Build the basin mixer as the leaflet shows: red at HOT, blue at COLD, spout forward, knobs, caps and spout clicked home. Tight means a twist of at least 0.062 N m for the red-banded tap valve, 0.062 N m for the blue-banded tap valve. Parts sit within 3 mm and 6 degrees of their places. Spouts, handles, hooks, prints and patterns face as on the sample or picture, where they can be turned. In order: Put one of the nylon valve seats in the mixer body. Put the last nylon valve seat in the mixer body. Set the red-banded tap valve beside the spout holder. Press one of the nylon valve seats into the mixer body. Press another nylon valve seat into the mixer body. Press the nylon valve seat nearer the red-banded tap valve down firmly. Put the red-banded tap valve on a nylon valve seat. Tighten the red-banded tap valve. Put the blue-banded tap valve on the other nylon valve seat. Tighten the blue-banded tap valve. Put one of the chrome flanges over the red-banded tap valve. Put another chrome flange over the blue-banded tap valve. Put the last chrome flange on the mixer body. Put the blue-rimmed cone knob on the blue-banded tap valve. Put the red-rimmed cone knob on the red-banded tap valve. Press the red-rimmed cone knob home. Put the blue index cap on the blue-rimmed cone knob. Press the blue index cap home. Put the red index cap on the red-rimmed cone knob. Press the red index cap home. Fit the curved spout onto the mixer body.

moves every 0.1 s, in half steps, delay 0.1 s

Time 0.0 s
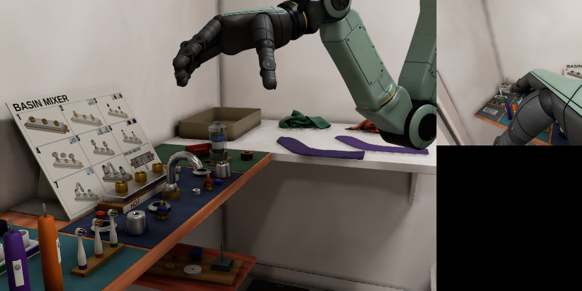C513 R503510419472563428404482522115t519487648i527625649m505626650r484626645e601545483

hold
B504500500
B515500500
B529500500
B541500500
B546500500
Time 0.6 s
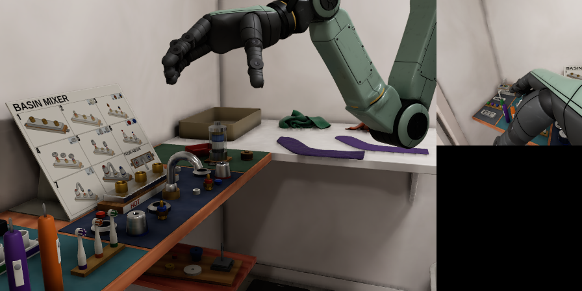C513 R496509423471564428404481522115t519487648i527625649m505626650r484626645e596545487

B546500500
B540500500
B529500500
B515500500
hold
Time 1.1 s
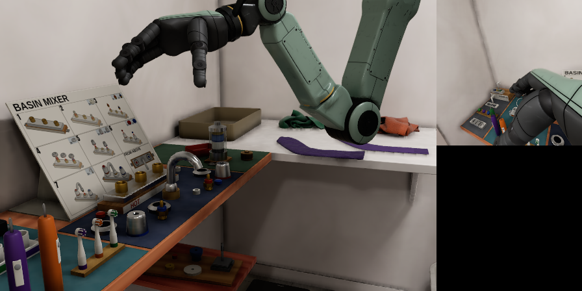C513 R476510434472563428404482522115t519487648i527625649m505626650r484626645e576545497

hold
hold
hold
hold
hold
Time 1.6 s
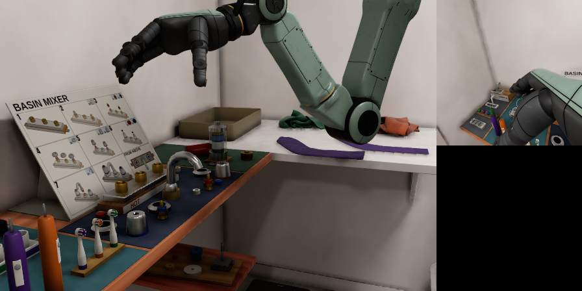C513 R477510433472563428404482522115t519487648i527625649m505626650r484626645e575545498

Ri498500500m500490500r500497500
Ri496500500m500464493r500471500
Ri494500499m501438469r501436480
Ri494500499m502441451r502431450
Rm503465450r503455442
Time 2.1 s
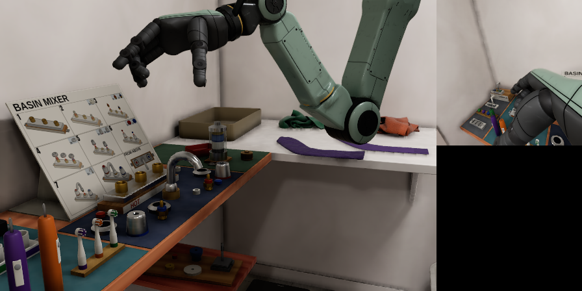C513 R476510433472563428404482522093t519487648i522624649m505574631r484577636e575545498

Rr502485459
Rm501499488
Rm500500496r500499492
Rr500500495
hold
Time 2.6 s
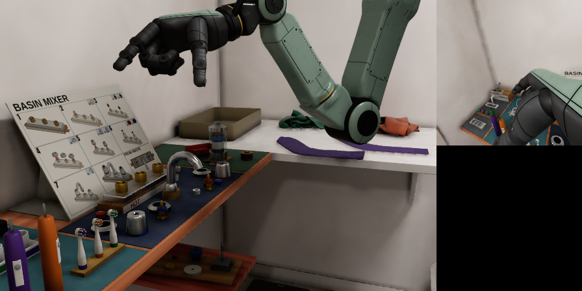C513 R476510433472563428404482522083t519487647i519625648m508553590r487548582e575545498

hold
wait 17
R501504507501500499500t500502501i500492502
R503508517503502497500t500505501i500488502
R503514531507504496500t500508501i500486501
R505522544510506493500t500511501i500488500
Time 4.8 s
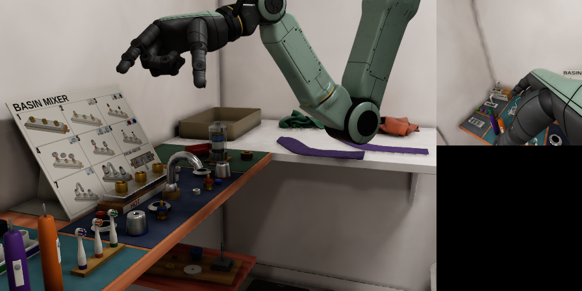C513 R477511435472564429404482522078t520488648i519618650m507553590r487548580e575545498

R506526551511508491500t500510501i500490500
R506528557514508491500t500507499i500490500
R506530559515508490500t500505498i500489500
R506534559515508490500t500507499i500489500
R506534562515508490500t500509500i500489500
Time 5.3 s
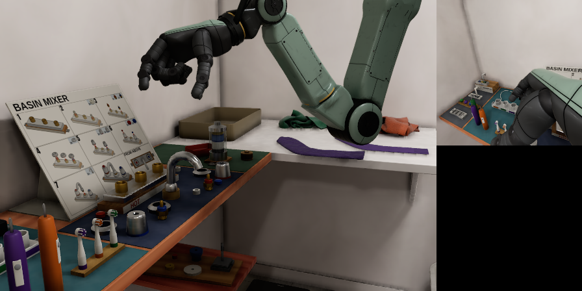C513 R478518450473574439405487527055t520502649i520599650m507553590r487548580e578546502

R506532565515508490500t500510500i500489500
R508534566517508489500t500511500i501489500
R508536566517508489500t500512500i500495500
R506536568517510489500t500511500i500495500
R506536568517510489500t500511500
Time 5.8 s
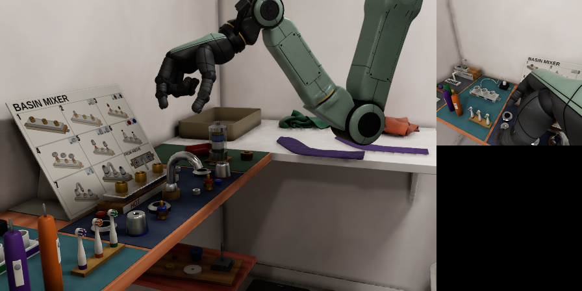C513 R480529469476585453406492533032t520517649i520584650m508552589r487548580e581547506

R506538571517510489500t500510500i500497500
R506540571517510489500t500507499i501490498m500500499r500500499
R506540571518510487500t500499500i500499500m501500500r500501500
R506540571517510489500t499500500
R506542568517510489500t500503500i500499500
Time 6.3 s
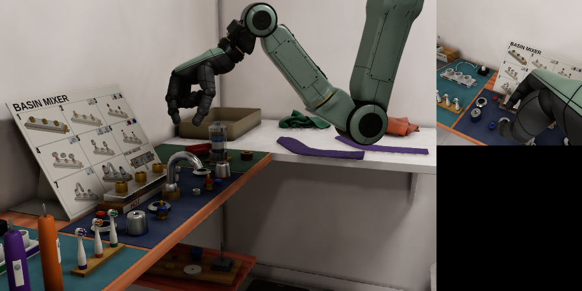C513 R482540489483593469409497541016t520530648i521577649m508552589r487548579e584548509

R508546566518508490500t501516497i502486496m500500497r500500497
R508548566518508490500t500502500i499501500m499500500r500499500
R506548565515510490500i499506501
R505552564515510490500
R505556561515508490500m500500501
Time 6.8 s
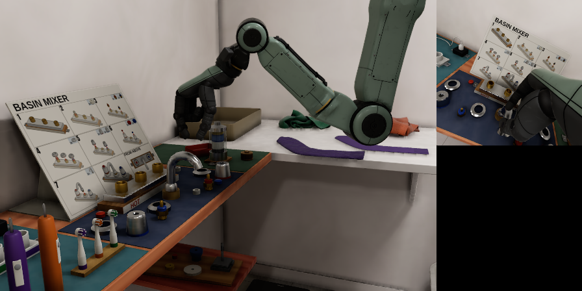C513 R485553509491598484412499548011t519535648i521577649m508552589r487548579e588549512

R505560555514508491500
R505564549513506493500
R505570544511506494500
R503572534510506496500
R502568521506504497500
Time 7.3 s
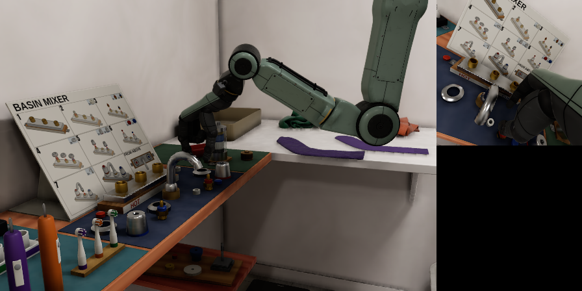C513 R486571524499600497416501554016t519532648i520580650m508552590r487548580e593549513

R501560510504502499500
R501542501
R501524499
R500510500
hold
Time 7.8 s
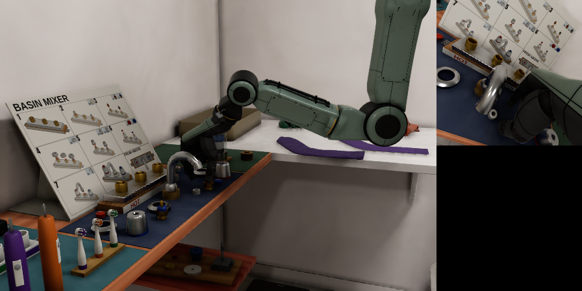C513 R487585528500600500417500555016t519532648i520580650m508552590r487548580e597550513

R500500500
hold
R499500499
R496502493
R493508487
R491518483
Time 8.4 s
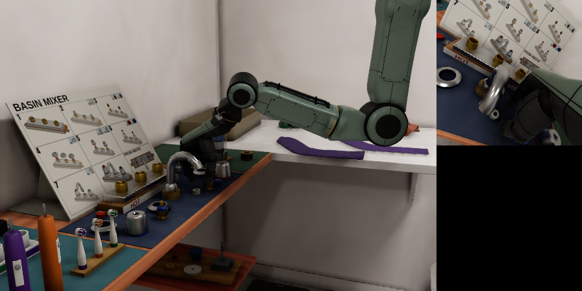C513 R486586527500600500417500556016t519532648i520580650m508552590r487548580e597550513

R490524482t500502500i500499500
R493522487t500505500i500496500
R496518496
R500510500t500504500i500496500
Rt500504500i500496500
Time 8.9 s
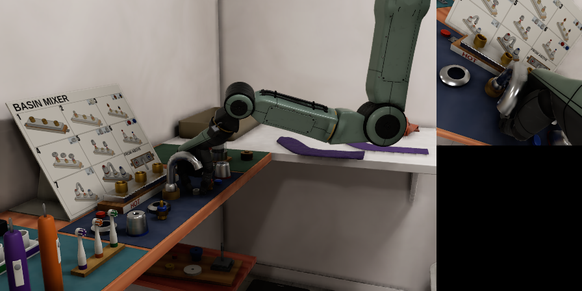C513 R484591524500600500417500556010t519536649i521577650m508552590r487548580e596550512

hold
Rt500504500i501495500
Rt500504500i501494500
Ri501494500
Rt500499500i500497499
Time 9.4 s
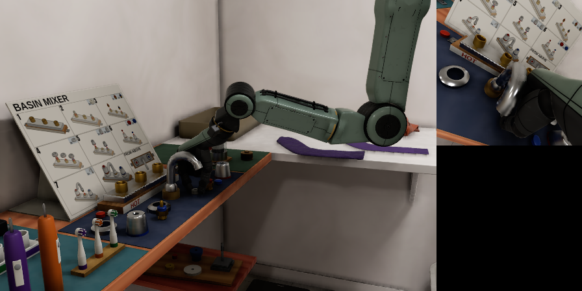C513 R484591524499600500417499556004t519541649i521575651m508552590r487548580e597550512

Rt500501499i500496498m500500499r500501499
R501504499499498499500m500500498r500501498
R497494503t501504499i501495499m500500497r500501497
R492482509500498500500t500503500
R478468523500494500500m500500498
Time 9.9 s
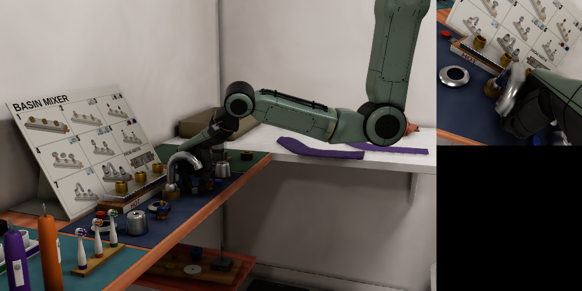C513 R484590524500600500416500555004t519540648i521574650m508553587r487549577e596550512

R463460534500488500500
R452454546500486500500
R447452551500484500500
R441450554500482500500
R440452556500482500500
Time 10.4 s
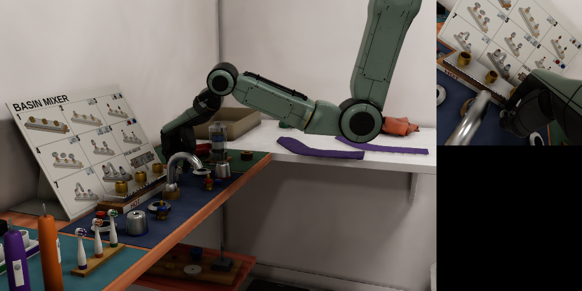C513 R472578535500600500410500544004t519539649i521573650m508553586r487549577e584548515

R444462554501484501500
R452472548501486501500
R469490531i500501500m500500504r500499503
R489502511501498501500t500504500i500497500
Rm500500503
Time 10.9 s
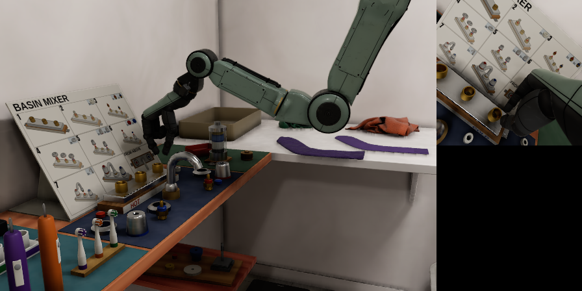C513 R459571547500600500405500533000t519543648i522570650m508552588r487548578e568543522

Rt500504500
R500500500500500500500t500504500i500497500
R500500500499504501500t500494500i499505500
R504498499496510504500t500490500i499508500
R511498494494518509500t500486500i499512500
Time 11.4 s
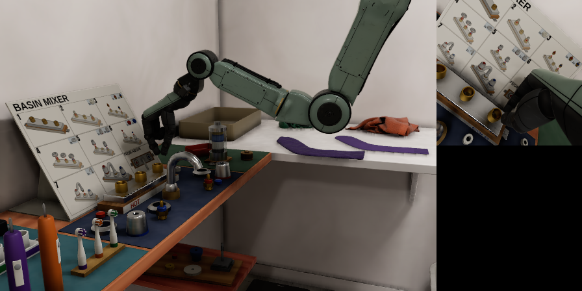C513 R459571547499600500406499535000t520545649i522569650m508553590r487548580e568543522

R514500491493524513500
R517506491492528514500
R517506491492530514500i499502500
R515508490490530513500
R515508490490530513500
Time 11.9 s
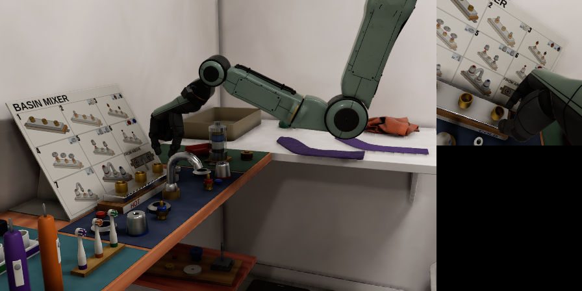C513 R463572545486599494418492557013t520533649i521579650m508553590r487548580e577546518

R517508491492532514500
R517508491492530514500
R515508490492530514500
R515508490492530514500
R517510489490530513500
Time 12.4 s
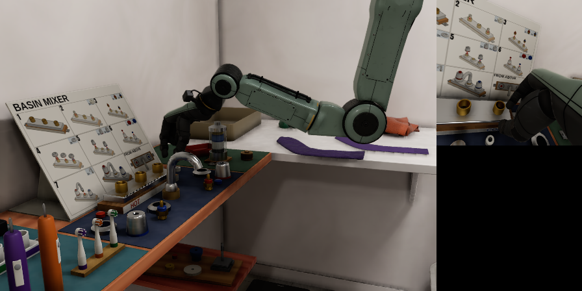C513 R467574542470595492441488580014t520533649i520579650m508553590r487548580e586548515

R517510489489530514500
R515510490490530516500
R515510490492530514500
R515510487490530513500
R515512487490530513500
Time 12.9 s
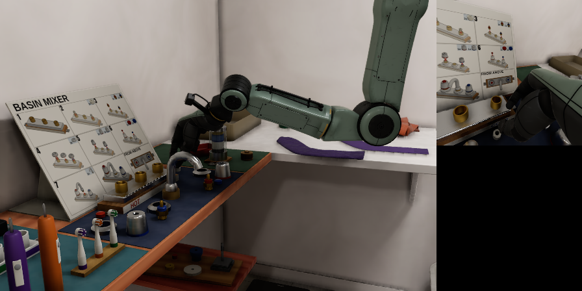C513 R471576539455589494468490594014t520533649i520579650m508553590r487548580e594549513

R515514490492530514500
R515514490492530514500
R515514487490530513500
R515518487490530513500
R513522490492526511500
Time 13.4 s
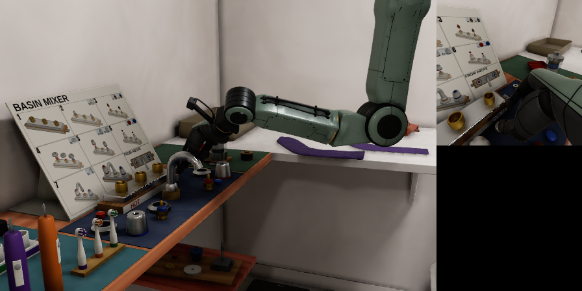C513 R475580536442582502498496600014t520533649i520579650m508553590r487548580e597550512

R507524493494518509500
R503520497497510503500
R501510499
hold
hold
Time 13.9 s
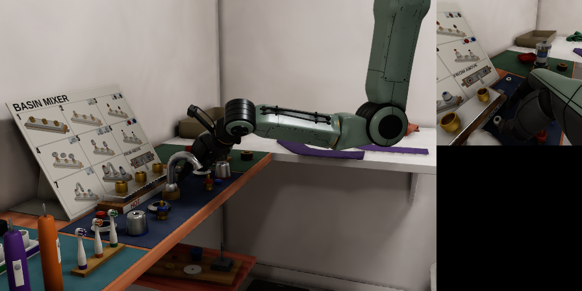C513 R476584535439579506510500599014t520533649i520579650m508553590r487548580e596550512

R492504500499500504500
R482510502500500508500
R476522502501498510500
R475530500500498511500t500502500i500499500
R483528500500500508500t500505500i501496500
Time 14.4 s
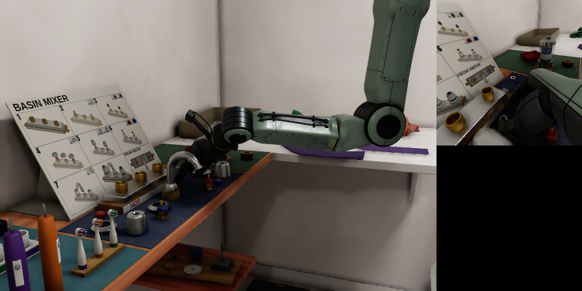C513 R472587535434575506509500600014t520533649i520579650m508553590r487548580e595549511

R496522501
R500512500t500504500i500496500
Rt500504500i500496500
R500502500i500496500
Rt499504500i500496500
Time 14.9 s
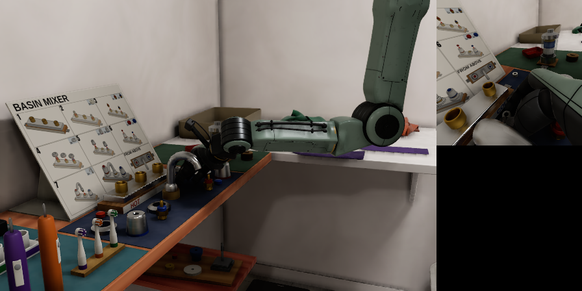C513 R470591535432573506509500600005t520539649i521574650m508553590r487548580e594549511

Rt499502499i500499499
Rt500505498i501495498m500500498r500501498
Rt500509497i501492497m500499496r500500496
hold
R501498501t500505499i501496499m500500496r500500496
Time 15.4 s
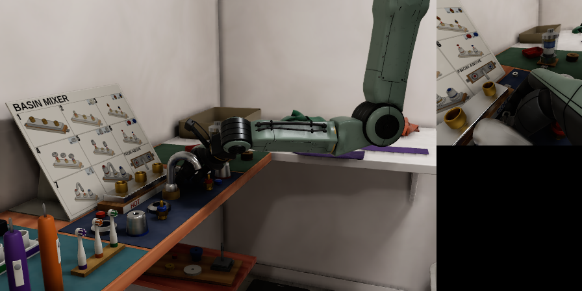C513 R470591535432573506509500600003t520540648i521572649m508552587r487548577e594549511

R501488501t500506498i501495499m500500496r500500497
R499476501501500496500t500505499i500497499m500500496r500500497
R499468504501498484500t500501500m500500496r500501497
R499464510503494475500t499500500m500500496r500501497
R500470511503494469500t499496502i499505502m500500508r500500507
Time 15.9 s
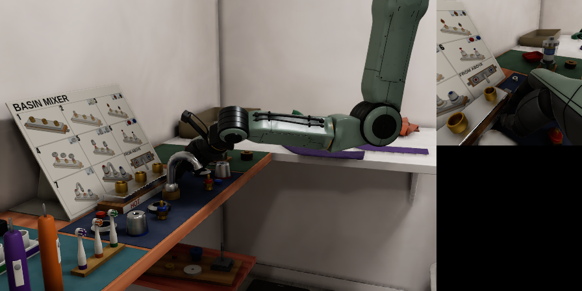C513 R470586536438578506508499600000t520545647i522568648m508552581r487549572e593549511

R499486507501496479500t499500501i499502502
Rt500501501i500500501
Rt500505500i500496500
Rt500504500i500495500
Rt500504500i500496500
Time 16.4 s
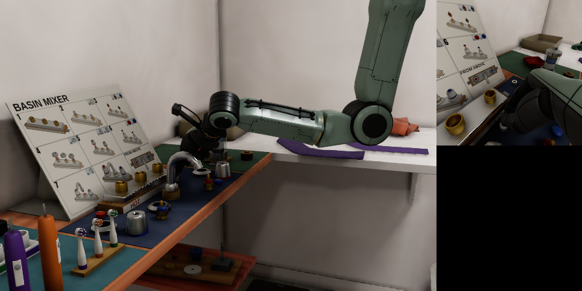C513 R471583537448585505505497600000t519546649i522569650m508552590r487549579e588549511

Rt500494500i500504500
Rt500490500i499509500
Rt500487500i499512500
Rt500490500i499509500
hold
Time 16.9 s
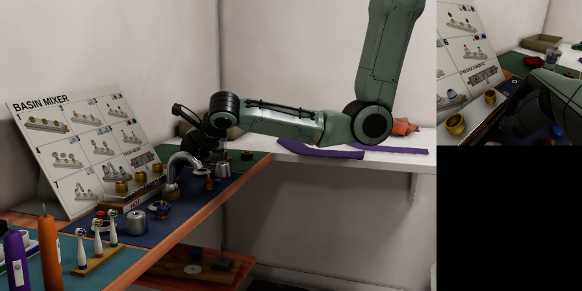C513 R471583537448585505505497600008t519537649i521576650m508552590r487549579e588549511

hold
hold
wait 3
R500506497499502507500
R500512492499504516500
R500524486499504521500
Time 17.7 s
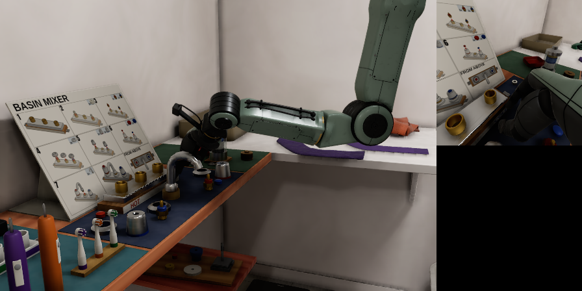C513 R471584537446584505506497600014t519533648i521579650m508552590r487549579e588549511

R500532486497506525500t500502500i500498500
R500532492499504518500t500505500i500495500
R500526497
R500514500t500504500i500495500
Rt500504500i500500499
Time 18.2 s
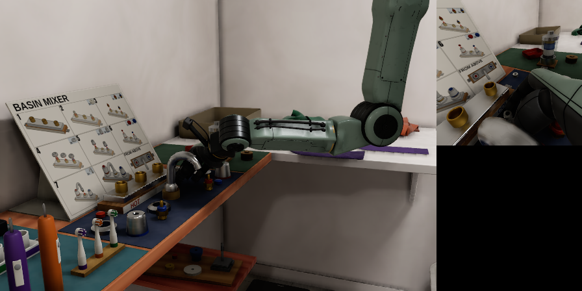C513 R470591534434574507510500600008t520537649i521575650m508552590r487549579e593549511

R500504500i500501500
Rt499504500
R499504501t499505500i500502501
Rt499505500i500501500
Rt499506500
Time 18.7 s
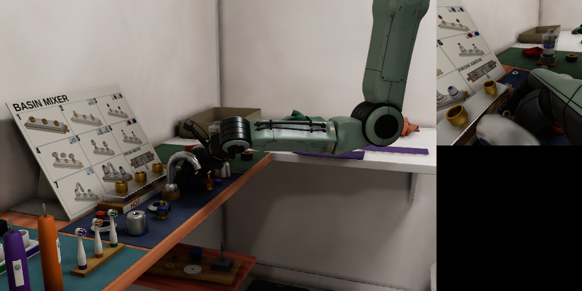C513 R470591534433574506509500600005t521540649i521575650m508552590r487549579e594549511

Rt499507499
Rt499508499
R501502501t498504498i500498499m500500499
R503500500i500497499m500500498r500500499
R500500500500500500500m500500497r500500498
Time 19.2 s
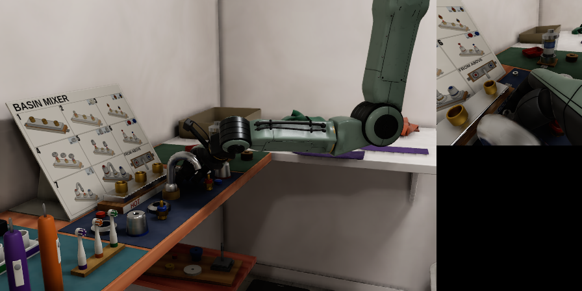C513 R470591534433574506509500600002t521544650i521577650m508552590r487549579e594549511

R500498500499500499500t499502499
R503494506500498492500m500500498r500500498
R506490511500494483500
R509490517500490475500
R510492521498488467500
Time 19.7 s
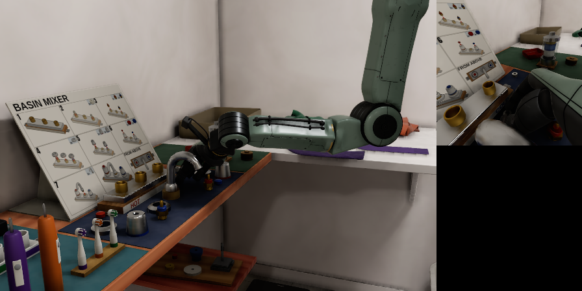C513 R471590535438579505507500600001t520544649i521575650m508553586r487549577e593549511

R510494521498486465500
R509494520500486466500
R506494520503488466500t500501500
R506496520501488465500
R503496520503488466500
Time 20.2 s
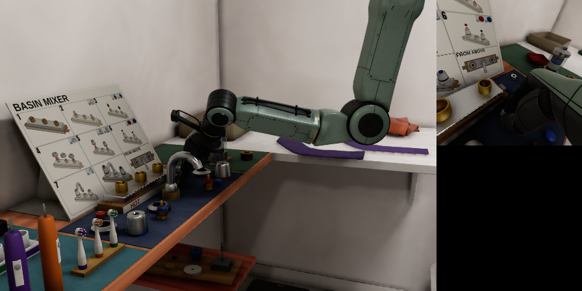C513 R475589540466594498495500600000t520545648i521574649m508552586r487549577e585548512

R502498518504486465500t500499501i500502501m500500503r500500503
R500498517504486465500t500498501i500498501
R499498518505488466500
R497500517508488466500t500499500i501495500
R496500516508486466500i501494500
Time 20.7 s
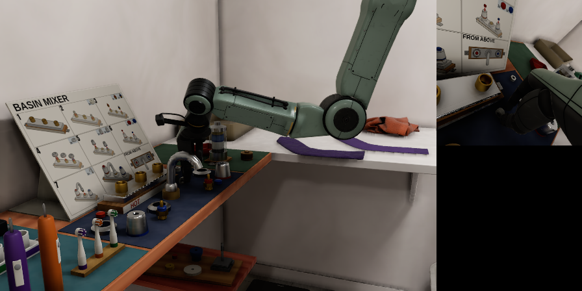C513 R477589546499600499482500598000t520544649i521573650m508552589r487549579e572545514

R494500517508486466500
R494502517510486467500i500495500
R493502516510488467500i501494500
R492504514510488467500t500501500i500496500
R490504513513486467500t500504499i500498499m500500499r500500499
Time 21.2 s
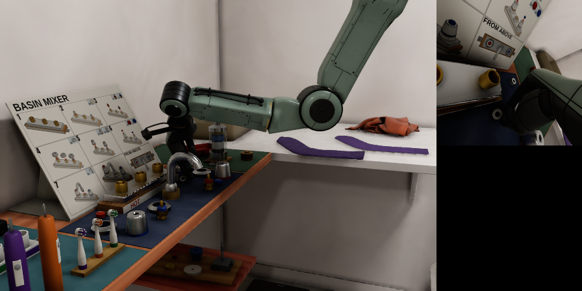C513 R477589551531595510470500595000t520544649i522566651m508552589r487549579e558539514

R490504513514486469500t500505499i500499499m500500498r500500498
R487504513514486469500
R487504513513486470500i500499500m500500498r500500498
R489506511513490476500
R492508509510492482500
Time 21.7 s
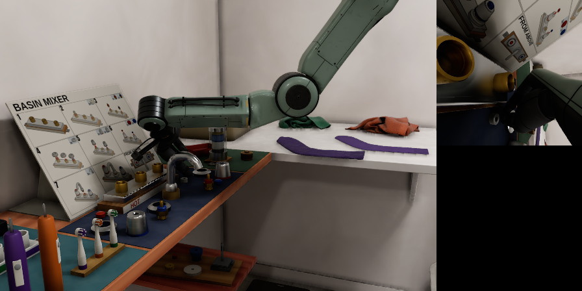C513 R475590555556578526457500590000t520547648i522564650m508552587r487549577e544530513

R496504504504494490500
R499500501501498499500
hold
hold
R501494499499502507500t500501500
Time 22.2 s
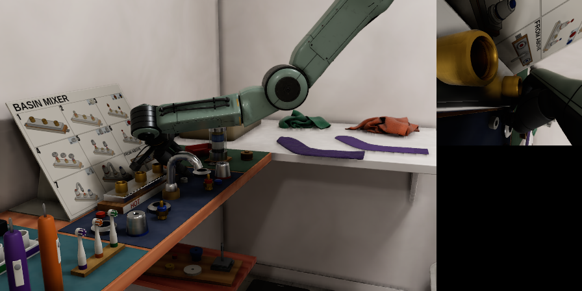C513 R474590557562572532454500589000t520547648i522564650m508553586r487549577e539527513

R503488497500506514500t500497500i500503500
R507484496500510523500t500490500i499511500m500500502r500500502
R511484494499512530500t500485500i498516500m500500503r500500503
R513486493497514531500i498514500
R513488493499516530500
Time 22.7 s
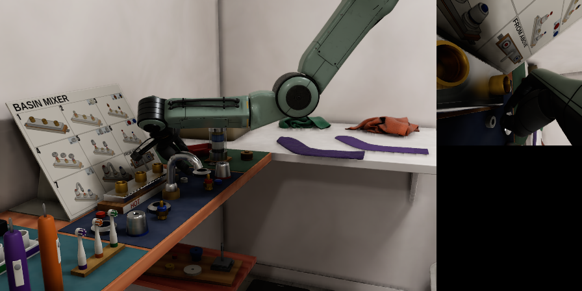C513 R475588556551582528460493592005t520539648i521573650m508552588r487549578e547532513

R510490493500516531500
R508492491499514533500
R510492493499514533500
R511492494499514530500
R513492493499514530500
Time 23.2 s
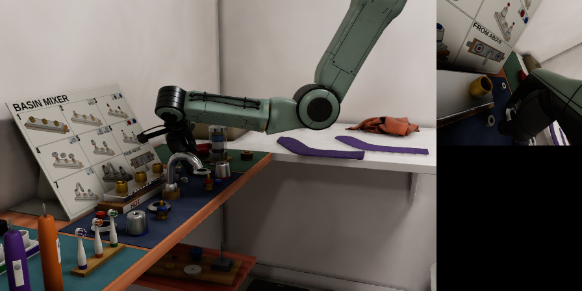C513 R477585553526594521478485596016t520532648i520581650m508553589r487549580e559539513

R511492491500514531500
R511494491500514531500
R511494491499514530500
R511494491497514531500
R510496493499514533500
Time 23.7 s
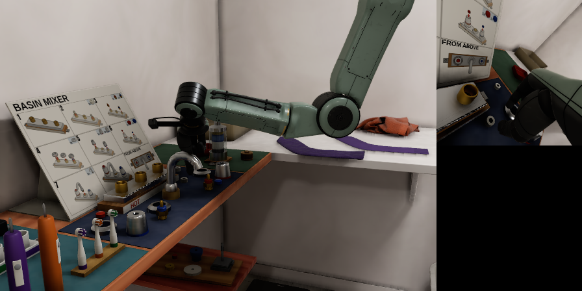C513 R479583551500598518496482598016t520532648i520581650m508553589r487549580e570544512

R510496493500514531500
R511496491500514531500
R513498490499514533500
R511498491497514531500
R511498491499514530500
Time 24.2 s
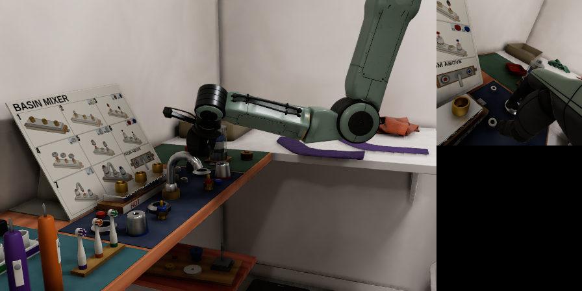C513 R481582548471594519515484598016t520532648i520581650m508553589r487549580e581547511

R510500490500514531500
R510502490499514533500
R510502490499514533500
R510504490499514533500
R508508491499512530500
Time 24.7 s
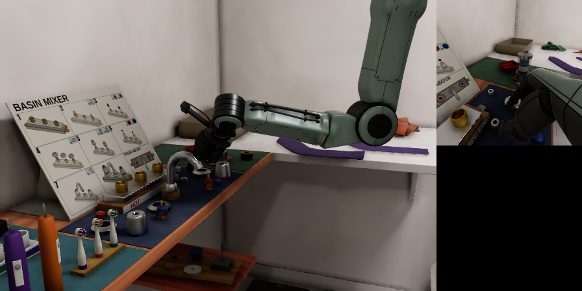C513 R482581546447581524532493594016t520532648i520581650m508553589r487549580e591549511

R507516493499508521500
R504518496500506514500
R501512499
hold
hold
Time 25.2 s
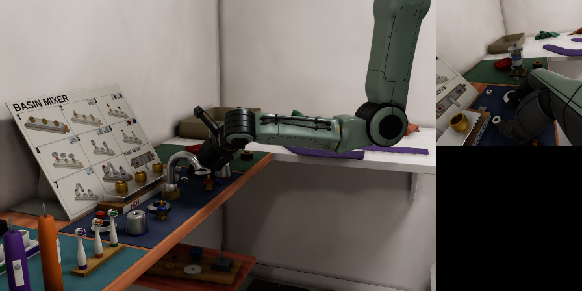C513 R483584544435571528540500592016t520532648i520581650m508553589r487549580e596550511

R490504504
R479510510
R469520514
R466526514t500502500i500497500
R477526509t500505500i501494500
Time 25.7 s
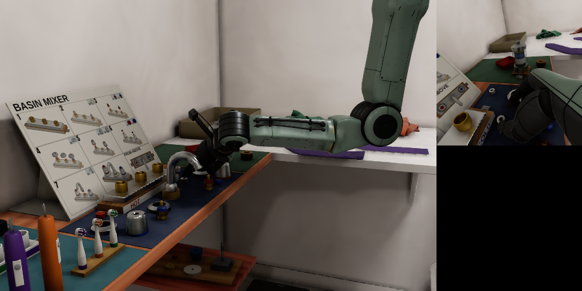C513 R479587546435571528540500592016t520532648i520581650m508553589r487549580e592549511

R492524503i501494500
R500512500t500504500i501494500
Rt500503500i501494500
R500502500t499504500i500494500
Rt499504500i500494500
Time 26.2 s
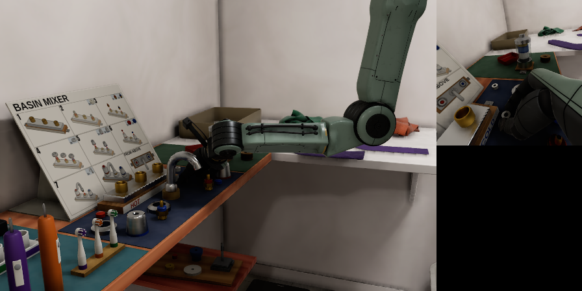C513 R476591547435571528540500592007t520537649i521573651m508553589r487549580e589549511

Rt499501500i500497499
Rm500500498r500500498
hold
Rm500500498r500500498
hold
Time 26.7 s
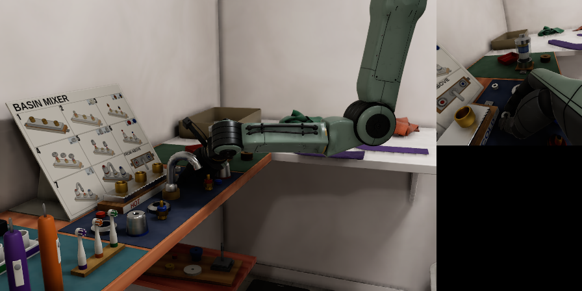C513 R476591547435571528540500592006t520537649i521571651m508553588r487549578e589549511

R500496500
R500490500
R499486501
R500488500
R500492500
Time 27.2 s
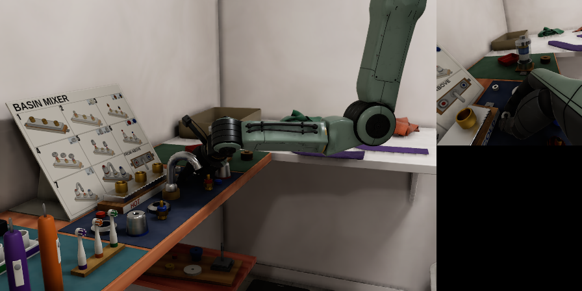C513 R476589548435571528540500592006t519537649i521571650m508553587r487549577e589549511

hold
hold
hold
R500490500t501502499m500500499r500500499
R500478500
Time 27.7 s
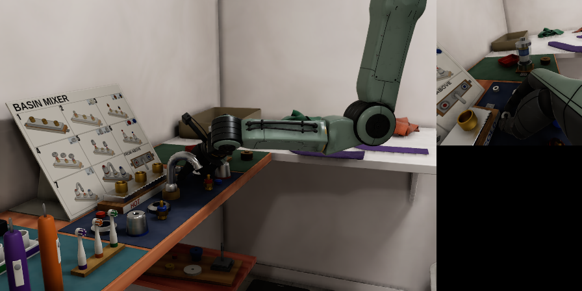C513 R476588548435571528540500592006t519537649i521571650m508553587r487549577e589549511

R493460501496498501500
R483448503494496503500
R470446504492492503500
R463456503489490503500
R470470504492492503500
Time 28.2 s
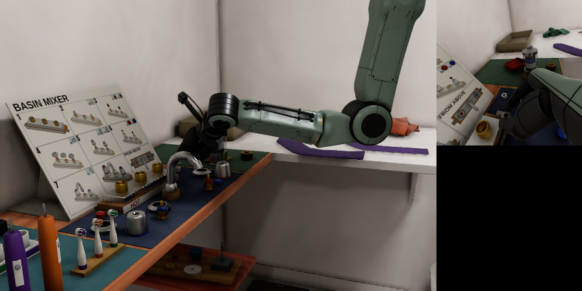C513 R471576548433571521535506593006t520537649i521571650m508553586r487549577e587548511

R480482503496494504500
R493492501
hold
R500500500500500500500
hold
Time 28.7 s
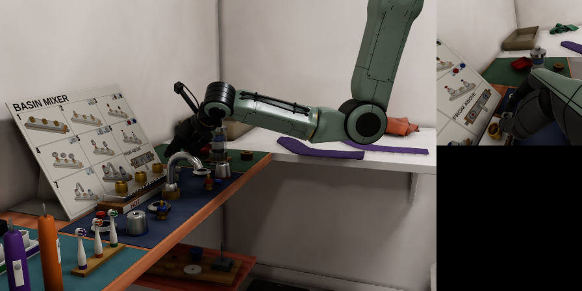C513 R467573548431570516532509594006t520537649i521571650m508553586r487549577e585548512

R500500500
hold
R496500499
R484502496500500497500
R472504492
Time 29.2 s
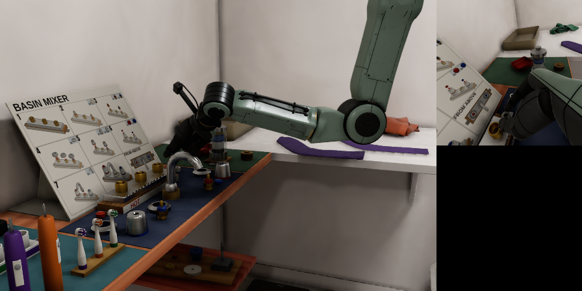C513 R467573548431571516532509594006t520537649i521571650m508553586r487549577e584548512

R462506488500500497500
R466510489499500496500
R479514493
R491516497
R499514499
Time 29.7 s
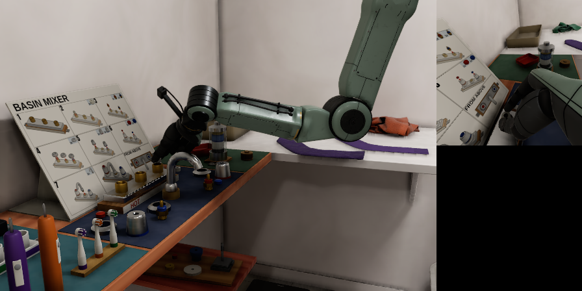C513 R459576545433573516532509594006t520537649i521571650m508553586r487549577e576546511

R500510500
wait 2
R500500500i500499500
R500498500t500501500
Rt500499500i500501500
hold
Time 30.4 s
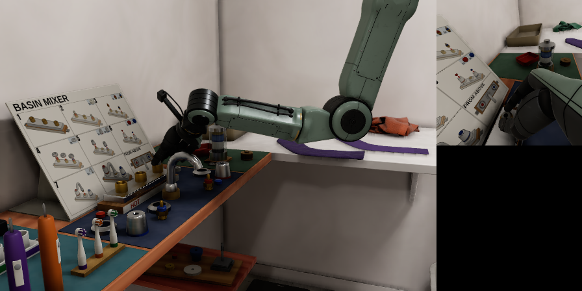C513 R459577545433572516532509594006t520536649i521571651m508553586r487549577e576546511

Rt500499500i500501500
Rt500498500i500501500
Rt500497500i499503500
Rt500495500i499507500m500500501r500500501
Rt500497500i499507500m500500502r500500502
Rt500499500
Rt500501500m499500502r500500502
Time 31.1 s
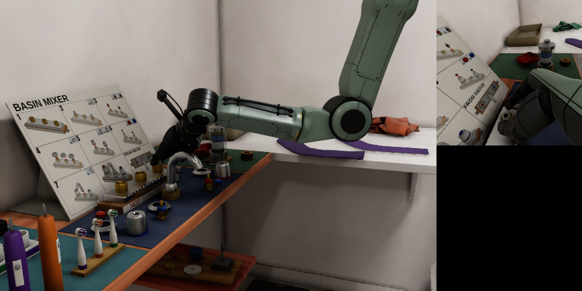C513 R459577545433572516532509594015t520531649i520578650m508553588r487549578e575546511

R500496500i500502500
R500488500
R504480507501500499500
R513476524503500497500
R523484542503500494500
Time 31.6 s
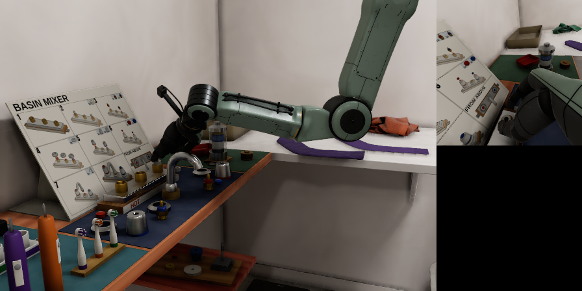C513 R459574547433573516532508594015t520532649i521580650m508553589r487549579e575546511

R534504559503500491500
R539522569504500493500t500499500
R539534569504500493500
R536536563504500493500
R531532556504500493500
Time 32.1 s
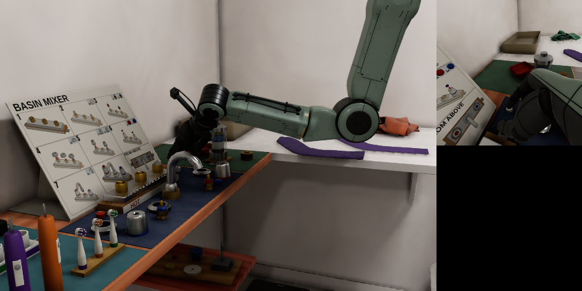C513 R469578564439577518532503595016t520531649i521580650m508553589r487549579e582547514

R526526545503500494500
R517518531
R511512517501500499500
R506504508
hold
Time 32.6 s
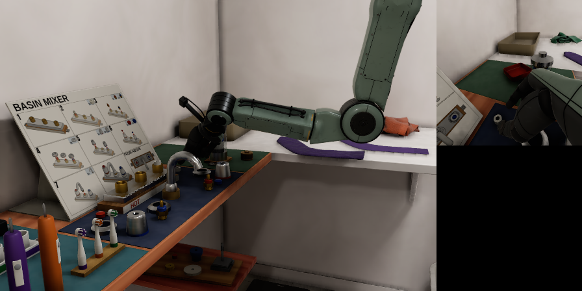C513 R475584573441579519531500595016t520531649i520580650m508553589r487549579e586548516

hold
R490506501
R482512504
R475520509
R473528510t500502500i500497500
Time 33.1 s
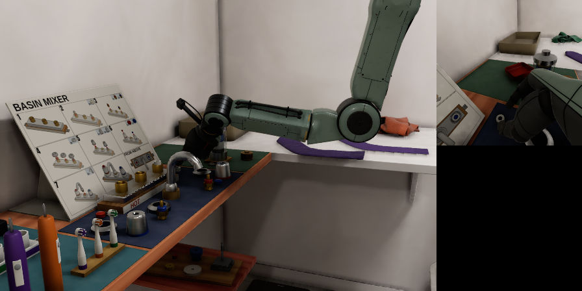C513 R472586574441579519532500595016t520531649i520580650m508553589r487549579e584548516

R482526507t500505500i501494500
R494520503i501494500
R500510500t499505500i500493500
R501504499t499504500i500494500
Rt499505500i500494500
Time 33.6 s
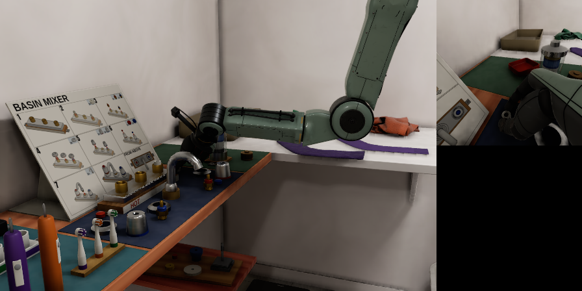C513 R469591575441579519532500595008t520536649i521573651m508553589r487549579e580547517

Rt499502500i501495500
Rt499502499i500497499m500500499r500500499
Rm500500498
Rr500500498
Rm500500498
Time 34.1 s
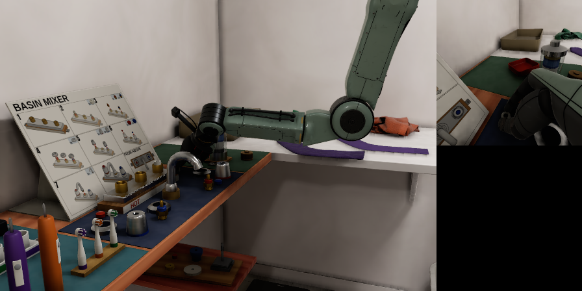C513 R469591575441579519532500595006t521536649i521570651m508553587r487549578e580547517

hold
R500496500
R500490500
R499486501
R500486500
hold
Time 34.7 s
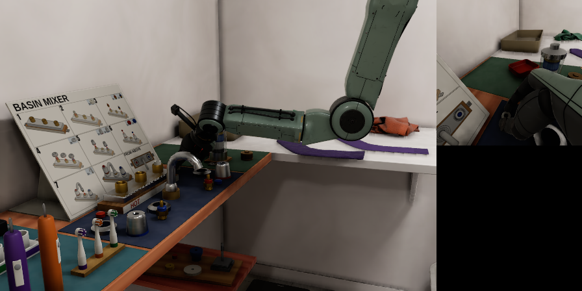C513 R469589575441579519532500595006t519537649i521570651m508553587r487549577e580547517

hold
hold
R500488500
R497474497
R491458483
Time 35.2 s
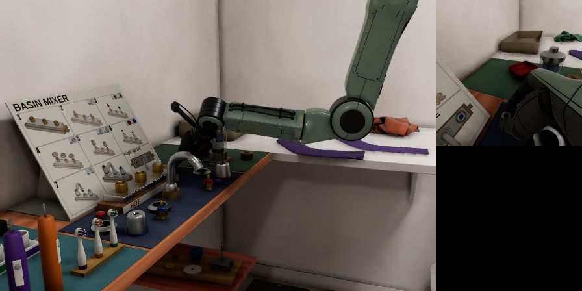C513 R469587575441579519532500595006t519537649i521570651m508553587r487549577e580547517

R484446465500498500500
R476448445499494499500
R467456428499494499500
R464464420499494501500
R461470417499492501500
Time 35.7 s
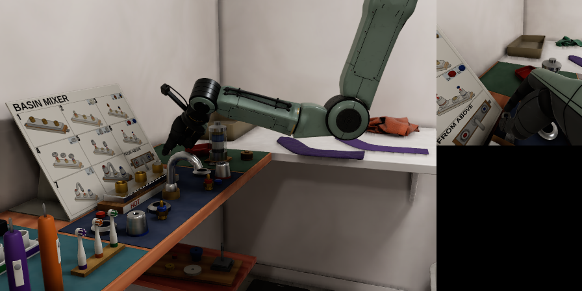C513 R462573561441579517528501596006t519537649i521570651m508553587r487549577e576546515

R461476414499492501500
R461478414497492500500
R461484414497492500500
R461486414499492501500
R461490414497492500500
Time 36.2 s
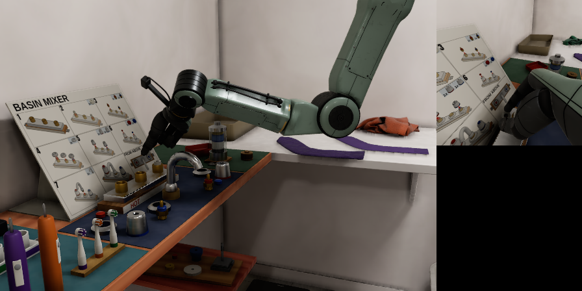C513 R452567537439578512522502598006t519537649i521570651m508553587r487549577e568543509

R463496415497492500500
R466510424497492500500
R473524439499494501500
R486528466499496501500
R494524489
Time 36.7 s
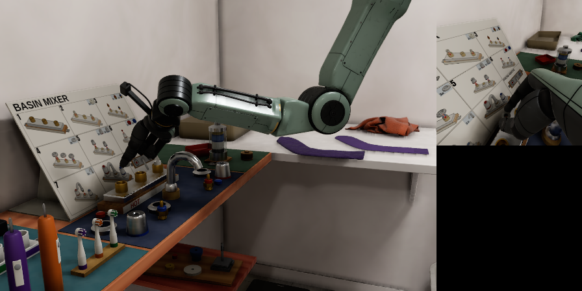C513 R442570516438578508516503599006t519537649i521570651m508553587r487549577e559539502

R500514500
R501504501
hold
hold
R499502490499500499500
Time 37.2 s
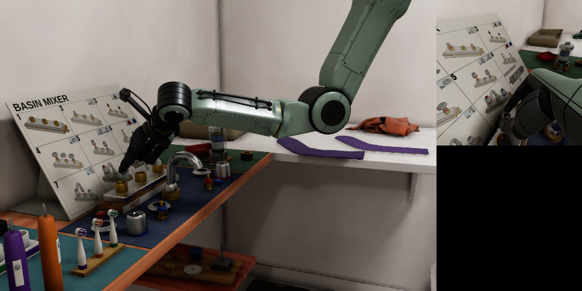C513 R442573516438578507515504599006t519537649i521570651m508553587r487549577e559539501

R498502479
R497504466497500497500
R496508462
R497512472
R498516484499500499500
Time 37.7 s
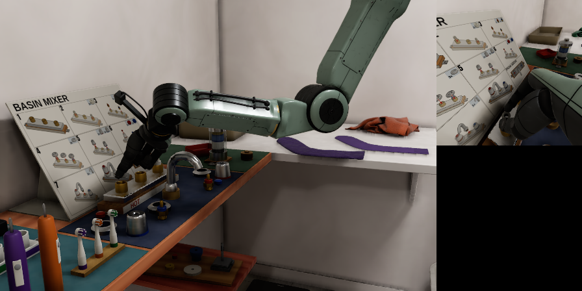C513 R441574508439579505515505599006t519537649i521570651m508553587r487549577e557538499

R500516494
R499512499
R500508500
hold
hold
hold
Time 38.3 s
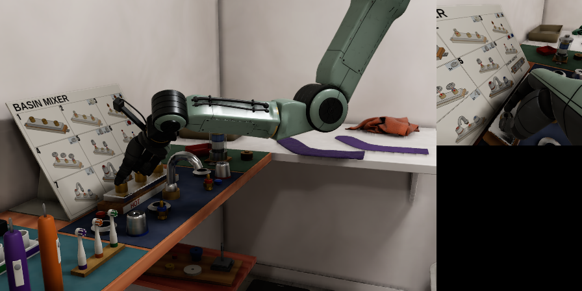C513 R441577507440580505515506599006t519537649i521570651m508553587r487549577e557537498

R500500500t500501500i500499500
R500498500t500501500i500501500
Rt500499500
Ri500501500
Rt500498500i500501500
Rt500498500i500502500
Rt500495500i499505500
Rt500495500i499509500m500500502r500500501
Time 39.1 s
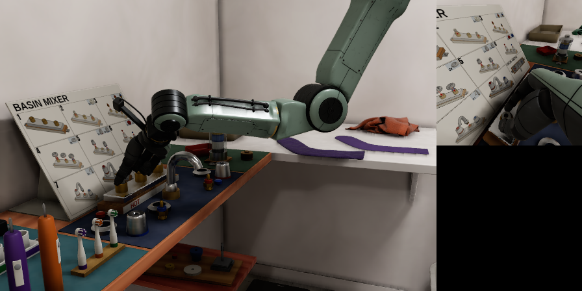C513 R441577507440580505515505599009t519534649i521572651m508553587r487549577e557537498

Rt500497500i499507500r500500502
Rt501500500m500500502
R501498501t501502500i500501500
R500488500t500499500i499503500r500500501
R501476501t500497500i499504499m500499501
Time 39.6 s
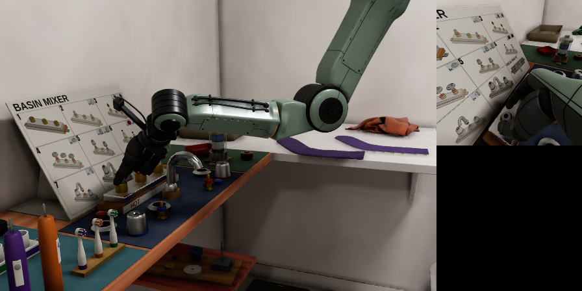C513 R441577507440580505515505599016t520532649i521580651m508553589r487549579e557537498

R507454504500498497500
R518438510501496493500
R538434518503492489500
R558440526504488484500
R572452535506486480500
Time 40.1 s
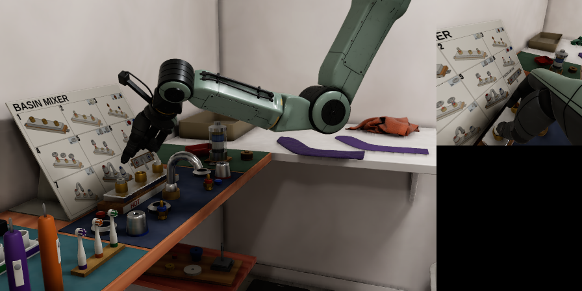C513 R448562510445583503511503599020t519528649i520583650m508552590r487549580e559538499

R579468539507486479500
R582480539508486477500
R584488538507484476500
R584496540505484475500
R584502540505486475500
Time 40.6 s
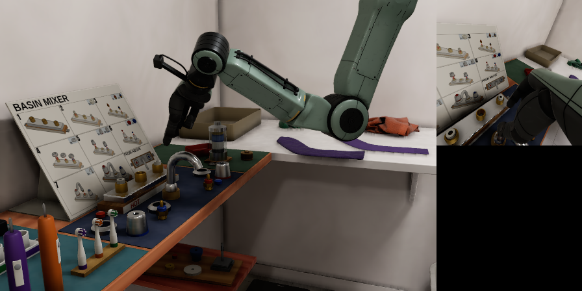C513 R471555520463593501496497600021t519528649i520583650m508552590r487549580e571544505

R582514539507484473500
R577530536505484472500
R565550531503488472500
R551566525501490470500
R530574515500494475500
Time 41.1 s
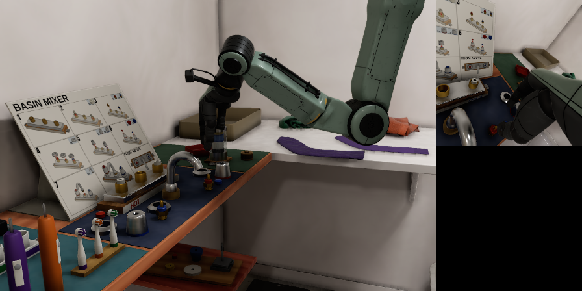C513 R493564530487599501481496598021t519528649i520583650m508552590r487549580e585548510

R513570507498498482500
R503552503499500490500
R501532501500500494500
hold
R500502500
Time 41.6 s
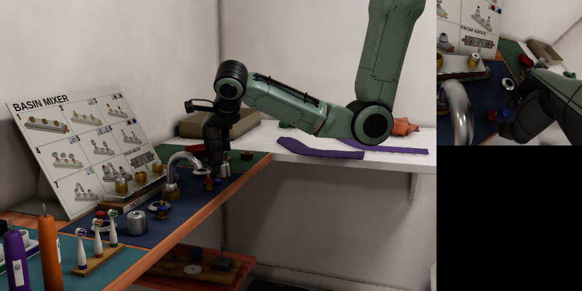C513 R496578532501600500479500598021t519528649i520583650m508552590r487549580e588549511

hold
hold
R490508499
R482520496
R482530496
R486536497t500503500
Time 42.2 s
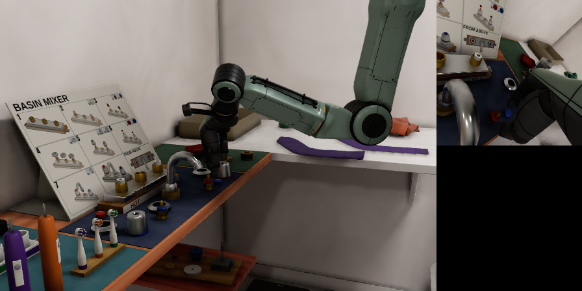C513 R494581531500600500479500598021t519528649i520583650m508552590r487549580e587548511

R491534497499502501500t500507500i500496501
R499526499
R500514500t500505500i501495500
Rt500504500i501494500
R500500500t500504500i501493500
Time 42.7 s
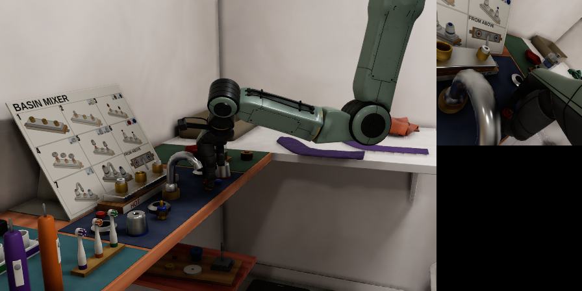C513 R492588531500600500480500598012t520535649i520580651m508552590r487549580e586548511

Rt500505500
Rt500505498i500495498
Rt501513496i502487495m500500497r500500497
Rt502521493i503479492m500500496r500500496
Rt503523492i504478492
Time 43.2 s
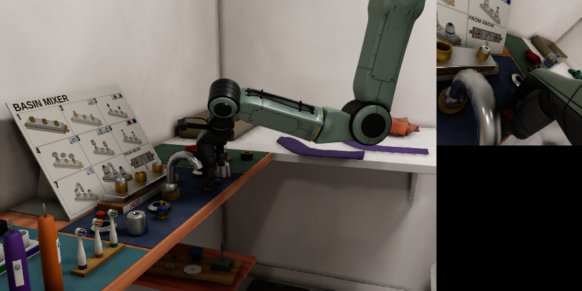C513 R492588531500600500480500598008t519537649i521575650m508552589r487549579e587548511

R500496500m500500496r500500497
R500486500501500501500m500500496r500500497
R500470500501500504500m500500496r500500497
R501444499501498507500m500500496r500501497
R500420497501498510500m500500496r500501497
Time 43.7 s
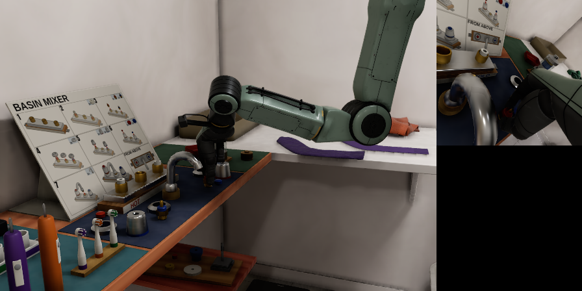C513 R492585531498600500480499598006t520538648i522575650m508552583r487549574e587548511

R493406496503496511500
R482402493503490511500m500500497r500501497
R463410483501482510500
R448426476504474507500m500501498r500501497
R438454472503468503500
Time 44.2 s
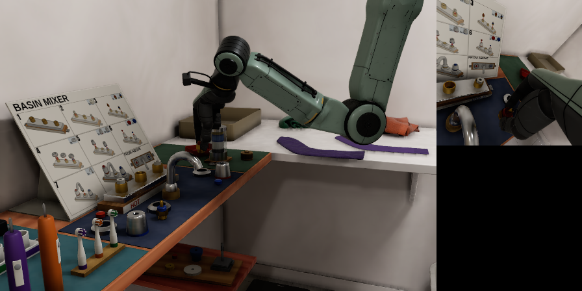C513 R487560528488599502472495596006t520538648i522575650m508552578r487550569e582547509

R431482471501466499500
R429504469501466496500
R429518469501466493500
R429526469501464493500
R429530469500464494500
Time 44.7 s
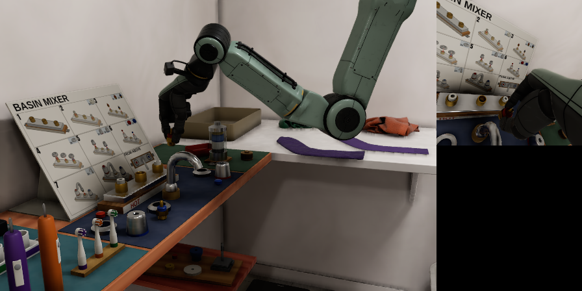C513 R469556520490600501443494582007t520538648i522575650m508553577r487551567e569544508

R429532469500466494500
R429534469501466493500
R433532471500466494500
R438530472500470494500
R455522480500478497500
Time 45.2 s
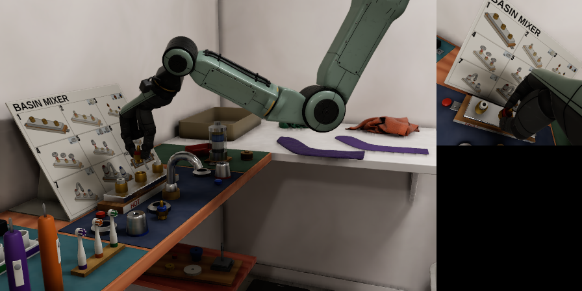C513 R449564512498600500419499558007t520538648i522575650m508553577r487551567e557538507

R473514487500486500500
R489508494499492501500
hold
hold
hold
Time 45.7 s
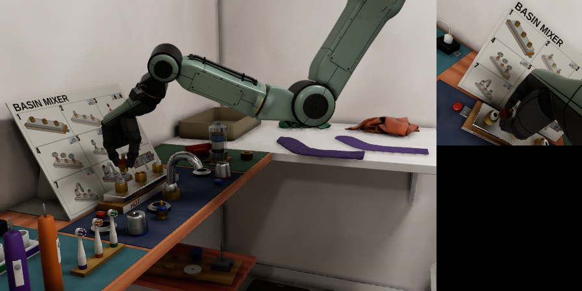C513 R442568508500600500412500547007t520538648i522575650m508553577r487551567e553536507

R494504494501500501500
R489508489503500503500
R490512490
R494514492500500503500
R499514496
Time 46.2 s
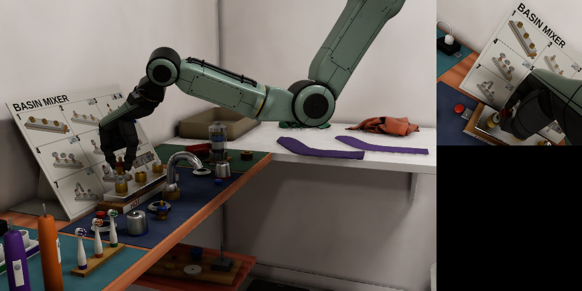C513 R440569507499600501412498548007t520538648i522575650m508553577r487551567e552536506

R500514500t504522493m500501499r500501500
R501512501
R501512501
R503514500
R503520500
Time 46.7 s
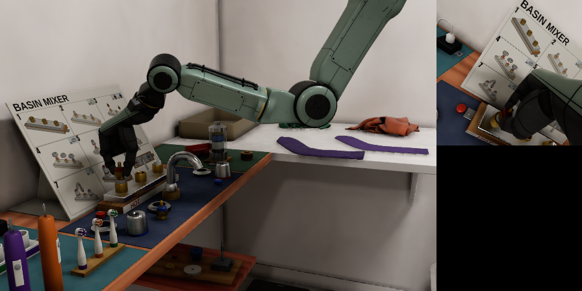C513 R440572506497600501412497548007t520538648i522575650m508554576r487552567e553536506

R501524499
R503528500
R503526500
R503526500
R503526500
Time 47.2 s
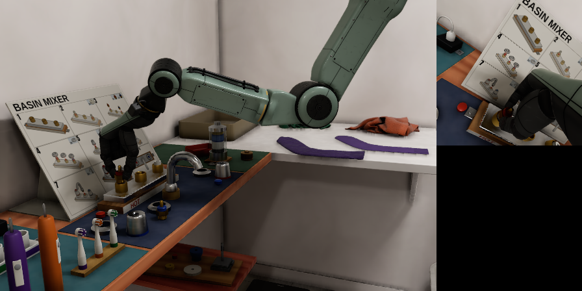C513 R440575506497600501412497548007t520538648i522575650m508554576r487552567e554536506

R504528501
hold
Rt501521493i503478492
hold
hold
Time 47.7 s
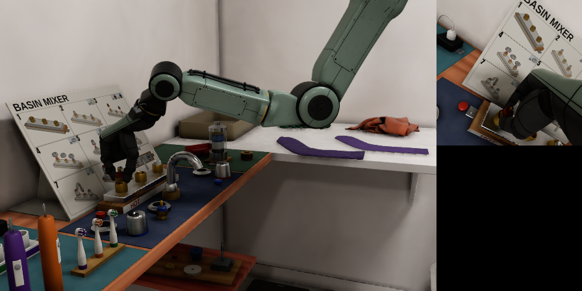C513 R440576506496600501412496547007t521538648i522575650m508554576r487552567e554537506

R504526501t503531488i506469487
R506528503t503535486i506465485
R506532503t504535485i507465484
R506534503
hold
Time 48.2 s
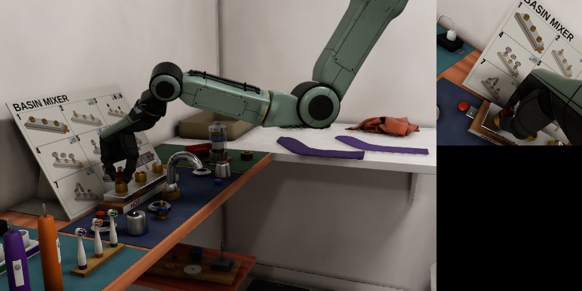C513 R440576506496600501412496547006t520539648i521575650m508554576r487552567e554537506

R506534503
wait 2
R506536503
R506540503
R509544503
R509544503
hold
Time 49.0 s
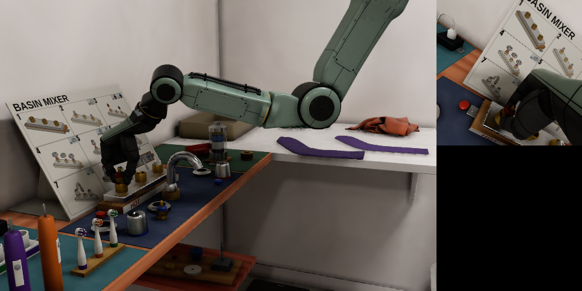C513 R440578506496600501412496547006t520540648i521575650m508554576r487552567e555537506

hold
R507538501
R509542503
R509544503
R509546503
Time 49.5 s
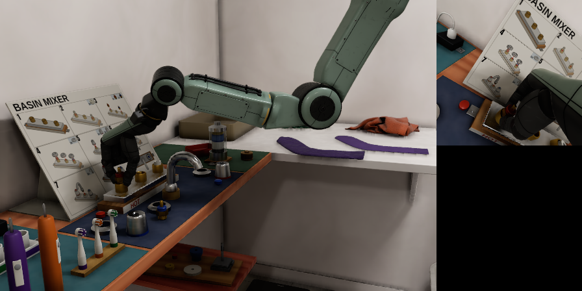C513 R440578506495600501412495547006t520540648i521575650m508554576r487552567e555537506

hold
hold
R507534501t503529489i506469488
R504520501t502521493i504478492
R500508500t500507498i501492498
R500498500t500500499i500499500
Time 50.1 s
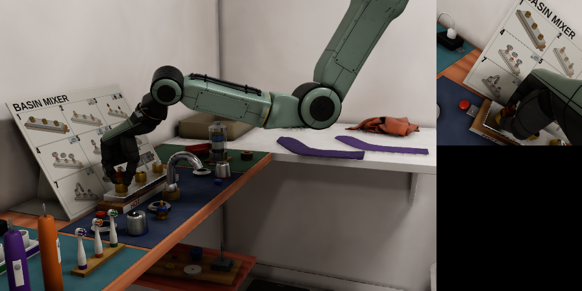C513 R440578506496600501412496548007t520539648i521575650m508554576r487552567e555537506

R500498500t500500499i500501500
R500498500
R500498500499500496500t501500500i500500499
R499498501497500494500t501498500i500502499
R497496503t500497500
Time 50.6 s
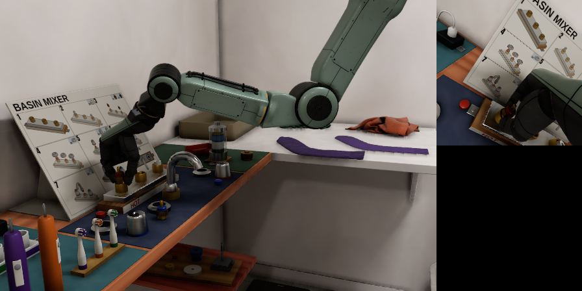C513 R440577506499600501412499548010t520537647i521578650m508554576r487552567e554536506

R499492501i500502500
R499492501t500498500m500499502r500499502
R499492501t500498501m500499507r500498506
Ri500500501r500497508
Rt499498501r500498508
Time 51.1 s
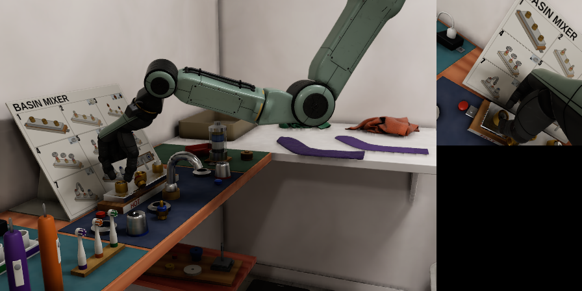C513 R440576506500600500412500548014t520533648i521580649m508553578r487551570e552535506

Ri499500500m500498505r500499506
Rm500498505r500500504
Rm500499505
R501500501501500501500
R501496501501500507500m500501502
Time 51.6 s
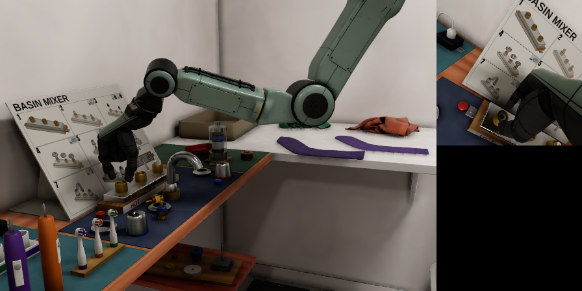C513 R440575506500600500412500548016t519531649i520581650m508551587r487549579e552535506

R504494499503500514500m500501502
R508492500506500523500
R508488500506500528500
R508488500504500530500
R508490500506500528500
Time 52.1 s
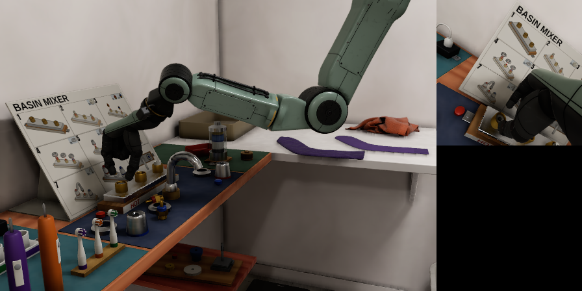C513 R440573507484599504413484547016t519531649i520581650m508552589r487549579e561540506

R507494501506500523500
R504496499502500516500
R501498499500500508500
hold
hold
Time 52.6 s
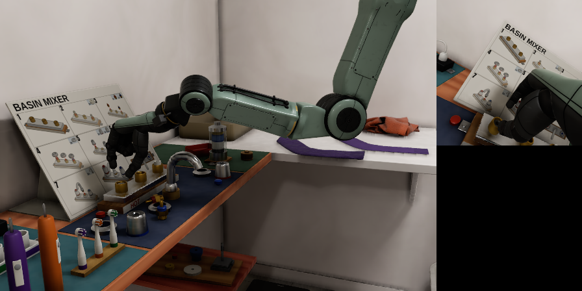C513 R441571507466594507418467546016t519531649i520581650m508552589r487549579e571544507

hold
Rt509504500i500505501m500501503r500500501
Rt539521495i499534499m499505525r500498512
Rt558544479i503563488m496546558r497517547
Rt552563460i513578469m495608544r493572562
Rt518569448i513556469m497619509r491621525
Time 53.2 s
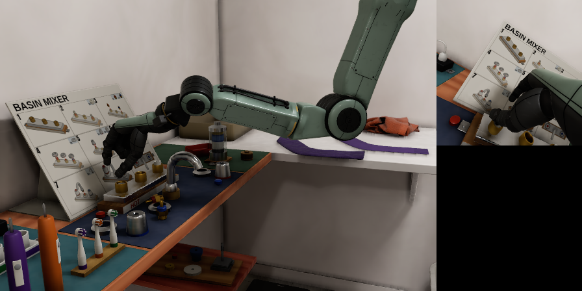C513 R441571507466594507418467546018t557550644i519614649m506559620r486547597e571544507

Rt493553458i511527479m502581479r494607488
Rt490526477
Rt491507496i500495505m502502498r500515487
Rt496489510i491466526m500469517r500488510
Rt489472516i488427534m500407513r503432526
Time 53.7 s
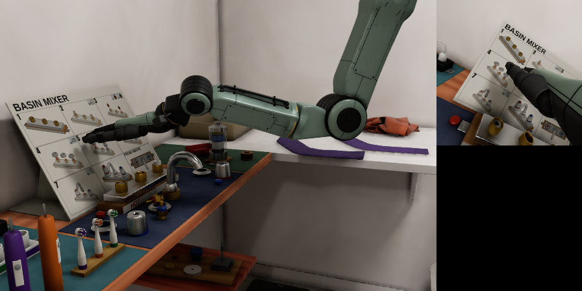C513 R441571507466594507418467546033t575621590i534668620m505677629r478672618e571544507

Rt477456513i492403523m502388474r507387497
Rt462447498i498423505m503415444r508398449
Rt469459492m503466454
Rt480477493
Rt490492495i500501500m500498492
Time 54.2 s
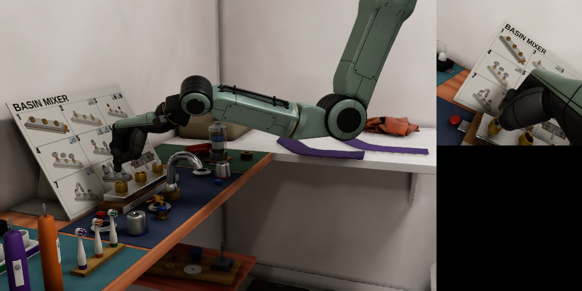C513 R441571507466594507418467546000t540563602i523558649m508554598r486549591e571544507

Rt491497496r500500495
R500506500t496500498
R500514500t497500498m500500499
R501518501t499502497
R500522503t499502497
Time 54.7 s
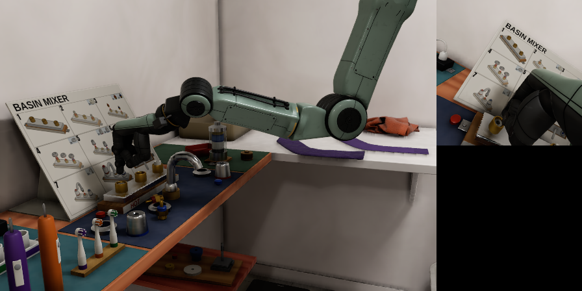C513 R441573507466594507418467546000t528551600i523557649m508552590r486548580e571544507

R499522501
R500522500i499502501
R500520500
R500514500
R501514501
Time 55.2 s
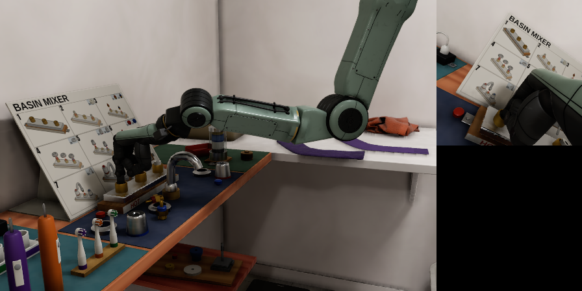C513 R441578507466594507418467546000t527552597i523558649m508552590r486548580e572544507

R503518500i500499500
R501522501500502497500
R501526501
R501526501
R503530500
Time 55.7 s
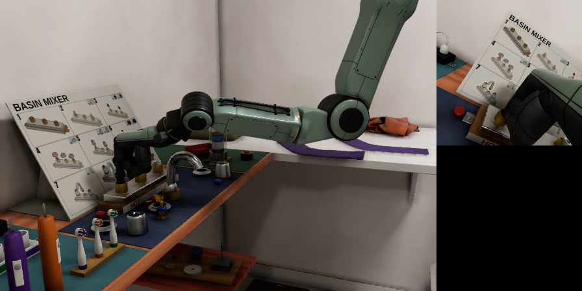C513 R441580507465593507418466547000t527553597i523558649m508552590r486548580e572544507

hold
R501530501
hold
hold
R500518503
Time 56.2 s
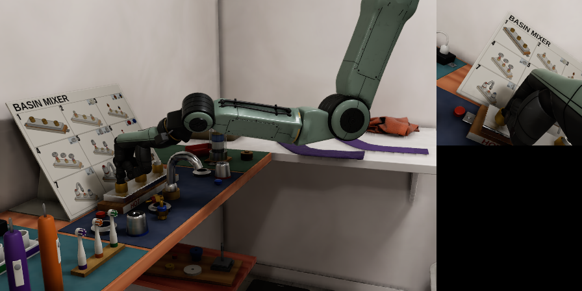C513 R441580507465593507419465547000t527553597i523558649m508552590r486548580e572544507

R499506501
R499486501
R501468504
R510458524
R522462547
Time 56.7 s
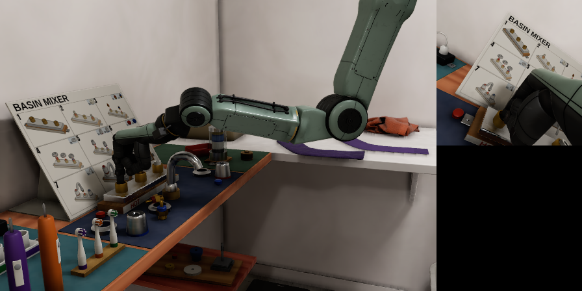C513 R441577507467594507418467547000t527553597i523557649m508552590r486548580e571544507

R530478569i500501500
R537494587
R542500594
R542502594
R540500587
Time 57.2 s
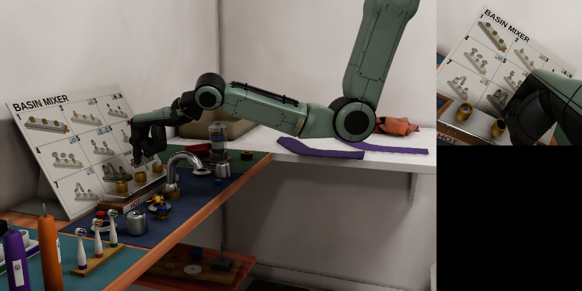C513 R450571527467594507418468547000t527552597i523556649m508552590r486548580e580547513

R536500578
R524500555
R514500534
R507500516
hold
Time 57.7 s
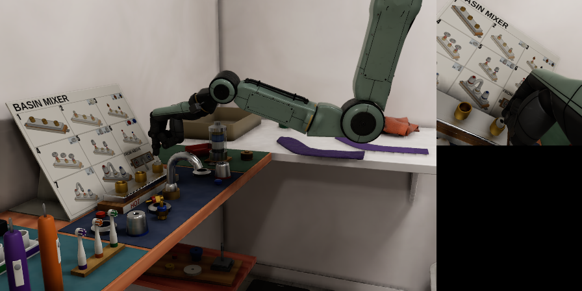C513 R458571545466594507418467547000t527552597i523556648m508552590r486548580e586548516

hold
R500504500504496507500
R501508499507490516500
R504512499509486523500
R506514500510484527500
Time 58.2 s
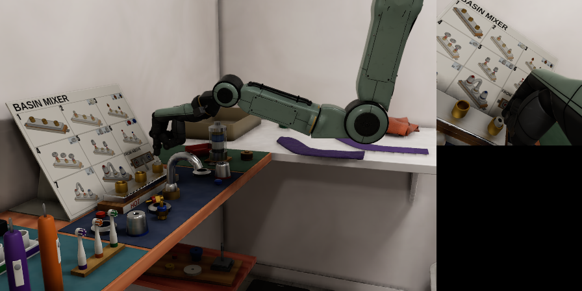C513 R458572546461592508418462543000t527552597i523556648m508552590r486548580e589549515

R506514500511484528500
R506514500511484525500
R504514501507490518500
R501516501
R500514500
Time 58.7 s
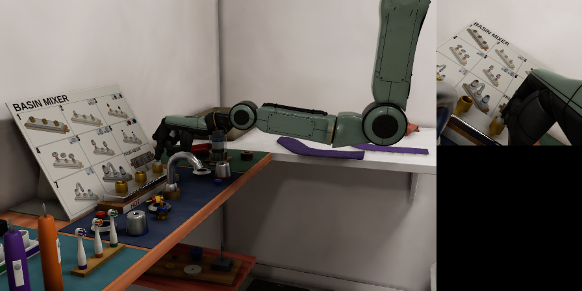C513 R458575546441580510424440527000t527552597i523556648m508552590r486548580e599550514

R500514500500500500500
R501516499i499502501
R501520499i499503501
R500526500
R499530501i500501500
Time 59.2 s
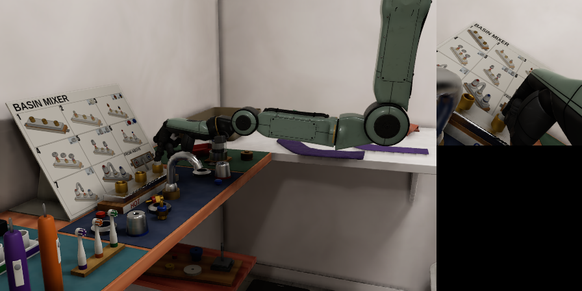C513 R459577546439578510426439527000t527553597i523558649m508552590r486548580e600550514

R497534500
R496538501i500499500
Ri500499500
R499520501i500499500
Ri500499500
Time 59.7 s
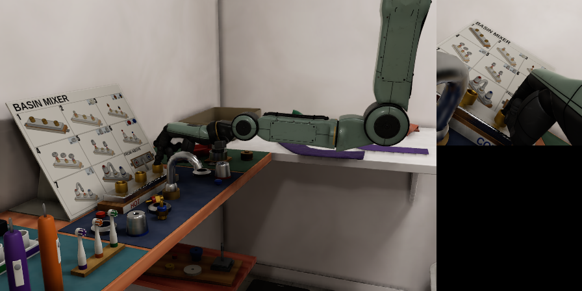C513 R458580546438578510426438527000t527553597i523559649m508552590r486548580e600550514

Ri500498499
Ri500497499
R499520501i500497499
R501524501
R501528501
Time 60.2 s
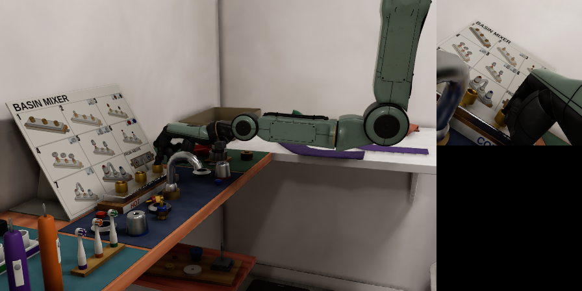C513 R458580546439578510426438527000t527553597i523558649m508552590r486548580e600550514

R500532503
Ri501496499
hold
R499530501i501495498
hold
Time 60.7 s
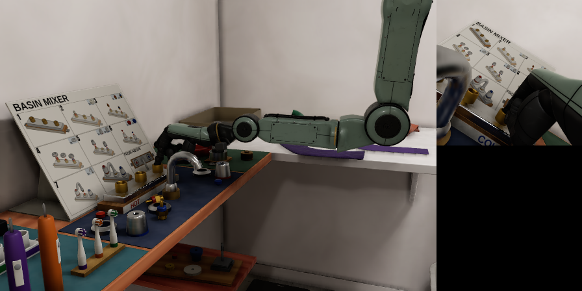C513 R459580546438578510426438527000t527553597i523560650m508552590r486548580e600550514

hold
Ri501493498
R499530501i501492497
R499534501
R499538501
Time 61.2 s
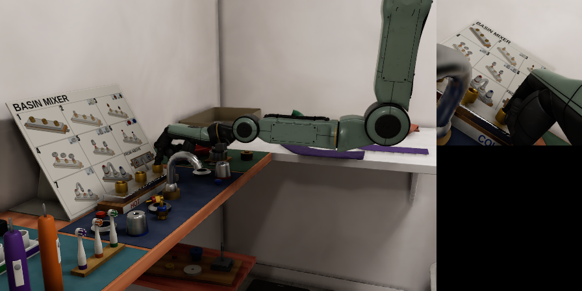C513 R459580546438578510427438527000t527553597i523560650m508552590r486548580e600550514

R501544501i502489496
R501546501i502490496
Ri502488496
Ri502487495
Ri502486495
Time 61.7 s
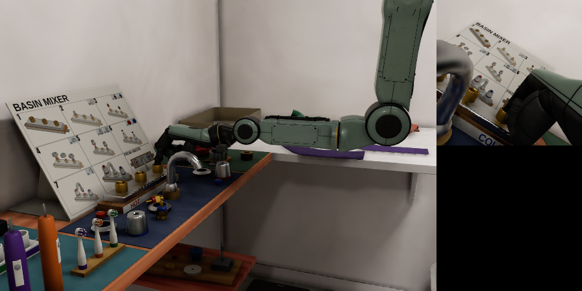C513 R459581546437577510427437527000t527553597i523561650m508552590r486548580e600550514

Ri501489496
Ri501489496
Ri501488496
R499542501
R499544501i502487495
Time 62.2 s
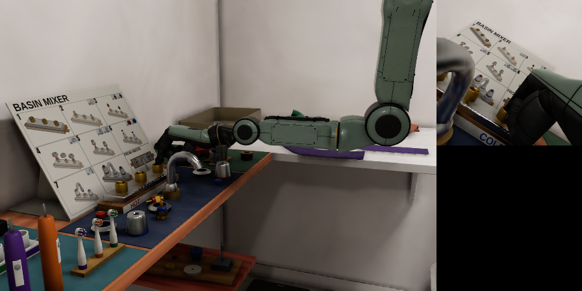C513 R459581545437577510427437527000t527553597i523560650m508552590r486548580e600550514

R501548501i502489496
R501550501
hold
R500550500i502488496
R500546500
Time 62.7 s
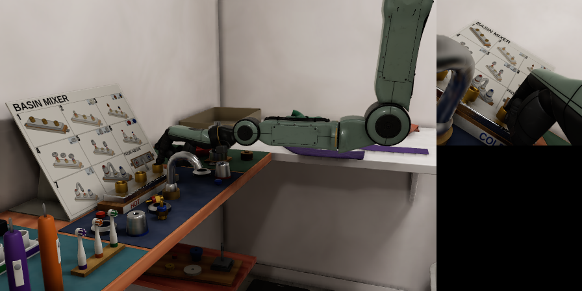C513 R459582546437577510428437527000t527553597i523559649m508552590r486548580e600550514

R497536500i502487495
R496522501
R494506503i502485494
R496486501
R500462500i502488495
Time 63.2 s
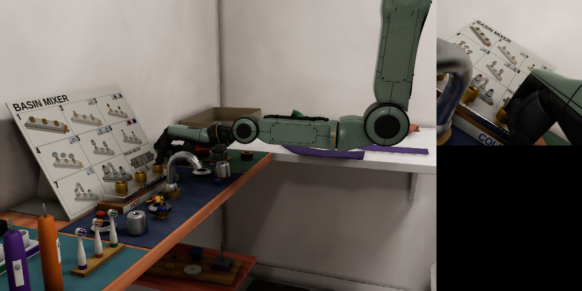C513 R458581546438578510426438527000t527553597i523557649m508552590r486548580e600550514

R500440494
R496432482500504500500i500498499
R487444468500508500500i499504502
R480470458500510500500i499506503
R478490451500510500500i499506502
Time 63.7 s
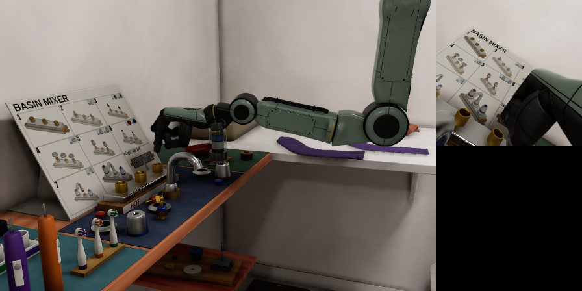C513 R457567542440579512426440529000t527552597i524551646m508552590r486548580e599550514

R480498446500510500500
R477498441500512500500
R473500434500514500500i500502501
R470502425500516500500
R466502415500520500500
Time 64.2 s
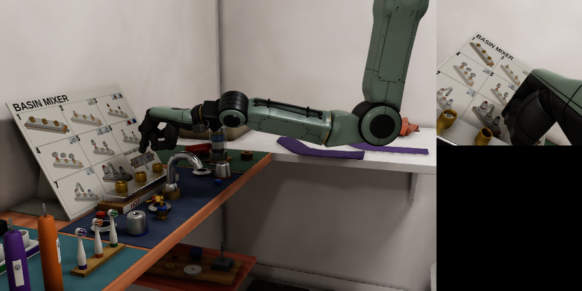C513 R451566527442579519430440538000t527552597i523556648m508552590r486548580e592549512

R464506411500520500500
R470524425500516500500
R480542449499510499500
R491542475499504499500
R500532494
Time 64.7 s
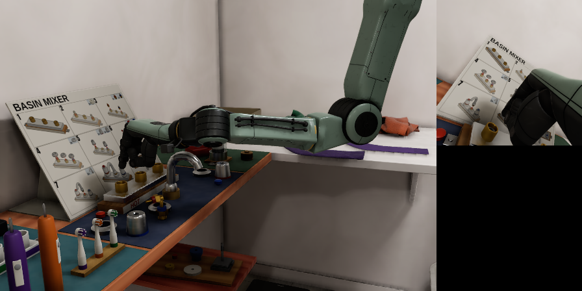C513 R442571507445579528437439549000t527553597i524558649m508552590r486548580e578546505

R501518501
R500506503500500500500
hold
hold
R499508501
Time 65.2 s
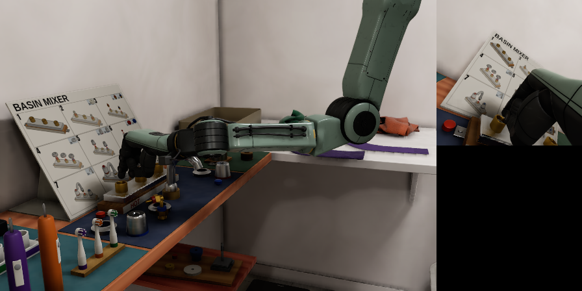C513 R442575506446579528437439549000t527553597i524558649m508552590r486548580e577546504

R499516501
R499520501
R500518500
R500516500
R503516500
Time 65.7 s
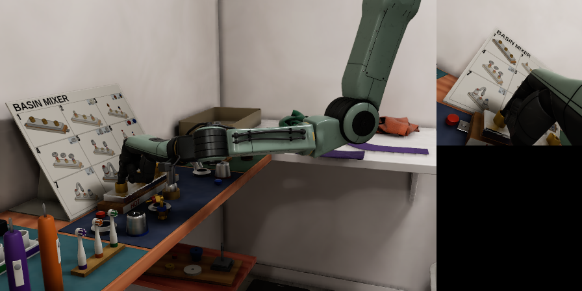C513 R442579506446579528437439549000t527553597i524558649m508552590r486548580e577546504

R504518501i500499500
R504522501i500498499
R504526501i500496499
R503530503i500497499
R501534504i500496499
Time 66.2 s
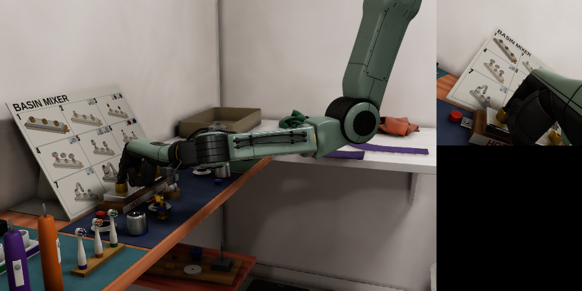C513 R442581506444578528438439549000t527553597i523563651m508552590r486548580e577546504

R503536506
R501540507i501494498
R500544508i501491497
hold
Ri502488496
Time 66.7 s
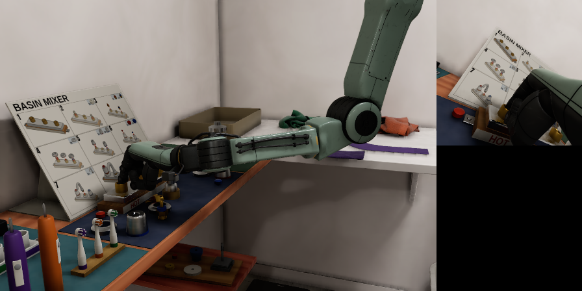C513 R443582505443577528439437548000t527553597i522567651m508552590r486548580e577546504

Ri502486496
Ri502485495
R499540510i502484495
R497530509
R496518510i503484495
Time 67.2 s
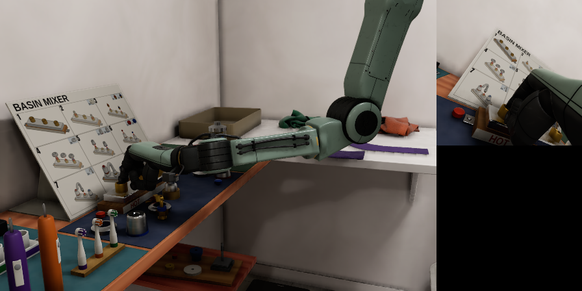C513 R443582505443577529439437548000t527553597i522566651m508552590r486548580e577546504

R494504509i503482494
R496486504i503481493
R500464500
R506444497497504497500
R516448493491514494500i502490495
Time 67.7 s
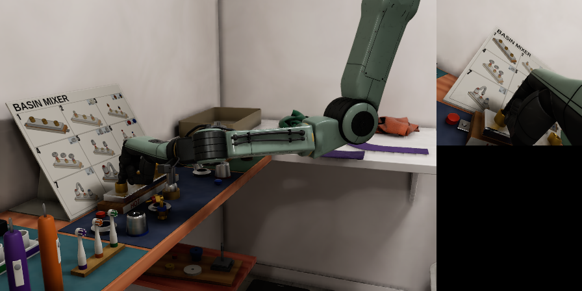C513 R441578506446579528437439549000t527552597i524553647m508552590r486548580e577546504

R524466490487522490500i500499500
R528484486484526487500i500501500
R527494484483528489500i500502501
R530498484483530489500i500502501
R531498486483530486500
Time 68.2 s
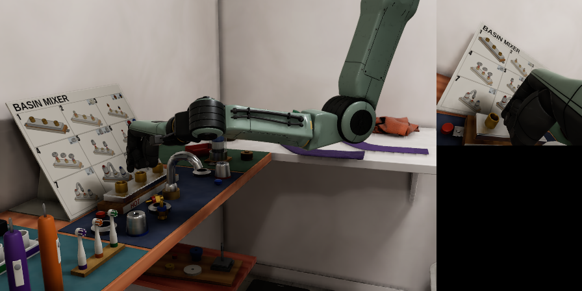C513 R449570503458586527444451567000t527551597i524554648m508552590r486548580e573544501

R531500486483528486500i499503501
R530500487483528489500
R530502487483530489500
R531506486483530486500
R531518486483528486500
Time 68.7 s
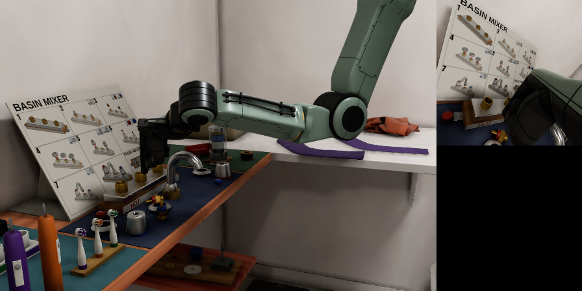C513 R458571499474594522462469587000t527553597i523558649m508552590r486548580e566541496

R527530487484526487500
R520548491489520492500
R511556497491512494500
R506548500
R500532500
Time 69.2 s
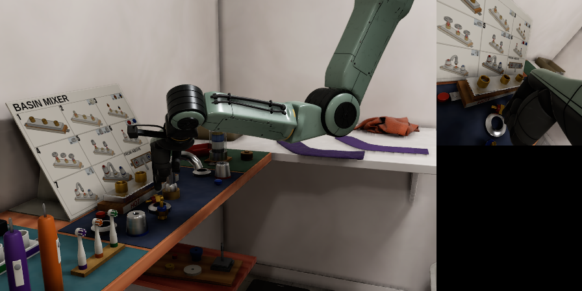C513 R465581496486598514478484596000t527553597i523558649m508552590r486548580e562539494

R500518500
hold
hold
hold
R500510500
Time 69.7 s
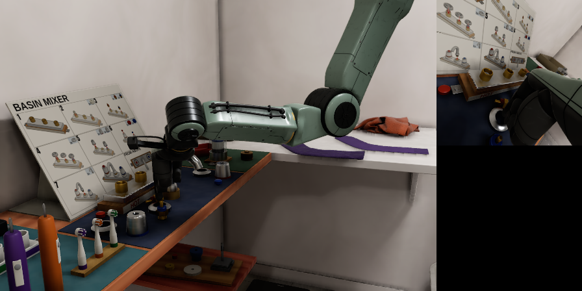C513 R465586496487598513479484596000t527553597i523558649m508552590r486548580e562539494

R499520499
R496522496
R494520492
R490512487
R484504485
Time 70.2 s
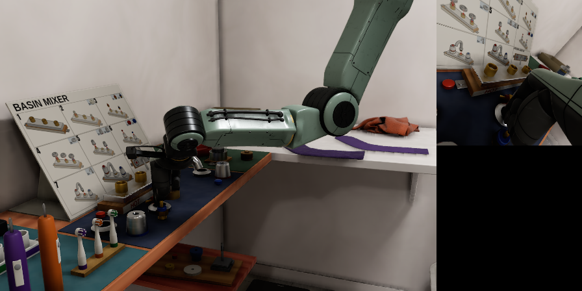C513 R464591495487598513479484596000t527553597i523558649m508552590r486548580e561539494

R480500483
R480500483
R482500485
R482500485
R483500483
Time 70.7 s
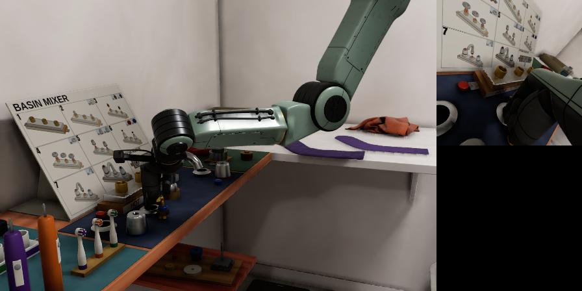C513 R459591490487598513479484596000t527553596i523558649m508552590r486548580e556535490

R484498485
R490494490500500500500
R497486497
R500472506500504500500
R500462514500510500500
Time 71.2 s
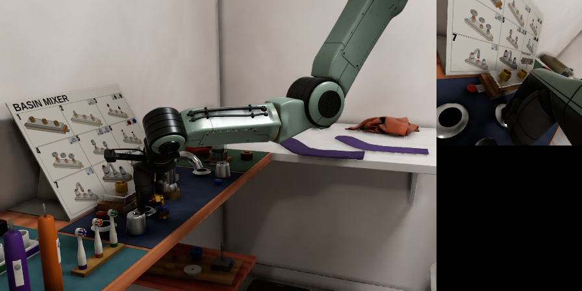C513 R456589488487598513479484596000t527553596i523558649m508552590r486548580e552532488

R499474524503518500500
R496490535506528500500
R493498541504532499500
R493500541503534500500
R495500540503534500500
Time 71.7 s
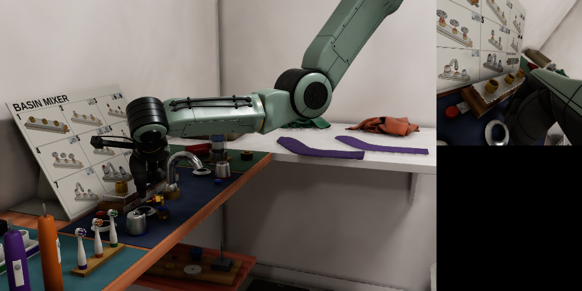C513 R455584496491598519502481598000t527553596i523558649m508552590r486548580e545527488

R496500538504530499500
R497500531504524499500
R497500523503518500500
R499500510
R500498503
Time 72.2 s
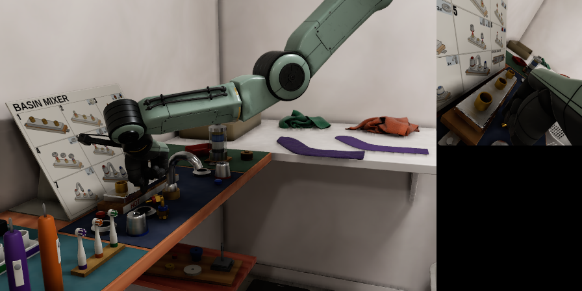C513 R454584505495597523525478595000t527553596i523558649m508552590r486548580e534518488

hold
hold
R500510500
R500520500
R500526500
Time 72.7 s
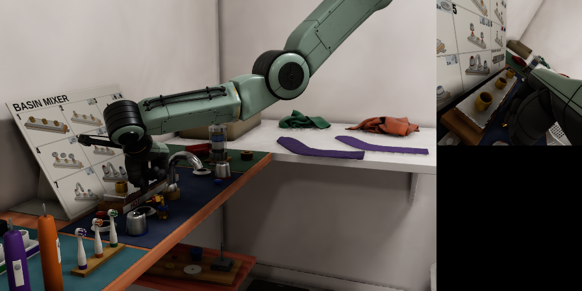C513 R454585505495597523524478595000t527553596i523558649m508552590r486548580e533517488

R501526499
R503518494
R507510490
R508504486
R510502484
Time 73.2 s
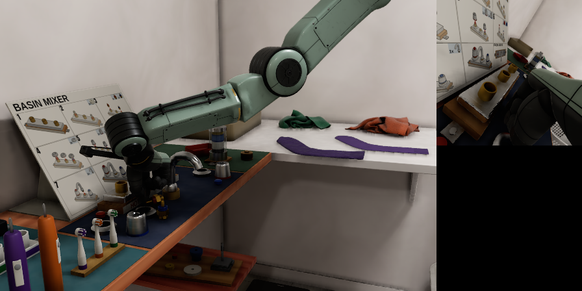C513 R455591503495597523524478595000t527553596i523558649m508552590r486548580e532515487

R508500483
R511500483
R514500486
R517500491
R517500494
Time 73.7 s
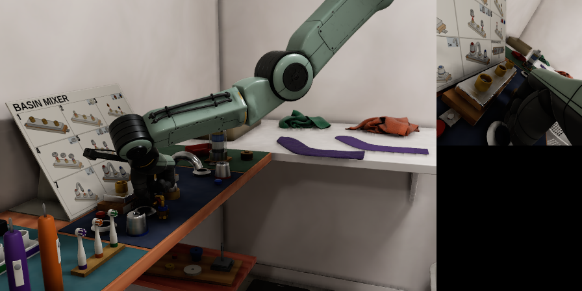C513 R458591499495597523524479595000t527553596i523558649m508552590r486548580e534518486

R517498494
R510486496
R501474499
R499456501
R499446501
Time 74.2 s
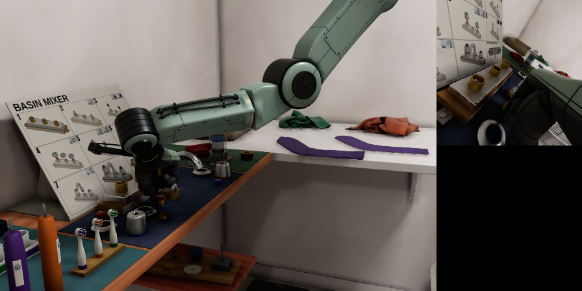C513 R461586498495597523524479595000t527553596i523558649m508552590r486548580e539522486

R500454500
R501468501
R501484501
hold
hold
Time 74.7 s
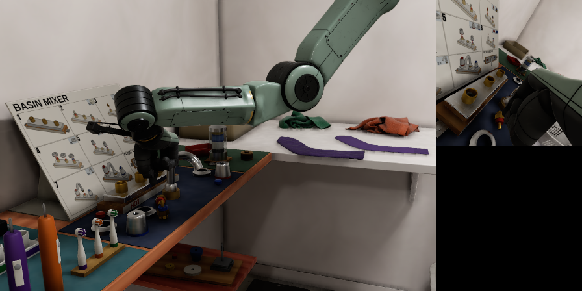C513 R461577498495597523524479595000t527553596i523558649m508552590r486548580e540523487

R500492500500500506500
R500484500500500514500
R503474500500500523500
R507466501499500530500
R507464501499500533500
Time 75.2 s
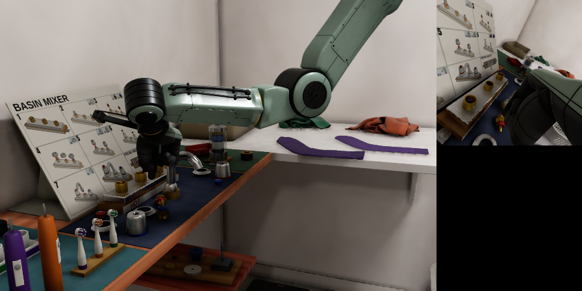C513 R461573498483596523527482595000t527553596i523558649m508552590r486548580e545527488

R506466500500500531500
R504472499500500525500
R504482501500502517500
R501492501500502508500
R500498500
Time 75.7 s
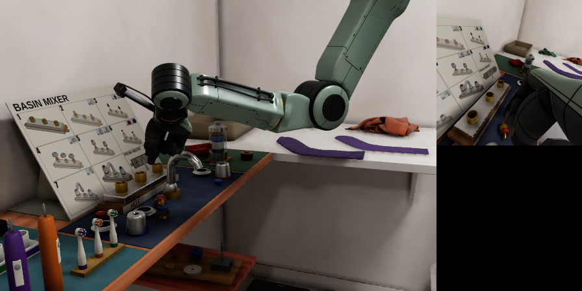C513 R461565498461589522531490595000t527553596i523558649m508552590r486548580e555534490

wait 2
Rt500500502i500503501
Rt499498519i498520504
Rt496479545i497537505
Rt493446548i497557499
Rt494441531
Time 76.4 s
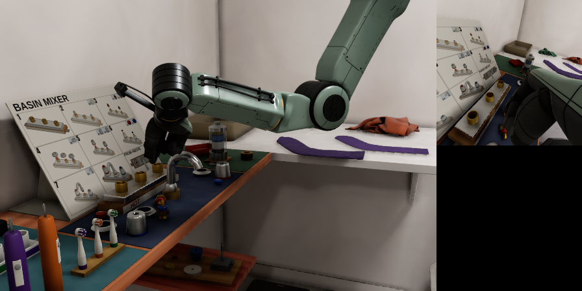C513 R461565498461589522531490595000t526550618i521574653m508552590r486548580e555535490

Rt496456508i499533494
Rt499480498
Rt500492498i500510497
Rt500496499
hold
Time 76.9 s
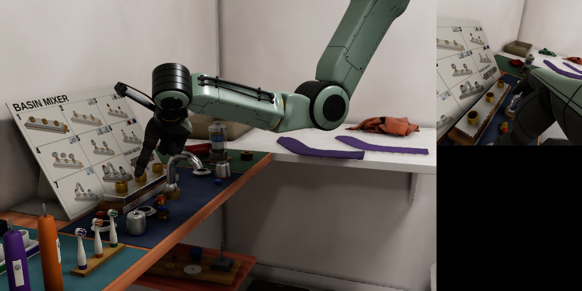C513 R461565498461589522531490595081t520489648i519625649m508552590r486548580e555535490

R500502500503496497500t500508501i500497501
R499504501504490493500t500513502i500494502
R500506503507484487500t500514501i500491502
R499508504511478483500t500512500i500489501
R499508504513476482500t500510500i500489500
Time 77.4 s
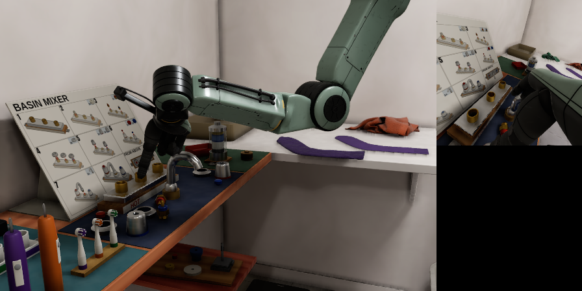C513 R461566498464591523523485596068t520499649i520619650m508552590r486548580e556535490

R500510503513476482500t500510500i500491499
R500510503513474482500t500510500i500491500
R500510503513474482500t500511500i500491500
R500508503514476483500t500510500i500490500
R500510503514476483500t500509500i500489500
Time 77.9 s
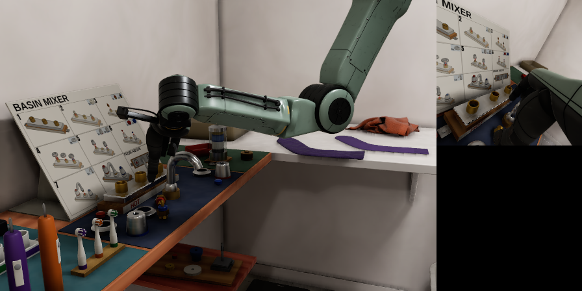C513 R461568500476593527495472596044t520515649i520603650m508552590r486548580e558537491

R500510503513474482500t500508500i500489500
R500510503513474482500t500507500i500489500
R500510503513476482500t500502500i500495500
R499510501513476482500t500502500i500495500
R500510503513474482500t500503499i500495499m500500499r500500499
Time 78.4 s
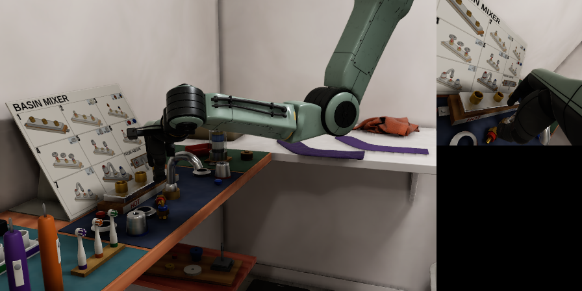C513 R462571501486593534467463587024t520526649i520587650m508552590r486548580e562539493

R500510503513474482500t500501500i500498500m500501500r501500500
R500510503513476482500
R500510503513476482500m500500501
R500512503513474482500
R500512503513474482500r499500500
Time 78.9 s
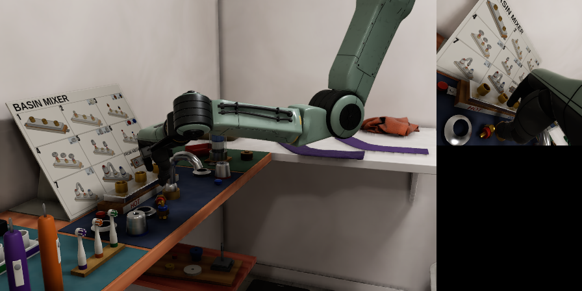C513 R462574502494590543440462571023t520527649i520585650m508553590r487548580e565540494

R500510503513476482500
R501510501513476482500
R501510501513474482500
R500510503511474483500
R500510503511476483500
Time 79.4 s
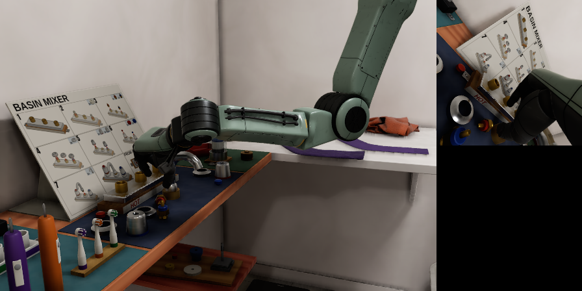C513 R462577503498585553419468548023t520527649i520585650m508552590r486548580e569542496

R503512503513476482500
R503512503513474482500
R500512503513474482500
R500512503513476482500
R503512503513476482500
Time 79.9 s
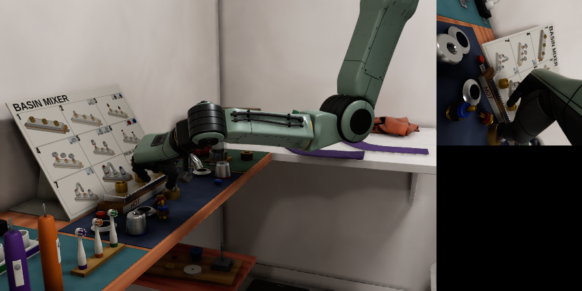C513 R462580504499578563405479523023t520527649i520585650m508552590r486548580e572544499

R503512503513476482500
R501510501513476482500
R501508501511476483500
R501508501508482486500
R501506501506488491500
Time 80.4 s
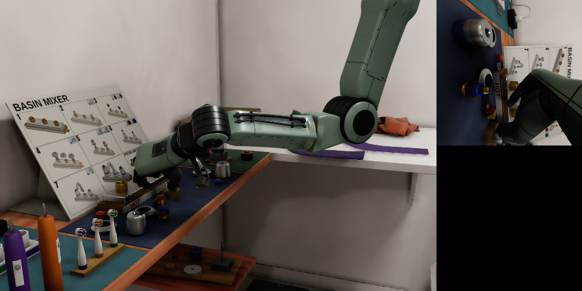C513 R463582505496570572400496499023t520527649i520585650m508552590r486548580e575545500

hold
hold
hold
R500506497499504499500
R501516493499506499500
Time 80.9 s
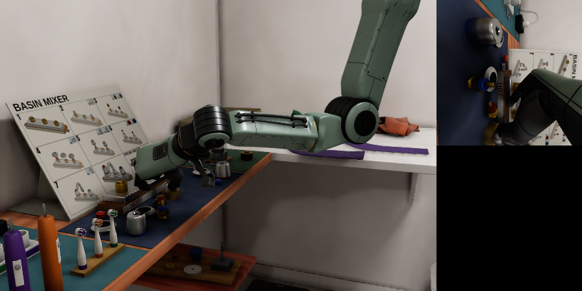C513 R463583505495568573400500493023t520527649i520585650m508552590r486548580e575545501

R501524490500506500500
R500532492500506500500t500503500i500497500
R500528494t500506500i500494500
R500520497i500494500
Rt500505500i501493500
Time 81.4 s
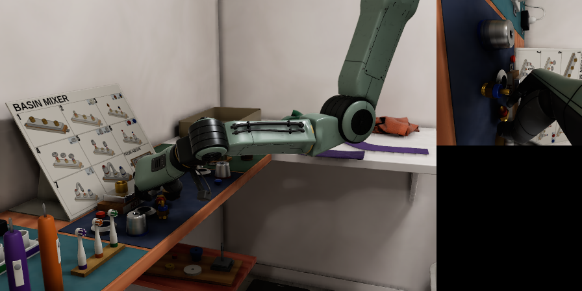C513 R463590503499568573400500498019t520529649i520583650m508552590r486548580e573544499

R500502500t500505500i501494500
Rt500505500i501494500
Rt500502499i500496499
Rt501506498i501493498m500500497r500500498
Rt501511496i501489496m500499496r500500496
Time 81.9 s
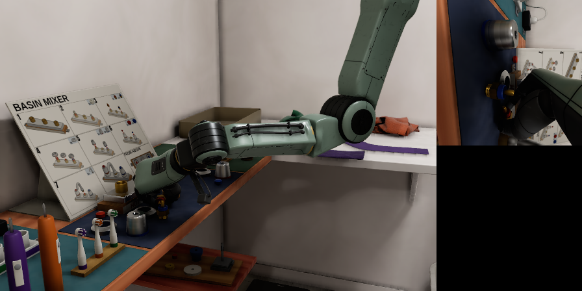C513 R463591503499568573400500498012t520533649i521577651m508552590r486548580e573544499

Rt501513497i501489497
Rt501513497i502488497m500500496r500500496
Rm500500496r500500497
R500490500m500500496r500500497
R500480500m500500496r500501497
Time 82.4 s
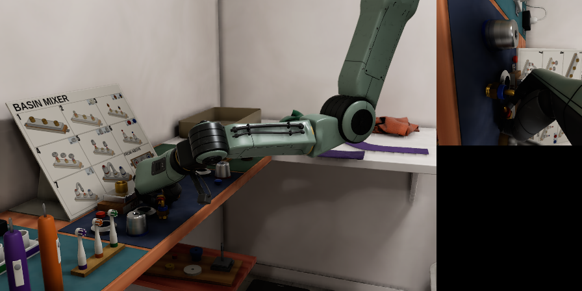C513 R463591503499568573400500498010t520535649i521576650m508552583r486548574e573544499

R500478500
R500478500m500500496r500501497
R500486500
Rm500501497r500501497
hold
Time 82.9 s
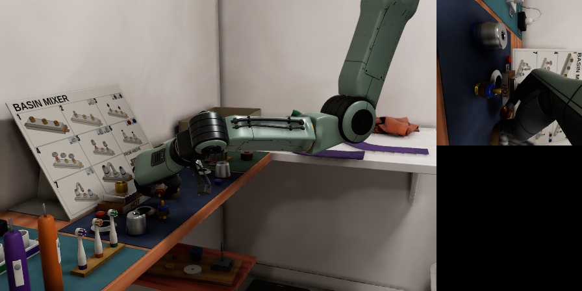C513 R463586503499568573400500498011t520535649i521576650m508553577r486550569e573544499

hold
R497490503494500500500m500501499r500502499
R494482506487500501500
R492478511477502500500
R489478514470502499500
R487478516466500500500
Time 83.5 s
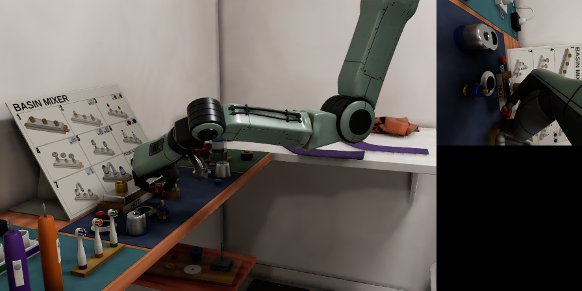C513 R462583504499577563400500499011t520535649i521576650m508554576r486552567e573544501

R486480517465500499500
R486480517465502499500
R485482516466502500500
R486484517466502500500
R486484517466502500500
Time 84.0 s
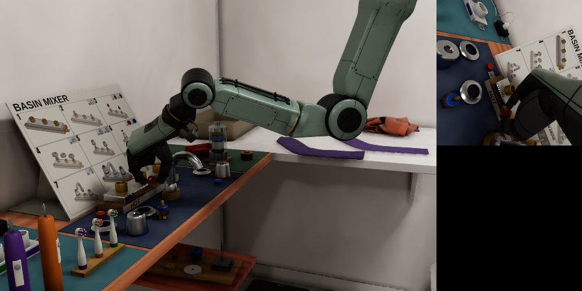C513 R458578507500594535400500500011t520535649i521576650m508554576r486552567e570544506

R486486517465502502500
R486486517465502502500
R486486517465500499500
R486486517465500499500
R487488518466502500500
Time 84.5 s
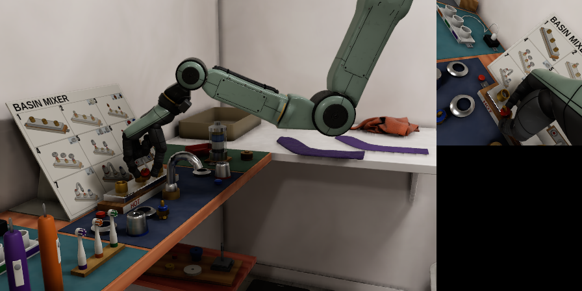C513 R454575510500600501400500500011t520535649i521576650m508554576r486552567e566543512

R487490518466502500500
R486490517466502500500
R486490517466502500500
R486492517465502499500
R486492517465502499500
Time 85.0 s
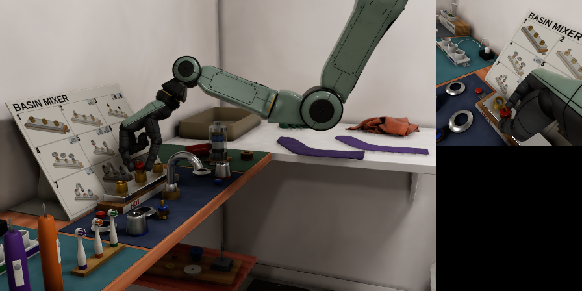C513 R450572514500595468400501502011t520535649i521576650m508554576r486552567e562541520

R487494516466500500500
R487496516465500502500t502512497
R486498517465502502500
R487502516467502499500
R490510513476502499500
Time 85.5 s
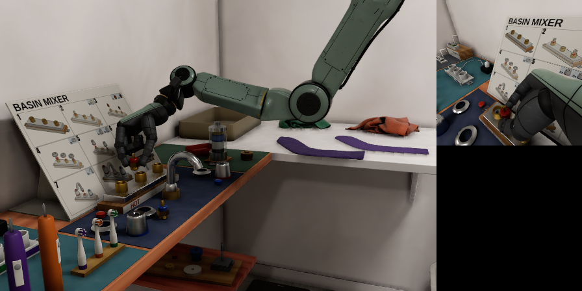C513 R446570517500579439400502502011t520534649i521576650m508554576r486552567e558538527

R494516509486502500500
R499510501493502501500
R500502500
hold
hold
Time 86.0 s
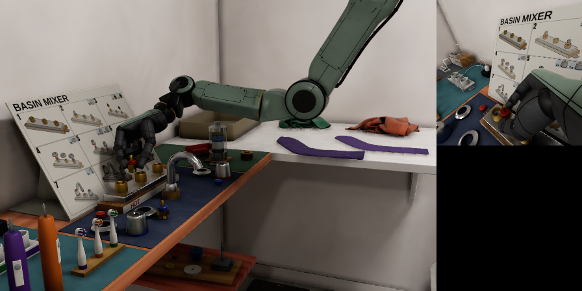C513 R445572518499572431400502503011t521534649i521576650m508554576r486552567e556536530

R496500490t502515496i502485495
R491502480503500500500t502516496
R484502470
R480502463501500501500
R483508466501500501500
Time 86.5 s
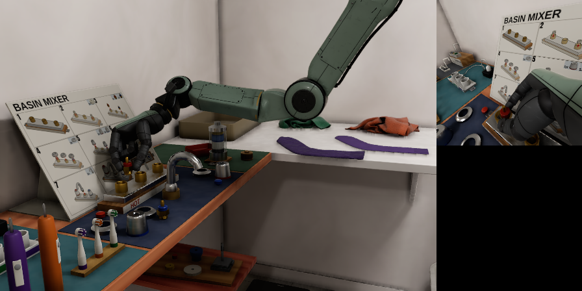C513 R442572513499573432400502503011t521534649i521575650m508554576r486552567e555536529

R487514473503500500500
R493514484
R497512494
R500512500
R500510500
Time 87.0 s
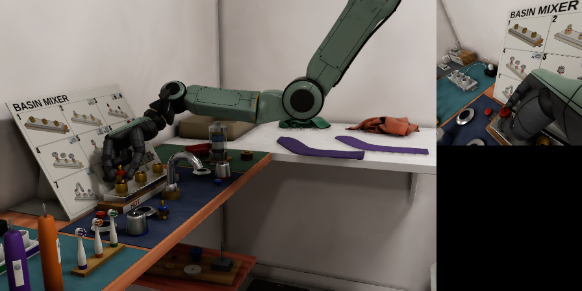C513 R440576508499574433400502503011t522534649i521575650m508554576r486552567e553535526

R500510500
R503510500
R503506500
Rt499516496
hold
hold
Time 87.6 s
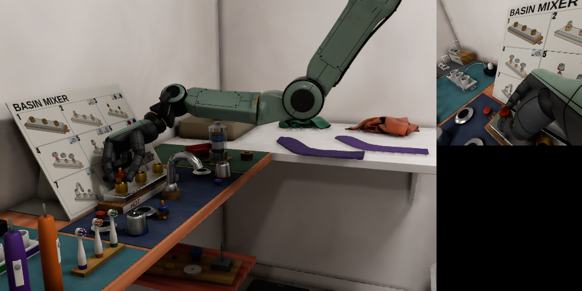C513 R440577508499574433400501503010t522535649i522575650m508554576r486552567e553535527

R501500499
R500496500
R500494500
R501490501
hold
hold
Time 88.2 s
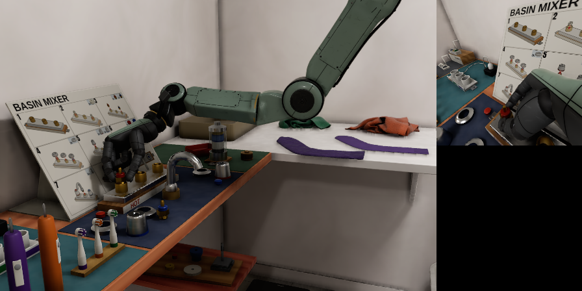C513 R440577508499574433400502503010t520536649i521575650m508554576r486552567e554535526

R500498500t501511497i501488497
R500500500t500504499i500496499
Rt500499500i500501500
hold
R500502500t500499500i500501500
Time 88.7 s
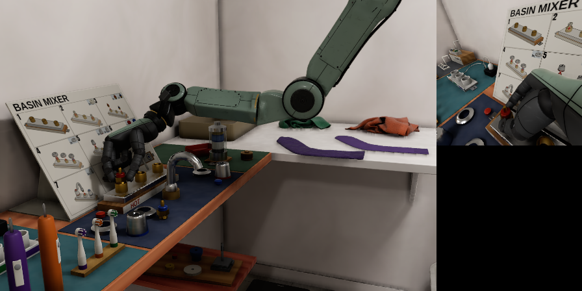C513 R440577508499574433400501503012t519534649i521577650m508554576r486552567e553535526

R501502501500498500500i500501500
R500500500503492503500t501497500i500503500
R499500499507486507500i500503500
R500498497511478508500m500500501r500499501
R499496496513472510500t500499500m500499506r500498505
R497496497514470511500t499500500m500498509r500497508
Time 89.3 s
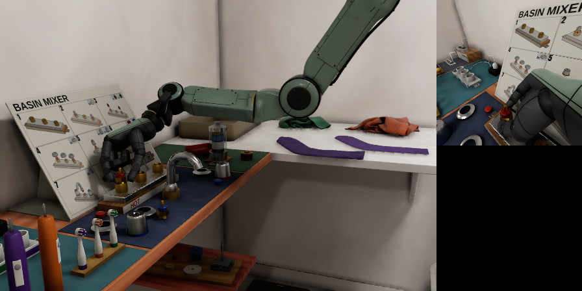C513 R440577508503578437400497492017t520531649i521580650m508554576r486552568e551534527

R497496497514470511500i499500500m500497506r500497508
R499498496514470511500m500498505r500499506
R500498497514470511500m500500503r500500504
R500496497514470511500m500500503
R499496496514470511500m500501502r500500502
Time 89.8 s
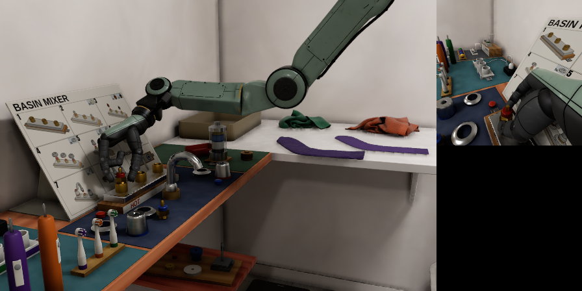C513 R440576507510586450408490463016t519531649i520581650m508550586r486549578e543528529

R499496496514470511500t500501500m500501502
R500498494514470511500
R500498494514470511500m500501502
R501496496514470511500
R500496497514470511500
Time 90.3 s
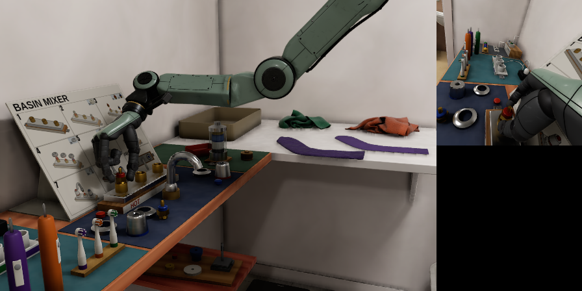C513 R439576507512593466424487436016t520532649i520581650m508552588r486549580e535522529

R500496497516470510500
R501498496516470510500
R500498494514470511500
R501498496514468511500
R501498496514470511500
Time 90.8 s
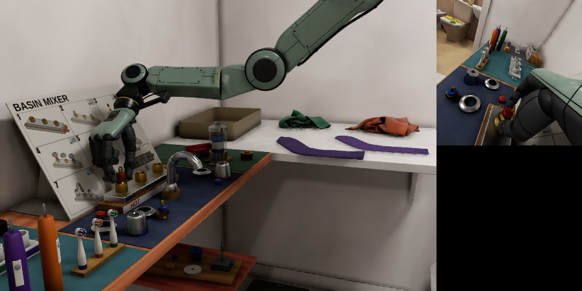C513 R440576506509598484448491415016t520532649i520581650m508552589r486549580e530516528

R501498496514470511500
R501498496514470511500
R501498499511476508500
R501498499509484506500
R501498499504492501500
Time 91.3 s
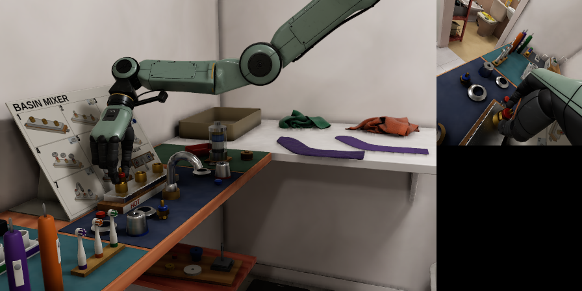C513 R439575506501600498474499404016t520532649i520581650m508552589r486549580e526513525

hold
R500500500500500500500
Rt500502500i500497500
Rt500506500i501494500
Ri501494500
Rt500505500i501494500
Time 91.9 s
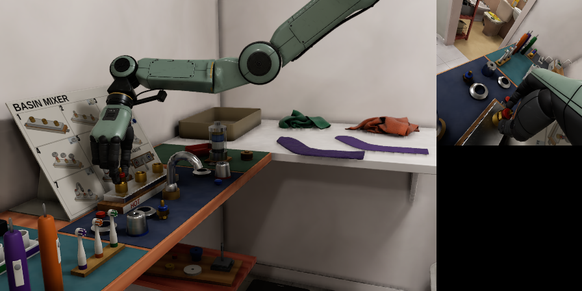C513 R439575506500600500477500403012t520534649i520578650m508552589r486549580e526513524

Rt500500499
Rt500507498i501493498m500500499r500500499
Rt501514496i502487496m500500496r500500496
Rt502520494i503482493
Ri503483494m500500496r500500496
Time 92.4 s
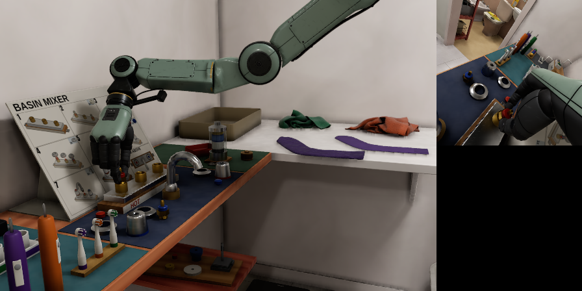C513 R439575506500600500477500403008t519536649i521574650m508552588r486549578e526513524

Rm500500496r500500497
Rm500500496r500500497
Rm500500496r500501497
Rm500500496r500501497
hold
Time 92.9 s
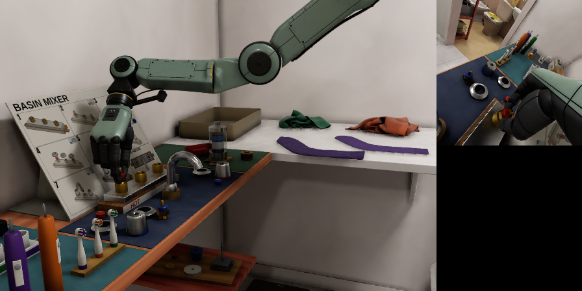C513 R439575506500600500477500403007t519537648i522574650m508552582r486549573e526513524

Rm500500496r500501497
R500500500500502500500
R500500500500520500500
R500500500500540500500m500502499r500501498
R501500501500556500500
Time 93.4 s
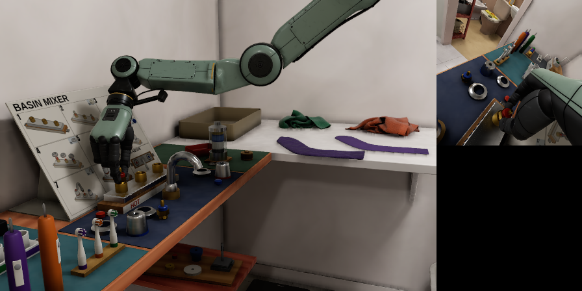C513 R439575506500600500471500404007t519537648i522574650m508552576r486550569e528515524

R501500501501566501500
R500500500501570501500
R500500500499570501500
R500500500499568501500
R500500500501566501500t504518495
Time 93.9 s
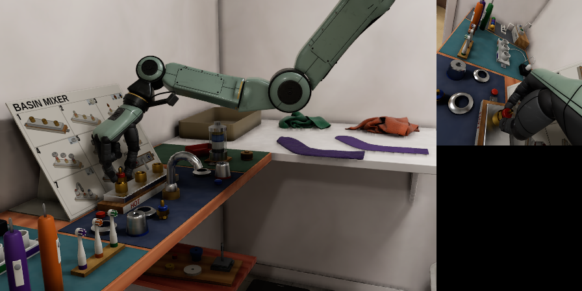C513 R439575506500600500421500439008t519537648i522574650m508554576r486551567e545531519

R500500500503566500500
R500500500501564501500
R501500499501562501500
R501500499501562499500
R500500500501564499500
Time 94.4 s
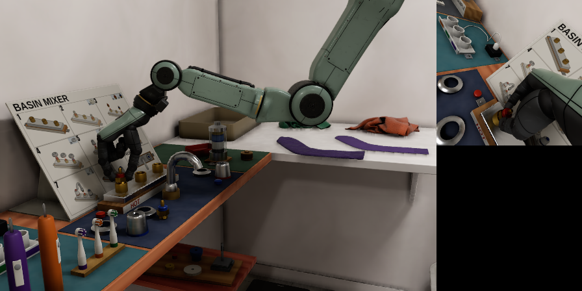C513 R440575507500600499400500497008t520537648i522574650m508554576r486551567e554537513

R500498500503564500500
R501498499503564500500
R500500500501566499500
R500500500501570499500
R499498499501572499500
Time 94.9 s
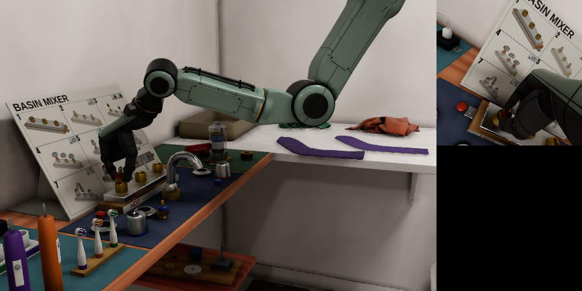C513 R440575507500600499417500556008t520537649i522574650m508554576r486551567e551535505

R499500499501574499500
R500500500501574499500
R500498500501568499500
R499498499501562499500
R499500499501560499500t502515496i501486496
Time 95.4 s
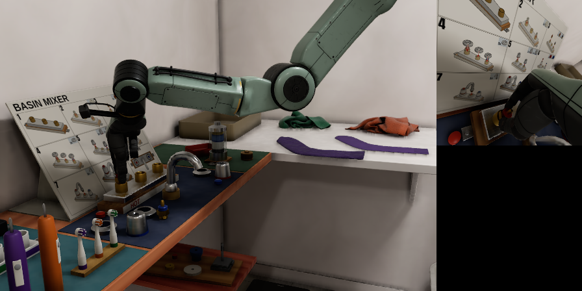C513 R440575507499600499472500596008t520537649i522574650m508554576r486551567e537523498

R500498500500554497500t501506499i500495499
R500498500500546497500t501500500i501500500
R500498500500530497500t501499500i501500500
R500498500499512499500t501499500i501501500
hold
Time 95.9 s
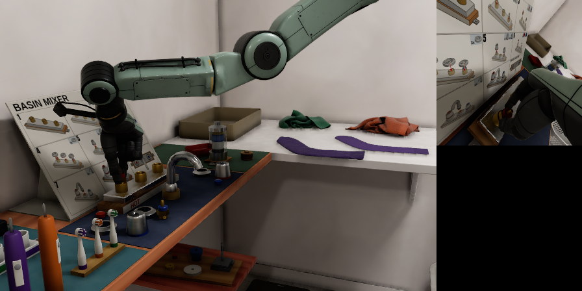C513 R440575506500600500518500598011t520535649i522576651m508554576r486551567e522506494

Rt500498500i499502500
R500500500500486500500t500496499i499504499
R500500500500468500500
R501502501500454500500t500498500m500499505r500498505
R501500501500446500500i499501500m500499507r500499506
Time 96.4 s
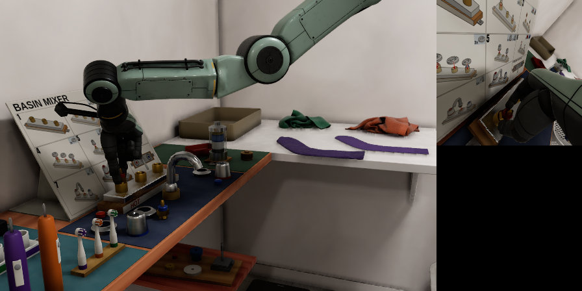C513 R440575506500600500507500600016t520532648i521579650m508554576r486551567e526511495

R501500501501444501500m500500507r500500508
R500500500501438501500m499500507r500499507
R500502500500430500500m499500503
R500500500500426500500m500500503r500498504
R501500501500426500500m500500503
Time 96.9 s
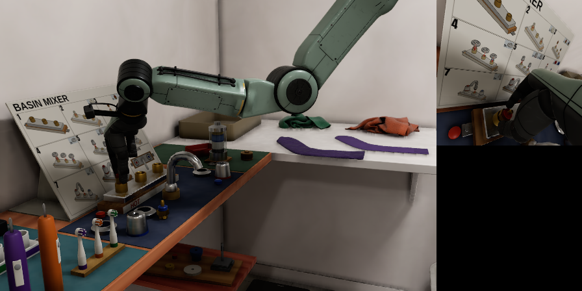C513 R440575506500600500450500587017t520531649i520581650m508553586r486549578e542528500

R500500503499428501500
R499502501499432501500
R499502499499434501500m500499502
R499500499497434500500
R499500501499436499500m500500501
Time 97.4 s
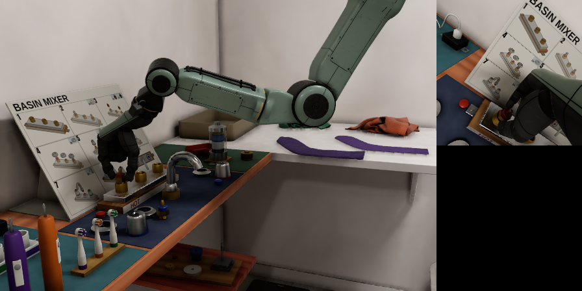C513 R440575506500600501407500536017t520531649i520581650m508553589r486548580e553536508

R499500501499436501500
R500502500497436500500
R500502500499436499500
R497500500499436499500
R499500499499436499500
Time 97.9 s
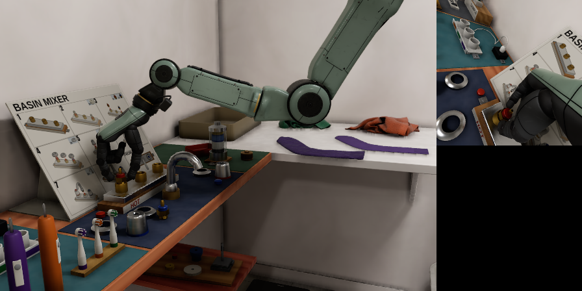C513 R440575506500600501403500474017t520531649i520581650m508553590r486548580e552536515

R499500499497434500500
R500500500497430497500
R500500500497428497500
R500500500499432499500
R500500500499438499500
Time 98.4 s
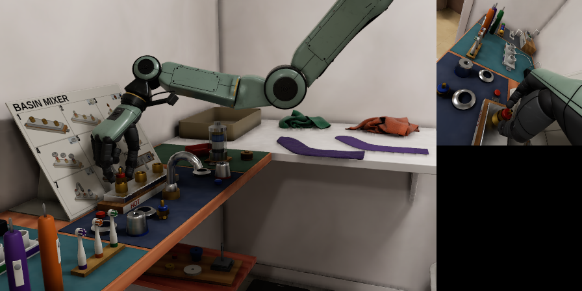C513 R439575506499600501439500421017t520531649i520581650m508553590r486548580e539526522

R500498500499442499500t500501500
R501496499499448499500t500505500i500496500
R501498499501456499500
R500500500501470499500t499505500i500496500
Rt499499500i500496500
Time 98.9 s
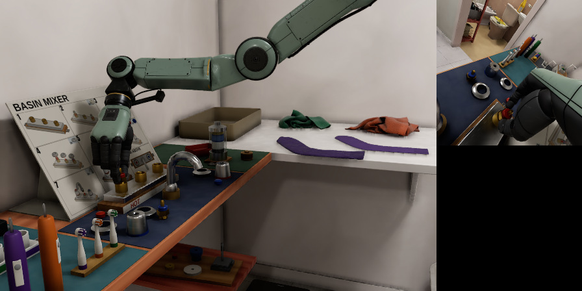C513 R440575506500600500488500401012t520534649i521578650m508553590r486548580e523508525

R500498500500498500500i500496500
Ri501496500
Rt501506499i501496499m500500499r500500499
R501502501500512500500t501514497i501490497m500500496r500501497
R501500501500530500500t502519495i503484495r500500496
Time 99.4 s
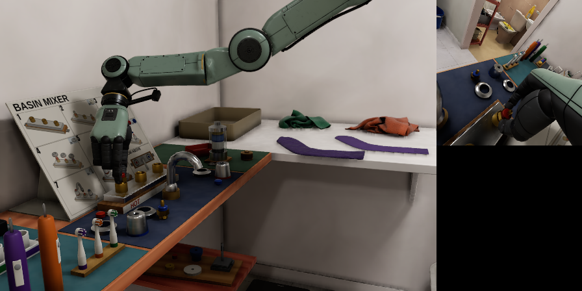C513 R439575506500600500494500400011t519534649i521574650m508553590r486548580e520505525

R501500501500542500500t502518495i503484495m500500496
R501500501500552500500t502518495i503483494m500500496r500500497
R501500501500558500500m500500496r500500497
R500500500500562500500m500500496r500500497
R500500500500568500500m500500496r500501497
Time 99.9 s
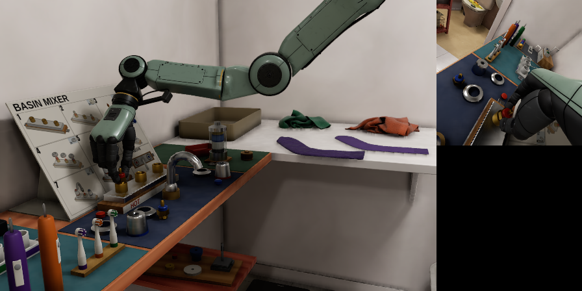C513 R439575506500600500454501411008t519537648i522574650m508553583r486548574e534521523

R501500501500570503500t503518495m500500496r500501497
R503500500500568503500
R501500499500566500500m500501497r500501497
R500500500500564500500
R500500500501564501500
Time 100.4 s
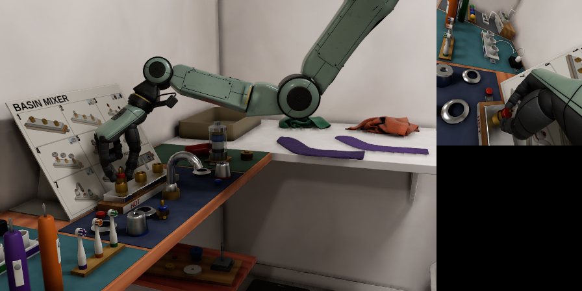C513 R440575506501600500410500457008t519537648i522574650m508553578r486549570e549534517

R501500499501564501500t503517495m500500499r500502498
R501500499501562501500
R500500500501562501500
R500500500501564499500
R500500500501564499500
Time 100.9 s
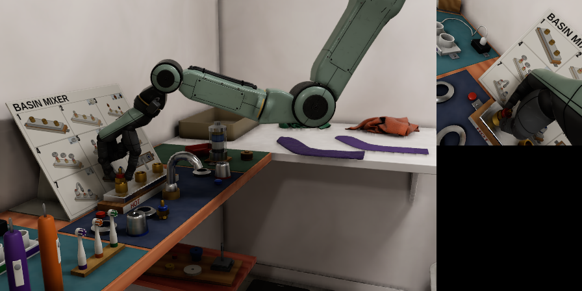C513 R440575507500600499401500517008t519537649i522574650m508554576r486552567e554537510

R499500499503564500500
R500500497503566500500
R501500499500570500500
R500500500501574499500
R499498499501576499500
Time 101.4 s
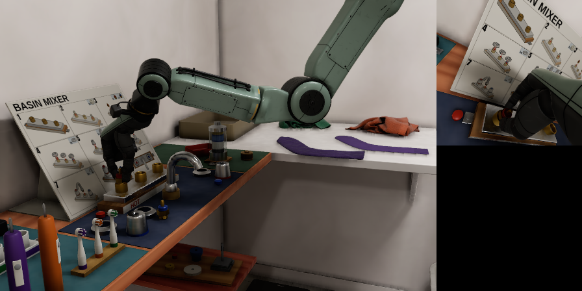C513 R440575507499600499432500573008t519537649i522574650m508554576r486552567e548533503

R499498499501574499500
R500498500501568499500
R500498500501560499500
R499500499500554497500t503514496i502487496
R499498499500548497500t501505499i500495499
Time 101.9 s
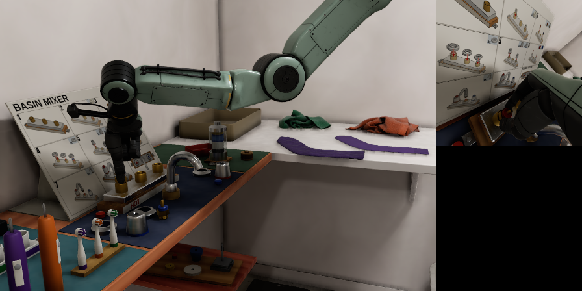C513 R440575506499600500492500600008t519537649i522574650m508554576r486552567e531518496

R500498500499540499500t500499500i500500499
R500498500500530500500i500501500
R500498500501516499500t500499500
Ri500501500
Rt501498500i500502500
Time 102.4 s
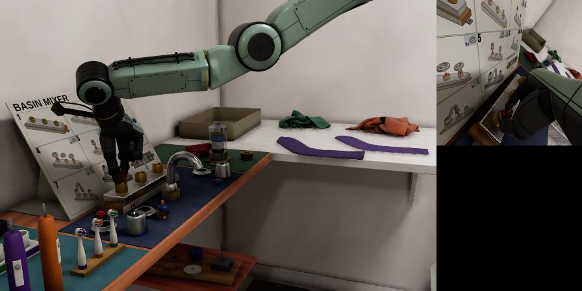C513 R440575506500600501525500597011t518535649i521576650m508554576r486552567e519502494

R500500500499492499500t501496500i500504500
R500500500499478499500i500503500
R501502501500466500500i499502500m500499505r500498504
R501500501500456500500m500499507r500497507
R501500501500450500500i499501500m500500507r500497509
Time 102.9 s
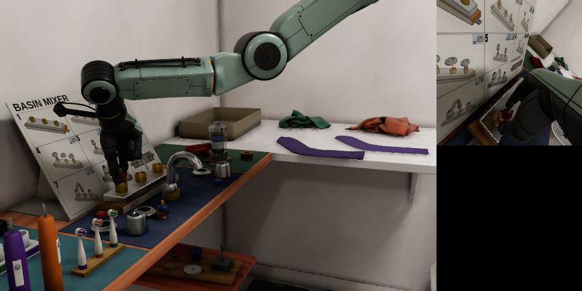C513 R440575506500600500510500599017t519531649i521580650m508553577r486551568e524509494

R500500500500448503500m500500505r500498508
R500500500500440503500t501500500m500501504
R500500500500432500500m500500503r500500503
R501502501500428500500m500500503
R500502500500428500500m500500503
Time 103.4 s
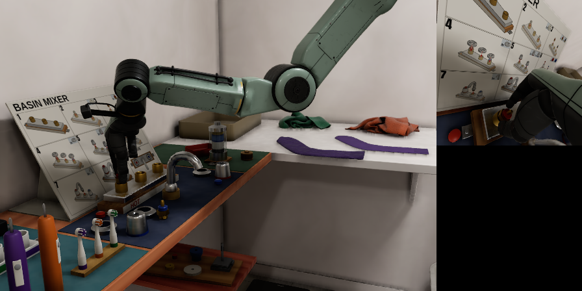C513 R440575506500600500456500590017t520531649i520581650m508553586r486548579e541527499

R499500501500428500500
R499500501499430501500m500500502
R499502501499432501500
R500502500499434501500
R500500500497436500500
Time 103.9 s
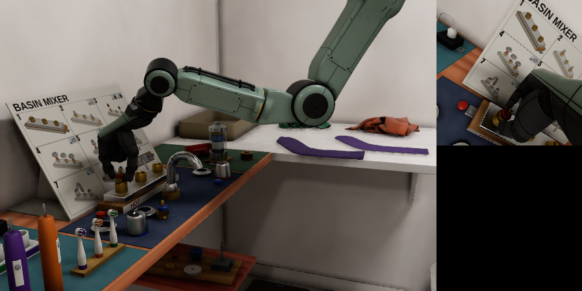C513 R440575507500600501409500541017t520531649i520581650m508553589r486548579e553536507

R500500500497436500500
R500502500499436499500
R499502499499436499500
R497500500497436500500
R499500501497436500500
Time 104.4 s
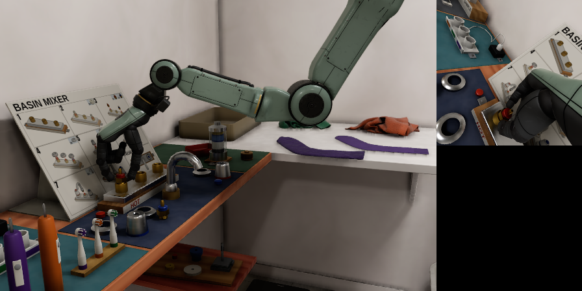C513 R440575506500600501402500480017t520531649i520581650m508553589r486548579e552536514

R500502500499436499500
R500500500499432499500
R499500499499430499500
R500500500499430499500
R500498500499436499500
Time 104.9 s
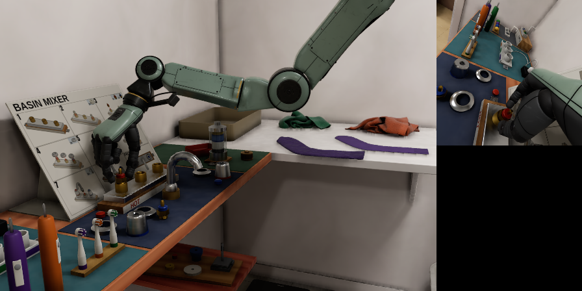C513 R439575506499600501434500425017t520531649i520581650m508553589r486548579e541528521

R500498500500444497500
R500498500500448497500
R501498499499452499500t499504500i500496500
R500500500499458499500t499505500i500495500
R500500500500466500500t500505500
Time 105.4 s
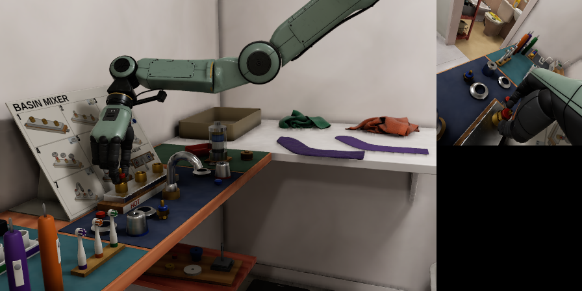C513 R439575506500600500483500401016t520532649i520580650m508553589r486548579e524511525

R500498500500480500500t500505500i500495500
Rt500499500i500495500
Rt500501500i500499500
Rt501508498i501494498m500500499r500500499
R501500501500502500500t502516496i502488496m500500496r500500497
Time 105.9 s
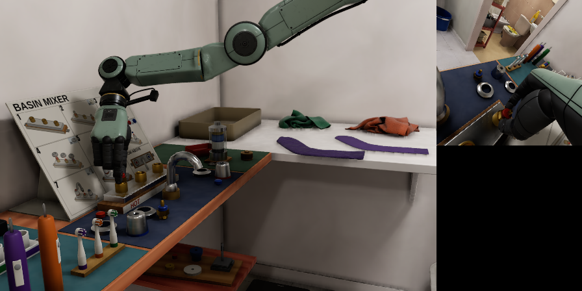C513 R439575506500600500500500400011t519534649i521575651m508553589r486548579e518501525

R500500500500516500500t502520494i503483494r500500496
R500500500500530500500m500500496
R501498501500538500500m500500496r500500497
R500498500500546500500i502483495m500500496r500500497
R500498500500552500500m500500496r500501497
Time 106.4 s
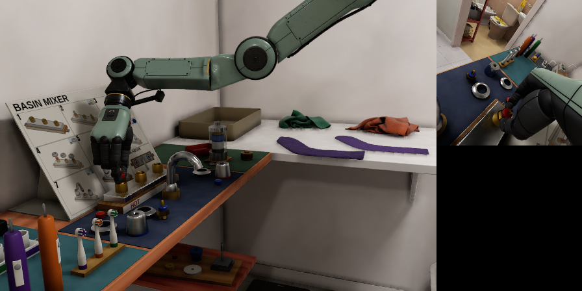C513 R439575506500600500480500402008t518537648i521574650m508553584r486548575e525512525

R500498500500558500500m500500496r500501497
R500500500501564501500t503518495i503483494r500501497
R500500500501570501500m500500497r500501497
R500498500500570500500m500501497r500501497
R501498501500568500500
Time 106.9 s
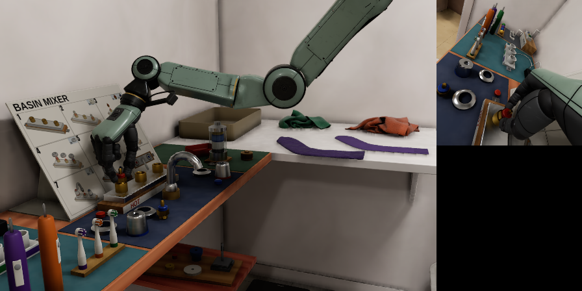C513 R439575506500600500429501430008t519537649i521574650m509553578r486550570e542528520

R501500501501568501500r500502498
R501498499501566501500
R501498499501564501500
R500500500500564500500
R500498500500562500500
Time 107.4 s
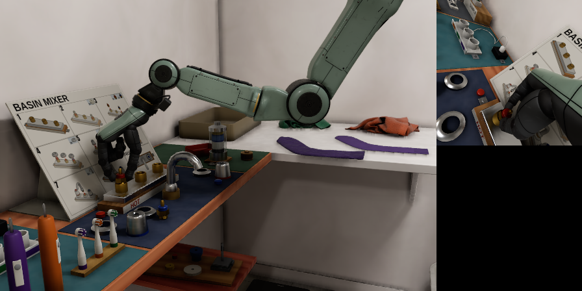C513 R440575507500600500401500487008t519537649i521574650m509554576r486552567e553536514

R501498499501562501500
R501498499503564500500
R500498500501564499500
R500498500500566500500
R500498500500568500500
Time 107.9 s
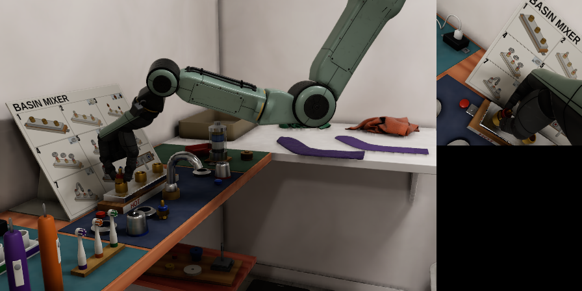C513 R440575507500600500411500546008t519537649i521574650m509554576r486552567e553536507

R500498500501570499500t504518494
R501498499501574499500
R500498500501576499500
R500498500500568497500
R499498499500560497500
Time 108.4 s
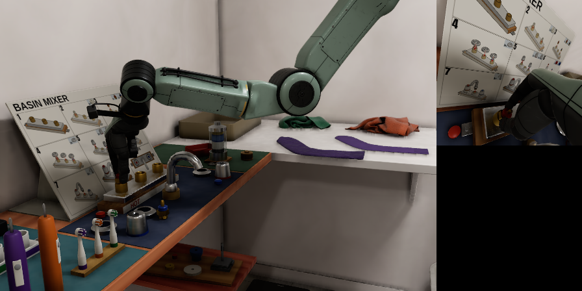C513 R440576507499600500462500592008t519537648i521574650m509554576r486552567e540526499

R499498499500558497500t503513497i502488497
R500498500500554497500t501504499i500497499
R500498500500544497500t500499500i500501500
R500498500499524499500
R501498501499508499500t501499500
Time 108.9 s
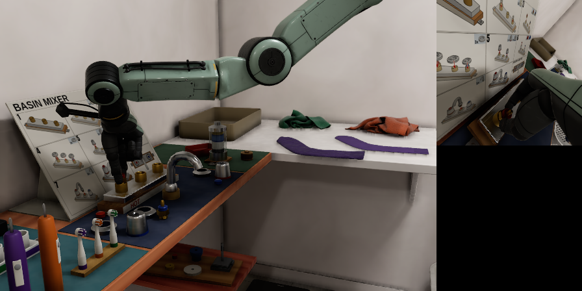C513 R440576506499600500513500599010t518536649i521575650m509554576r486552567e524509494

Rt501499500i500500499
R501500499499496499500t501497500i500503500
R501500499500478500500t500496500
R500500500501460499500t500497500i499503500m500500501r500499501
R501502501501448499500t500499500i499502500m500499506r500498506
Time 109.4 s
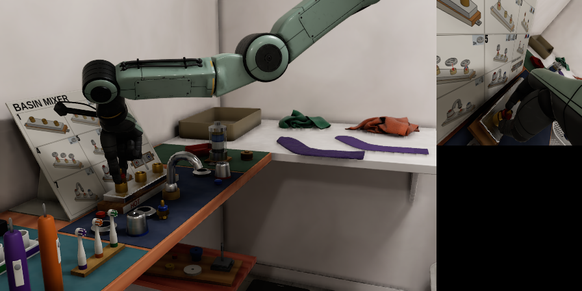C513 R440575506500600500509500600015t519532649i521578650m509554576r486552567e525510495

R501500501500442500500i499502500m500500507r501497508
R501502501499436501500r501497508
R500500500499430501500m499501505r500499506
R500500500500428500500m499500503r500500504
R499502501500428500500r500500503
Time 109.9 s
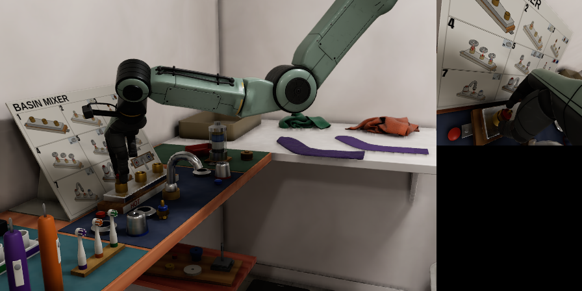C513 R440575506501600500453500588017t519531649i520581650m508554584r487548577e542528499

R499502501499428501500m500500502
R500500500499432501500m500500502
R500500500499434501500m500500502
R500502500499434501500m500500502
R500502500497436500500
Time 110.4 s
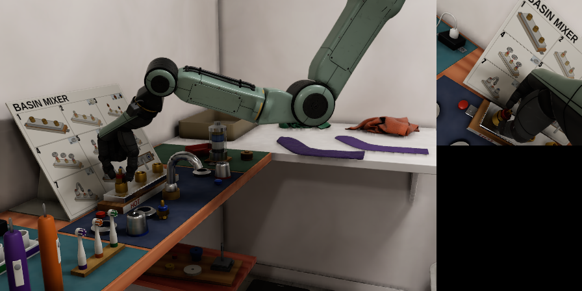C513 R440575506500600501408500539017t519531649i520581650m508553587r487548580e553536507

R499500501497438500500m500499502
R499500501499438499500
R499502499499436499500
R499500499497436500500
R500500500497436500500
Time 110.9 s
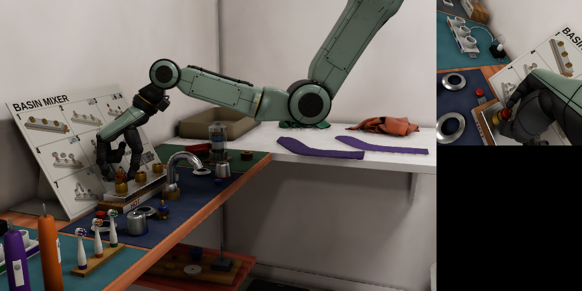C513 R440575506500600501402500479016t519531649i520581650m508552589r487548580e552536514

R500500500499436499500
R500500500499432499500
R499500499499430499500
R500500500499432499500
R500500500499434499500
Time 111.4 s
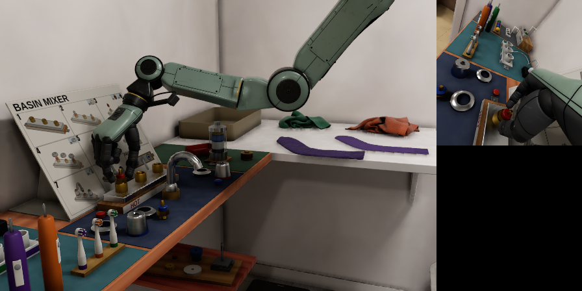C513 R439575506499600501435500424016t519531649i520581650m508552589r487548580e541527521

R500500500499438499500
R500498500499446499500t500504500i500496500
R500498500500454497500t500505500i500495500
R501498499501468499500
R501498499500486500500t500504500i501495500
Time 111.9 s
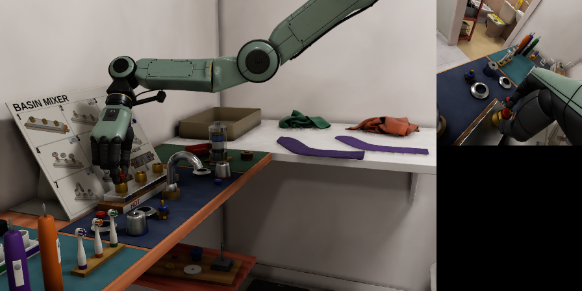C513 R439576506500600500485500401012t519534649i520578650m508552589r487548580e523509525

Rt500499500i501495500
Ri500495500
Rt501505499i501495499
R499500501500508500500t502513497i502489496m500500497r500500497
R500502503500520500500t502519495i503484494m500500496r500500496
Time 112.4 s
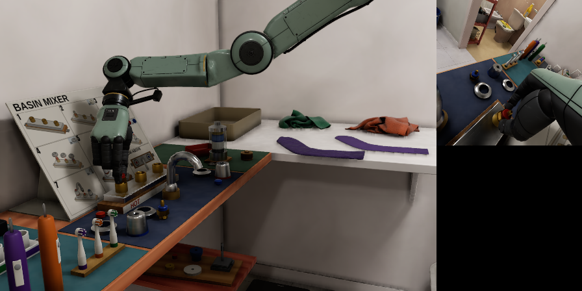C513 R440575506500600500491500400010t519534649i521574651m508552589r487548580e521507525

R501502501500528500500i503484494
R501504501500532500500t502518495i503483494m500500496r500500496
R500504500500538500500m500500496
R500504500500544500500m500500496r500500497
R501504501500554500500i501483494m500500496r500501497
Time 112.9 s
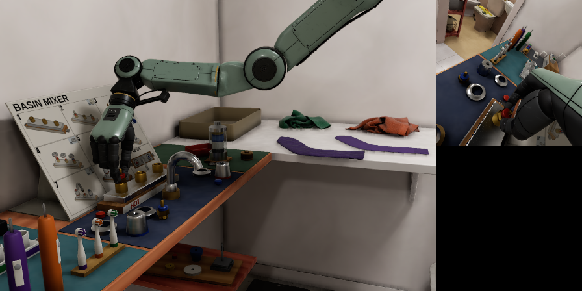C513 R439575506500600500465500406007t518537648i523573650m508553583r487548574e530517524

R501504501500566500500
R501504501500572500500t504517495m500500496r500501497
R501504501500570500500
R501504501501568501500m500501497r499501497
R501504501501566501500
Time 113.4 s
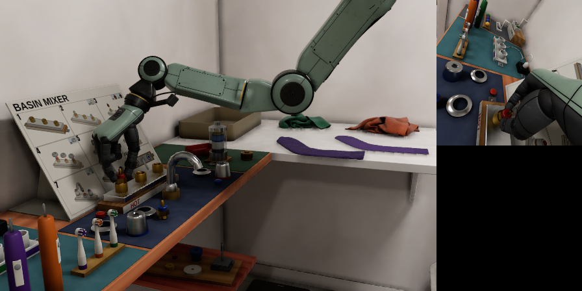C513 R439575506501600500417500444007t518537648i521573650m508553578r487550570e546531519

R501504501501564501500
R501504501500564500500r500502499
R501504501500564500500
R501504499503562500500
R501504499503562500500
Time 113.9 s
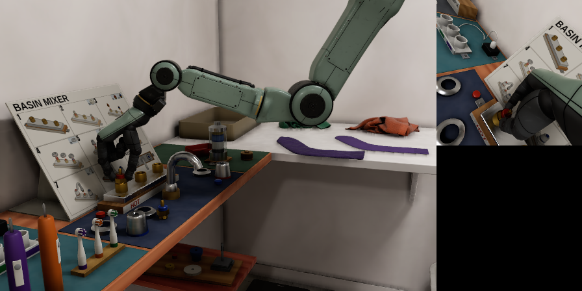C513 R440575507500600499400500502008t520537648i521573650m508554576r486552567e554537512

R501504499500564500500
R501502499500566500500
R501504499501568499500
R501504499501570499500
R501502499501572499500
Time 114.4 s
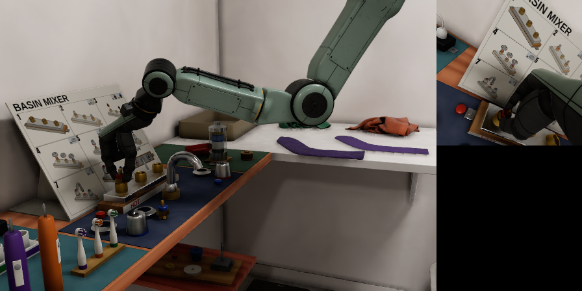C513 R440576507500600499420500560008t519537648i521573650m508554576r486552567e550534505

R501502499501574499500
R501502499503574497500
R501502499503568497500
R501502499501560499500
R501502499501554499500t502512497i502489497
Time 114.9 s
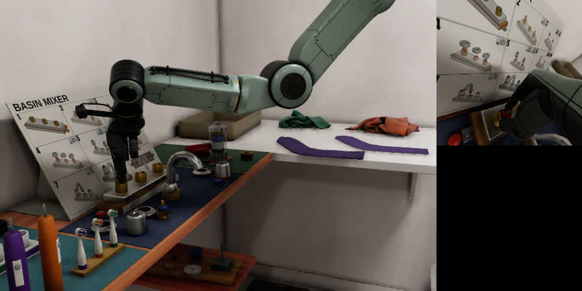C513 R440576507500600500477500597008t519537648i521573650m508554576r486552567e535522497

R500502500501550499500t500503499i500497499
R500502500500542500500t500499500i500501500
R500502500500522500500
Rt500499500
R500500500499500499500i500501500
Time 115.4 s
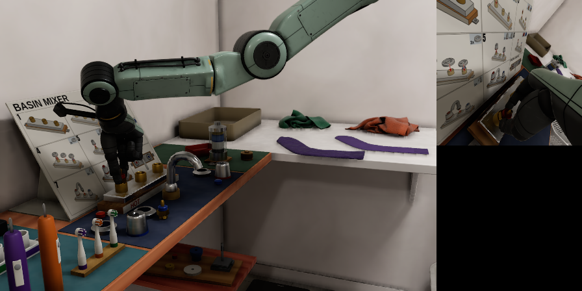C513 R440576506500600500517500599010t519535649i521575650m508554576r486552567e522506494

R500500500499496499500t500497500i499503500
R500500500500480500500t500496500i499504500
R500500500500462500500
R500500500500450500500t501499500m500498504r500498505
R500498500501444501500i500501500m500497505r500497508
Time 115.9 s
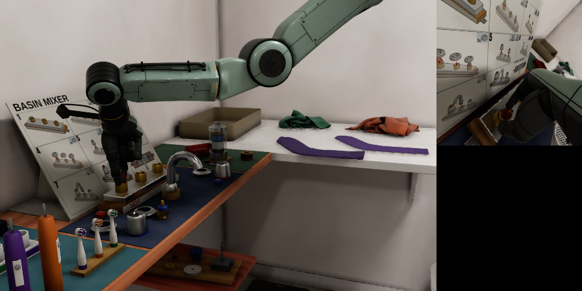C513 R440576506501600500502500600016t519531649i520579650m508554576r486552567e527513495

R501500501501440501500t500501500m500499508r500497509
R499502501499432501500m500500505r500499506
R499502501499428501500m500500504r500499505
R500500500500428500500m500500503
R501500501500428500500
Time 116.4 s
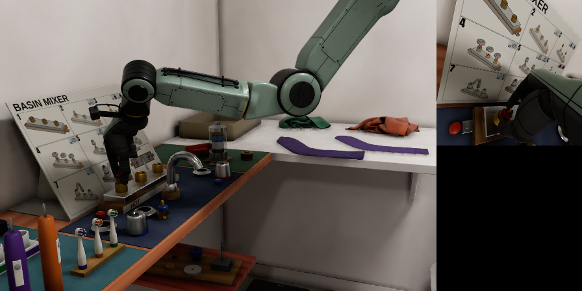C513 R440576506500600500444500583015t519532649i520580650m508551584r486549577e544530500

R500500500499430501500m500500503
R499500501499432501500m500500503
R499500501499434501500m500501502
R500502500497436500500m500501502
R499502499497436500500
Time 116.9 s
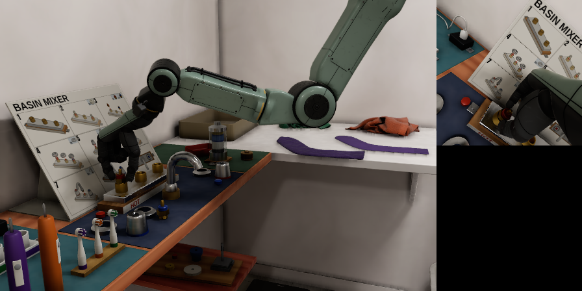C513 R440576507500600501405500530015t519532649i520580650m508551588r486548579e554537508

R497500500497436500500
R499500501499438499500
R500500500499436499500
R499500499497436500500
R499500501497434500500
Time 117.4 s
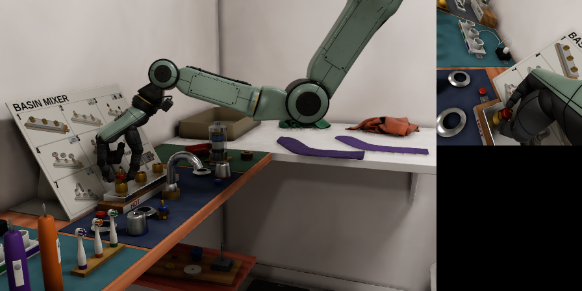C513 R440576506500600501405500469015t519532649i520580650m508552590r486548579e551535515

R499500501499432499500
R499500499499430499500
R499500499499430499500
R500500500499436499500
R501498501499440499500
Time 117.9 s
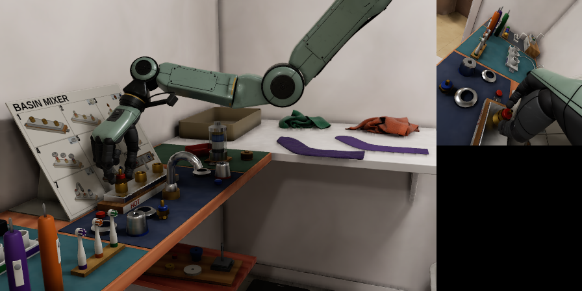C513 R439576506499600501444500417015t519532649i520580650m508552590r486548579e537525522

R501498499499444499500t500503500i500496500
R501498499500452500500t500505500i500494500
R500500500501462499500
R500498500501480499500t500504500i501494500
R500498500t500501499i500497499
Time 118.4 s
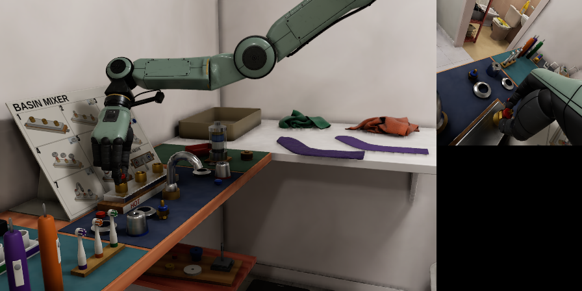C513 R440576506500600500490500400010t519535649i521576650m508552590r486548579e522507525

Rt501508498i502491497m500500498r500501499
Rt501515496i502485495m500499496r500500496
R500500500500506500500t502518495i503483494
R500498500500522500500m500500496r500500496
R500498500500538500500t502518495i503483495m500500496r500500497
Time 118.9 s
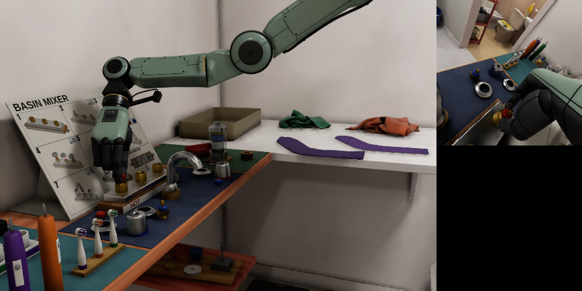C513 R440576506500600500491500400007t519536648i521574650m508551586r486548576e522507525

R501498501500550500500m500500496r500501497
R501498501499558501500m500500496r500501497
R500500500499560501500
R500500500500564500500t503517495m500500496r500501497
R501500501500570500500
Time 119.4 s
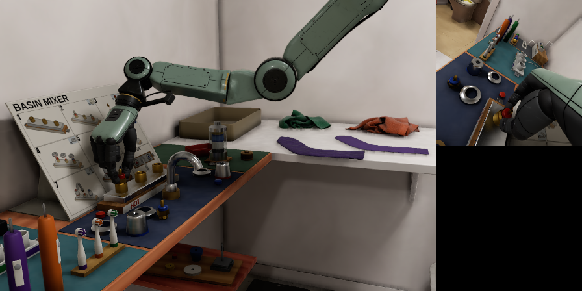C513 R439576506500600500445500416007t519537648i522574650m508552581r486549572e537524522

R501500501501570501500i502483494m500501497r500501497
R500500500501568501500
R500500500500566500500
R501498501500566500500t503517495m500502499r500501499
R501498501501564501500
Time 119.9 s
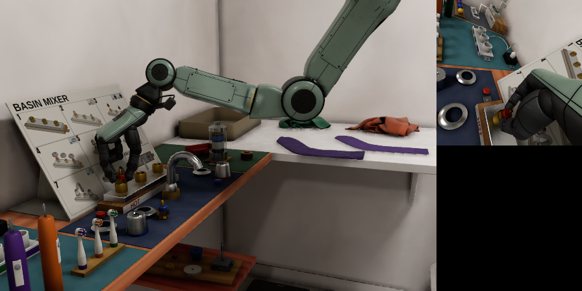C513 R439576506500600500405500468008t519537648i521574650m509553577r486551568e551535516

R500500500501564501500
R501498499500564500500
R501498499500564500500
R500500500501564499500
R501498499501566499500
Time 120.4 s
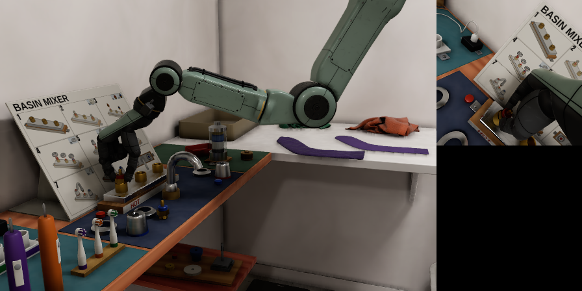C513 R440576507500600499404500529009t520537648i521574650m509554576r486552567e554537509

R501498499501568499500
R501500499501568499500
R501498499501570499500t502515496i503485495
R500498500500564500500t501507498i501493498
R500498500500554500500t500499500i499500500
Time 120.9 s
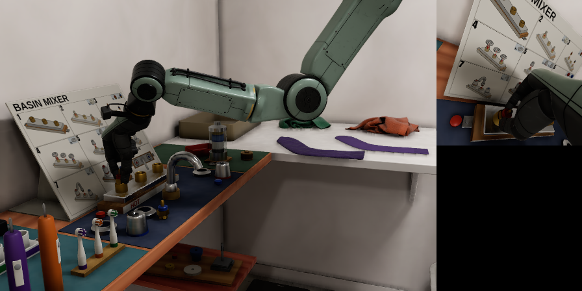C513 R440576507500600500442500582009t520537648i521574650m509554576r486552567e545530501

R500498500501534499500i499501500
R501498499501514499500i500501500
Rt501500500i500501500
Rt501498500i500502500
R500500500499486499500t500495500i499505500m500499502r500499502
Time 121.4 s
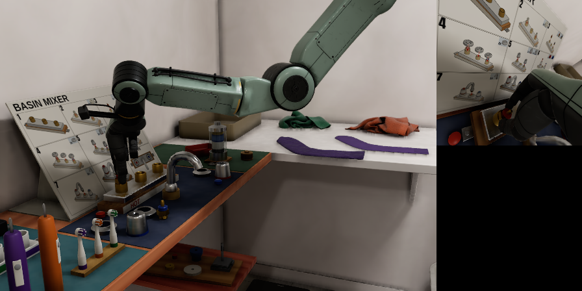C513 R440576507499600500467499594012t520535649i521576650m509554576r486552567e538525498

R499502501499466499500t499496500i499505499m500501504r500498506
R499502501500448500500t499499500m500500506r500497508
R501500501500436500500i500501500m499499509r500498508
R501500501500432500500r500499506
R500500500499432501500m500500503
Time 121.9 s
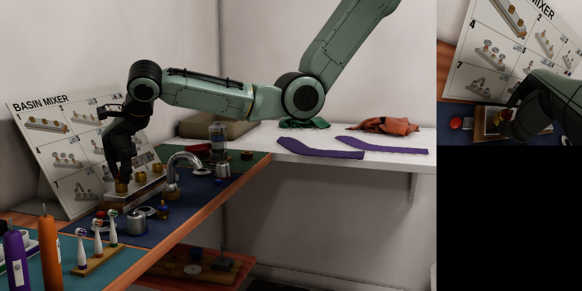C513 R440576507501600500435500576017t519531649i520582650m508554583r486548575e546531502

R500500500499432501500m500500503r500500502
R500500500500434500500
R500500500499436501500
R500500500497436500500m500500502
R499500501497436500500
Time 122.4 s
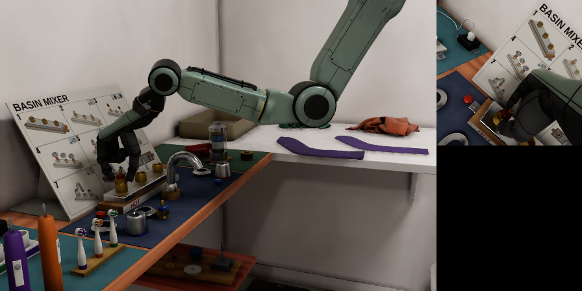C513 R440576506500600501402500521016t519532649i520581650m508553588r486548579e554537509

R499500501497436500500
R499500501499436499500r500500501
R500500500500436500500
R500500500497434500500
R499500499497432500500
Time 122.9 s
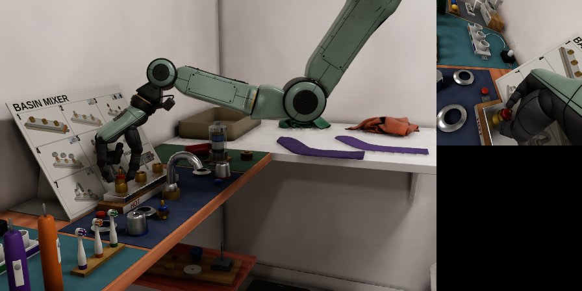C513 R440576506500600501408500461016t519532649i520581650m508553590r486548580e550534516

R500500500499434499500t500503500i500496500
R500500500499444499500t500505500i500494500
R500498500499460499500t500505500i501494500
R500498500499482499500t500504500i501494500
Rt500499500
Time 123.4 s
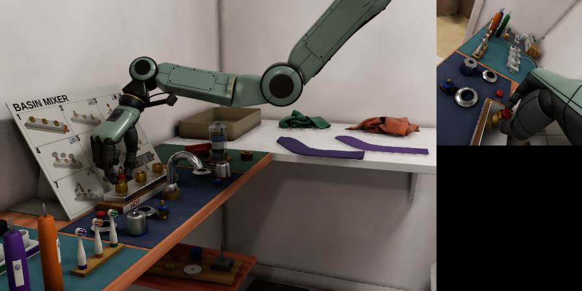C513 R439576506500600500443500418011t520535649i521576650m508553590r486548580e538525522

R500500500500500500500t501506498i501494498m500500499r500500499
Rt501513496i502488496m500499496r500500496
Rt502519495i503483494
R501498501500508500500m500500496r500500496
R501498501500524500500i502483494m500500496r500500497
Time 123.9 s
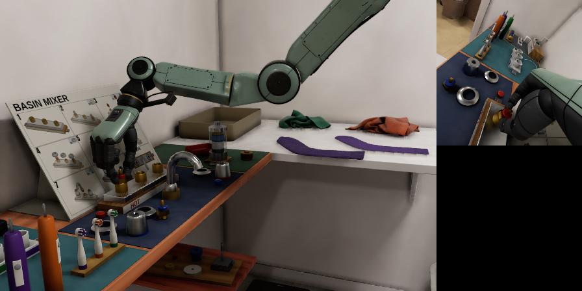C513 R439576506500600500444500417008t520536648i522574650m508552587r486548577e537524522

R501498499500542500500t502517495m500500496r500500497
R500500500500558500500m500500496r500501497
R500500500500566500500m500500496r500501497
R501498501501566501500
R500500500501564501500m500500496r500501497
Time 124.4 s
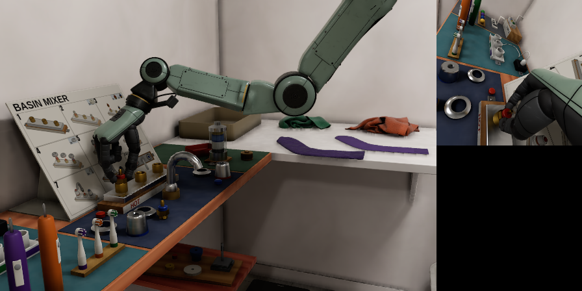C513 R439576506501600500414500449007t519537648i521574650m508553581r486549572e547532518

R500500500500564500500
R501498501500564500500
R500498500501564501500m500502498r500501498
R501498499501564501500
R501498499501564501500
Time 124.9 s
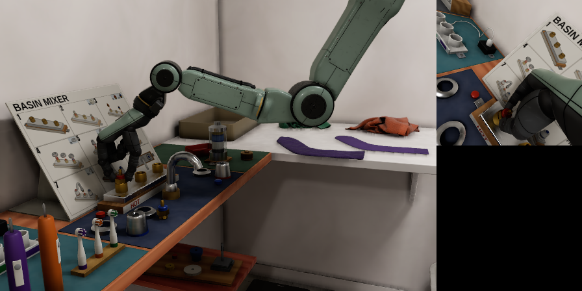C513 R440576507500600500400500509008t520537648i521574650m508553576r486550569e554537511

R500500500501564499500
R500498500501566499500
R500498500501570499500
R501498499500572500500
R501498499500570500500t502513496i502487496r500501500
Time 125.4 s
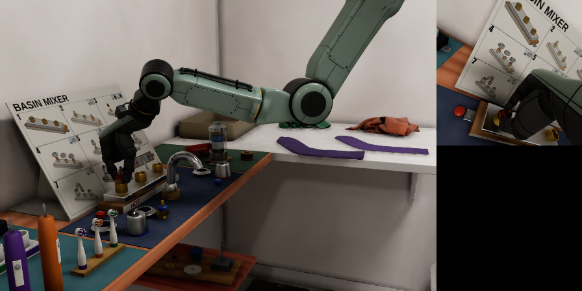C513 R440576507500600500425500567008t519537648i521574650m508555575r486551568e549533504

R500498500501560499500t501504499i501496499r500501500
R500498500501546499500t500499500i500501500r500499500
R501498499501526499500r500499500
Ri500501500
Rt501499500
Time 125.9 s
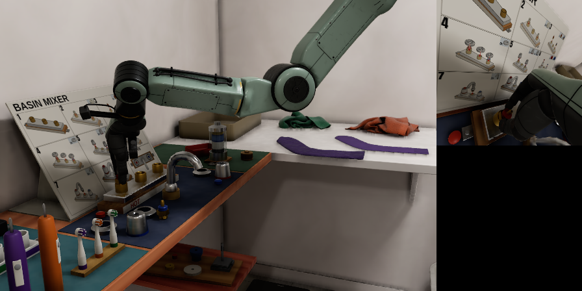C513 R440576506500600500466500594011t519535649i521576650m508555575r486551568e539525498

R501500501500496500500t500497500i499502500
R500500500500480500500t500495500i499504500
R500502500500462500500t500497500m500500501r500500501
R501500501500446500500m500500502r500499506
R501500501500434500500m500499505r500497507
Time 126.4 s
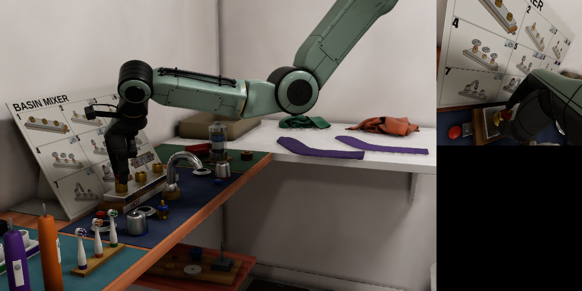C513 R440576506500600500452500588017t519531649i520579650m508555575r486551568e542528499

R499500501500430500500m500498509r500498508
R499500501499430501500m500499505r500499506
R499500501497432500500m500498506r500500504
R500500500497434500500m500499505r500500503
R500500500499436501500
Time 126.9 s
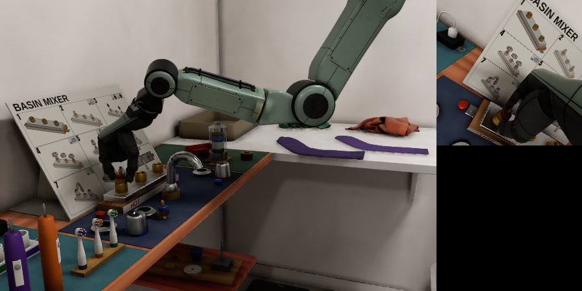C513 R440576507501600500409500540016t519531649i520580650m508552584r486548578e553536507

R500500500499436501500
R500500500499436499500m499501502
R500500500499436499500
R497500500497436500500
R497500500497436500500
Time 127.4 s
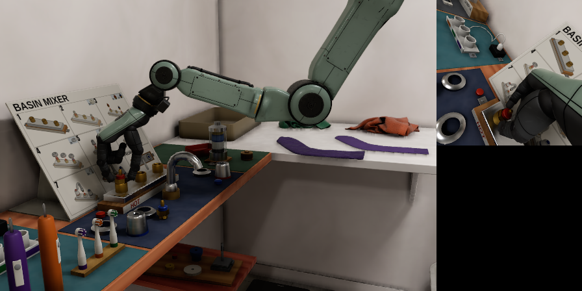C513 R440576506500600501402501479016t519531649i520580650m508552589r486548580e552536514

R500500500499434499500
R500500500499432499500t500501500i500498500
R500500500497440500500t500504500i500494500
R500498500499450499500t500505500i501494500
R501498499499468499500t500505500i501493500
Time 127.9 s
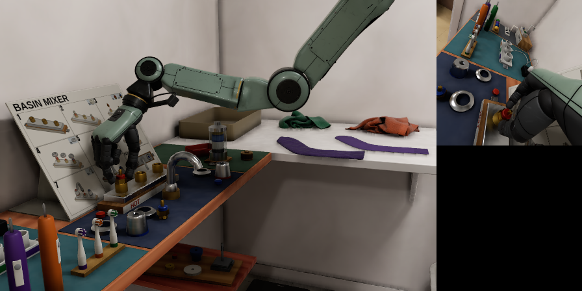C513 R439576506499600500432500426014t519532649i520579651m508552589r486548580e541528521

Rt500504500i501493500
Rt500501500i500497499
R501500501500500500500t501508498i501491497m500500498r500501498
Rt502515495i503485494m500500496r500500496
Rt502518494i503481493
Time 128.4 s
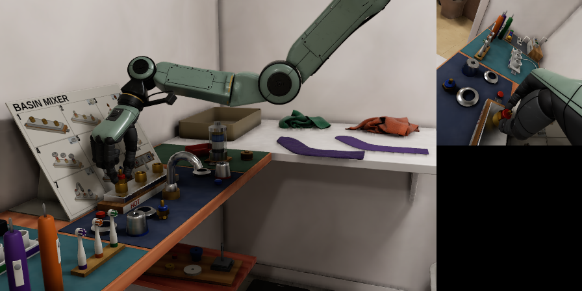C513 R439576506500600500444500417009t519535649i521574651m508552589r486548579e537525522

R501500501500508500500m500500496r500500496
R501502501500520500500t502517495i503481494m500500496r500500497
R501502501500530500500r500500497
R501502501500534500500m500500496r500501497
R500504500500536500500
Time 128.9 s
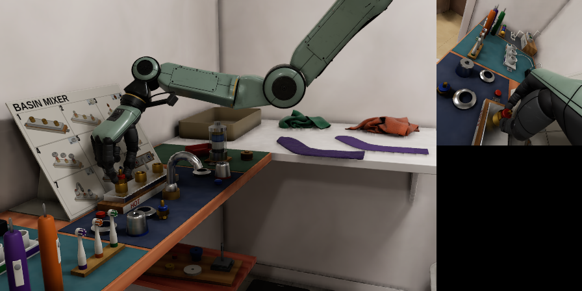C513 R439576506500600500433500426007t519537648i522573650m508553583r486548574e541528521

R500504500500538500500m500500496r500501497
R501504501500546500500
R501504501501558499500t503517495m500500497r500501497
R503504500501564499500m500501497
R503504500500564500500
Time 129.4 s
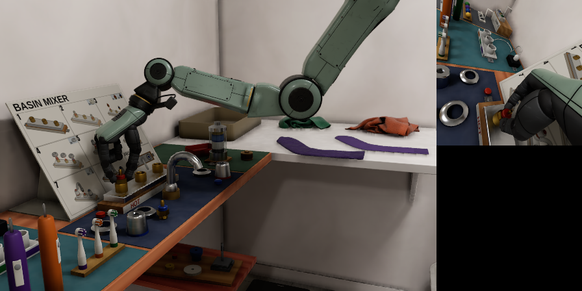C513 R439576506500600500408500461007t519537648i522573650m508553578r486550569e549534517

R503504500501564501500t504517495r500501499
R503504500503564500500
R503504500501560499500
R501504499500550500500
R501502499500544500500
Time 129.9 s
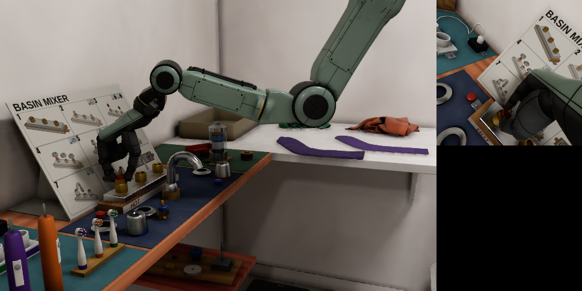C513 R440576507500600500402500520008t519537648i522573650m508554576r486551568e554537510

R501502499501542499500
R501504499501544499500
R501504499501546499500
R501502499501546499500
R501502499501544499500
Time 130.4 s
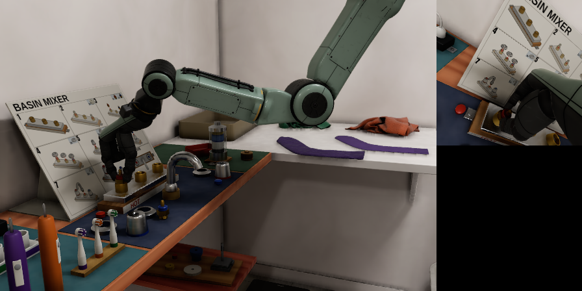C513 R440576507500600499420500559008t519537648i522573650m508554576r486551568e551534505

R501504499501544499500
R501502499501544499500
R503502500501540499500t508517496
R503502500500524500500
hold
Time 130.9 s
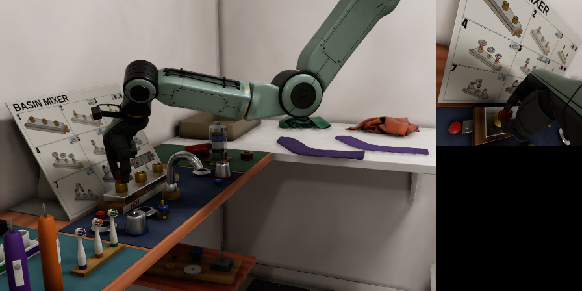C513 R439576507500600500450500587007t515537648i523572650m508554576r486551568e543528500

Rt512517496
hold
R500500500500500500500
Rt513517495
hold
Rt514518495i501483494
Rt511513497i501487496
Rt503504499i500496499
Rt499500500i501500500
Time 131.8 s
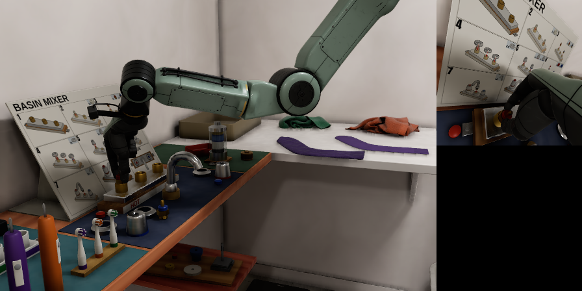C513 R439576507499600500452500588008t515537648i523573651m508554576r486551568e542528500

Rt500499500i500501500
Rt500499500
Rt501499500i500501500
Rt501497500i500502500
Rt502494500i498507499m500499504r500499503
Rt504494500i497508499m500499507r500498507
Rt504497500i498505499m500500507r501497508
R500498500500498500500t503501500i499501500m500500507r500498508
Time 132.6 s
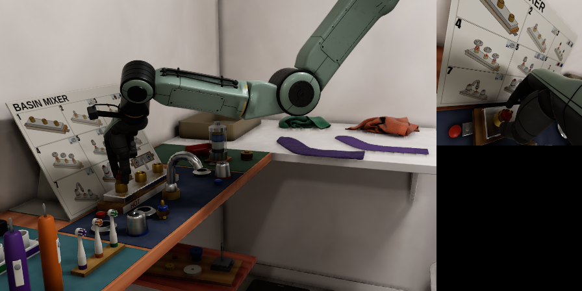C513 R440576507499600500453500588019t517530648i521581650m508553581r486550572e542528499

R501500501501488499500m500501505
R503504500501478499500m500500503r500500503
R503504500500466500500m500500503
R501500501500458500500i500498500m500499504r500500501
R501500501500462500500t501503501i500495500m500500503
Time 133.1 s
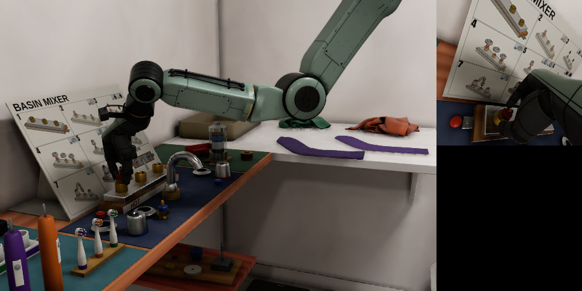C513 R440576507500600501436500577017t519531648i521582650m508553587r487548579e546531501

R500500500499472501500
R499500501499486501500t500504500i500495500
Rt500505500i500495500
Rt500505500i501495500
Rt500500499i500497500
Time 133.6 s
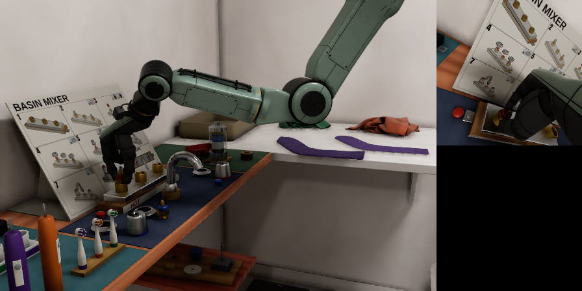C513 R440576507500600500423500564010t519535649i521575650m508553590r486548579e550534504

R500500500500502500500t501510497i502490497m500500498r500500499
R500500500500514500500t502520494i503480493m500499496r500500497
R501500499500528500500t503528491i505473489r500500496
R501500499500534500500t503528490m500500496
R501500499500536500500i504473489m500500496r500500497
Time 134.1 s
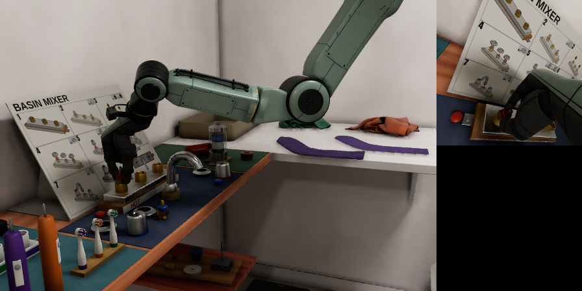C513 R440576507500600500433500575007t518537648i523573650m508552586r486548576e548533503

R499500499500536500500t506527491m500500496r500500497
R500500500501532499500m500500496r500500497
R503498500501520499500t511527491m500500496r500501497
Rm500500496r500501497
hold
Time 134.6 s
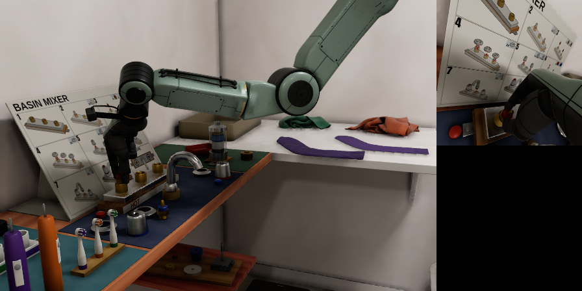C513 R439576506500600500455499589006t512538648i522573650m508552580r486549572e542528499

R504500501t514527491m500501497r500501497
Rt511521494i503480493m500501499r500501498
R504498501t504507499i501493498r500500501
Rt499500500i499500500m500499502
Rt500499500i499501500
R503498500499500499500t500499500
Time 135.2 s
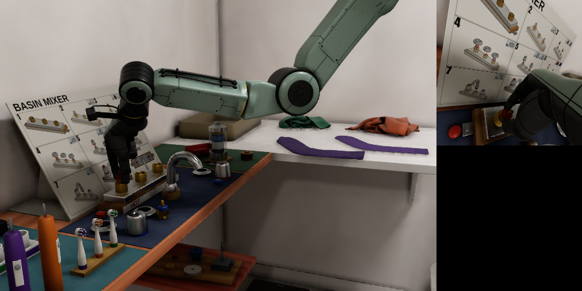C513 R440576507500600500455499589008t513537648i523574650m508553577r486549570e542527499

Ri500500499
Rt500497499i499502499
Rt502494500i498506499m500500503r500499503
Rt505494501i498508500m500500507r500499506
Rt505496501i498506500r500499507
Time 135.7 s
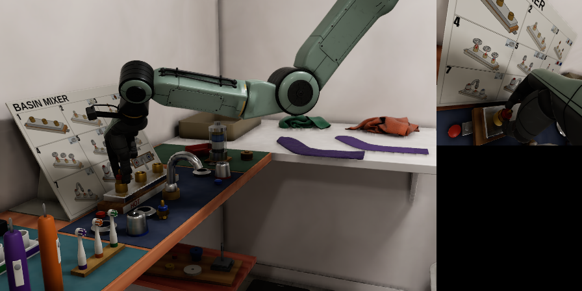C513 R440576507500600500455500589013t513533648i521578650m508552579r486549571e541527499

R500496500t504498500i499502500m500500503r500500505
R500484500m500500503r500500503
R500470500500498500500t502499500r500500502
R506456497500488500500m500500503
R510452493500480500500m500500503
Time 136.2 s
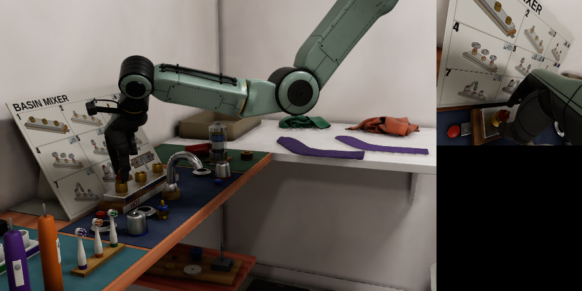C513 R440573506500600500454500589020t519529648i520584650m508552586r486548579e541527499

R515466490500474500500m500501502
R515482487500468500500m500501502
R515492487500466500500
R517498486500466500500
R517502486500466500500
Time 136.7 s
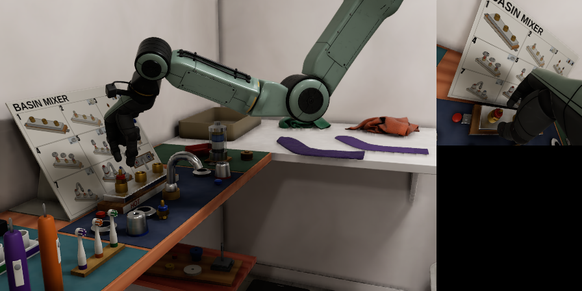C513 R444564503500600500432500574021t519528648i520584650m508552589r486548580e548532501

R517504489500466500500
R517506489500466500500
R515510487499466499500
R517510486499466499500
R517510486499466501500
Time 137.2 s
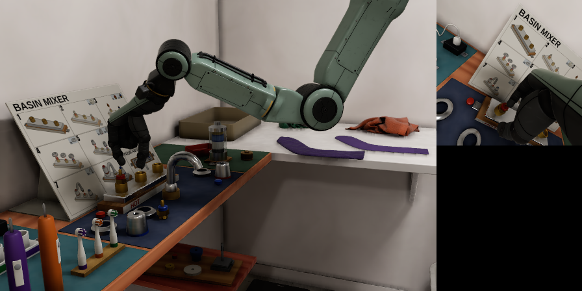C513 R448566500500600500412500547021t519528648i520584650m508552590r486548580e557538504

R515512487499468501500
R517512489500468500500
R518514487500466500500
R517514486499466499500
R515514487499466499500
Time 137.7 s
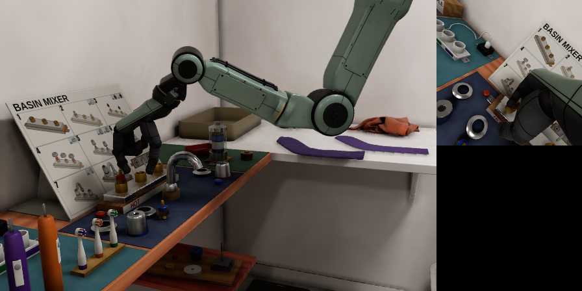C513 R453569496500600501401500516021t519528648i520584650m508552590r486548580e564541507

R515512487500466500500
R515512487499466501500
R515514487497466500500
R517514489499468499500
R517514486500468500500
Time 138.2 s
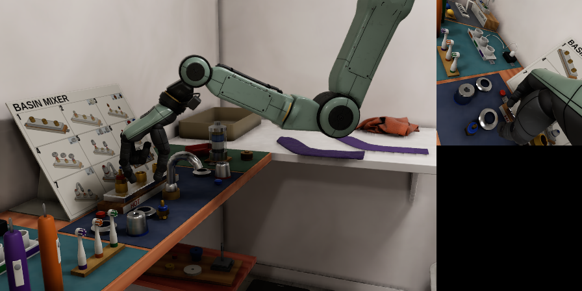C513 R457573492500600500402500483021t519528648i520584650m508552590r486548580e568543509

R517514486500466500500
R515512487499466499500
R517512489499466499500
R517514489500468500500
R513512490500474500500
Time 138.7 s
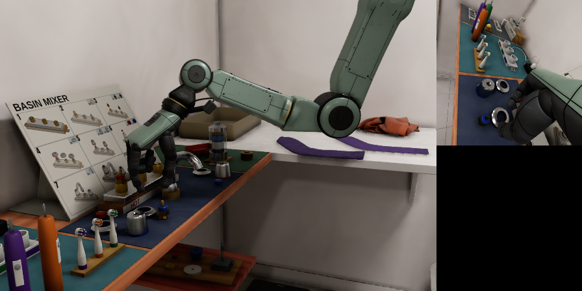C513 R462576488500600500412500452021t519528648i520584650m508552590r486548580e569544511

R507506493499482499500
R503502497
hold
R500500500500500500500
hold
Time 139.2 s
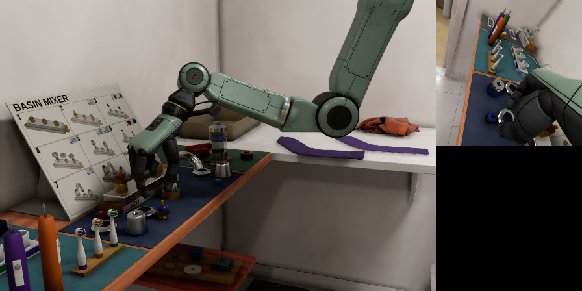C513 R464578487500600500420500440021t519528648i520584650m508552590r486548580e568543511

R503502497
R510512493500502500500
R514522489500504500500
R514532489500504500500
R510536493t500502500i500498500
R504534496t500504500i500496500
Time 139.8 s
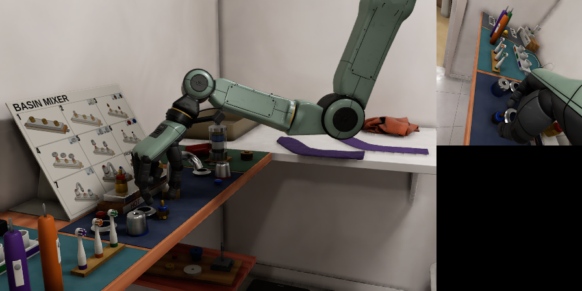C513 R467583485500600500419500441021t519528648i520584650m508552590r486548580e572545511

R501524499t500504500i500496500
R500512500t500504500i501495500
Rt500503500i501495500
Rt500503500i501495500
Rt500503500i500496500
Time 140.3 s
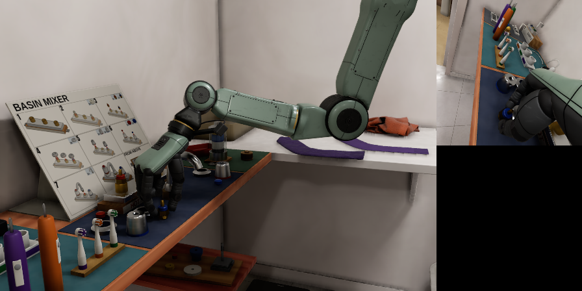C513 R467588484500600500419500441013t520534648i521578650m508552590r486548580e573545511

Rt500503500i500496500
Rt500501500i500498500
Rt501510497i502490497m500500497r500501498
Rt502518495i503482494m500499496r500500496
R500496500t502522493i504479492
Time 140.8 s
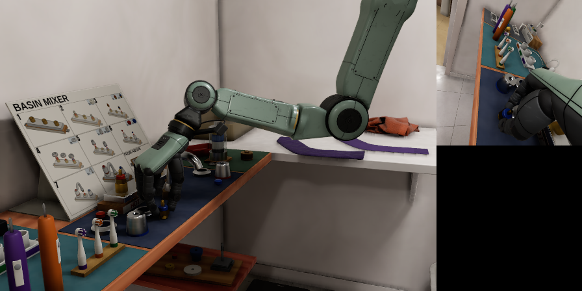C513 R467588484500600500419500441008t520536648i521574650m508553588r486549578e573545511

R500484503m500500496r500500497
R494470511500498500500t502522493i503479492m500500496r500500497
R485456533500490500500m500500496r500500497
R472448557500482500500m500500496r500501497
R464454577500474500500m500500496r500501497
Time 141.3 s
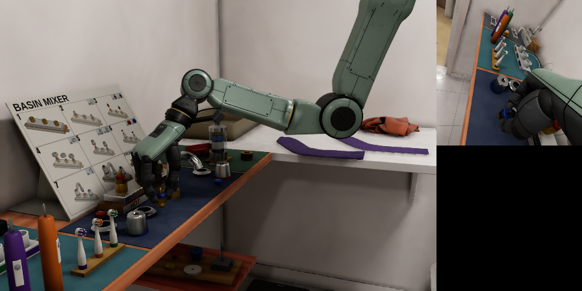C513 R465581489500600500422500437007t519536648i521573650m508552582r486548573e570544512

R460462589500470497500
R461466594500468497500m500500497r500501497
R467466594500468500500
R477466592500466500500t504523493m500501498r500501498
R488464589500466500500r500501498
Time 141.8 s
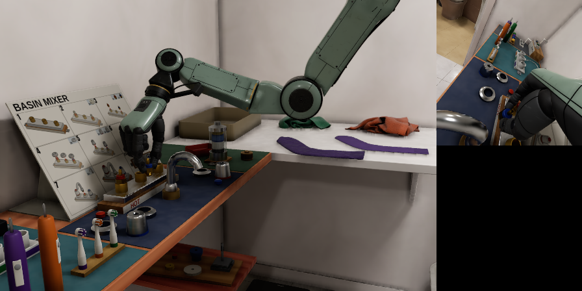C513 R455571514500600500444500417007t519536648i521573650m509552577r486550569e551535523

R499466586500466500500
R508476581501466499500m500501499r500501499
R510498569501468499500
R509518554501476499500
R504528530501488499500
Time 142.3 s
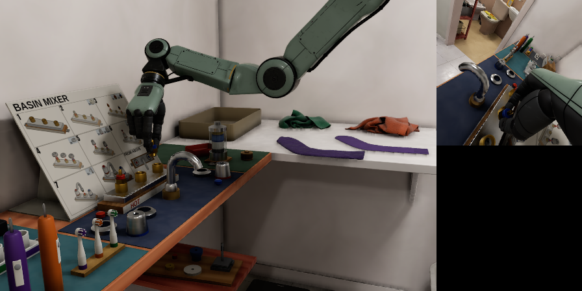C513 R456566536500600499473499404008t519537648i521573650m509554576r486552567e539523536

R501526510
R500514500501500501500
hold
hold
hold
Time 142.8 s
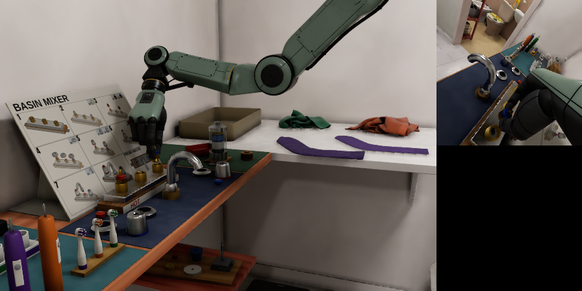C513 R456570538500600500476500403008t519537648i521573650m509554576r486552567e538521538

R500502508
R500504520501500499500
R503506528503500500500
R504512530503500500500
R503516520
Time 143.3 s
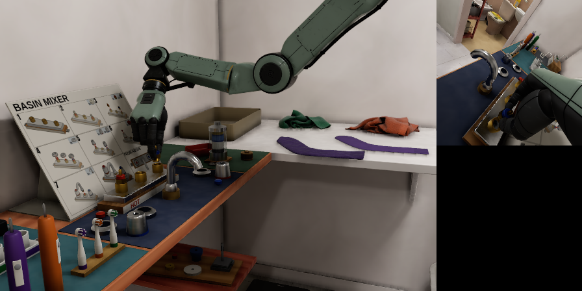C513 R456572543500600501476501403008t519537648i521573650m509554576r486552567e538520540

R500514508
R500512500
R500512500
R501512499
R501508499
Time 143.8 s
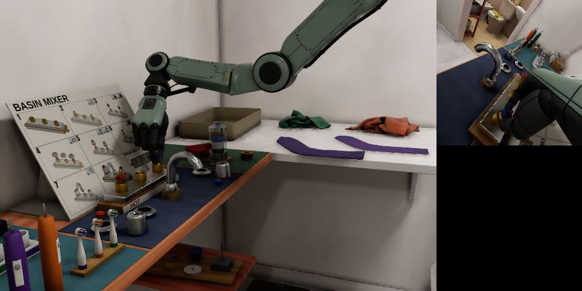C513 R456575545500600502476502403008t519537648i521573650m509554576r486552567e537520541

R501508499
hold
hold
R501506499499510499500t503521493i503481494
R500504500497524500500t503520494i503482494
R500500500496532501500i503483494
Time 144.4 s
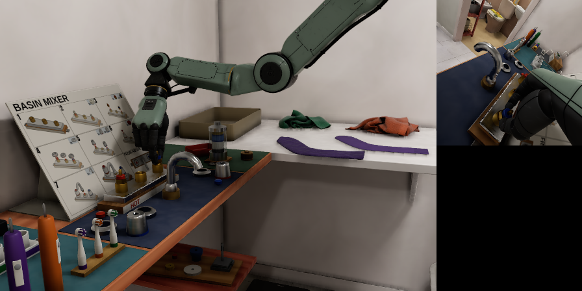C513 R456575545500600502473502404008t519536648i521573650m509554576r486552567e538520541

R500500500499536501500t503519494
R499500501500542500500
R500500500500548500500t503518495i502484495
R500500500500562500500
R500500500500572500500
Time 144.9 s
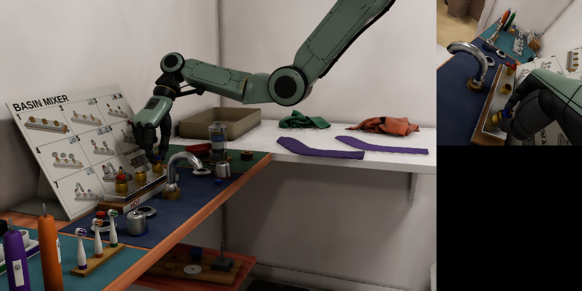C513 R456575545501600500440501420008t520537648i521574650m509554576r486552567e548529538

R500500500500574503500
R500500500500574503500
R500500500501572501500
R500500500501568501500
R500500500501566501500
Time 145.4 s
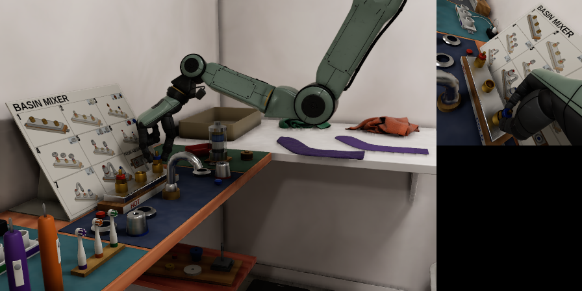C513 R456575545500600500402500479008t520537648i521574650m509554576r486552567e563540528

R500500500500566500500
R500500500501566499500
R500500500503564500500
R500500500503564500500
R500500500500566500500
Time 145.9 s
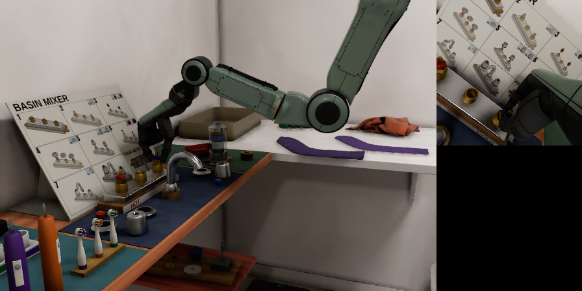C513 R457575546500600500409500541008t520537648i521574650m509554576r486552567e567543520

R500500500500568500500
R500500500501570499500
R499500499501574499500
R499500499501576499500
R500500500501580499500
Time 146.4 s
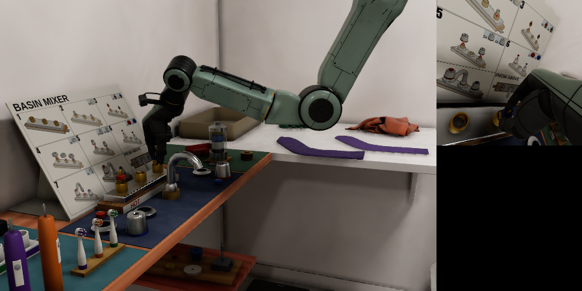C513 R457575545499600500454500589008t520537648i521574650m509554576r486552567e558539515

R500500500499576499500t501510497i502491497
R500500500499562499500t500501500i500499500
R500498500500542497500t500499500i500501500
R500498500500520497500
Rt501500500i500501500
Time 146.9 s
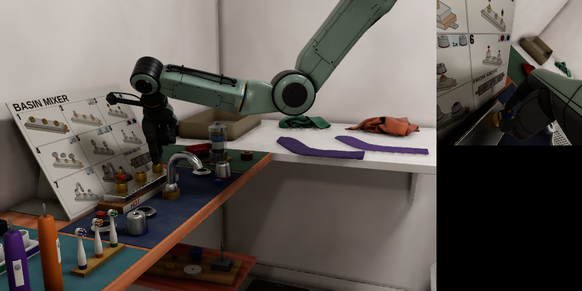C513 R457575545499600500514500599010t519535649i521575650m509554576r486552567e543529513

Rt501499500
R500500500500490500500t501496500i499504500
R500502500500472500500t500495500
R501502501500452500500t500498500m500500502r500499502
R501500501500434500500m500499506r500499506
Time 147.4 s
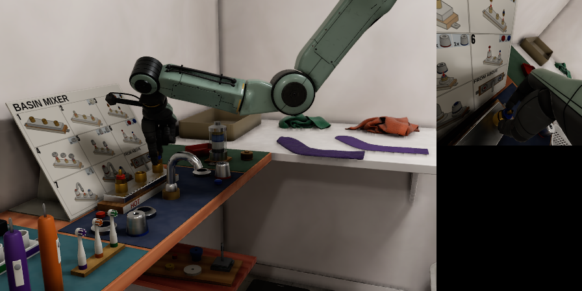C513 R457575545500600500507500600016t520532649i520579650m509554576r486552567e544531513

R500500500500424500500t500501500i500501500m500500506r500499506
R500500500500424500500m500497506r500499507
R500500500499426501500m499499507r500499506
R499500501499426501500m499500506r500498505
R499500501499428501500r500499503
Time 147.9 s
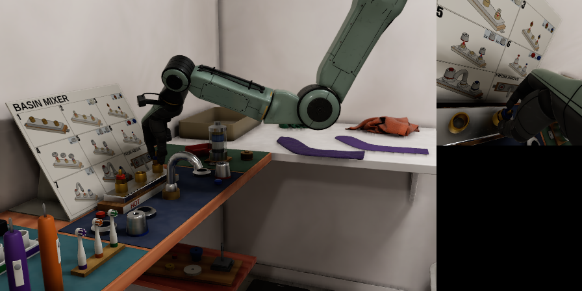C513 R457575545501600500442500581016t520532649i520581650m508551584r486550576e560540516

R500500500499432501500m500501503r500499502
R500500500499434501500
R499498499499436501500
R499500499499436501500
R500502500497436500500
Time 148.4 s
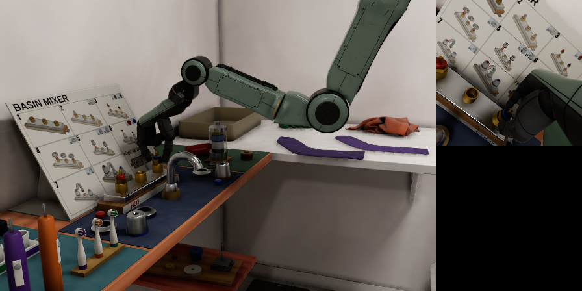C513 R457575545500600501404500529016t520532649i520581650m508552589r486548580e567542522

R499500501497436500500
R499500501497434500500
R499500499499430499500
R499500499499428499500
R500500500499426499500
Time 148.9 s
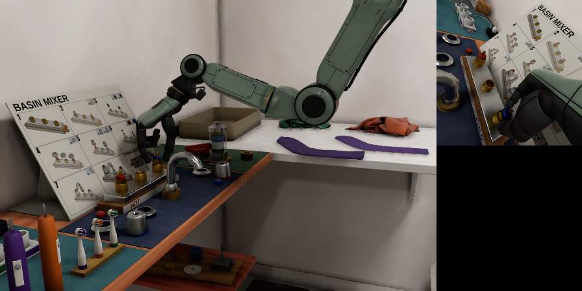C513 R456575545500600501406500465016t520532649i520581650m508552589r486548580e561539530

R500500500499422499500
R500498500499420499500
R501498499499422499500
R501498499499426499500
R500498497499434499500t499504500i500495500
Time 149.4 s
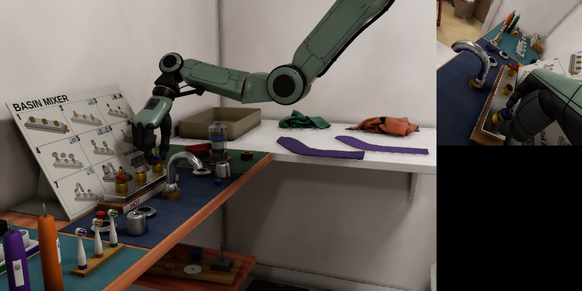C513 R456576545500600501454500411016t520532649i520581650m508552589r486548580e544526539

R499498499499446499500t500505500i501494500
R500498500500464500500t500505500i501493500
R500498500500484500500t500499500i501493500
Rt500501500i500498500
Rt501508498i501493498m500500499r500500499
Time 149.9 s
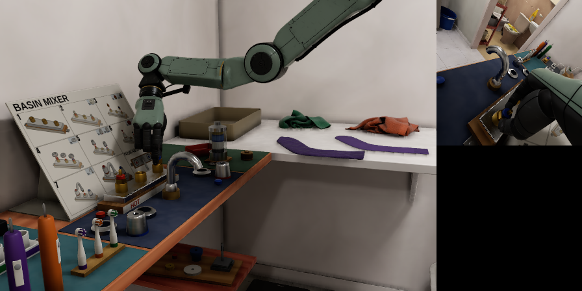C513 R456575545500600500496500400010t520534649i521575651m508553589r486548580e532513543

Rt501516496i502487495m500500496r500500496
R501500501501510499500t502520494i503483494
R501500501501530499500m500500496r500500496
R500498500500548500500i502482494m500500496r500500497
R500498500499562501500i502482494m500500496r500500497
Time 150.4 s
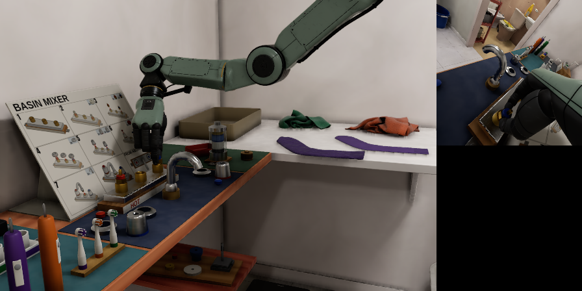C513 R456575545501600500485500401008t519536648i522574650m508553585r486548576e535517542

R501500501500570500500m500500496r500501497
R501500501501576501500m500500496r500501497
R500500500501578501500
R500498500500578500500m500500497r500501497
R500500500500576500500m500501497r500501497
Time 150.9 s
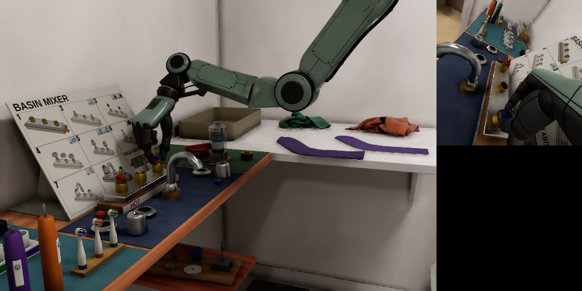C513 R456575545501600500426501433008t519536648i521573650m508553579r486549571e553533535

R500500500501572501500
R501498499501570501500m500501498r500502498
R501498499501568501500
R500500500501566501500
R500498500501566499500
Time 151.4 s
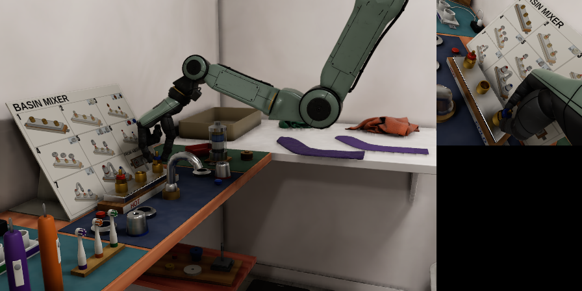C513 R456575545500600499400500496008t519536648i521574650m508554576r486552567e565541526

R501498499501566499500
R500500500503564500500
R500498500503564500500
R501498499501566499500
R500500500501568499500
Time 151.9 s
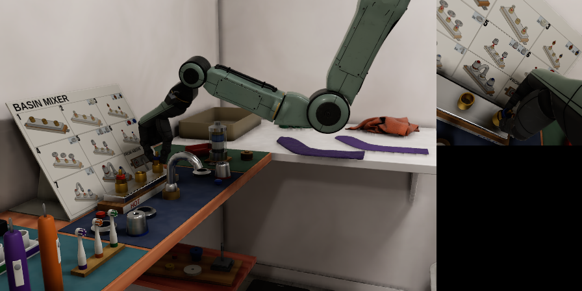C513 R457575546500600500417500556008t519537648i521574650m508554576r486552567e566542519

R499498499501572499500
R500498497501574499500
R499498499500576497500
R499498499500578497500t503516496i502484495
R500498497501570499500t502508498i501493498
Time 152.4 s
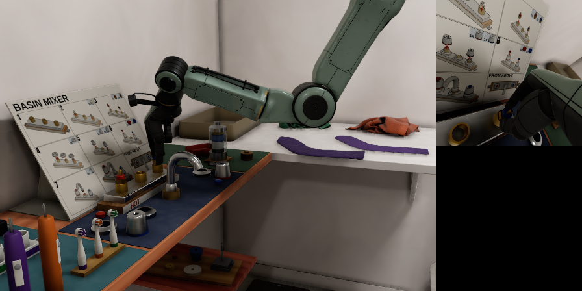C513 R457576546499600499473500596008t519536648i521573650m508554576r486552567e554537514

R500498497501556499500t501500500i500501500
R500498500500534497500t500499500
Rt500499500
R500498500500502497500t500499500i500500499
Rt501498500i500501500
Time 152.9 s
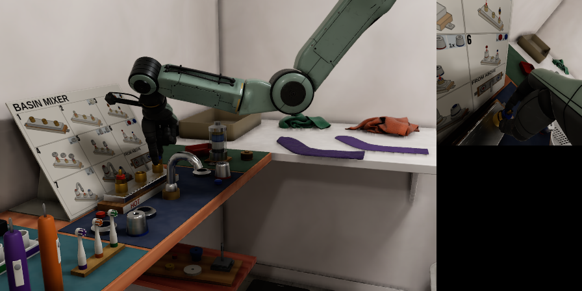C513 R457575545499600500515500599011t518535649i521576651m508554576r486552567e542529513

R500500500499486499500t501495500i499506500m500499502r500499502
R500502500499466499500t501496500i499506500m500501505r500498506
R500500500500444500500t500499500i499504500m500500506
R501500501500428500500m500497507r500499506
R501500501500422500500t500501500i500499500m500498507r500499506
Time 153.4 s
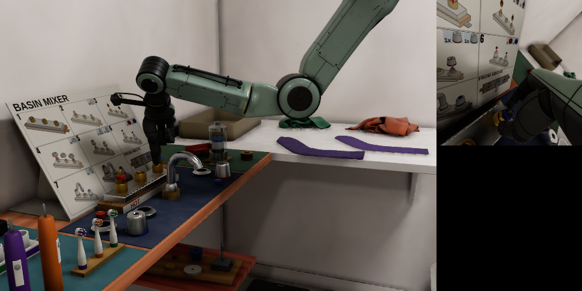C513 R457575545500600500491500600019t519530649i520582650m508554580r486550572e548533514

R500500500499422501500m500499506r500499506
R500500500500426503500m500501504r500499504
R500502500500428503500m500500503
R500502500500430500500m500500502
R500500500500432500500
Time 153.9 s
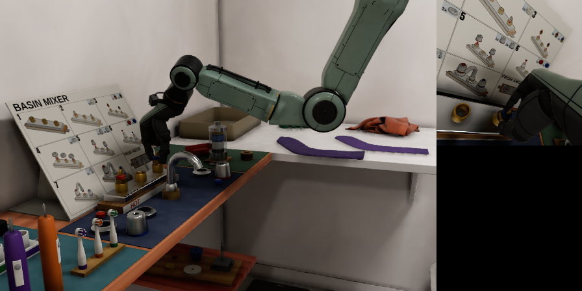C513 R457575545500600500427500568016t519531649i520581650m508552588r487548579e564542518

R499500501499434501500
R499500501499434501500
R500500500497434500500
R499500499497434500500
R499500499497432500500
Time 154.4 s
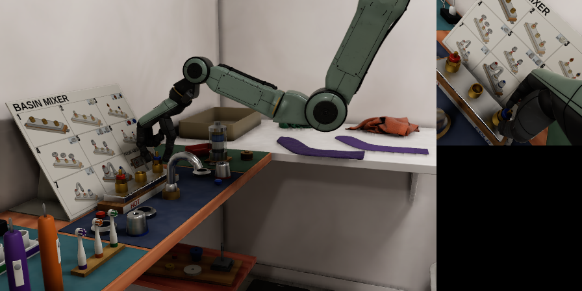C513 R457575545500600501401500510016t519531649i520581650m508552589r487548579e566542524

R500500500499432499500
R499500501499430499500
R500500500497426500500
R500500500497424500500
R500500500499420499500
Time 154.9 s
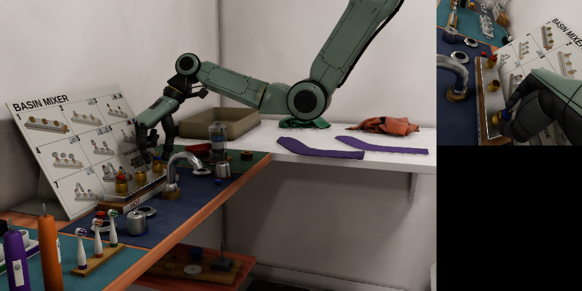C513 R456575545500600501416500445016t519531649i520581650m508552589r487548579e556536533

R499498499499420499500
R500498500499424499500
R501498499499432499500t500502500i500496500
R501498499500442500500t500505500i501494500
R500498500500456500500i501494500
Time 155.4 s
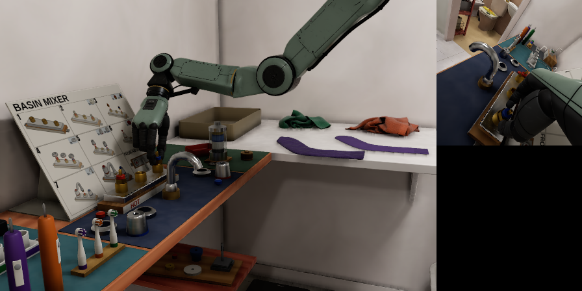C513 R456575545500600500474500403016t519532649i520580650m508552589r487548579e538520542

R500498500501478499500t500504500i501494500
Rt500499500
R501500499500500500500t501505499i501494498m500500499
Rt501512497i502488496m500500497r500500497
R500500500500504500500t502519495i503483494m500500496
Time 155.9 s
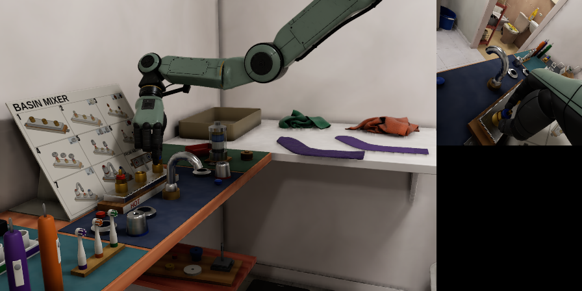C513 R456575545500600500495500400010t519534649i521574651m508552589r487548579e532514543

R499500501500514500500m500500496r500500496
R500502500500524500500t502519494i502483494m500500496r500500497
R500502500500532500500m500500496r500500497
R500502500500536500500m500500496r500500497
R500502500500542500500t502518495m500500496r500501497
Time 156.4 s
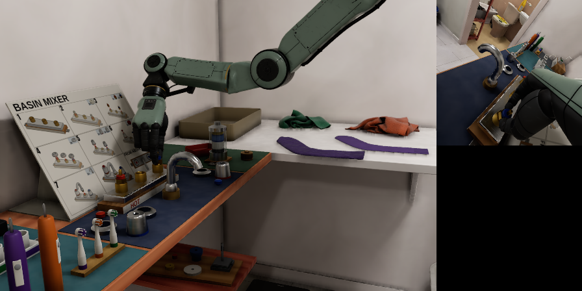C513 R456575545500600500478500402007t519537648i521573650m508552583r487549574e537519542

R499502501500550500500
R499502501500564500500m500500496r500501497
R501502501500576500500
R501502501500578503500m500501497r500501497
R500502500501578501500
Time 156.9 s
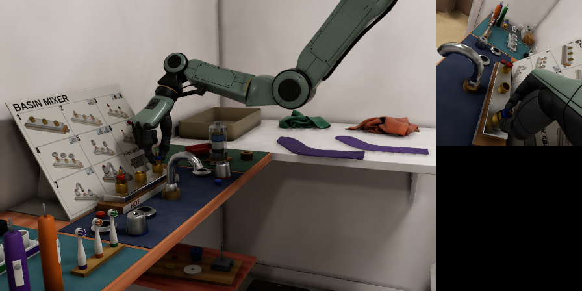C513 R456575545501600500430501428007t519537648i521573650m509552577r486550570e551532536

R500502500500574500500
R501502501501570501500t503518495m500501500r500501499
R500502500501568501500
R500502500501566501500
R500502500500566500500
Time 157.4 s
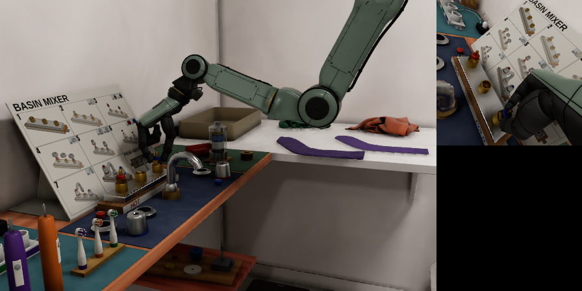C513 R456575545500600500400500491008t519537648i521573650m509554576r486551567e564541526

R500502500500566500500
R500502500503564500500
R501502499503564500500
R501502499501566499500
R500502500501568499500
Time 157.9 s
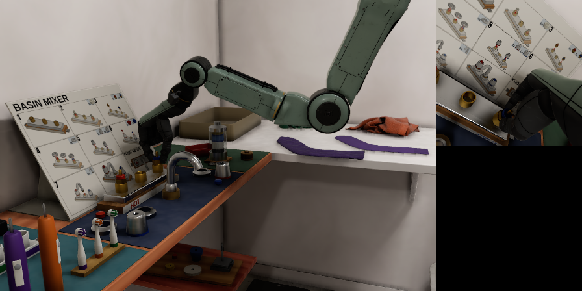C513 R457575546500600499414500551008t519537648i521574650m509554576r486551567e566542519

R500502500501570499500
R501502499501572499500
R500502500501576499500
R500502500500578497500
R500502500500574497500t502511497i502489497
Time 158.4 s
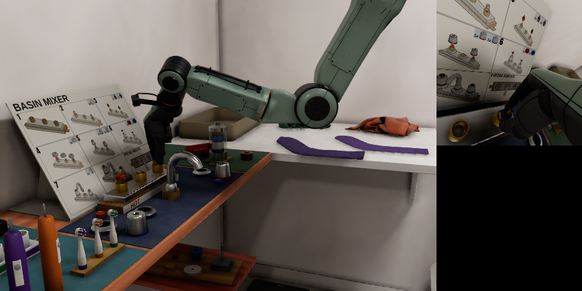C513 R457576546499600500467500594008t519537648i521573650m509554576r486551567e555538515

R500500497501562499500t500502500i500498500
R501500499501544499500t500499500i500501500
R500500500500522497500
Rt501499500i500500499
Rt501499500i500501500
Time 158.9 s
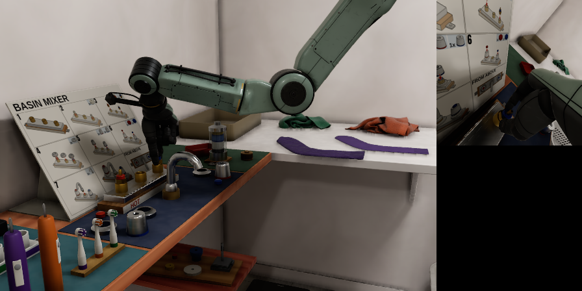C513 R457576545499600500516500599011t518535649i521575650m509554576r486551567e542529513

R500502500499492499500t501496500i500504500
R500502500500474500500t501495500i499506500m500501504r500498505
R500500500500454500500t500497500i499504500m500498508r500499506
R501500501500434500500t500499500m499500507r500500508
R501500501500422500500t500501500m499499508r500499507
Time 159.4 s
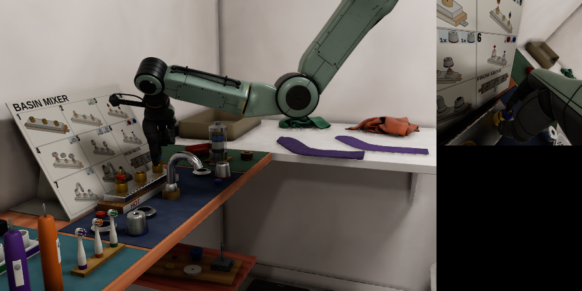C513 R457576545500600500496500600018t519530649i520581650m509554580r487550571e547533514

R501500501500422500500m499500506
R499500501499424501500m500499505r500498504
R497500500500428503500
R499500499500430503500
R500500500499432501500
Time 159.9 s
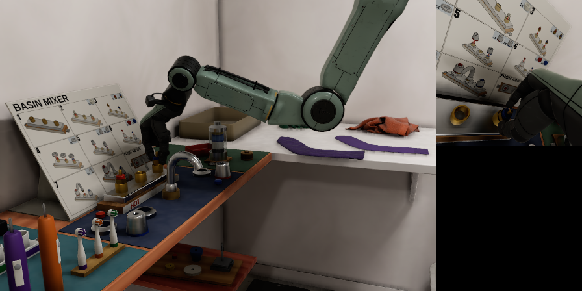C513 R457576546501600500431500572017t520531649i520581650m508552589r487548579e563541517

R500500500499434501500
R499498501499434501500
R500500500497434500500
R500502500497434500500
R500500500500432500500
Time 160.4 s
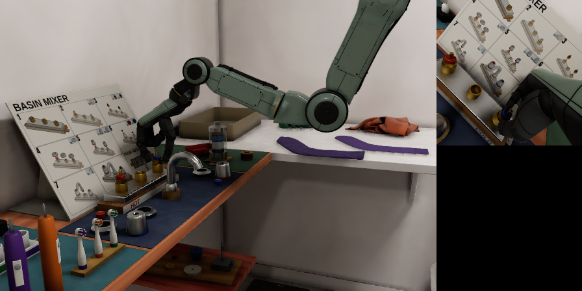C513 R457576545500600501401500515017t520531649i520581650m508552589r487548580e567542523

R497500500499432499500
R497500500497430500500
R499500499497428500500
R500500500499426499500
R500498500499422499500
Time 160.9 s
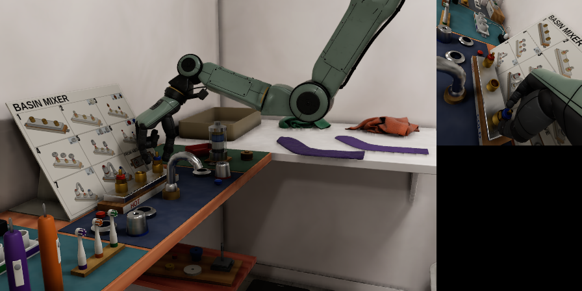C513 R456576545500600501413500451017t520531649i520581650m508552589r487548580e558537532

R500498500499422499500
R500498500499424499500
R501498499499428499500t500501500i500499500
R501498499499436499500t500504500i501495500
R500498497499448499500t500505500i501494500
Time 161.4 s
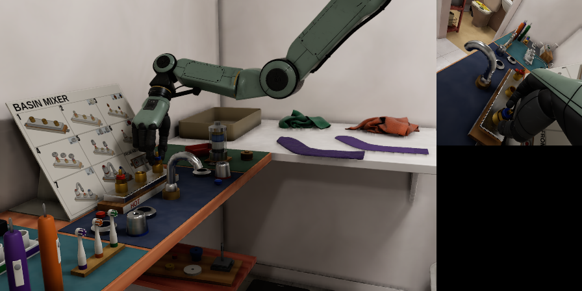C513 R456576545499600500468500405016t520531649i520581650m508552589r487548580e540522541

R501498499501468499500t500505500i501494500
R500498500501488499500t499500500i501494500m500500501
Rt500499500i500497500
R500500500t500506498i500494498m500500499r500500499
Rt501514496i501489496m500500496r500500497
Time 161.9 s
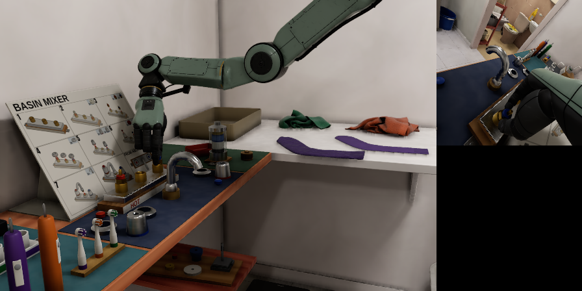C513 R456576545500600500494500400011t519534649i521575651m508552590r487548580e532514543

R499500501500514500500t502520494i503483494r500500496
R499500501500534500500m500500496
R500498500500552500500m500500496r500500496
R500500500500564500500m500500496
R500500500501572501500m500500496r500500497
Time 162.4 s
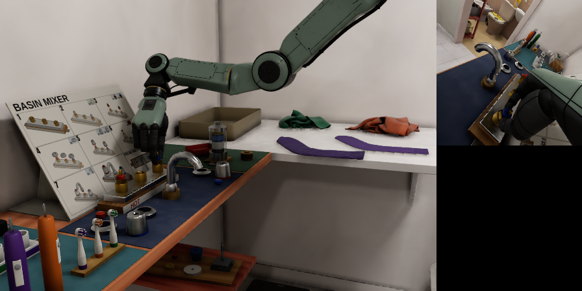C513 R456576545501600500471500404008t520536648i522573650m508552584r487548575e539521541

R501500501501576501500t502518495m500500496r500501497
R501500501499576501500
R500500500500576500500m500500496r500501497
R500500500501576501500
R500500500501572501500m500501497r500501497
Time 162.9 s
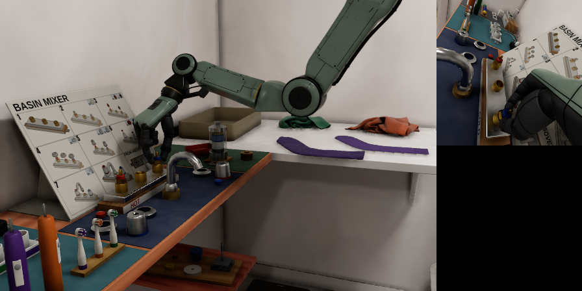C513 R456576545501600500415501448008t519537648i522574650m508553579r487549571e557536533

R500500500500570500500
R500500500500566500500
R500500500503564500500m500501500r500502499
R500498500503564500500
R500498500500564500500
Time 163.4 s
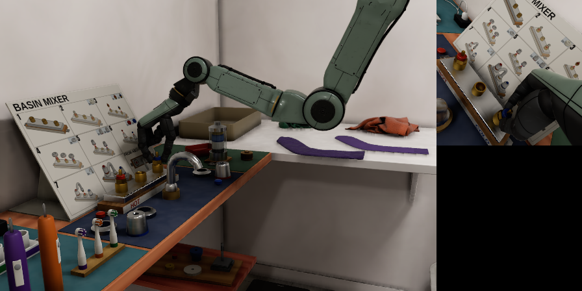C513 R456576546500600500401500512008t519537648i522574650m508554576r487551568e566542524

R500500500500564500500
R500500500501564499500
R501498499501566499500
R501498499501570499500
R500500500501572499500
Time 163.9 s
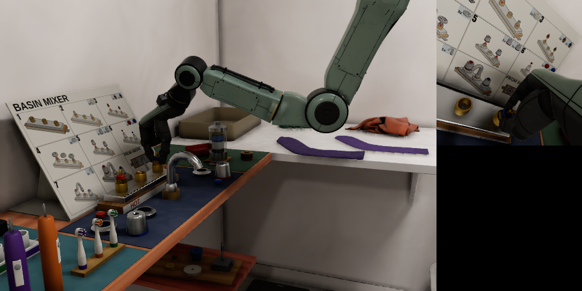C513 R457576546500600500427500568008t519537648i522574650m508554576r486552567e564542518

R500498500501574499500t504517495
R500498500500576500500
R500500500500578500500t503515496i502486495
R500498500501568499500t501506498i501494498
R499498499500552497500t499500500i500501500
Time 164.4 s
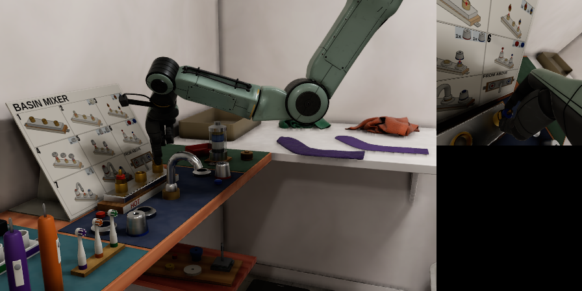C513 R457576546499600500490500600009t520536648i522574650m508554576r486552567e550534514

R500498500500530497500
R500498500499510499500t501499500
R501500499499502499500t501499500i500501500
Rt501498500i500502500
R500500500499484499500t500496500i499504500
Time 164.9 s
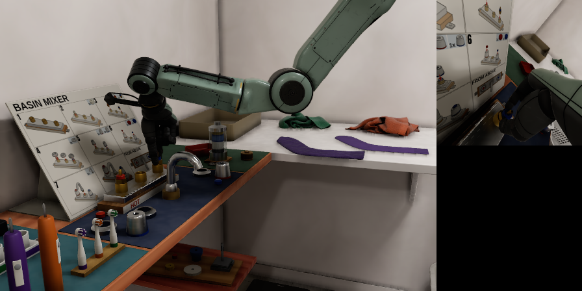C513 R457576545500600500516500599012t519534648i522576650m508554576r486552567e542529513

R500500500500464500500t500497500
R501500501500444500500t500499500i499503500m500499504r500498504
R501502501500428500500m500498508r500497507
R501500501499424501500m500498509r500497508
R500500500499424501500m500500505r500499507
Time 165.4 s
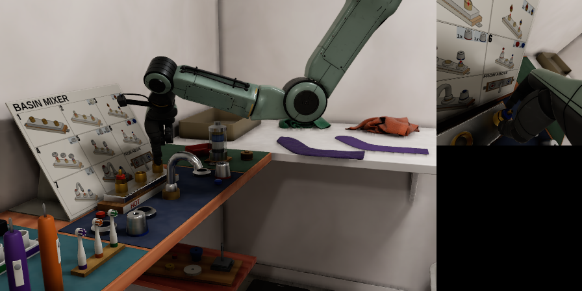C513 R457576545501600500476500597016t519532649i521580650m508553580r487550571e552536514

R499500501500426500500m500501504r500500505
R500502500500428500500m500500503r500500504
R500502500499430501500m500499504
R500500500499434501500m500500503
R499500501499436501500
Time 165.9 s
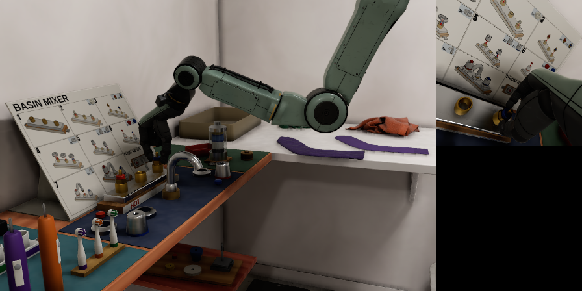C513 R457576545501600501418501558016t519532649i521581650m508552588r487549579e565542519

R497500500499436501500
R500500500497436500500
R500500500497436500500
R499500501499434501500
R500500500497432500500
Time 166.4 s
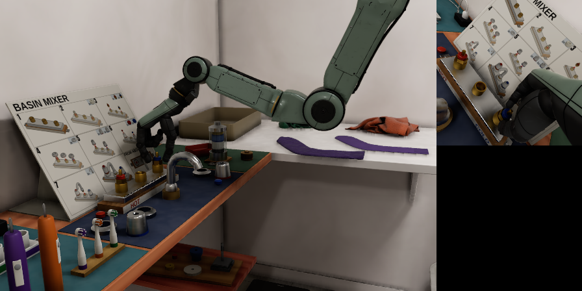C513 R456576545500600501400501499016t519532649i521581650m508552589r487549579e565541525

R500500500497430500500
R500500500499428499500
R499500499499426499500
R499498499499422499500
R500500500499422499500
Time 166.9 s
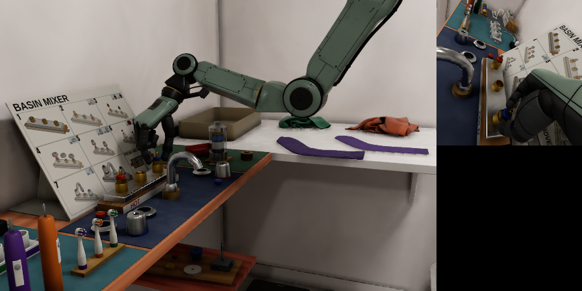C513 R456576545500600501423500436016t519532649i521581650m508552589r487549579e554534534

R500498500499424499500
R500498500499428499500t500501500i500498500
R501498499499438499500t500505500i500494500
R501498499499452499500
R501498499501472499500t500504500i500494500
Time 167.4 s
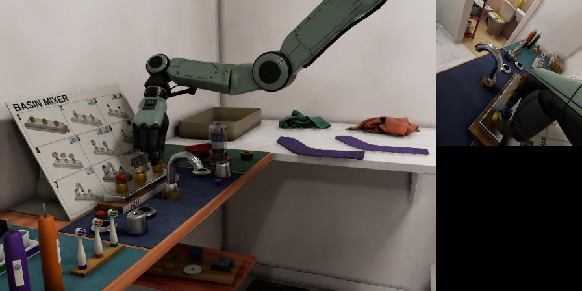C513 R456576545500600500482500402014t519533649i521579650m508552589r487549579e536518542

Rt500499500i501494500
Rt501503499i501495499
R500500500500500500500t501511497i501490496m500500497r500500498
Rt502518495i502485494m500499496r500500496
R499500501500502500500t502519494i503484494
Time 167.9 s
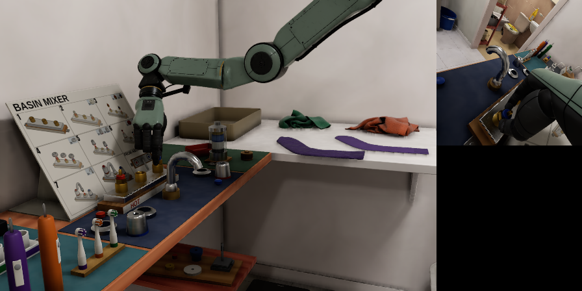C513 R457576545500600500495500400009t519535649i521573650m508553589r487549579e532514543

R500500500500512500500t502518495m500500496r500500496
R500500500500522500500m500500496r500500497
R500500500500528500500m500500496r500500497
R500502500500534500500m500500496r500501497
R500502500499540501500
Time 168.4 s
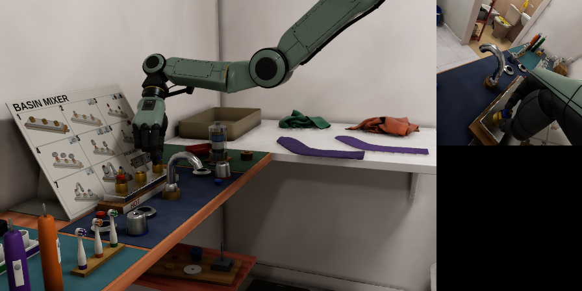C513 R456576545501600500480500402007t519536648i522573650m508552582r487549573e536518542

R500502500499544501500m500500496r500501497
R500502500500556500500
R499502501500570500500m500501497r500501497
R501502501500576500500
R501502501501576501500
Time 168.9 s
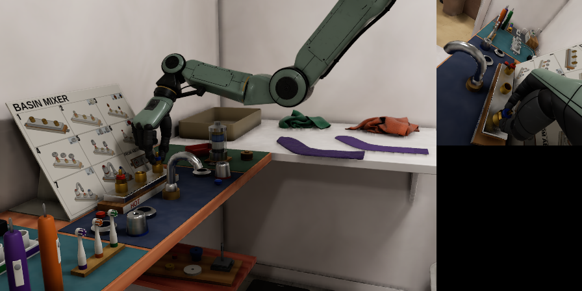C513 R456576545501600500435500424008t519536648i522573650m509552577r487550569e549530537

R500502500501574501500
R500500500501572501500
R500502500500570500500
R500502500500568500500
R500500500501566501500
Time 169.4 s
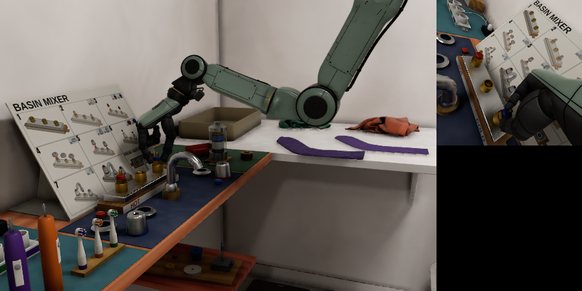C513 R456576545501600499401500485008t519537648i522573650m508553576r487551568e564540527

R500500500503566500500t504517495m500501499r500501499
R500502500503566500500
R500500500503566500500
R500500500500566500500
R500502500500566500500
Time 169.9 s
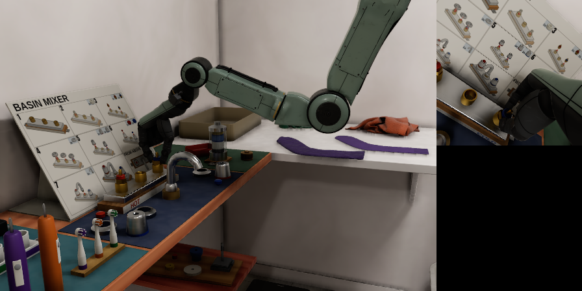C513 R457576546500600500412500547008t520537648i522574650m508554575r487552567e567543520

R500500500501570499500
R499500499501568499500t502511497i501489497
R499500499501558499500t500503499i500497499
R500500500501542499500t500499500i500501500
R500500500501522499500
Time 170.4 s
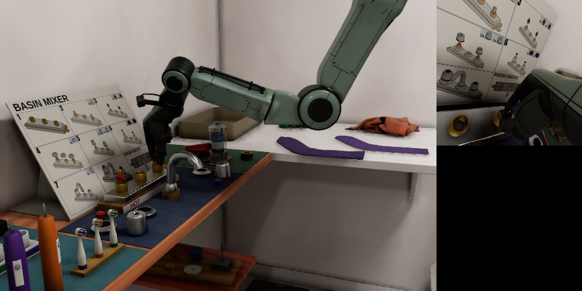C513 R457576546499600499456500590009t519536648i521574650m509554575r487552567e558539515

R500500500500506497500t501500500
Rt501499500i500501500
R500500500501494499500t501497500i500503500
R500500500501476499500t501496500i500504500
R500500500500458500500t500497500i500503500m500500501r500500501
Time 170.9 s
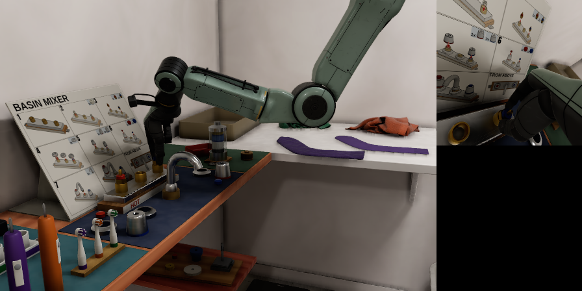C513 R457576546500600500464500593013t520533648i521576650m509554575r487552567e556538515

R500500500500444500500t500499500i499502500m500499506r500498506
R500500500500434500500t500501500m500499507r500497508
R500502500499432501500i499501500m499500507r500497508
R500502500499432501500m500500503r500499506
R500500500499434501500m500500503r500500505
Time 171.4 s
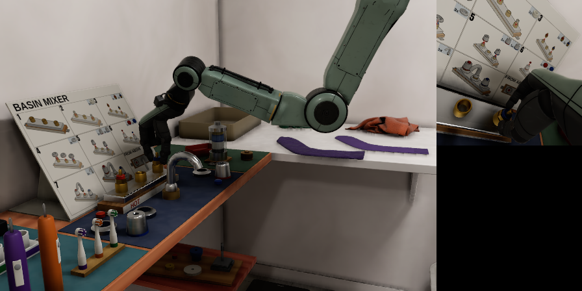C513 R457576545500600501421500561016t520532648i520580650m508553582r487549575e565542518

R499498501499434501500m500500503
R500500500499434499500
R500502500499434499500m500500503
R500500500499434501500m500500503
R500500500497432500500
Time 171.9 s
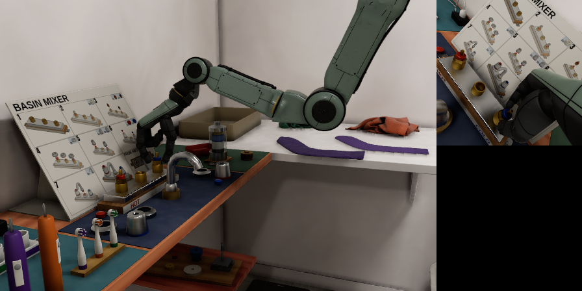C513 R456576545500600501400500501016t520532648i520581650m508553586r487549579e566542525

R500500500499432499500m500500502
R499500499499430499500
R499500499499426499500
R500498500499428499500t499501500i500497500
R500498500497440500500t499504500i500495500
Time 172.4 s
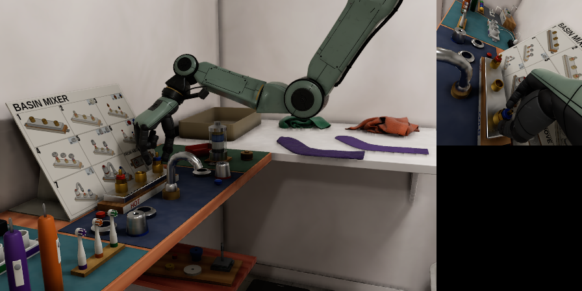C513 R456576545500600501421501438016t520532648i520581650m508553589r487549580e555535534

R500498500497456500500i501495500
R500500500499478499500t500504500i501495500
Rt500499500i501495500
R501500499t500501500i500499500
Rt501507498i501493497m500500499r500500499
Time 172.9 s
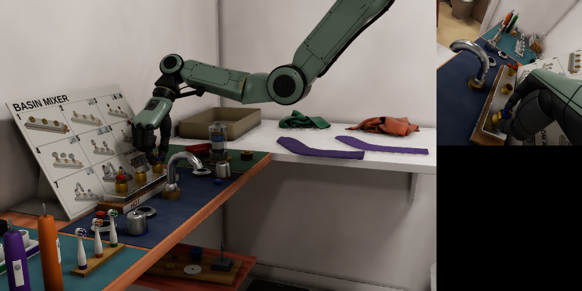C513 R456576545500600500446500416011t519534649i521575651m508553589r487549580e546528539

R501500501500506500500t502515496i502487495m500499496r500500496
R501500501500524500500t502518495i503483494
R500500500500542500500m500500496r500500496
R500498500500560500500i502484495m500500496r500500497
R501500501500572500500m500500496r500500497
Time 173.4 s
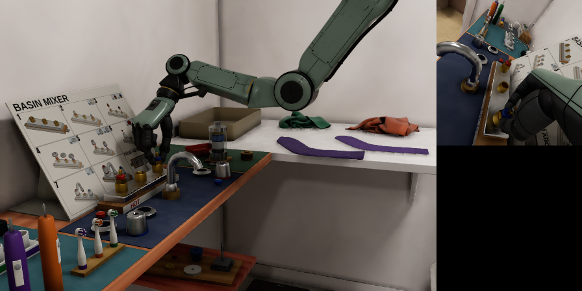C513 R456576545500600500428500431008t519536648i522573650m508552585r487549575e551531537

R501500501501574501500m500500496r500501497
R500498500503572500500m500500496r500501497
R500500500501570501500
R500500500501568501500m500500497r500501497
R501498499500566500500
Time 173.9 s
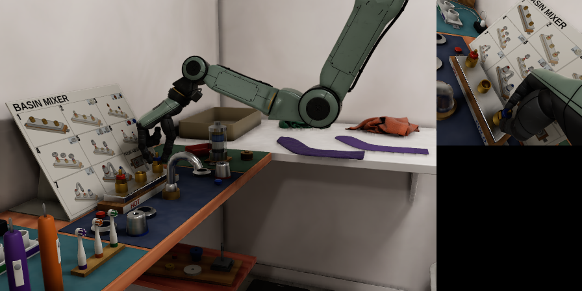C513 R456576546500600500400500493008t519536648i521573650m509553579r487550571e564541527

R501500499500566500500m500501497r500501498
R500500500503564500500r500501498
R500498500503564500500
R500500500500566500500
R500500500500566500500
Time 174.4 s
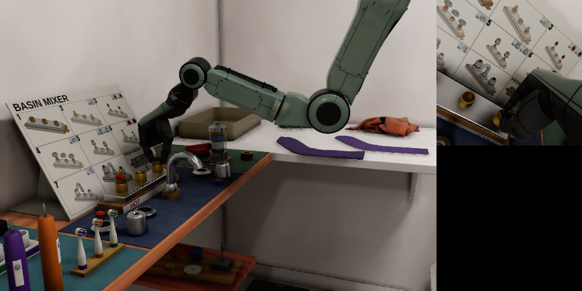C513 R457576546500600500416500554008t519536648i521573650m509554576r487551567e567543520

R501498499501568499500
R501498499501566499500t502510497i502490497
R499500499501556499500t500502500i500498500
R499498499501540499500t500499500i500501500
R500498500500520500500
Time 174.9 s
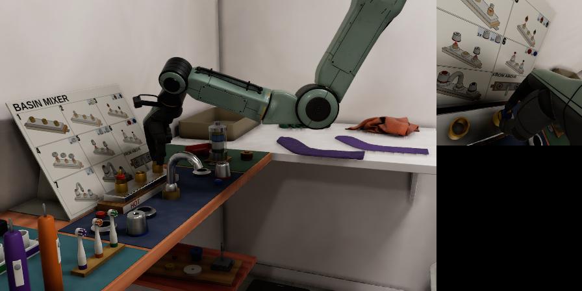C513 R457576546500600500460499591010t518535648i521574650m509554576r487551567e558539515

R500500500t501499500
Ri500501500
R500500500499492499500t501497500i500503500
R500500500499474499500i499503500
R500500500500456500500i499503500m500500501r500499501
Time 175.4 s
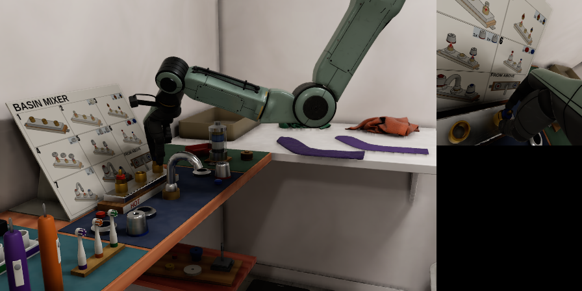C513 R457576545500600500460500592014t519533648i521577650m509554576r487551567e556538515

R500500500500442500500i499502500m500499507r500498506
R501500501500434500500i500502500m500498509r500498509
R501502501500432500500m500499505r500498509
R500500500499434501500m499500503r500499506
R500500500499434501500m499500503r500500504
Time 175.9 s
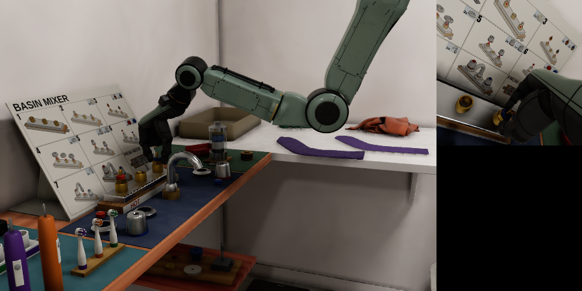C513 R457576546501600500416500554016t519531648i520581650m509552583r487548577e565542518

R500500500499436501500r500500502
R500500500499436501500m500500503
R499500501499434501500m500500503
R499500501499434499500
R500500500499432499500m500501502
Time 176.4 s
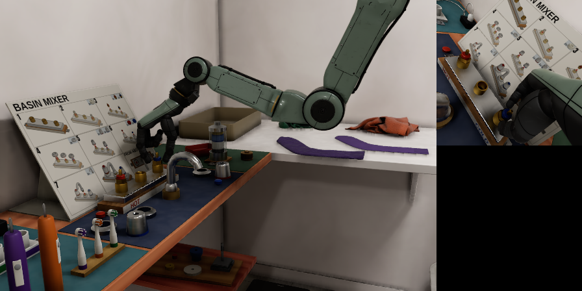C513 R456576546500600501400500494016t519531648i520581650m508551588r487548579e566542525

R499500499497430500500m500501502
R499500499497428500500
R500500500499426499500
R500500500499430499500t500502500i500497500
R500498500499442499500t500504500i500495500
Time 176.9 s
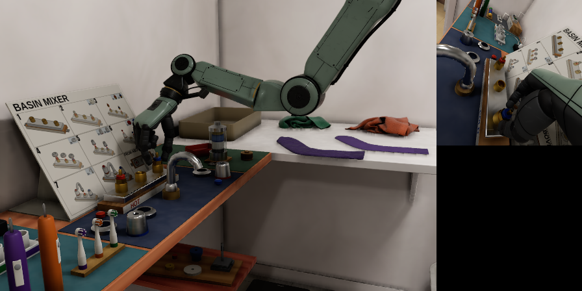C513 R456576545500600500427500432016t519531648i520581650m508552590r487548579e554534534

R500498500500462500500i500495500
R501498499500484500500t500504500i500495500
R501500499499496499500t500499500i501495500
Ri501494500
Rt501503499i501496499m500500499
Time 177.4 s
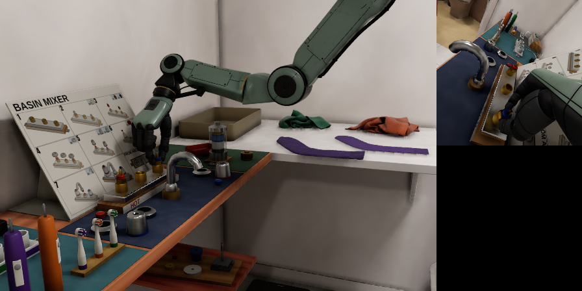C513 R456576545500600500446500416011t519534649i521575651m508552590r487548579e547528539

R501500501500510500500t501511498i501490497m500500497r500500498
R501500501500528500500t502517496i503484494m500499496r500500496
R501500501500548500500t502518496i503483494m500500496
R501500501500564500500t502518495i503482493m500500496r500500496
R501500501500574500500i502482494m500500496r500500497
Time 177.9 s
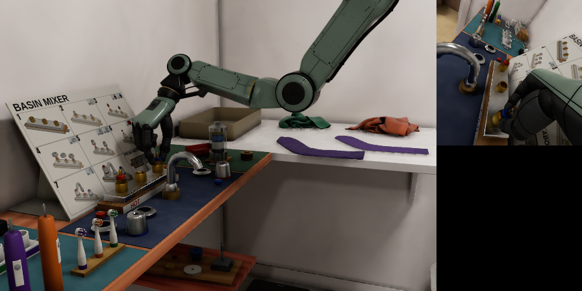C513 R456576545500600500425500434007t519536648i522573650m508552585r487548576e551532536

R501500499501574501500m500500496r500500497
R501500499501570501500m500500496r500501497
R500500500500568500500
R500500500500566500500m500500496r500501497
R500500500503564500500
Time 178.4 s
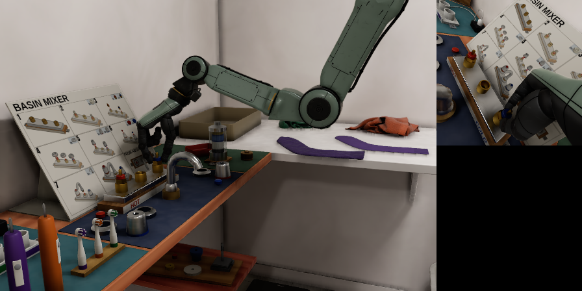C513 R456576545501600499400501496007t518536648i521573650m508552580r487549571e564541527

R501500499503558500500m500501497r500501497
R501500499501552501500
R500500500501546501500
R500500500501544499500m500501499r500502499
R501500499501546499500
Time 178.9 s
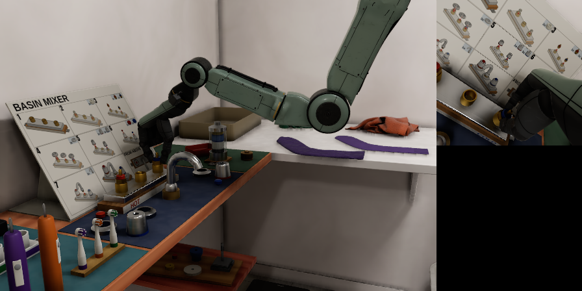C513 R457576546500600500411500546008t518536648i521573650m508553576r487550568e567543520

R501500499500546500500
R500500500500544500500
R500500500501544499500
R501500499501544499500
R501500499500542500500t506517495i503483494
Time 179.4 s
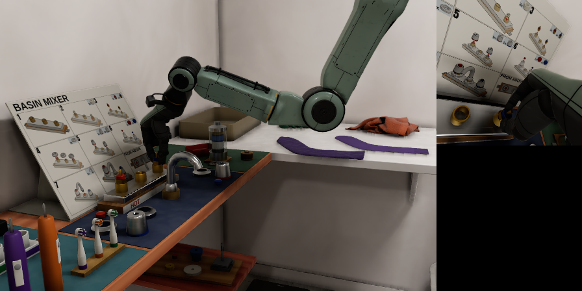C513 R457576546500600500439500579008t516537648i521573650m508554576r487552567e562541517

R503500500500528500500
hold
Rt511517496
hold
Rt509514497i501486496
R501498499t503505499i500495499
Rt499500500i500501500
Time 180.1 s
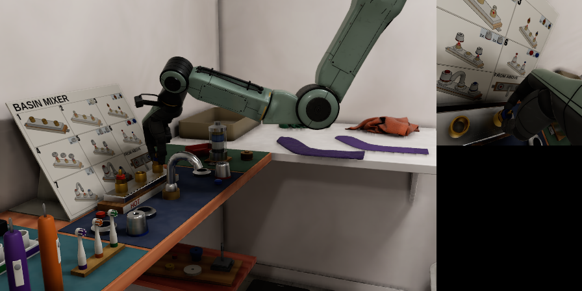C513 R457576546500600500453500588008t514537648i522573650m508554576r487552567e558539515

R503498500t500499500
hold
Rt501499500i500500499
Rt500497500i500502500
Rt502494500i499507499m500499503r500499503
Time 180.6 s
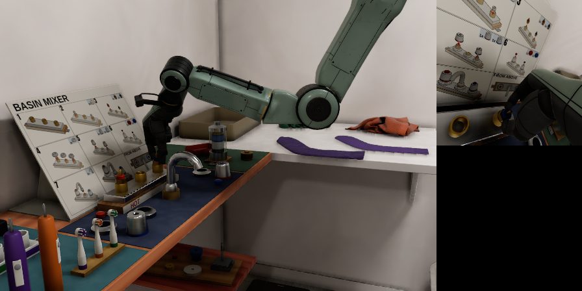C513 R457576546500600500453500588011t514535648i522575650m508554576r487552567e558539515

Rt503494500i498509499m500499507r500498506
Rt504497501i498506500r500499506
Rm500500505r500499505
Rt502495501i499507502m500500503
Rt501481502i499520502m500500503r500499502
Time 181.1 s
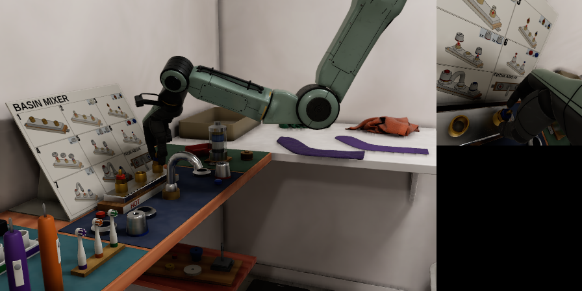C513 R457576546500600500453500588020t518529649i520584650m508553583r487550574e558539515

Rt501468501i499529501m500499504r500499503
Rt501468499i500530497m500499505r500499504
Rt501475497i501522496r500499504
hold
Ri500507498
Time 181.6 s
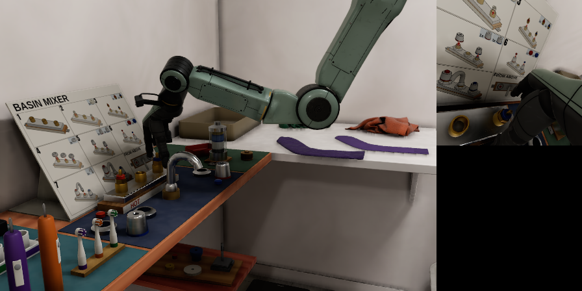C513 R457576546500600500453500588076t519491649i520620650m508552589r487549579e558539515

hold
R500498500t500502501i500497501
R500486500t500506501i500493501
R499472496500498500500t500509501i500490501
R496458484497492500500t500511500i500490500
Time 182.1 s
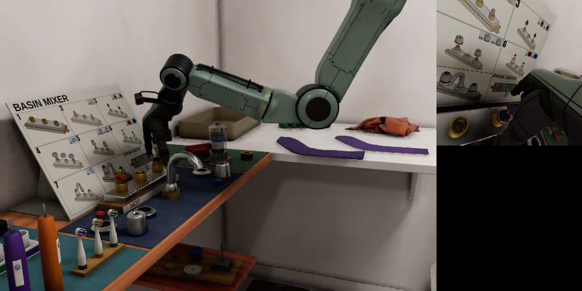C513 R457574545500600500453500588076t520490648i520618650m508552589r487548580e558539515

R491450472494484503500t500509500i500491500
R487460459492474503500t500506499i500490500
R486478449489470503500t500504499i500490498
R484490448489468503500t500507500i500489492
R484498448490468504500t500509499i500495495
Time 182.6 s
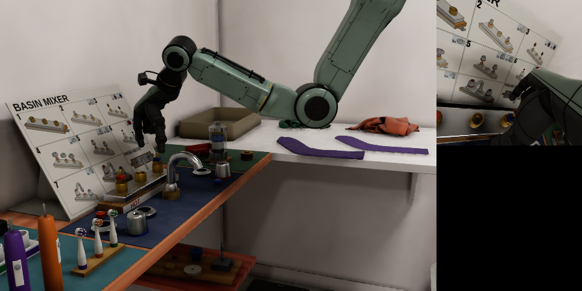C513 R454564535499600493435505576055t520503649i520602649m508552589r487548580e557538515

R483502446489468506500t500510494i500495491
R483504446487468504500t500510488
R484508448487468504500t501505499i500495497r500500499
R483510449487468504500t500496505i500500499r500500501
R484512448487468504500t500498501r500500501
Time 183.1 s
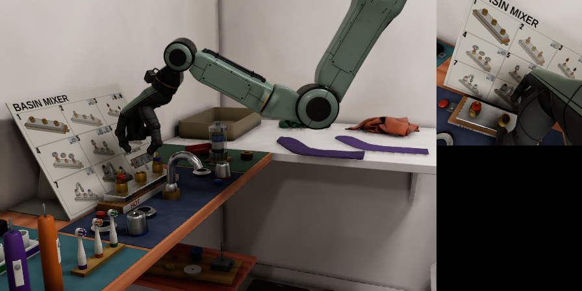C513 R449565519499598482415508552037t520516643i520593639m508552589r487548579e558539514

R483514446487470504500t500503493i500501500r500500501
R481514448487470504500t499509494i500496500m500500499r500500498
R481516448489468506500t499501496i500501500m500501500r500500499
R481516448489468506500t499500500i500499500
R484516448487468504500t500503500i500496499m500500498r500500498
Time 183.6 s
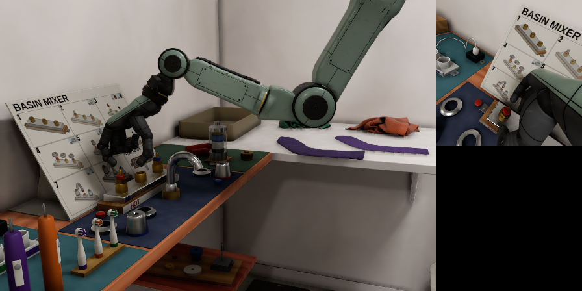C513 R444569504502596472403509522035t520519640i520593639m508552589r487548579e556538514

R484518448487468504500t500499500i500500499m500500501r500500501
R481520448487470504500t501499497i500503500r500500501
R480520446487470504500
R483522446487468504500t500499498i500502500
R483526446489468506500
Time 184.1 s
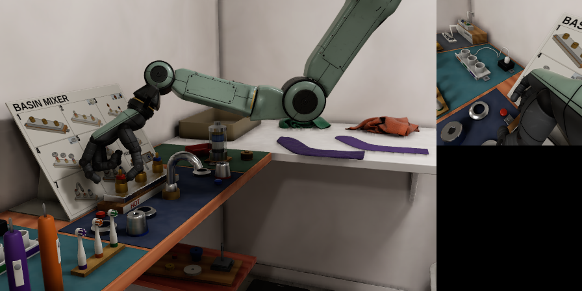C513 R439574488509592463401506491037t520518637i520595639m508553590r487548580e550534514

R481530448490470504500
R484538451490472504500
R486542460490476504500
R491538477493486501500
R497528492
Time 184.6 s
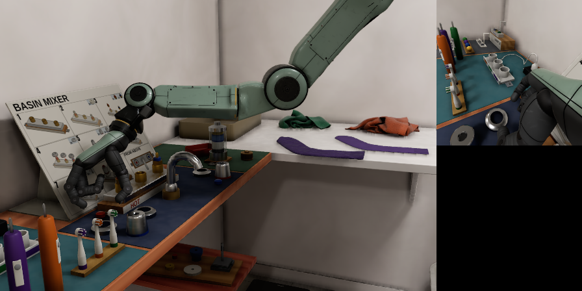C513 R435583475517589458407501464037t520518637i520595638m508553590r487548580e539527513

R501516499
hold
hold
hold
R501504493
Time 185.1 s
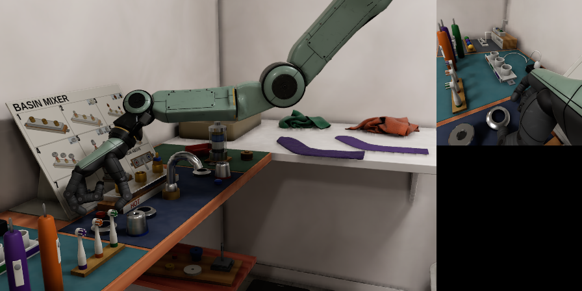C513 R435586475517589458407500464037t520518637i520595638m508553590r487548580e537525513

R506510483
R510518476
R511526474
R508526483
R503522494t500502497i500498497
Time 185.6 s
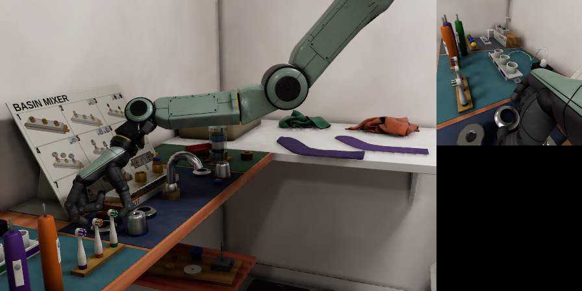C513 R437591469517589458407500464037t520518637i520595638m508553590r487548580e539526511

R500516500t502505491i502495492
R500510500
R500506500t501504495i501496496
R500504500t500503499i500496499
Rt500503500i500495500
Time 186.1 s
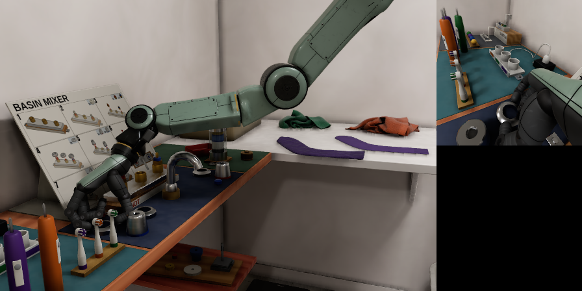C513 R437594469517589458407500464028t522523629i522589631m508553590r487548580e538526511

Rt500499502i500499499
Rt500502501i501496498m500500497r500500498
Rt500506500i501493497m500499496r500500496
Rt500507499i501493498
Rt500508498m500500496r500500496
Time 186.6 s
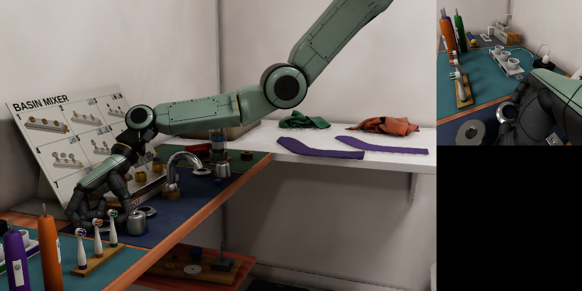C513 R437594469517589458407500464028t522523631i522588630m508552587r487549577e538526511

Rm500500496r500500497
R500490500m500500496r500500497
R500474503m500500496r500501497
R501454513501506501500
R504440527501514501500m500500496r500501497
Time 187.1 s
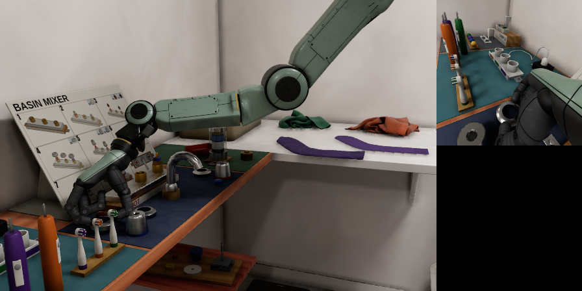C513 R437591470516589458406500465028t522523630i522588630m508552581r487549572e539526511

R505436541500524500500
R505442555499530499500m500501497r500501497
R505452561499534499500
R506458559500534500500
R506462559500534500500m500501499r500501499
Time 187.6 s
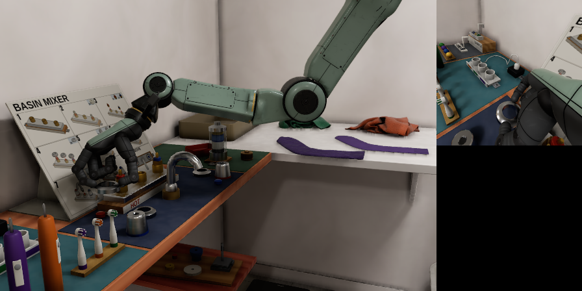C513 R438575483504589455400500491029t522523630i522588630m508553577r487551568e550534514

R505466558500534500500
R505470561500534500500
R505474561500534500500
R503476559500534500500
R505480558501534499500
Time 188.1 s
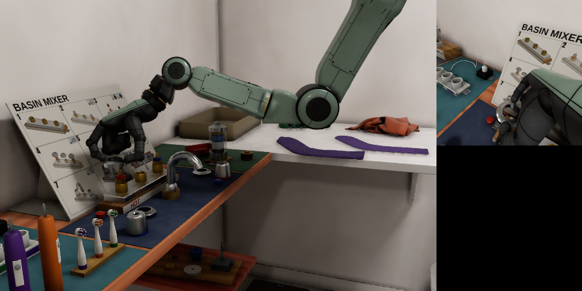C513 R439566500489589456403500524029t522523630i522588630m508554576r487551568e558539516

R506492557501532499500
R505508552500530500500
R503520534500520500500
R500526514
R500520503501502499500
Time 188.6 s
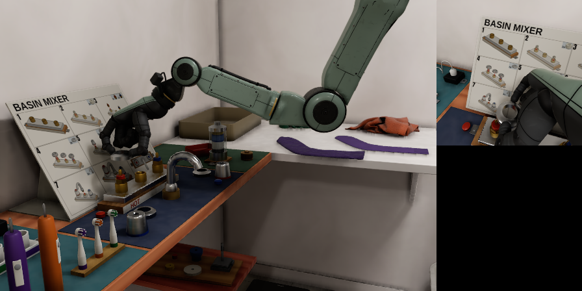C513 R440567513479589460412500547029t522523630i522588630m508554576r487551568e563541517

hold
hold
R500500500
hold
R499500490
R498502479501500501500
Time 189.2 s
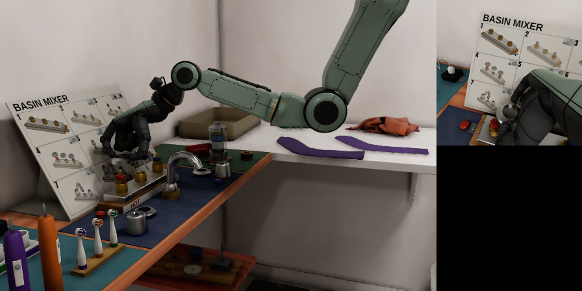C513 R440569513479589460412500548029t522523630i522588630m508554576r487551568e563541517

R500508472
R500514469
R498520479
R499524493
R500526500
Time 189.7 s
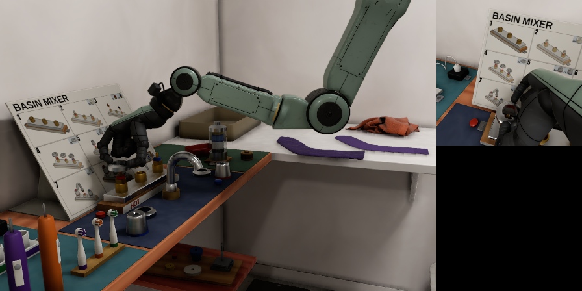C513 R439572506478590461412500548029t522523630i522588630m508554576r487551568e564542514

R500528500t499508497i501493499
R500526500
R501526499
R500526500
R501528501
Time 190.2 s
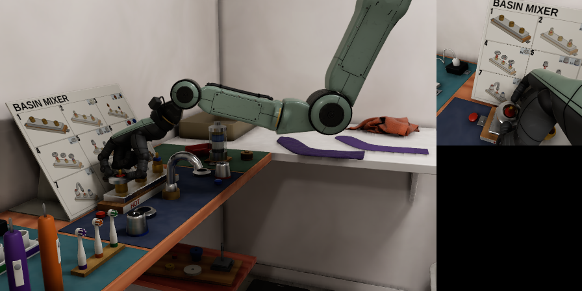C513 R439579506478589461412500548029t521524630i522589631m508554576r487551568e565542514

R500526503
R499524501
R499512501
hold
hold
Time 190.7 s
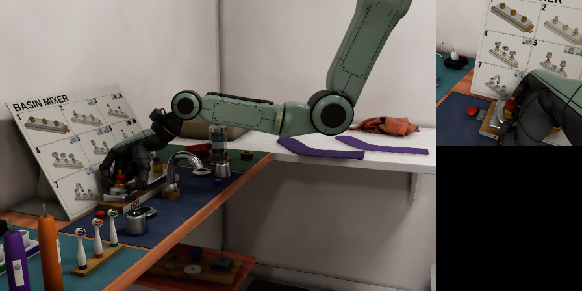C513 R439585506478589461412500548029t521524630i522588631m508554576r487551568e566543514

Rt500504499i500496499
Rt500501500i500499500
Rt500499500i500501500
R500500500
Rt500498500i500502500
Ri500502500
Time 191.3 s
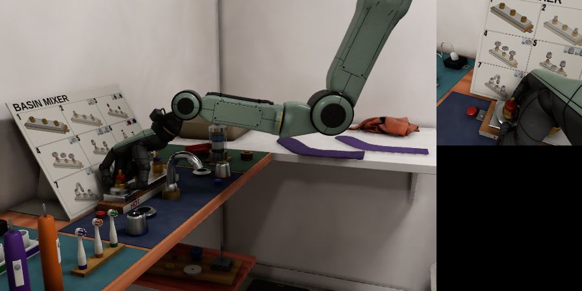C513 R439585506478589461412499548030t521523630i522589631m508554576r487551568e566543514

Rt499496504i499505505m500500501r500500501
R500498500t499498503i499504504m500499506r500498505
Rt499499503i499502503m500498509r500499506
Rm500498509r500499506
R500494500t499498504i499501503m500500507r500499506
R500480500r500499506
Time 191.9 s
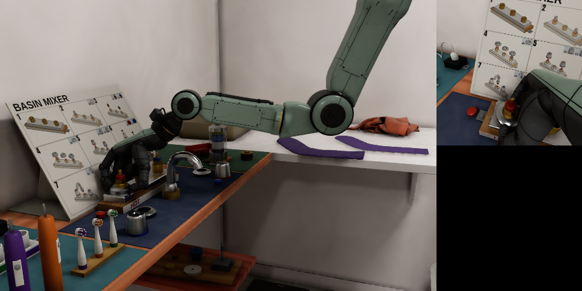C513 R439585506478589461412500548034t520520634i521593635m508552584r487550573e566543514

R506460497500506500500t500498502m500501503r500499504
R514438491499514501500t501500501
R524434484497522503500
R531446477496528504500r500500501
R535462473496532504500
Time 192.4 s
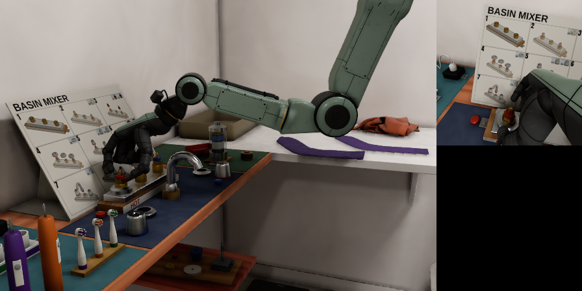C513 R442573504473589462417499556037t520518637i520595638m508553589r487549579e569544512

R535474473497536503500
R535482473497536503500
R535486473496534504500
R535494473496534504500
R537504474496536504500
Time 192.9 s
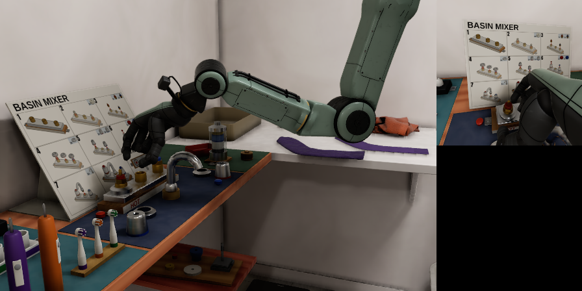C513 R451565498458586471440498580037t520518637i520595638m508553589r487549580e577546507

R534520474496536504500
R532544476497534503500
R525566480499526501500
R515580487499516501500
R508574494
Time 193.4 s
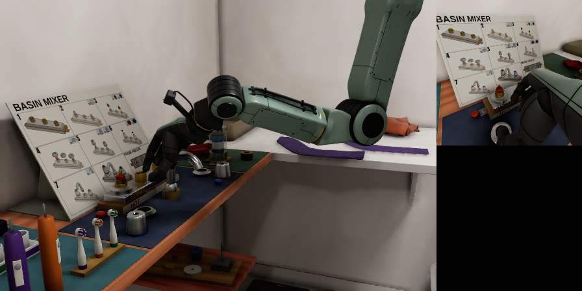C513 R460574492447583483468499595037t520518637i520595638m508553589r487549580e582547504

R504552499500502500500
R503528500
R500510500
hold
hold
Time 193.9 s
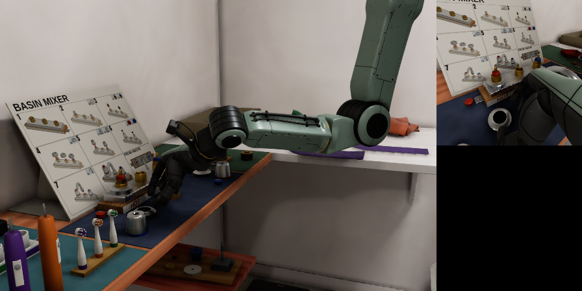C513 R461586491446583485472499596037t520518637i520595638m508553589r487549580e583547504

hold
R491504497
R483510494
R476518493
R473524493
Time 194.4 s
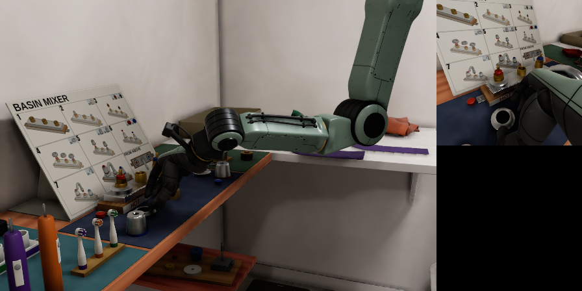C513 R458588490446583485472499596037t520518637i520595638m508553589r487549580e581547503

R482526496
R494522497t500501497i500498497
R501516499t502505491i502495492
R500510500t501505492
R500506500t501504495i501496496
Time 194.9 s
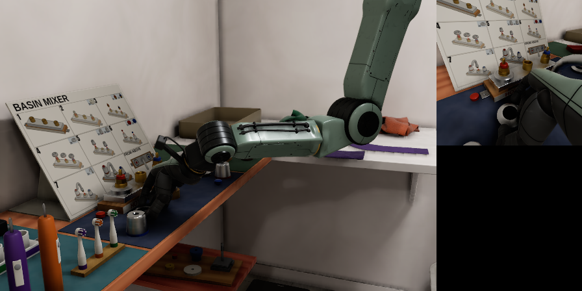C513 R455594489446583485472499596031t521521632i521591633m508553589r487549580e578546502

R500504500t500503499i500496499
R500504500i500495500
Rt499498502i500499499
Rt499502502i500497499m500500499r500500499
Rt500505500i501494498m500499496r500500496
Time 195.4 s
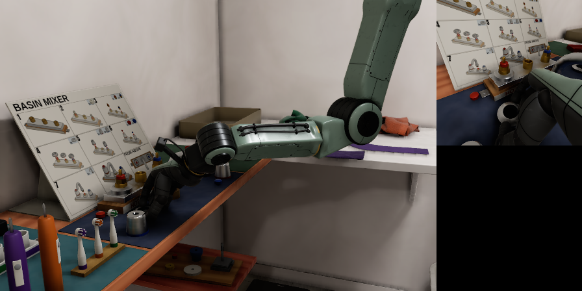C513 R455594489446583485472499596029t522523630i522588630m508553589r487549580e577546502

Rt500508499i501493498
Rm500500496r500500496
R500500500t500508498m500500496r500500497
R500490500m500500496r500500497
R500474500m500500496r500500497
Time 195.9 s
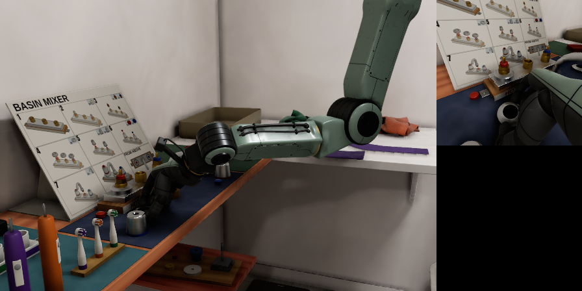C513 R455594489446583485472500596028t521523631i522588630m508552583r487549574e577546502

R501448501m500500496r500501497
R503428506
R503414514500504500500t501508497m500500497r500501497
R504408527500506500500
R509416545500508500500m500501498r500501497
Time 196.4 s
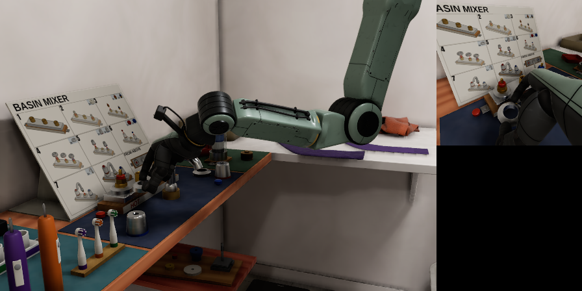C513 R456576492446583486473500596028t521523631i522588630m508552578r487550570e578546502

R515428562500512500500
R519446575500516500500
R522464586500518500500
R522480592501520499500
R522492595503520500500
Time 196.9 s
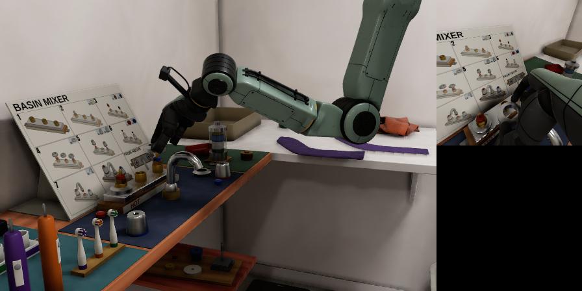C513 R461561512445583492486500599028t522523630i522588630m508553577r487551568e578546505

R523502596501520501500
R525510592500520500500
R520524579501518499500
R515534562503514500500
R507536535501508501500
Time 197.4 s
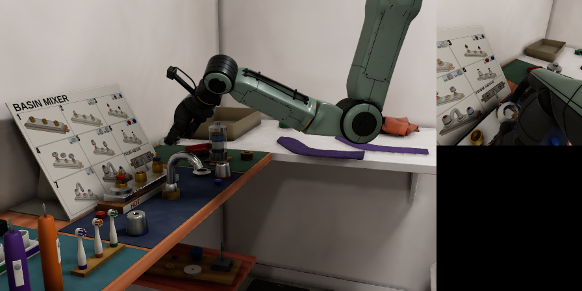C513 R467564536444583502504500600028t522523630i522588630m508553577r487551568e581547510

R503528511
R501514499
R500504497
hold
R500500500
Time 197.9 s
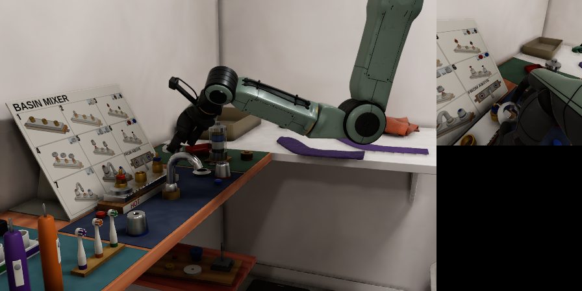C513 R467569539444583504506499600028t522523630i522588630m508553577r487551568e584548511

R499500501
R490500507
R480500511
R469500517501502499500
R462502521
R459504521
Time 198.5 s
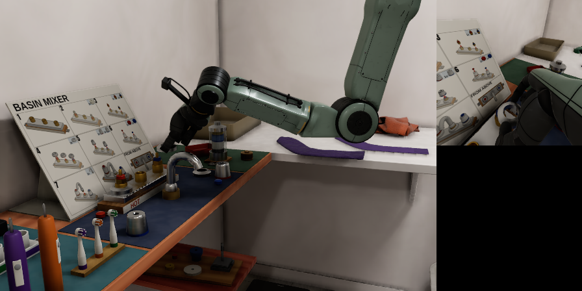C513 R462569542445583505507499600028t522523630i522588630m508553577r487551568e580547512

R466510517
R480518511
R492524506500500500500
R499526501
R501528499
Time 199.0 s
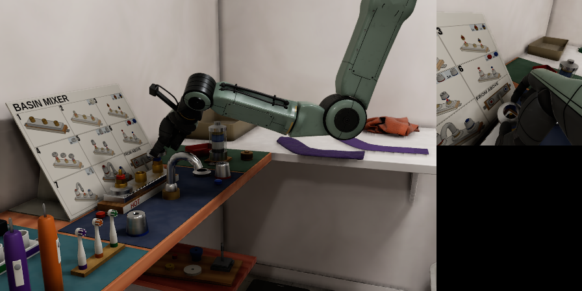C513 R455574546445583504507499600028t522523630i522588630m508553577r487551568e573545512

R501528499
R500528500
R500528500
R501528501
R500524500
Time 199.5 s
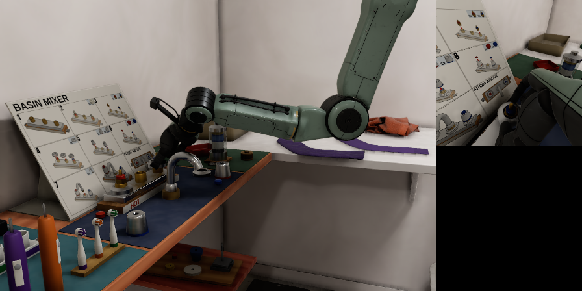C513 R456582545445583505507499600028t522523630i522588630m508553577r487551568e574545512

R501520499
hold
R500502500
Ri501493499m500501499r500501500
hold
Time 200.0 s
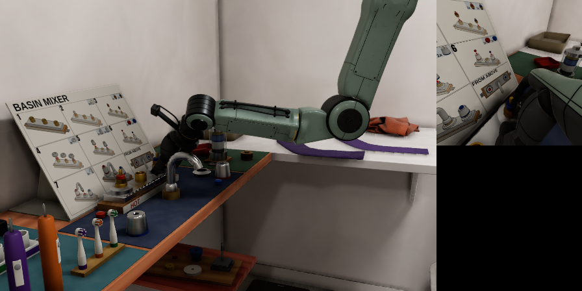C513 R456585545445583505507499600028t522523630i522588630m508553577r487551568e575546512

Rt501506498i501495499
Rt500502500i500498499m500499500
R500498500t500499501i500500499m500499501r500499500
Rt499499502i500501499
Rt498499502
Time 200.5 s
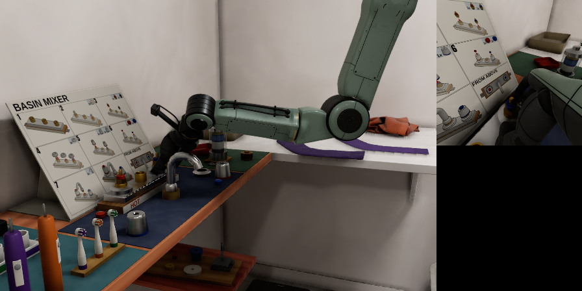C513 R456585545445583505507499600029t522523630i522588631m508553576r487551568e575546512

Rt498497506i499505505m500499503r500499503
Rt498497505m500499504
Rt498498503r500499503
Rm500500504r500499503
R500500500t498497501i499501502
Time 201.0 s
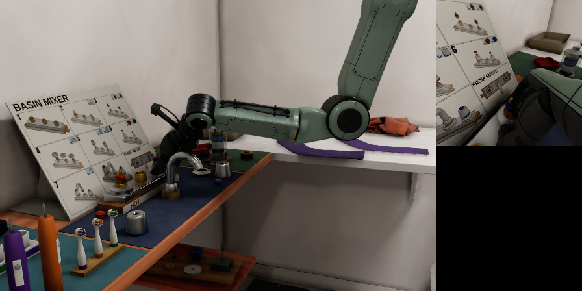C513 R456585545445583504507499600033t520521636i521593635m508552580r487550571e575546512

R500492500t497497502i499501503
R504480501500498497500t499497502r500500501
R518468510500496492500t502498501m500500502r500500502
R535462521500496486500t503500499m500500504r500500504
R554474534501494479500t502500499m500500505r500499505
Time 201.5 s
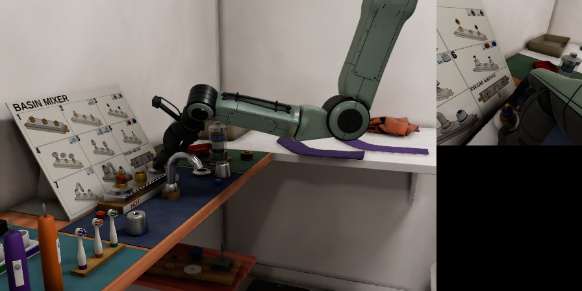C513 R459580547448586503505499600037t519517638i520594638m508552584r487549574e575546513

R567490541501490473500m500500504
R571500542500490472500m500500503r500500503
R571506542500490469500
R570512541500490469500
R567518541501490470500
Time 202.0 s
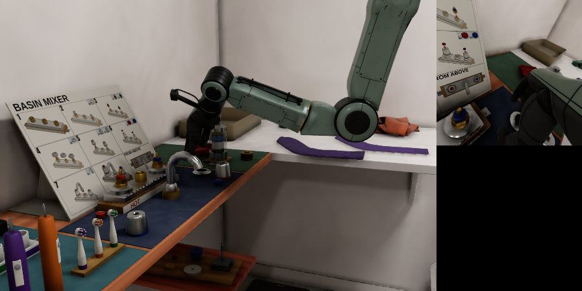C513 R478578558472596500495499600037t520518637i520594638m508552589r487549579e582547515

R560522536501492473500
R550524529501494479500
R530524518501496487500
R513520507
R504512501
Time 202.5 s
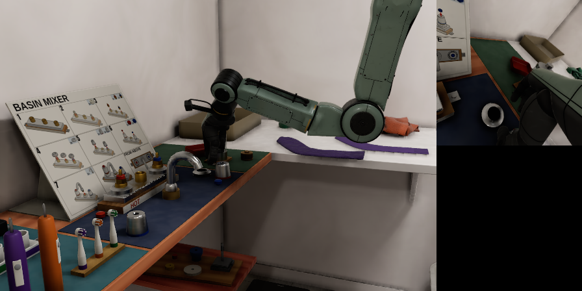C513 R492585565491600499488500599037t520518637i520594638m508552589r487549580e587548517

hold
hold
hold
R490504499
R480510497
R475518497
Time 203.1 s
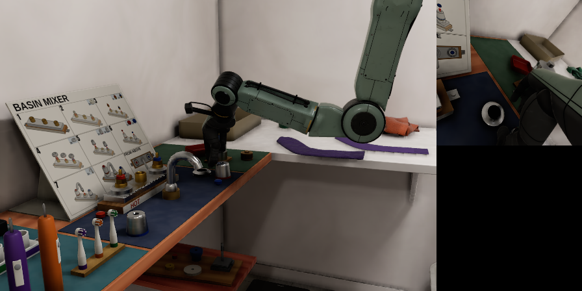C513 R492586565491600499489500599037t520518637i520594638m508552589r487549580e587548517

R475526497500500497500
R482526499
R492520500t501502497i501499497
R499516499t502505492i502495492
R501510499
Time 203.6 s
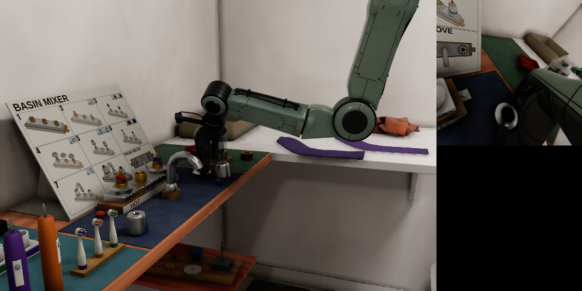C513 R486592565492600499489500599036t520518636i520594638m508552589r487549580e582547517

R501508499t501504495i501496496
R500506500t500504498i500496499
Rt500501501i501495500
Rt499499502i500498499
Rt500502501i501495498m500500498r500500498
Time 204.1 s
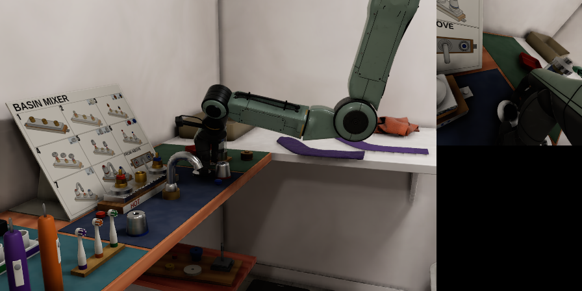C513 R486594565492600499489500599028t522523629i522589631m508552589r487549580e582547517

Rt500506500i501494498m500500496r500500496
Rt500508499i501493498
Rt501508497m500500496r500500496
R500500500m500500496r500500497
R500490500m500500496r500500497
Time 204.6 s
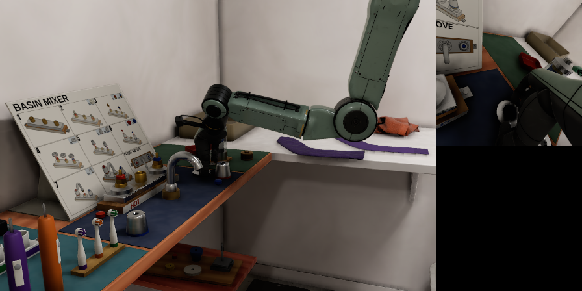C513 R486594565492600499489500599028t522523631i522588630m508552585r487549575e582547517

R497476497t500508498m500500496r500501497
R484460485500502500500
R473446470m500500496r500501497
R459440459500502500500
R450442448500504500500m500501497r500501497
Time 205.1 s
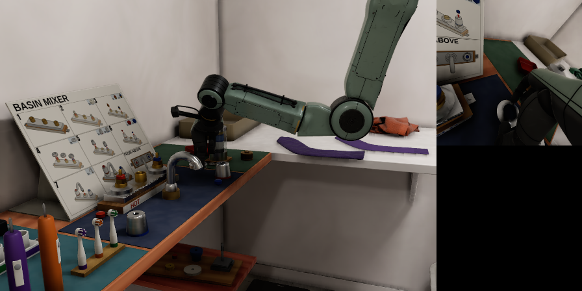C513 R483586561492600499490500599028t523523630i522588631m508552579r487550571e579547517

R446442444500504500500
R444446442499504499500
R443450441499504499500
R442452440500504500500
R439462437500504500500
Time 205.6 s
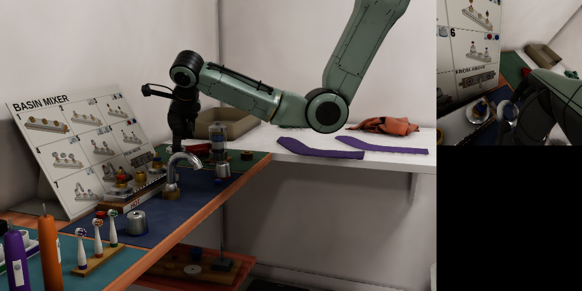C513 R469570546492600500494500600029t523523630i522588631m508553576r487551568e561540514

R440474438499504499500
R452504449499504499500
R466532463
R481536482
R496526496
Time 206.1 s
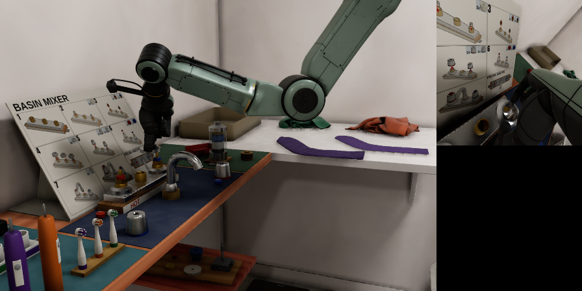C513 R454568531493600500497499600029t523523630i522588631m508553576r487551568e547532508

R503514500
hold
R500500500
hold
R497500500
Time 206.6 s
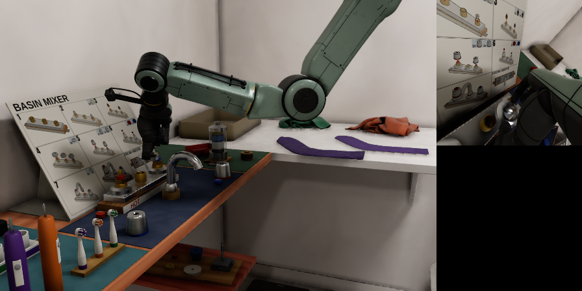C513 R454572530492600500497500600029t523523630i522588631m508553576r487551568e547533507

R491502494
R484504487499500499500
R479508482
R476512479500500497500t499508497m500501499r500501499
R486518486
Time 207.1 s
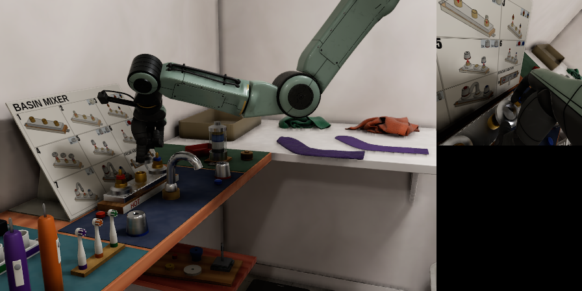C513 R450573527493600499497500600029t523523630i522588631m508553576r487551568e544530506

R494520494
R500520500
R501518501
R501520501
R500522500
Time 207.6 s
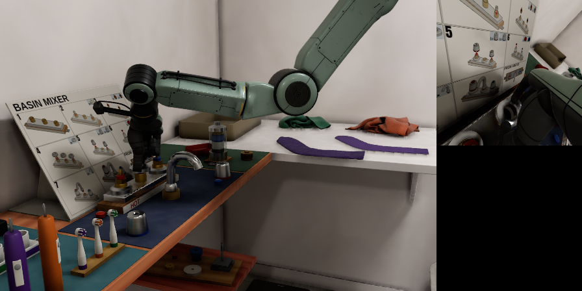C513 R449579526494600500497500600029t522523630i522588631m508554575r487552567e542529505

R500520500
R500518500
R500518500
R499518501
R499514501
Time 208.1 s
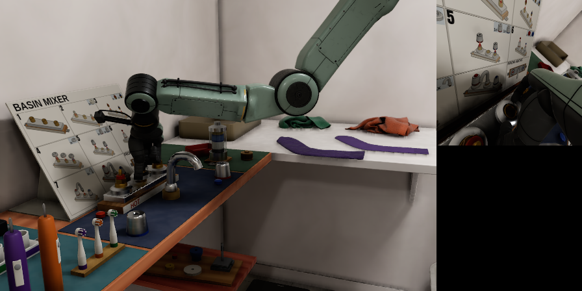C513 R449584526494600500497500600029t521524629i522589631m508554575r487552567e543529505

R500512503499500499500
hold
hold
R500504503
R500494503
R500484503
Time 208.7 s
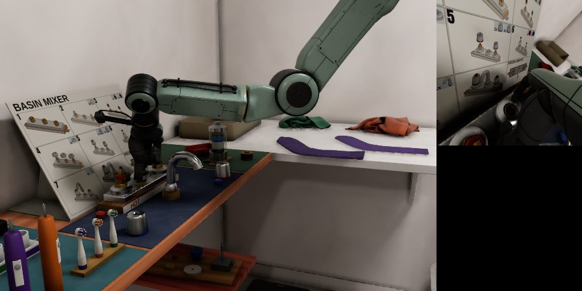C513 R449584526494600499497501600029t521524629i522589631m508554575r487552567e543529506

R499476501
R500474500
R500478500
R499488501
hold
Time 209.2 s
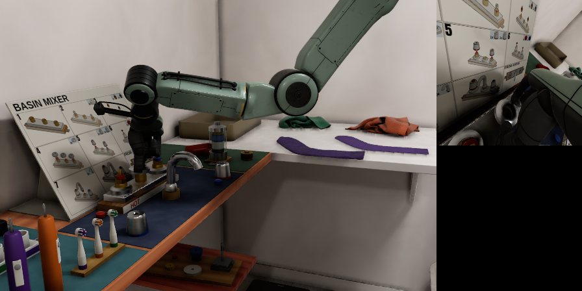C513 R449579526494600499497501600028t521524629i522588631m508554575r487552567e542529506

R500500500
hold
hold
R504504499503500497500
R507508499507500496500
R506514497506500497500
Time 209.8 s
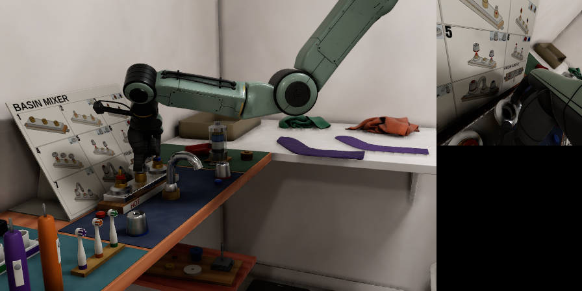C513 R449578526495600500497500600028t521524629i522588631m508554575r487552567e542529505

R503518497
R500518500
R500518500
R500518500
R500516500
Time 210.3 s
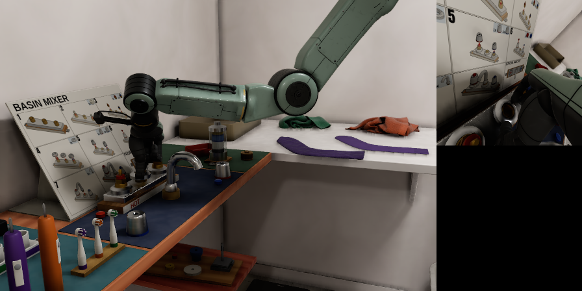C513 R450583526497600502497498600028t521524629i522588631m508554575r487552567e542529505

R500508500
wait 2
R500500500t501503499i501496499
R500498500t499500500i500499500
Rt500499500i500501500
hold
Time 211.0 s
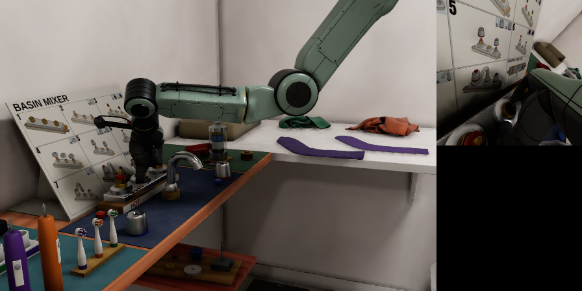C513 R450585526497600502497498600028t521524629i522588631m508554575r487552567e542529505

Rt500498500i500502500
Rt499496504i499504504m500499506r500498505
Rt499496505m500499507r500498506
Rm500500507r500499506
R500498500m500500507r500499507
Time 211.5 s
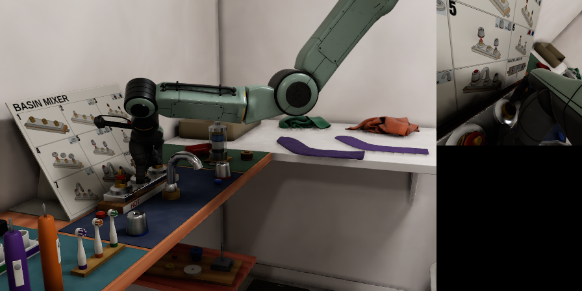C513 R450585526497600502497498600034t520520633i521593634m508553581r487550572e542529505

R500492500m500499506r500499506
R500482500m500499505r500499505
R500466500t501500500
R500458500m500500502
R500464500
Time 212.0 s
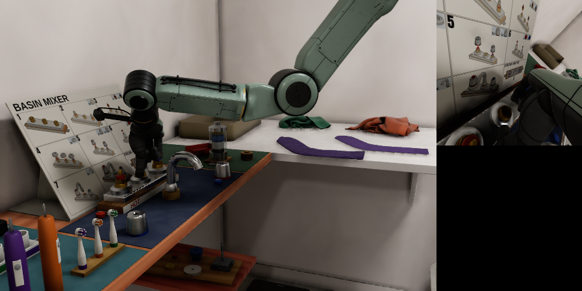C513 R450579526496600502497498600034t521519634i521593635m508552589r487549579e542529505

R501476501
R500488500
hold
hold
hold
Ri500500501
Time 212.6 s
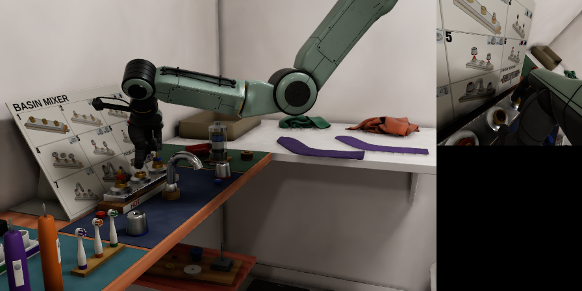C513 R450575526496600502497498600034t521519634i521593635m508552590r487549579e542528505

Rt500498503i499504505
Rt502489511i498514513
Rt501478514i499525513
Rt499473509i500525507
Rt498479503i501513502
Rt500490500i501507499
Rt499496499
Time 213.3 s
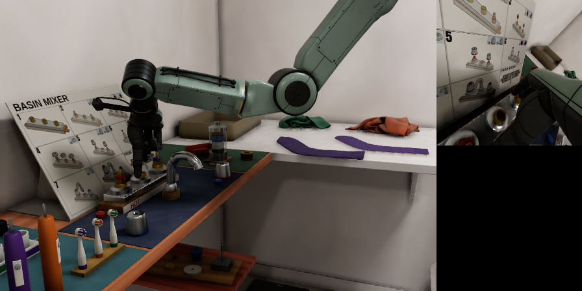C513 R450575526497600502497498600078t521491648i520623649m508552590r487549579e542528505

hold
hold
hold
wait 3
R500494500t499503501i499493502
R501486499t499506502i499490502
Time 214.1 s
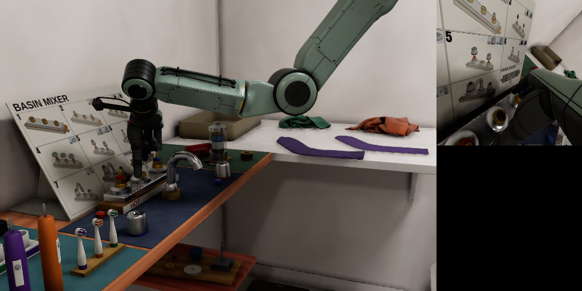C513 R450575526496600502497498600083t520487647i520625648m508552590r487549579e542528505

R504476490500500503500t500509501i500488501
R507472479499498507500t500511501i500489500
R512478462497496514500t500510500i500490500
R517488446497496520500t500507499i500490500
R519498438497496523500t500504498i500489500
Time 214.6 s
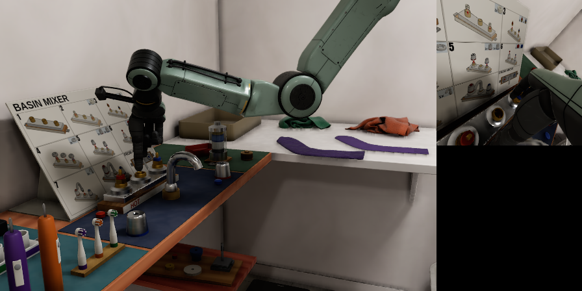C513 R451569521490600501496498600061t519501650i520609650m508552590r487549579e545531503

R519504438496494524500t500506500i500489500
R519510438496494524500t500508500i500495500
R519512438496494524500t500510500i500495500
R519514438496494524500t500511500
R519516438496494524500t501500500i500498500
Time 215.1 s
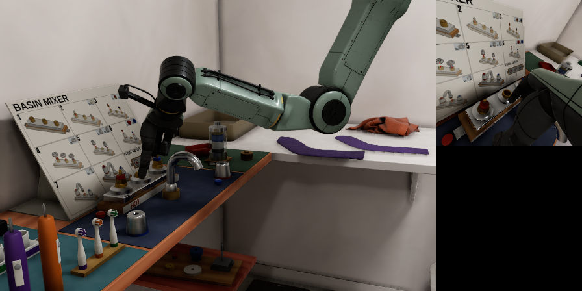C513 R455570503468595497491500600045t519510649i520596650m508552590r487549579e560539499

R518516436496494524500t500503500i500493500m500500498r500500499
R518516436496494524500t500501500i500499500m499500500r500500501
R518516439497494523500t500505500
R519518440496494521500t500501500i500502500m500500501r500500501
R518518442494496523500t500503500
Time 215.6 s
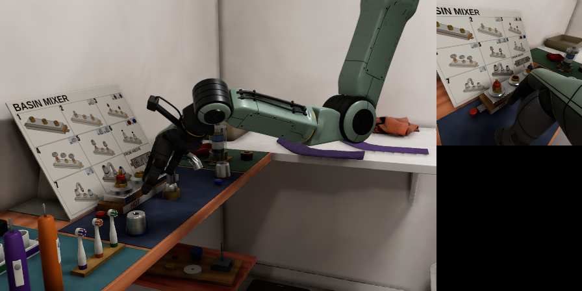C513 R460574485447585492485500599037t519516649i520592650m507552589r487549580e574544497

R515516445496496521500
R514514452497494517500
R511510460496496516500
R508508474497498511500
R506504486500498506500
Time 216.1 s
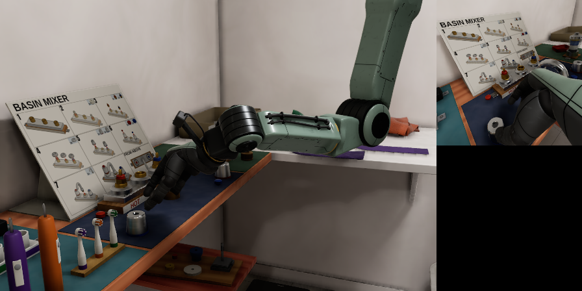C513 R463577470433573487481500598034t520519649i520592650m508552590r487549580e581546497

hold
R500500497
hold
hold
R490506499
R480516497
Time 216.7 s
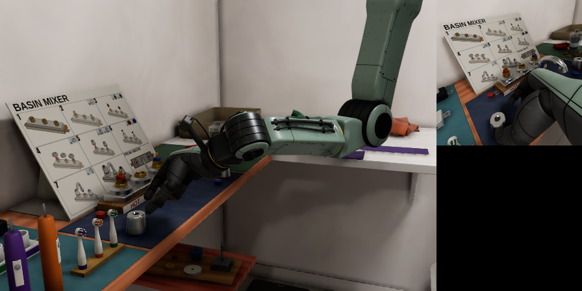C513 R464578468431571487481500598034t520519649i520592650m508552590r487549580e582546497

R473528496
R469534495499500501500t500502500i500498500
R479530496t500505500i500495500
R493524499
R500512500t500504500i500495500
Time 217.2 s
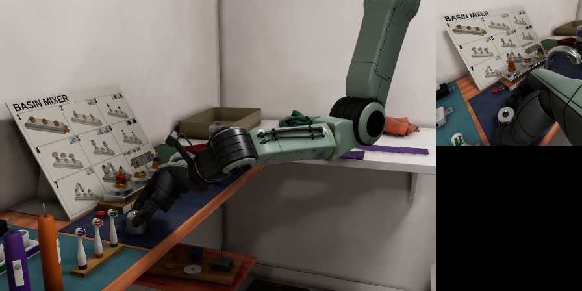C513 R457585467431571486481500598032t520521649i520590650m508552590r487549580e577544494

R501504501t500504500i500495500
Rt500504500i500495500
R500500500t500504500i500494500
Rt499500500i500494500
Rt500501500i500498500
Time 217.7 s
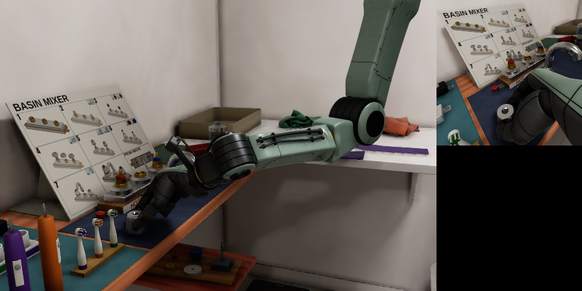C513 R457587467431571486481500598023t520526649i520583650m508552590r487549580e577544494

Rt500508498i501492498m500500498r500500498
Rt501516496i502487496m500499496r500500496
R500498500t501520495i502483495
R500488500m500500496r500500496
R500474503i502483495m500500496r500500497
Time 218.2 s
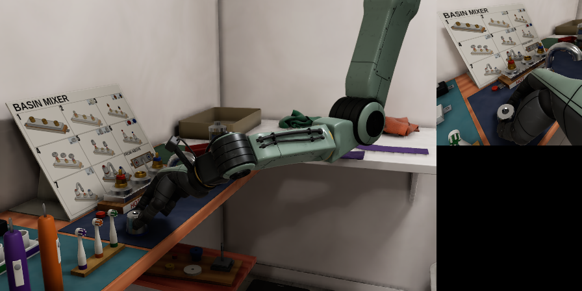C513 R457587467431571486481500598020t520528648i520581650m508552586r487549576e577544494

R501452513m500500496r500500497
R504434527500502500500m500500496r500500497
R510430547500506500500
R513434566500510500500t502518496i503483496m500500496r500501497
R515440576500512500500
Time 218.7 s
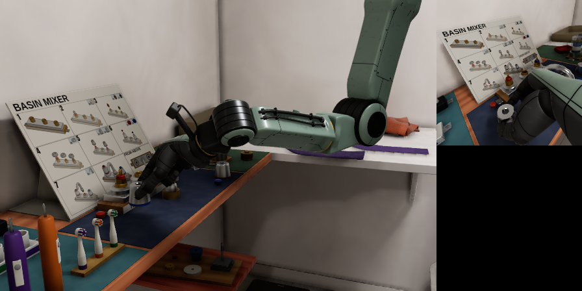C513 R459571475431571488483500599020t519528648i520581650m508552580r487549572e579545496

R515448582500512500500m500501497r500501497
R516456586500512500500
R516460586501512501500m500502498r500501498
R516462589503512500500
R518464590503514500500
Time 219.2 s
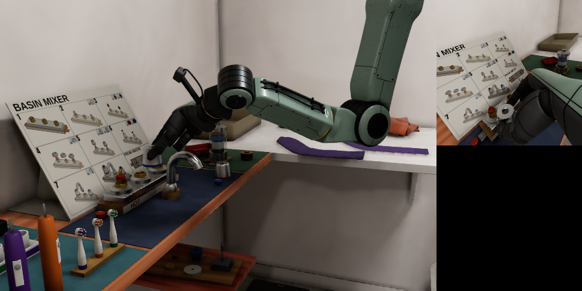C513 R463558499430571495494501600021t520528648i521581650m508554576r487550568e583547503

R519470592500514500500
R519472592500514500500
R518476593501514501500
R518482593501514501500
R518496593501512501500
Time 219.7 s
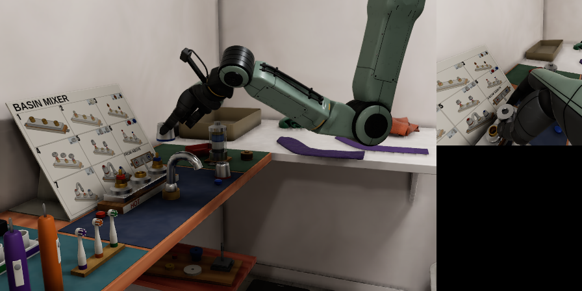C513 R468550525430571504506501600021t520528648i521581650m508554576r487551568e586548508

R516512589503512500500
R513536569501510499500
R509556542500508500500
R504552518
R503534503
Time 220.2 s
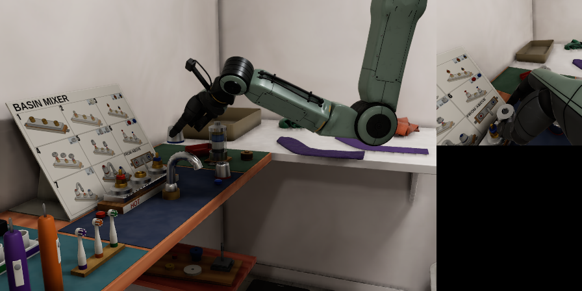C513 R472558544431571510515501599021t520528648i521581650m508554576r487551568e591549512

R501516499
hold
hold
R487500501
R473500502
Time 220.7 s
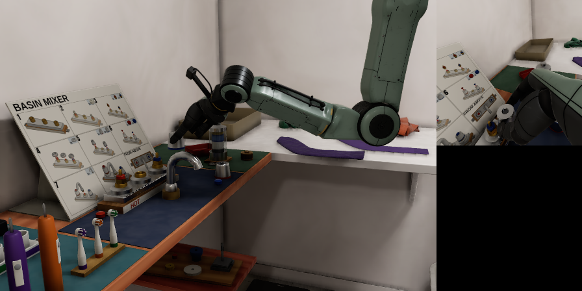C513 R472561544430571510515500599021t520528648i521581650m508554576r487551568e592549512

R462500502499500499500
R455502503
R455506506499500499500
R459510505499500499500
R475518503
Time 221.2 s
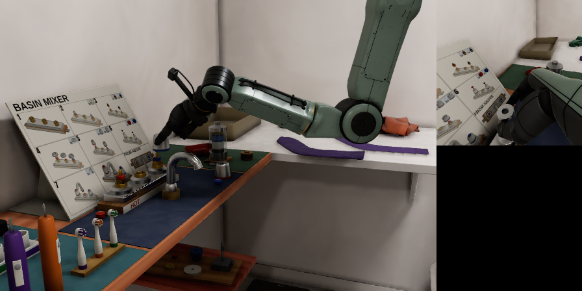C513 R460562545431572510515501599021t520528648i521581650m508554576r487551568e582547512

R492526500
R500528500
R501528499
R501526499
R500522500
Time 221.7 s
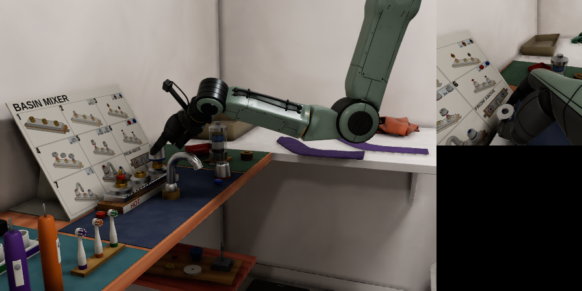C513 R458570545431572510515501599021t520528648i521581650m508554576r487551568e580547512

R500512500
hold
hold
R500502500t504528492i504474491m500500501r500501500
R500506500t505537488i506466487
R500510500i506465486
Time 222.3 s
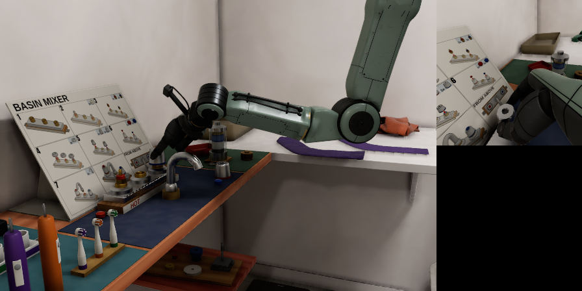C513 R458572545431572510515501599021t520528648i521581650m508554576r487551568e581547512

R500512500t504538487i500465485
R497516503i495464485m500500499
R501526499t504538487i506466487
R501526499500500497500
R499532499
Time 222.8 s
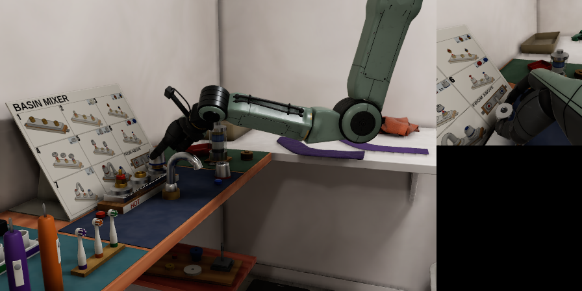C513 R459573545430571510515501599020t524528649i526580650m508554576r487552568e582547512

R500536497t499537487i504465486
R501534499
R499536499
R496534499
hold
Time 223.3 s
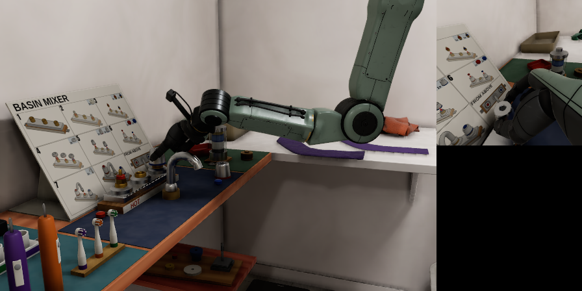C513 R459575545430571510515501599020t527528648i530580650m508554575r487552568e582547512

hold
hold
R494520500499504493500
R493512499499510493500
R493504499500516494500
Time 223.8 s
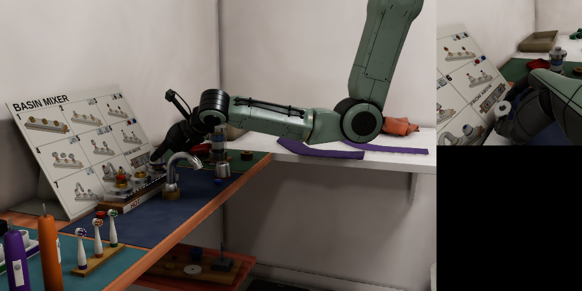C513 R459575545431571511518502598020t525528648i531580650m508554575r487552568e581547512

R493498499501516496500t499529492i495471489
R494498500501512499500t501510498i497490497
R496500501501508499500t503499500i501500500
Rt504499500i505500500
Rt503499500
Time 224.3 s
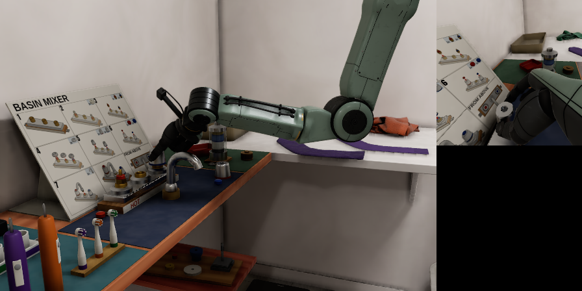C513 R458574545433572519528501596022t523527649i528582651m508554575r487552568e576546510

Ri502500500
Rt500498500i499503500m500499502r500499502
Rt498494500i498508500m500499506r500498505
Rt496493500i493508500m500499507r500499506
R500498500t496497500i494505500m500500507r500499507
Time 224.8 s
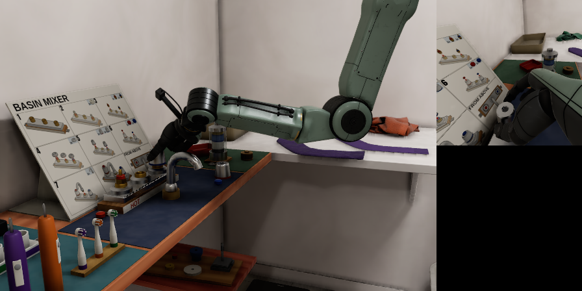C513 R458574545434572519529501596028t524523649i529587651m508553579r487550571e575546510

R500488500t497498500i493504500m500500507r500499506
R504474499i495503499m500500506r500498505
R525456503500506500500t499499500r500499503
R550448507500512500500m500500502
R574466511501516501500
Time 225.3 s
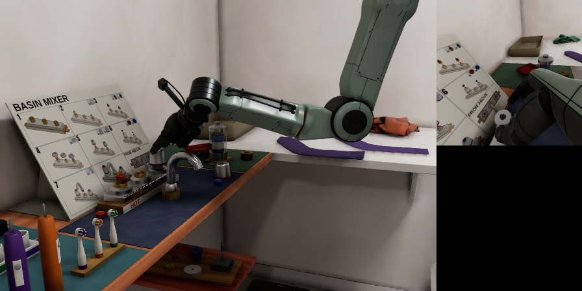C513 R462566546434572521531501595034t520520649i520593650m508553588r487548579e576546510

R593492514501520501500
R603514515501522501500m500500501
R603526515503524500500
R601530515501524499500
R598534515500522500500
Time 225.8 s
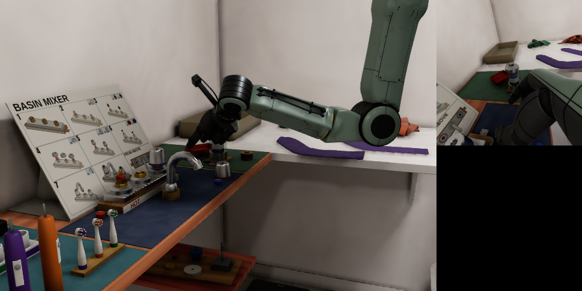C513 R488567550439571534549500587035t520519649i520593650m508553590r487548579e592549511

R591538514501520501500
R576540511503518500500
R550534507501512499500
R523528503499506499500
R507516501499504499500
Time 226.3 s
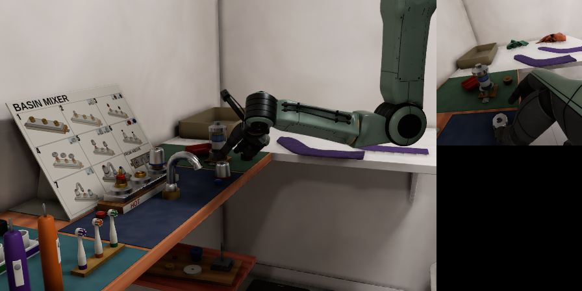C513 R508576553444571544561500579035t520519649i520593650m508553590r487548579e608550513

hold
R500500500
hold
R499502501
R492508506
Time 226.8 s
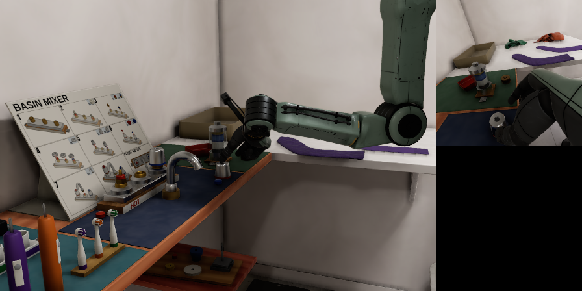C513 R509578553445571544563500578035t520519649i520593650m508553590r487548579e608550513

R483514511
R477526517
R476534521t500502500i500499500
R483532514t500505500i500496500
R493526504
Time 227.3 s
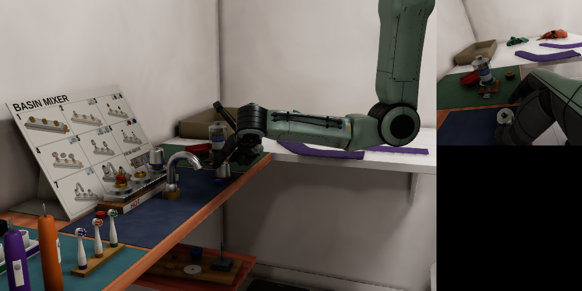C513 R503584558445571544563500578034t520520649i520593650m508553590r487548579e604550513

R500514500t500504500i500496500
Rt500504500i500496500
Ri500496500
Rt500504500i500496500
Rt500504500i500496500
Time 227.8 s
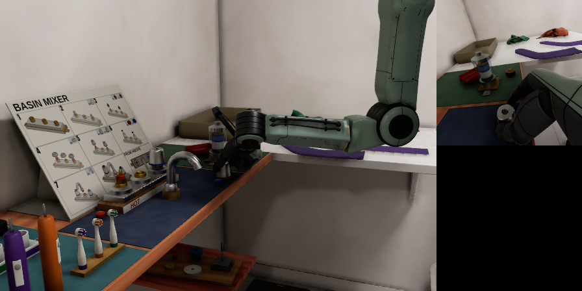C513 R503587558445571544563500578025t520526649i520586650m508553590r487548579e603550512

Rt500499500i500496500
Ri500496500
Ri500496500
Rt500506499m500500499
R499488499t500513498i501491498m500500496r500500497
R494476494500498500500t501519496i502485496r500500496
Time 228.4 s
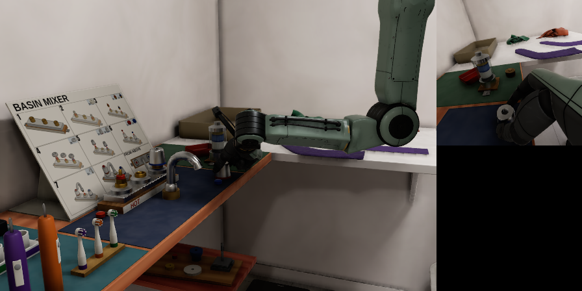C513 R503587558445571544563500578022t520526649i520582650m508553590r487548579e604550512

R476462482500492500500i502484495m500500496
R459450468500486500500t502518496i503482495m500500496r500500497
R446448455500482500500m500500496r500500497
R436452448500478500500i503483496m500500496r500500497
R429454444501476501500m500500496r500501497
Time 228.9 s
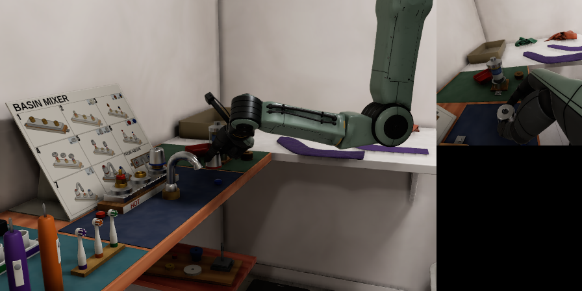C513 R495576551441571539555500584019t519529649i520581650m508553583r487548574e599550512

R430456442500476500500m500500496r500501497
R430460442500476500500
R429462444499476501500t502518496m500501497r500501497
R429462444499474501500
R427464442500474500500
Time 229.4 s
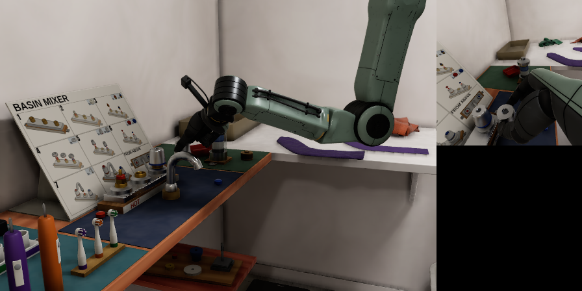C513 R475564534434571525535500594019t519529649i521581650m508553578r487550570e586548508

R427470440500476500500i502483495m500500499r499502499
R427476440499474501500
R435490447499476501500
R445506457500480500500
R467518473500488500500
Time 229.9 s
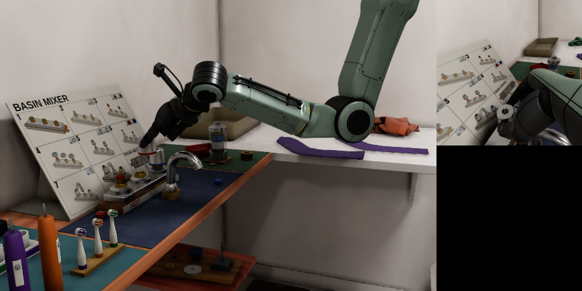C513 R455557517430571509512500599019t519529649i520581650m508554576r486552568e573545504

R489522492
R500516500499498501500
hold
hold
hold
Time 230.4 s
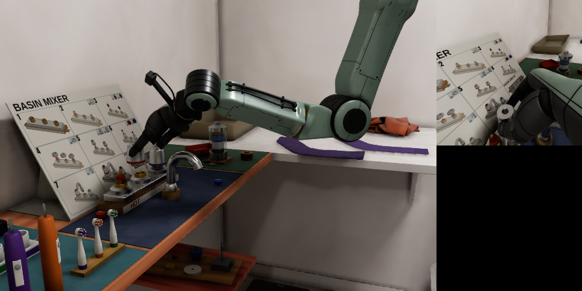C513 R450561514430571504506500600019t519529649i520581650m508554576r486552568e572544503

R491500494
R483500486t503518496
R474502478
R469504475499500499500
R470508476
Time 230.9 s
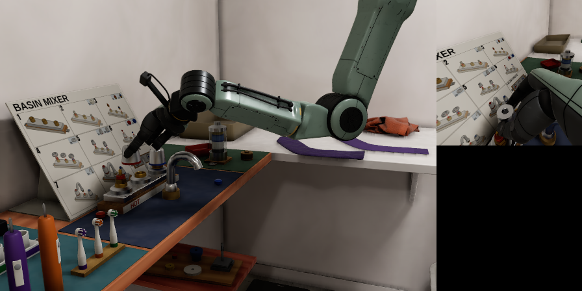C513 R447561511430571504506500600019t520529649i520581650m508554576r486552568e568543502

R476514482
R487520490
R496524496
R501528499
R503528500
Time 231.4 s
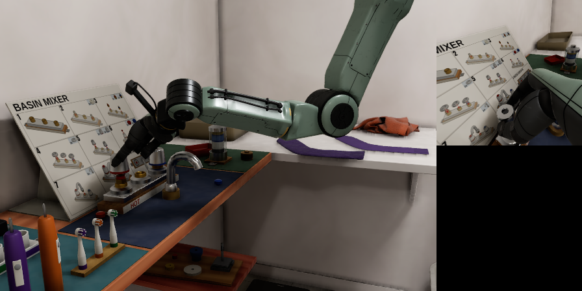C513 R441566507430572504506500600020t520529649i520581650m508554576r486552568e563540499

R500522500
R500518500
R500510500
hold
hold
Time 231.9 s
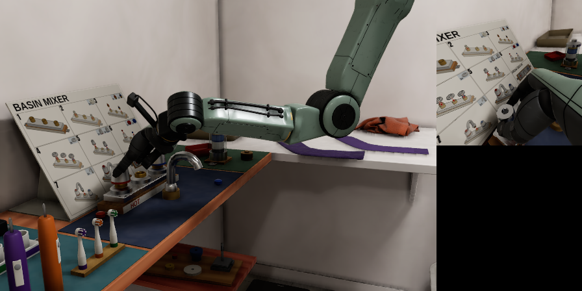C513 R441572506430571504506500600019t520529649i520581650m508554576r486552568e564541500

R500504500t503528492i504474492m500500501r500499500
R500508500t504537487i506466487
R501512501t504538487
R501514501i505465486m500500499
R497518503i500464485r500501500
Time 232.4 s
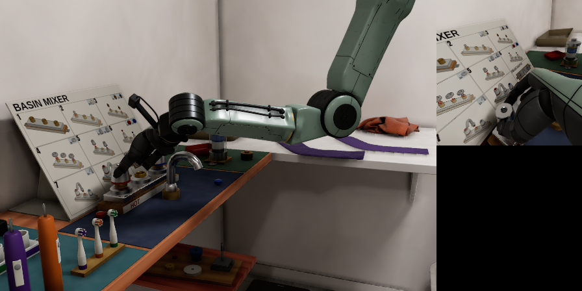C513 R442572506430571504506501600018t522530648i527581650m508554577r486551568e564541500

R499524501
R501530501i506466487
R501534501t501539486i506465486
R500536500
R499538501
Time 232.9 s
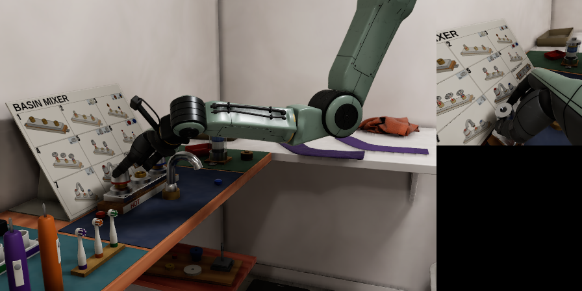C513 R442573506429570504506500600019t526529649i525580650m508554575r486552568e565541500

R497538503
R496538501
hold
hold
hold
R496524501501506493500
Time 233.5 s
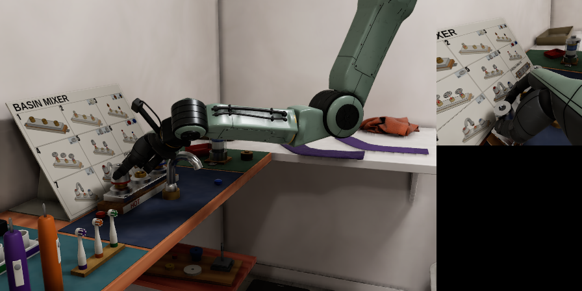C513 R442574506428570504506501600019t526529649i529581650m508554575r486552568e565541500

R494514500501512493500
R493504499500516494500
R494498500499516496500t499530491i497470489
R496498501500512497500t501510498i498490498
R496500501501508499500t503499500i501500500
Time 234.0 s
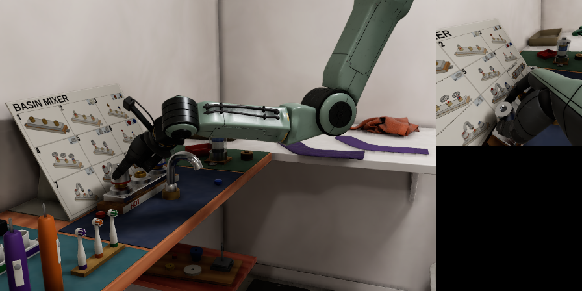C513 R442573506431571511517501599019t521530649i527581650m508554575r486552568e560539497

Rt504499500i503500500
Rt503500500i502501500
Rt502500500i502500500
Rt502498500i502502500
Rt500494500i499507500m500499504r500498503
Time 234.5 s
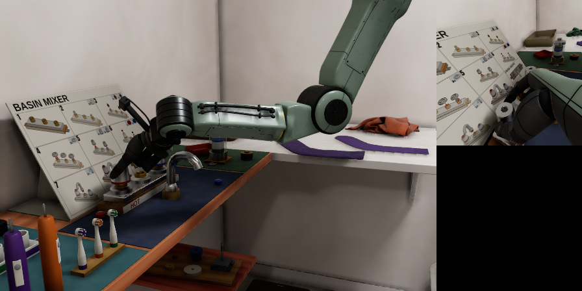C513 R441573506431571514520501598023t524527649i528583651m508554575r486552568e558538496

Rt497493500i496509500m500499507r501497507
Rt496496500i495505500m500500507r501497508
R500500500t496499500i495502500m499500507r501498508
R500490500i495500500m499500507
R500476500i496500499r500500503
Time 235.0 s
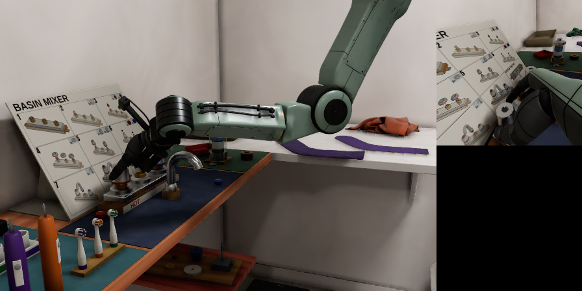C513 R441573506431572514520501598032t521521649i524591651m508553583r487548576e558538496

R501464499t499501500m500500503
R500460497m500500502r500500501
R497470483i499500500
R494486469
R491498460
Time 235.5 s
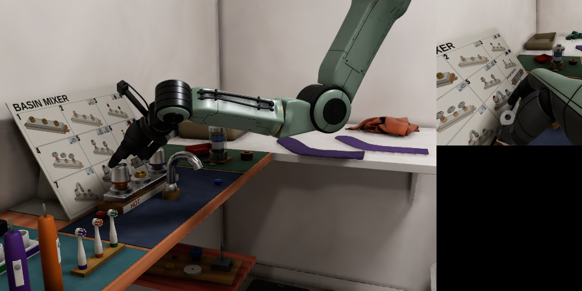C513 R441565505431572513520501598031t520522649i520591650m508553590r487548579e557537495

R491504463
R497510477
R501516493
R501518499
R501518501
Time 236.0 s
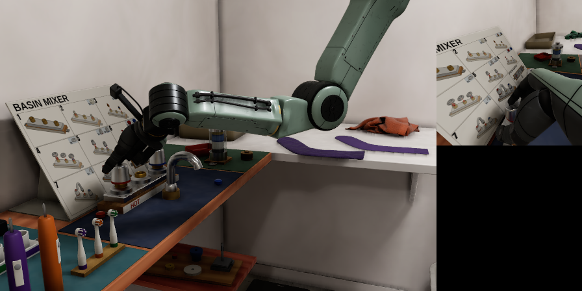C513 R440566497431571514520500598031t520522649i520591650m508553590r487548579e555535492

R501520501
R500528500
R500532500
R499536501i497500500
R499536501
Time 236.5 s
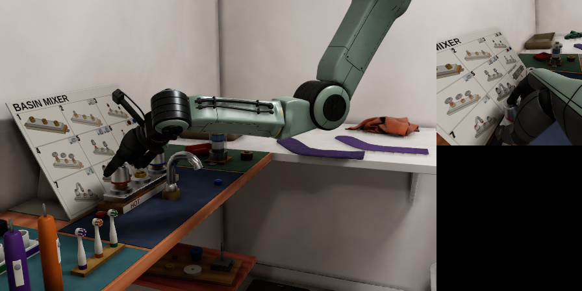C513 R440568497430570515520499598031t520522649i522590650m508553590r487548579e555535492

hold
hold
R497536503
R497538503i495501501
R497540503
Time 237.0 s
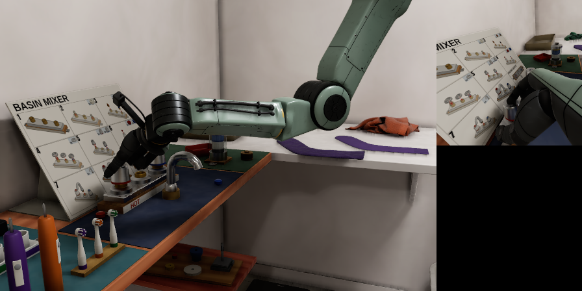C513 R440568497430570517520497598031t520522649i523590650m508553590r487548579e555535491

R497542503i494501500
R497544503
Ri493502500
Ri493502500
hold
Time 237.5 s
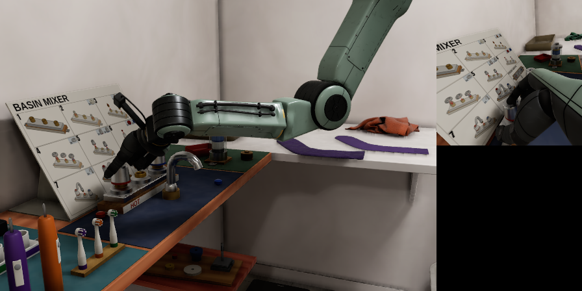C513 R440568497430569517520497598031t520522649i523590650m508553590r487548579e555535491

R497542506i492502500
R496530504490502493500i492502499
R494516503490504493500i491502499
R494502503490506496500i491502499
R496488501491506497500
R496482501493504499500
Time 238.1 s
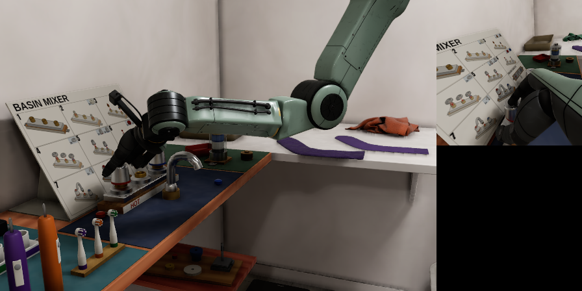C513 R440567497431571518523498597031t520522649i519590650m508553590r487548579e554534491

R497480500494504500500i497500499
R500488500i500498500
Ri501498500
R500500500i501499500
hold
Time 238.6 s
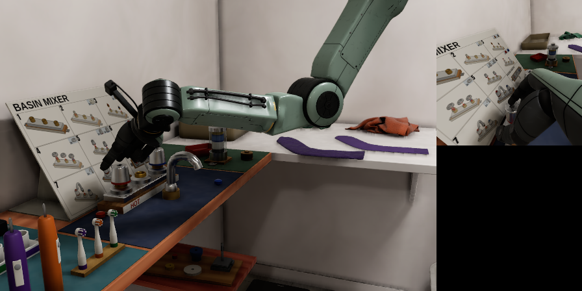C513 R439564497432572517525501597031t520522649i519592650m508553590r487548579e552533490

R501498501t500502500i500496500
R506490503t500505500i500494500
R514480508t500505500i500494500
R537476522501504499500t500505500i500493500
R564476538501508499500t500505500
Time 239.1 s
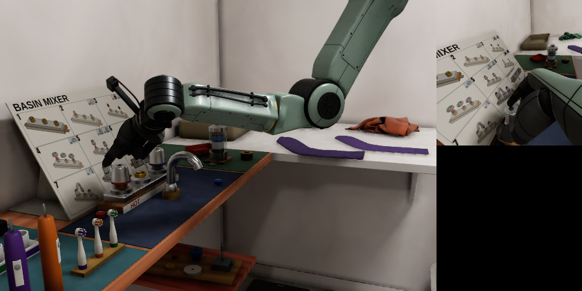C513 R441562498432572517525501597025t520525649i520586650m508553590r487548579e553534491

R581480546500510500500t500503499i500495499
R591486550499510499500t500511497i501488497m500500497r500501498
R592490552500510497500t500501500i500500499m501500500r499500500
R591492553501510499500i500503501m500500501r500500501
R591496553501510499500
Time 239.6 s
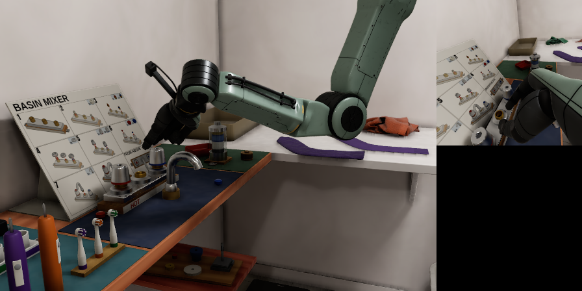C513 R463556510435573522533501595011t520534647i521576649m508553588r487549578e569543498

R594498553500512497500
R594504553500512497500
R591512553501512499500
R588526550501510499500
R585538548500510497500
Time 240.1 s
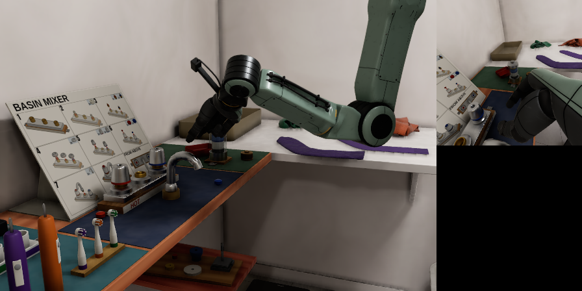C513 R488557525438574527541501591018t520531649i521582650m508553590r487548580e589549507

R574558542500510497500
R557576534501508499500
R535584521
R518584510
R509564503
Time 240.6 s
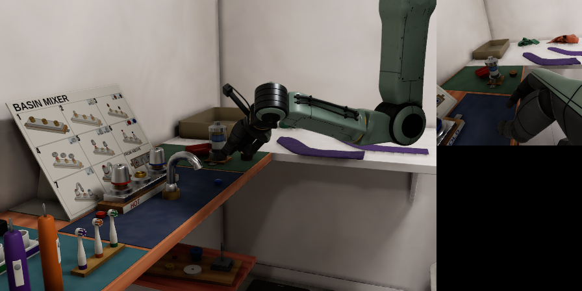C513 R506574535441574532547500588018t520531649i521582650m508553590r487548580e609550514

R503538500
R500516500
R500504500
hold
hold
R490504504
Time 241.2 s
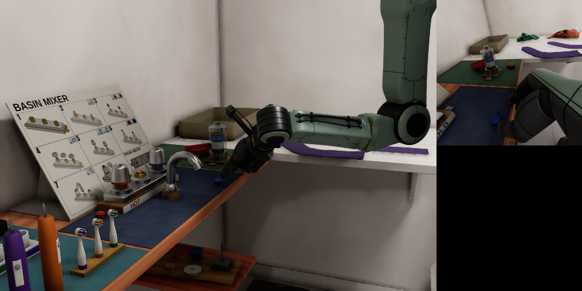C513 R507584536441574532547500588018t520531649i521582650m508553590r487548580e611550515

R477512511
R469520517
R466526517t500502500i500497500
R477528511t500506500i500494500
R493524504i500494500
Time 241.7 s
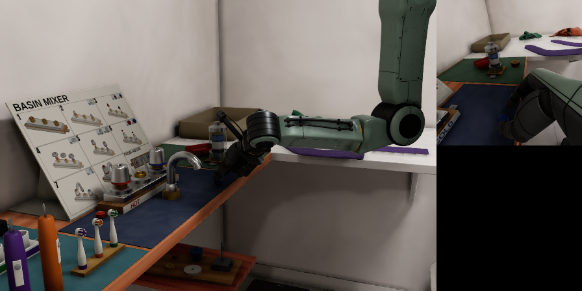C513 R501588539441574532547500588017t520531649i521581650m508553590r487548580e606550513

R499512501t500505500i501494500
R500504500t500504500i501494500
Rt500504500i501494500
Rt500501499i500497499
Rt500505498i501494498m500500498r500500498
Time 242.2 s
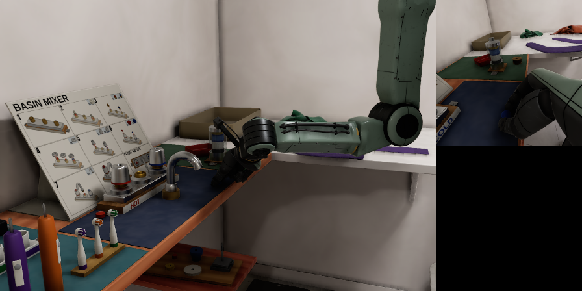C513 R500591540441574532547500588007t520537649i521574651m508553590r487548580e605550513

Rt500507498i501493497m500499496r500500496
Rt499506499i500495499
Rt499504499i500497499m500500496r500500496
R500498500m500500496
R496490501t500505499r500501497
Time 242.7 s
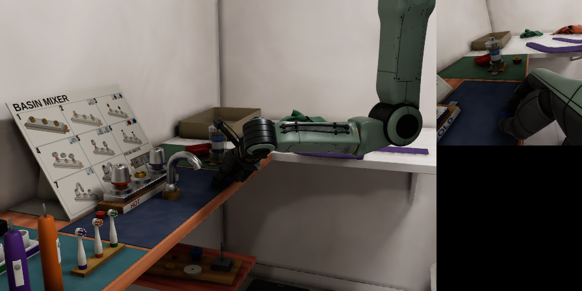C513 R500591540441574532547500588007t520537649i521573650m508552586r487548576e605550513

R486478503m500500498
R469464506500496500500
R453454507500492500500
R439446507500490500500
R432442509500490500500
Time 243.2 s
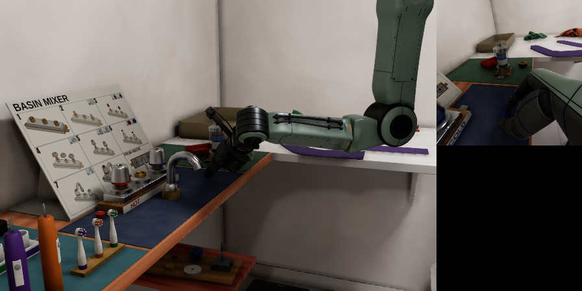C513 R493584541440574530545500590007t519537649i521573650m508552583r487549573e601550512

R428440510500490500500
R428442510500490500500
R432446509501490501500
R441452509501490501500
R459466507500492500500
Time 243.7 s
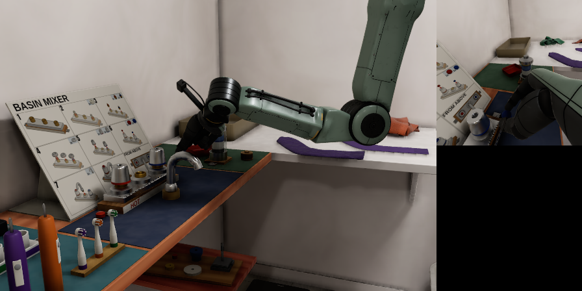C513 R474568543438575524536500593007t519537649i521573650m508552583r487549573e584548510

R476480504
R490490501
hold
R500500500501498501500
hold
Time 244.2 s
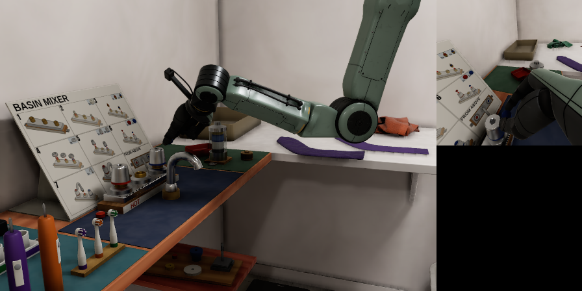C513 R467562544437575522532500595007t519537649i521573650m508552583r487549573e578547510

hold
R492502500499500501500
R480502503496500501500
R469504506494500503500
R463506506494500503500
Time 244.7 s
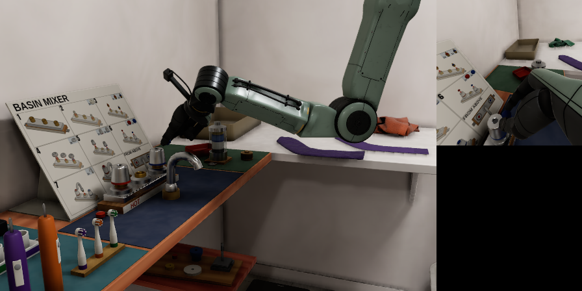C513 R465563544436574520532501595007t519537649i521573650m508552583r487549573e577546510

R470512504
R482516502499500501500
R493514501
R500510500
hold
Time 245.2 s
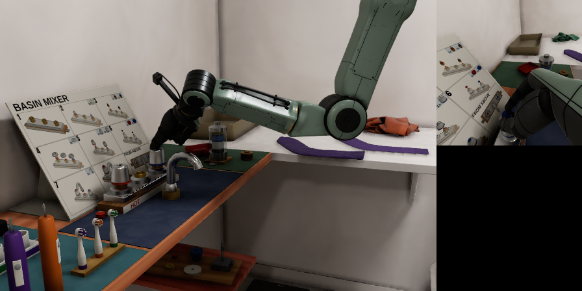C513 R458566545435574518532504595007t519537649i521573650m508552583r487549573e572545510

R500502500
R500502500499500499500
hold
hold
Rt501503499i500497499
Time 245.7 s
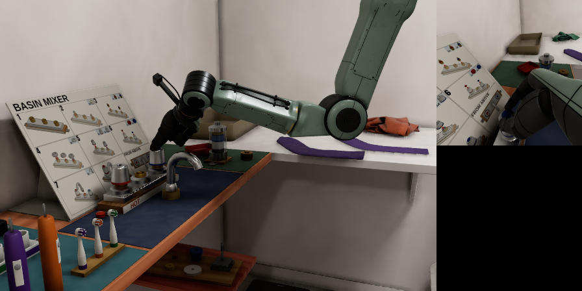C513 R458567545435574518532505595007t520537649i521573650m508552583r487549573e572545510

R500500500t500501500i500499500
Rt500499500i500501500
hold
Rt500499500i500501500
Rt500499500i500502500
Rt500497500i499504500
Rt500496500i499506500
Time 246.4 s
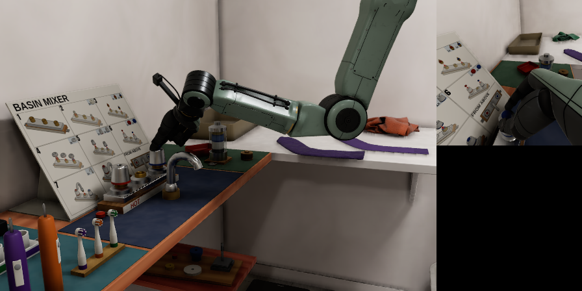C513 R458567545435574518532505595009t520535649i521574650m508552583r487549573e572545510

Rt500497500i499504500
R500496500t500499500m500500502r500500502
R500486500m500500503r500499504
R499478499t500501500m500499504r500499505
R497476489m500499504r500499504
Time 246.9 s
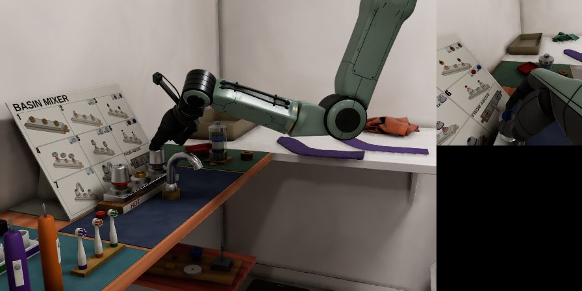C513 R458565545435574518532505595015t519532649i521579650m508552584r487549575e572545510

R493478479m500500503r500500503
R490490473m500501502
R491504472m500501502
R494514483
R499516496
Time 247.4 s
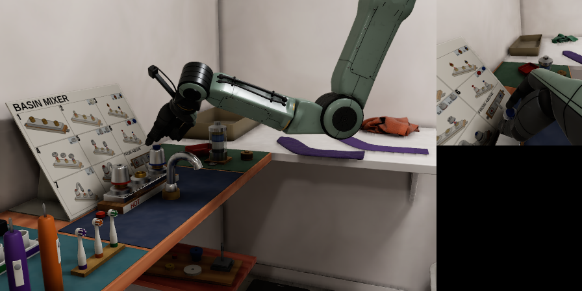C513 R457562540435574518532505595014t520533649i521580650m508552589r487548579e569544508

R503518500
R503522500
R501526499i499502500
R500532497i498503500
R500536497
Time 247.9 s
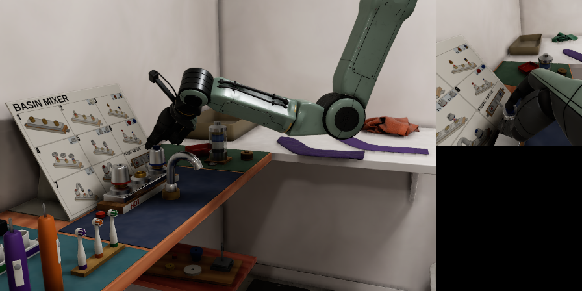C513 R457564539434573519532504595013t520533649i522577650m508552590r487548579e570544508

R500540497i497504501
R500540497
Ri496505502
Ri496506502
Ri495507502
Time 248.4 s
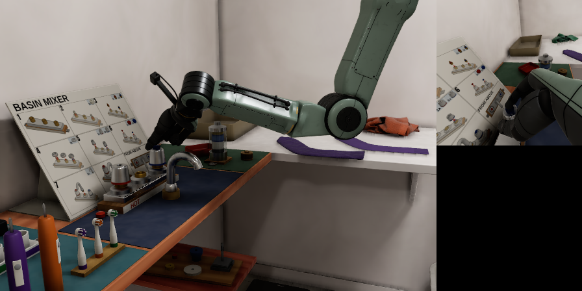C513 R457564539434572520532503595013t520533649i523577649m508552590r487548579e571544508

R499538499
R499528499491502494500i494507502
R496516499491504494500i494508502
R496504499494506494500i493508501
R497494500496506496500
R499488501496504499500
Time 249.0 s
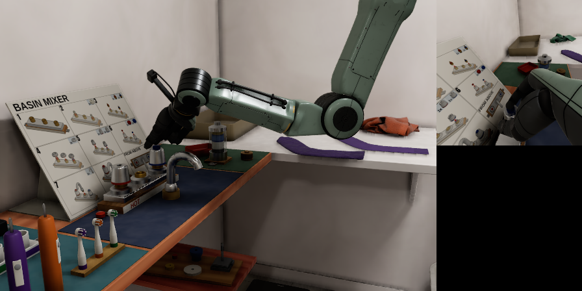C513 R456563539435573521534503594015t520533649i520580651m508552590r487548579e569543508

R500486503497504500500i496502500
R501490501i500496499
Ri501494499
hold
hold
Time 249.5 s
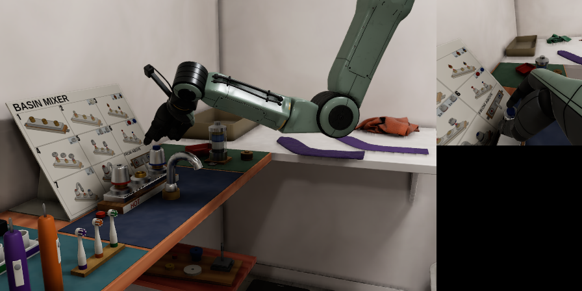C513 R456561539436574522537504593016t520533649i520582651m508552590r487548579e567543508

R497500494501494496500t500499500i500500499
R493498487504488490500t500498500i500501499
R487496479507482484500
R486498475511478480500
R484498473513476479500
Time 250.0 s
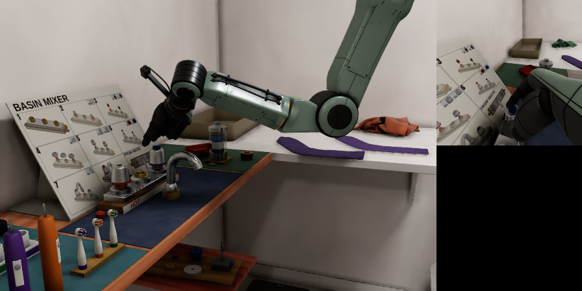C513 R455561536440578519529499596016t519531649i520581650m508552590r487548579e565542507

R483496472510476479500
R483496472510476479500
R484498473510474479500
R484498473510474479500
R483496472510476479500
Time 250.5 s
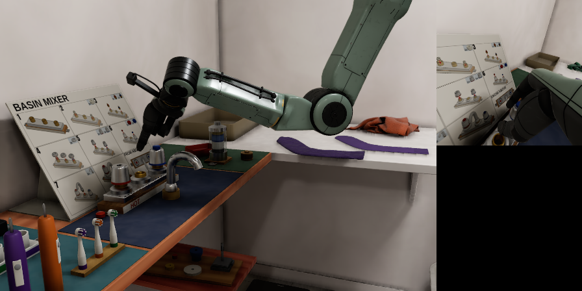C513 R451560528454587515504485599017t519531649i520581650m508552590r487548579e561540505

R484496470511476480500
R484498470511476480500
R484498473511476477500
R484496473510476479500
R484498470510474479500
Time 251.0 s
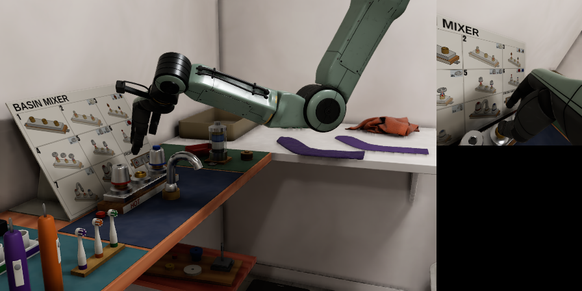C513 R447560520470594516477476594017t519531649i520581650m508552590r487548579e556537502

R484500470510474479500
R483498472511476480500
R484498470511476480500
R484500470510476479500
R484502470510476479500
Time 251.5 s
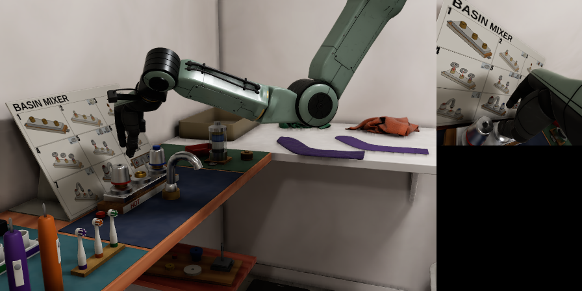C513 R443560512485597521450474583017t519531649i520581650m508552590r487548579e551534499

R484504470510476479500
R484504470510476479500
R484506470510476479500
R484508470510476479500
R484512470510474479500
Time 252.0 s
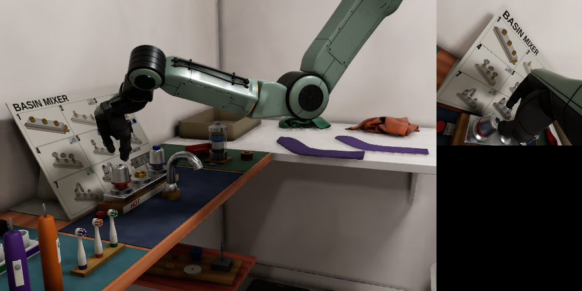C513 R439561504500596529428480566017t519531649i520581650m508552590r487548579e545529495

R484516470510474479500
R484518470510476482500
R486524469510476482500
R486536469508476480500
R486550472508478480500
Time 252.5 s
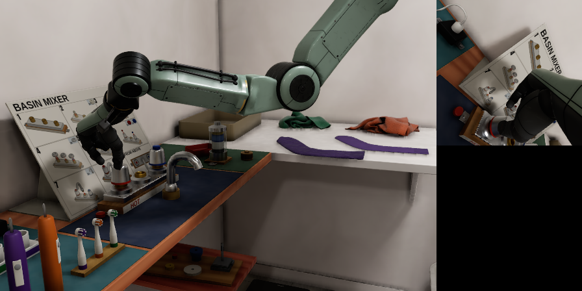C513 R435566496511591540411491545017t519531649i520581650m508552590r487548579e539523491

R490564479507484484500
R494570486504490493500
R497556494501494499500
R501536499
R501516501
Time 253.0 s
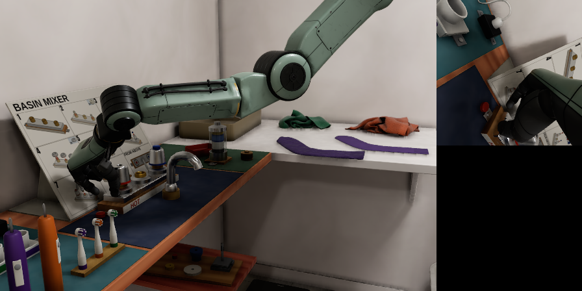C513 R433582492516586548405500532017t519531649i520581650m508552590r487548579e534517487

hold
hold
hold
R497506492
R494512480
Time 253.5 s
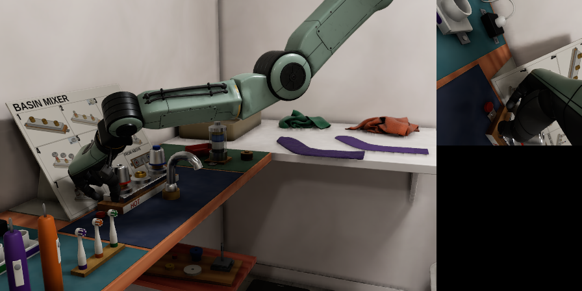C513 R433584492516587548405500532017t519531649i520581650m508552590r487548579e534518487

R491518475
R490524473t500502500i500501500
R491526480t500505500i500497501
R497522492t500506500
R500514497t500505500i500495500
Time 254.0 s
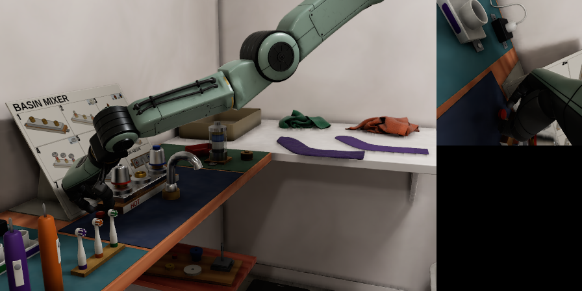C513 R431590486516586548405500532014t520534649i520580650m508552590r487548579e527507482

R501506499t500505500i501494500
Rt500504500i501493500
R500504500499500499500t500505500i501492500
Rt500505500i501490499
R503504500t500503499i501493498
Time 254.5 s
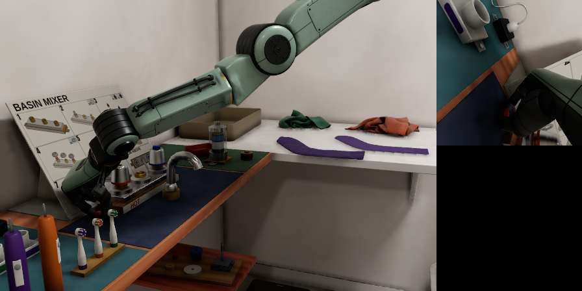C513 R430591486516587547405500532006t520539649i520576652m508552590r487548579e525504481

Rt501507498i502490497m500500497r500500497
Rt501507497m500499496r500500496
Rt501509498i502488497
R503496500m500500496r500500497
R503484500m500500496r500500497
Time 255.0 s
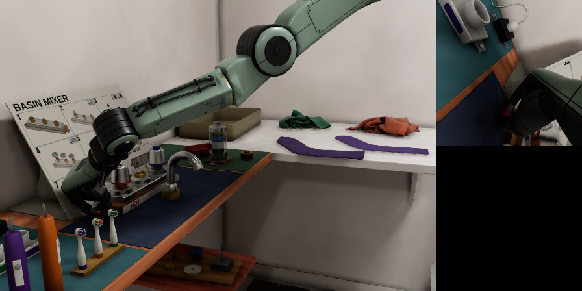C513 R431591486516587547405500532004t520540649i521575651m508552586r487549576e525504481

R501472501500496500500t500507498i501492498m500500496r500500497
R501466504500492500500t501506498i501493498m500500497r500501497
R504464507500490500500m500501498
R504464507500488500500m500501500r499501500
R506464508501484499500
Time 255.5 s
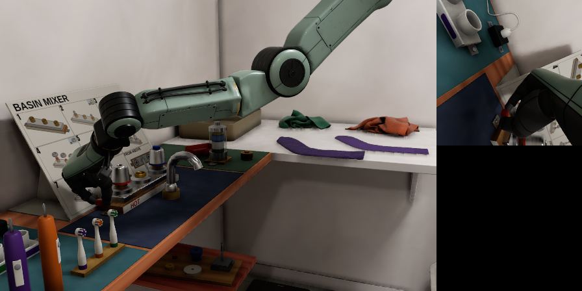C513 R431582486513587548403500526006t520538649i521574651m508553581r487549571e533515485

R506460511501478499500
R509458514500472500500t501508498
R511460517500470500500t501509498i501492498m500500499
R510462518500468500500i501491498r500500499
R509464517500468500500t501509498m500500498r500501498
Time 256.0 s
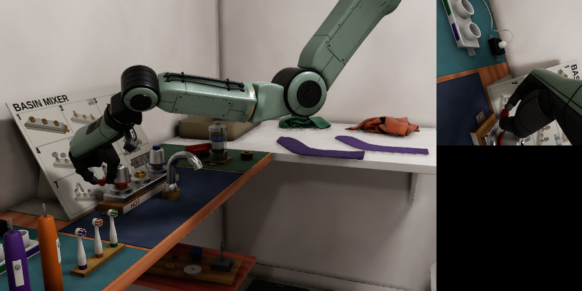C513 R433571490501587550400500501006t520539649i521574651m508553581r486550572e543527492

R509466517500468500500m500500498
R510468518500466500500r500501498
R510470518500466500500m500500498
R510472518501468499500
R510474518501468499500
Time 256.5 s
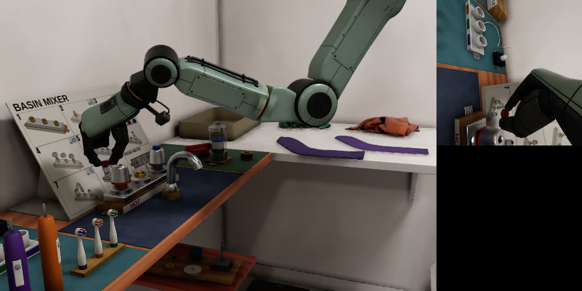C513 R435562494484587547405500469006t520539649i521574651m508553578r486551569e551534499

R510474518500468500500
R510476518500466500500
R510478518499466499500
R510482518499468499500
R509492520500468500500
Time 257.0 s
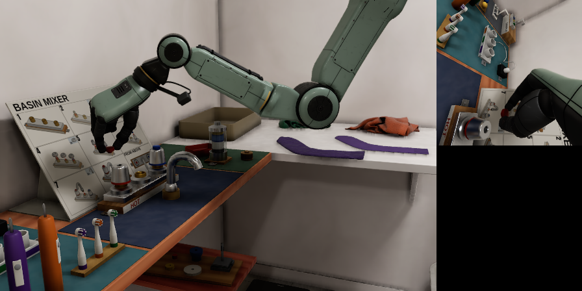C513 R437555499470586540420500440006t520539649i521574651m508553578r486551569e555537506

R507504518500468500500
R507522516499472499500
R506536511499480499500
R503536506
R501526501t501507498i501493498
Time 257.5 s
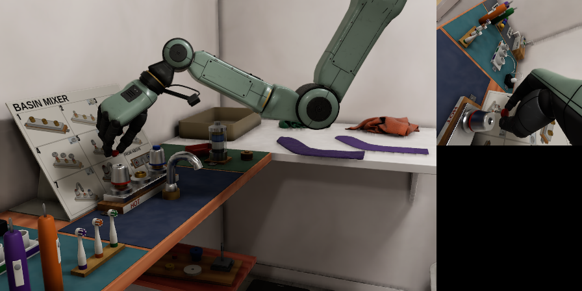C513 R439560503461587531437500422006t520539649i521574651m508553578r486551569e557538512

R500512500500500500500m500500502r500499501
Rm500500503r500499502
Rm500500503r500499503
Rm500500502
R503500503
R507502513
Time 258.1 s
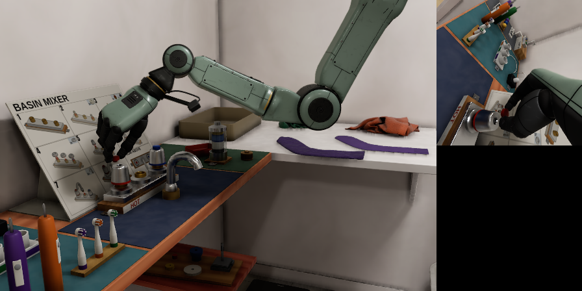C513 R439562503461587531438500422006t520539649i521574651m508553581r486550572e558539512

R510508518497500500500
R507512516
R503514508
R503516503
R500512500
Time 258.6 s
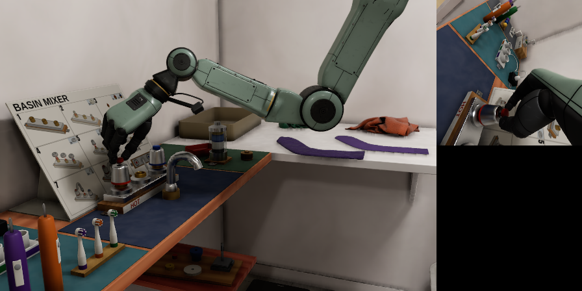C513 R440565506461587530438499422006t520539649i521574651m508553581r486550572e560540514

R500506500
hold
hold
hold
R500500500t500504499i500496499
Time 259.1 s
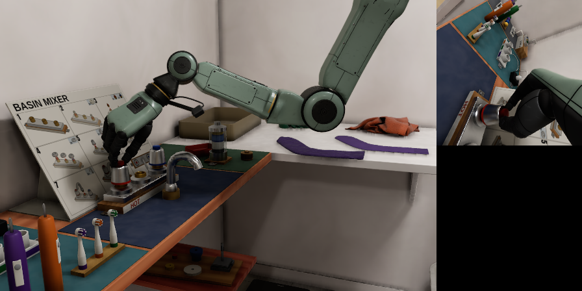C513 R441566506461587530438498422006t520539649i521574651m508553581r486550572e561540514

Rt500501500i500499500
Rt500499500i500501500
hold
Rt500499500i500501500
Rt500499500i500501500
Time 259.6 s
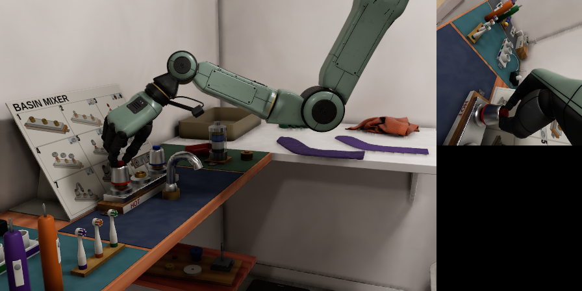C513 R441566506461587530438499422008t520537649i521575651m508553581r486550572e561540514

Rt500496500i499505500
Rt500494500i499508499m500500503r500499503
Rt500495500r500499505
R500496500t500498500i500502499m499501504r501499505
R500486500i500498500m500500503r501500504
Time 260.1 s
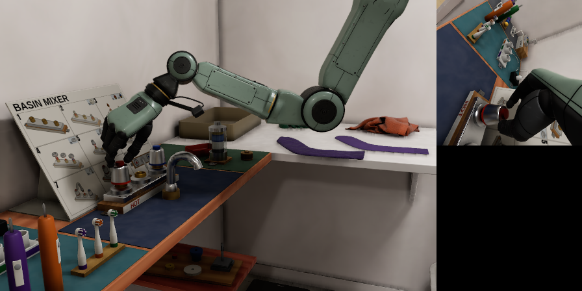C513 R441566506461587530438499422017t520532649i520583650m508553584r486549576e561540514

R503478503m500500503
R509476511
R514482520m500500502
R516496521m500500502
R516508518
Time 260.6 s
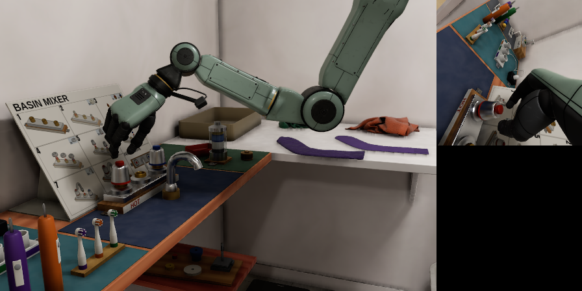C513 R443561509461587530438499422016t520532649i520581650m508553588r487549579e561540514

R510514510r500499501
R503516503
R500518500
R503522500i500499500
R504528501
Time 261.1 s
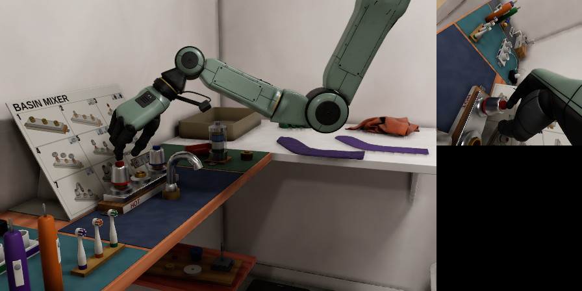C513 R444563511459587530438497422016t520532649i520580650m508553589r487548580e563541515

R503534500
R503540500
R504544501i500499500
R504544501
hold
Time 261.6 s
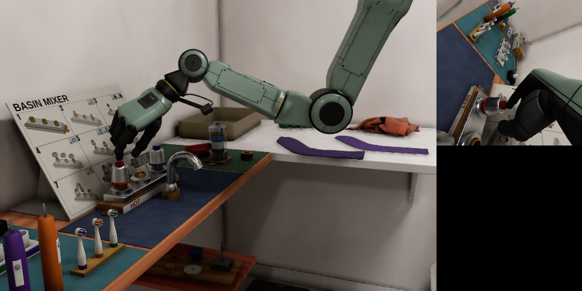C513 R445564511457586529437495422016t520532649i520580650m508553589r487548580e565542515

hold
R503532500
R501520499504504487500
R499506499504506490500
R497494497504504493500i501498500
R497488497503504494500
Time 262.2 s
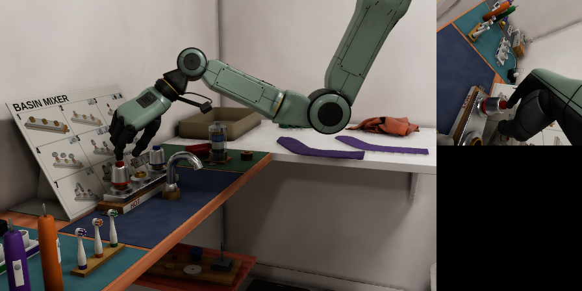C513 R445563511460586530435497424016t520532649i520581650m508553589r487548580e565542515

R499484499
R500488500
Ri499500500
R500500500500502500500
hold
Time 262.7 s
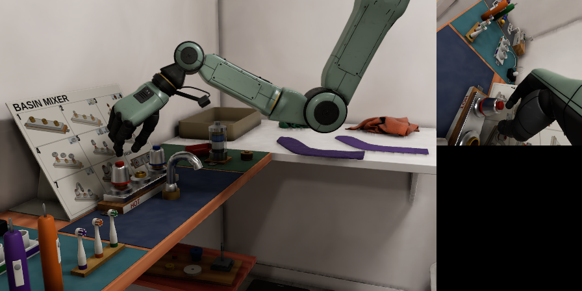C513 R445561510462587532434499425015t520532649i521579650m508553589r487548580e562541514

hold
R503490503497502500500i500501500
R507482507493506499500t500497500i500504500
R513484513484516496500
R517492517479522493500
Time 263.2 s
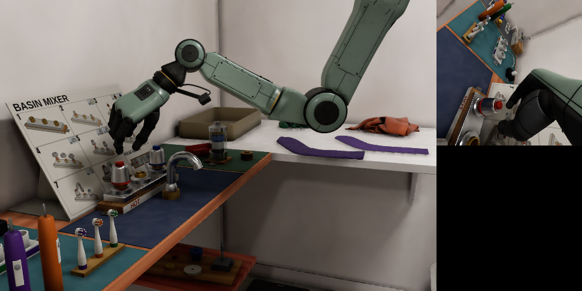C513 R445559511464588531432497427016t520531649i520581650m508553589r487548580e562541515

R520496520477524494500
R523498520477526494500
R523502520476526493500
R520504520476524493500
R521504521476524493500
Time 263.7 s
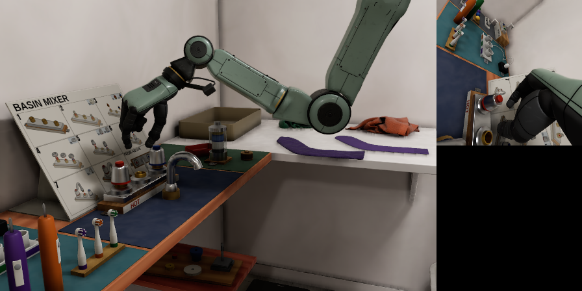C513 R451558515475595517416487447020t519529649i520583650m508553589r487548580e566542517

R523506520476526493500
R521506521477526494500
R521506521477524494500
R521506521477524494500
R521506518476524493500
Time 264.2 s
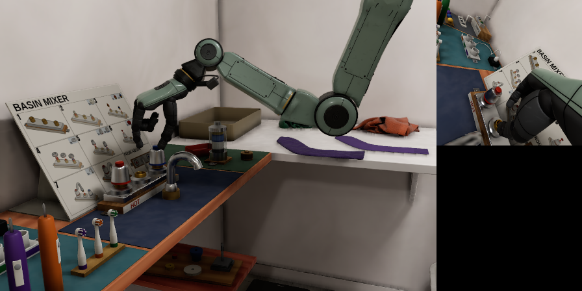C513 R458560520483598500406483472020t519529649i520583650m508553589r487548580e572544519

R523510520476524493500
R524512521476526493500
R523512522477526494500
R523514520477524494500
R523516520476524493500
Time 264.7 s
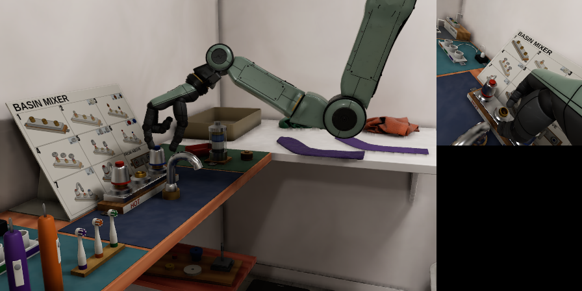C513 R464562525486597480401486500020t519529649i520583650m508553589r487548580e578546520

R523520520476524493500
R523530520479524493500
R520538517480522494500
R513538510489514497500
R504530504
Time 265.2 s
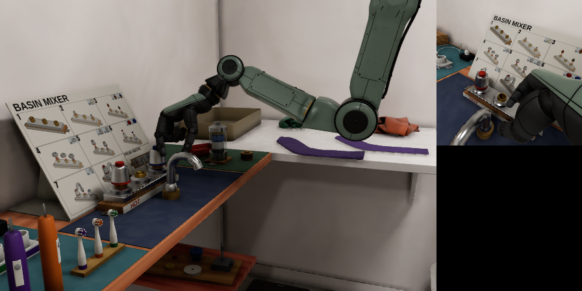C513 R470569530485591462403494524020t519529649i520583650m508553589r487548580e586548519

R501518501500500500500
hold
hold
hold
R499506490
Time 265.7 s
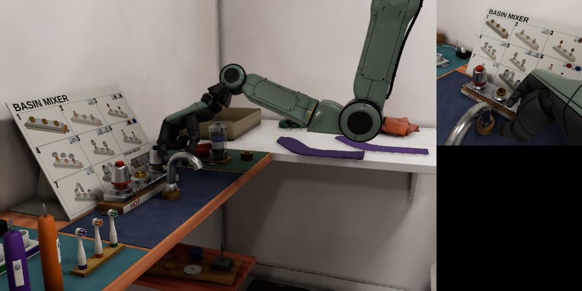C513 R471573530484591461404495526020t519529649i520583650m508553589r487548580e587548519

R497512483
R496518476
R494520472
R494522469
R494522469t500504500i500497500
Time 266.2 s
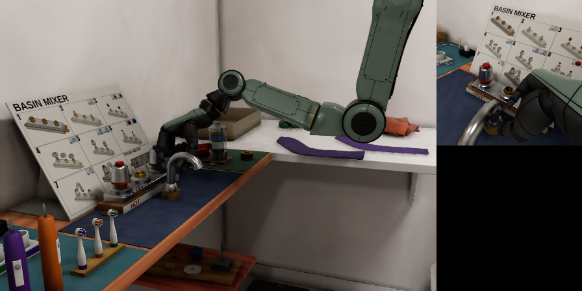C513 R470577524484591461404495526020t519529649i520583650m508553589r487548580e589549518

R496520473t500507500i500494500
R497514480t500507500i500494500
R499506490t500506500i501494500
Rt500506500i501494500
Rt500506500i501494500
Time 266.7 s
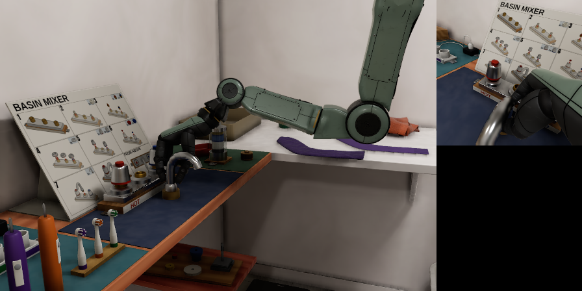C513 R469581519484591461404495526009t520537649i521576650m508553589r487548580e590549516

Rt500504499i500496499
Rt500510496i501490496m500499498r500501497
Rt501516494i502483494m500500496r500500496
Rt502519494i503482494
Rm500500496r500500496
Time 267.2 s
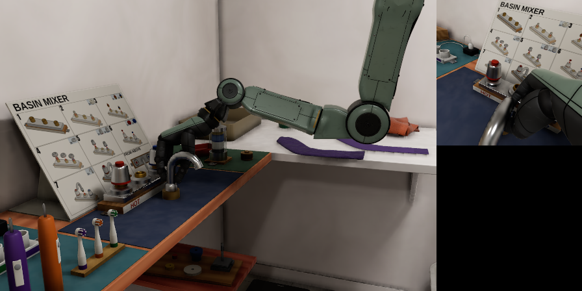C513 R469581519484591461404495526006t519538649i521574650m508553586r487548577e590549516

R500498500m500500496
R500488500r500500497
R499474501m500500496r500500497
R492454503
R483440506499502499500m500500496r500501497
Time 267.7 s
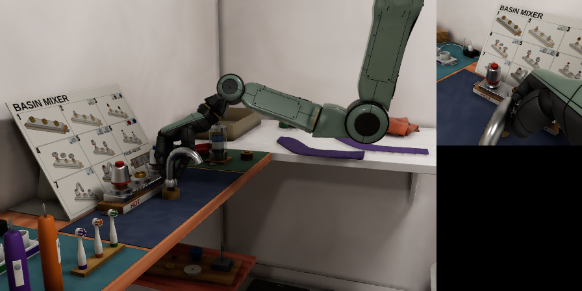C513 R469577519484591461404495526006t519538649i521574650m508553581r487548572e589549516

R462440513499502496500
R439450522500502494500m500500497r500501497
R428470527499502493500m500501498r499501498
R428486527497502494500
R446496520499502496500t503518494r499502499
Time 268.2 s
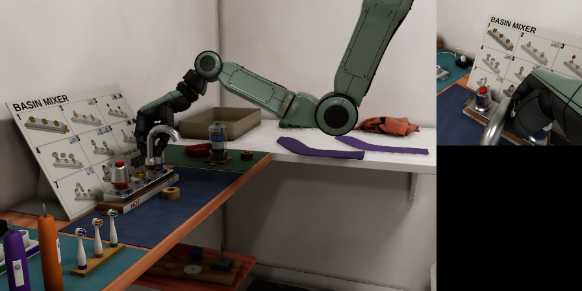C513 R454565524488591460404499528006t519538649i521574650m509554576r486550568e572544521

R469500512
R489502506
R499500501
hold
hold
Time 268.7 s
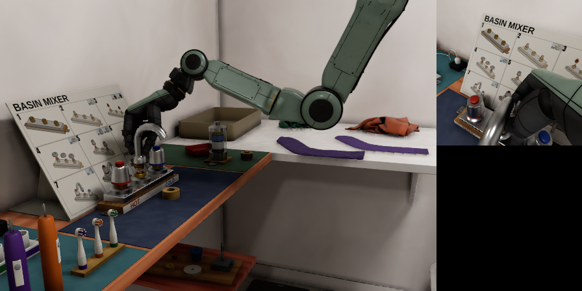C513 R448565527489591460404501529006t519539648i521574650m509554576r486552567e564541523

R500506500499496501500
R500510500500492503500
R501514501
R503516500500498500500
R501518499
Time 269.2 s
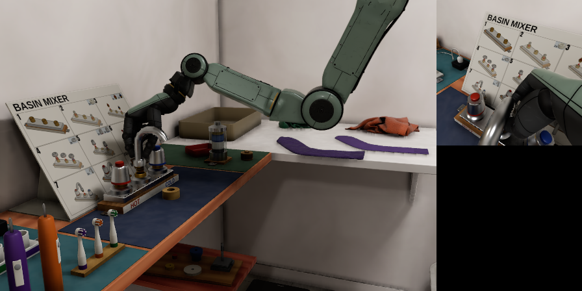C513 R448568527489591460403500525006t519539648i521574650m509554576r486552567e565541524

R500516500
R500514500
R500512500
R500508500
hold
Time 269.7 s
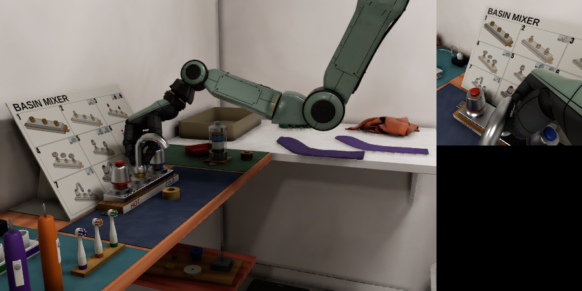C513 R448572527489591460403500525006t519539648i521574650m509554576r486552567e565542524

hold
R501504499
R501508499
R503512500
R501514499499498499500
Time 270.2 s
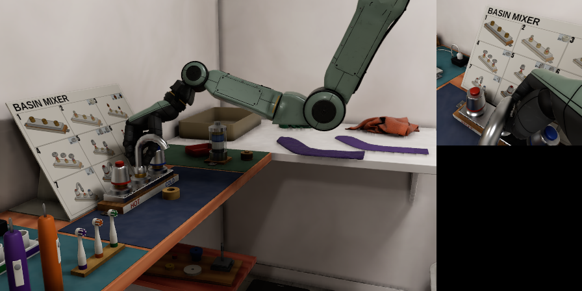C513 R448572527489591460403499525006t520539648i521574650m509554576r486552567e566542523

R501516499
R501520499500498497500
R503522497
R503524497501498499500
hold
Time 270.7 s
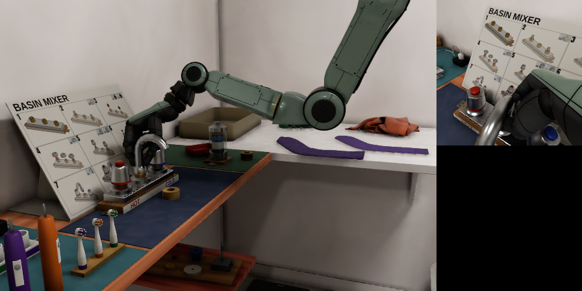C513 R449573527489591459403499524006t521539648i521574650m509554576r486552567e565542524

R503522497
hold
hold
R503514497
R500508497
R499504499
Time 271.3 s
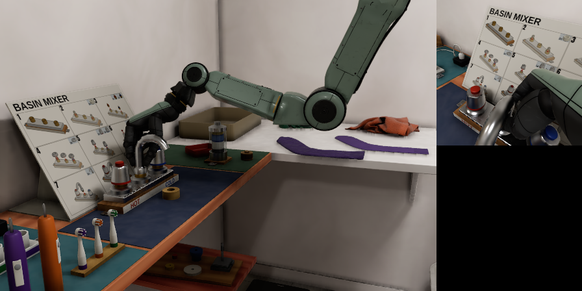C513 R449573527489591459403498523006t521539648i521574650m509554576r486552567e566542524

R499498499500498497500t500513496i502487496
R499498499t500505499i500496499
Rt501500500i500501500
Rt501500500
Rt501500500i500501500
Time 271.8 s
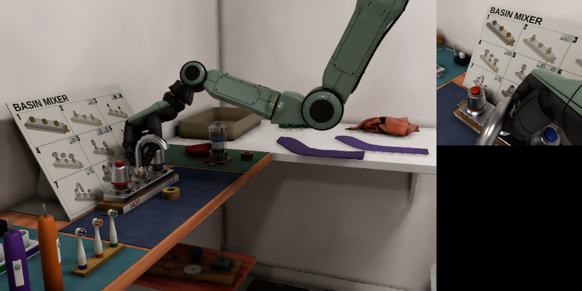C513 R448572527491591459403500522008t520537649i521575650m509554576r486552567e565541524

Rt501500500
R500500500t501497500i500502500
Rt500493500i499507500m500499503r500499503
Rt499493500m500498505r500499506
Ri499504500m499499509r500499506
Rt499499500m499499509r500499507
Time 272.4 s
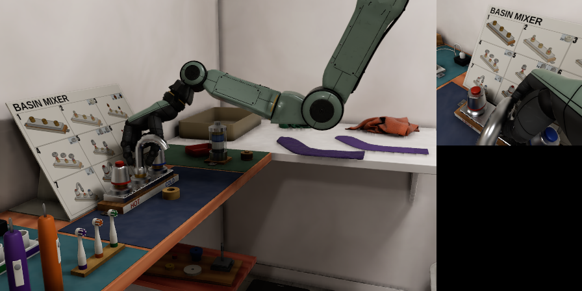C513 R448572526491591459403500522018t520530649i520582650m509552580r486551572e565541524

Rm500498505r501499506
Rm500500503r501498505
Rm500501502
Rm500501502
Rm500501502
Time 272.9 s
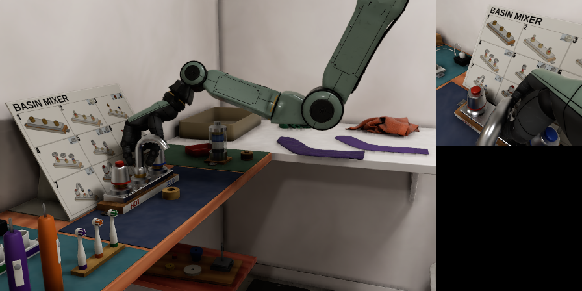C513 R448572527491591459403500522018t519530649i520583650m508552588r487548579e565541524

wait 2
R501496504
R503492508
R503486514
R506476520500502500500
R519458530499504501500
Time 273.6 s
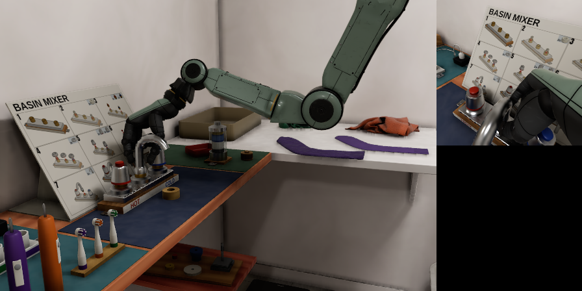C513 R449571528491591459403500522019t519530649i520583650m508552589r487548579e565541525

R534442537496508501500t500499500i500501500
R555436532494514500500t500495500i500504500
R571436525493518501500t500492500i500508500
R584440515490522504500t500489500i499510500
R589446506490526504500t500489500i499511500
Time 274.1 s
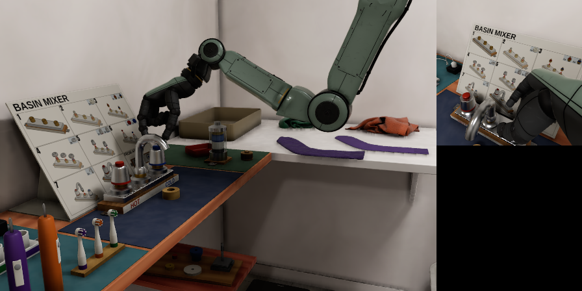C513 R460555537484589457406499533025t519526649i520587650m508552589r487548579e571544526

R591450502489526503500t500488500i500511500
R588454499489526503500t500489500i500511500
R579460499492524503500t500489500i500511500
R571466500492520503500t500489500i500511500
R551476500493514501500t500488500i500511500
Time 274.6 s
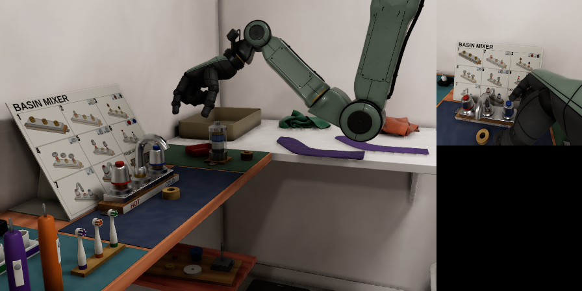C513 R484541537469584455417498556051t519509649i519604650m508552589r487548579e590549519

R531484500496508499500t500488500i500511500
R514492500t500489500i500510499
R504500499499500499500t500490499i500509498
hold
R500500500
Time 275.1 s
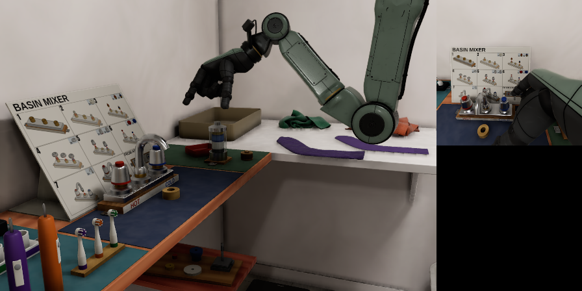C513 R492537537465582455421500562077t519490648i519621650m508552589r487548579e595549517

hold
hold
hold
hold
hold
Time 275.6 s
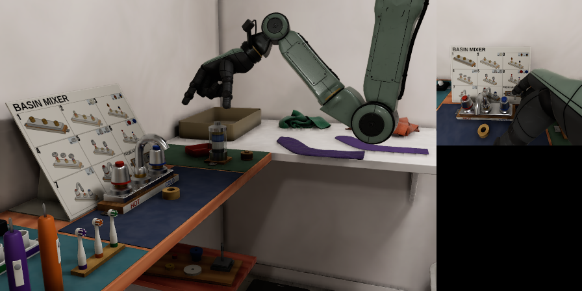C513 R492537537465582455421500562082t519487647i519625648m508552589r487548579e595549517

hold
hold
hold
hold
hold
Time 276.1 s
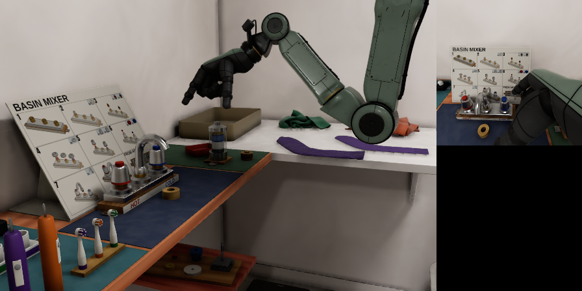C513 R492537537465582455421500562082t519487647i519625648m508552589r487548579e595549517

done
